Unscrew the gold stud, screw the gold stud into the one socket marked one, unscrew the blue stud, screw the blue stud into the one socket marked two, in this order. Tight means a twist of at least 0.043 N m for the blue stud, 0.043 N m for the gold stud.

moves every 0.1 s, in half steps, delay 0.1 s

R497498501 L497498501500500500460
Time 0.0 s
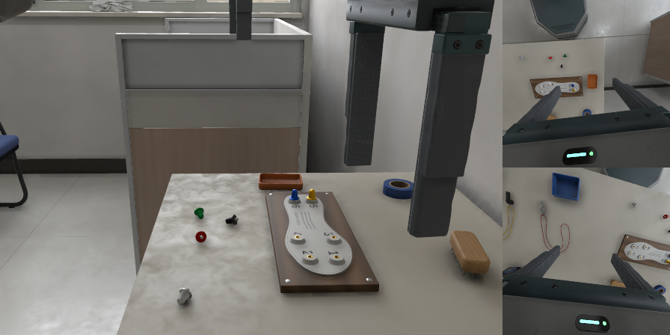C520 R526537337500600500488500599128e464483279 L494517467500600500488500599128e440462532

L504510495500506500460
L516528490500518500460
L532552479500526500460
L546574473500532500460
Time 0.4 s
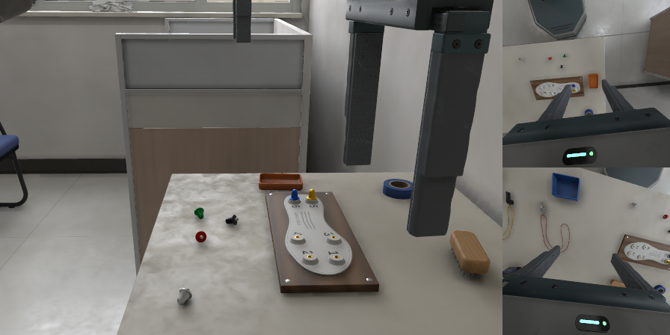C520 R526537337500600500488500599128e464483279 L496520467500600500493500600062e442463532

L556592464500534500473
L561602460500534500500e558558456
L563608459499534497500e557560454
L565610460499534497500e553560452
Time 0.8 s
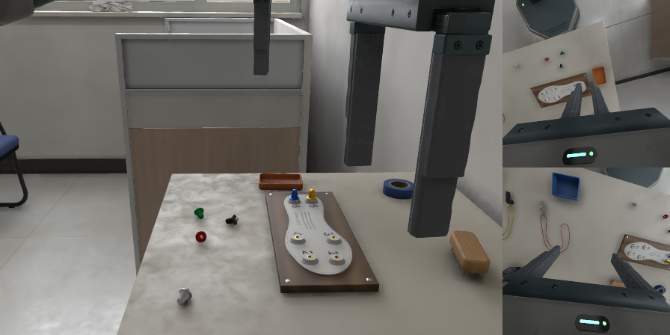C520 R526537337500600500488500599128e464483279 L505535461499600500512500599022e450471527

L566610458499534497500
L566610458499534497500
L565612460499534497500
L562616463501534498500
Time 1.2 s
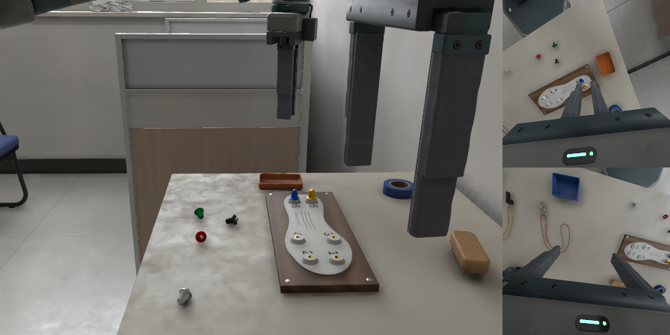C520 R526537337500600500488500599128e464483279 L516553454499600500531500595022e459481518

L553612467501534498500
L540606475501534498500
L528588482499534497500
L520572490499534497500
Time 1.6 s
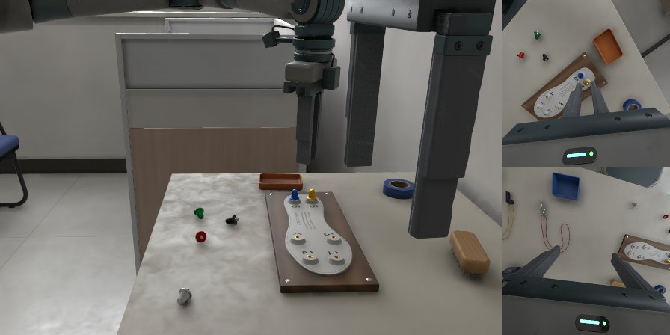C520 R526537337500600500488500599128e464483279 L525571448499600501549500587022e465493509

L512548493499528497500
hold
hold
hold
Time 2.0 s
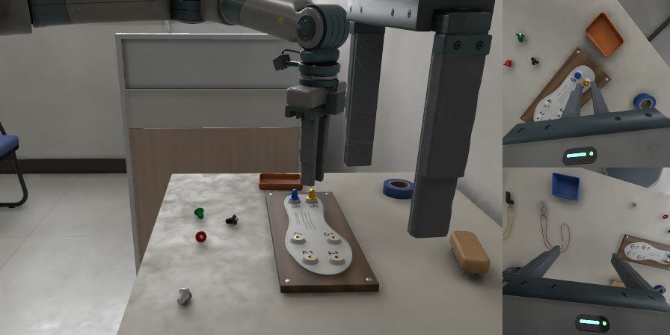C520 R526537337500600500488500599128e464483279 L528579447499600500561500579022e467499506

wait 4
L496496503
hold
hold
hold
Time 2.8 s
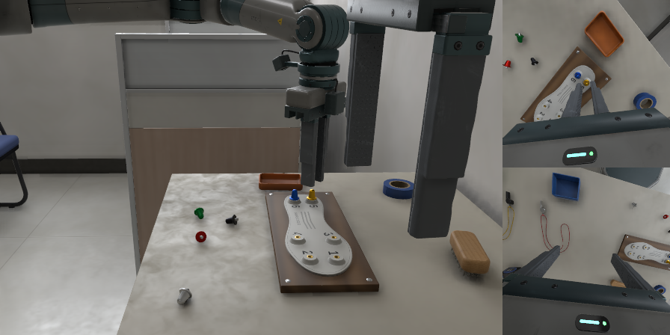C520 R526537337500600500488500599128e464483279 L527579447500600500561500579022e467499506

L498506504500500500497
L498516504
L499526502
L497530501
L497526501
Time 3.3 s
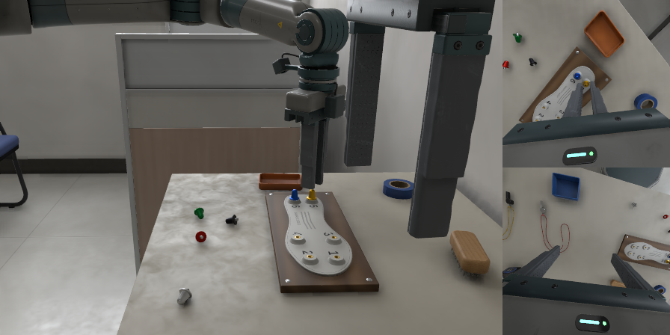C520 R526537337500600500488500599128e464483279 L528581447500600500561500579019e467500506

L497522501
hold
hold
L497500501
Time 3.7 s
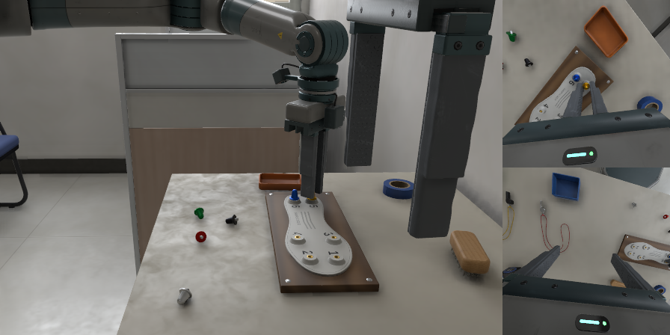C520 R526537337500600500488500599128e464483279 L528585447500600500561500579019e467503506

L497498501498500499481
hold
hold
hold
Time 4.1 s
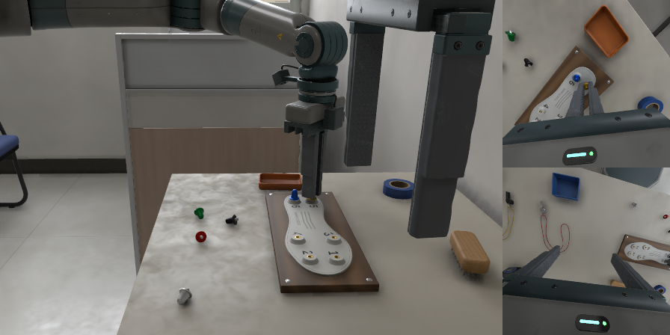C520 R526537337500600500488500599128e464483279 L527586447500600500561500579011e467503506

hold
hold
L497498501500486500500
Re503502504 L497498501500468500500e503494493
L499498502500442500500
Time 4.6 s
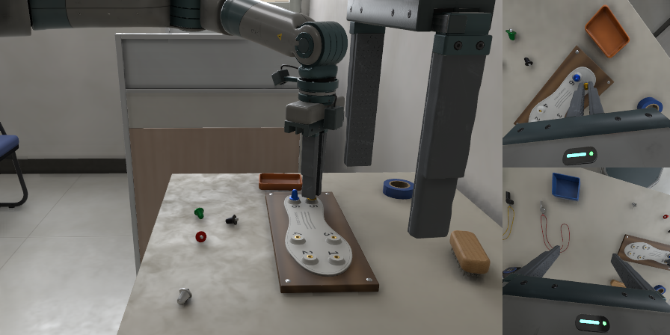C520 R526537337500600500488500599128e464483279 L527586447500600500559500581010e467503506

L499498502500418500500
L499498502500392500500
L499498502501372498500
L498498504501360498500
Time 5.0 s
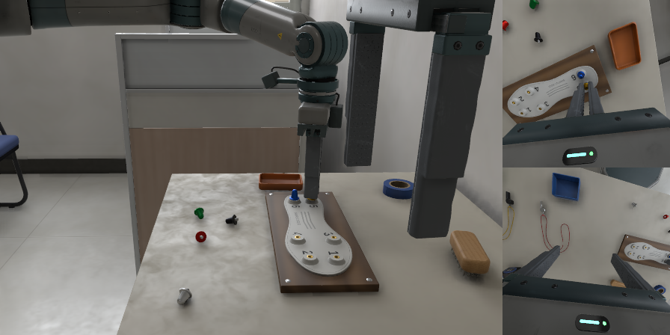C520 R526537337500600500488500599128e464483279 L527586447500600500514500599010e467502506

L498498504500354500500
L498498504500354500500e504494491
L498498504500352500500
L498498504500352500500
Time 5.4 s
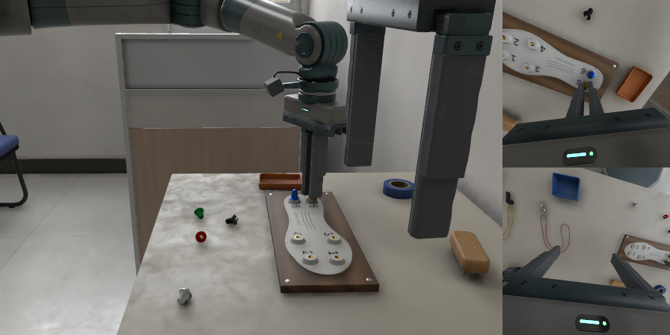C520 R526537337500600500488500599128e464483279 L527586447500600500438500578010e467501506

L498498504500352500500
L497498505502352501500
L497498505502352501500
L497498505502352501500e502490492
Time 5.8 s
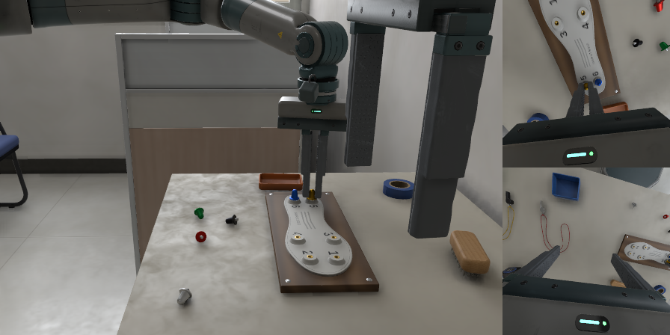C520 R526537337500600500488500599128e464483279 L528586447500600500400500506010e468500505

L496498505500352500500
L496498505500354500500
L496498505502354501500
L496498505502352501500
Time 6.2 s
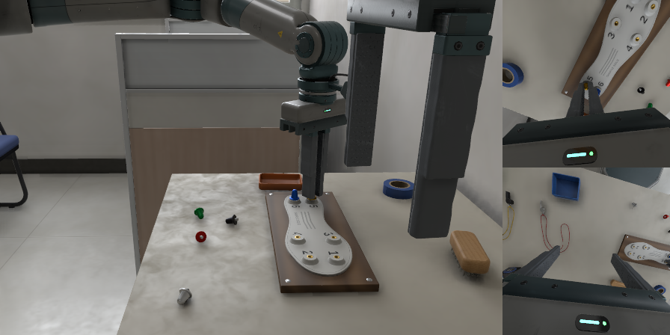C520 R526537337500600500488500599128e464483279 L528586447500600499429500430010e468498505

L496498505502352501500
L494498504500352500500e505488489
L494498504500352500500
L494498504499352502500
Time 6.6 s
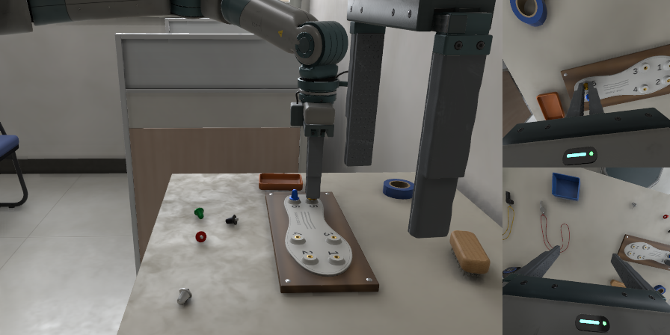C520 R526537337500600500488500599128e464483279 L528586447500600500505500400010e468496505

L494498504499352502500
L495498502501352503500
L495498502501354503500
L495498502501354503500
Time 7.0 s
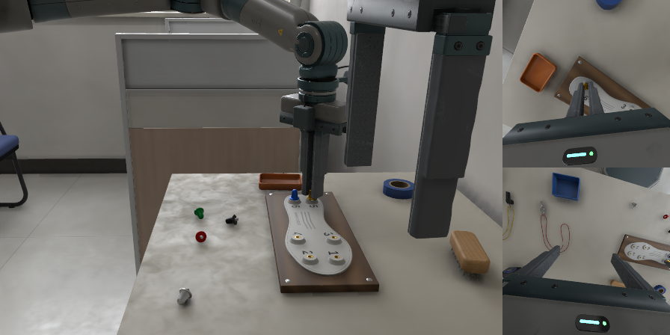C520 R526537337500600500488500599128e464482279 L528586447500600500578500437011e468494504

L495498502500354500500e504486486
L495498502500352500500
L496498500500360500500
L497498501500398500500
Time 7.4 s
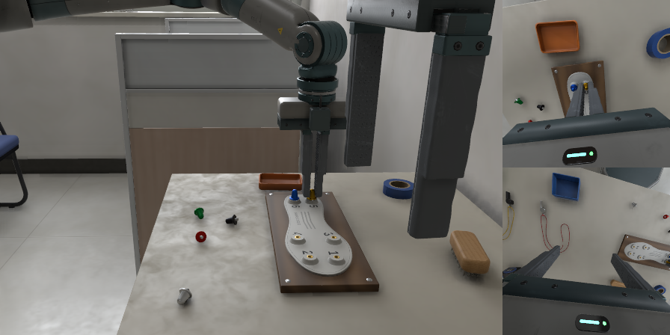C520 R526537337500600500488500599128e464483279 L528586447500600500599500515011e468491503

hold
L497498501500478500500
hold
hold
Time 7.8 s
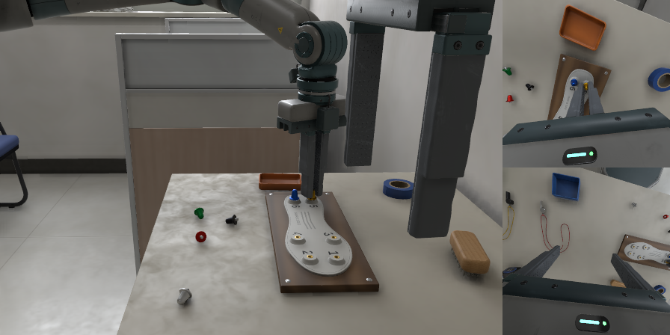C520 R526537337500600500488500599128e464483279 L528586447500600500588500547011e468489502

hold
L497498501500500500510
L497498501500500500507
hold
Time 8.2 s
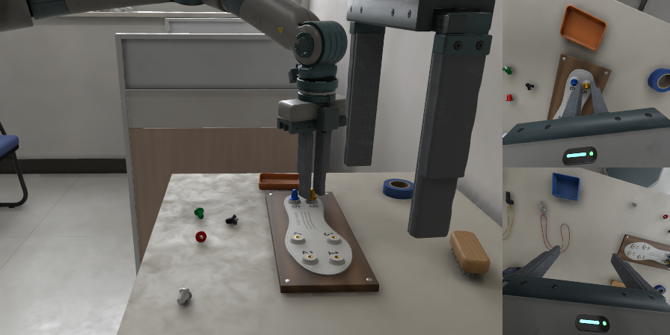C520 R526537337500600500488500599128e464483279 L528586447500600500588500547021e468489502

hold
L496498503500526500500
L497498501500570500500
L497498501500610500500
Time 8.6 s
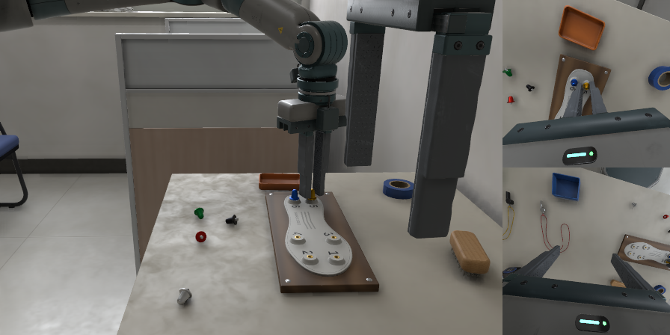C520 R526537337500600500488500599128e464483279 L527585447500600500591500541018e468489502

L499498502500634500500
L498500504500644500500
L499498502500646500500e503518499
L497498501500648500500
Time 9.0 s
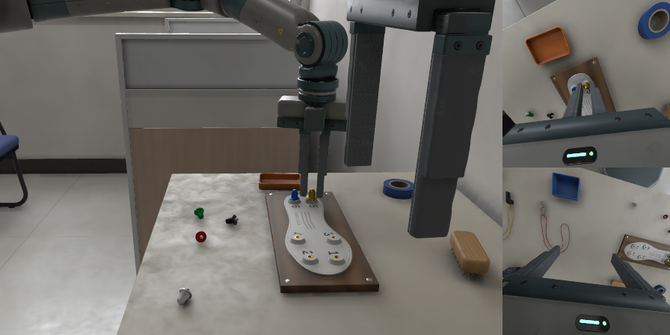C520 R526537337500600500488500599128e464483279 L528586447500600500595500469018e468492503

L497498501500648500500
L497498501500648500500
L497500501500646500500
L497498501500646500500
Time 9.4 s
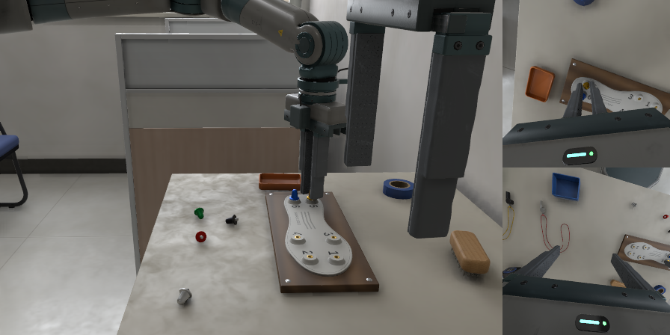C520 R526537337500600500488500599128e464483279 L528586447500600500540500408018e468494504

L496498503500646500500
L497498501500648500500e500510500
L498498504500648500500
L499498502500648500500
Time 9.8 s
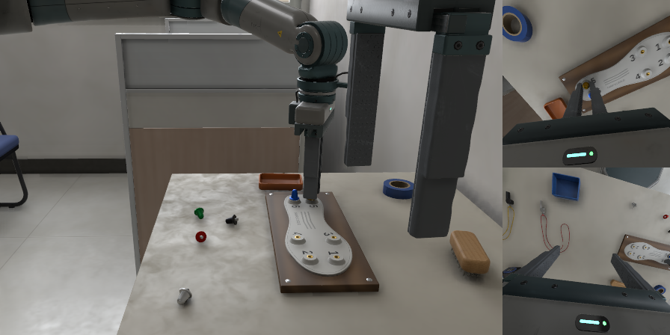C520 R526537337500600500488500599128e464483279 L527586447500600501459501409018e468497505

L497498501499648502500
L497498501499648502500
L497498501500646500500
L496500503500646500500
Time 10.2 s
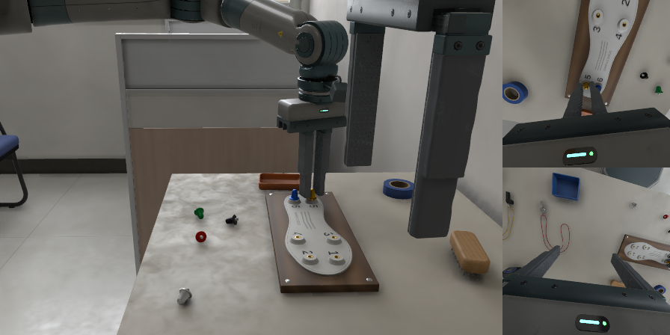C520 R526537337500600500488500599128e464482279 L528585447500600500405500469018e468498505

L497498501500648500500
L497498501500648500500e502508496
L499498502500648500500
L499498502500648500500
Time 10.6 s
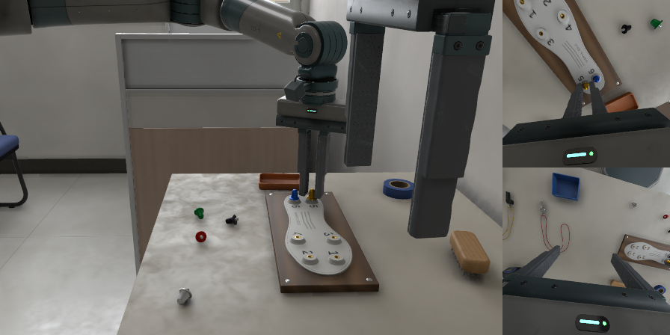C520 R526537337500600500488500599128e464483279 L527586447500600500414500550018e468500506

L497498501500646500500
L497498501500646500500
L497498501500648500500
L497498501500648500500e503506495
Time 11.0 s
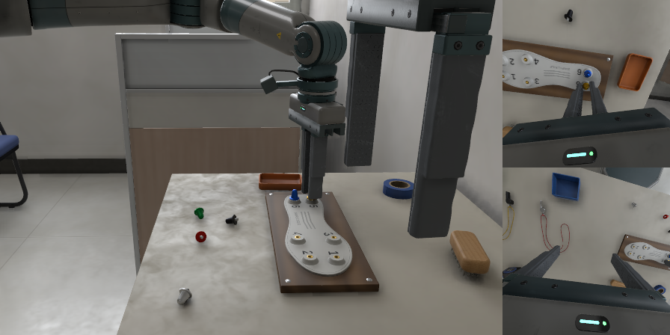C520 R526537337500600500488500599128e464483279 L528585447500600500479500598018e467501506

L497498501500648500500
L497498501500622500500
L497498501500578500500
hold
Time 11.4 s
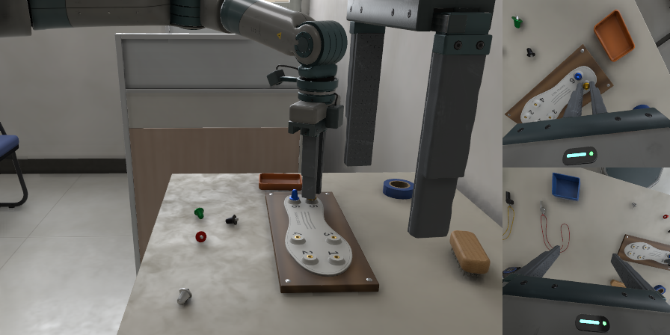C520 R526537337500600500488500599128e464483279 L527585447500600500553500585018e467502506

hold
L499498502500502500483
hold
hold
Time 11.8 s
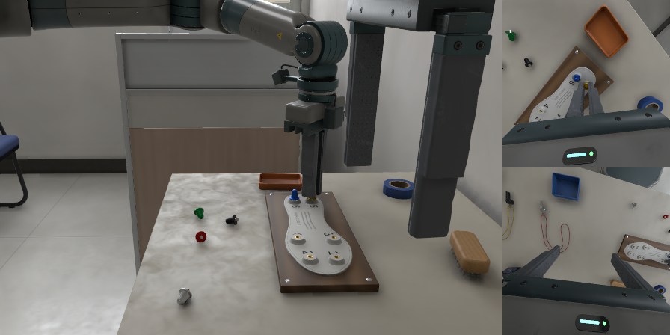C520 R526537337500600500488500599128e464483279 L528586447500600500561500579011e467502506

hold
L497498501500476500500
L497498501500430500500
L499498502500390500500
L499498502500366500500
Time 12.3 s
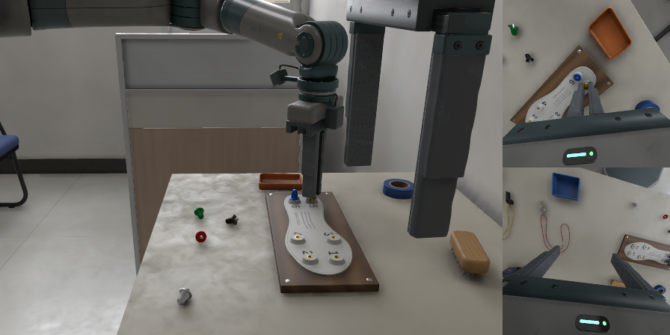C520 R526537337500600500488500599128e464483279 L527586447500600500550500587010e467502506

L499498502500358500500e503496493
L498498504501354498500
L498498504501352498500
L498498504501352498500
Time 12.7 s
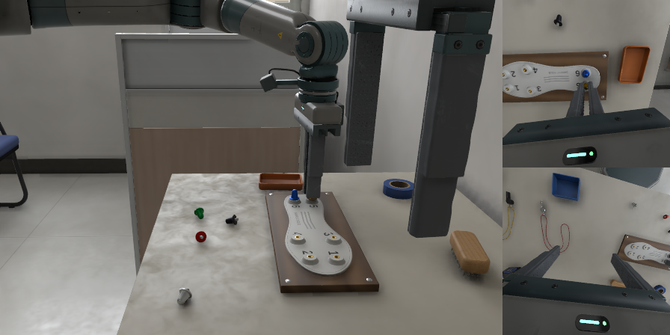C520 R526537337500600500488500599128e464482279 L527585447500600500475500597010e468501506

L498498504500352500500e504494491
L498498504500352500500
L498498504500352500500
L497498505500352500500
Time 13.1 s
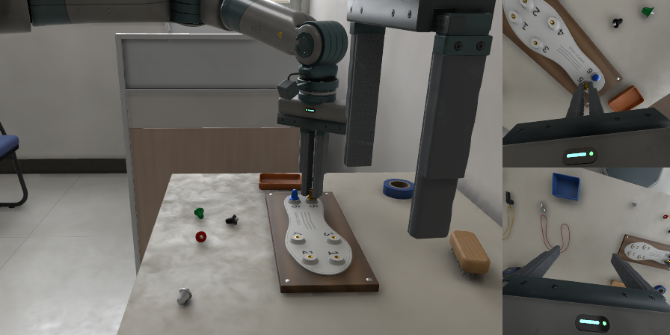C520 R526537337500600500488500599128e464482279 L528585447500600500411500546010e468500506

L497498505500352500500e504492491
L497498505500352500500
L496498505502352501500
L496498505502354501500
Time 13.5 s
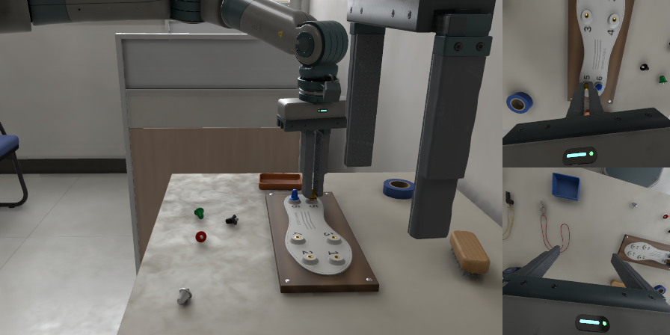C520 R526537337500600500488500599128e464482279 L528585447500600500407500465010e468498505

L496498505502354501500
L496498505500352500500
L496498505500352500500e502486492
L494498504500352500500
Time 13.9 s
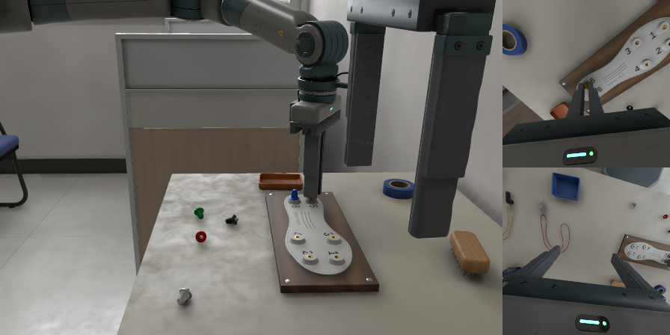C520 R526537337500600500488500599128e464482279 L528585447500600500463500407010e468497505

L494498504501352503500
L494498504501352503500
L495498502499352502500
L495498502500354500500
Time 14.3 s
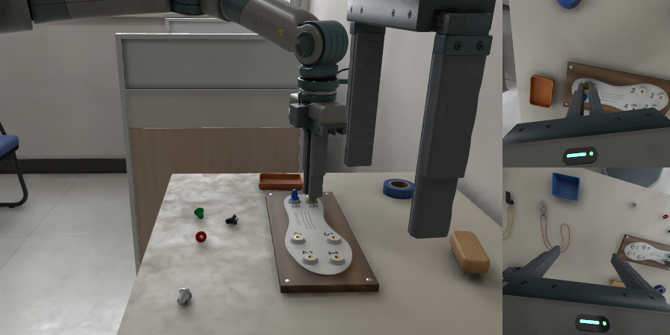C520 R526537337500600500488500599128e464482279 L528585447500600500545500411010e468494504

L495498502500354500500
L495498502500352500500
L495498502499352502500e505486485
L496498500499352502500
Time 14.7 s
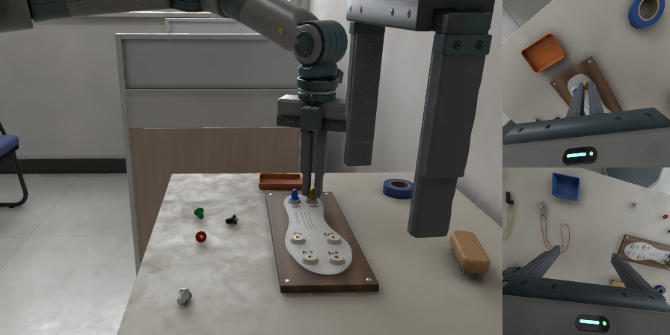C520 R526537337500600500488500599128e464482279 L528585447500600500596500473010e468492504

L497498501499378502500
L497498501500422500500
hold
hold
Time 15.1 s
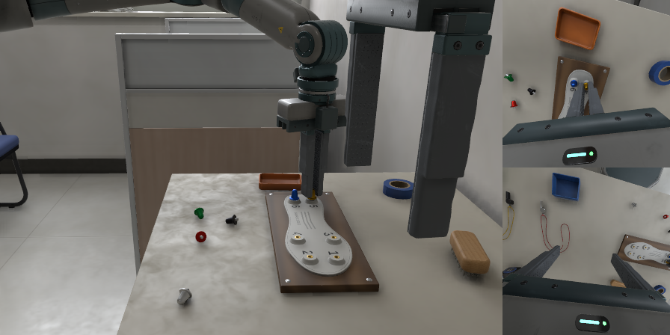C520 R526537337500600500488500599128e464483279 L528585447500600500590500543010e468489502

hold
hold
L497498501500500500510
L497498501500500500507
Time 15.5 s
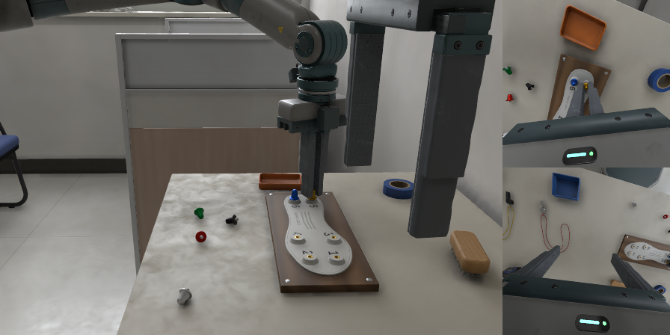C520 R526537337500600500488500599128e464483279 L528585447500600500588500547010e468489502

hold
hold
L496498503500508500500
L496498503500546500500
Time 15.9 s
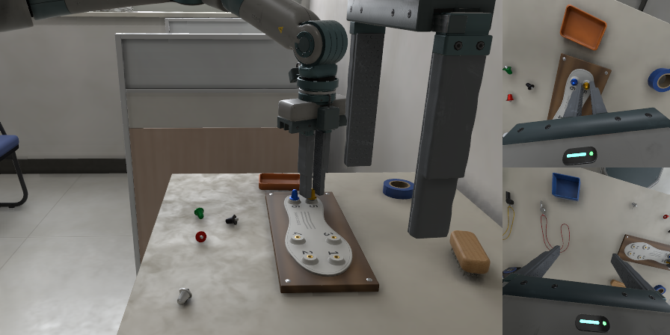C520 R526537337500600500488500599128e464483279 L528585447500600500588500547017e468489502

L497498501500590500500
L497498501500626500500
L499500502500640500500
L499500502500646500500
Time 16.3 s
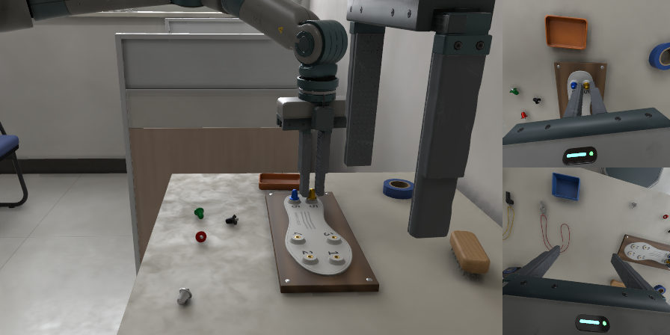C520 R526537337500600500488500599128e464483279 L527585447500600500600500510017e468491503

L497498501500646500500
L497498501500648500500e503518499
L497498501500648500500
L497498501498648499500
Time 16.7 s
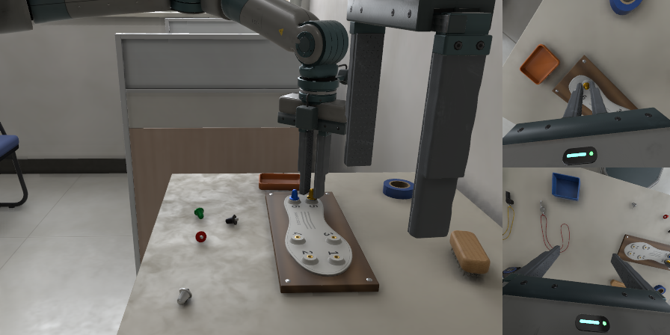C520 R526537337500600500488500599128e464483279 L528585447500600500574501433017e468494504

L498498504498648499500
L496500503500646500500
L497498501500646500500
L497498501500648500500e503508495
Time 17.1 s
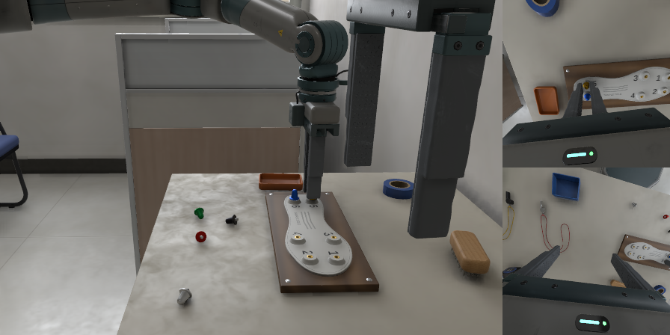C520 R526537337500600500488500599128e464482279 L527585447500600500500500400017e468496505

L499498502500648500500
L499498502500648500500
L497498501500648500500
L497498501500646500500
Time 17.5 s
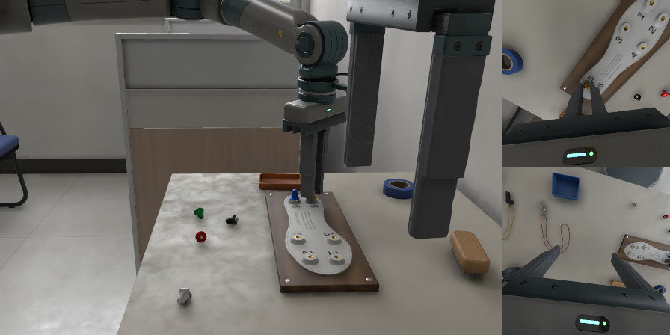C520 R526537337500600500488500599128e464483279 L528585447500600501425500433017e468497505

L497498501498646499500
L497498501500646500500
L497498501500648500500
L497498501500648500500
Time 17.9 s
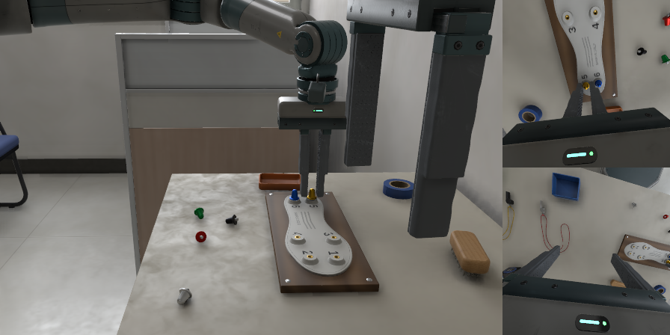C520 R526537337500600500488500599128e464482279 L528585447500600500401500510017e468499506

L498498504500648500500e501508498
L499498502500648500500
L499498502500648500500
L497498501500648500500
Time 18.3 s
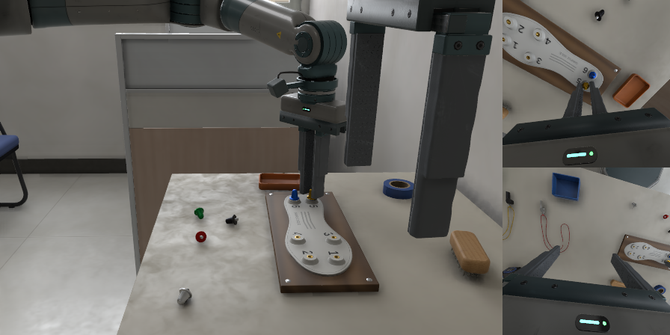C520 R526537337500600500488500599128e464482279 L528585447500600500441500581017e467501506

L497498501500646500500
L497498501500646500500
L497498501500640500500
L497498501500602500500
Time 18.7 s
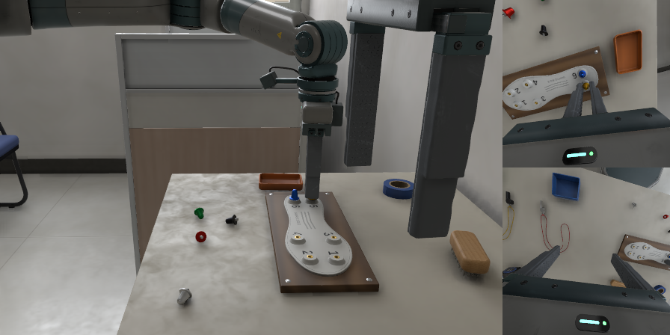C520 R526537337500600500488500599128e464482279 L528585447500600500521500598017e467502506

hold
hold
L497498501501506498483
hold
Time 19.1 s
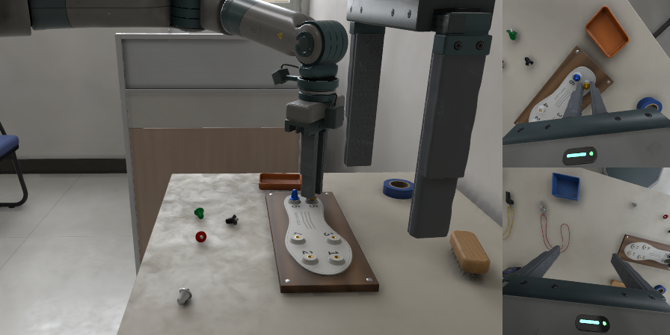C520 R526537337500600500488500599128e464482279 L528585447500600500561500580017e467503506

hold
L497498501500500500500
Re503502504 L497498501500492500500e503496493
L497498501500454500500
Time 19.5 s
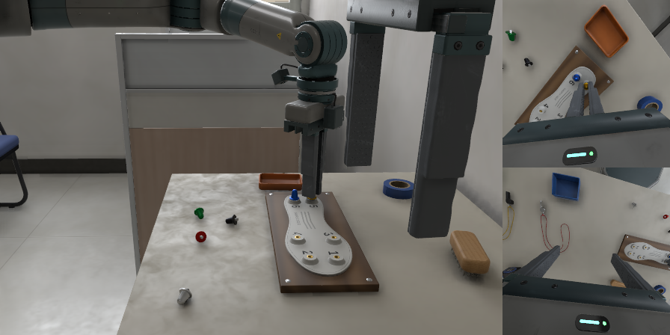C520 R526537337500600500488500599128e464482279 L528585447500600500561500579011e467503506

L497498501500408500500
L499498502500374500500
L498498504500360500500
L498498504500356500500
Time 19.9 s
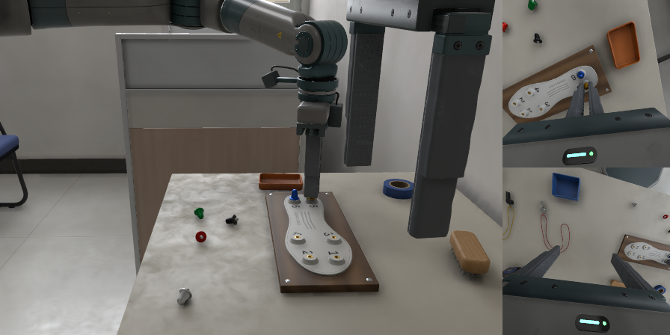C520 R526537337500600500488500599128e464482279 L527585447500600500515500599011e467502506

L498498504500354500500e503496493
L498498504500352500500
L498498504500352500500
L498498504501352498500
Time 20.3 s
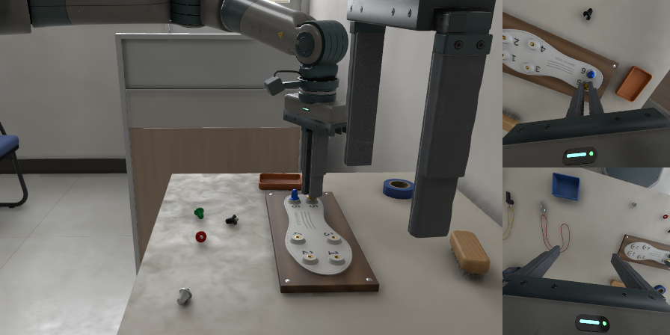C520 R526537337500600500488500599128e464482279 L528585447500600500438500578011e468501506

L498498504500352500500e500492496
L498498504500352500500
L497498505500352500500
L497498505502354501500
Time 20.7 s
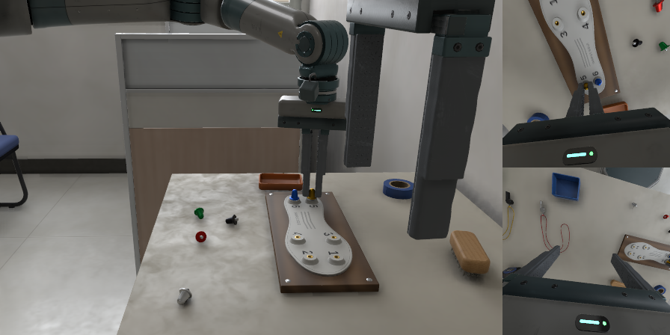C520 R526537337500600500488500599128e464483279 L528585447500600500400500506011e468500505

L496498505502354501500
L496498505502352501500
L496498505500352500500
L496498505500352500500e504488491
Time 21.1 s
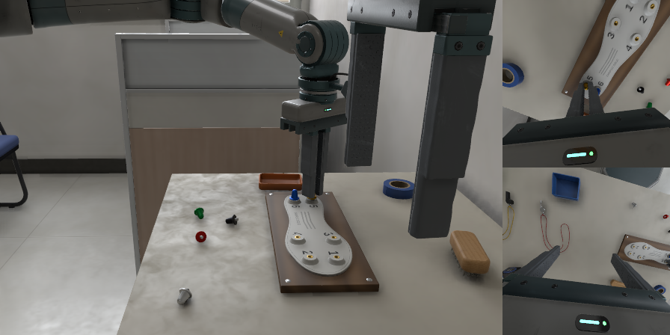C520 R526537337500600500488500599128e464483279 L528585447500600500429500430011e468498505

L496498505502352501500
L496498505502352501500
L494498504502352501500
L494498504500352500500
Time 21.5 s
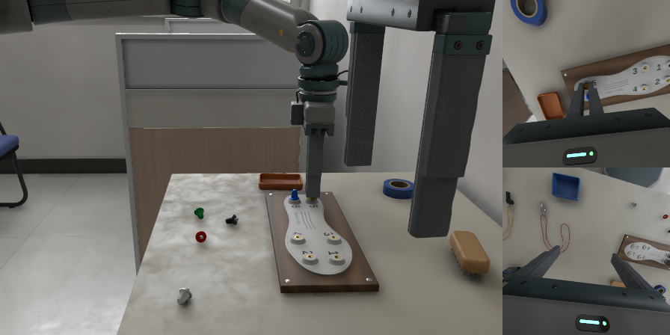C520 R526537337500600500488500599128e464482279 L528585447500600500505500400011e468496504

L495498502500354500500
L495498502499354502500
L495498502499352502500e503488488
L495498502499352502500
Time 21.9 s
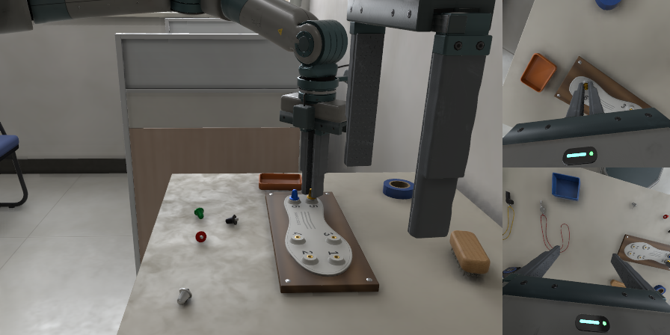C520 R526537337500600500488500599128e464482279 L528585447500600500577500436011e468494504

L495498502500352500500
L495498502502354501500
L496498503499360502500
L497498501499398502500
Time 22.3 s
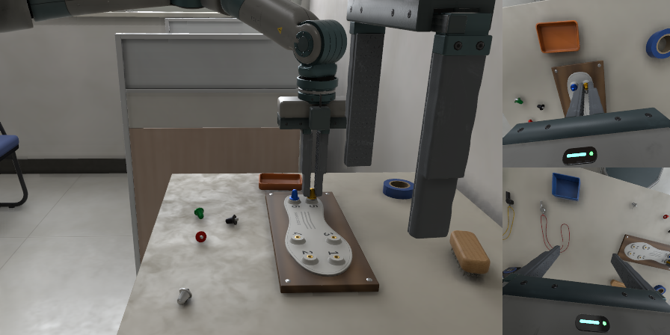C520 R526537337500600500488500599128e464483279 L528585447500600500599500515011e468491503

hold
hold
hold
L497498501500498500500
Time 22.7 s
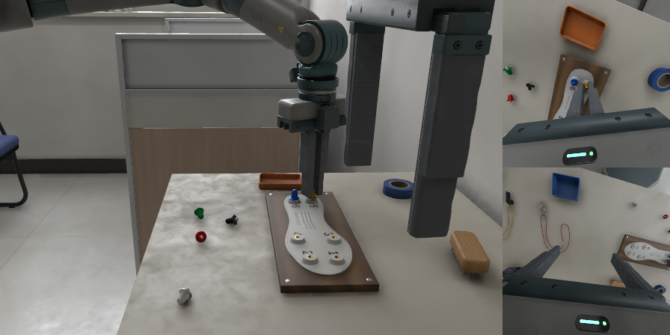C520 R526537337500600500488500599128e464483279 L528585447500600500588500547011e468490502

hold
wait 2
L497498501500500500510
L497498501500500500507
hold
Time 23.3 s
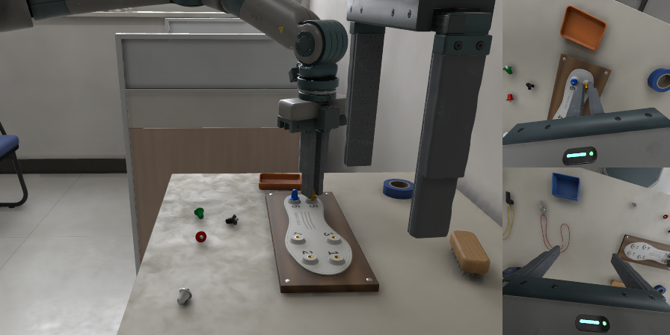C520 R526537337500600500488500599128e464483279 L528585447500600500588500548012e468490502

hold
L496498503500526500500
L496498503500570500500
L496498503500610500500
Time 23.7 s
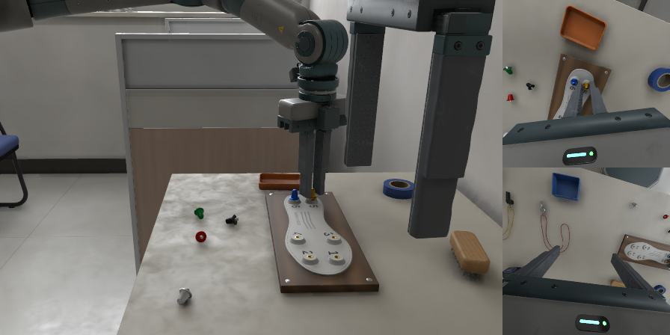C520 R526537337500600500488500599128e464483279 L528585447500600500589500545018e468490502

L499500502500634500500e503518499
L499498502498644499500
L497498501500646500500
L497498501500648500500
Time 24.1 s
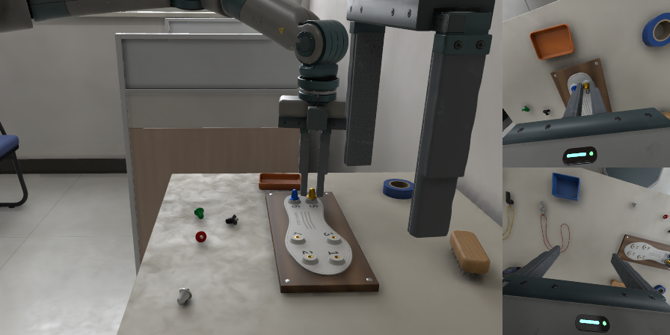C520 R526537337500600500488500599128e464482279 L528585447500600500598500479018e468492503

L497498501500648500500
L499498502498648499500
L499498502498646499500
L496498503498646499500e503514499
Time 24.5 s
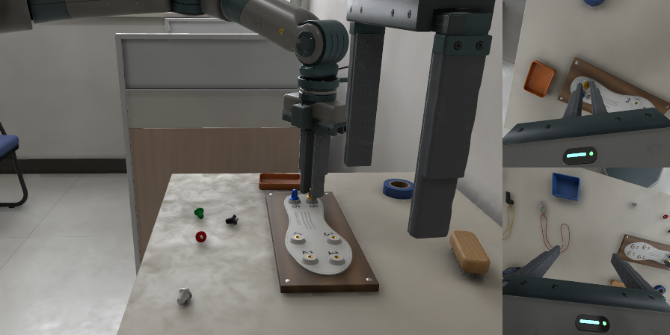C520 R526537337500600500488500599128e464482279 L528585447499600500550500413018e468495504

L497498501500648500500
L497498501500648500500
L497498501500648500500
L497498501500646500500
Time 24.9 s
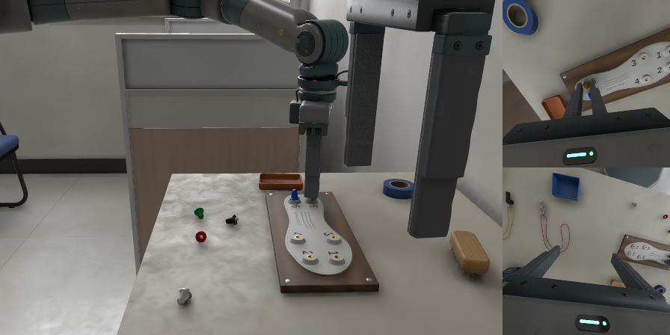C520 R526537337500600500488500599128e464482279 L528585447500600500469500405018e468497505

L499498502498646499500
L497500501498648499500
L496500503500648500500e501510498
L497498501500648500500
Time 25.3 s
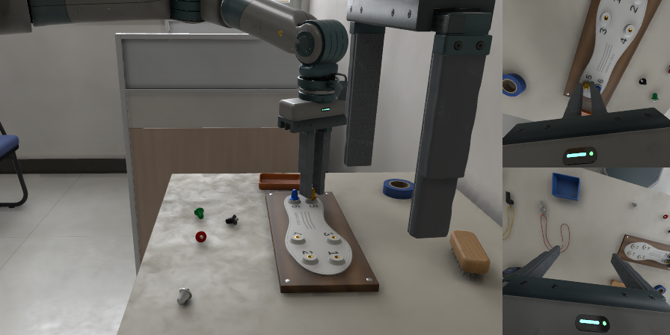C520 R526537337500600500488500599128e464482279 L528585447500600500409500459018e468499505

L497498501500648500500
L497498501500648500500
L496498503500646500500
L499498502500646500500
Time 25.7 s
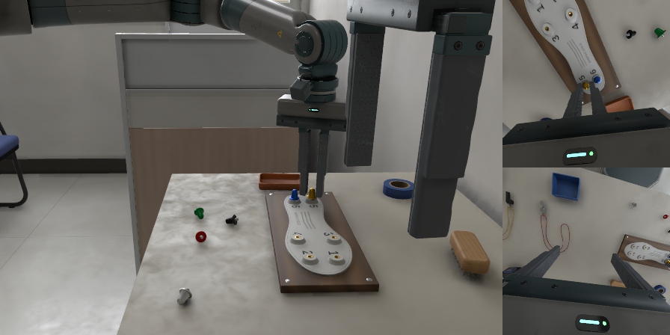C520 R526537337500600500488500599128e464483279 L527585447500600500409500541018e468500506

L499498502500646500500e503504493
L499498502500648500500
L497498501500648500500
L497498501500648500500
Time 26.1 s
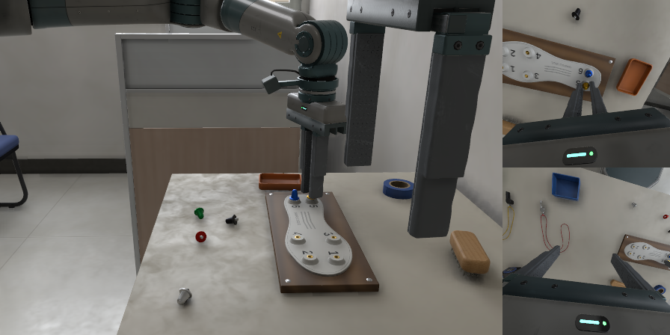C520 R526537337500600500488500599128e464483279 L528585447500600500469500595018e467501506

L497498501500648500500
L497498501500622500500
L497498501500578500500
hold
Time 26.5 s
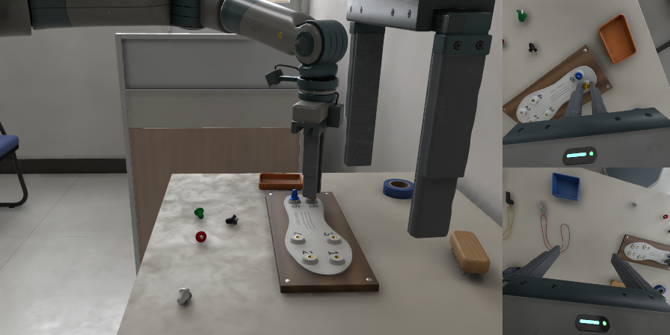C520 R526537337500600500488500599128e464483279 L528585447500600500548500588018e467502506

hold
L497498501500502500483
hold
hold
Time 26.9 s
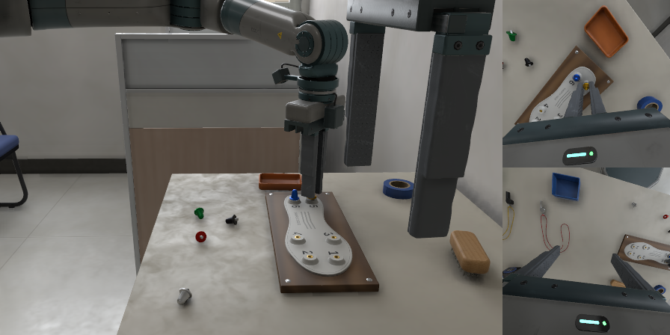C520 R526537337500600500488500599128e464483279 L527585447500600500561500579011e467502506

hold
L499498502500476500500
L499498502500432500500
L499498502500390500500
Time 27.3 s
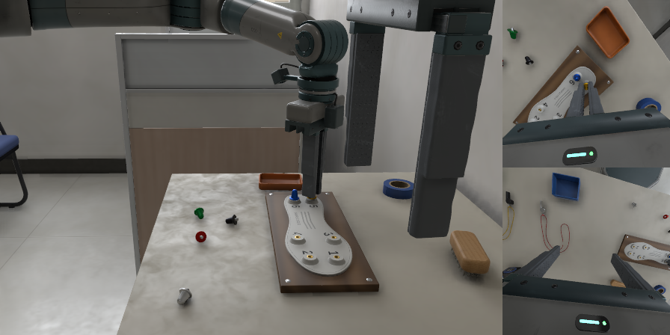C520 R526537337500600500488500599128e464483279 L527585447500600500556500583010e467502506

L499498502501366498500e499494497
L499498502501356498500
L498498504501354498500
L498498504500352500500
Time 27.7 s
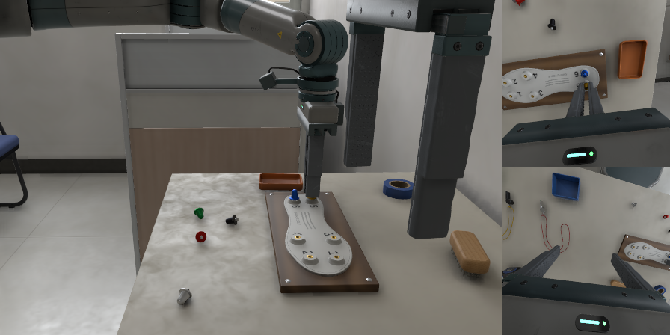C520 R526537337500600500488500599128e464483279 L527585447500600500485500599010e468502506

L498498504500352500500
L498498504500352500500e503494493
L498498504501352498500
L498498504501352498500
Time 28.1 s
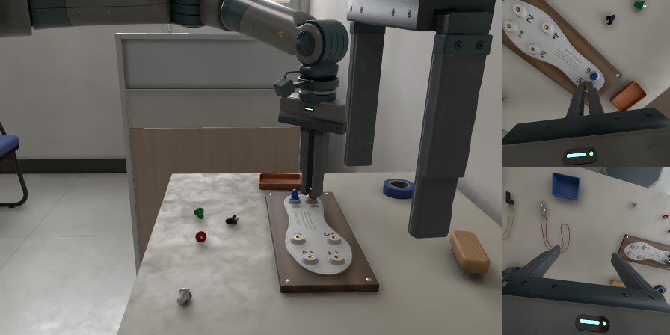C520 R526537337500600500488500599128e464483279 L528585447500600500416500555010e468501506

L497498505501352498500
L497498505500352500500
L497498505500352500500e504492491
L496498505500352500500
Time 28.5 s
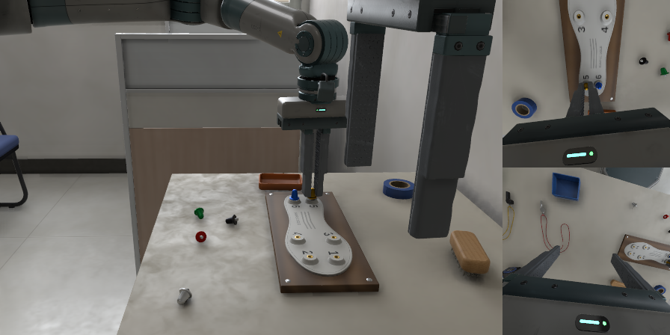C520 R526537337500600500488500599128e464482279 L528585447500600500403500475010e468499506

L496498505502354501500
L496498505502354501500
L496498505502352501500
L496498505500352500500e505490489
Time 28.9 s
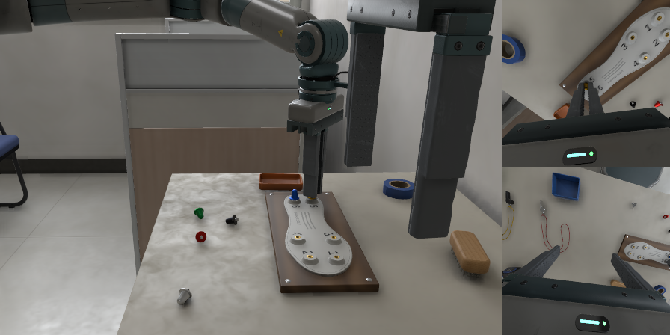C520 R526537337500600500488500599128e464482279 L528585447500600500454500411010e468497505

L494498504500352500500
L494498504500352500500
L494498504499352502500
L495498502499354502500
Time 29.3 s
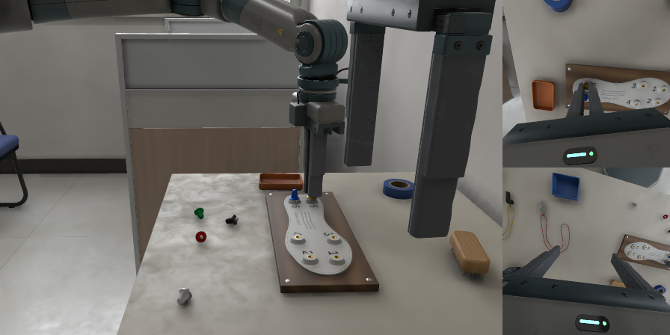C520 R526537337500600500488500599128e464482279 L528585447501600500536500407010e468495505

L495498502499354502500
L495498502502352501500e502484486
L495498502500352500500
L495498502499352502500
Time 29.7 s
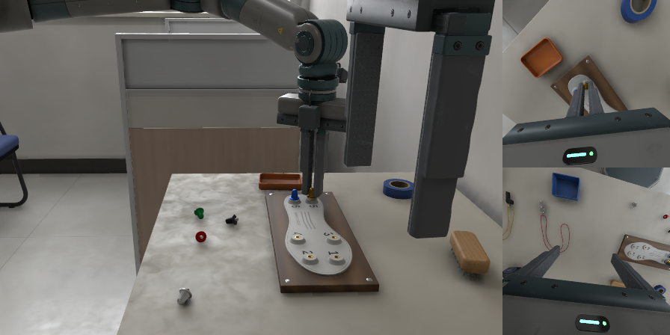C520 R526537337500600500488500599128e464482279 L528585447500600500593500464010e468493504

L495498502499354502500
L497498501499378502500
L497498501500422500500
hold
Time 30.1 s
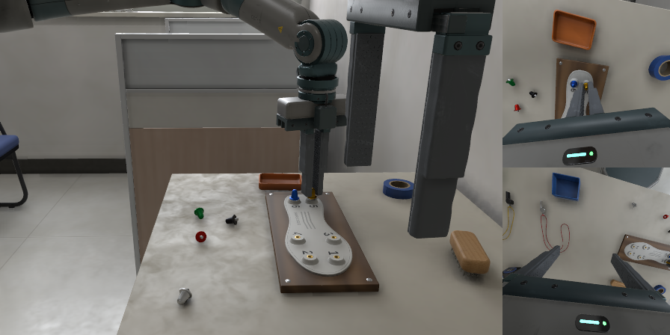C520 R526537337500600500488500599128e464483279 L528585447500600500592500539010e468490503

hold
hold
hold
L497498501500500500510
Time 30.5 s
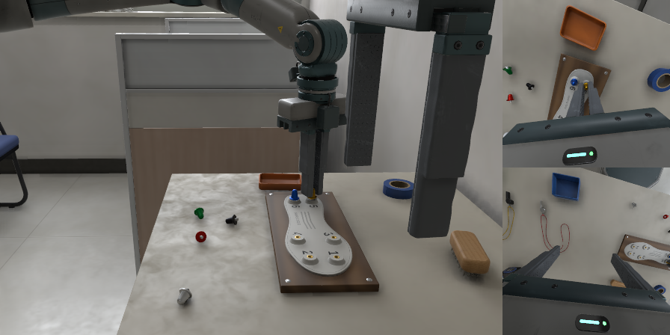C520 R526537337500600500488500599128e464483279 L528585447500600500588500547010e468490503

L497498501500500500507
hold
hold
L496498503500508500500
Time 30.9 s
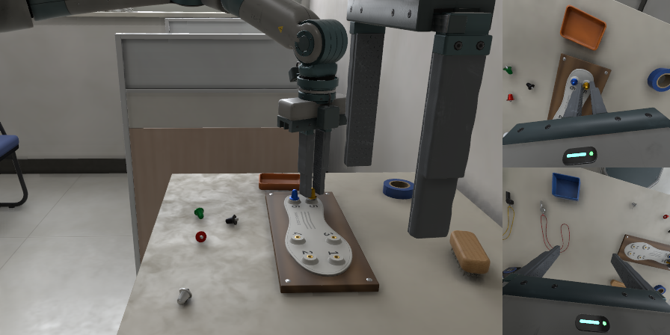C520 R526537337500600500488500599128e464483279 L528585447500600500588500547017e468490502

L496498503500546500500
L497498501500590500500
L497498501500624500500
L499498502500640500500
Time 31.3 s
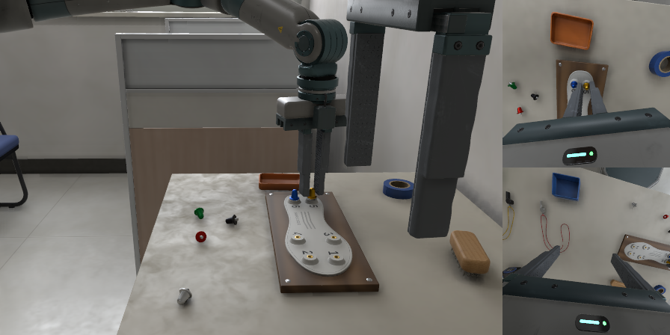C520 R526537337500600500488500599128e464483279 L527585447500600500598500519017e468491503

L499498502500646500500e504516497
L499498502500648500500
L497498501500648500500
L497500501500648500500
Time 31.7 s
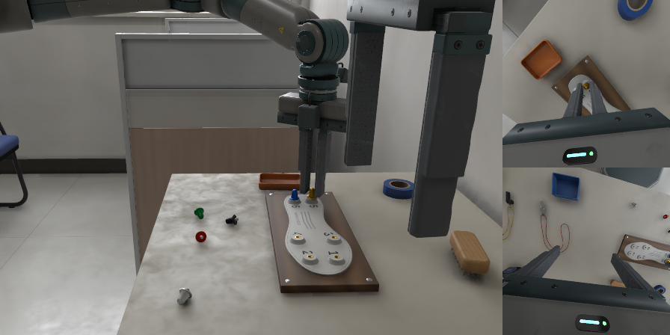C520 R526537337500600500488500599128e464482279 L528585447500600500581500441017e468493504

L497498501498646499500
L497498501498646499500
L496498503500648500500
L497498501500648500500
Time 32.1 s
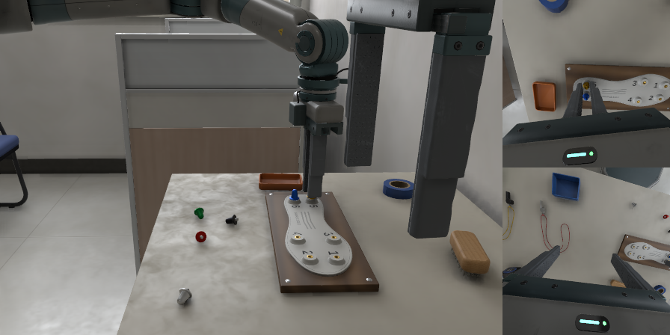C520 R526537337500600500488500599128e464482279 L528585447500600500511500401017e468496505

L498498504500648500500e501510498
L499498502500646500500
L497498501500646500500
L497498501500648500500
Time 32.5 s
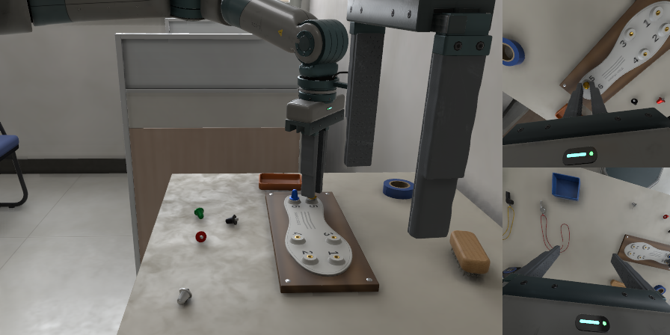C520 R526537337500600500488500599128e464482279 L528585447500600501433500426017e468497505

L497498501500648500500
L497500501500648500500
L497498501500648500500
L497498501499648502500
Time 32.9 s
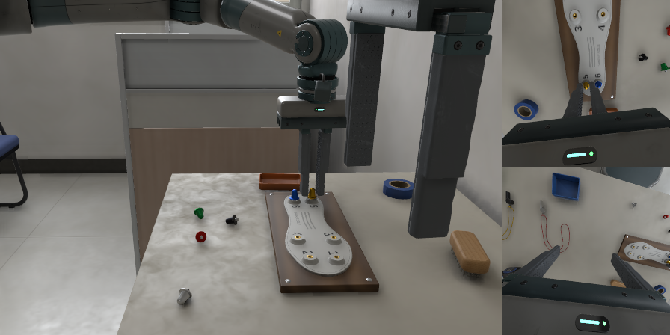C520 R526537337500600500488500599128e464482279 L528585447500600501400500500017e468499506

L499498502500648500500e502508496
L499498502500646500500
L497498501500646500500
L497498501500646500500
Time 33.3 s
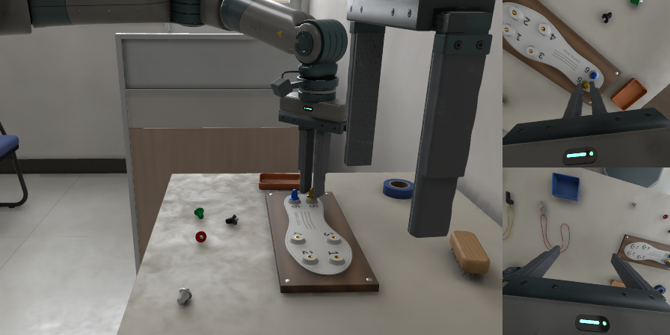C520 R526537337500600500488500599128e464482279 L528585447500600500433500574017e467500506

L497498501500648500500
L496500503500648500500
L497498501500648500500
L497498501500640500500
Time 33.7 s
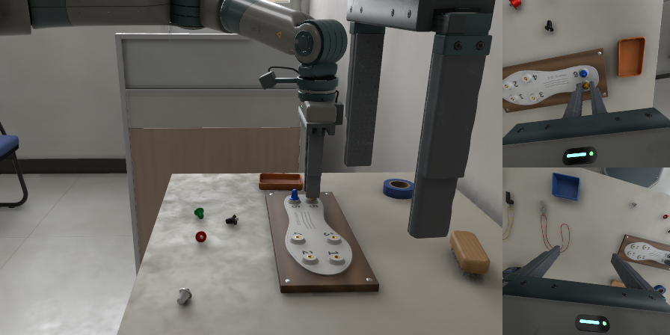C520 R526537337500600500488500599128e464482279 L527585447500600500511500599017e467502506

Re503502504 L499498502500600500500e503502493
L499498502500556500500
hold
L497498501500506500483
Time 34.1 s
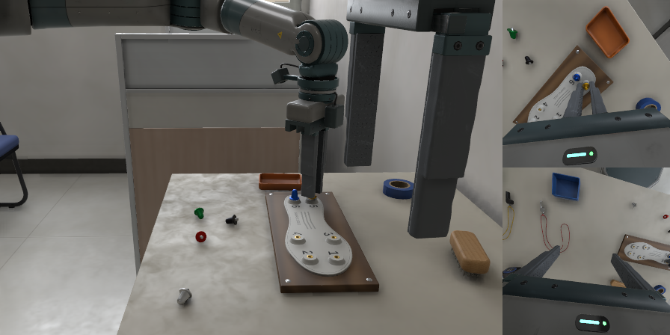C520 R526537337500600500488500599128e464482279 L528585447500600500560500580017e467502506

hold
hold
hold
L496498503500492500500
L496498503500454500500
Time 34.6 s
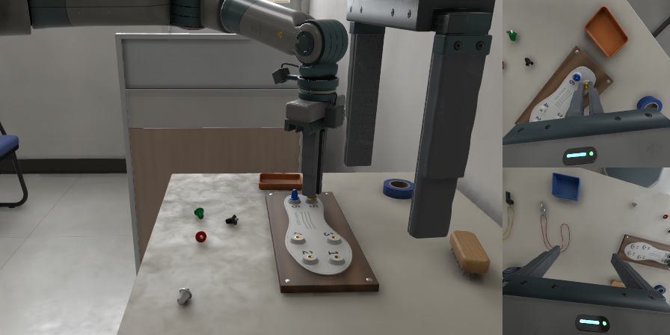C520 R526537337500600500488500599128e464482279 L528585447500600500561500579010e467502506

L496498503500410500500
L496498503500376500500
L496498503500360500500
L498498504500354500500
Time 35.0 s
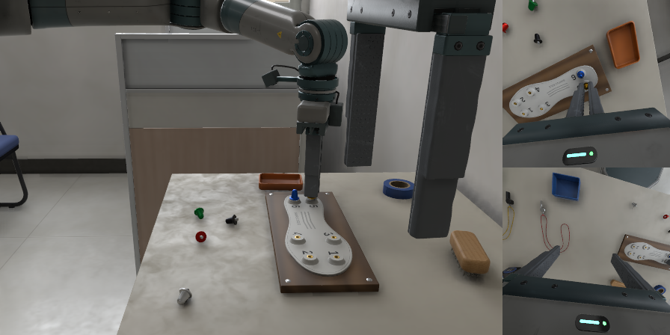C520 R526537337500600500488500599128e464482279 L528585447500600500516500599010e467502506

Re503502504 L498498504500352500500e503494493
L498498504500352500500
L498498504500352500500
L498498504500352500500
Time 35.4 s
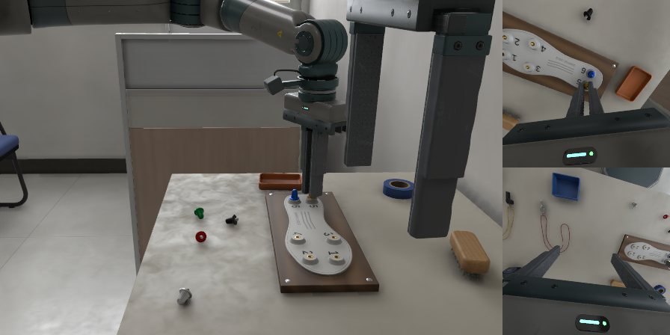C520 R526537337500600500488500599128e464482279 L528585447500600500437500578010e467501506

L498498504500352500500
L498498504500354500500e505492489
L496498503500354500500
L496498505502352501500
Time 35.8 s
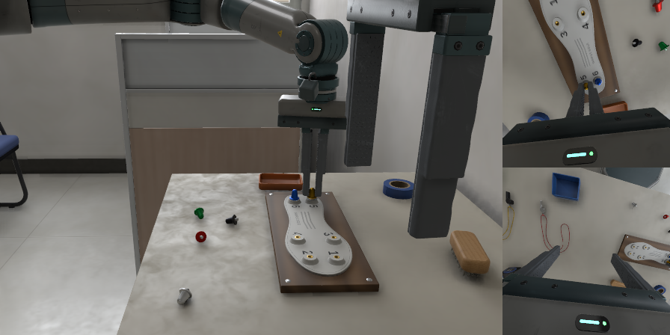C520 R526537337500600500488500599128e464482279 L528585447500600500400500506010e468500506

L496498505502352501500
L496498505502352501500
L496498505500352500500
L496498505500352500500e505490489
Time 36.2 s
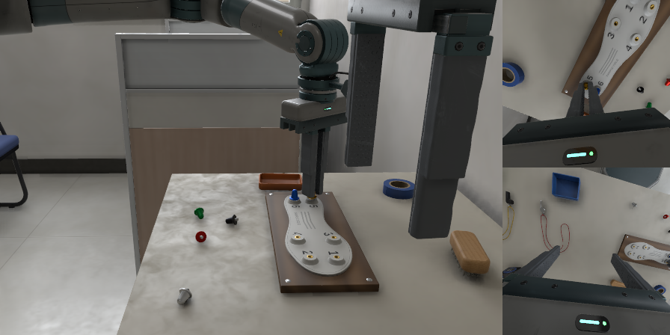C520 R526537337500600500488500599128e464482279 L528585447500600500429500430010e468498505

L496498505500352500500
L496498505502354501500
L496498505502354501500
L496498503499352502500
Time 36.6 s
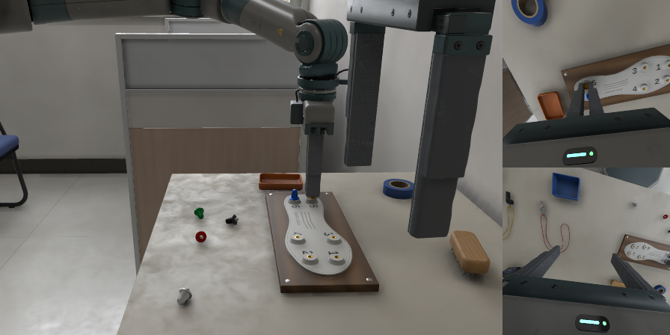C520 R526537337500600500488500599128e464482279 L528585447500600500505500400010e468496505

L495498502500352500500
L495498502500352500500
L495498502502352501500e505488485
L496498503499352502500
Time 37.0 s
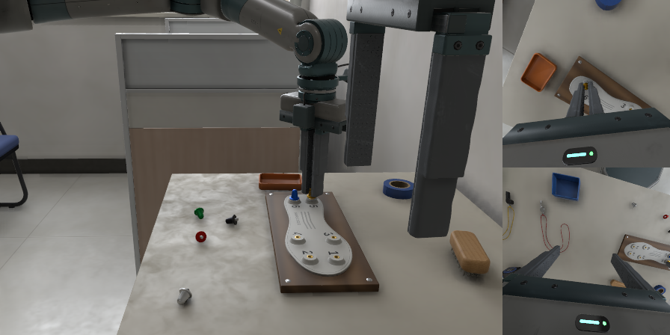C520 R526537337500600500488500599128e464482279 L528585447501600500577499437010e468494504

L496498503499352502500
L496498503499354502500
L496498503500360500500e504486486
L496498503500400500500
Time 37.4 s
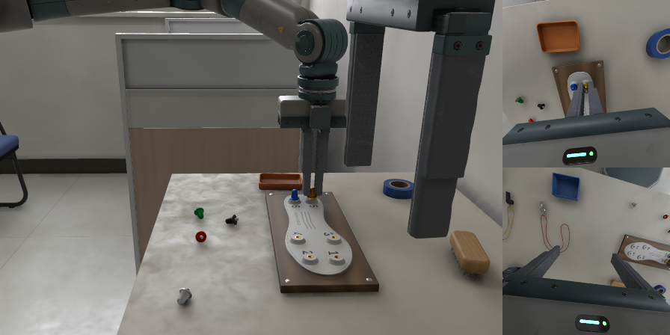C520 R526537337500600500488500599128e464482279 L528585447500600499599500515010e468492504

L496498503500444500500
hold
hold
hold
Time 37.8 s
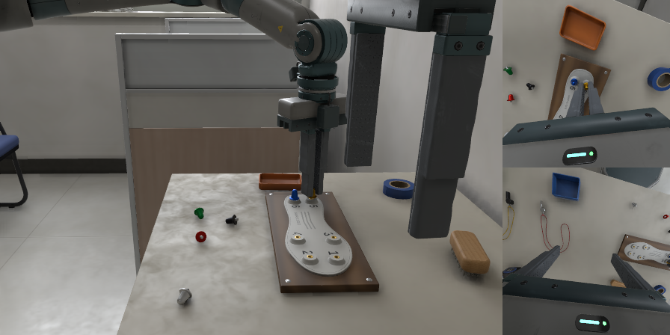C520 R526537337500600500488500599128e464482279 L528585447500600499588500547010e468490503

hold
L497498501502500501510
L497498501502500501507
L497498501
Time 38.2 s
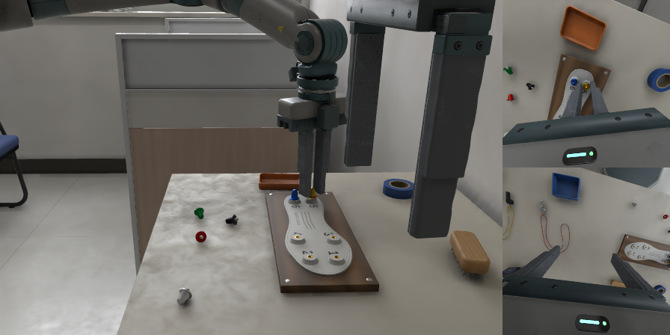C520 R526537337500600500488500599128e464482279 L528585447500600500588500547020e468490503

hold
L497498501500524500500
L497498501498570499500
L497498501498610499500
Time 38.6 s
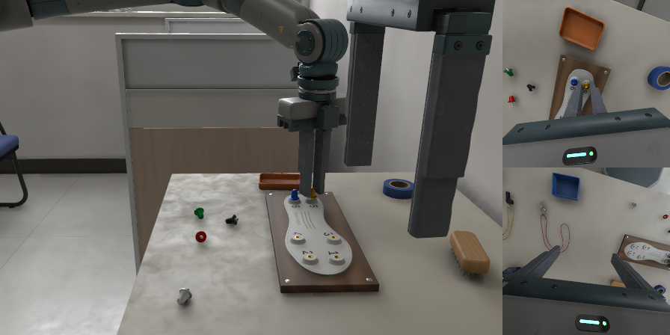C520 R526537337500600500488500599128e464482279 L528585447500600500591500541017e468490502

L497498501500634500500
L497498501500644500500
L499498502500646500500
L499498502500648500500
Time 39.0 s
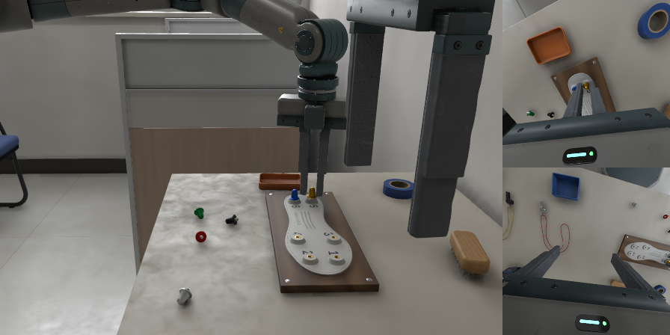C520 R526537337500600500488500599128e464482279 L527585447500600500595500469017e468493504

L497498501500648500500e500514500
L496498503500648500500
L496498503500646500500
L497498501498646499500
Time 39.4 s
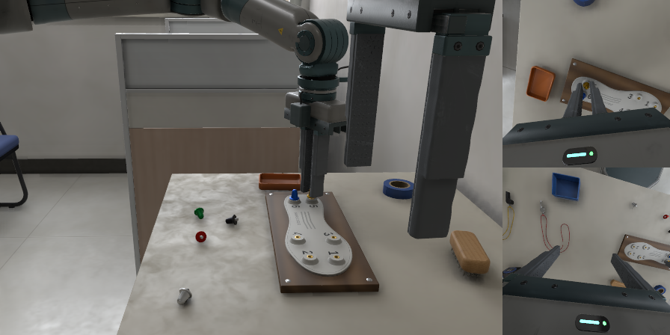C520 R526537337500600500488500599128e464482279 L527585447500600501540501409017e468495504

L497498501498648499500
L499500502500648500500
L499498502500648500500e501514498
L499498502500646500500
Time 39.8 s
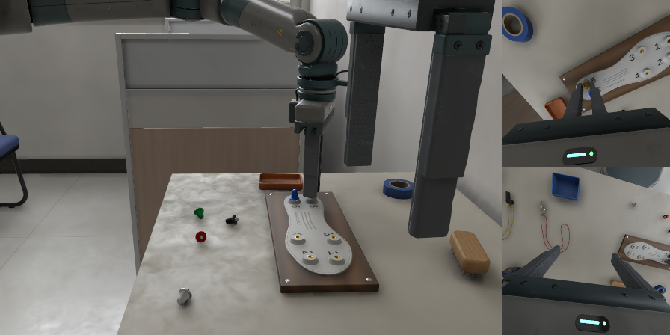C520 R526537337500600500488500599128e464482279 L528585447500600500459500409017e468497505

L497498501500646500500
L497498501500648500500
L497498501500648500500e502510496
L497498501500648500500
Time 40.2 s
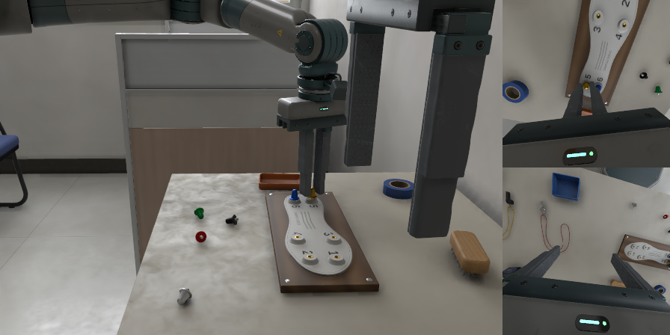C520 R526537337500600500488500599128e464482279 L528585447500600500405500469017e468499505

L497498501500648500500
L497498501500648500500
L497498501500646500500
L499498502500646500500
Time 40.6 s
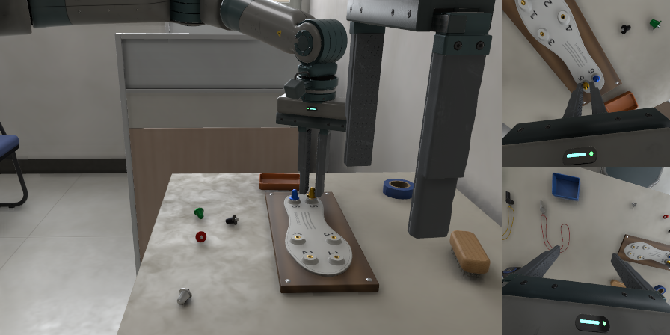C520 R526537337500600500488500599128e464482279 L527585447500600500414500550017e467500506

L499498502500648500500e503508495
L496500503500648500500
L497498501500648500500
L497498501500646500500
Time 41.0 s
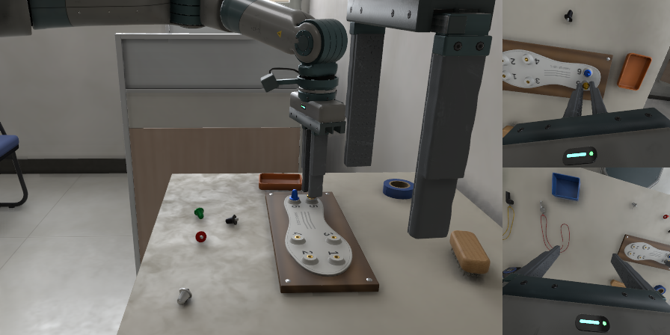C520 R526537337500600500488500599128e464483279 L528585447500600500479500598017e467501506

L497498501500646500500
L497498501500622500500
L497498501500578500500
hold
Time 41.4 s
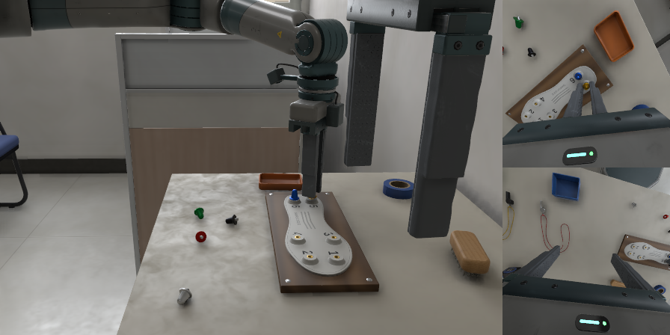C520 R526537337500600500488500599128e464483279 L528585447500600500553500585017e467503507

hold
L497498501500504500483
hold
hold
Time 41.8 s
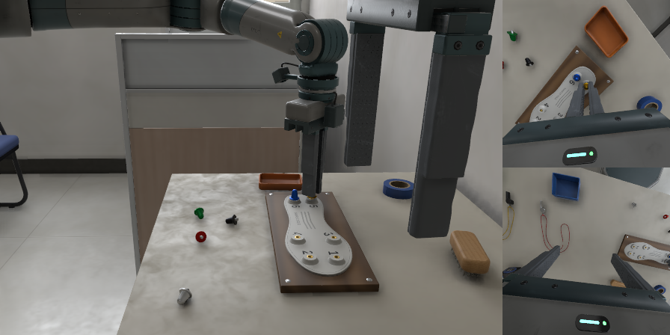C520 R526537337500600500488500599128e464483279 L528585447500600500561500579011e467503506

hold
L497498501500474500500
L497498501500430500500e503496493
L497498501500390500500
L499498502500366500500
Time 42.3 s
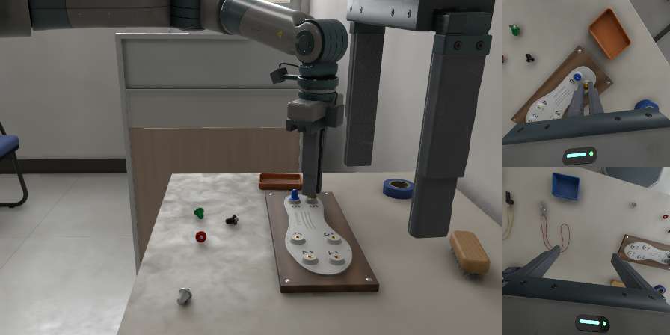C520 R526537337500600500488500599128e464482279 L528585447500600500550500587011e467503506

L498498504500356500500
Re504502506 L498498504500354500500e503494495
L498498504500352500500
L498498504500352500500
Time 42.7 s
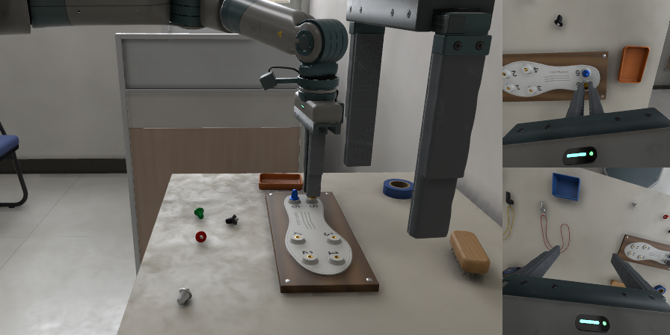C520 R526537337500600500488500599128e464482279 L527585447500600500475500597011e467501506

L498498504501352498500
L498498504501352498500
L498498504500352500500
L497498505500352500500e504492491
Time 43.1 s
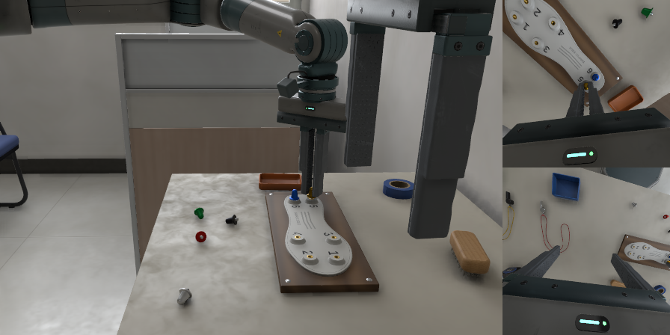C520 R526537337500600500488500599128e464482279 L528585447500600500411500546011e467500506

L497498505500354500500
L496498505502354501500
L496498505502352501500
L496498505502352501500
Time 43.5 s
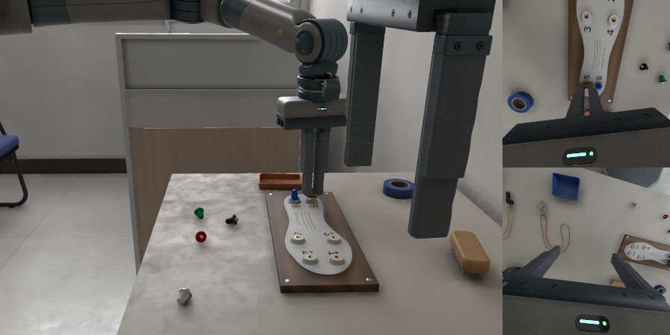C520 R526537337500600500488500599128e464482279 L528585447500600500406500465011e468499506

L496498505500352500500
L496498505500352500500e501488494
L496498505500352500500
L494498504499352502500
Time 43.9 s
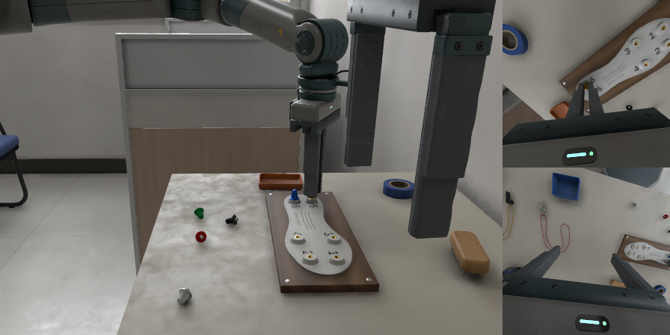C520 R526537337500600500488500599128e464482279 L528585447500600500464500407011e468497505

L494498504501354503500
L494498504499354502500
L495498502502352501500
L495498502500352500500
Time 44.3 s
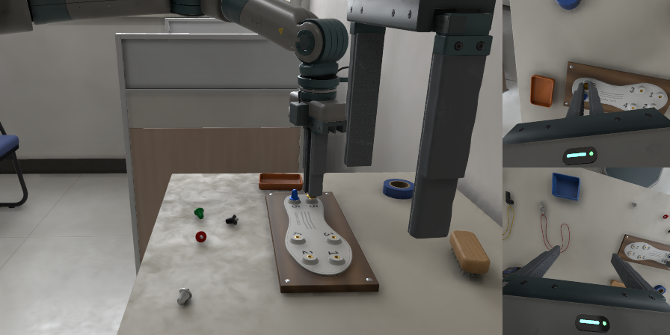C520 R526537337500600500488500599128e464482279 L528585447500600500545500411011e468495505

L495496502499352502500e503484488
L495496502499352502500
L495494502499352502500
L495494502502354501500
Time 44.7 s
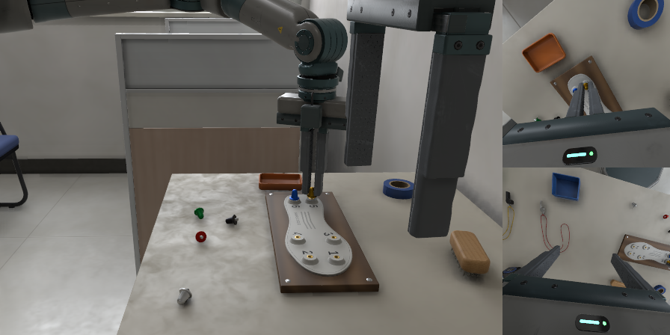C520 R526537337500600500488500599128e464482279 L528585447500600499596500474011e468492504

L497494501500378500500
L497496501500422500500
hold
hold
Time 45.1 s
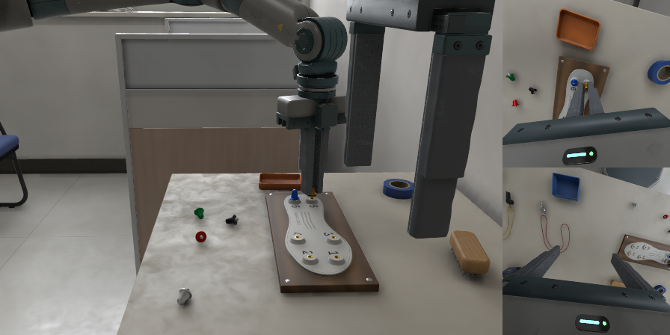C520 R526537337500600500488500599128e464482279 L527584447500600500590500543011e468490503

hold
hold
L497484501500502500500
L498470499
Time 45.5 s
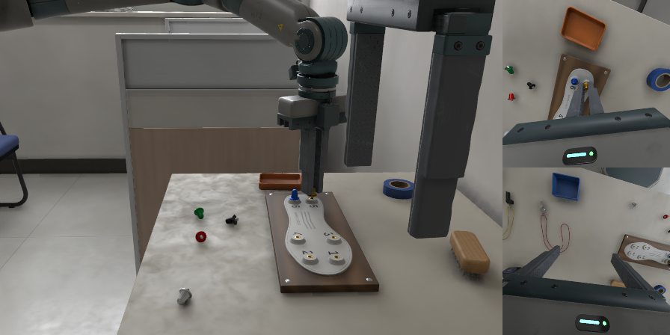C520 R526537337500600500488500599128e464482279 L528584447500600500588500547011e468489503

L499458488500504500500
L499456469500504500500
L499464436500504500500
L502476406500504500500
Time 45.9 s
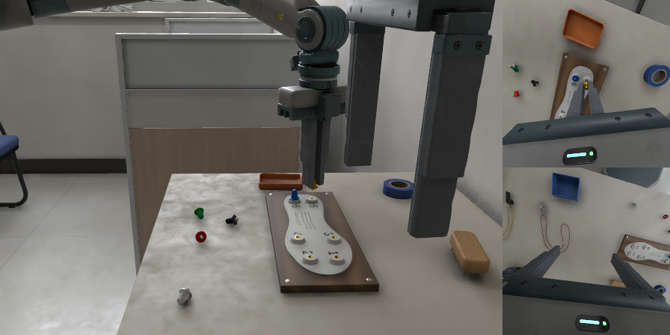C520 R526537337500600500488500599128e464482279 L528579445500600500589500546011e468487502

L503488384500504500500
L503496376500504500500
L502498373500504500500
L501498370498504499500
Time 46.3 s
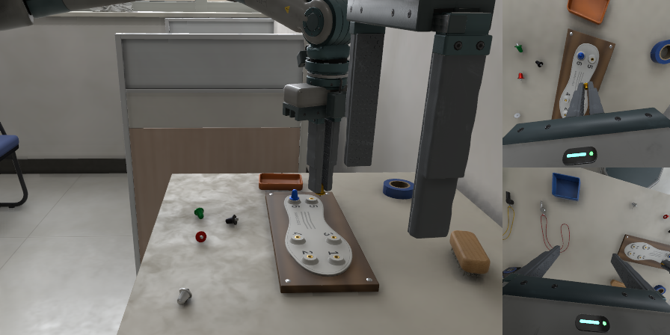C520 R526537337500600500488500599128e464482279 L529576428500600500590500544011e472486488

L503498371499504497500
L501500375499504497500
L502508393499504497500
L500516416498504499500
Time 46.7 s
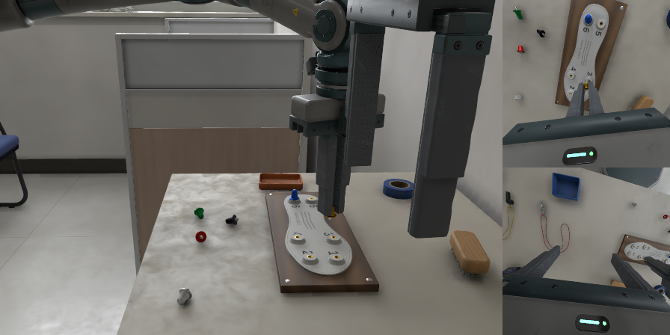C520 R526537337500600500488500599128e464482279 L530576407500600500591500542011e475489470

L499526451498504499500
L498528477498504499500
L498522495
hold
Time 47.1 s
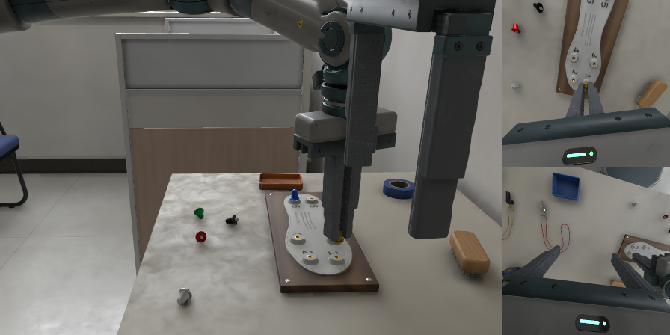C520 R526537337500600500488500599128e464482279 L530580396500600500592500540011e475493459

hold
hold
hold
L499504502500502500500
L499510502
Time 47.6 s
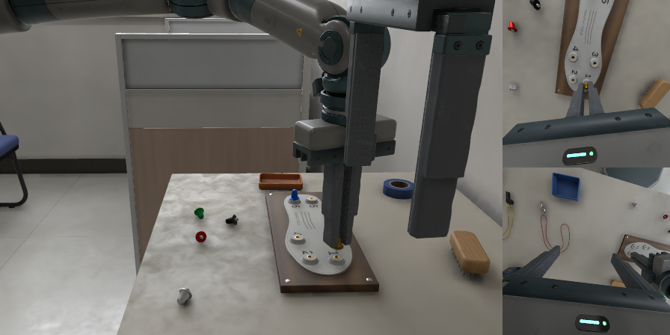C520 R526537337500600500488500599128e464482279 L530582396500600500592500539011e475494459

L497514501
L497512501501502498500
L497510501
L497506501500504500500
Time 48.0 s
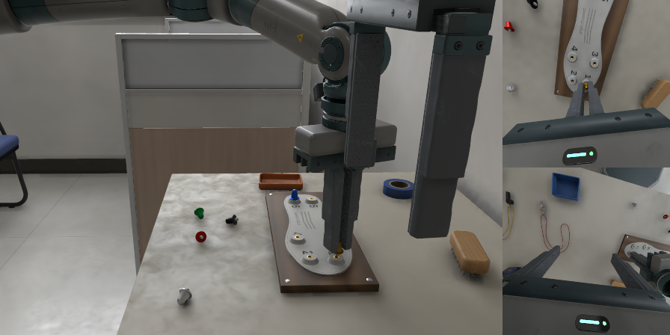C520 R526537337500600500488500599128e464482279 L530584396500600500592500538011e475495459

L497504501500502500500
hold
hold
L497500501500546500500
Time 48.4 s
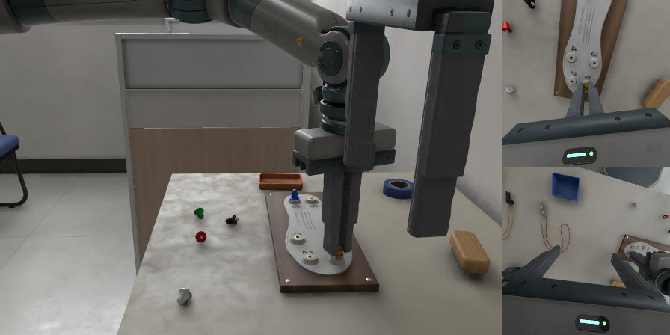C520 R526537337500600500488500599128e464482279 L530585396500600500593500537011e475496458

L497500501500594500500
L497500501500630500500
L497500501500642500500
L497500501500646500500
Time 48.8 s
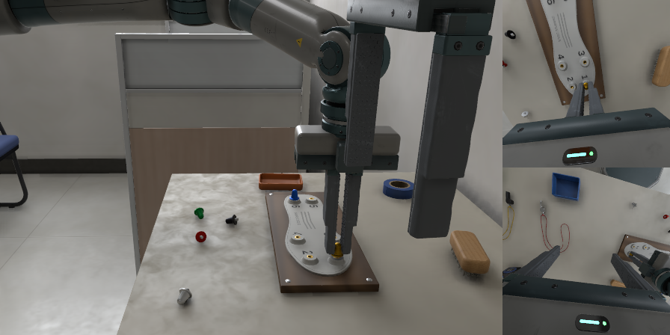C520 R526537337500600500488500599128e464482279 L530585396500600500599500488011e475497459

L497500501500648500500
L497500501500648500500
L496500503500648500500
L496500503500650500500
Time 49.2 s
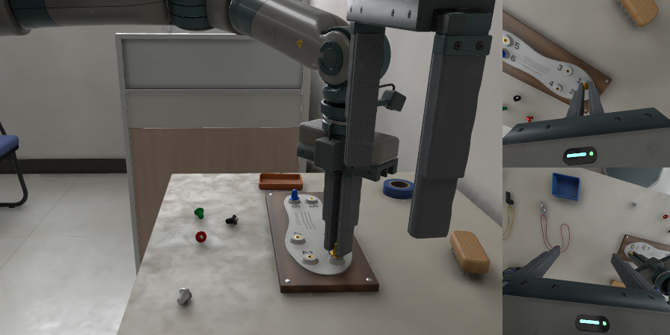C520 R526537337500600500488500599128e464482279 L530585396500600500559500419011e476499459

L495500502500650500500
L495500502500650500500
L495500502500648500500
L495500502499648502500
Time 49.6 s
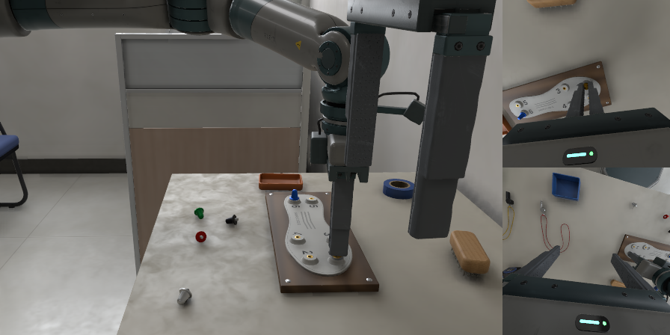C520 R526537337500600500488500599128e464482279 L530585396501600500478500402011e476501460

L496500503501648503500
L496500503502648501500
L496500505500650500500
L496500505500650500500
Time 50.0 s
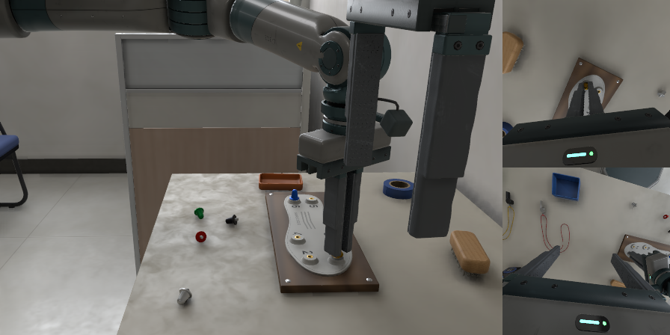C520 R526537337500600500488500599128e464482279 L530585395500600500413500450011e476503460

L496500505500648500500
L496500505502648501500
L497500505502648501500
L497500505502648501500
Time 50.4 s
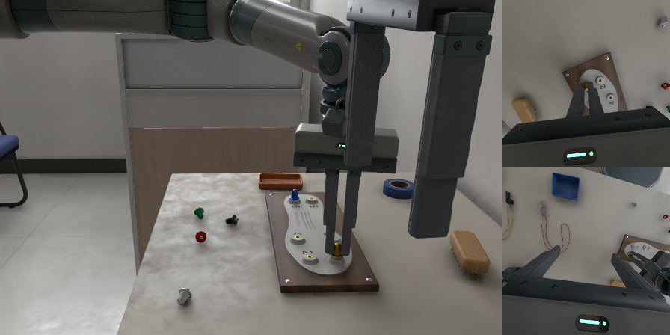C520 R526537337500600500488500599128e464482279 L530585395500600500405500532011e476504461

L498500504500648500500
L498500504500648500500
L498500504500648500500
L498498504500648500500
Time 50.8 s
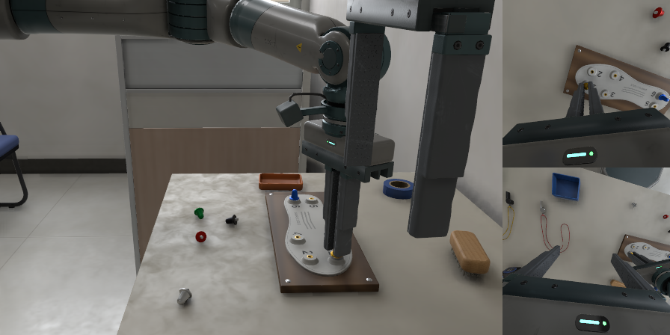C520 R526537337500600500488500599128e464482280 L530585395500600500460500592011e476505461

L498498504501648498500
L498496504501646498500
L498496504501640498500
L498496504500600500500
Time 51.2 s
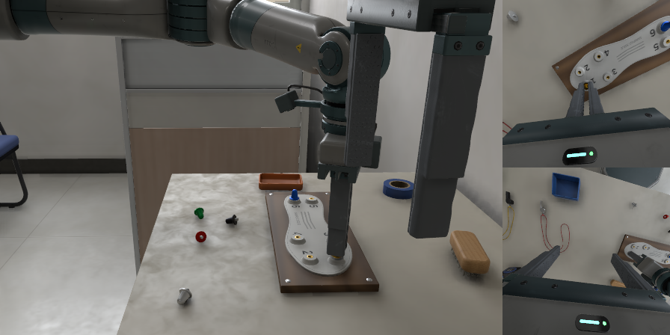C520 R526537337500600500488500599128e464482280 L530585396500600500542500591011e476506461

L499496502500556500500
hold
hold
hold
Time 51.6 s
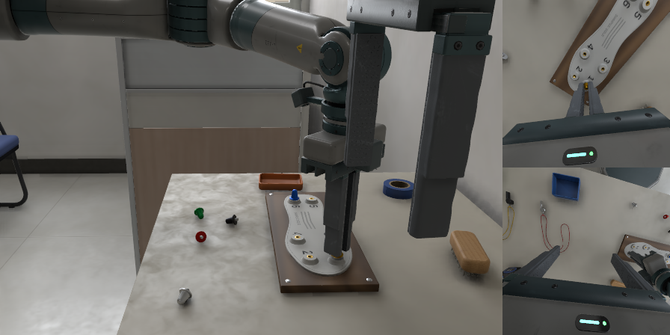C520 R526537337500600500488500599128e464482279 L530585396500600500570500572011e476506461

hold
L499496502501500498510
L499496502501500498507
L497496501
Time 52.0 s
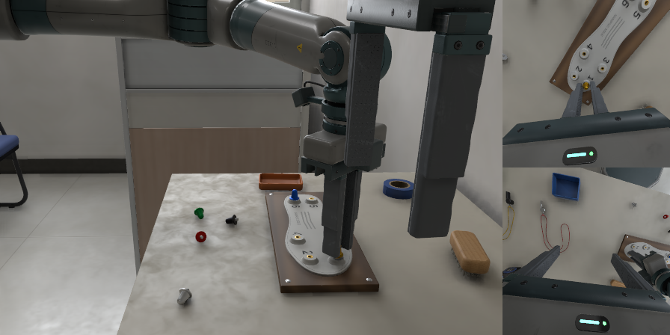C520 R526537337500600500488500599128e464482279 L530584396500600500570500572021e476506461

hold
L495498502500474500500
L496498503500430500500
L496498503498390499500e501494494
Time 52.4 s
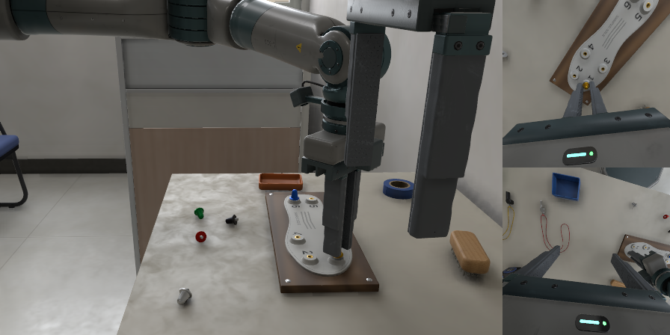C520 R526537337500600500488500599128e464482279 L530584396500600501565499576018e476506461

Re506508505 L497498501498366499500
L497498501498356499500
Re505514504 L497500501500354500500e500500491
L499496502500352500500
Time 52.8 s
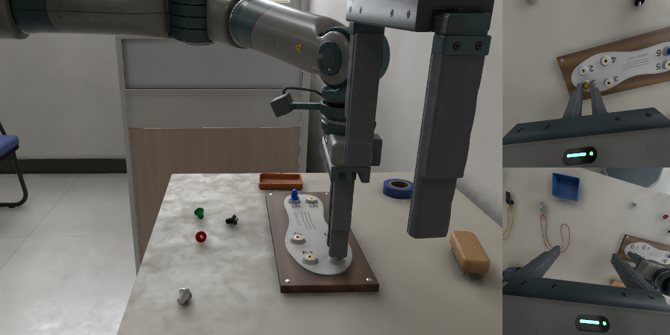C520 R526537337500600500488500599128e464482279 L530585396500600500496500600018e476506461

L497496501500352500500
L497498501500352500500
L497500501498354499500
L497500501498354499500
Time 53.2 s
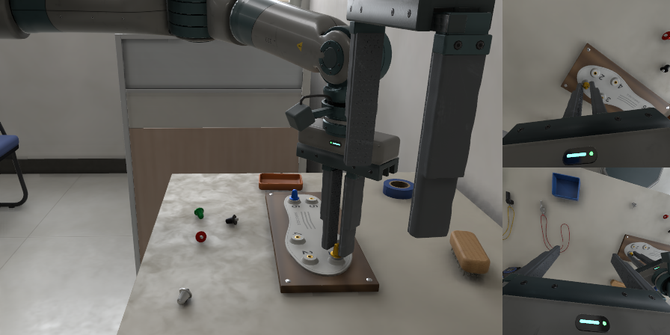C520 R526537337500600500488500599128e464483279 L530584396500600501423499564018e476504460

L497500501498354499500
L496498503500352500500
L496498503500352500500
L497498501500352500500
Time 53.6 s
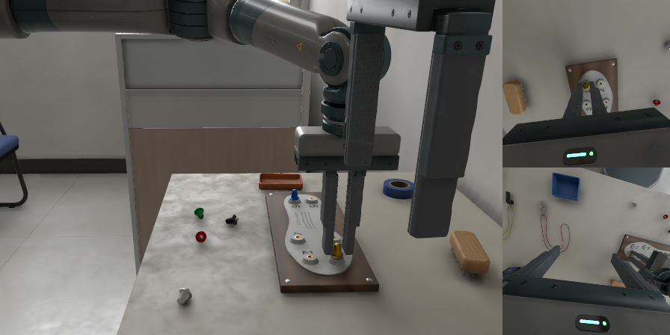C520 R526537337500600500488500599128e464483279 L530585396500600500401500486018e476504460

Re503502504 L497498501500352500500e500492491
L497498501500352500500
L497498501500352500500
L497498501500354500500
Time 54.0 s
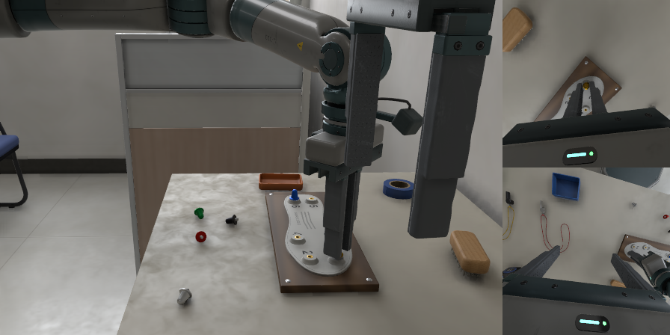C520 R526537337500600500488500599128e464483279 L530585396500600500444500417018e476502460

L497498501500354500500
L497498501501354498500
L497498501501352498500
L497498501500352500500
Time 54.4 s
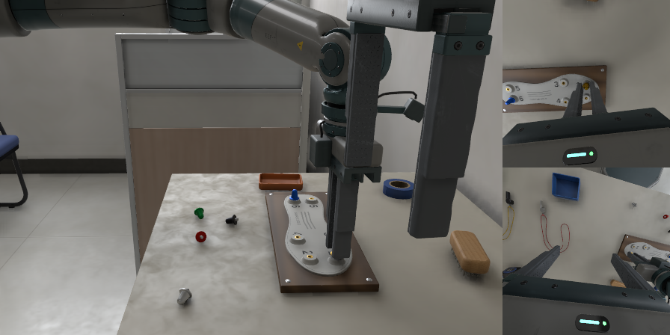C520 R526537337500600500488500599128e464483279 L530585396500600500524500403018e476501460

L496498503500352500500
L498498504500352500500
L497498501500352500500
L497498501500352500500
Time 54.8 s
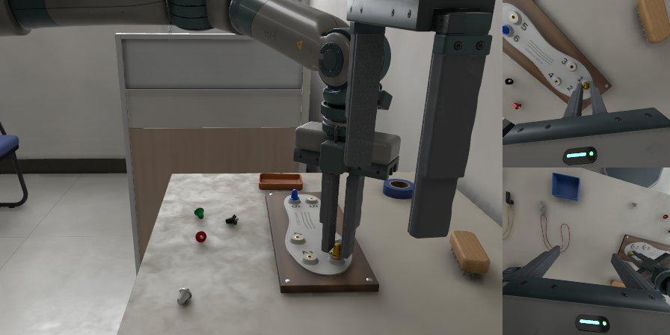C520 R526537337500600500488500599128e464483279 L530585396500600500588500453018e475499459

L497498501500354500500
L498498504500378500500
L496498503500422500500
hold
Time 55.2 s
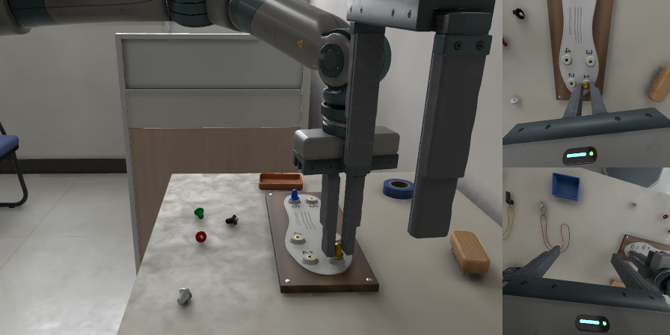C520 R526537337500600500488500599128e464483279 L530585395500600500596500528018e475497458

hold
L497496501500498500483
hold
hold
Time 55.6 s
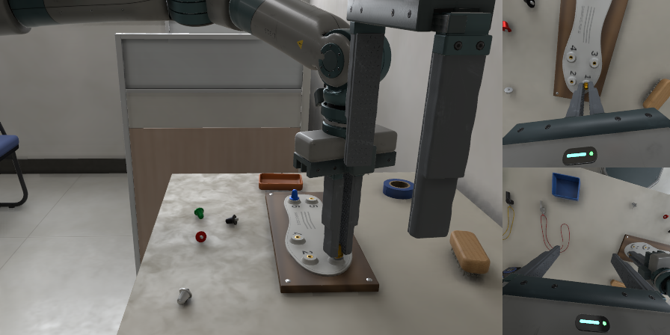C520 R526537337500600500488500599128e464483279 L530585396500600500593500537011e475497458

hold
L497496501500524500500
L497496501500568500500
L497496501500610500500
L497498501498634499500
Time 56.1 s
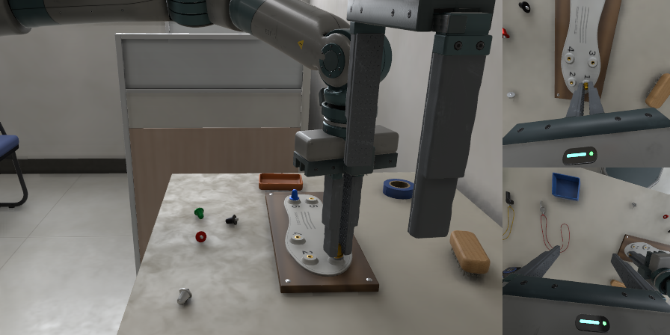C520 R526537337500600500488500599128e464483279 L530585396500600500597500525011e475497458

L497498501498644499500
L497496501498646499500
L497498501498648499500
L497498501500648500500
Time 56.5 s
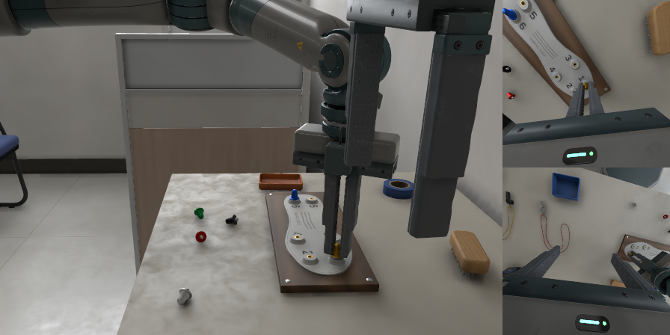C520 R526537337500600500488500599128e464483279 L530585396500600500586500449011e475499459

L497498501500648500500
L497498501500648500500
L497498501498646499500
L497498501498646499500
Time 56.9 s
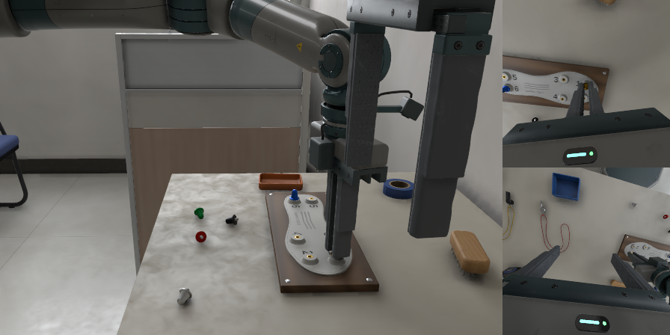C520 R526537337500600500488500599128e464483279 L530585396500600501519501402011e476501459

L497498501498648499500e501506494
L497498501500648500500
L497498501500648500500
L497498501500648500500
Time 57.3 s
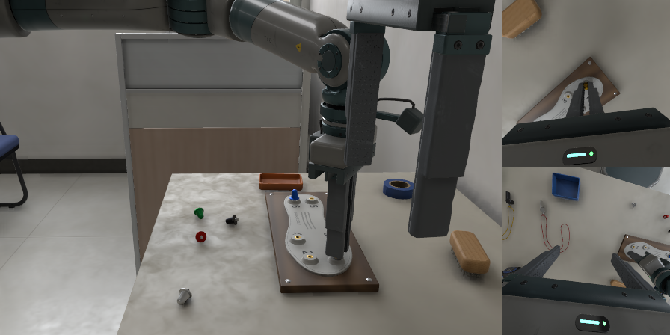C520 R526537337500600500488500599128e464482279 L530585396500600500440500420011e476502460

L497498501499648502500
L497498501499646502500
L497498501500646500500
L497498501500648500500
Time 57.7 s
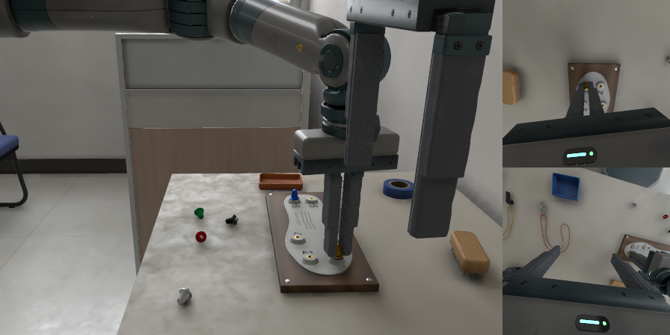C520 R526537337500600500488500599128e464482279 L530585396500600500400500491011e476503460

L497498501500648500500
L497498501500648500500
L497498501500648500500
L497498501500648500500
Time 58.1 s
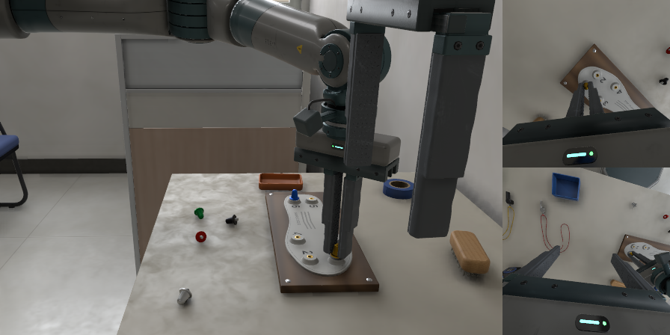C520 R526537337500600500488500599128e464482279 L530585396500600500427500568011e476505460

L497498501500648500500
L497498501500646500500
L497498501500646500500
L497498501500646500500
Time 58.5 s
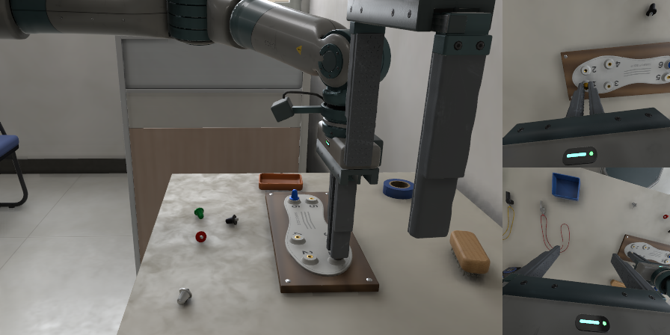C520 R526537337500600500488500599128e464482279 L530585396500600500501500600011e476506460

L497498501500622500500
L497498501500578500500
L497498501500538500500
hold
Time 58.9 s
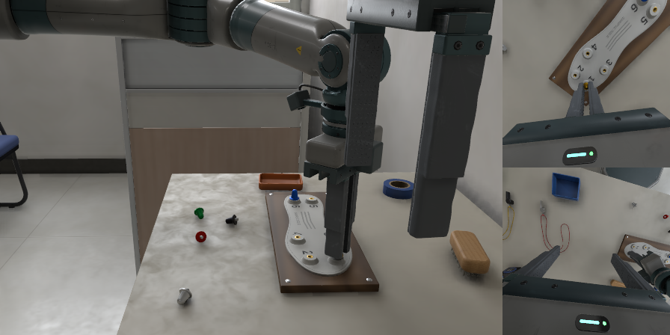C520 R526537337500600500488500599128e464482279 L530585396500600500566500575011e476506461

hold
hold
L497498501500500500510
L497498501500500500506
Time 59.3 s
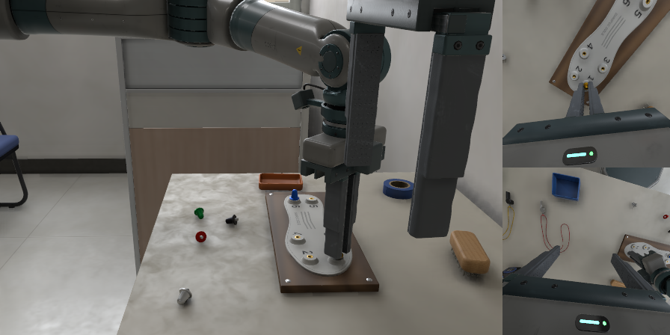C520 R526537337500600500488500599128e464482279 L530585396500600500570500571011e476506460

hold
hold
L496496503500492500500
L496496503500454500500
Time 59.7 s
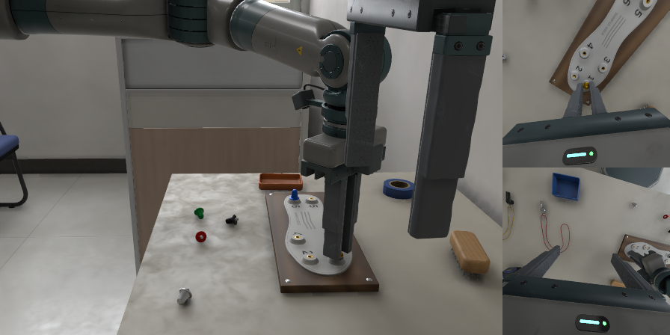C520 R526537337500600500488500599128e464482279 L530585395500600501570500571017e476506460

L498496504500408500500
L499498502500374500500
L497498501500360500500
L497498501498354499500
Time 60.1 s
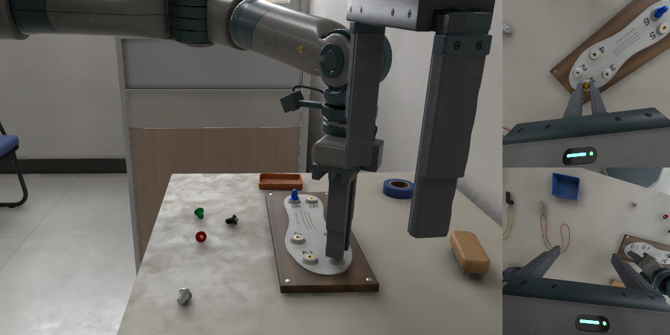C520 R526537337500600500488500599128e464482279 L530585396500600501537500593017e476506460

L497498501500354500500
L496498503500352500500
L497498501500352500500
L497498501501352498500e498490495
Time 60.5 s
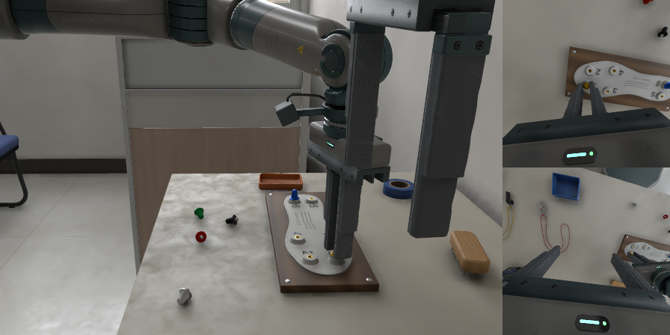C520 R526537337500600500488500599128e464482279 L530585395499600500456500590017e476506460

L499496502501352498500
L497496501500354500500
L496498503498354499500
L496498503498354499500
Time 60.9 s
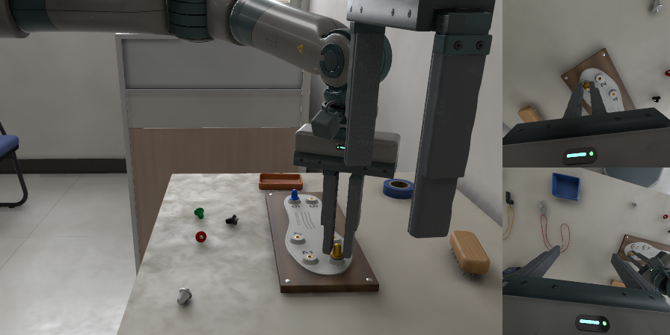C520 R526537337500600500488500599128e464482279 L530585395500600500404500527017e476504460

L496498503500352500500
L497498501500352500500
L497498501500352500500
L497498501500352500500
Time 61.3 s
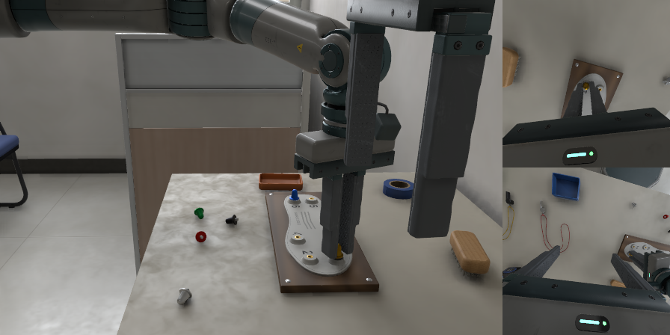C520 R526537337500600500488500599128e464482279 L530585396500600500415500447017e476503460

L497496501500352500500
L499496502500352500500
L499496502501354498500
L496498503501354498500
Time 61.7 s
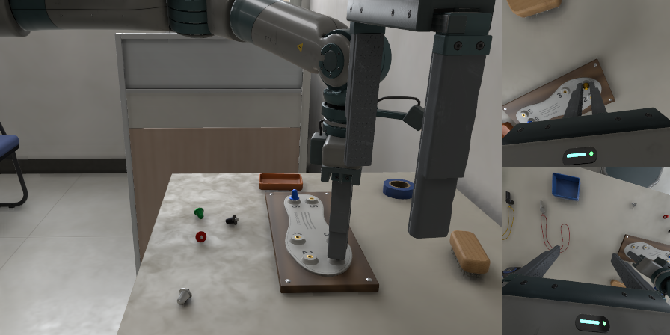C520 R526537337500600500488500599128e464482279 L530585395500600500483500401017e476502460

L496498503500354500500
L496498503500352500500e499492488
L499498502500352500500
L497498501500352500500
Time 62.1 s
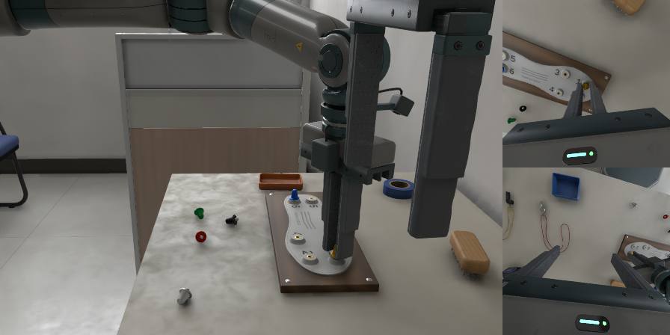C520 R526537337500600500488500599128e464482279 L530585396500600500561500421017e476500460

L497496501500352500500
L496498503500352500500
L496498503500360500500
L496498503500400500500
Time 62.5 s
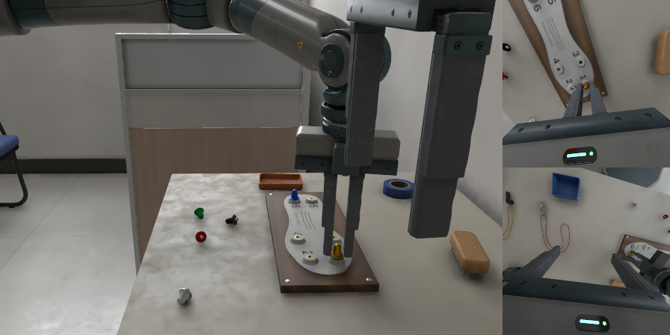C520 R526537337500600500488500599128e464483279 L530585395500600500600500493017e475498458

L497496501500444500500
hold
L499496502500494500483
hold
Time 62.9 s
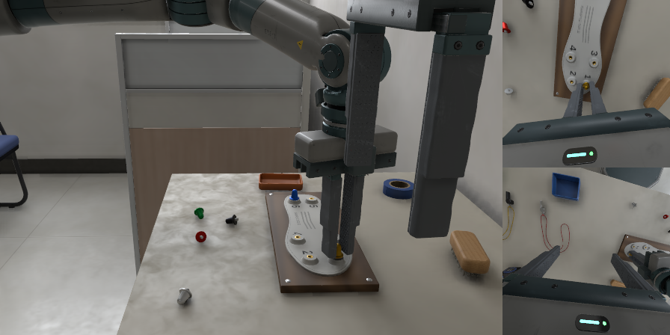C520 R526537337500600500488500599128e464483279 L530585395500600500593500536017e475497458

hold
L496498503
L496498503500508500500
L496498503500546500500
L496498503500590500500
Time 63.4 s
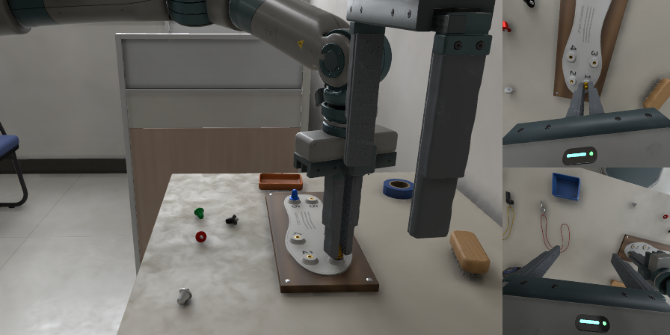C520 R526537337500600500488500599128e464483279 L530585395500600500593500536011e475497458

L496498503500624500500
L496498503500640500500
L498498504500646500500
L499498502500648500500
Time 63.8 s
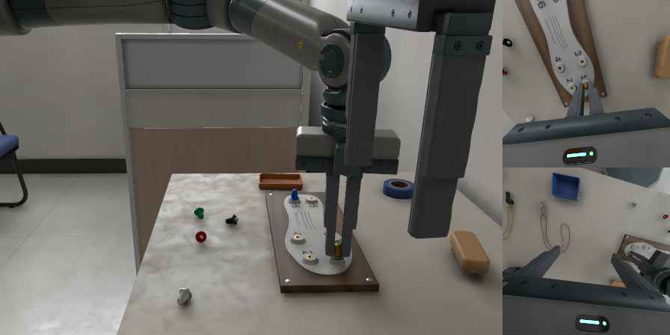C520 R526537337500600500488500599128e464483279 L530585395500600500598500478011e475499459

L499498502498648499500
L499498502498646499500
L499498502498646499500
L499498502500648500500
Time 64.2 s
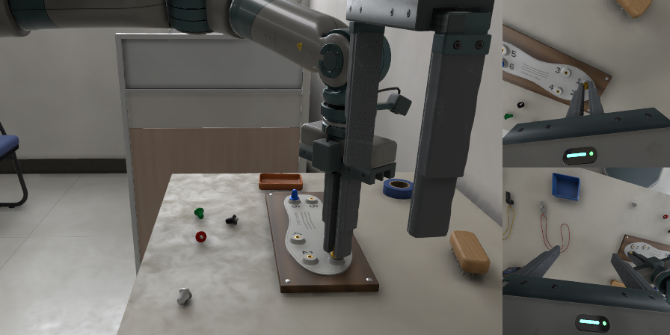C520 R526537337500600500488500599128e464483280 L530585395500600500549500413011e476501459

L499498502498648499500
L499498502498648499500
L499498502498648499500
L500498500499648497500
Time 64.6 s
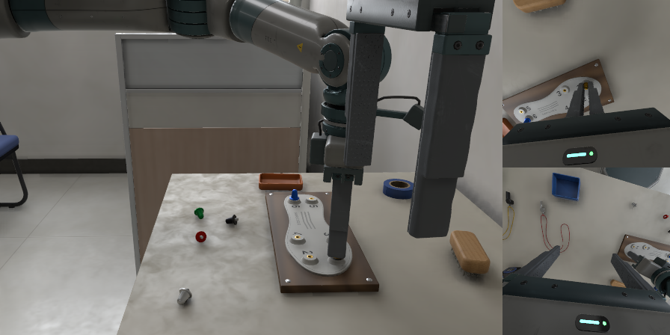C520 R526537337500600500488500599128e464483280 L530585396499600500468500405011e476503460

L500498500499648497500
L498498499498646499500
L498498499500646500500
L498498499500648500500
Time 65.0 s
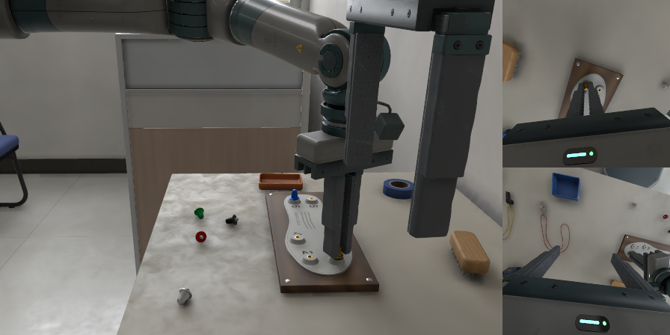C520 R526537337500600500488500599128e464483280 L530585396500600500408500461011e476504460

L498498499500648500500
L498498499498648499500
L497498501498648499500
L497498501498648499500
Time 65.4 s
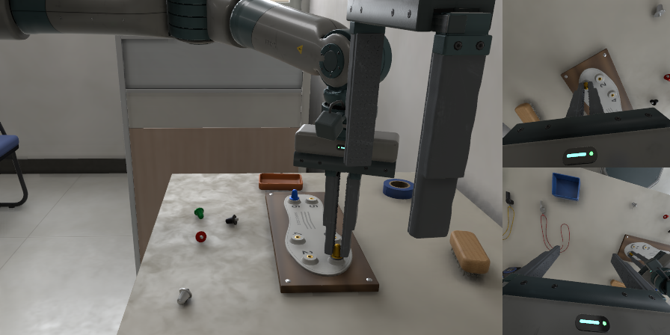C520 R526537337500600500488500599128e464483279 L530585396500600500409500542011e476505460

L497498501500648500500
L497498501500648500500
L497498501500646500500
L497498501500646500500
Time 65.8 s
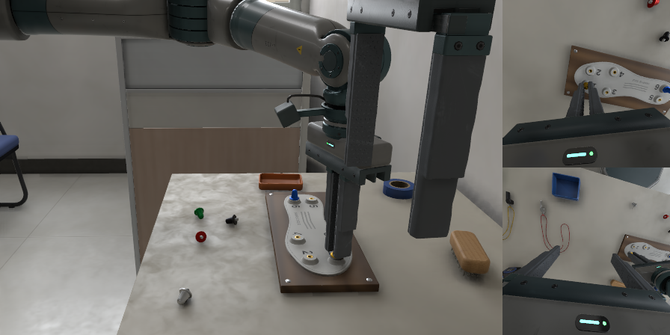C520 R526537337500600500488500599128e464483279 L530585396500600500470500596011e476506461

L497498501500648500500
L497498501500640500500
L497498501500602500500
hold
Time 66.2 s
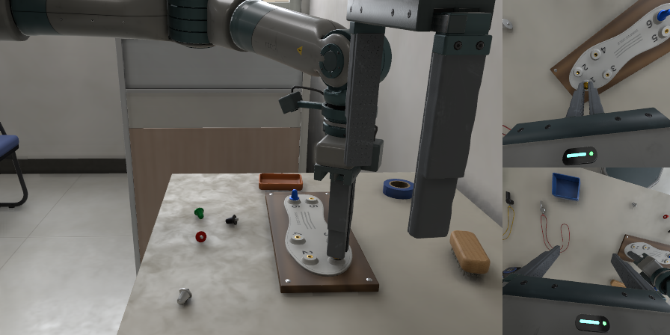C520 R526537337500600500488500599128e464483279 L530585395500600500550500586011e476507461

hold
hold
L496498503
hold
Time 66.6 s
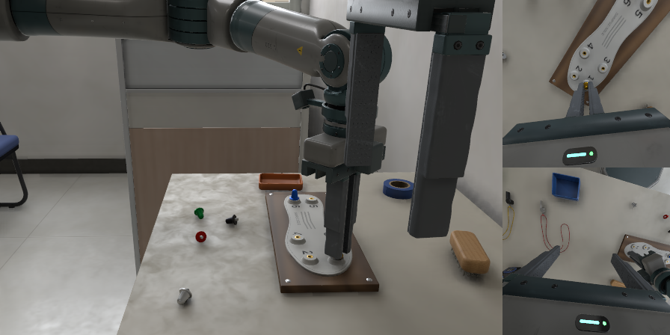C520 R526537337500600500488500599128e464483279 L530585395500600500570500572011e476507460

hold
L496498503500500500510
L496498503500500500507
hold
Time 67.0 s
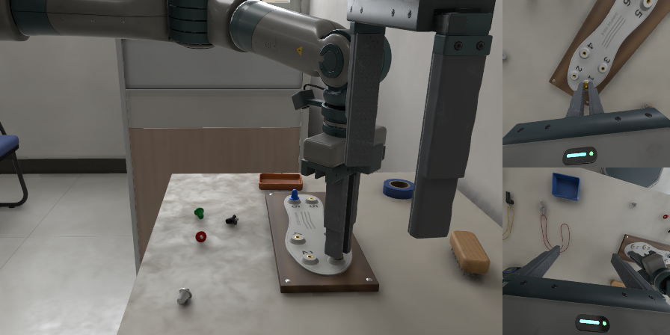C520 R526537337500600500488500599128e464483279 L530585395500600500570500572020e476507461

hold
L497498501500476500500
L497498501500432500500e501498489
L497498501500390500500
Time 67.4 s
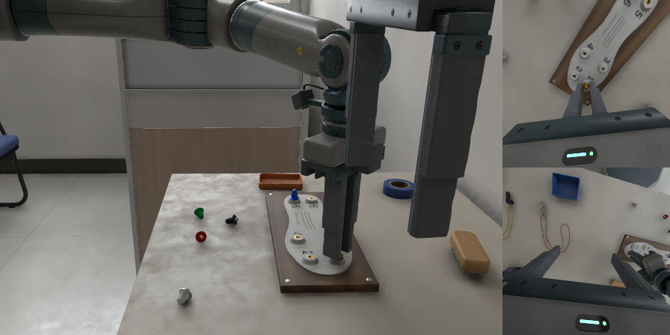C520 R526537337500600500488500599128e464483279 L530585396500600500568500574018e476507461

L497498501500366500500
L497496501500356500500
L497498501500354500500
L497498501500352500500
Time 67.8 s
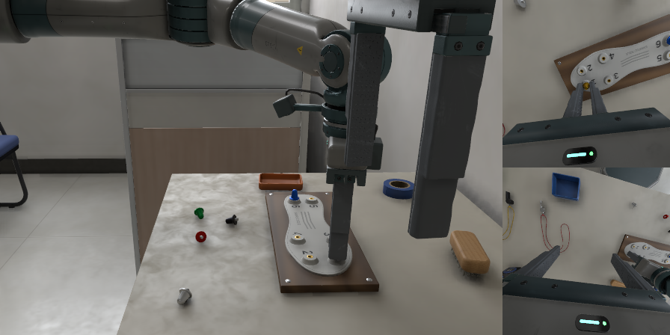C520 R526537337500600500488500599128e464483280 L530586396500600500507500600018e476506460

L497498501500352500500
L497498501500352500500
L497498501500352500500
L496496503500354500500
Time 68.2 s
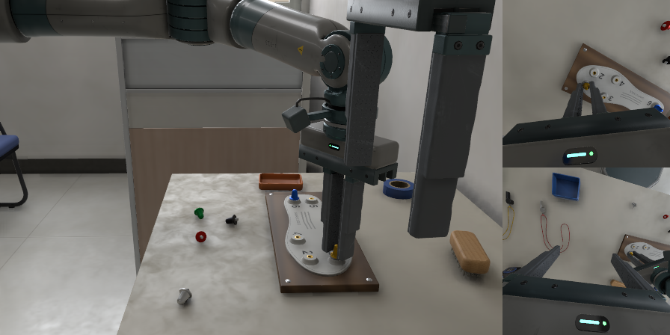C520 R526537337500600500488500599128e464483280 L530586395499600500430499572018e476505460

L496496503501354498500
L496496503501352498500
L497498501500352500500
L497498501498352499500
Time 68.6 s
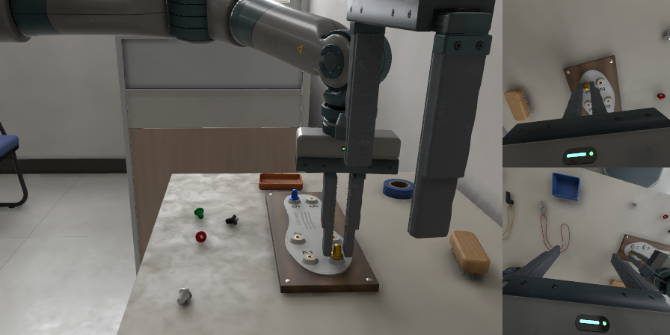C520 R526537337500600500488500599128e464483280 L530586396500600500400500497018e476504460

L499498502498352499500
L499498502501352498500
L499498502500352500500e498488490
L497498501500354500500
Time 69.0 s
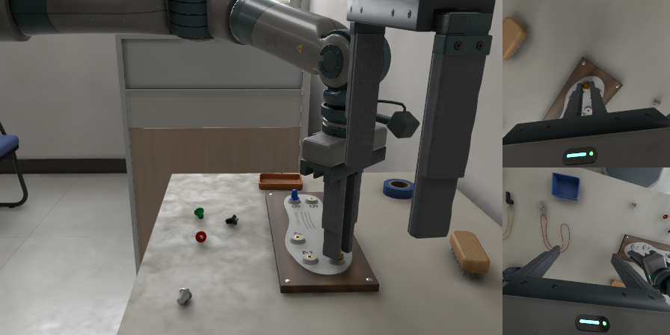C520 R526537337500600500488500599128e464483280 L530586396500600500436500423018e476503460

L496496503500354500500
L496498503500354500500
L497498501500352500500
L497498501500352500500
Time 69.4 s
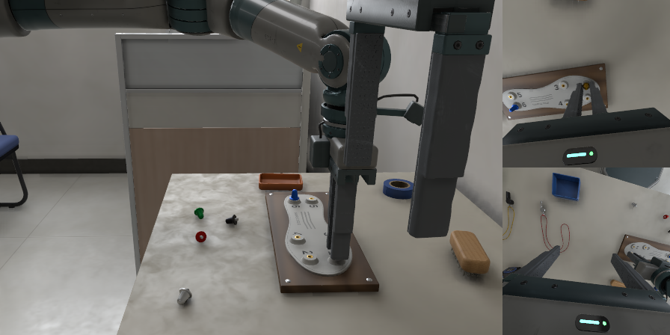C520 R526537337500600500488500599128e464482279 L530586396500600500514500401018e476501460

L497498501500352500500
L496496503500352500500
L496496503500352500500
L496498503500354500500
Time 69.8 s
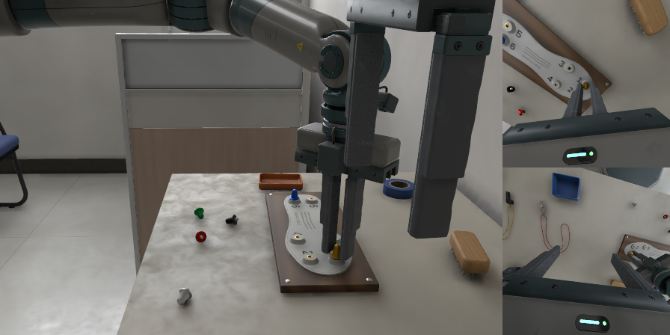C520 R526537337500600500488500599128e464482279 L530586395500600500583500444018e476499459

L497498501500354500500
L497498501500378500500
L499496502500422500500
L498498504
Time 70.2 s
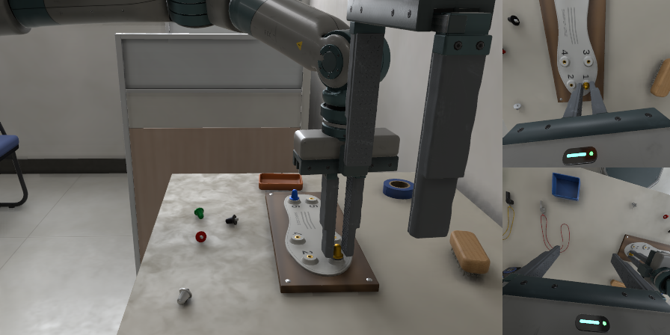C520 R526537337500600500488500599128e464482279 L530586395500600500598500521018e475497458

hold
L496498503500496500483
hold
hold
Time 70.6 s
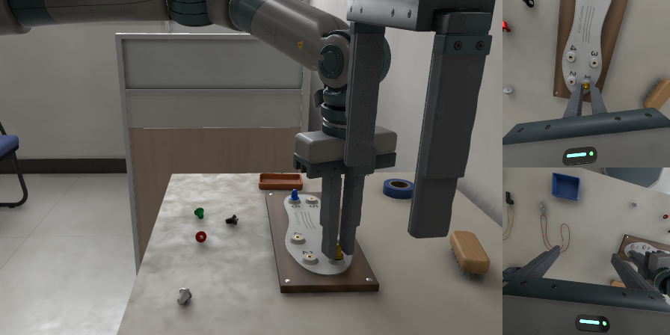C520 R526537337500600500488500599128e464482279 L530586396500600500593500537012e475497458

hold
L497498501500526500500
L497498501500570500500
L497498501500610500500
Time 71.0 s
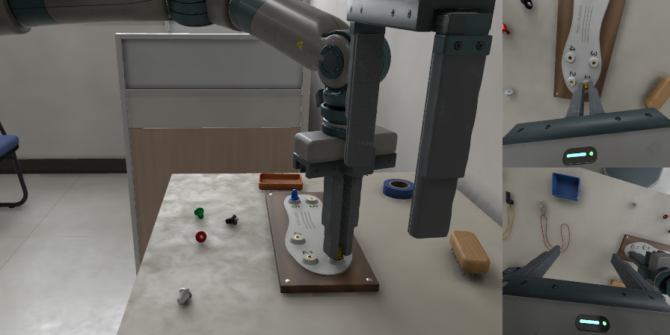C520 R526537337500600500488500599128e464482279 L530586396500600500595500530011e475497458

L497498501500634500500
L497498501500644500500
L497498501500646500500
L497498501498648499500
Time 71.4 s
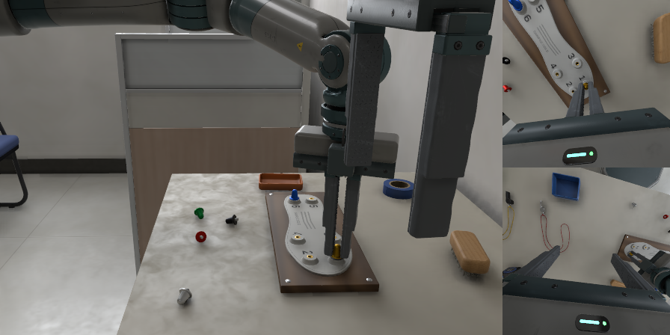C520 R526537337500600500488500599128e464482279 L530586396500600501591500458011e475499459

L497498501498648499500
L497498501498648499500
L497498501500646500500
L497498501500646500500
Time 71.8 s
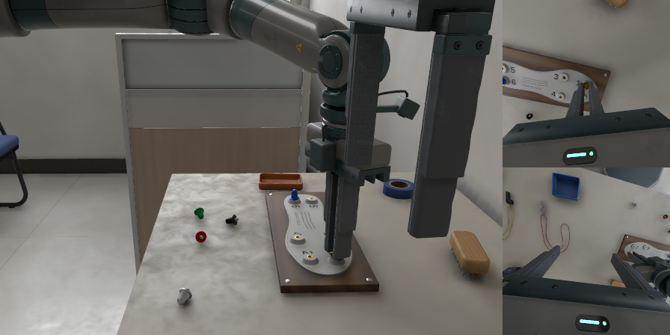C520 R526537337500600500488500599128e464482279 L530586396500600500530500404011e476501460

L497498501500648500500
L497498501498648499500
L497498501500648500500
L497498501500648500500
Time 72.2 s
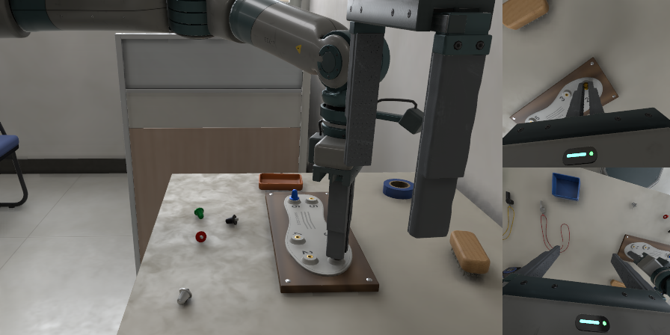C520 R526537337500600500488500599128e464482279 L530586396500600500449500414011e476503460

L497498501500648500500
L497498501499646502500
L497498501499646502500
L497498501500648500500
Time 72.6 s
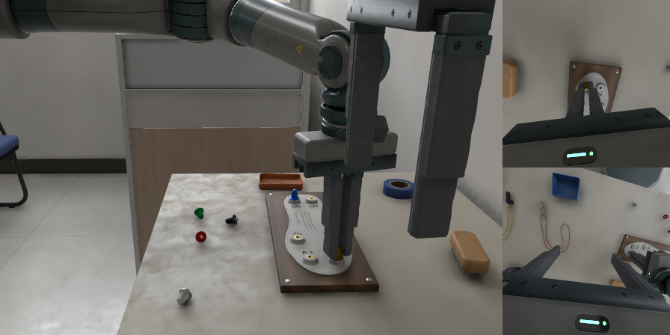C520 R526537337500600500488500599128e464482279 L530586396500600500402500480011e476504460

L497498501500648500500
L497498501500648500500
L497498501500648500500
L497498501500648500500
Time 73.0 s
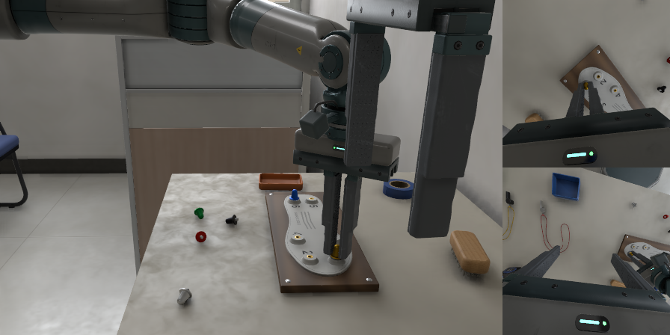C520 R526537337500600500488500599128e464482279 L530586396500600500420500560011e476505460

L497498501500648500500
L497498501500646500500
L497498501500646500500
L497498501500646500500
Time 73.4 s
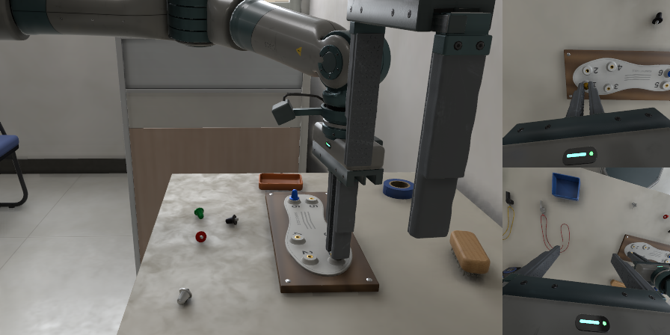C520 R526537337500600500488500599128e464482279 L530586396500600500491500600011e476506460

L497498501500648500500
L497498501500624500500
L497498501500578500500
hold
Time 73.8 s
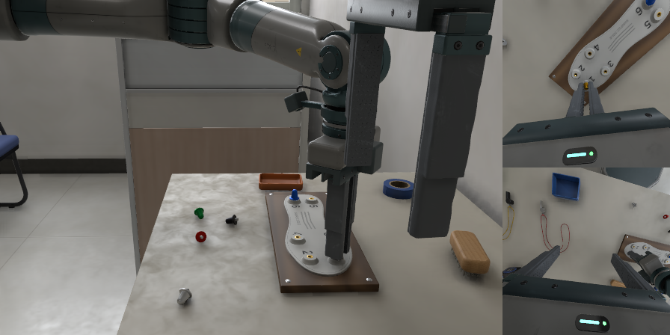C520 R526537337500600500488500599128e464482279 L530586396500600500563500578011e476507461

L497498501500512500500
hold
hold
hold
L497498501500500500510
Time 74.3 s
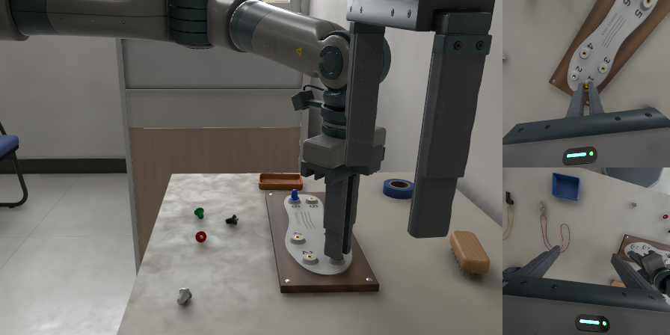C520 R526537337500600500488500599128e464482279 L530586396500600500570500572011e476507460

L497498501500500500506
L496498503500492500500
L496498503500454500500
L498496504500408500500
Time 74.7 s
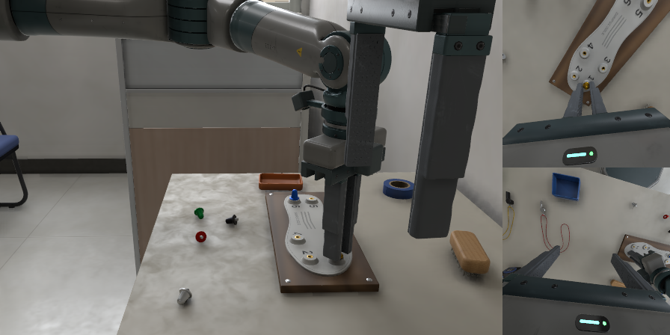C520 R526537337500600500488500599128e464482279 L530586395500600500569500572017e476507460

L499496502500374500500
L497496501500360500500e500496491
L497498501500356500500
L497498501500354500500
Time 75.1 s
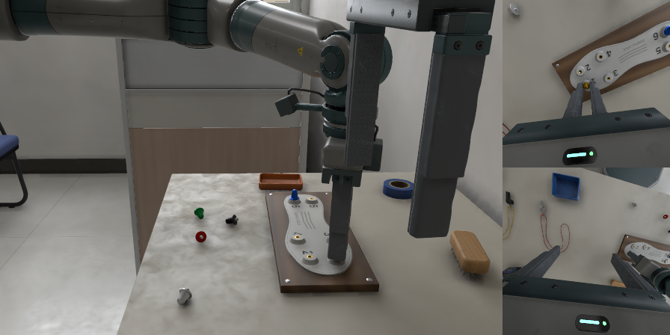C520 R526537337500600500488500599128e464483279 L530586395500600500517500599017e476507460

L497496501500352500500
L497498501498352499500
L496498503501352498500
L496498503501352498500
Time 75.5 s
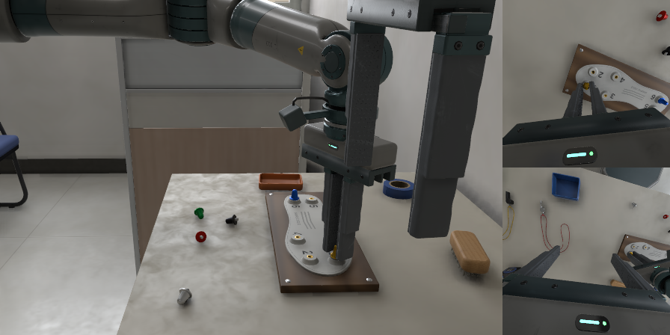C520 R526537337500600500488500599128e464483280 L530586395499600500438499579017e476505460

L496498503500352500500
L497498501498354499500
L499498502498354499500
L497496501500354500500
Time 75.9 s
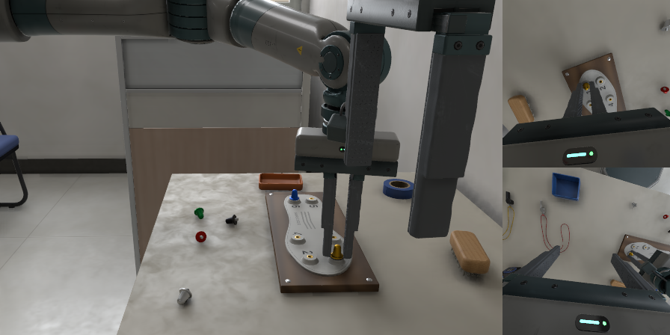C520 R526537337500600500488500599128e464483280 L530586395500600500400500507017e476505460

L497496501500352500500
L497496501500352500500
L497498501500352500500
L498498504500352500500
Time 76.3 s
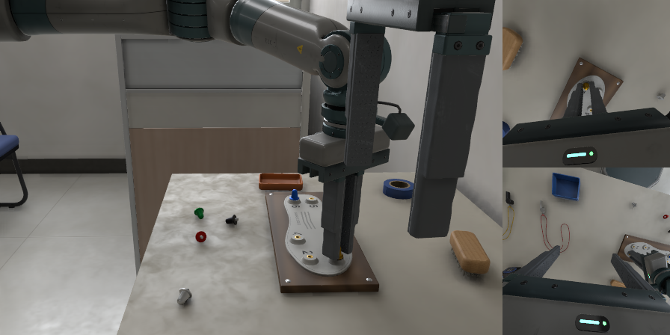C520 R526537337500600500488500599128e464483280 L530586395500600500428500431017e476504460

L498498504500352500500
L496498503500352500500e500490491
L497498501500354500500
L497498501501354498500
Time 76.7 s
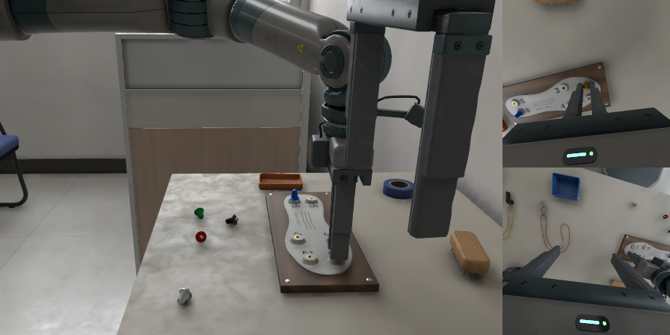C520 R526537337500600500488500599128e464483280 L530586396500600500504500400017e476502460

L497498501501352498500
L497498501500352500500
L496498503500352500500
L496498503500352500500
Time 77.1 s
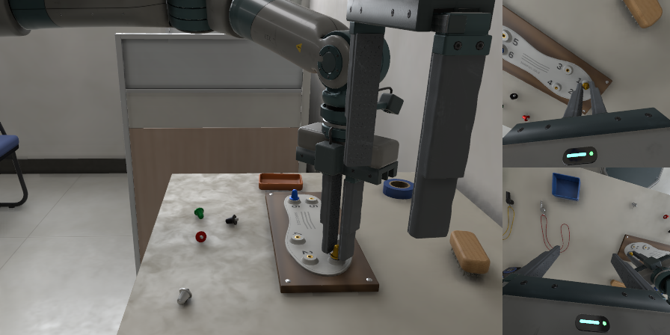C520 R526537337500600500488500599128e464482279 L530586395500600500577500436017e476500459

L497496501500352500500
L497496501500360500500
L498498504500400500500
L498498504500444500500
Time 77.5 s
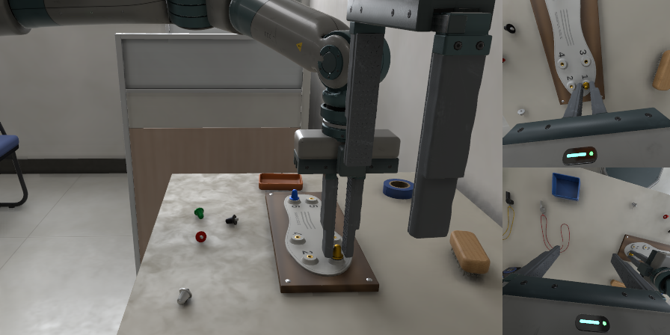C520 R526537337500600500488500599128e464482279 L530586395500600500599500514017e475498458

hold
L497498501500494500483
hold
hold
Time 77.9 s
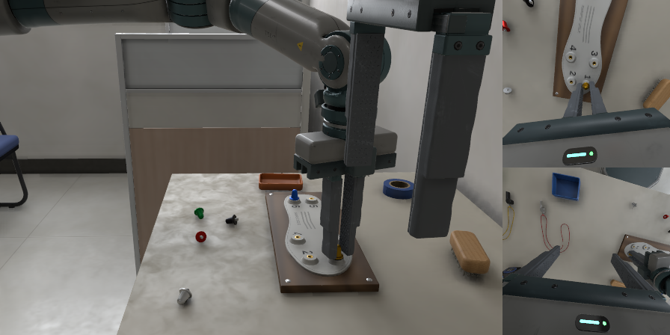C520 R526537337500600500488500599128e464482279 L530586396500600500593500537016e475498458

hold
L497498501500508500500
L497498501500546500500
L497498501500592500500
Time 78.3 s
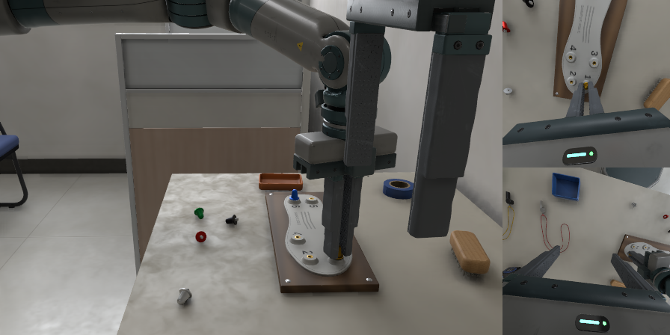C520 R526537337500600500488500599128e464482279 L530586395500600501594500535011e475498458

L497498501500626500500
L497498501498640499500
L499498502498644499500
L499498502498646499500
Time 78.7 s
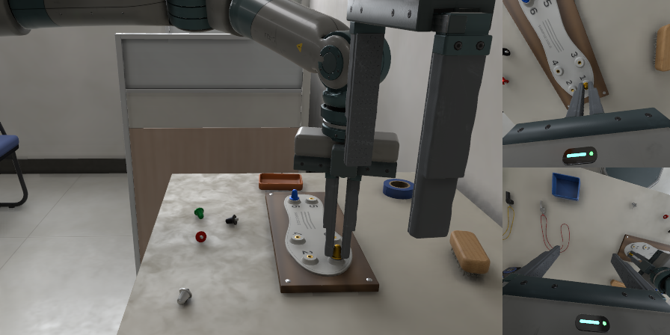C520 R526537337500600500488500599128e464482279 L530586395500600501595500468011e475499459

L499498502500648500500
L499498502500648500500
L499498502500648500500
L499498502498648499500
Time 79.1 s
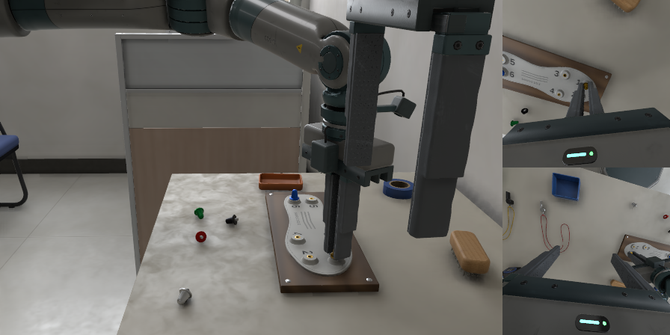C520 R526537337500600500488500599128e464482279 L530586396500600500539500408011e476501459

L499498502498646499500
L499498502498646499500
L499498502500648500500
L497498501500648500500
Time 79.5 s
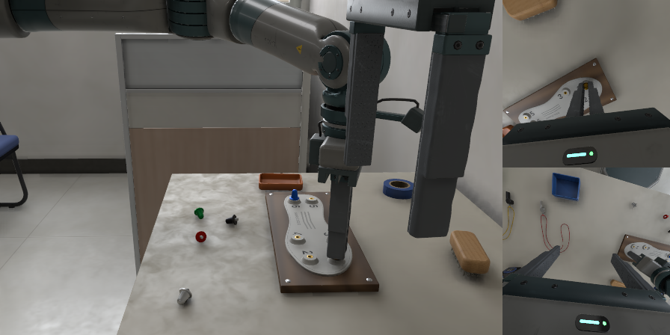C520 R526537337500600500488500599128e464482279 L530586396500600500458500409011e476503460

L497498501498648499500
L498498499498648499500
L498498499498648499500
L497498501500646500500
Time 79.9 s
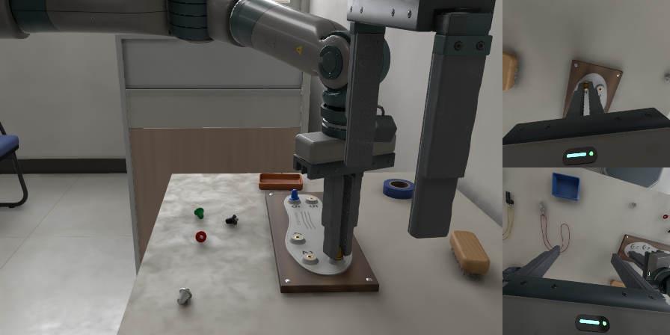C520 R526537337500600500488500599128e464482279 L530586396500600500404500470011e476504460

L497498501500646500500
L497498501500648500500
L497498501500648500500
L497498501500648500500
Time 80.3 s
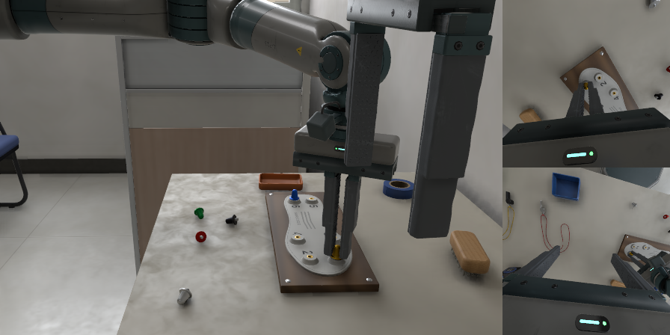C520 R526537337500600500488500599128e464482279 L530586396500600500414500551011e476505460

L497498501500648500500
L497498501500648500500
L497498501500648500500
L497498501500646500500
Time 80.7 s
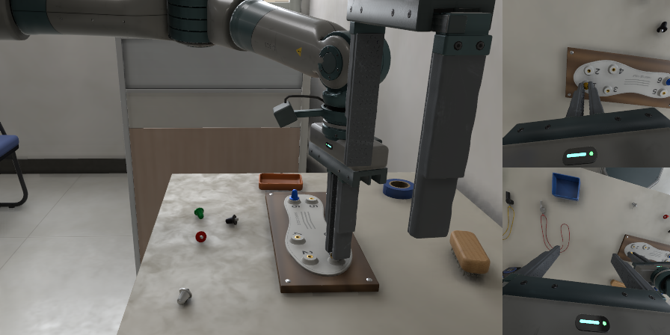C520 R526537337500600500488500599128e464482279 L530586396500600500481500598011e476506461

L497498501500646500500
L497498501500640500500
L497498501500602500500
hold
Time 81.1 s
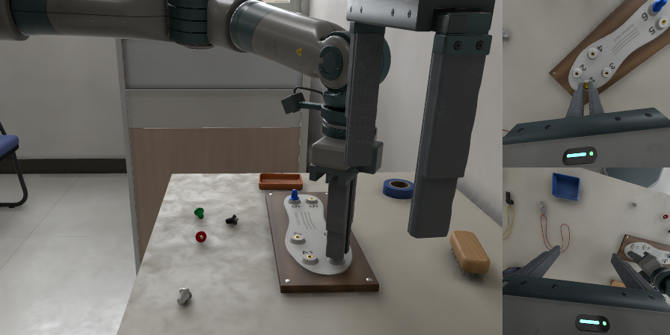C520 R526537337500600500488500599128e464482279 L530586396500600500558500582011e476507461

L497498501500522500500
hold
hold
hold
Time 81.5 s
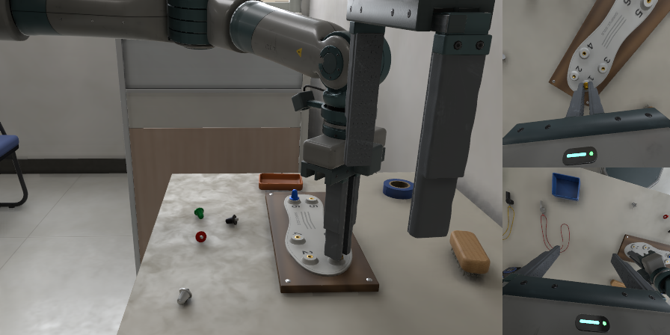C520 R526537337500600500488500599128e464482279 L530586395500600500570500571011e476507460

hold
L497498501500500500510
L497498501500500500506
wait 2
L496498503500474500500
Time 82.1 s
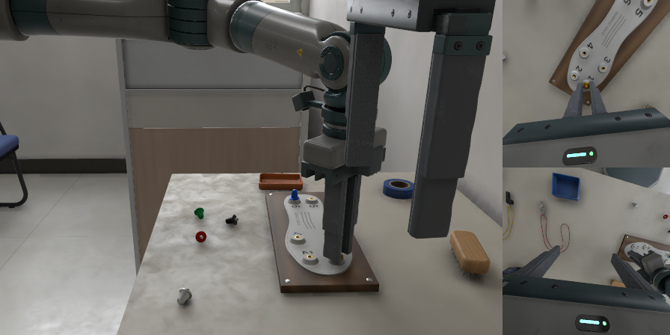C520 R526537337500600500488500599128e464482279 L530586395500600500570500571017e476507460

L496498503500430500500
L496498503500390500500
L498496504500366500500e499492493
L499496502500356500500
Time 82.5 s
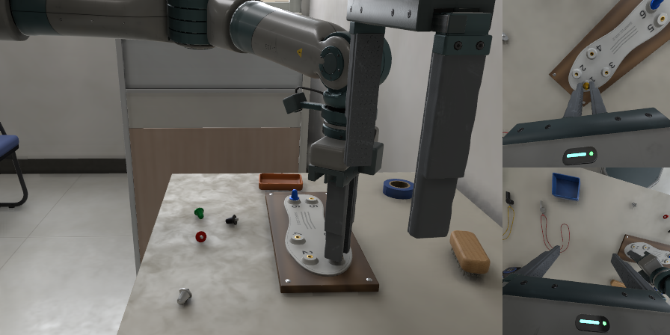C520 R526537337500600500488500599128e464482279 L530586395500600500545500589017e476507460

L497496501500354500500
L496498500500352500500
L497498501500352500500
L497498501501352498500
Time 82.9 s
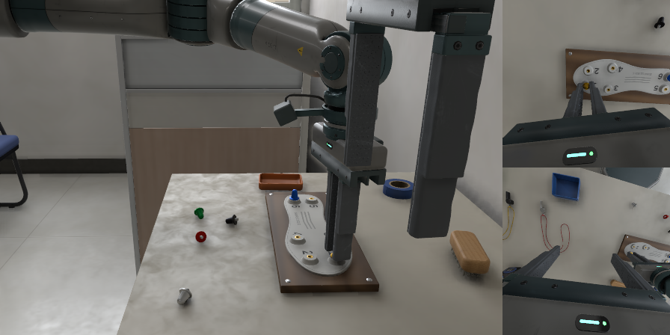C520 R526537337500600500488500599128e464482279 L530586395499600500466500594017e476506460

L497498501501352498500
L497498501500354500500
L496496503498354499500
L498496504498352499500
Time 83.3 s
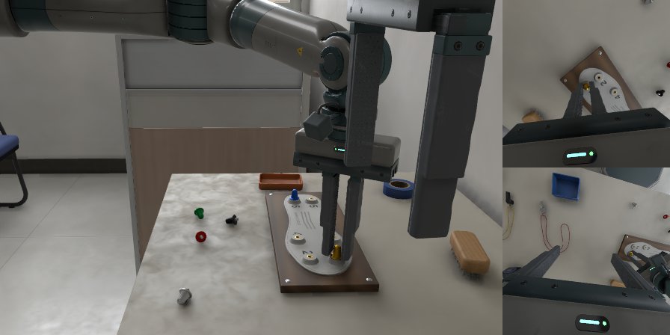C520 R526537337500600500488500599128e464482279 L530586395500600500407499537017e476505460

L498496504500352500500
L497498501500352500500
L497498501500352500500
L497498501500354500500e500490491
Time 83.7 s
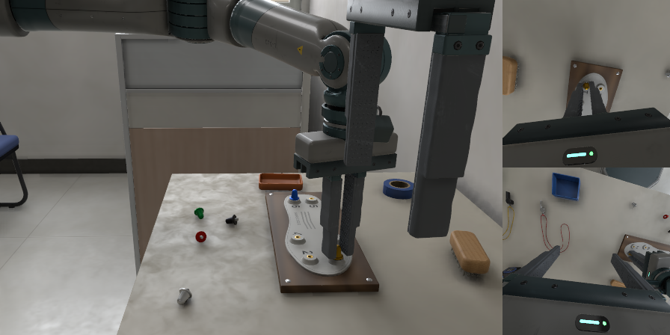C520 R526537337500600500488500599128e464482279 L530586396500600500410499456017e476504460

L497498501500354500500
L497498501501354498500
L496498503500352500500
L497496501500352500500
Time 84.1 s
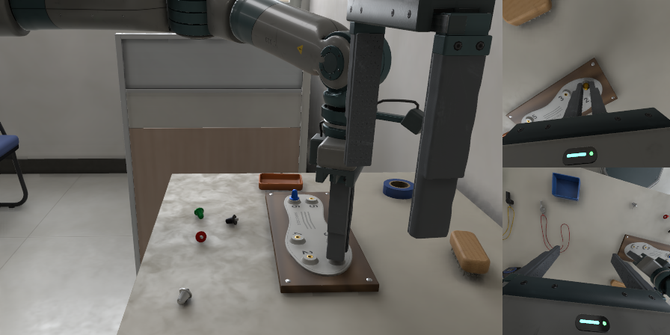C520 R526537337500600500488500599128e464482279 L530586395500600500472500404017e476502460

L498496504500352500500
L497498501500352500500
L497498501500352500500
L497498501500352500500
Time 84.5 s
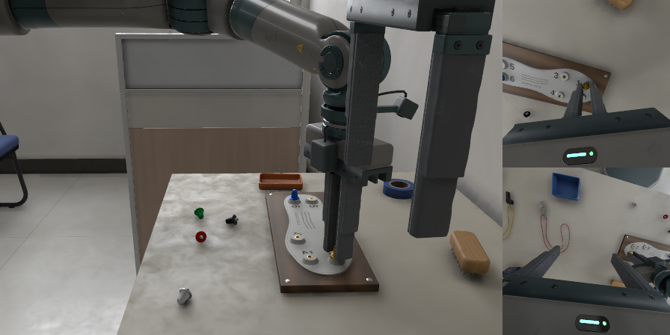C520 R526537337500600500488500599128e464482279 L530586396500600500553500415017e476501460

L496498503500352500500
L496498503500354500500
L496498503500354500500
L499496502500378500500
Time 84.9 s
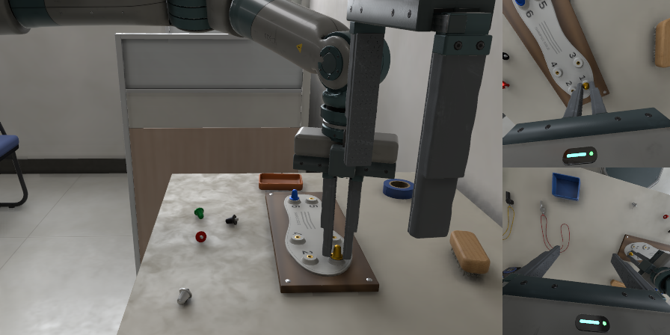C520 R526537337500600500488500599128e464482279 L530586395500600500599500483017e476499459

L499496502500422500500
hold
L496498503
L496498503500496500483
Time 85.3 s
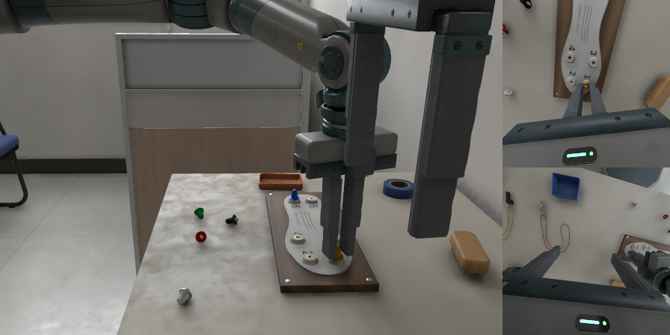C520 R526537337500600500488500599128e464482279 L530586395500600500593500536017e475498458

hold
hold
hold
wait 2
L496498503500548500500
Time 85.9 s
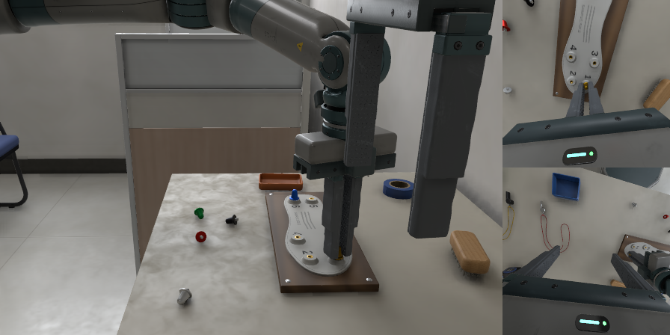C520 R526537337500600500488500599128e464482279 L530586395500600500593500537011e475498459

L496498503500594500500
L496498503500630500500
L497498501500640500500
L499498502500644500500
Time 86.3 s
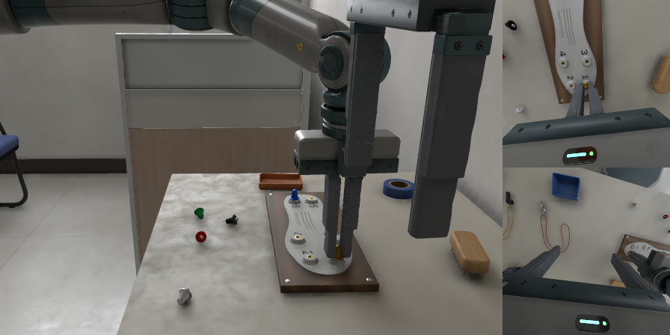C520 R526537337500600500488500599128e464482279 L530586395500600500600500498011e476499459

L499498502500646500500
L499498502500648500500
L499498502498648499500
L499498502498648499500
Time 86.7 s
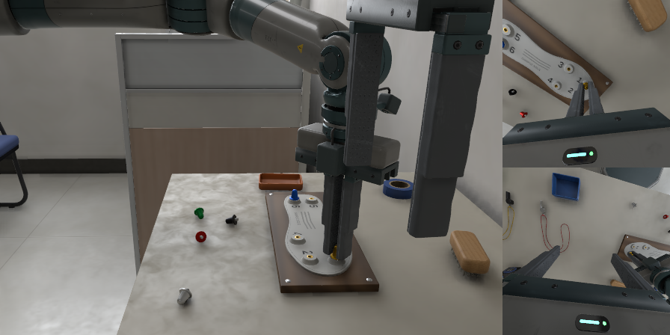C520 R526537337500600500488500599128e464482279 L530586395499600500566501425011e476501459

L499498502498648499500
L499498502499648497500
L499498502498648499500
L499498502498646499500
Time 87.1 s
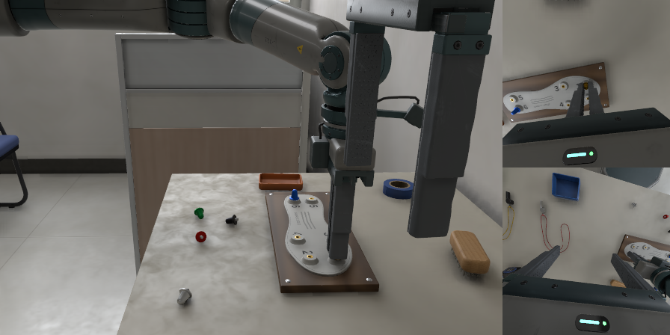C520 R526537337500600500488500599128e464482279 L530586396500600500488500401011e476503460

L499498502498646499500
L498498499498648499500
L498498499498648499500
L498498499500648500500
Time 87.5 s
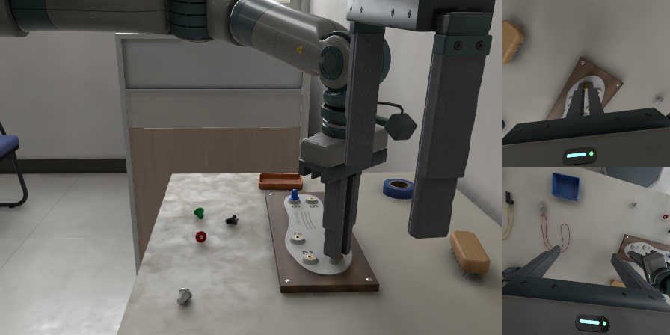C520 R526537337500600500488500599128e464482279 L530586396500600500419500442011e476504460

L498498499500648500500
L498498499500648500500
L497498501498648499500
L497498501498648499500
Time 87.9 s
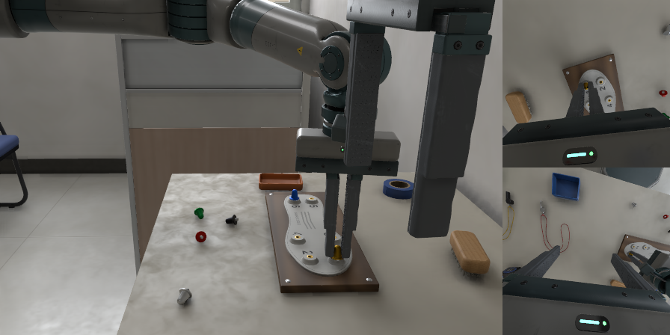C520 R526537337500600500488500599128e464482279 L530586396500600500402499522011e476505460

L497498501500648500500
L497498501500646500500
L497498501500646500500
L497498501500648500500
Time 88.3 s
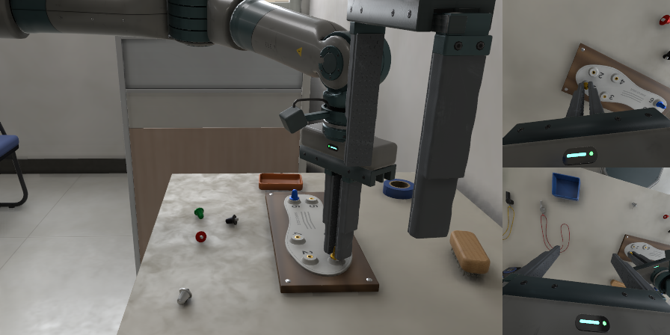C520 R526537337500600500488500599128e464482279 L530586396500600500451500587011e476506460

L497498501500648500500
L497498501500648500500
L497498501500640500500
L497498501500602500500
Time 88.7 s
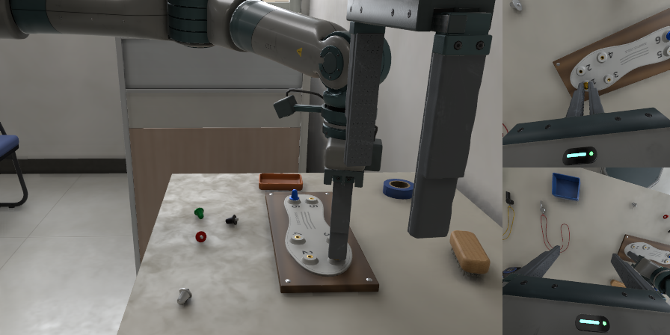C520 R526537337500600500488500599128e464482279 L530586396500600500532500595011e476507460

hold
L496498503500522500500
hold
hold
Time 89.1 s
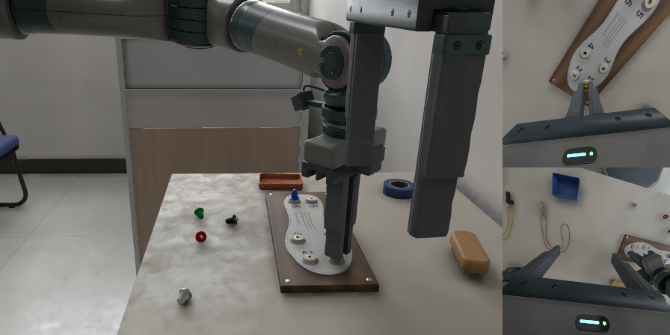C520 R526537337500600500488500599128e464482279 L530586395500600500569500572011e476507460

hold
L496498503500500500510
L496498503500500500507
hold
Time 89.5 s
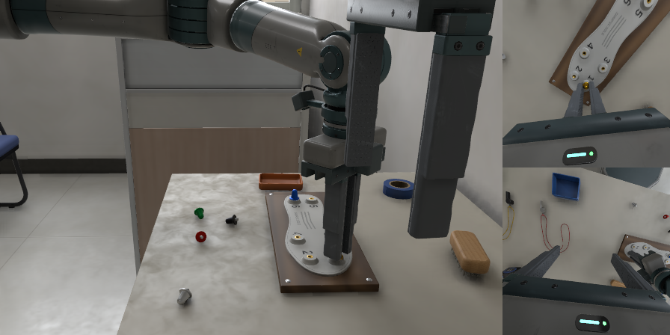C520 R526537337500600500488500599128e464482279 L530586396500600500570500572021e476507461

L497498501
hold
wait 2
L497482501
L497468505
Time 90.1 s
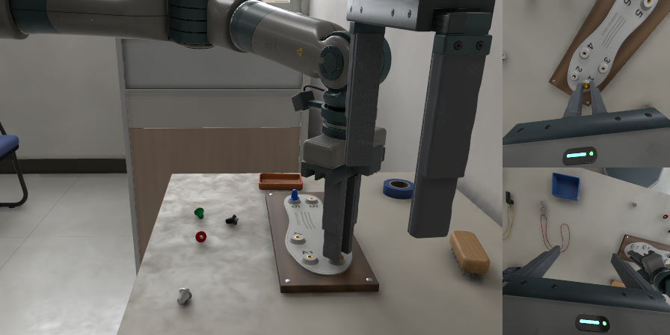C520 R526537337500600500488500599128e464482279 L530586395500600500570500572018e476507460

L493454519
L489456541500498500505
L484466576
L477482606
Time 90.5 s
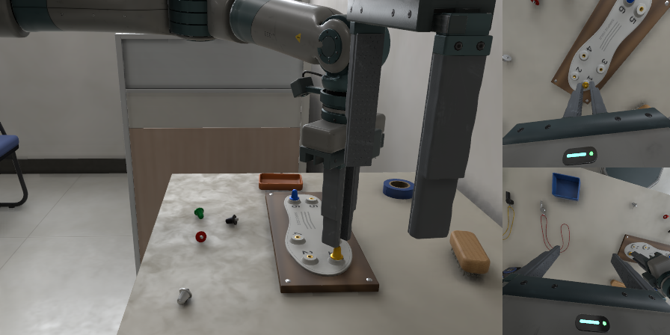C520 R526537337500600500488500599128e464482279 L530580398500600500570500572022e476504464

L473494629
L471500637
Re504502506 L470502640e473492629
L469502638
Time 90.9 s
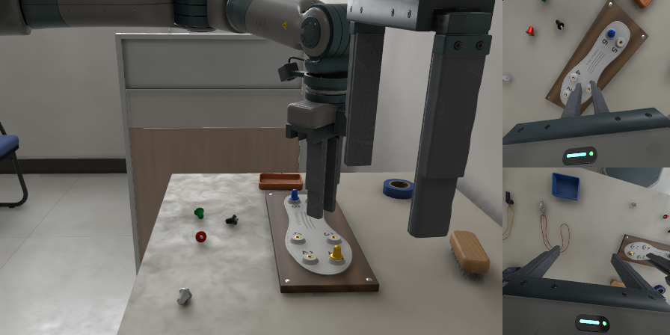C520 R526537337500600500488500599128e464482279 L526579416500600500569500572023e474501484

L470502630
L474502613499498502500
L479502592
L485502570
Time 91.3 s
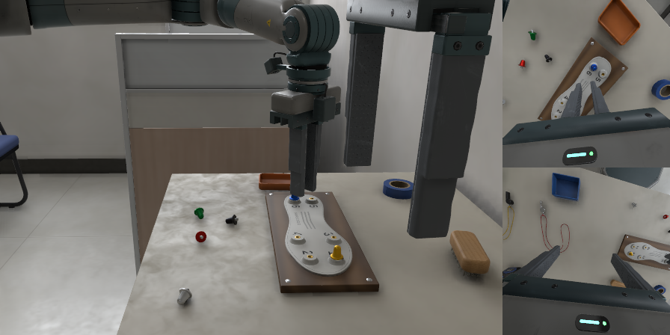C520 R526537337500600500488500599128e464482279 L522579438500600500569500572023e468500504

L489500543
L493500523502500501500
L496498509
hold
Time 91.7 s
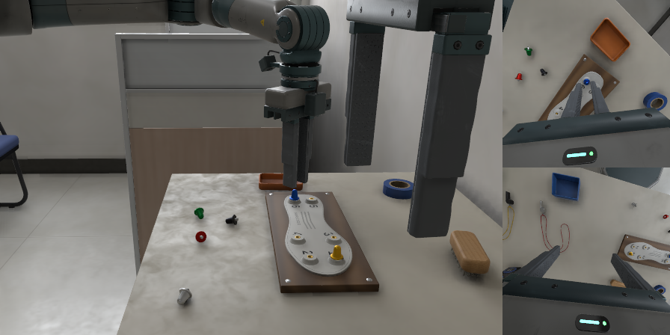C520 R526537337500600500488500599128e464482279 L520580447500600500569500573023e465500511

L497498501
hold
L497504501500500500496
L497512501
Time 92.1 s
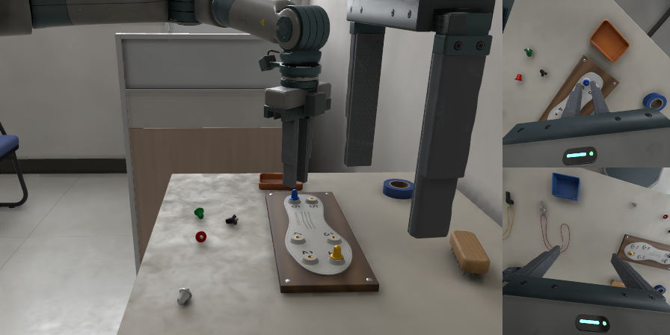C520 R526537337500600500488500599128e464482279 L520580447500600500568500573023e465500511

L497520501
L497526501
L497526501
L497524501499498497500
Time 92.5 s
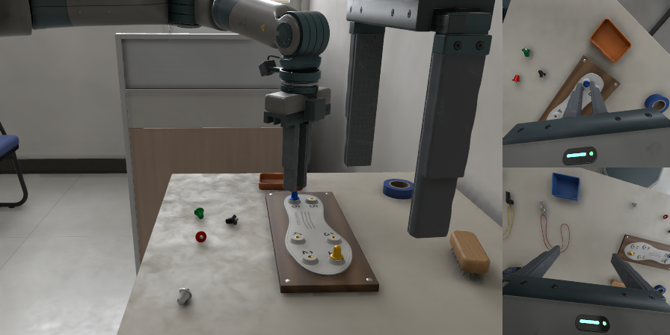C520 R526537337500600500488500599128e464482279 L520582447500600500569500573019e465502511

L499516502
hold
L499502502500500500500
hold
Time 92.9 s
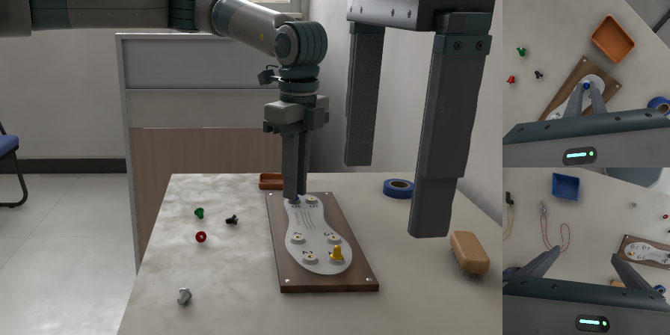C520 R526537337500600500488500599128e464482279 L520586447500600500568500573019e465504511

L497498501500500500482
hold
hold
hold
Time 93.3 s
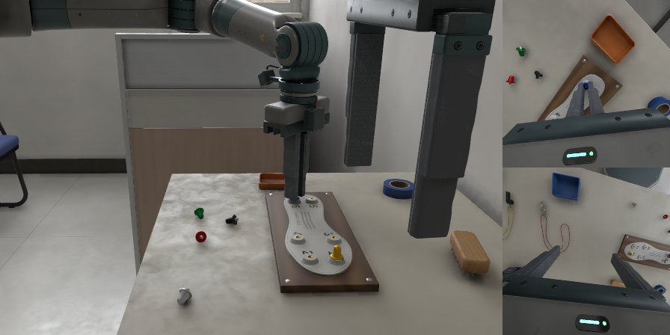C520 R526537337500600500488500599128e464482279 L520586447500600500568500573011e465504511

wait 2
L497498501500486500500
L497498501500470500500
L497498501500442500500
L497498501500418500500
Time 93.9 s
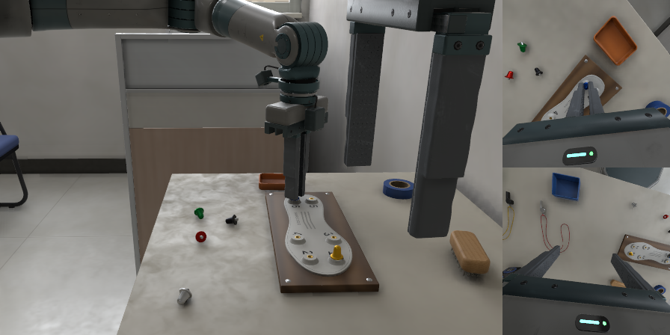C520 R526537337500600500488500599128e464482279 L520586447500600500561500580011e465504511

L497498501500392500500e503498495
L497498501500372500500
L497498501500360500500
L497498501500356500500
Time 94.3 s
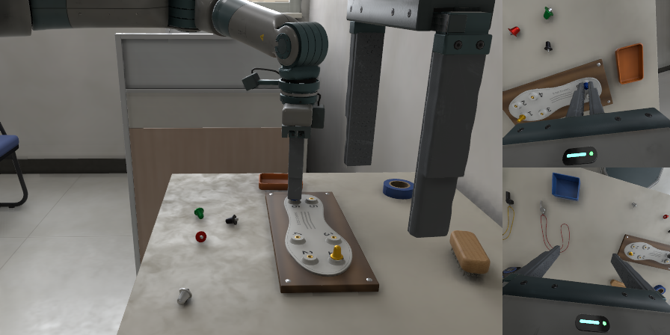C520 R526537337500600500488500599128e464482279 L520586447500600501504499600011e465504511

L497498501498354499500
Re503502504 L497498501498352499500e502498496
L497498501498352499500
L497498501500352500500
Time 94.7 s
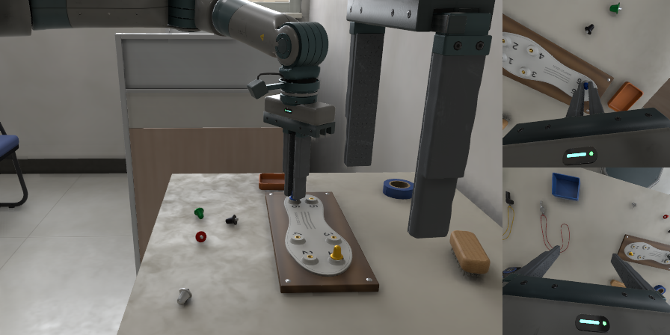C520 R526537337500600500488500599128e464482279 L520586447500600500429500570011e465503511

L497498501500352500500
L497498501500352500500
L497498501498354499500
L497498501500354500500e499494497
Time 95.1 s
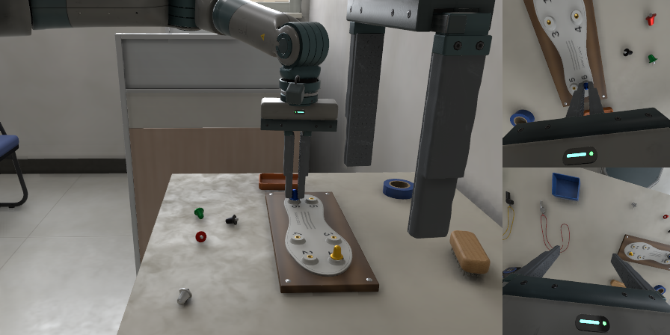C520 R526537337500600500488500599128e464482279 L520586447500600500400500494011e465503511

L497498501500352500500
L497498501500352500500
L497498501500352500500
L497498501500352500500
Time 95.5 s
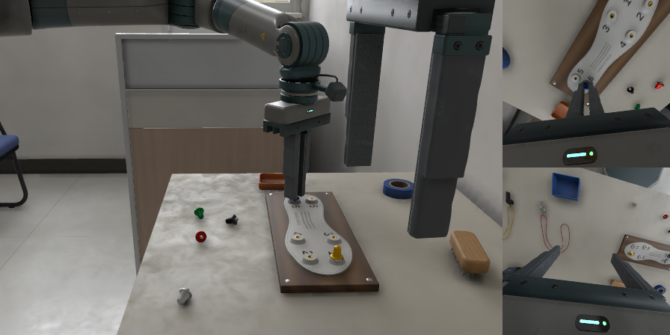C520 R526537337500600500488500599128e464482279 L520586447500600500438500422011e465502511

L497498501500352500500
L497498501500354500500
L497498501500354500500
L497498501500352500500e503492493
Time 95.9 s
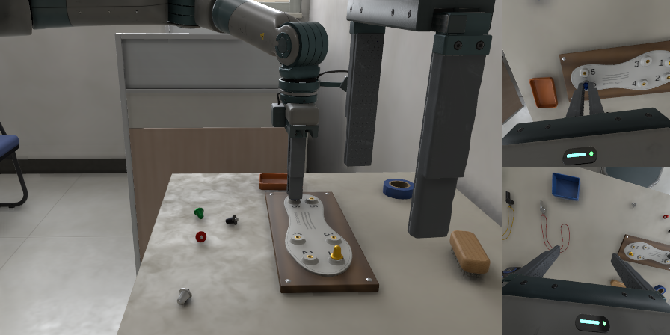C520 R526537337500600500488500599128e464482279 L520586447500600499517500401011e465502511

L497498501500352500500
L499498502502352501500
L499498502502352501500
L499498502500352500500
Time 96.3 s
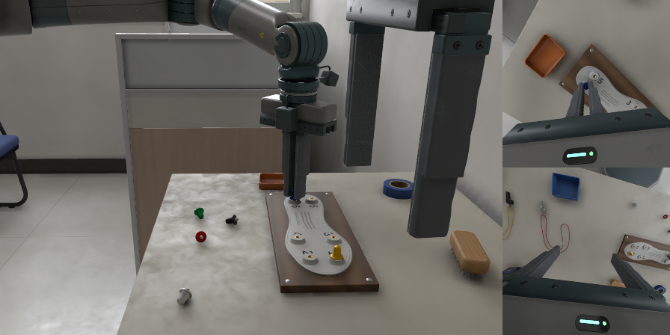C520 R526537337500600500488500599128e464482279 L520586447500600500584500446011e465500511

L497498501500352500500
L497498501500360500500
L497498501500400500500
L497498501500444500500
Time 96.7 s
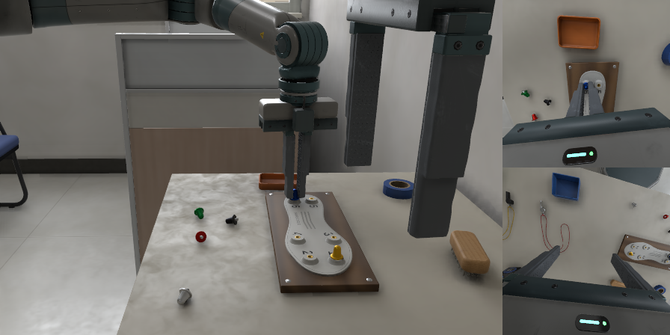C520 R526537337500600500488500599128e464482279 L520586447500600500597500525011e465500510

hold
hold
hold
hold
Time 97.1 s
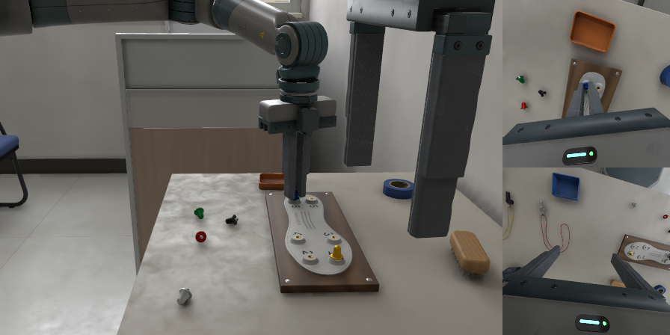C520 R526537337500600500488500599128e464482279 L520586447500600500592500540011e466499510

L497498501500500500510
L497498501500500500506
hold
hold
L498498504500526500500
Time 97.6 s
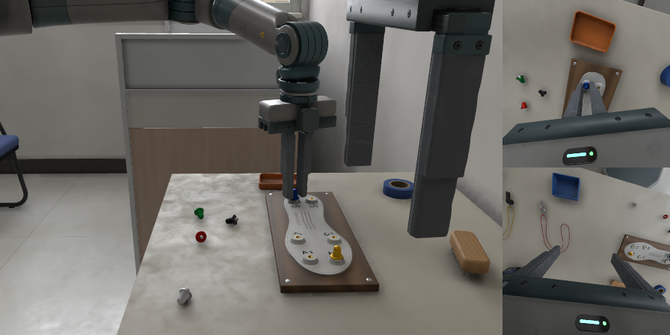C520 R526537337500600500488500599128e464482279 L520586447500600500592500540017e466499510

L498498504500570500500
L499498502500610500500e503502495
L497498501500634500500
L497498501500644500500
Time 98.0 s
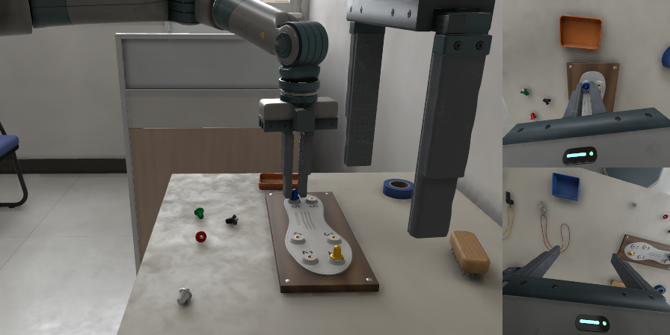C520 R526537337500600500488500599128e464482279 L520586447500600500599500510017e466500510

L497498501500646500500
L497498501498648499500
L497498501498648499500
L497498501498648499500
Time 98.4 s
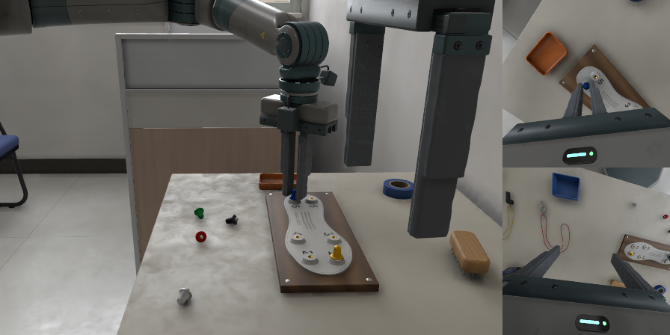C520 R526537337500600500488500599128e464482279 L520586447500600500575500434017e466500510

L497498501500648500500
L499498502500646500500e503502493
L499498502500646500500
L499498502498646499500
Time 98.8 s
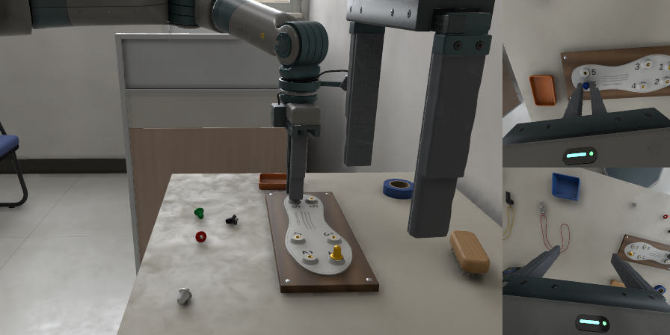C520 R526537337500600500488500599128e464482279 L520586447500600500501500400017e465502511

L497498501498648499500
L496500503500648500500
L497498501500648500500
L497498501500648500500
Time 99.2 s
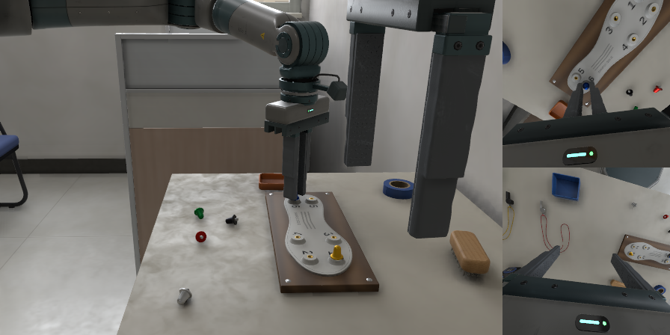C520 R526537337500600500488500599128e464482279 L520586447500600500427500432017e465502511

L497498501500648500500
L497498501500648500500e502504496
L497498501500646500500
L499498502500646500500
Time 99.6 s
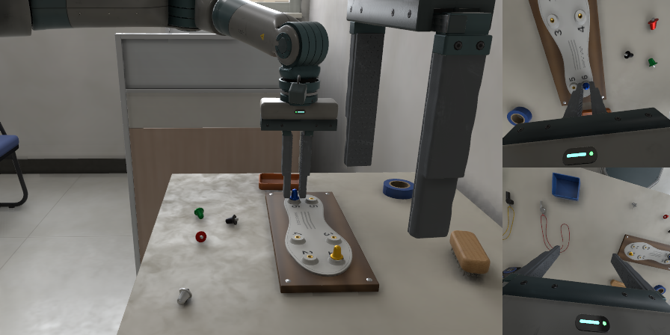C520 R526537337500600500488500599128e464482279 L520586447500600500400500509017e465503511

L497498501500648500500
L499498502500648500500
L497498501500648500500
L497498501500646500500e504502495
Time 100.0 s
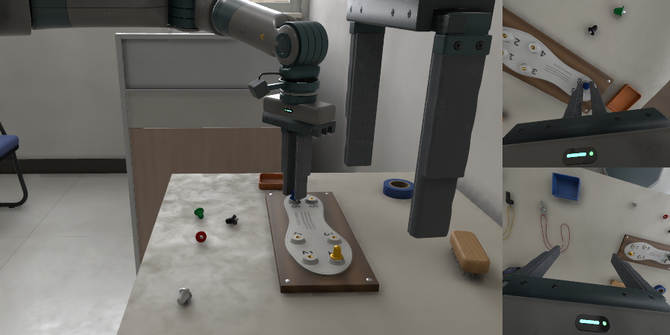C520 R526537337500600500488500599128e464482279 L520586447500600500440500580017e465503511

L497498501500646500500
L499498502500648500500
L499498502500648500500
L499498502500622500500
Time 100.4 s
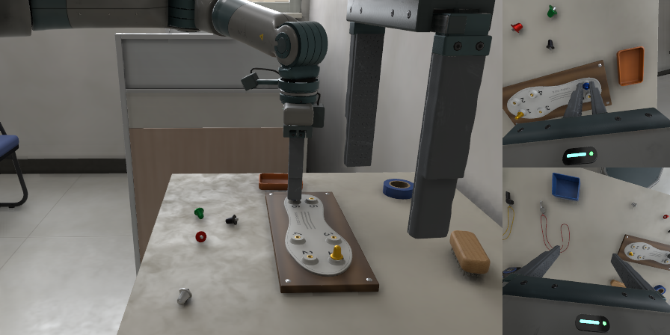C520 R526537337500600500488500599128e464482279 L520586447500600500519500598017e465504511

L497498501500578500500
hold
hold
L496500503500504500483
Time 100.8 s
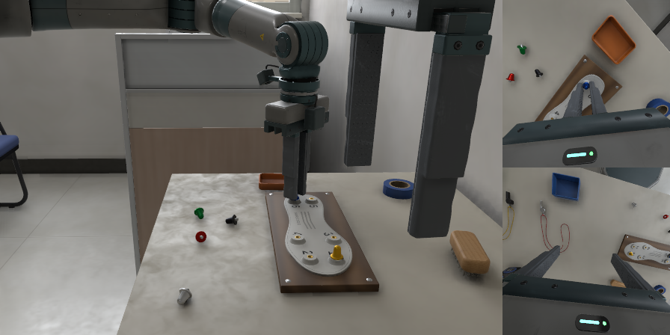C520 R526537337500600500488500599128e464482279 L520586447500600500567500574017e465504511

hold
L497500501500500500500
hold
L497500501500474500500
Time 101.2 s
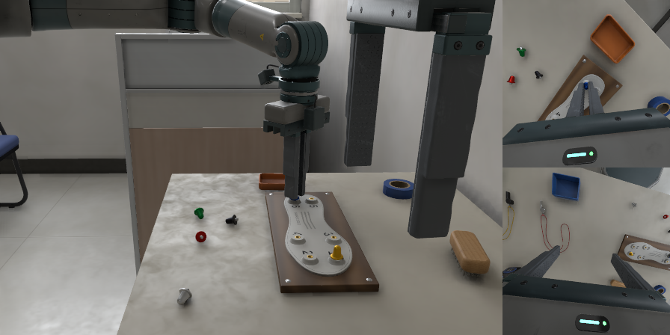C520 R526537337500600500488500599128e464482279 L520586447500600500568500573011e465504511

L497500501500430500500e502496496
L497498501500388500500
L497498501500366500500
L497498501500356500500
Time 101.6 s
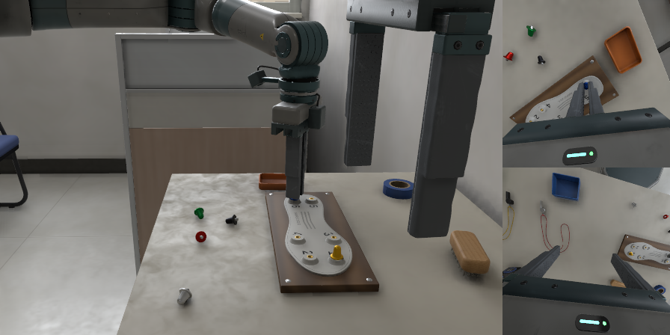C520 R526537337500600500488500599128e464482279 L520586447500600500534500594011e465503511

L497498501500354500500
L497498501500352500500
L497498501500354500500
L497498501500352500500e502498496
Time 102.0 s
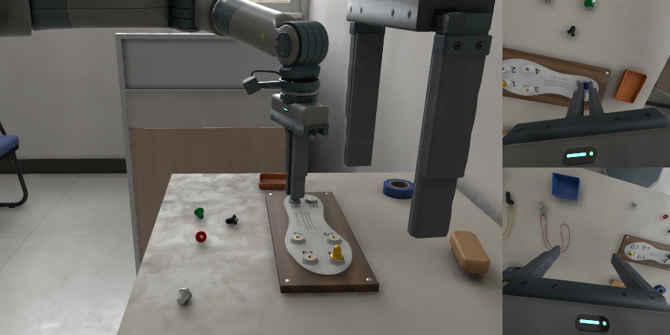C520 R526537337500600500488500599128e464482279 L520586447500600500454500589011e465503511

L497500501500352500500
L497500501500352500500
L497498501500354500500
Re504502506 L497498501500354500500e502498496
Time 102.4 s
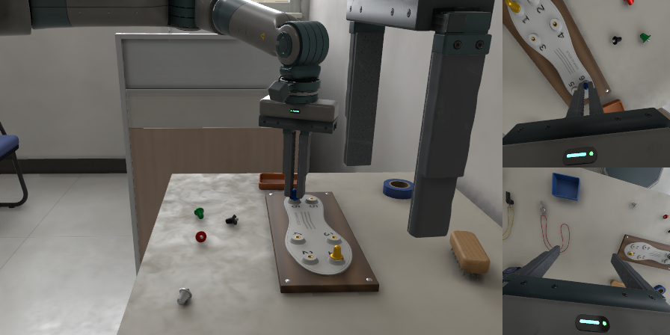C520 R526537337500600500488500599128e464482279 L520586447500600500403499525011e465503511

L497500501498352499500
L497500501500352500500
L497498501500352500500
L497500501500352500500
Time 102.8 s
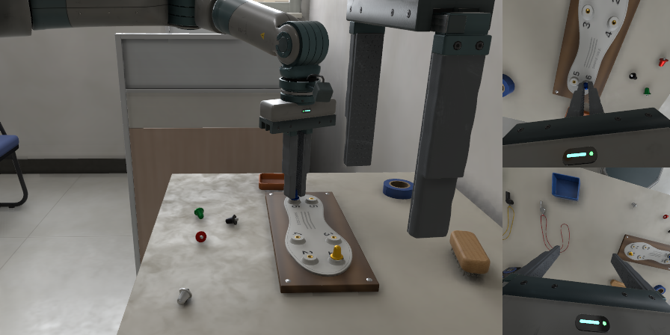C520 R526537337500600500488500599128e464482279 L520586447499600500417499445011e465502511

L497500501501352498500e503494495
Re508508506 L497500501501352498500
L497500501500354500500
L497498501500354500500
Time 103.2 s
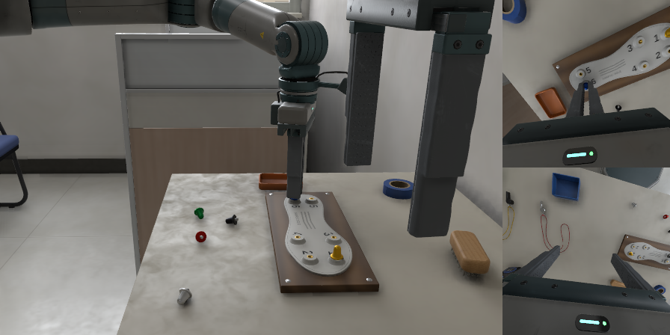C520 R526537337500600500488500599128e464482279 L520586447500600500486500401011e465501511

L497498501500354500500
L497498501500352500500
L497498501500352500500
L497498501500352500500
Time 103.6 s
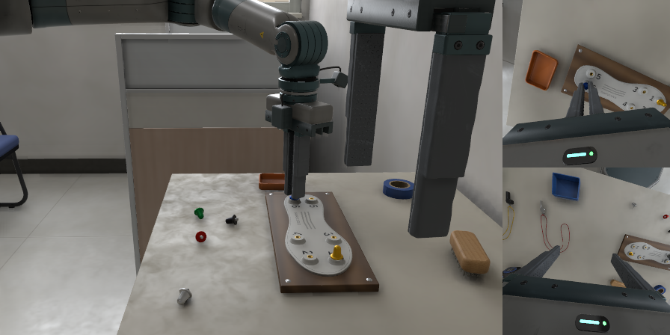C520 R526537337500600500488500599128e464482279 L520586447500600500564500423011e465500511

L497498501500352500500e504492491
L497498501500352500500
L497500501500352500500
L497500501500378500500
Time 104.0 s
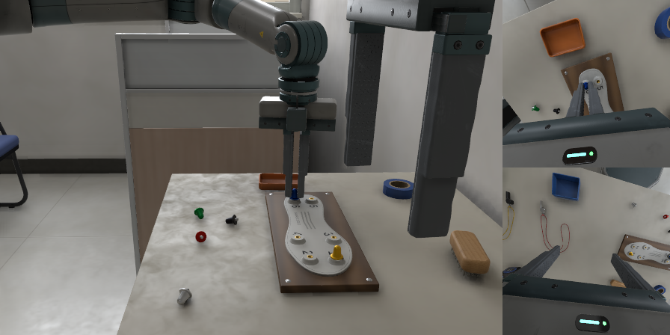C520 R526537337500600500488500599128e464482279 L520585447500600500600500496011e465499510

L497500501500422500500
hold
hold
hold
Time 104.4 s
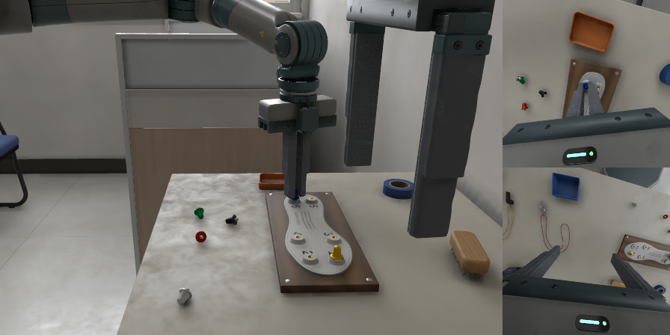C520 R526537337500600500488500599128e464482279 L520585447500600500592500539011e466499510

hold
L497500501500500500510
L497500501500500500507
hold
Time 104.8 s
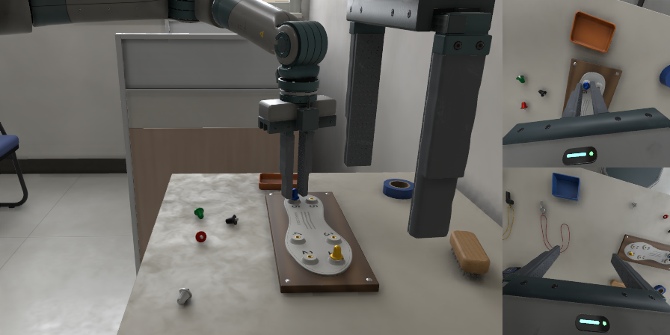C520 R526537337500600500488500599128e464483279 L520586447500600500592500540020e466499510

hold
L499496502500508500500
L499496502500548500500
L499498502500592500500
L496498503500626500500
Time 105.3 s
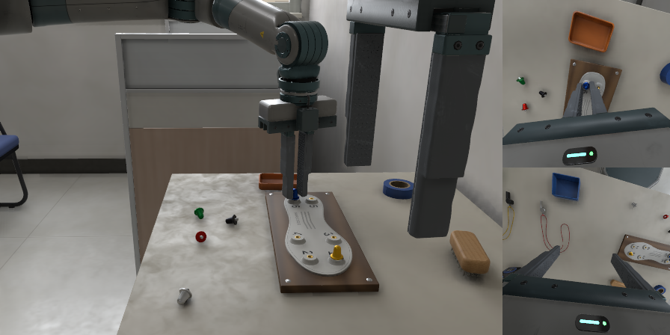C520 R526537337500600500488500599128e464482279 L520586447500600500594500533018e466499510

L496498503500640500500
L496498503500644500500
L497498501500646500500
L497498501500648500500e502506496
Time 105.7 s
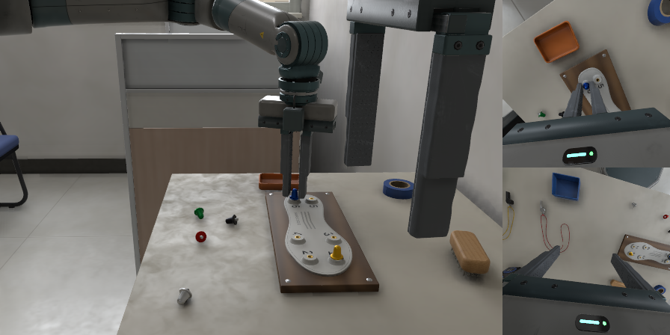C520 R526537337500600500488500599128e464482279 L520586447500600500592500461018e465500510

L499498502500648500500
L499498502500648500500
L499498502498648499500
L497498501500648500500
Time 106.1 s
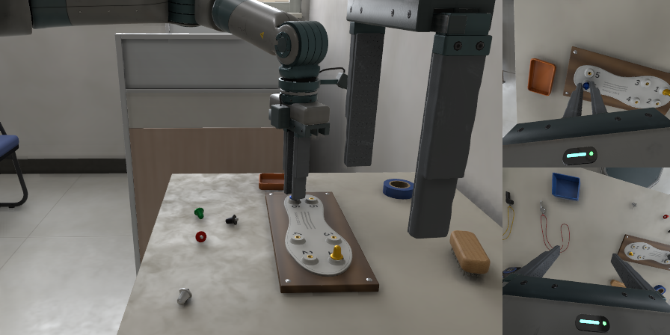C520 R526537337500600500488500599128e464483279 L520586447500600500532500405018e465501511

L497500501500648500500
L497498501500646500500e503502495
L497498501500646500500
L497498501500646500500
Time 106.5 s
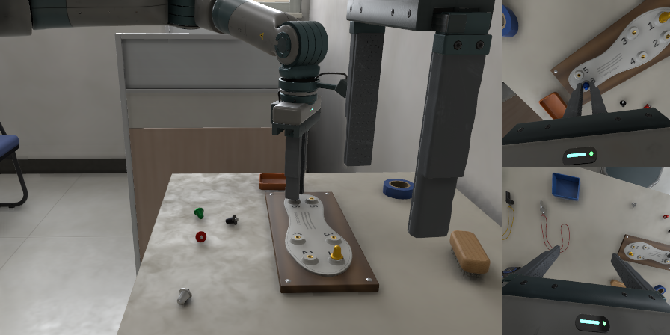C520 R526537337500600500488500599128e464483279 L520586447500600500451500413018e465502511

L497498501500648500500
L497498501499648502500
L497498501499648502500
L497498501500648500500
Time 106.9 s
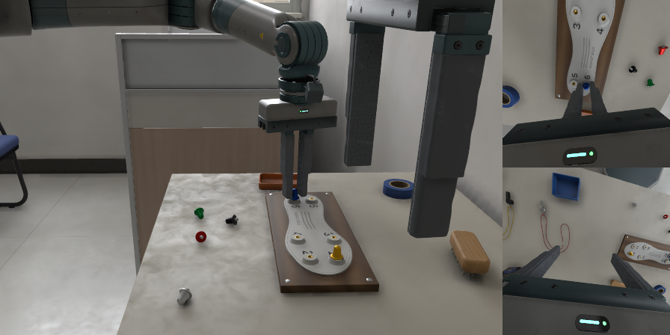C520 R526537337500600500488500599128e464483279 L520586447500600500402500478018e465502511

L499498502500648500500
L499498502500648500500e501504498
L499498502500646500500
L497498501500646500500
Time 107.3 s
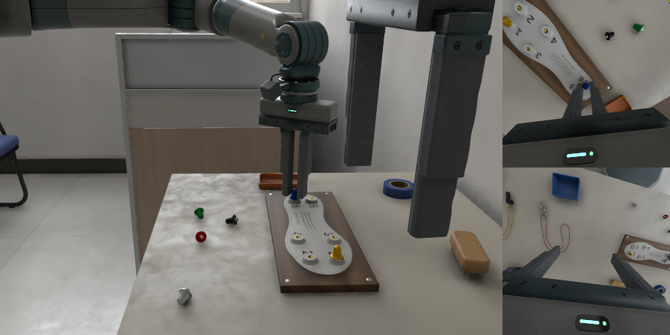C520 R526537337500600500488500599128e464483279 L520586447500600500418500558018e465503511

L497498501500646500500
L497498501500648500500e504502497
L497498501500648500500
L497498501500648500500
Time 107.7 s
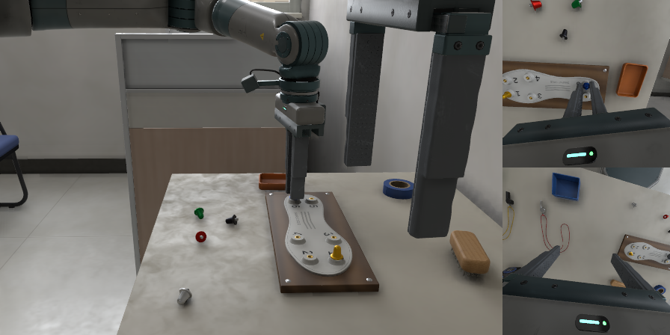C520 R526537337500600500488500599128e464483279 L520586447500600500488500599018e465504511

L497498501500640500500
L499498502500600500500
L498500504500556500500
hold
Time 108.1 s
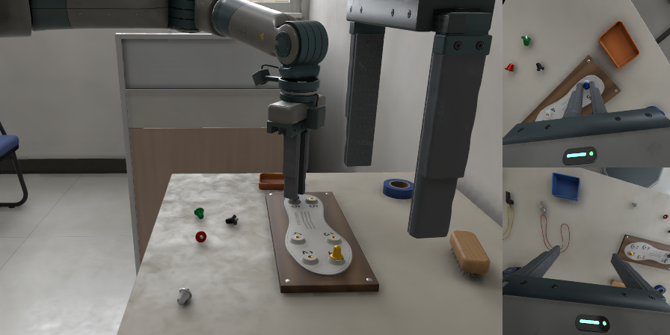C520 R526537337500600500488500599128e464483279 L520585447500600500561500580018e465504511

L497500501500506500483
L497498501
hold
hold
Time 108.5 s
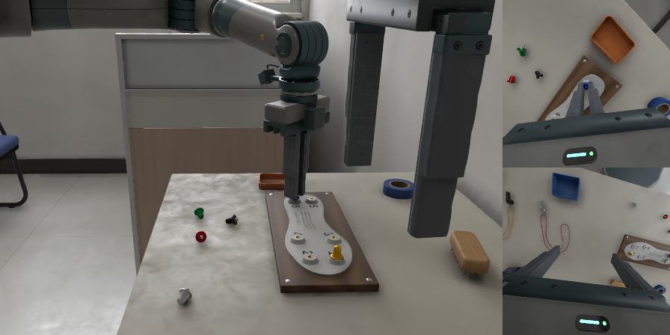C520 R526537337500600500488500599128e464483279 L520586447500600500568500573011e465504511

L497498501500492500500
L497498501500454500500
L497498501500410500500
L497498501500376500500e502496496
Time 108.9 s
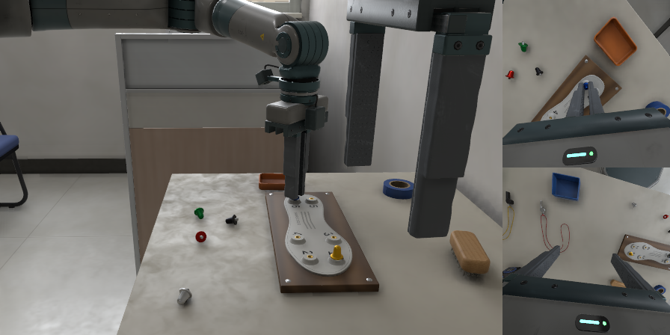C520 R526537337500600500488500599128e464483279 L520586447500600500558500582011e465504511

L497498501500360500500
L497498501500354500500
L497498501500352500500
L497498501500352500500
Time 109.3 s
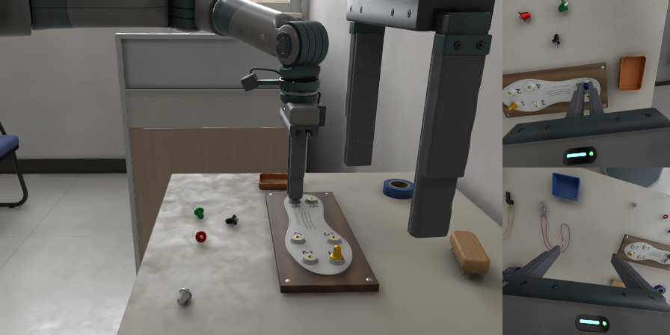C520 R526537337500600500488500599128e464482279 L520586447500600500483500599011e465503511

L497498501500352500500
L497498501500354500500e502498496
L497498501500354500500
L497498501500352500500
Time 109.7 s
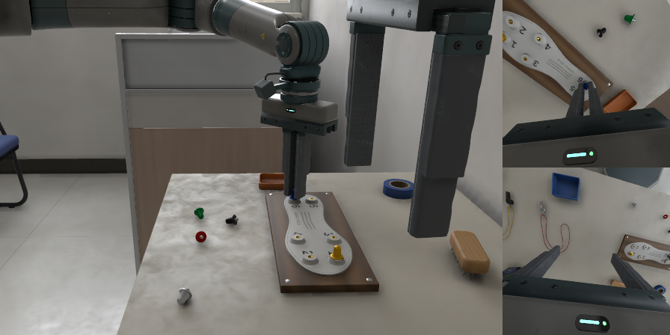C520 R526537337500600500488500599128e464482279 L520586447499600500416500554011e465503511

L497498501500352500500
L497498501500352500500
Re504502506 L497498501500352500500e502496496
L497498501500352500500
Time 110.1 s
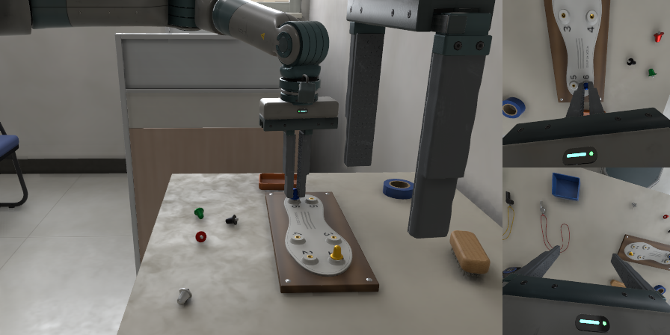C520 R526537337500600500488500599128e464482279 L520586447499600500404499473011e465503511

L497498501500354500500
L497498501500354500500
L497498501500352500500
L497498501500352500500
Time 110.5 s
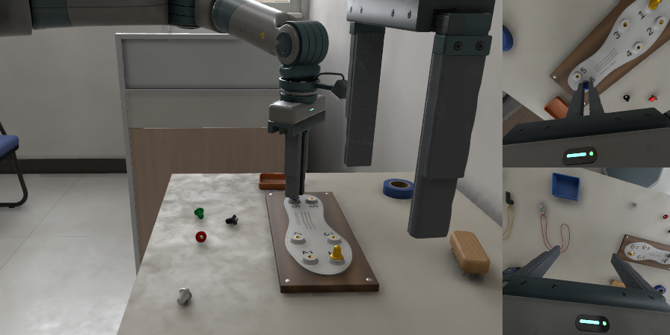C520 R526537337500600500488500599128e464482279 L520586447500600500455500411011e465502511

L497498501500352500500e503492493
L497498501500352500500
L497498501500352500500
L497498501500354500500
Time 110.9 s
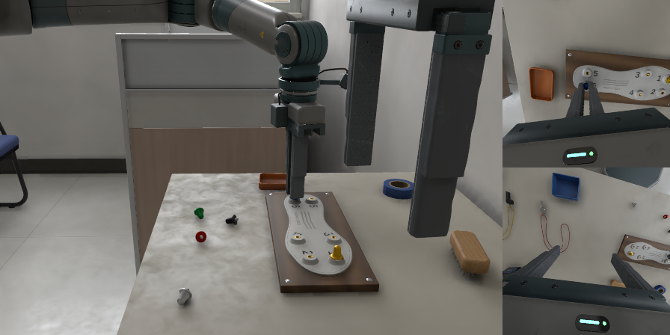C520 R526537337500600500488500599128e464482279 L520585447500600500537500407011e465501511

L497498501500354500500
L497498501500352500500
L497498501500352500500
L497498501500352500500
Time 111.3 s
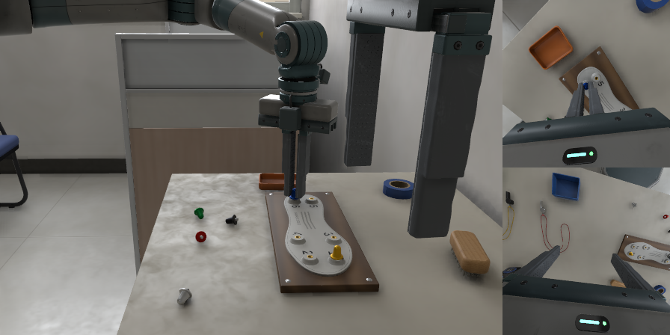C520 R526537337500600500488500599128e464482279 L520585447500600500594500465011e465500511

L497498501500360500500e504496491
L497498501500400500500
L497498501500444500500
hold
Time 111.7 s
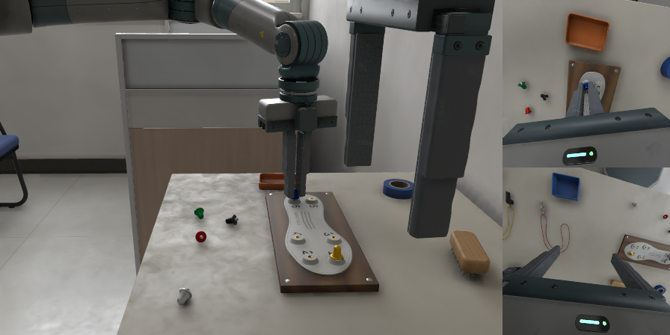C520 R526537337500600500488500599128e464482279 L520585447500600501594500534011e466499510

hold
hold
hold
L497498501498500499510
L497498501498500499506
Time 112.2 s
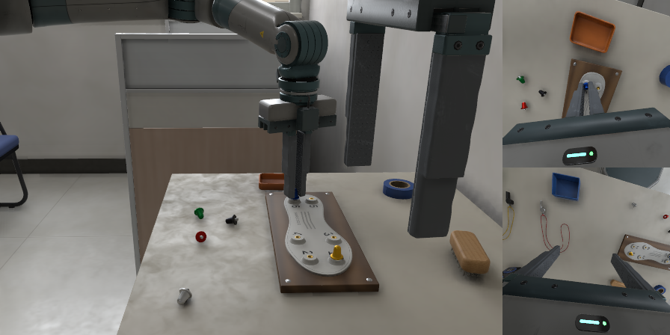C520 R526537337500600500488500599128e464482279 L520585447500600501592500539011e466499510

hold
L499498502500500500500
L499498502500526500500
L497498501500570500500
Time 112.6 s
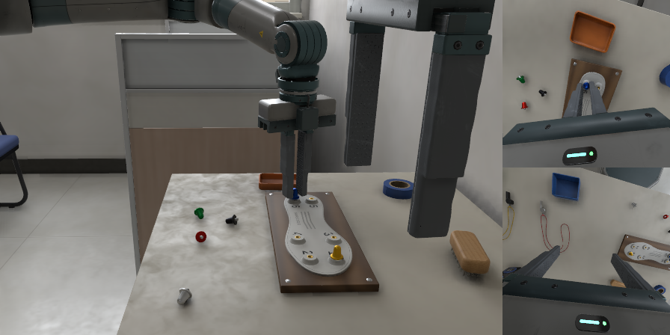C520 R526537337500600500488500599128e464482279 L520585447500600500592500539017e465499510

L497498501500610500500
L497498501500634500500
L497498501500642500500
L499498502500646500500e503502495
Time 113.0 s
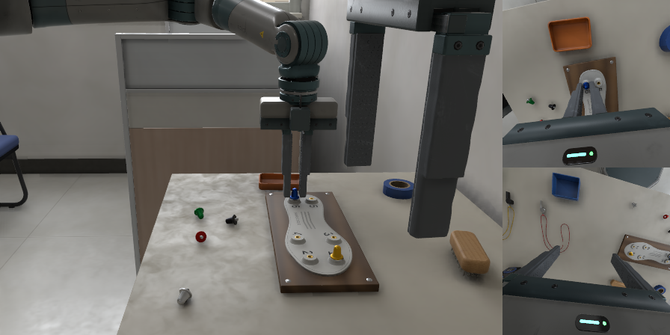C520 R526537337500600500488500599128e464482279 L520585447500600500600500491017e465500511

L499498502500648500500
L499498502500648500500
L497498501500648500500
L497498501498648499500
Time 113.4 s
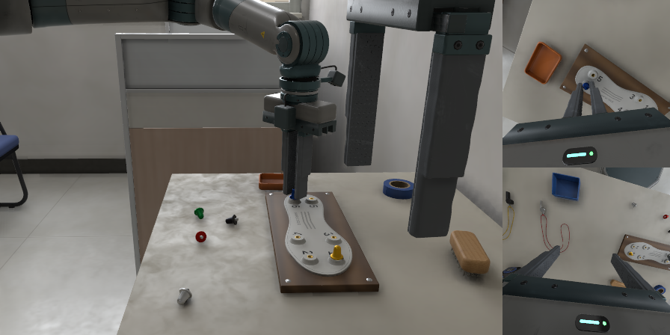C520 R526537337500600500488500599128e464482279 L520585447500600500560500420017e466500510

L497498501498648499500
L496498503498646499500
L497498501500646500500
L497498501500646500500
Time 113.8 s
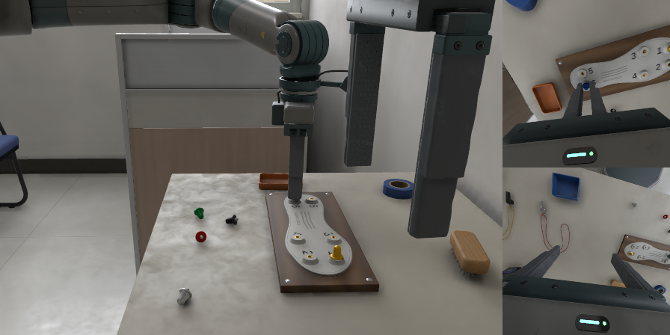C520 R526537337500600500488500599128e464482279 L520585447500600500480500402017e465502511

L497498501500648500500e503504493
L497498501500648500500
L499498502498648499500
L499498502498648499500
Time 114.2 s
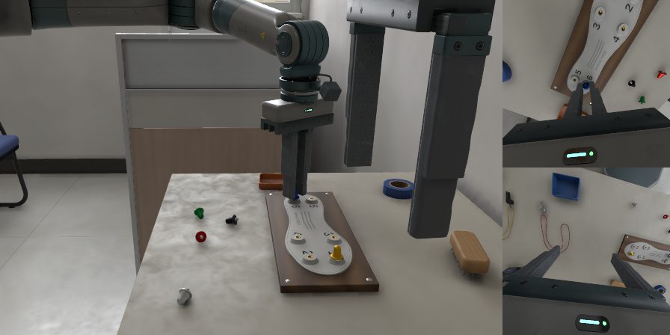C520 R526537337500600500488500599128e464482279 L520585447499600500414500449017e465502511

L498500504500648500500
L497498501500648500500e503504493
L497498501500646500500
L497498501500646500500
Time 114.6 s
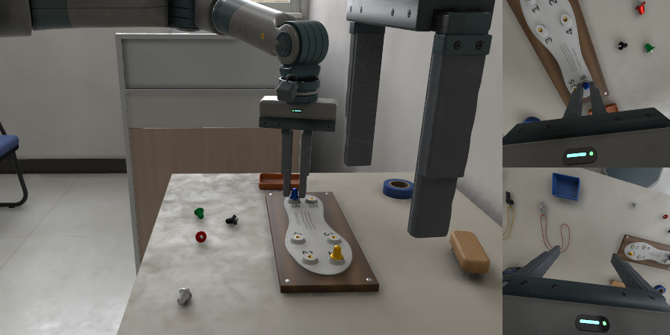C520 R526537337500600500488500599128e464482279 L520585447500600500405500530017e465503511

L497498501500646500500
L497498501500648500500
L499498502500648500500
L499498502500648500500e502502496
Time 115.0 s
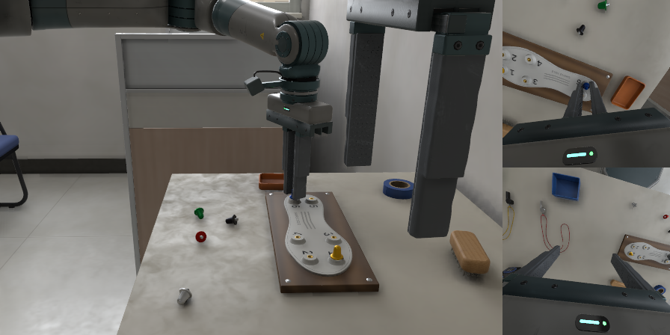C520 R526537337500600500488500599128e464482279 L520585447500600500458500591017e465503511

L497498501500648500500
L497498501500648500500
L497498501500622500500
L497500501500578500500
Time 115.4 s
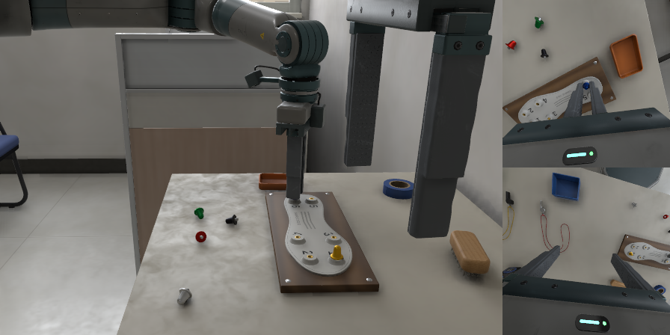C520 R526537337500600500488500599128e464482279 L520585447500600500540500592017e465504511

hold
hold
L497498501500502500483
hold
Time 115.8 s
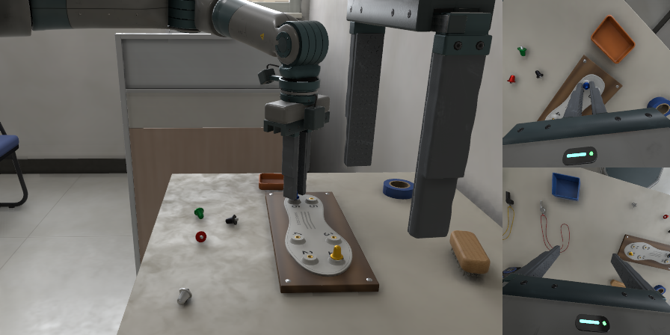C520 R526537337500600500488500599128e464482279 L520585447500600500568500573017e465504511

L497498501
hold
L497498501500476500500
L497498501500430500500
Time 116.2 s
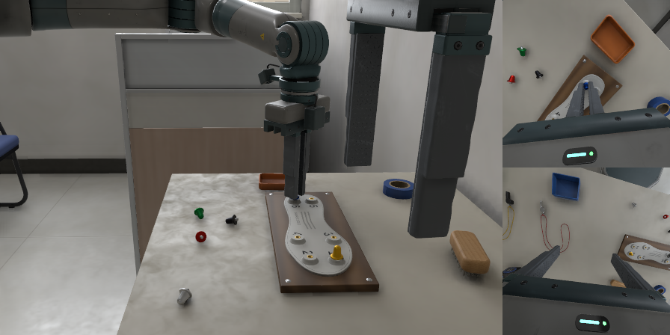C520 R526537337500600500488500599128e464482279 L520585447500600500567500574011e465504511

L497498501500390500500e503496499
L497498501500366500500
L497498501500358500500
L497498501500354500500
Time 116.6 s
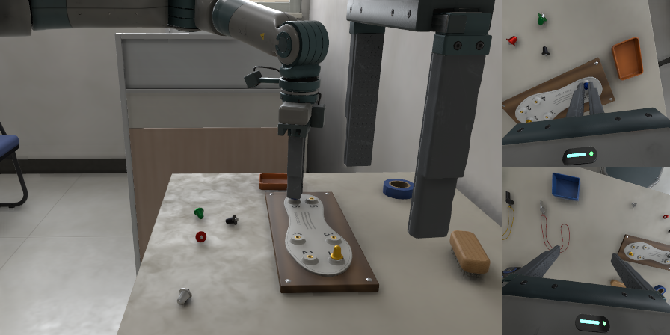C520 R526537337500600500488500599128e464482279 L520585447500600500515500599011e465503511

L497498501500352500500
L497498501500352500500
L497498501500352500500
L497498501500352500500e502496496
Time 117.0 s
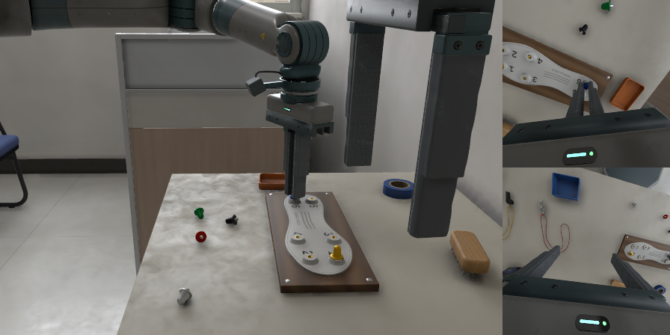C520 R526537337500600500488500599128e464482279 L520585447500600500436500577011e465503511

L497498501500352500500
L497498501500352500500
L497498501500354500500
L497498501500354500500
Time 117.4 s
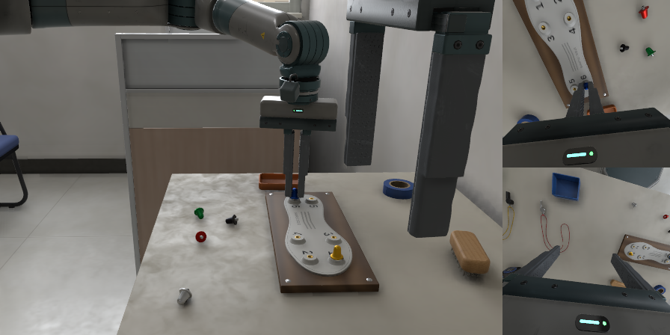C520 R526537337500600500488500599128e464482279 L520585447499600500400499504011e465503511

L497498501500352500500
Re504502506 L497498501500352500500e503494495
L497498501500352500500
L497498501500352500500
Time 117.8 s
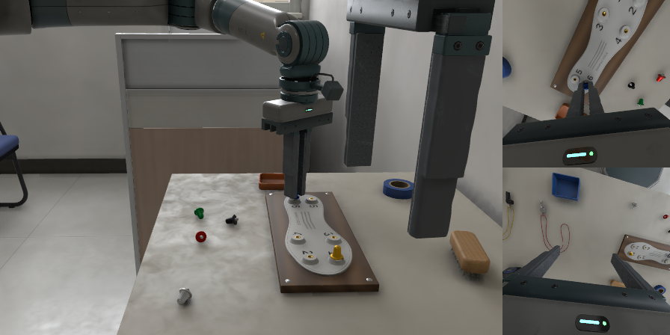C520 R526537337500600500488500599128e464482279 L520585447499600500430499429011e465502511

L497498501500352500500
L497498501500352500500
L497498501500354500500
L497498501500354500500
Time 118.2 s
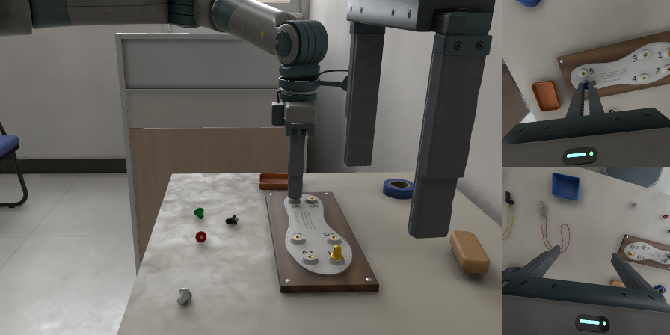C520 R526537337500600500488500599128e464482279 L520585447500600499507499400011e465501511

L497498501500354500500e503494493
L497498501500352500500
L497498501500352500500
L497498501500352500500
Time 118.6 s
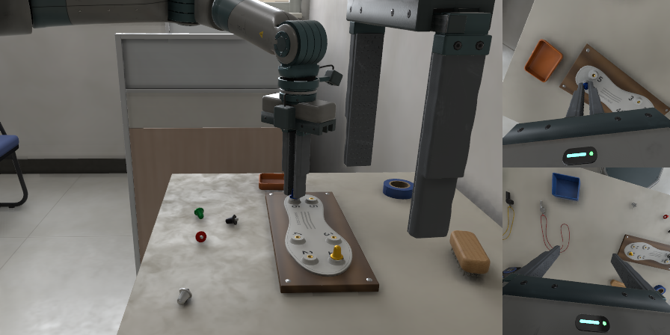C520 R526537337500600500488500599128e464482279 L520585447501600500578499438011e465500511

L497498501499352502500
L497498501499352502500
L497498501499378502500
L497498501500422500500
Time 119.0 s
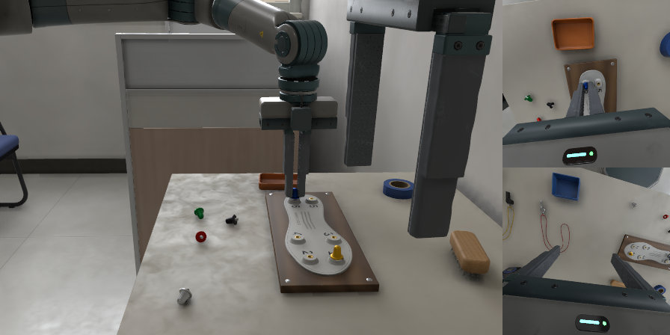C520 R526537337500600500488500599128e464482279 L520585447500600500599500516011e465500511

hold
hold
hold
hold
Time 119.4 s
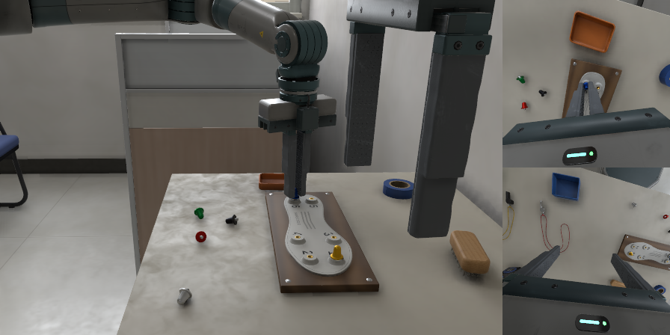C520 R526537337500600500488500599128e464482279 L520585447500600500592500539011e465499510

L497498501500500500510
L497498501500500500506
hold
hold
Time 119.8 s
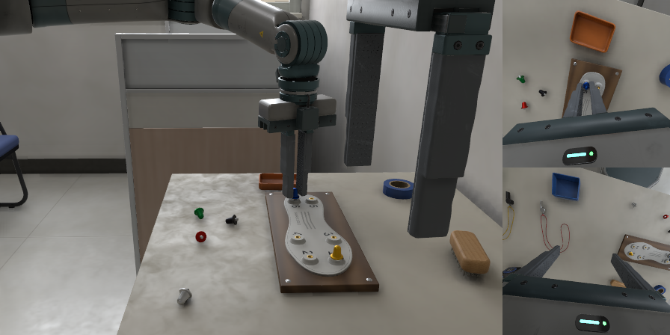C520 R526537337500600500488500599128e464482279 L520585447500600500592500539017e465499510

L499498502500508500500
L499498502500546500500e503496493
Re506508505 L497498501500590500500
L497498501500626500500
L496498503500640500500
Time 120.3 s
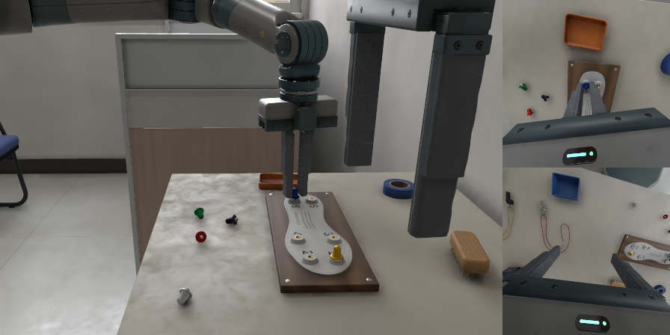C520 R526537337500600500488500599128e464482279 L520585447500600500598500519017e466499510

L498498504500646500500
L498498504500646500500
L497498501500648500500
L497498501500648500500
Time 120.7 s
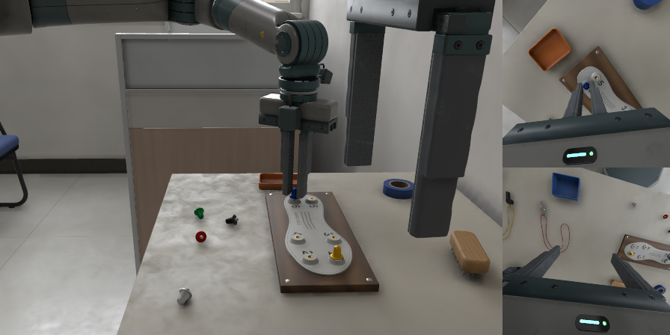C520 R526537337500600500488500599128e464482279 L520585447500600500582500442017e465500511

L497498501500648500500
L499498502500646500500
L499498502498646499500e501502498
L497498501498648499500
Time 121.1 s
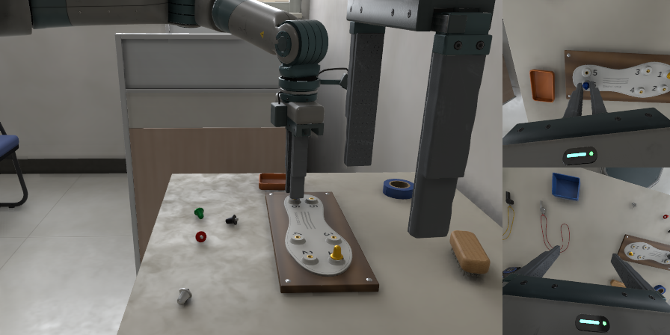C520 R526537337500600500488500599128e464482279 L520585447500600500512500401017e465501511

L497498501500648500500
L497498501500648500500
L497498501500648500500
L497498501500648500500
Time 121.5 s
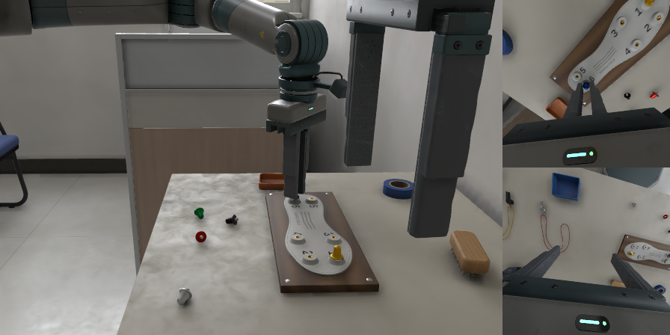C520 R526537337500600500488500599128e464482279 L520585447500600500434500425017e465501511

L497500501500646500500
L497500501500646500500
L499498502500646500500
L499498502500648500500e504504495
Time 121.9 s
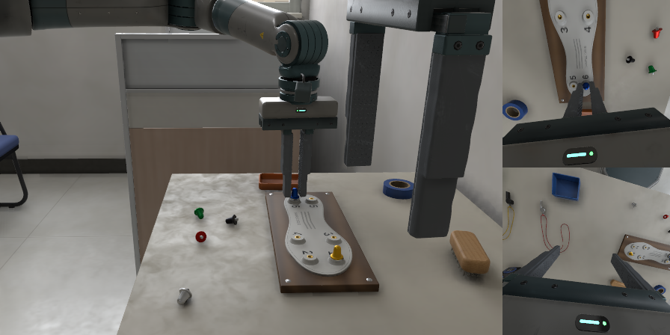C520 R526537337500600500488500599128e464482279 L520585447500600500400500498017e465503511

L499498502500648500500
L497498501500648500500
L497498501500648500500
L497498501500648500500
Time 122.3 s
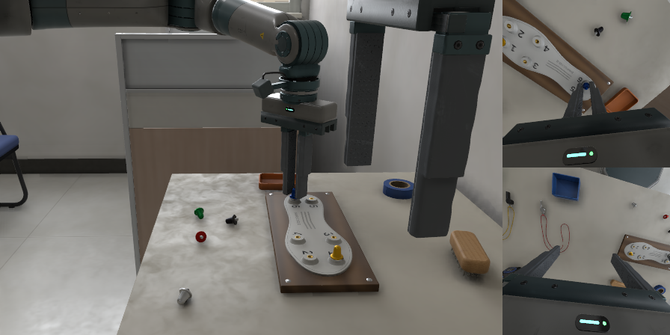C520 R526537337500600500488500599128e464482279 L520585447500600500432500573017e465503511

L497498501500648500500
L497498501500646500500e504500497
L497498501500646500500
L499498502500640500500
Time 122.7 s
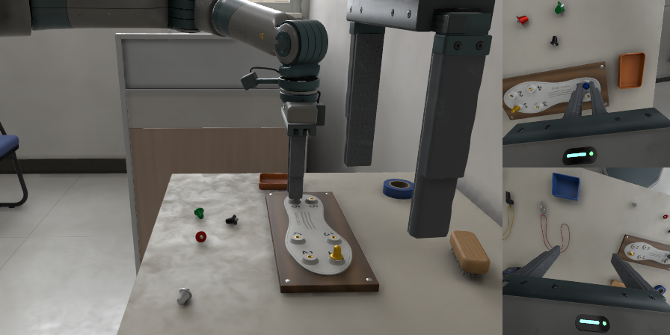C520 R526537337500600500488500599128e464482279 L520585447500600500509500600017e465504511

L499498502500602500500
hold
hold
L497498501500506500483
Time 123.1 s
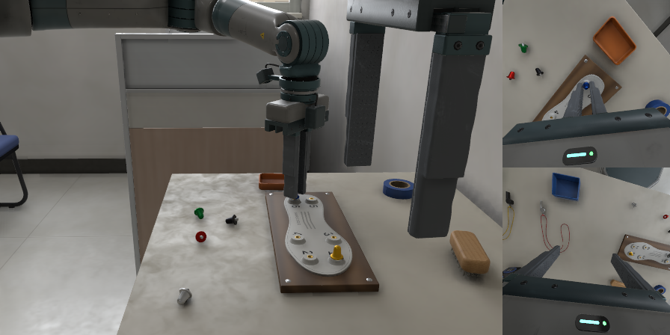C520 R526537337500600500488500599128e464482279 L520585447500600500566500575017e465504511

hold
hold
hold
L497498501501492498500
L497498501501454498500
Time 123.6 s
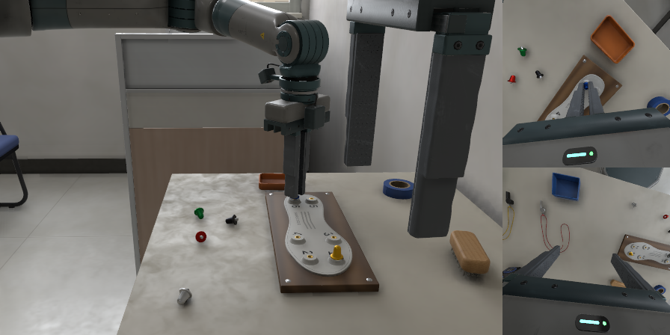C520 R526537337500600500488500599128e464482279 L520585447500600500568500573011e465504511

L497498501500410500500
L497498501500374500500
L497498501500360500500e504498497
L497498501500354500500
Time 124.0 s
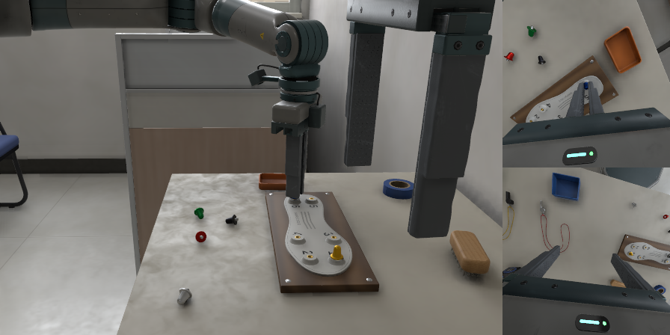C520 R526537337500600500488500599128e464482279 L520585447500600500534500594011e465504511

L497498501500354500500
L497498501500352500500
L497498501498352499500
Re503502504 L497498501498352499500e501498498
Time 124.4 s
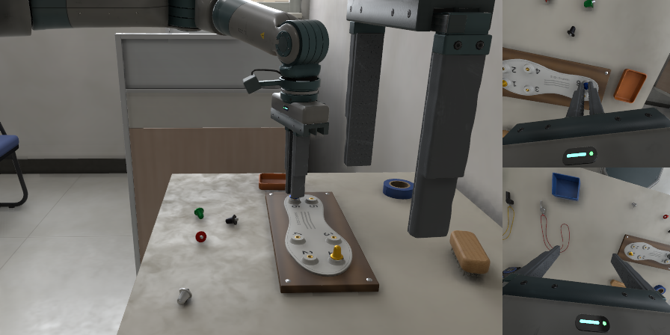C520 R526537337500600500488500599128e464482279 L520585447500600501454499589011e465503511

L497498501500354500500
L497498501500354500500
L497498501500352500500
L497498501500352500500
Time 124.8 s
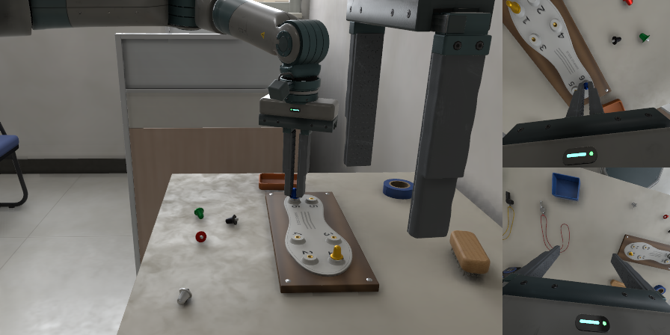C520 R526537337500600500488500599128e464482279 L520585447499600500403499525011e465503511

L497498501500352500500
L497498501500352500500e503498495
L497498501501352498500
L497498501501352498500
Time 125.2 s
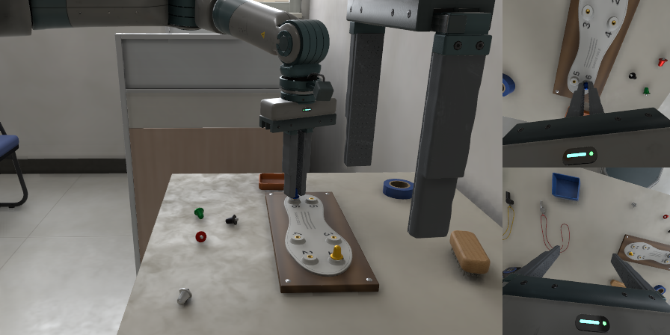C520 R526537337500600500488500599128e464482279 L520585447499600500417499445011e465502511

L497498501500354500500
L497498501500354500500
L497498501500352500500e503492493
L497498501500352500500
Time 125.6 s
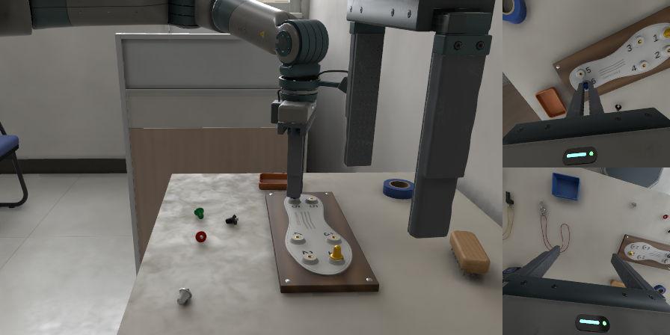C520 R526537337500600500488500599128e464482279 L520585447500600500485500401011e465502511

L497498501500352500500
L497498501500352500500
L497498501500352500500
L497498501500354500500
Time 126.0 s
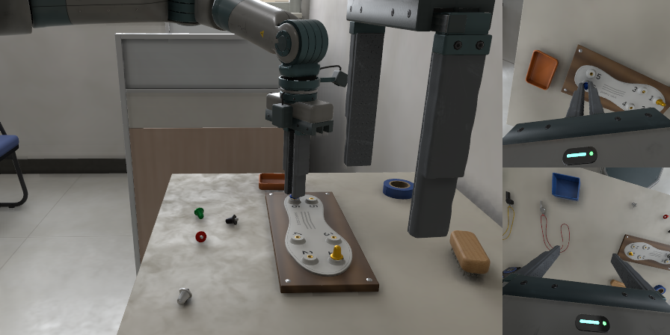C520 R526537337500600500488500599128e464482279 L520585447500600500564500423011e465500511

L497498501500354500500
L497498501500352500500
L497498501500360500500e504494491
L497498501500398500500
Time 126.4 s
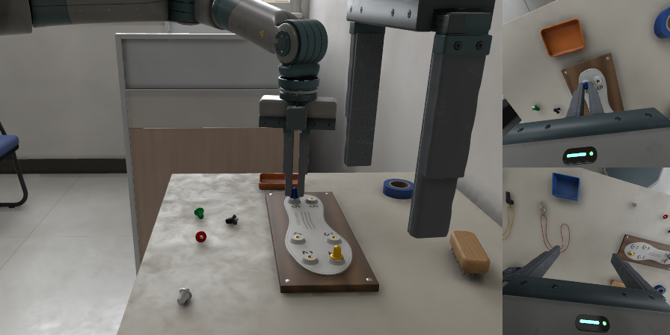C520 R526537337500600500488500599128e464482279 L520585447500600500600500496011e465500511

hold
hold
hold
L497498501500498500500
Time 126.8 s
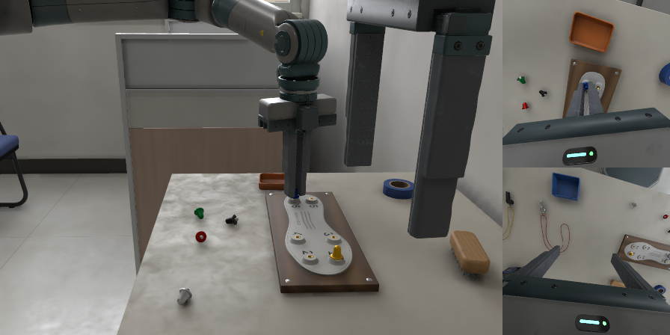C520 R526537337500600500488500599128e464482279 L520585447500600500592500539011e465498510

hold
hold
L497498501500500500510
L497498501500500500507
hold
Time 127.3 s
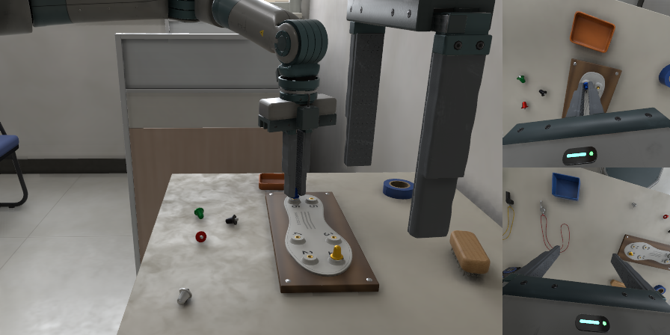C520 R526537337500600500488500599128e464482279 L520585447500600500592500539015e465498510

hold
L498498504500526500500
L498498504500570500500
L499498502500610500500
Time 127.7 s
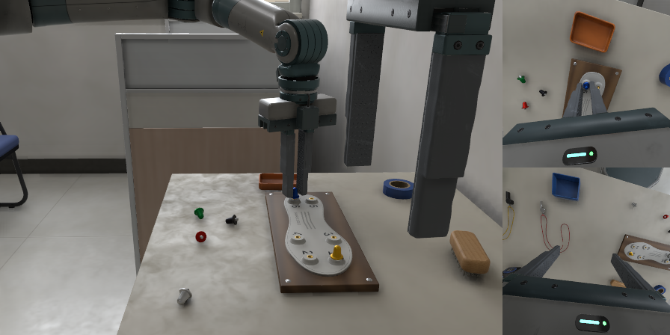C520 R526537337500600500488500599128e464482279 L520585447500600500593500537018e466498510

L497498501500634500500
L497498501500644500500
L497498501500646500500
L497498501500646500500e502504496
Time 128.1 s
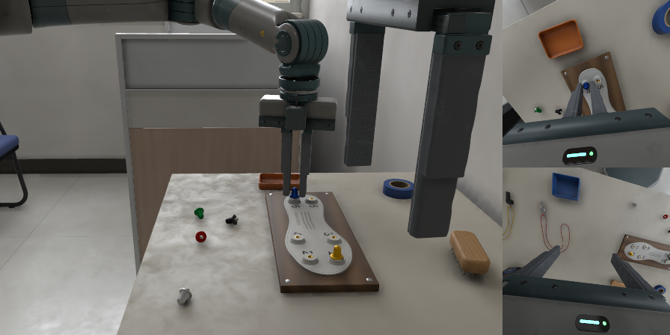C520 R526537337500600500488500599128e464482279 L520585447500600500595500470018e465500510

L499498502500646500500
L499498502498648499500
L497498501498648499500
L497500501500648500500
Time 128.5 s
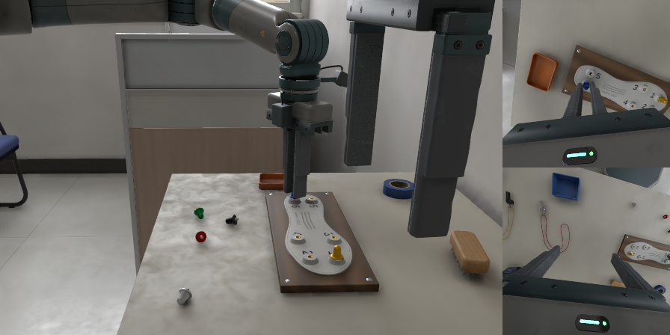C520 R526537337500600500488500599128e464482279 L520585447500600500542500409018e465500510

L497500501500648500500
L497498501500648500500
L497498501500648500500
Re503502504 L497498501500646500500e502502496
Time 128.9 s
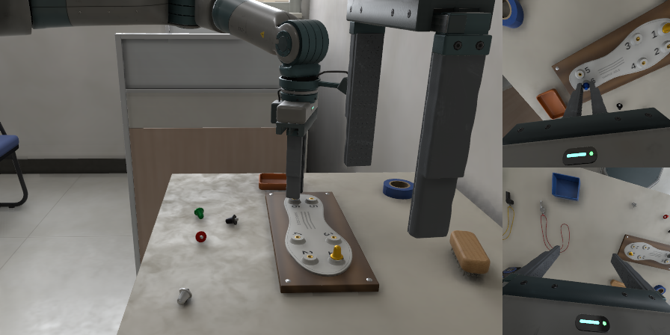C520 R526537337500600500488500599128e464482279 L520585447500600500460500408018e465502511

L497498501500646500500
L499498502500648500500
L499498502500648500500
L499498502500648500500
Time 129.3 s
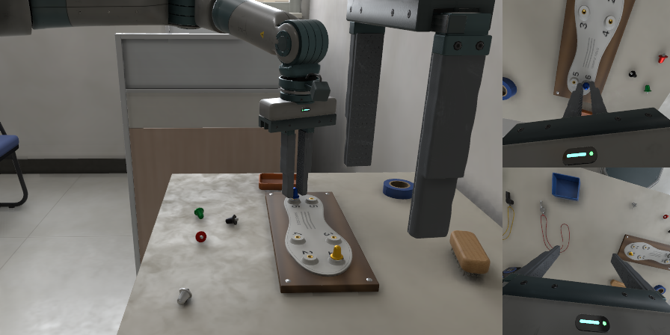C520 R526537337500600500488500599128e464482279 L520585447500600500405500468018e465502511

L496498503500646500500
L497498501499646502500
L497498501500648500500e504504497
L497498501500648500500
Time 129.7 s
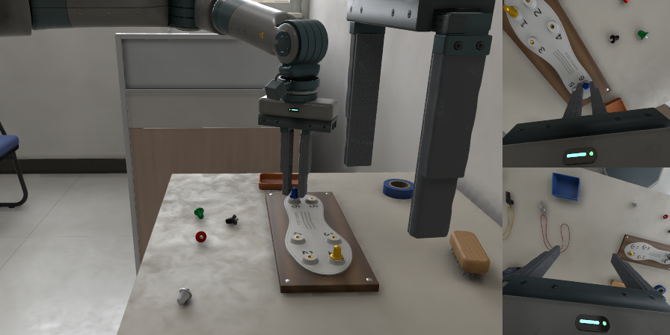C520 R526537337500600500488500599128e464482279 L520585447500600500413500548018e465503511

L497498501500648500500
L499498502500648500500
L499498502500648500500
L497498501500648500500
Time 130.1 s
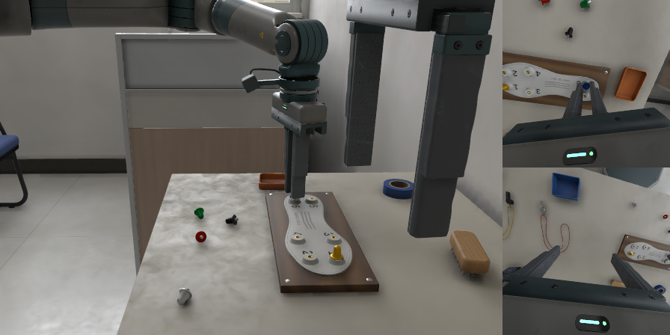C520 R526537337500600500488500599128e464482279 L520585447500600500478500598018e465503511

L496498503500646500500e504500497
L497498501500622500500
L497498501500578500500
hold
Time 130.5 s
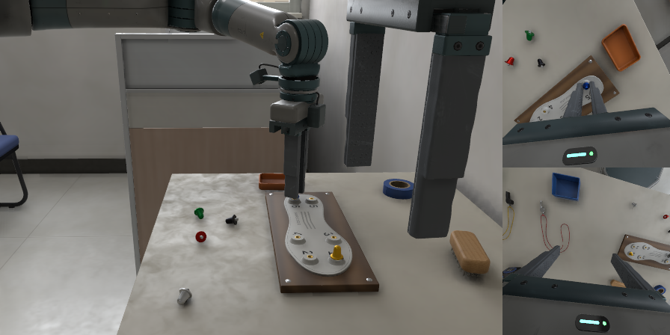C520 R526537337500600500488500599128e464482279 L520585447500600500555500583018e465503511

hold
L499498502500502500483
hold
hold
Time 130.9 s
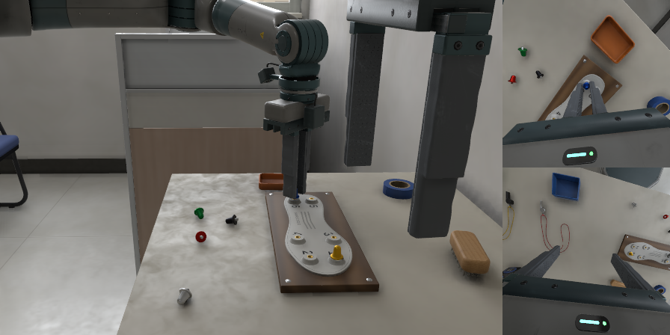C520 R526537337500600500488500599128e464482279 L520585447500600500568500573018e465503511

hold
L497498501501476498500
L497498501501430498500
L497498501500390500500
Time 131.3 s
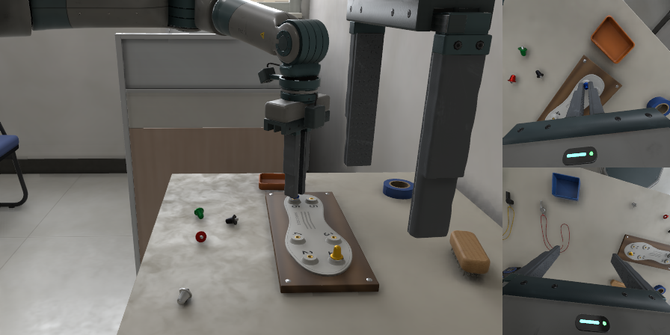C520 R526537337500600500488500599128e464482279 L520585447500600500566500575011e465503511

L497498501500366500500
L497498501500356500500
L497498501500354500500e501500498
L497498501498352499500
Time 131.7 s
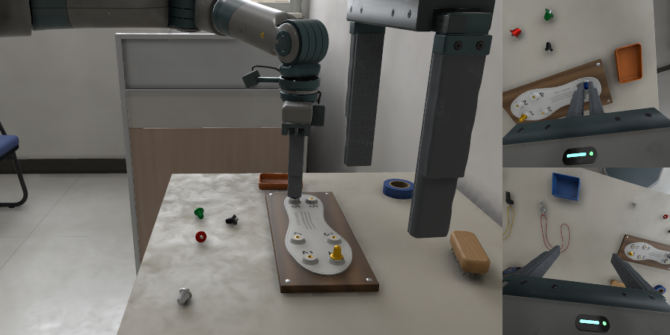C520 R526537337500600500488500599128e464482279 L520585447500600501504499600011e465504511

L497498501498352499500
L497498501500352500500
L497498501500354500500e502498496
L497498501500354500500
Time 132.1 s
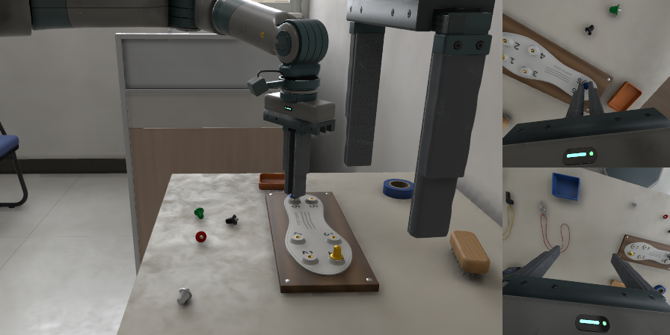C520 R526537337500600500488500599128e464482279 L520585447500600500428500570011e465503511

L497498501500352500500
L497498501500352500500
Re504502506 L497498501500352500500e502496496
L497498501500352500500
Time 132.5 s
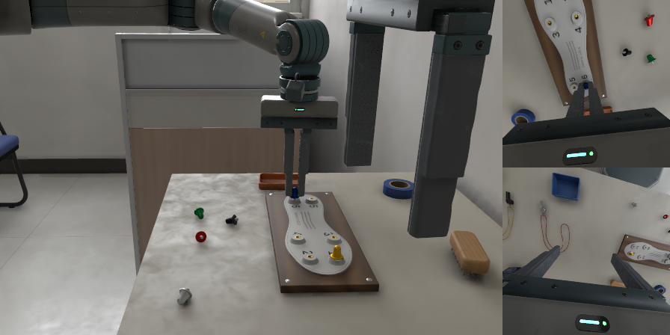C520 R526537337500600500488500599128e464482279 L520585447499600500400499494011e465503511

L497498501500352500500
L497498501500354500500
L497498501501354498500
L497498501501352498500
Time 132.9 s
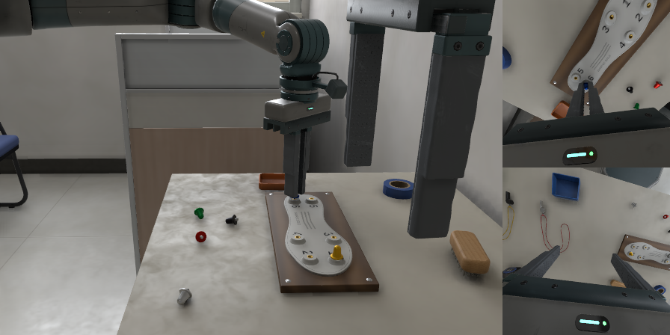C520 R526537337500600500488500599128e464482279 L520585447499600500438500422011e465502511

L497498501500352500500e503496495
L497498501500352500500
L497498501500352500500
L497498501500352500500
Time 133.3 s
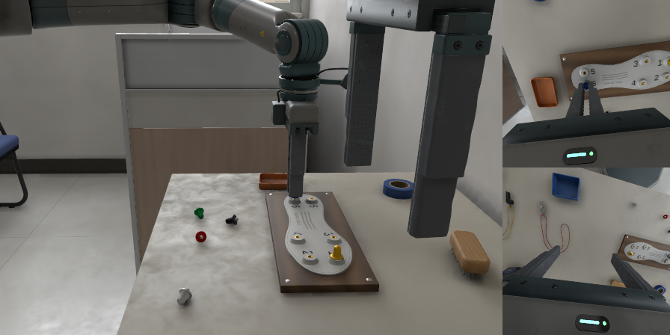C520 R526537337500600500488500599128e464482279 L520585447500600500517500401011e465501511

L497498501500352500500
L497496501500354500500
L497496501500354500500e504490491
L497494501500354500500
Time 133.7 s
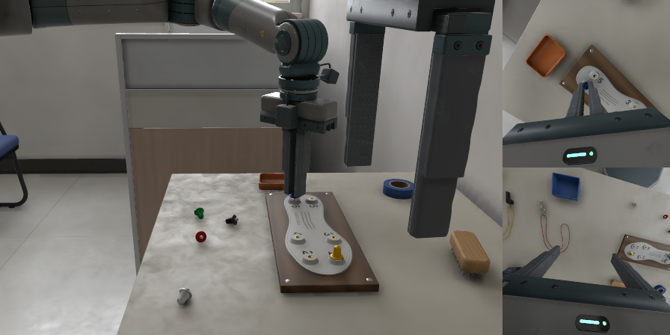C520 R526537337500600500488500599128e464482279 L520585447500600500584500447011e465500511

L497494501500352500500
L497494501500376500500
L496498503500422500500
L499498502
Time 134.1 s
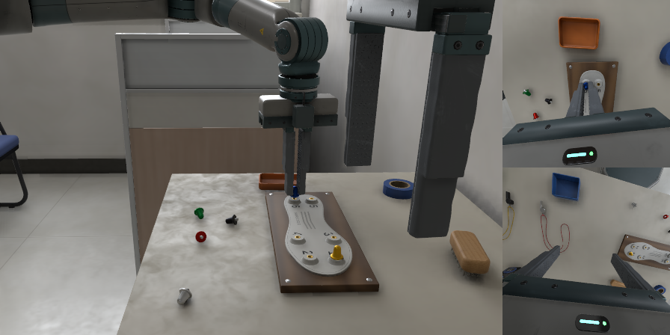C520 R526537337500600500488500599128e464482279 L520584447500600500597500524011e465498510

L499498502500488500500
hold
hold
L497484501500502500500
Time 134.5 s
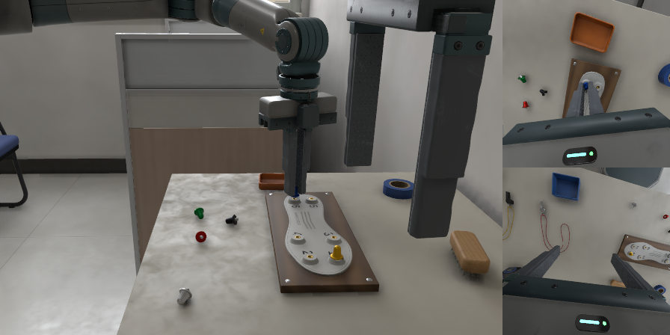C520 R526537337500600500488500599128e464482279 L520584447500600500592500539011e465498510

L498470499500504500500
L497458488500506500500
L497458468500508500500
L497466435500508500500
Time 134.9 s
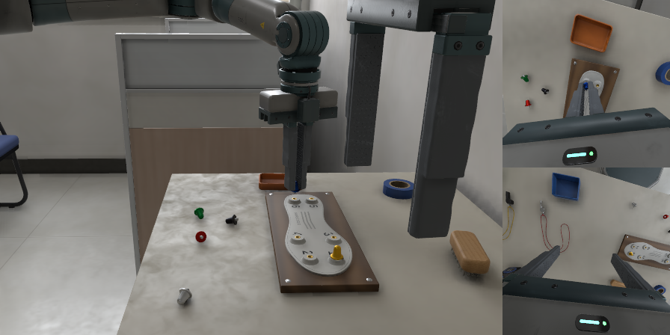C520 R526537337500600500488500599128e464482279 L520581446500600500593500538011e465496510

L499478407500508500500
L500488385500508500500
L498496376500508500500
L497498373498508499500
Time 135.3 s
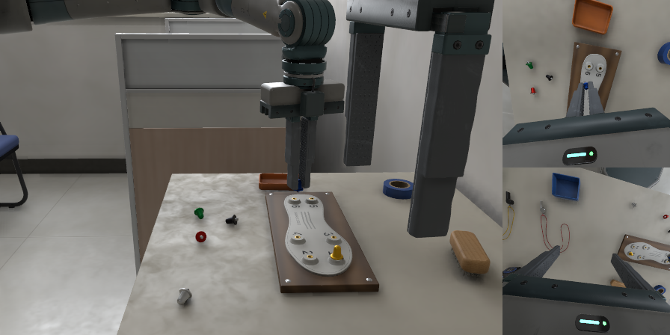C520 R526537337500600500488500599128e464482279 L520577433500600500594500533011e469494500

L497498373499508497500
L497498373499508497500
L498500376
L499508394498506499500
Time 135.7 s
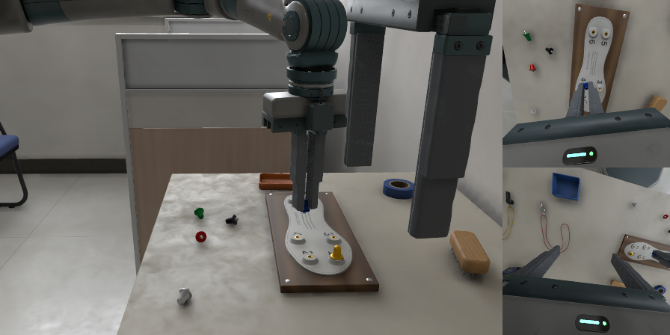C520 R526537337500600500488500599128e464482279 L520577412500600500596500529011e474495482

L499516418498508499500
L499524451498508499500
L498528477498508499500
L498522495
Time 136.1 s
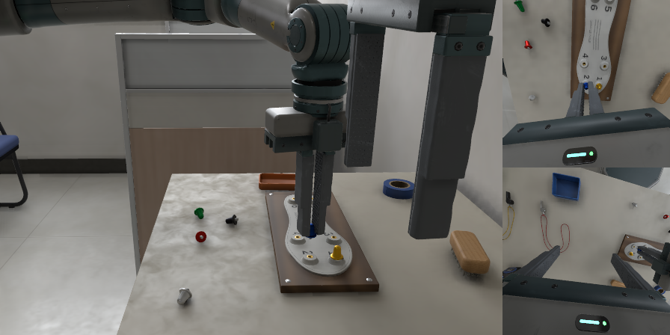C520 R526537337500600500488500599128e464482279 L521579397500600500597500525011e476498468

L497512501
hold
hold
hold
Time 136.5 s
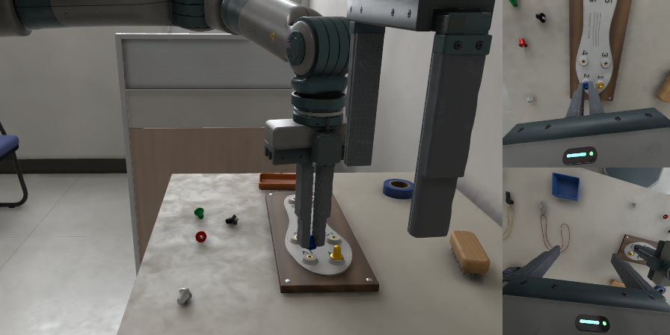C520 R526537337500600500488500599128e464482279 L520582396500600500597500523011e476500468

hold
L499504502
L500510500
L498512499
L497512501501502498500
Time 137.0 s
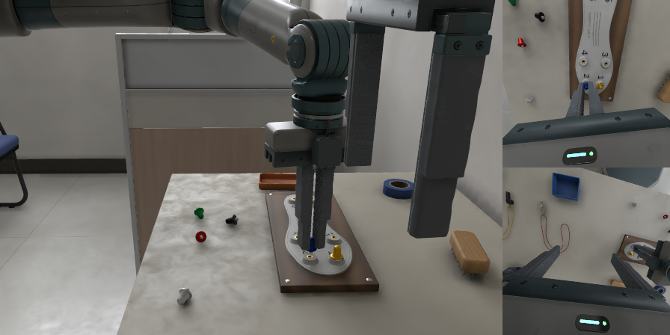C520 R526537337500600500488500599128e464482279 L521583396500600500597500523011e476500467

L497510501
hold
L497504501
hold
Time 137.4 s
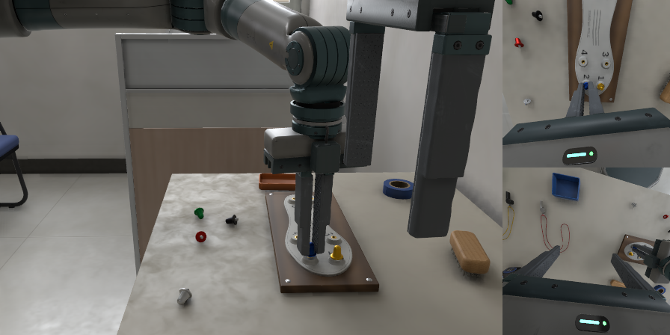C520 R526537337500600500488500599128e464482279 L521585396501600500597499522011e476501467

hold
L497502501500546500500
L497502501500594500500
L497502501500630500500
L497502501500642500500
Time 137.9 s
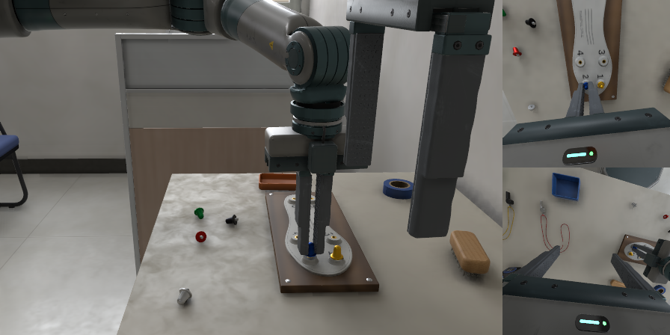C520 R526537337500600500488500599128e464482279 L521585396500600500600500502011e476502467

L497502501500646500500
L497502501500648500500
L497502501500648500500
L497502501500650500500
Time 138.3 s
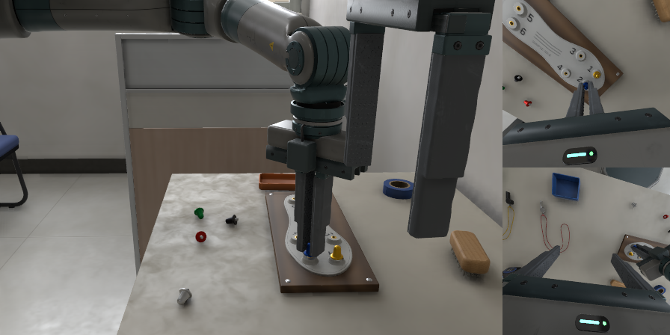C520 R526537337500600500488500599128e464482279 L521585396500600500571500429011e476503467

L497502501500650500500
L497502501500650500500
L497502501500648500500
L497502501500648500500
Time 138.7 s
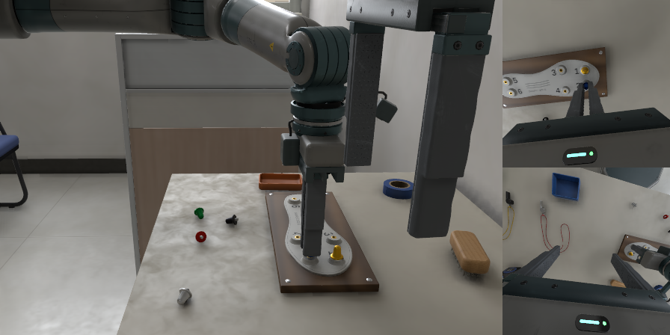C520 R526537337500600500488500599128e464482279 L521585396500600500494500400011e476504467

L497502501500648500500
L497502501499648502500
L497502501499650502500
L497502501499650502500
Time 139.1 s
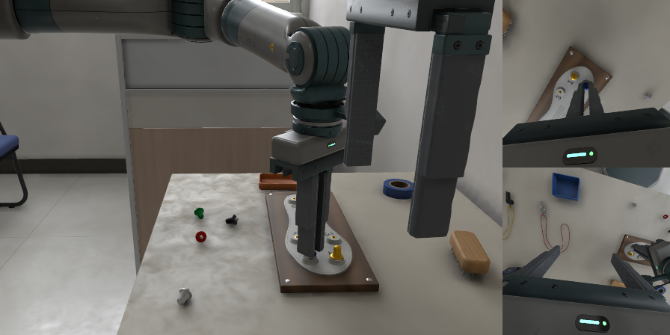C520 R526537337500600500488500599128e464482279 L521585396500600500422500437011e476505467

L497502501498650499500
L497502501498648499500
L497502501500648500500
L497502501500648500500
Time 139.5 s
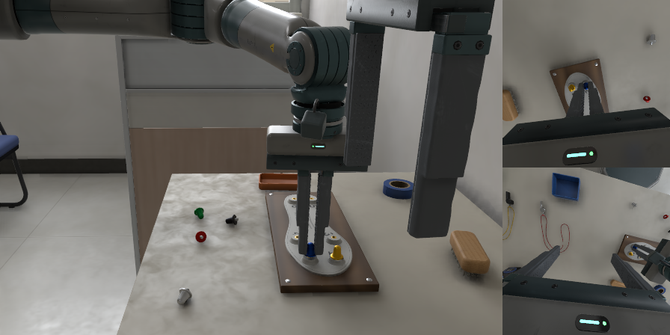C520 R526537337500600500488500599128e464482279 L521585396500600500401500516011e476506468

L497502501500648500500
L497502501500648500500
L497500501500650500500
L497500501500650500500
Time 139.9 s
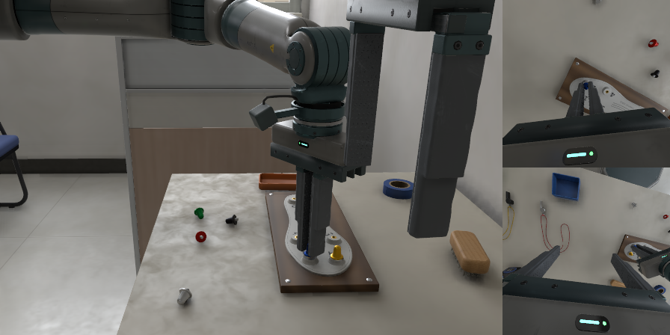C520 R526537337500600500488500599128e464482279 L521585396500600500445500584011e476506468

L497498501500650500500
L497498501500648500500
L497498501500648500500
L497496501500640500500
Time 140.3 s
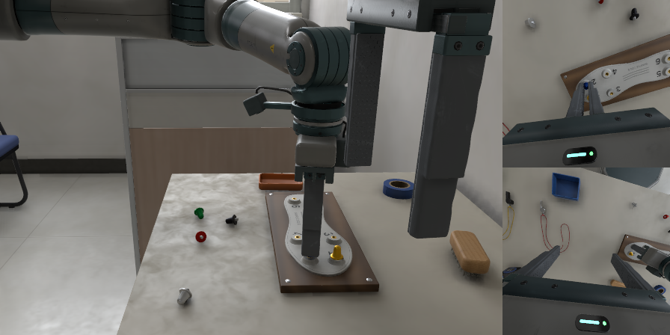C520 R526537337500600500488500599128e464482279 L521585396500600500527500596011e476507468

L497496501500600500500
L497496501500556500500
hold
hold
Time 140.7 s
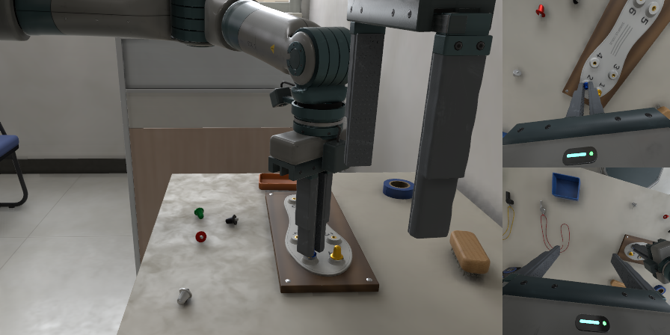C520 R526537337500600500488500599128e464482279 L521585396500600500578500562011e476507468

hold
hold
L497496501500500500510
L497496501500500500506
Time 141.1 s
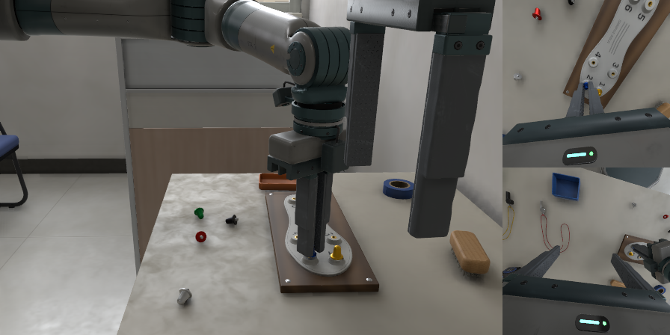C520 R526537337500600500488500599128e464482279 L521585396500600500580500560011e476507468

hold
hold
L499498502500476500500
L499498502500430500500
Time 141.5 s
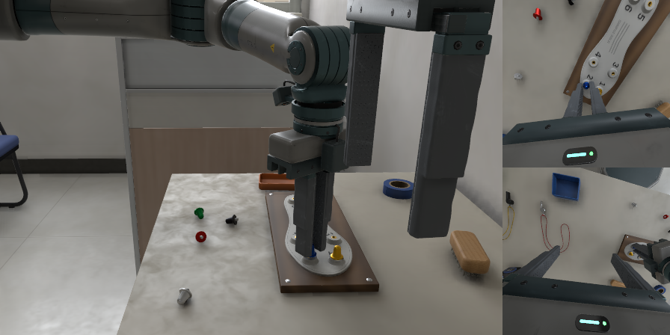C520 R526537337500600500488500599128e464482279 L521585396500600500580500560017e476507467

L497498501500390500500
L496498503500366500500
L496498503500356500500e501494494
Re506508505 L498498504500354500500
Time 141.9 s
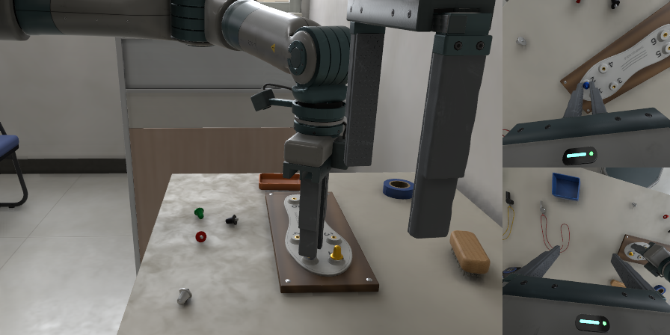C520 R526537337500600500488500599128e464482279 L521585396499600500532500595017e476507467

L499498502501352498500
L497500501500352500500
L497498501500352500500
L497498501500352500500
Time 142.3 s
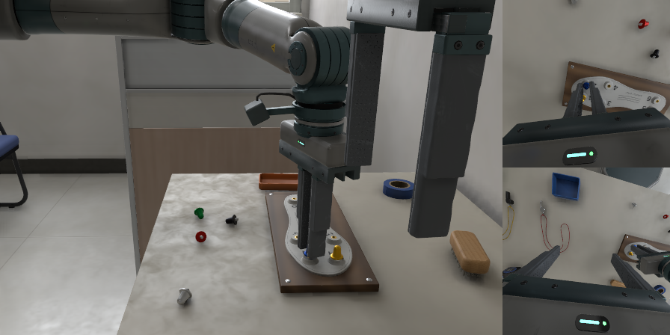C520 R526537337500600500488500599128e464482279 L521585396499600500451499587017e476506467

L496498503500352500500
L497498501500354500500
L497498501500354500500
L499498502501352498500
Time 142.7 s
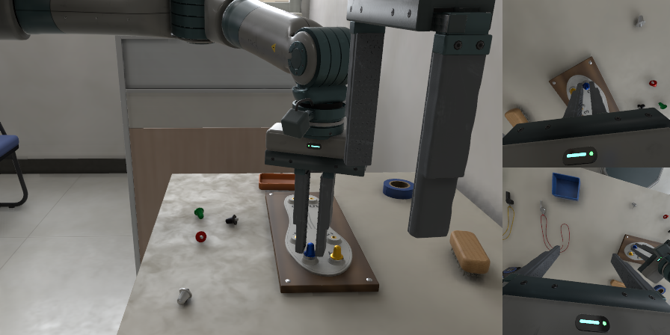C520 R526537337500600500488500599128e464483279 L521585396499600500402499522017e476506467

L497498501501352498500
L497498501501352498500
L497498501498354499500
L499498502498354499500
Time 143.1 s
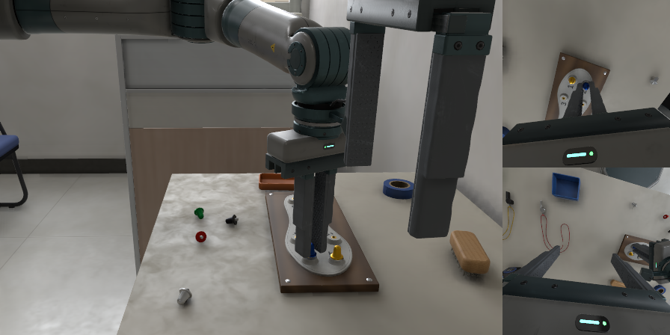C520 R526537337500600500488500599128e464483279 L521585396500600500418500442017e476505467

L498498504500352500500e500492496
L496498503500352500500
L496498503500352500500
L497498501500352500500
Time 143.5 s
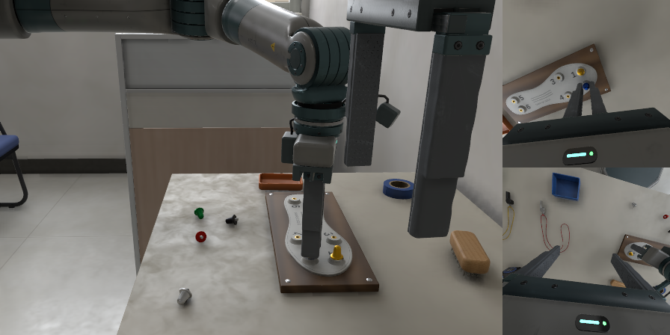C520 R526537337500600500488500599128e464483279 L521585396500600500488500401017e476504467

L499498502500352500500
L499498502500352500500
L497498501500354500500
L497498501500354500500
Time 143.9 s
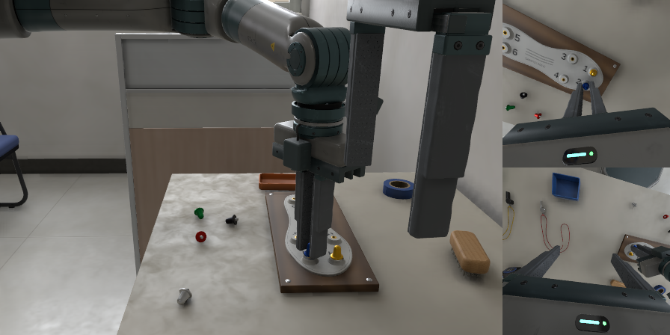C520 R526537337500600500488500599128e464483279 L521585396500600500566500425017e476503467

L497498501500354500500
L496498503500352500500
L496498503500376500500
L496498503500422500500
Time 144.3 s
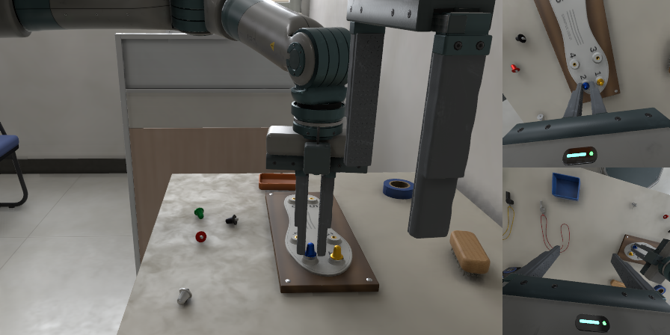C520 R526537337500600500488500599128e464483279 L521585396500600500600500498017e476502467

hold
L497498501500488500500
L497498501500496500483
hold
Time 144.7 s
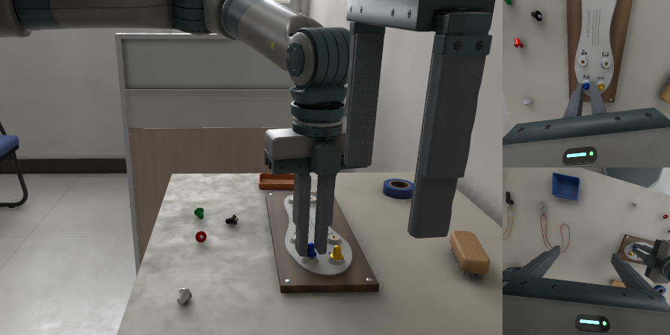C520 R526537337500600500488500599128e464483279 L521585396500600500597500522016e476501467

hold
hold
L497498501500526500500
L497498501500570500500
L497498501500612500500
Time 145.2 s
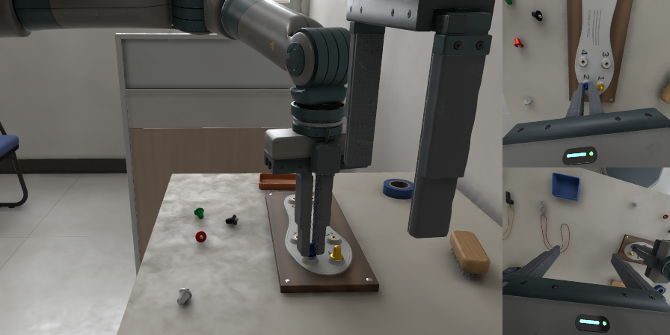C520 R526537337500600500488500599128e464483279 L521585396500600500598500520011e476501467

L497498501500634500500
L497498501500644500500
L497498501500646500500
L497498501500648500500
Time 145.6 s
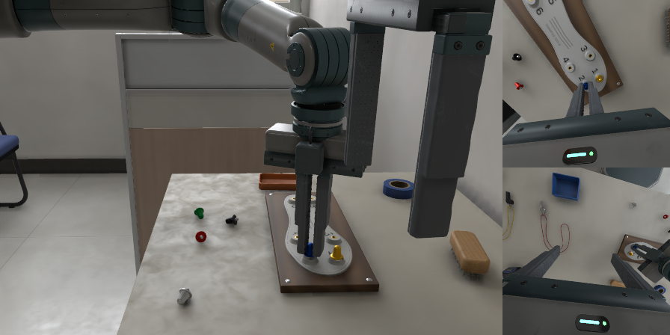C520 R526537337500600500488500599128e464483279 L521585396500600500589500454011e476503467

L497498501498648499500
L497498501498648499500
L497498501498646499500
L497498501500646500500
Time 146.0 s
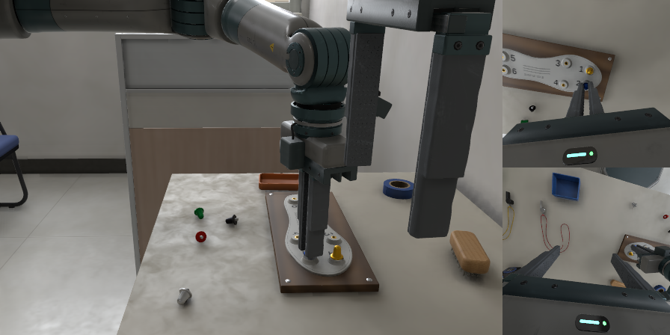C520 R526537337500600500488500599128e464483279 L521585396500600500525500403011e476504467

L497498501500648500500
L497498501500648500500
L497498501500648500500
L497498501500648500500
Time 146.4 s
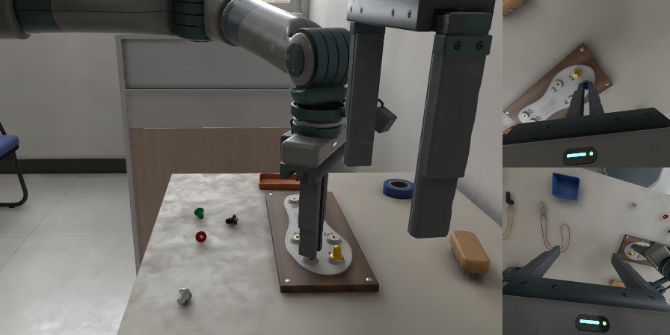C520 R526537337500600500488500599128e464483279 L521585396500600500445500417011e476505468

L497498501499648502500
L497498501499648502500
L497498501499646502500
L497498501500646500500
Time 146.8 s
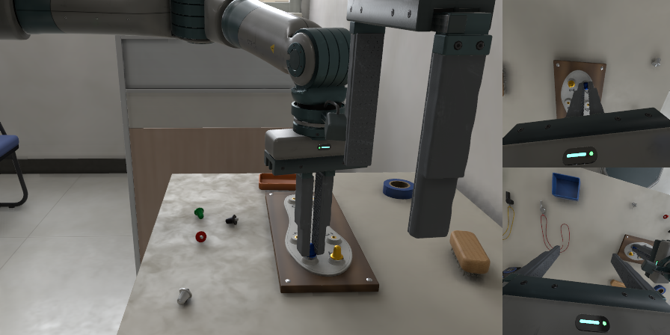C520 R526537337500600500488500599128e464483279 L521585396500600500401500486011e476506467

L497498501500646500500
L497498501500648500500
L497498501500648500500
L497498501500648500500
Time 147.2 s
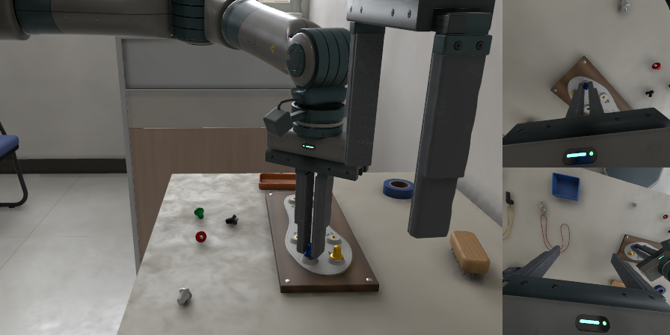C520 R526537337500600500488500599128e464483279 L521585396500600500423500563011e476506467

L497498501500648500500
L497498501500648500500
L497498501500648500500
L497498501500648500500
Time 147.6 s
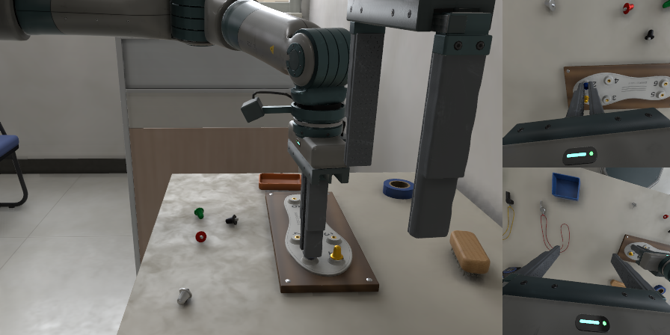C520 R526537337500600500488500599128e464483279 L521585396500600500496500600011e476507468

L497498501500646500500
L497498501500622500500
L497498501500578500500
hold
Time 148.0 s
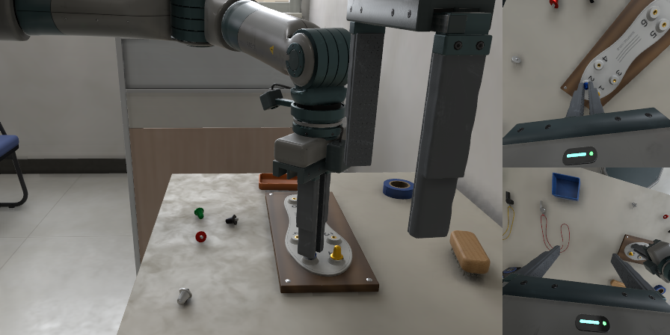C520 R526537337500600500488500599128e464483279 L521585396500600500569500572011e476507468

hold
hold
hold
L497498501500500500510
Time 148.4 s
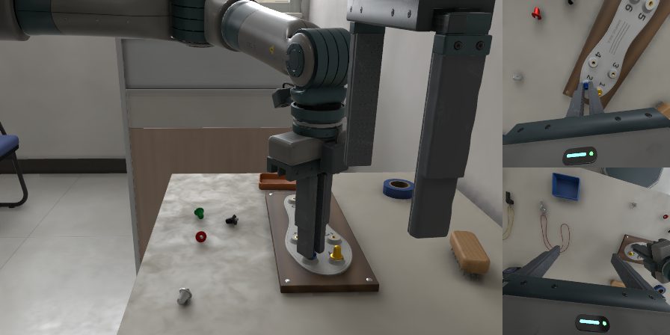C520 R526537337500600500488500599128e464483279 L521585396500600500580500560011e476507468

L497498501500500500506
hold
hold
L498498504500492500500
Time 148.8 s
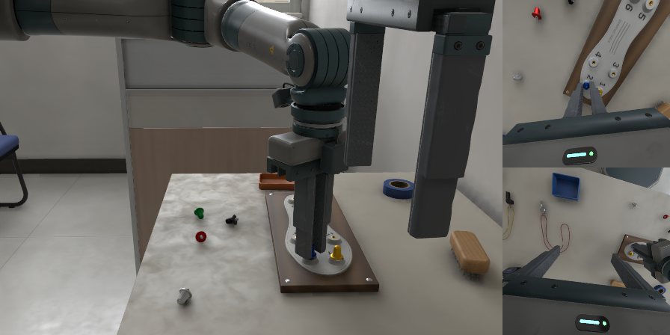C520 R526537337500600500488500599128e464483279 L521585396500600500580500560017e476507467

L498498504500454500500
L499498502500408500500
L497498501500374500500
L497498501500360500500e500496491
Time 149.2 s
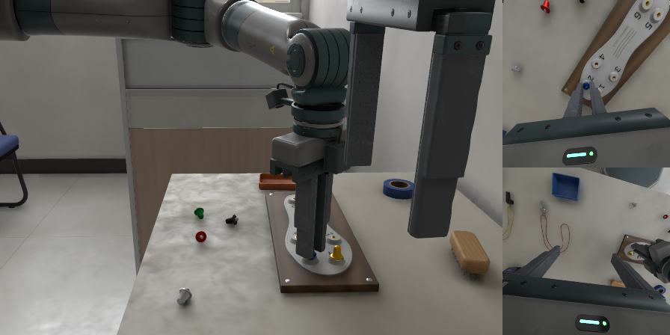C520 R526537337500600500488500599128e464483279 L521585396500600501566500575017e476507467

Re503500504 L497498501500356500500
L497498501500354500500e499498497
L496500503500352500500
L499496502500352500500
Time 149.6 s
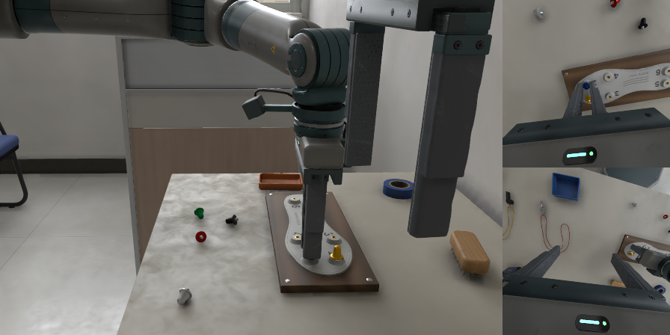C520 R526537337500600500488500599128e464482279 L521586396499600500491500600017e476507467

L499494502500352500500
L497496501500352500500
L497498501500352500500
L497498501501352498500
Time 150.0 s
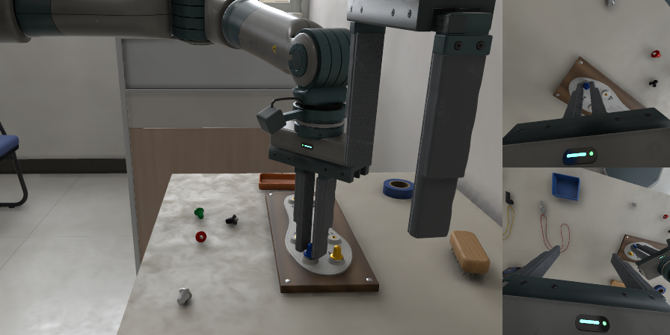C520 R526537337500600500488500599128e464483280 L521585396499600500420499560017e476506467

L497498501501354498500
L497498501500354500500
L496498503498354499500
L496498503498352499500
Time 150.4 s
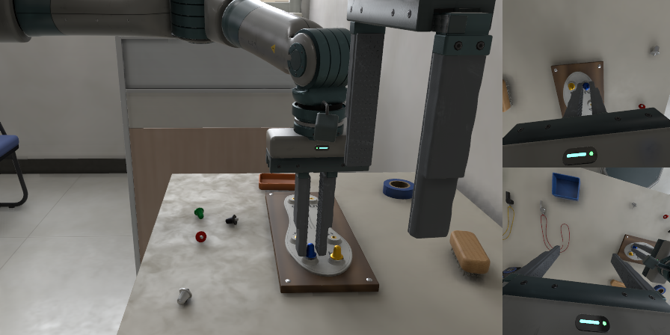C520 R526537337500600500488500599128e464483280 L521585396499600500402500481017e476505467

L496498503500352500500
L499498502500352500500
L499498502500352500500
L499498502501352498500
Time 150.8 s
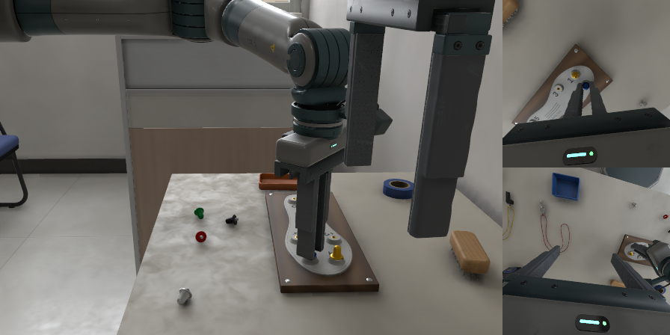C520 R526537337500600500488500599128e464483280 L521585396500600500449499414017e476505468

L497498501500352500500
L497498501500354500500
L497498501500354500500
L497498501500354500500
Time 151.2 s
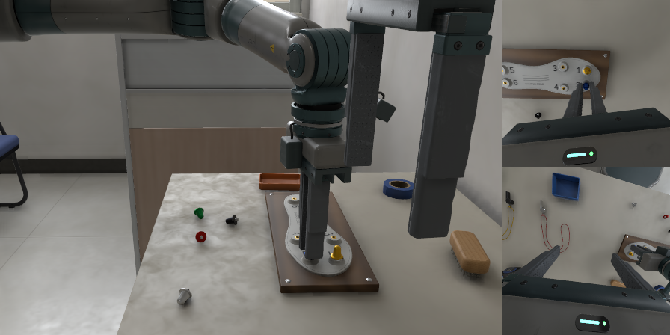C520 R526537337500600500488500599128e464483280 L521585396500600500530500405017e476504467

L497498501500352500500
L496498503500352500500
L496498503500352500500
L496496503500360500500
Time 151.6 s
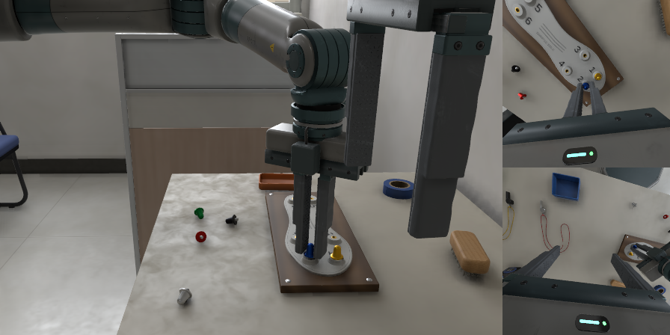C520 R526537337500600500488500599128e464483280 L521585396500600500591500458017e476503467

L497496501500400500500
L497498501500444500500
hold
L499498502500494500483
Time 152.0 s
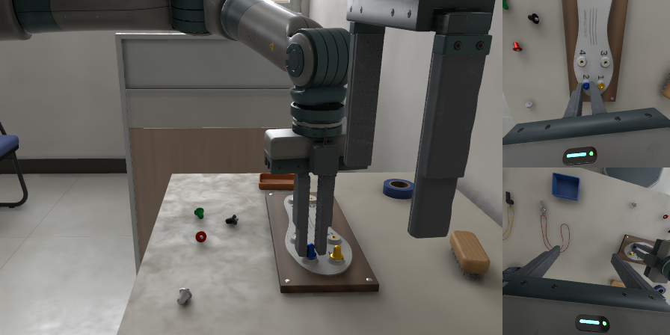C520 R526537337500600500488500599128e464483280 L521585396500600500598500519017e476502467

hold
L497498501500500500500
hold
L497498501500508500500
L499498502500546500500
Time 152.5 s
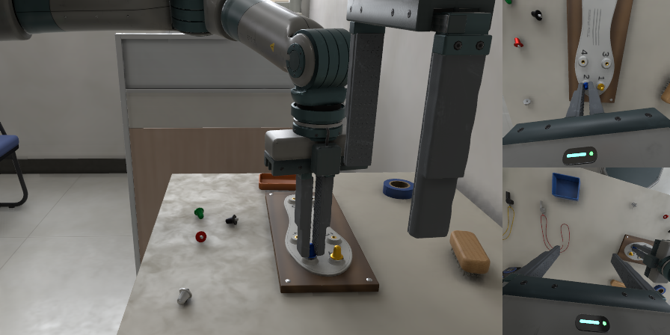C520 R526537337500600500488500599128e464483280 L521585396500600500597500522011e476502467

L499498502500592500500
L499498502500626500500
L499498502500640500500
L499498502498644499500
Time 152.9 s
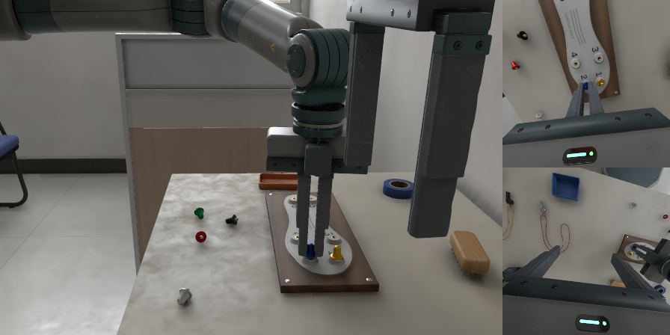C520 R526537337500600500488500599128e464483280 L521585396500600500598500482011e476503467

L499498502498646499500
L499498502498646499500
L499498502498648499500e501500498
L499498502498648499500
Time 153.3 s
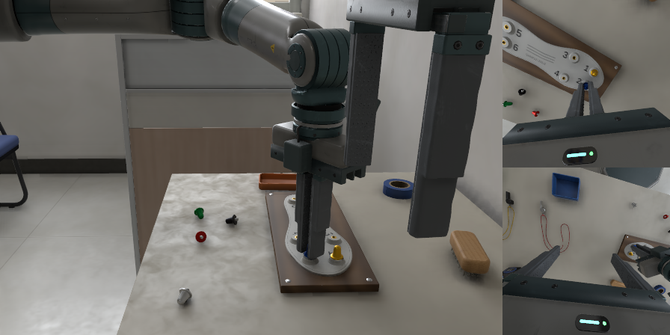C520 R526537337500600500488500599128e464483280 L521585396500600500554500416011e476504467

L499498502498648499500
L499498502499648497500
L499498502499646497500
L499498502498646499500
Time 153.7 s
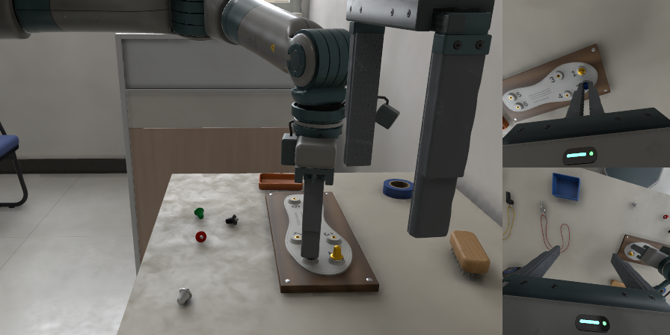C520 R526537337500600500488500599128e464482280 L520585396500600500473500404011e476504467

L498498499500646500500
L498498499500648500500
L498498499500648500500
L497498501498648499500
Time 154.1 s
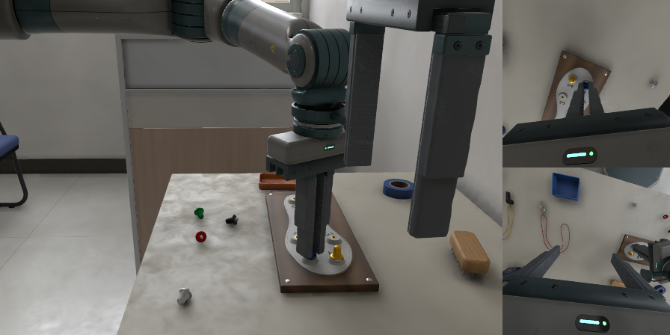C520 R526537337500600500488500599128e464482280 L521586396500600500411500455011e476505467

L497498501498648499500
L497498501500648500500
L497498501500648500500
L497498501500648500500
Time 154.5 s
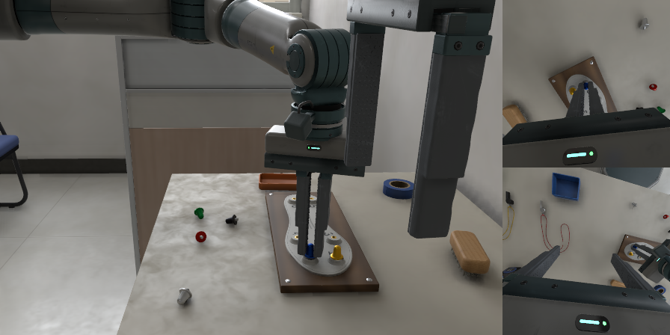C520 R526537337500600500488500599128e464482279 L521586396500600500407500537011e476506468

L497498501500648500500
L497498501500648500500
L497498501500646500500
L497498501500646500500
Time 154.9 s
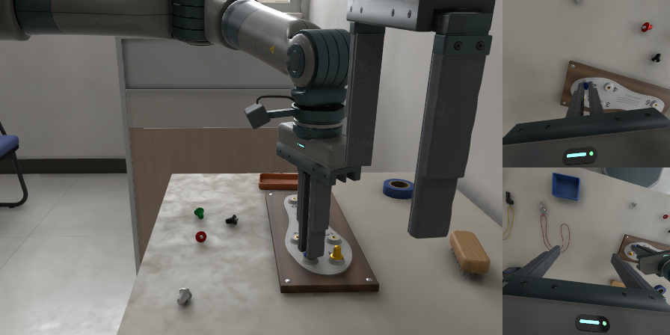C520 R526537337500600500488500599128e464482279 L521586396500600500465500594011e476506468

L497498501500646500500
L497498501500648500500
L497498501500640500500
L497498501500602500500
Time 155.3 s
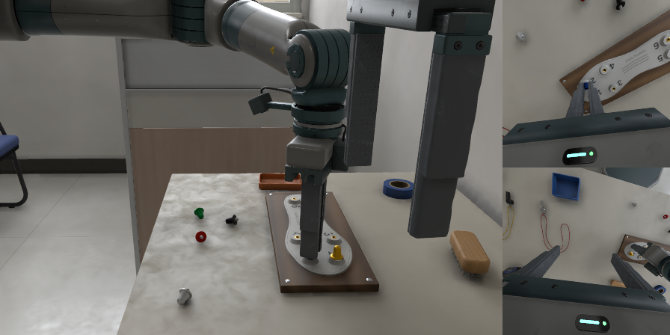C520 R526537337500600500488500599128e464482279 L521586396500600500546500589011e476507468

hold
L497498501500522500500
hold
hold
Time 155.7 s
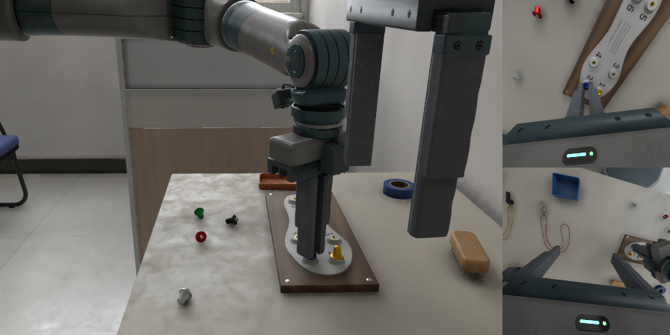C520 R526537337500600500488500599128e464482279 L521586396500600500579500561011e476507468

hold
L497498501500500500510
L497498501500500500506
hold
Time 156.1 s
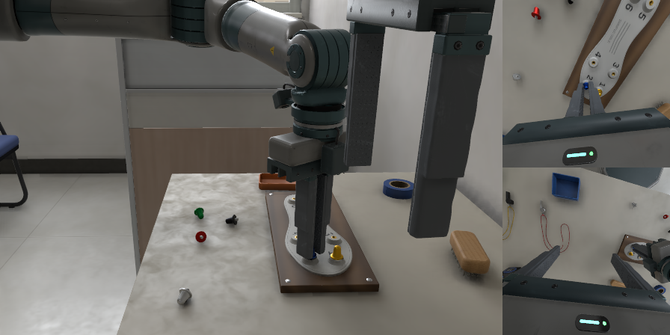C520 R526537337500600500488500599128e464482279 L521586396500600500580500560020e476507467

hold
L498498504500474500500
L498498504500430500500
L498498504500390500500
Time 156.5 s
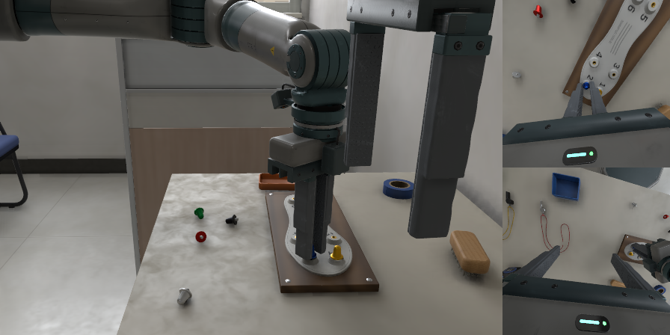C520 R526537337500600500488500599128e464482279 L521586396500600500576500565017e476507467

L497498501500366500500
L497496501500356500500
L497496501500354500500
L497496501500352500500
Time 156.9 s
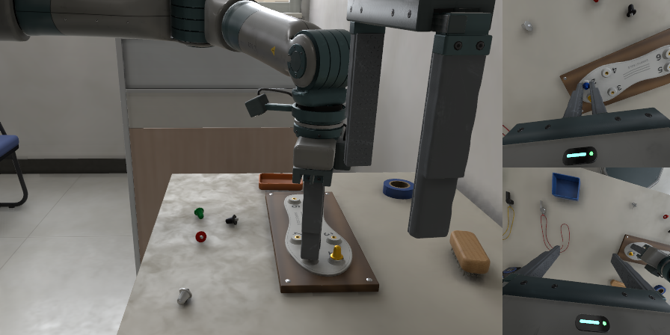C520 R526537337500600500488500599128e464482280 L521586396500600500512500599017e476507467

L497498501500352500500
L497498501500352500500e499496497
L497498501500354500500
L496498503500354500500
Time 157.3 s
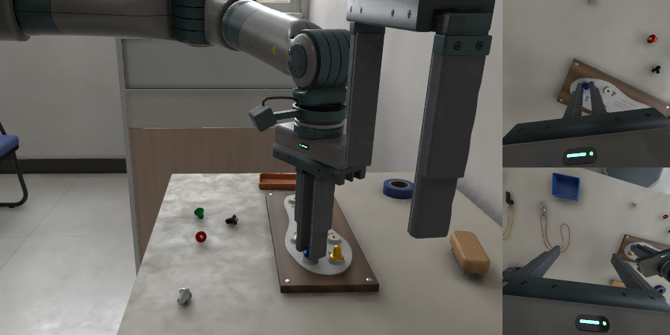C520 R526537337500600500488500599128e464482280 L521586396499600500434499575017e476507467

L497496501500354500500
L499498502501352498500
L499498502501352498500
L497498501500352500500
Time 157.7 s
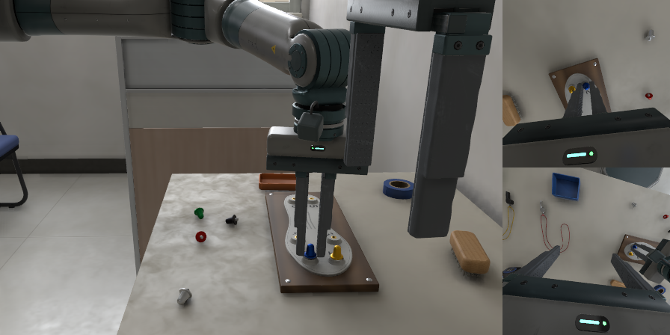C520 R526537337500600500488500599128e464483280 L521586396499600500400499501017e476506467

L497498501498352499500
L496498503498352499500
L496498503500352500500
L496498503500354500500
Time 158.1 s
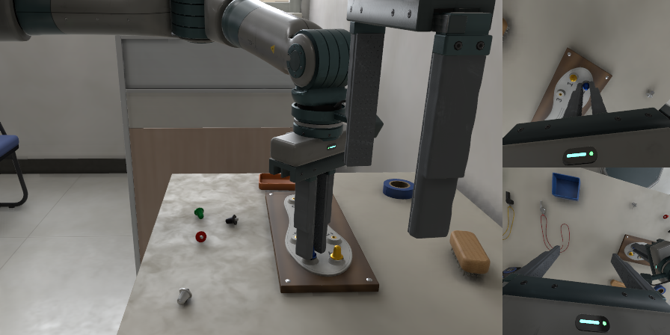C520 R526537337500600500488500599128e464483280 L521586396500600499432500426017e476505468

L497498501500354500500
L497498501500354500500
L497498501500352500500
L499498502500352500500
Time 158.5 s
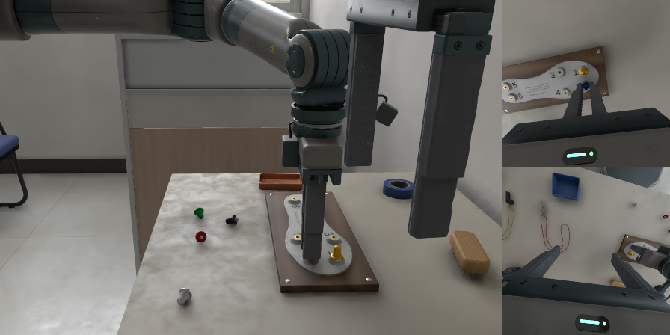C520 R526537337500600500488500599128e464483280 L521586396500600500509500400017e476505468

L499496502500352500500
L499496502500352500500
L497496501500352500500
L497498501500352500500
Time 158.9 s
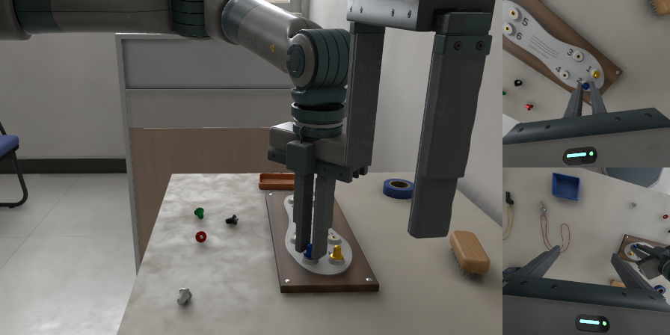C520 R526537337500600500488500599128e464483280 L521586396500600500580500440017e476504467

L496498503500354500500
L496498503500378500500
L496498503500422500500
hold
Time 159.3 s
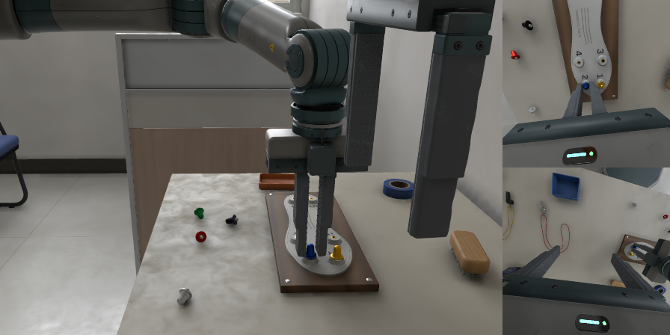C520 R526537337500600500488500599128e464483280 L521586396500600500599500513017e476503467

L497498501
L497498501500498500483
hold
hold
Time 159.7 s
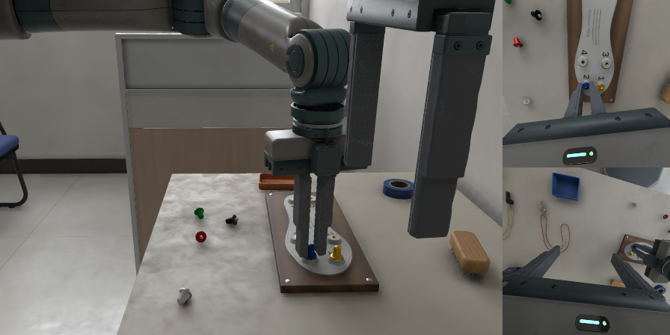C520 R526537337500600500488500599128e464483280 L521586396500600500597500522011e476502467

L497498501500500500500
L497498501500524500500
L497498501500570500500
L497498501500610500500
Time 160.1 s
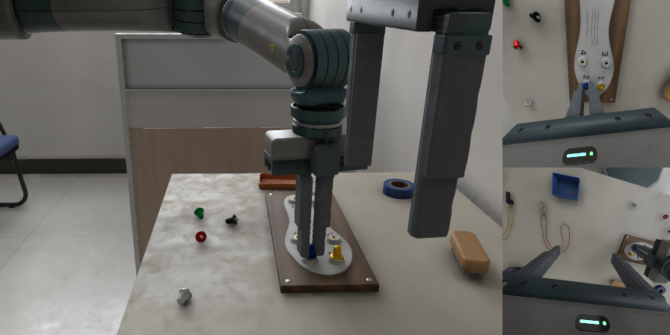C520 R526537337500600500488500599128e464483280 L521586396500600500599500516011e476503467

L497498501500634500500
L497498501500644500500
L499498502500646500500
L499498502500648500500e500502496
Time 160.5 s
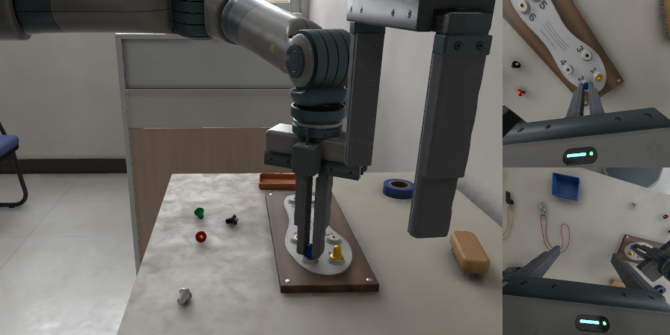C520 R526537337500600500488500599128e464483280 L521586396500600500583500445011e476504467

L499498502500648500500
L497498501500648500500
L497498501498646499500
L497498501498646499500
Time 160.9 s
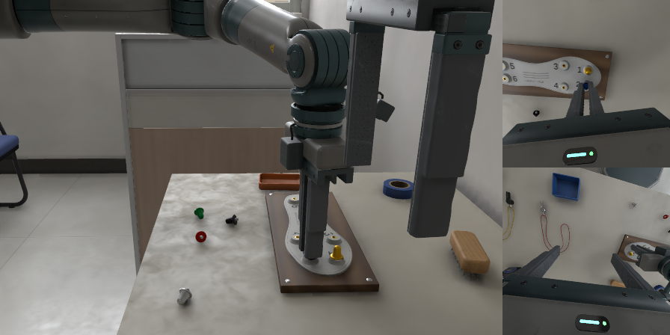C520 R526537337500600500488500599128e464482279 L521586396500600500515500401011e476504467

L497498501498648499500
L497498501500648500500
L497498501500648500500
L497498501500648500500
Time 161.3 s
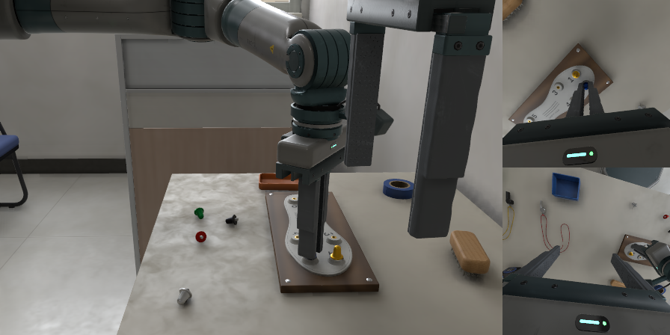C520 R526537337500600500488500599128e464482279 L521586396500600500436500423011e476505468

L497498501500648500500
L497498501500648500500
L497498501499646502500
L497498501499646502500
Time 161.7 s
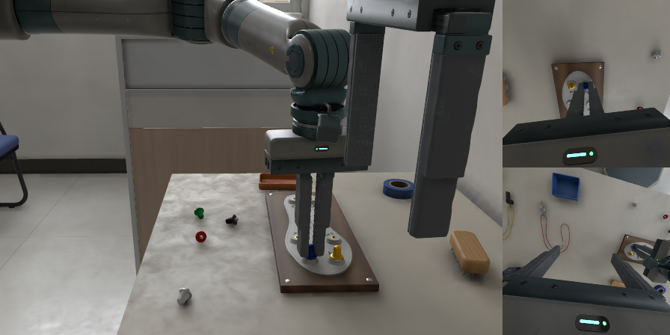C520 R526537337500600500488500599128e464482279 L521586396500600500400500496011e476506468

L497498501500646500500
L497498501500648500500
L497498501500648500500
L497498501500648500500
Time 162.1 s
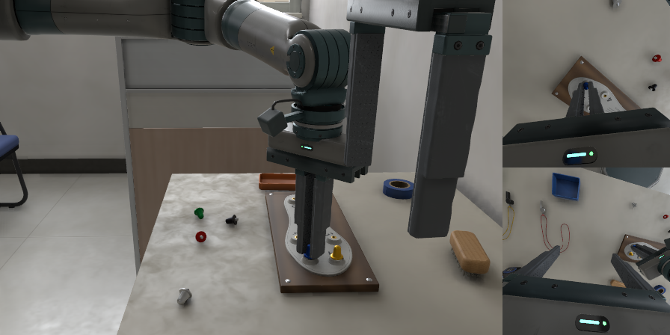C520 R526537337500600500488500599128e464482279 L521586396500600500430500571011e476506467

L497498501500648500500
L497498501500648500500
L497498501500648500500
L497498501500646500500
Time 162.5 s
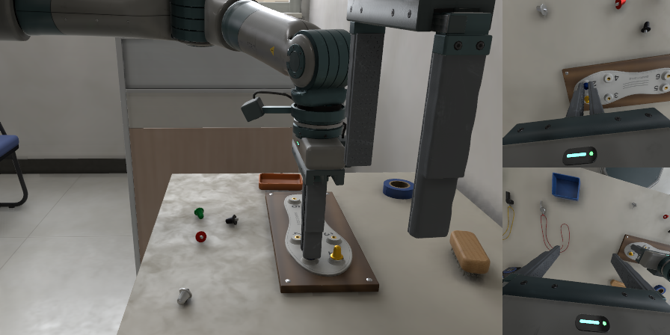C520 R526537337500600500488500599128e464482279 L521586396500600500506500600011e476507468

L497498501500646500500
L497498501500622500500
L497498501500578500500
hold
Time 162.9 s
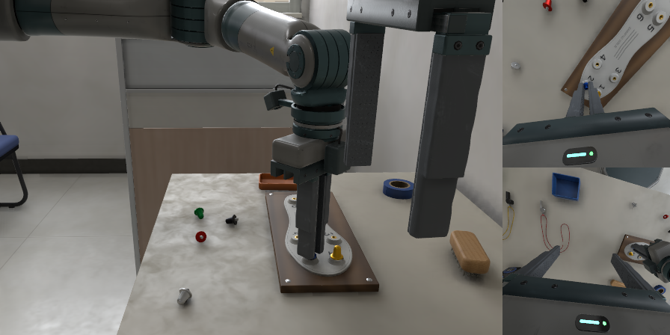C520 R526537337500600500488500599128e464482279 L521586396500600500574500568011e476507468

hold
L497498501500504500500
hold
hold
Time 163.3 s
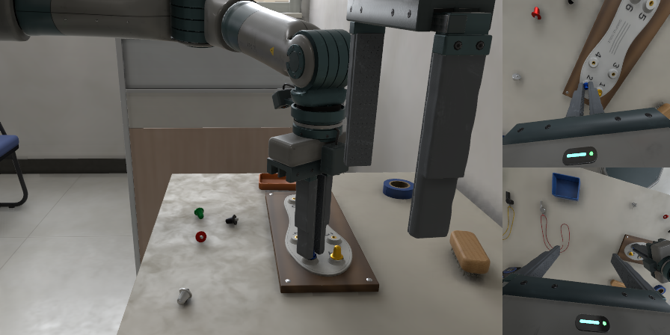C520 R526537337500600500488500599128e464482279 L521586396500600500580500560011e476507467

L497498501500500500510
L497498501500500500506
hold
hold
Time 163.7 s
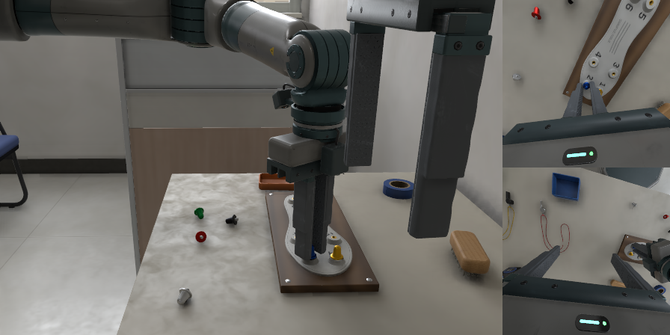C520 R526537337500600500488500599128e464482279 L521586396500600501580500560017e476507467

L498498504500492500500
L498498504500454500500
L499498502500408500500
L497498501500374500500
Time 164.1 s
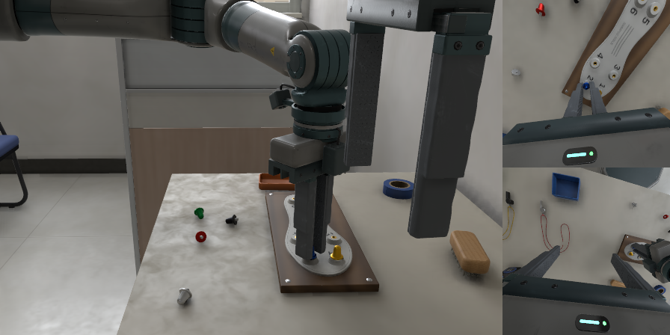C520 R526537337500600500488500599128e464482279 L521586396500600501572500570017e476507467

L497498501500360500500
L497498501500356500500
L497498501500354500500
L497498501501352498500e499496497
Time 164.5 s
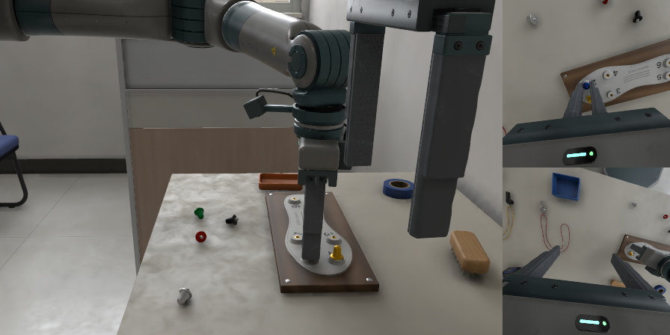C520 R526537337500600500488500599128e464482280 L521586396499600501502499600017e476507467

Re505504504 L497498501501352498500
L497496501500352500500
L497494501498352499500
L496498503498352499500
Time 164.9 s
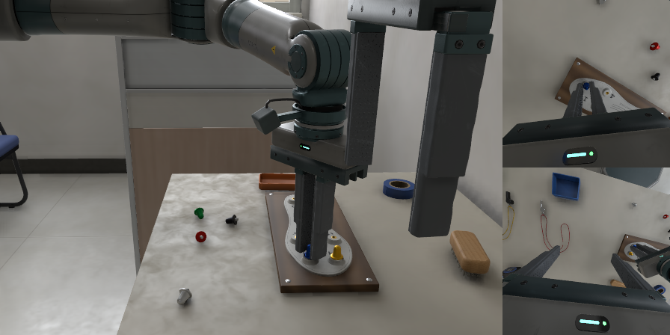C520 R526537337500600500488500599128e464483280 L521586396499600500427499568017e476506467

L496500503500352500500
L499498502500354500500
L499498502500354500500
L497498501500352500500
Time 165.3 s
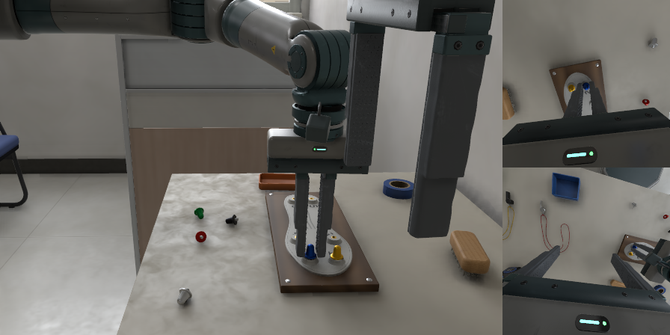C520 R526537337500600500488500599128e464483280 L521586396499600500400499491017e476505467

L496498503500352500500
L496498503500352500500
L499498502501352498500
L499498502501352498500
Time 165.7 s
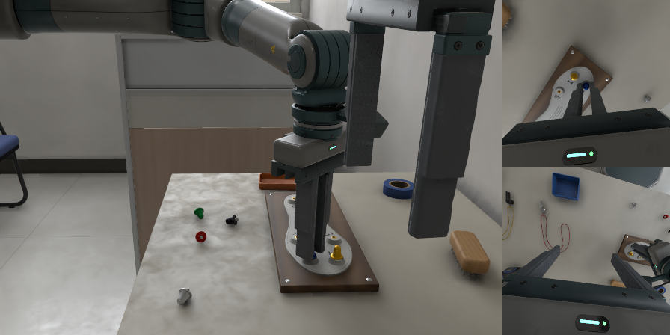C520 R526537337500600500488500599128e464483279 L521586396500600500440499420017e476505467

L497496501500354500500
L497496501500354500500
L497498501500354500500
L497498501500352500500
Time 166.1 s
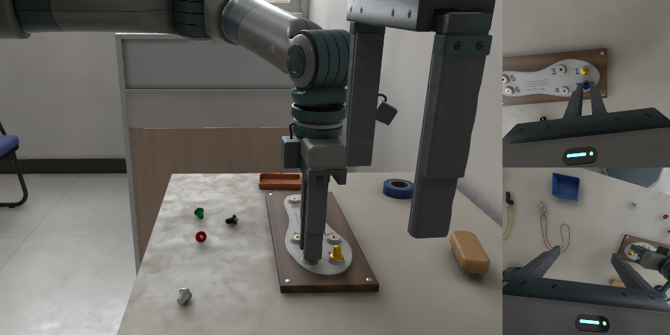C520 R526537337500600500488500599128e464483279 L521586396500600500519500402017e476504467

L497498501500352500500
L499498502500352500500
L498498504500352500500
L496498503500352500500
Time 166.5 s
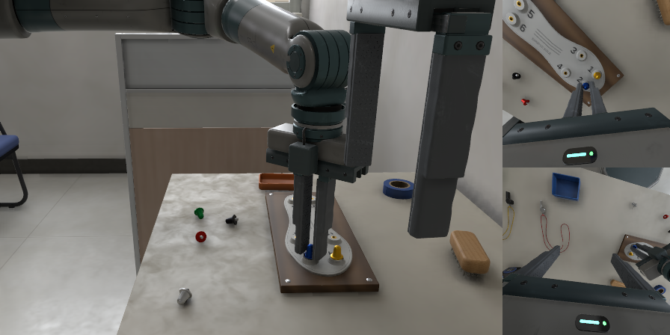C520 R526537337500600500488500599128e464483279 L521586396500600500586500449017e476503467

L496496503500360500500
L497496501500400500500
L497498501500444500500
hold
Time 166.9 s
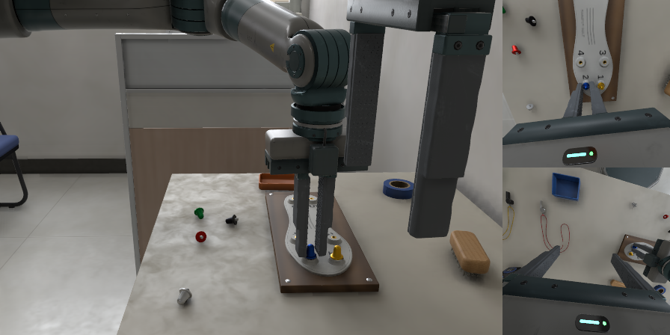C520 R526537337500600500488500599128e464483279 L521586396500600500599500517017e476502467

L497498501500494500483
hold
hold
hold
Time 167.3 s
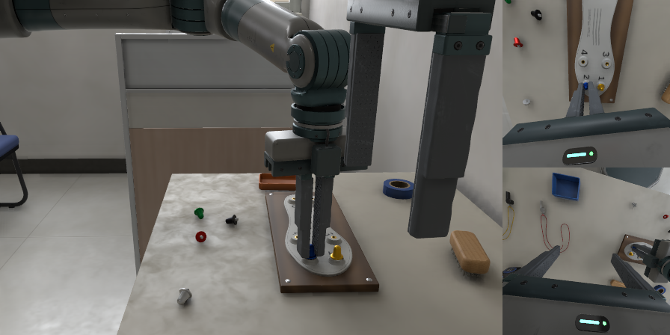C520 R526537337500600500488500599128e464483279 L521586396500600500597500522011e476502467

L497498501500508500500
L497498501500546500500
L497498501500592500500
L499498502500626500500
L499498502500640500500
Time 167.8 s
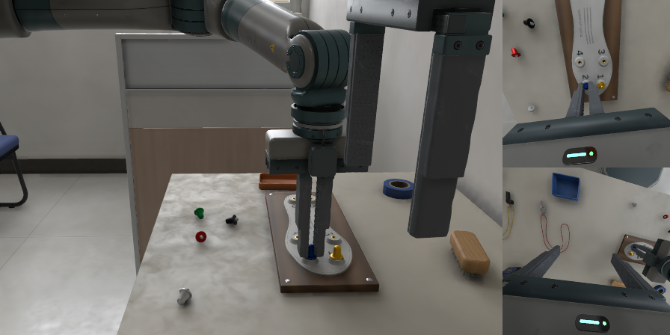C520 R526537337500600500488500599128e464483280 L521586396500600500600500501011e476502467

L499498502500644500500
L499498502498646499500
L499498502498648499500
L499498502498648499500
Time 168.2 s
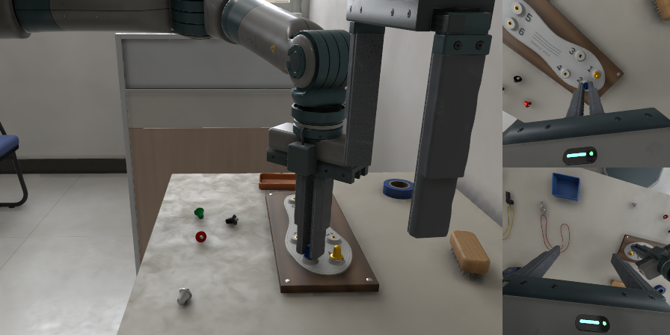C520 R526537337500600500488500599128e464483279 L521586396500600500570500429011e476504467

L499498502498648499500
L499498502498646499500
L499498502498646499500
L499498502498646499500
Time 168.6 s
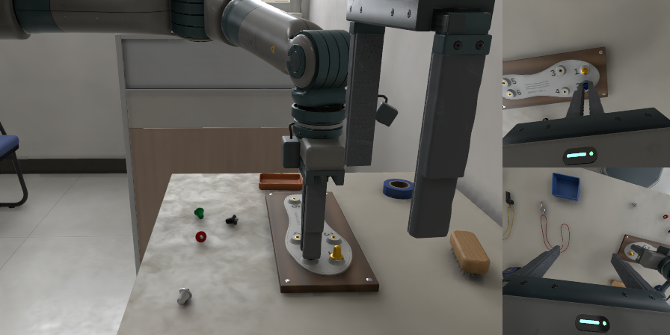C520 R526537337500600500488500599128e464483279 L521586396500600500494500400011e476505467

L497498501498648499500
L497498501498648499500
L497498501498648499500
L497498501500648500500
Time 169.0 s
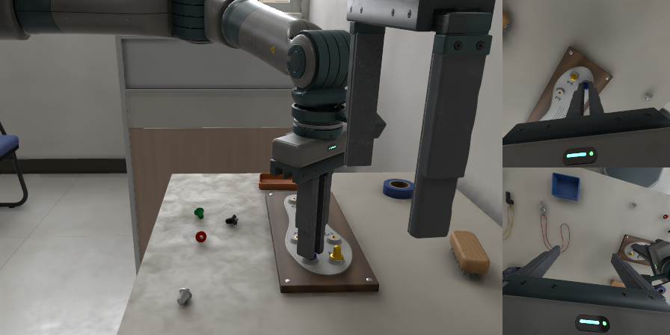C520 R526537337500600500488500599128e464483280 L521586396500600500422500438011e476506468

L497498501500648500500
L497498501500648500500
L497498501500648500500
L497498501500646500500
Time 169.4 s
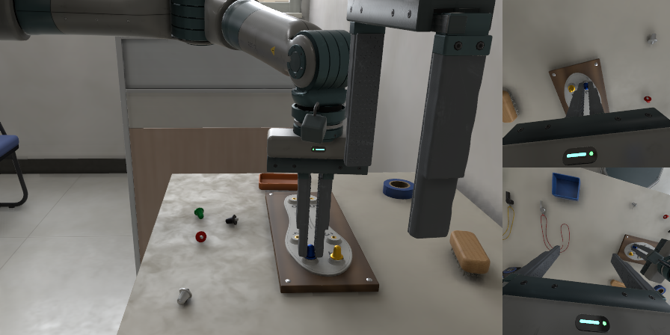C520 R526537337500600500488500599128e464483279 L521586396500600500401500517011e476506467

L497498501500646500500
L497498501500648500500
L497498501500648500500
L497498501500648500500
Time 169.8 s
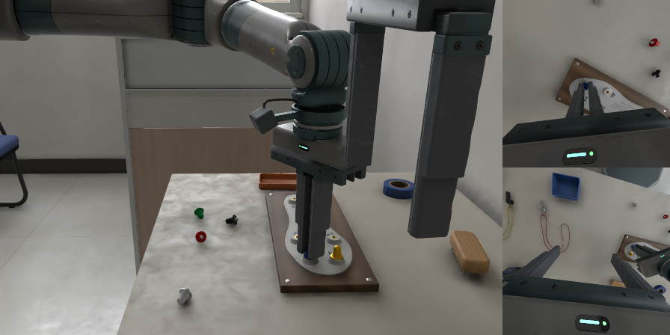C520 R526537337500600500488500599128e464483279 L521586396500600500446500584011e476507467

L497498501500648500500
L497498501500648500500
L497498501500648500500
L497498501500640500500
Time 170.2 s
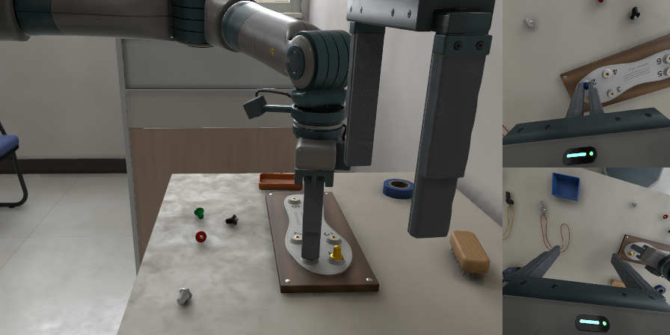C520 R526537337500600500488500599128e464483279 L521586396500600500527500596011e476507467

L497498501500600500500
L497498501500556500500
hold
hold
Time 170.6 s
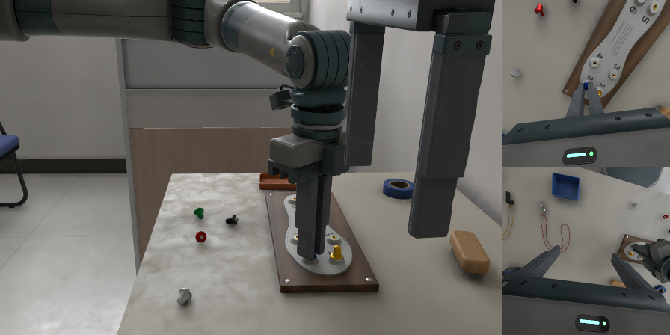C520 R526537337500600500488500599128e464483279 L521586396500600500578500562011e476508468

hold
hold
L497498501500500500510
L497498501500500500506
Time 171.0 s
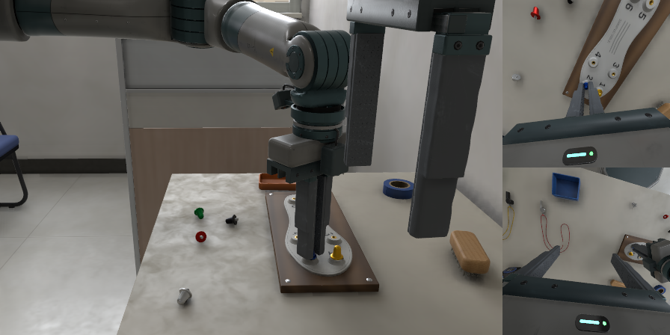C520 R526537337500600500488500599128e464483279 L521586396500600500580500560011e476508468

hold
hold
L498498504500474500500
L498498504500430500500
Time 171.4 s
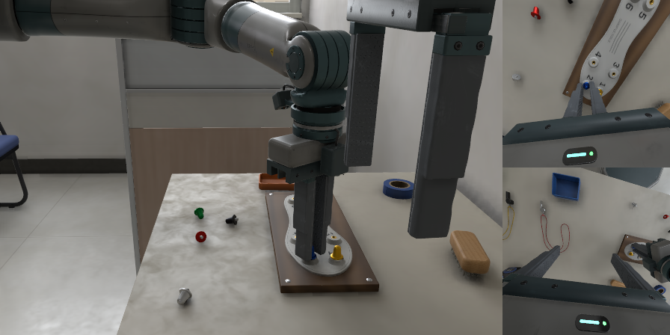C520 R526537337500600500488500599128e464483279 L521586396500600501580500560017e476508467

L498498504500388500500
L497498501500366500500
L497498501500356500500
L497498501500354500500e499496493
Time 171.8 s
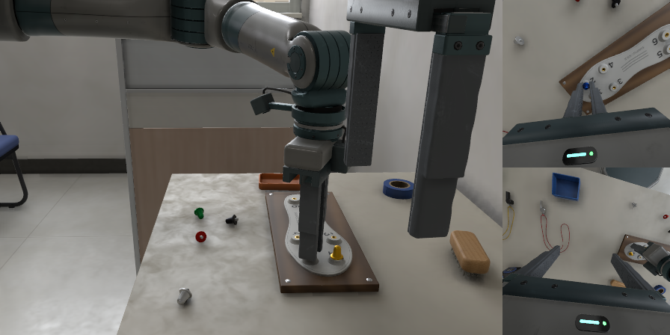C520 R526537337500600500488500599128e464483280 L521586396500600501532499595017e476508467

Re505502504 L497498501500352500500
L497496501498352499500e501496498
L497500501500352500500
L499496502500354500500
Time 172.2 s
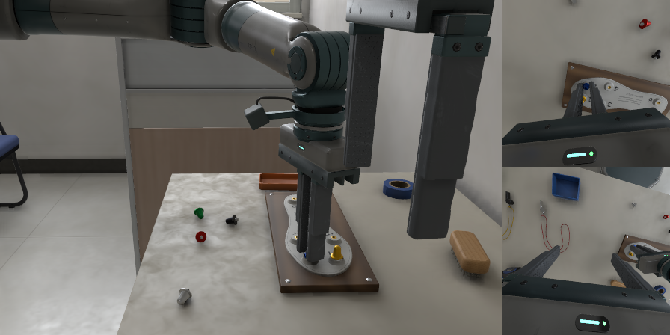C520 R526538337500600500488500599128e464482279 L521586396499600500451500587017e476507467

L497496501500354500500
L497496501501354498500
L496496503501352498500
L497498501500352500500
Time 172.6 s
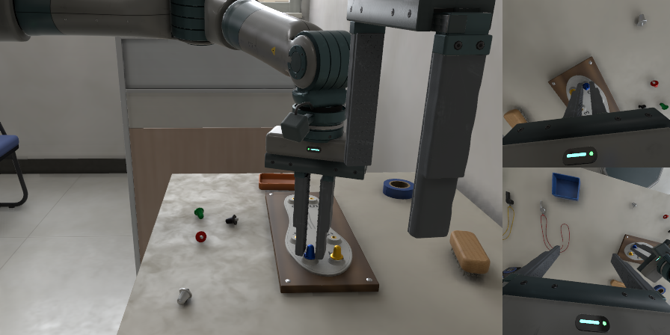C520 R526537337500600500488500599128e464483280 L521586396499600500403499522017e476506467

L499498502498352499500
L499498502498352499500
L498498504500352500500
L496498503500352500500
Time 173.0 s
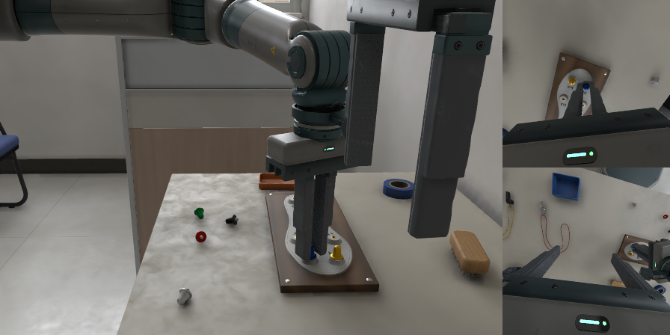C520 R526537337500600500488500599128e464483280 L521586396500600500418500442017e476506467

L497498501500354500500
L497498501500354500500
L497498501500354500500
L496498503500352500500
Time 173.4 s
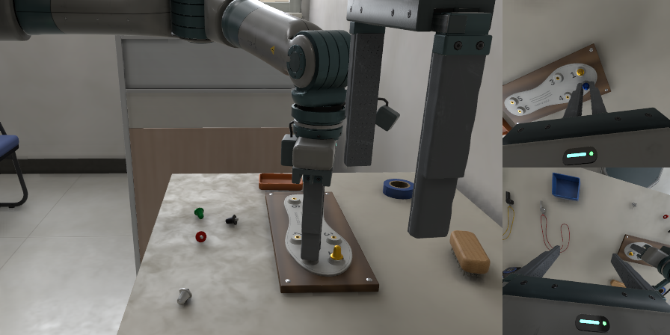C520 R526537337500600500488500599128e464483280 L521586396500600499488499401017e476505468

L497498501500352500500
L497498501500352500500
L497498501500352500500
L497498501500352500500
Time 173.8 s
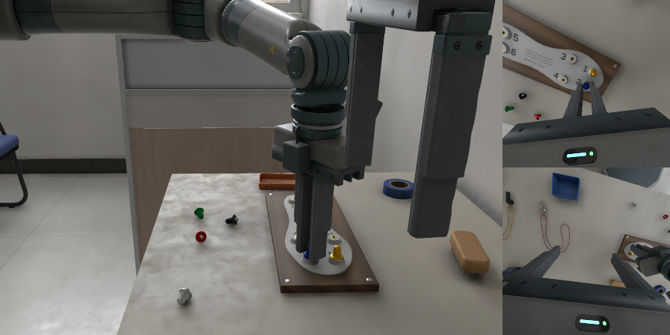C520 R526537337500600500488500599128e464483280 L521586396500600500566500425017e476505468

L497498501500352500500
L497496501500354500500
L498496504500378500500
L498498504500422500500
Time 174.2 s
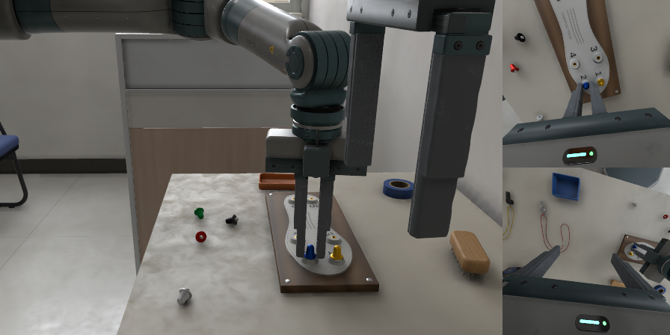C520 R526537337500600500488500599128e464483280 L521586396500600500600500498017e476504467

hold
hold
L497498501500498500483
hold
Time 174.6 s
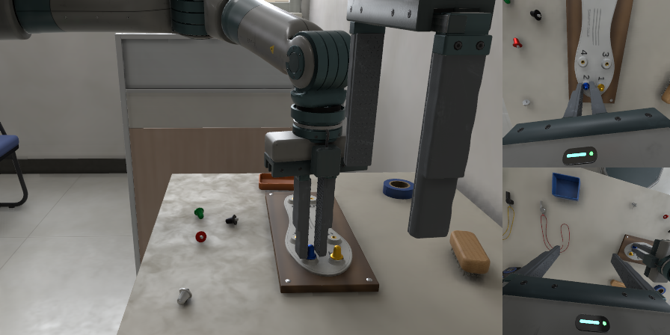C520 R526537337500600500488500599128e464483280 L521586396500600500597500522017e476503467

hold
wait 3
L497496501500546500500
L497496501500592500500
L497496501500628500500e501502494
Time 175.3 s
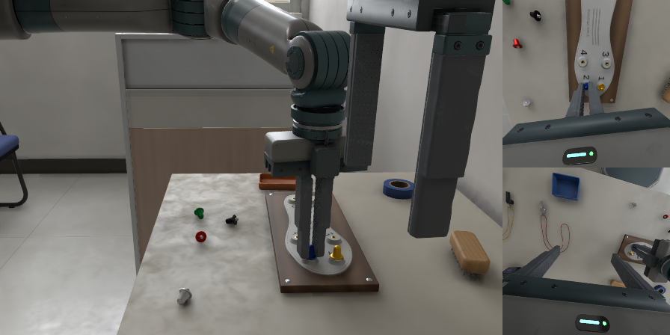C520 R526537337500600500488500599128e464483280 L521586396500600500599500517011e476503467

L497496501500642500500
L497496501500646500500
L497496501498648499500
L497496501498646499500
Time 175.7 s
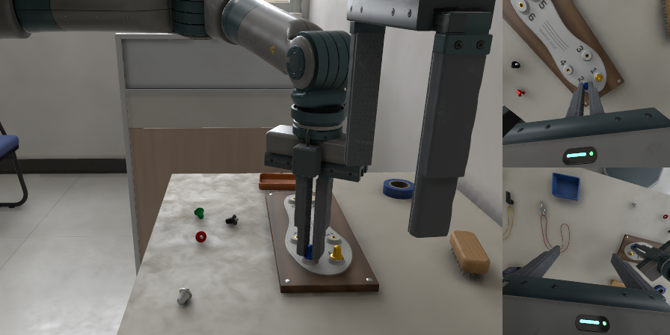C520 R526537337500600500488500599128e464483279 L521586396500600500583500445011e476504467

L497496501498646499500
L497496501500648500500
L497496501500648500500
L497496501500648500500
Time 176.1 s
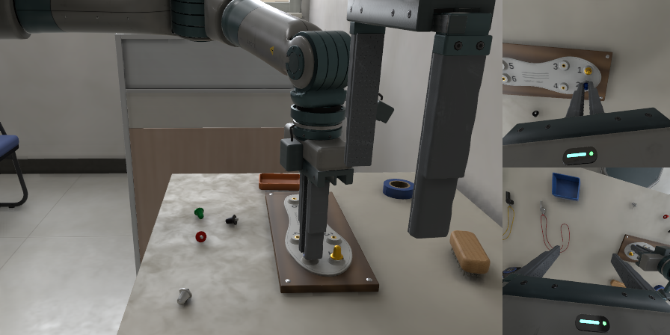C520 R526537337500600500488500599128e464483279 L521586396500600500515500401011e476505467

L497496501500648500500
L497496501500648500500
L497496501500648500500
L497496501499646502500
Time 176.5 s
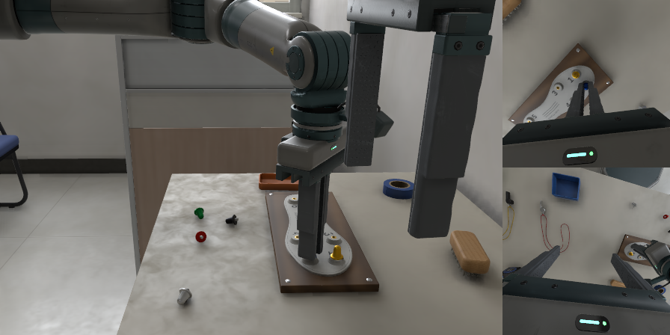C520 R526537337500600500488500599128e464483279 L521586396500600500436500423011e476506467

L497496501499646502500
L497496501499646502500
L497496501498648499500
L497496501498648499500
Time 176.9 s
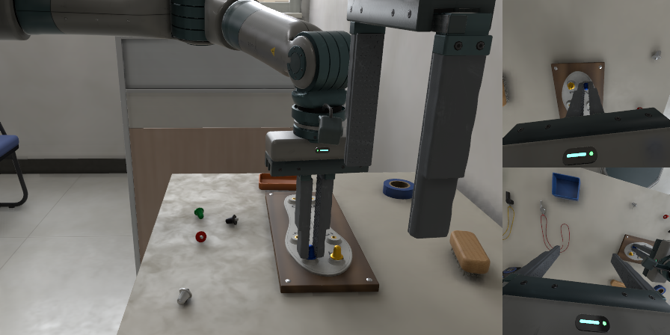C520 R526537337500600500488500599128e464483279 L521586396500600500400500495011e476506467

L497496501500648500500
L497496501500648500500
L497496501500648500500
L497496501500648500500
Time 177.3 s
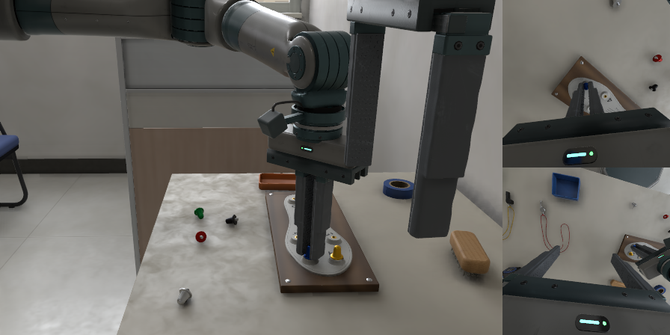C520 R526537337500600500488500599128e464483279 L521586396500600500430500571011e476507467

L497496501500648500500
L497496501500646500500
L497496501500646500500
L497496501500648500500
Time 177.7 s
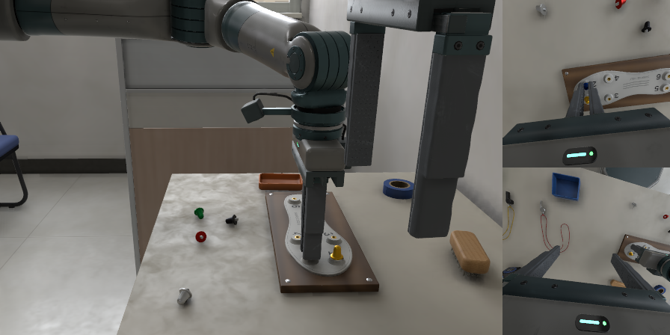C520 R526537337500600500488500599128e464483279 L521586396500600500506500600011e476507467

L497496501500640500500
L497496501500602500500
hold
L497498501500522500500
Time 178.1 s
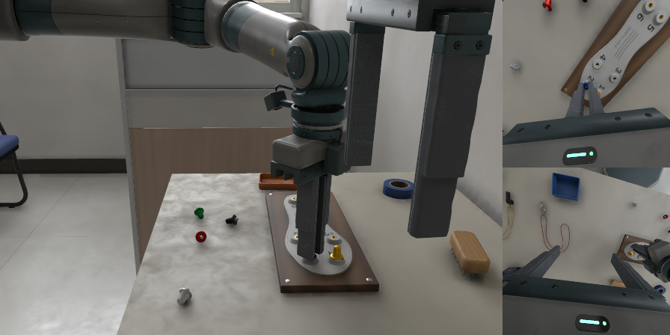C520 R526537337500600500488500599128e464483279 L521586396500600501574500568011e476507467

hold
hold
hold
L497498501498502499510
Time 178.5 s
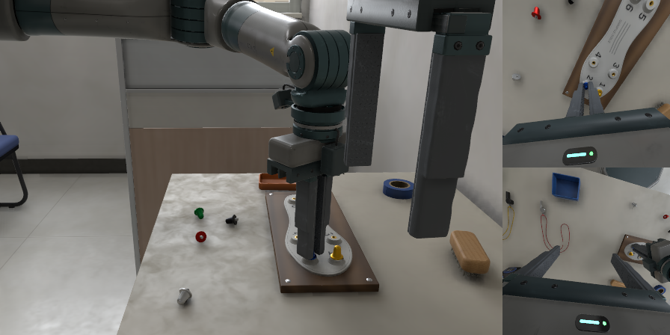C520 R526537337500600500488500599128e464483279 L521586396500600501580499560011e476507467

L497498501498502499506
hold
L498498504500500500500
L498492504500498500500
L498478504500494500500
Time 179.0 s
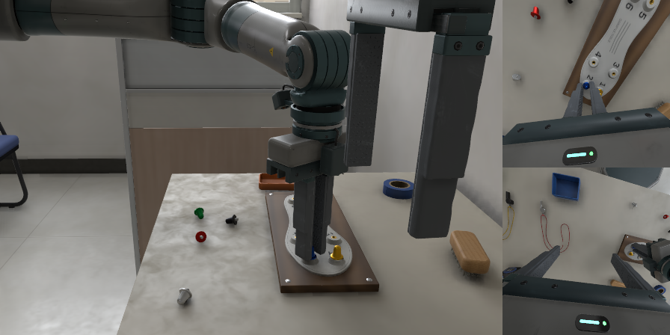C520 R526537337500600500488500599128e464483279 L521586396500600500580500560017e476508468

L497462501500492500500
L497446501500492500500
L497430501500492500540
L499412502500492500540
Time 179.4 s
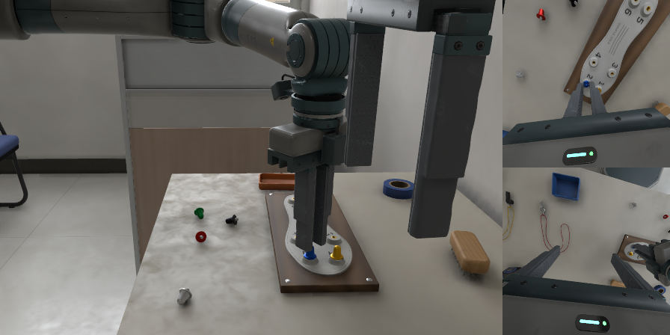C520 R526537337500600500488500599128e464483279 L521581396500600500578500563017e476505468

L496408503500490500529
L497416501500490500500
L496440503500492500500
L497466501
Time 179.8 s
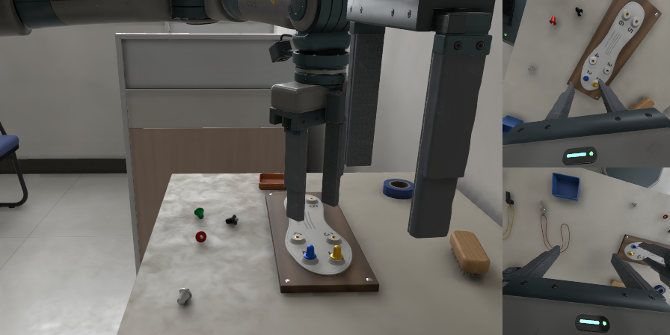C520 R526537337500600500488500599128e464483279 L521568396500600500575500566060e475497468

hold
hold
hold
hold
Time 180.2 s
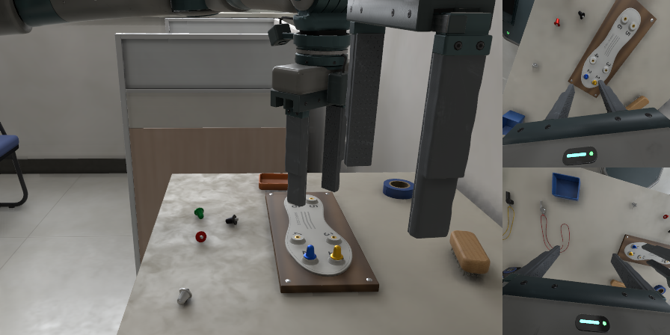C520 R526537337500600500488500599128e464483279 L521564396500600500573500568060e475495468

hold
hold
hold
hold
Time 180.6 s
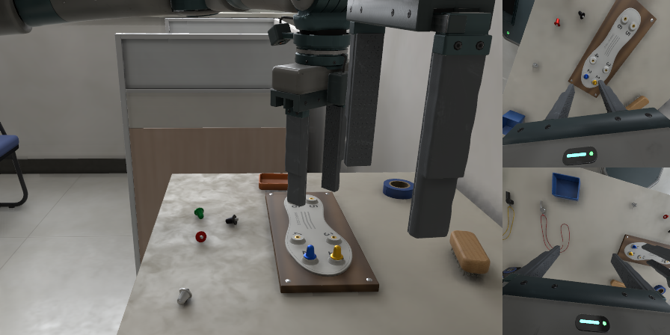C520 R526537337500600500488500599128e464483279 L521564396500600500573500568060e475495468

hold
hold
hold
hold
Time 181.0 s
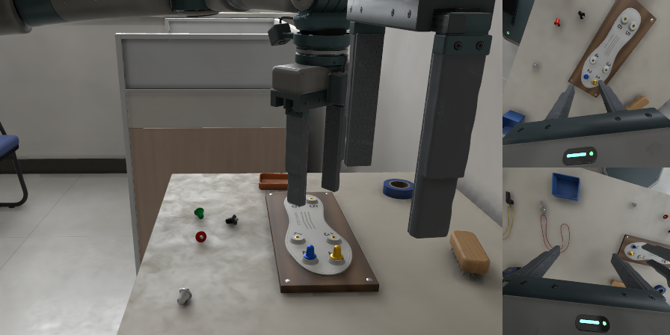C520 R526537337500600500488500599128e464483279 L521564396500600500573500568060e475495468

done
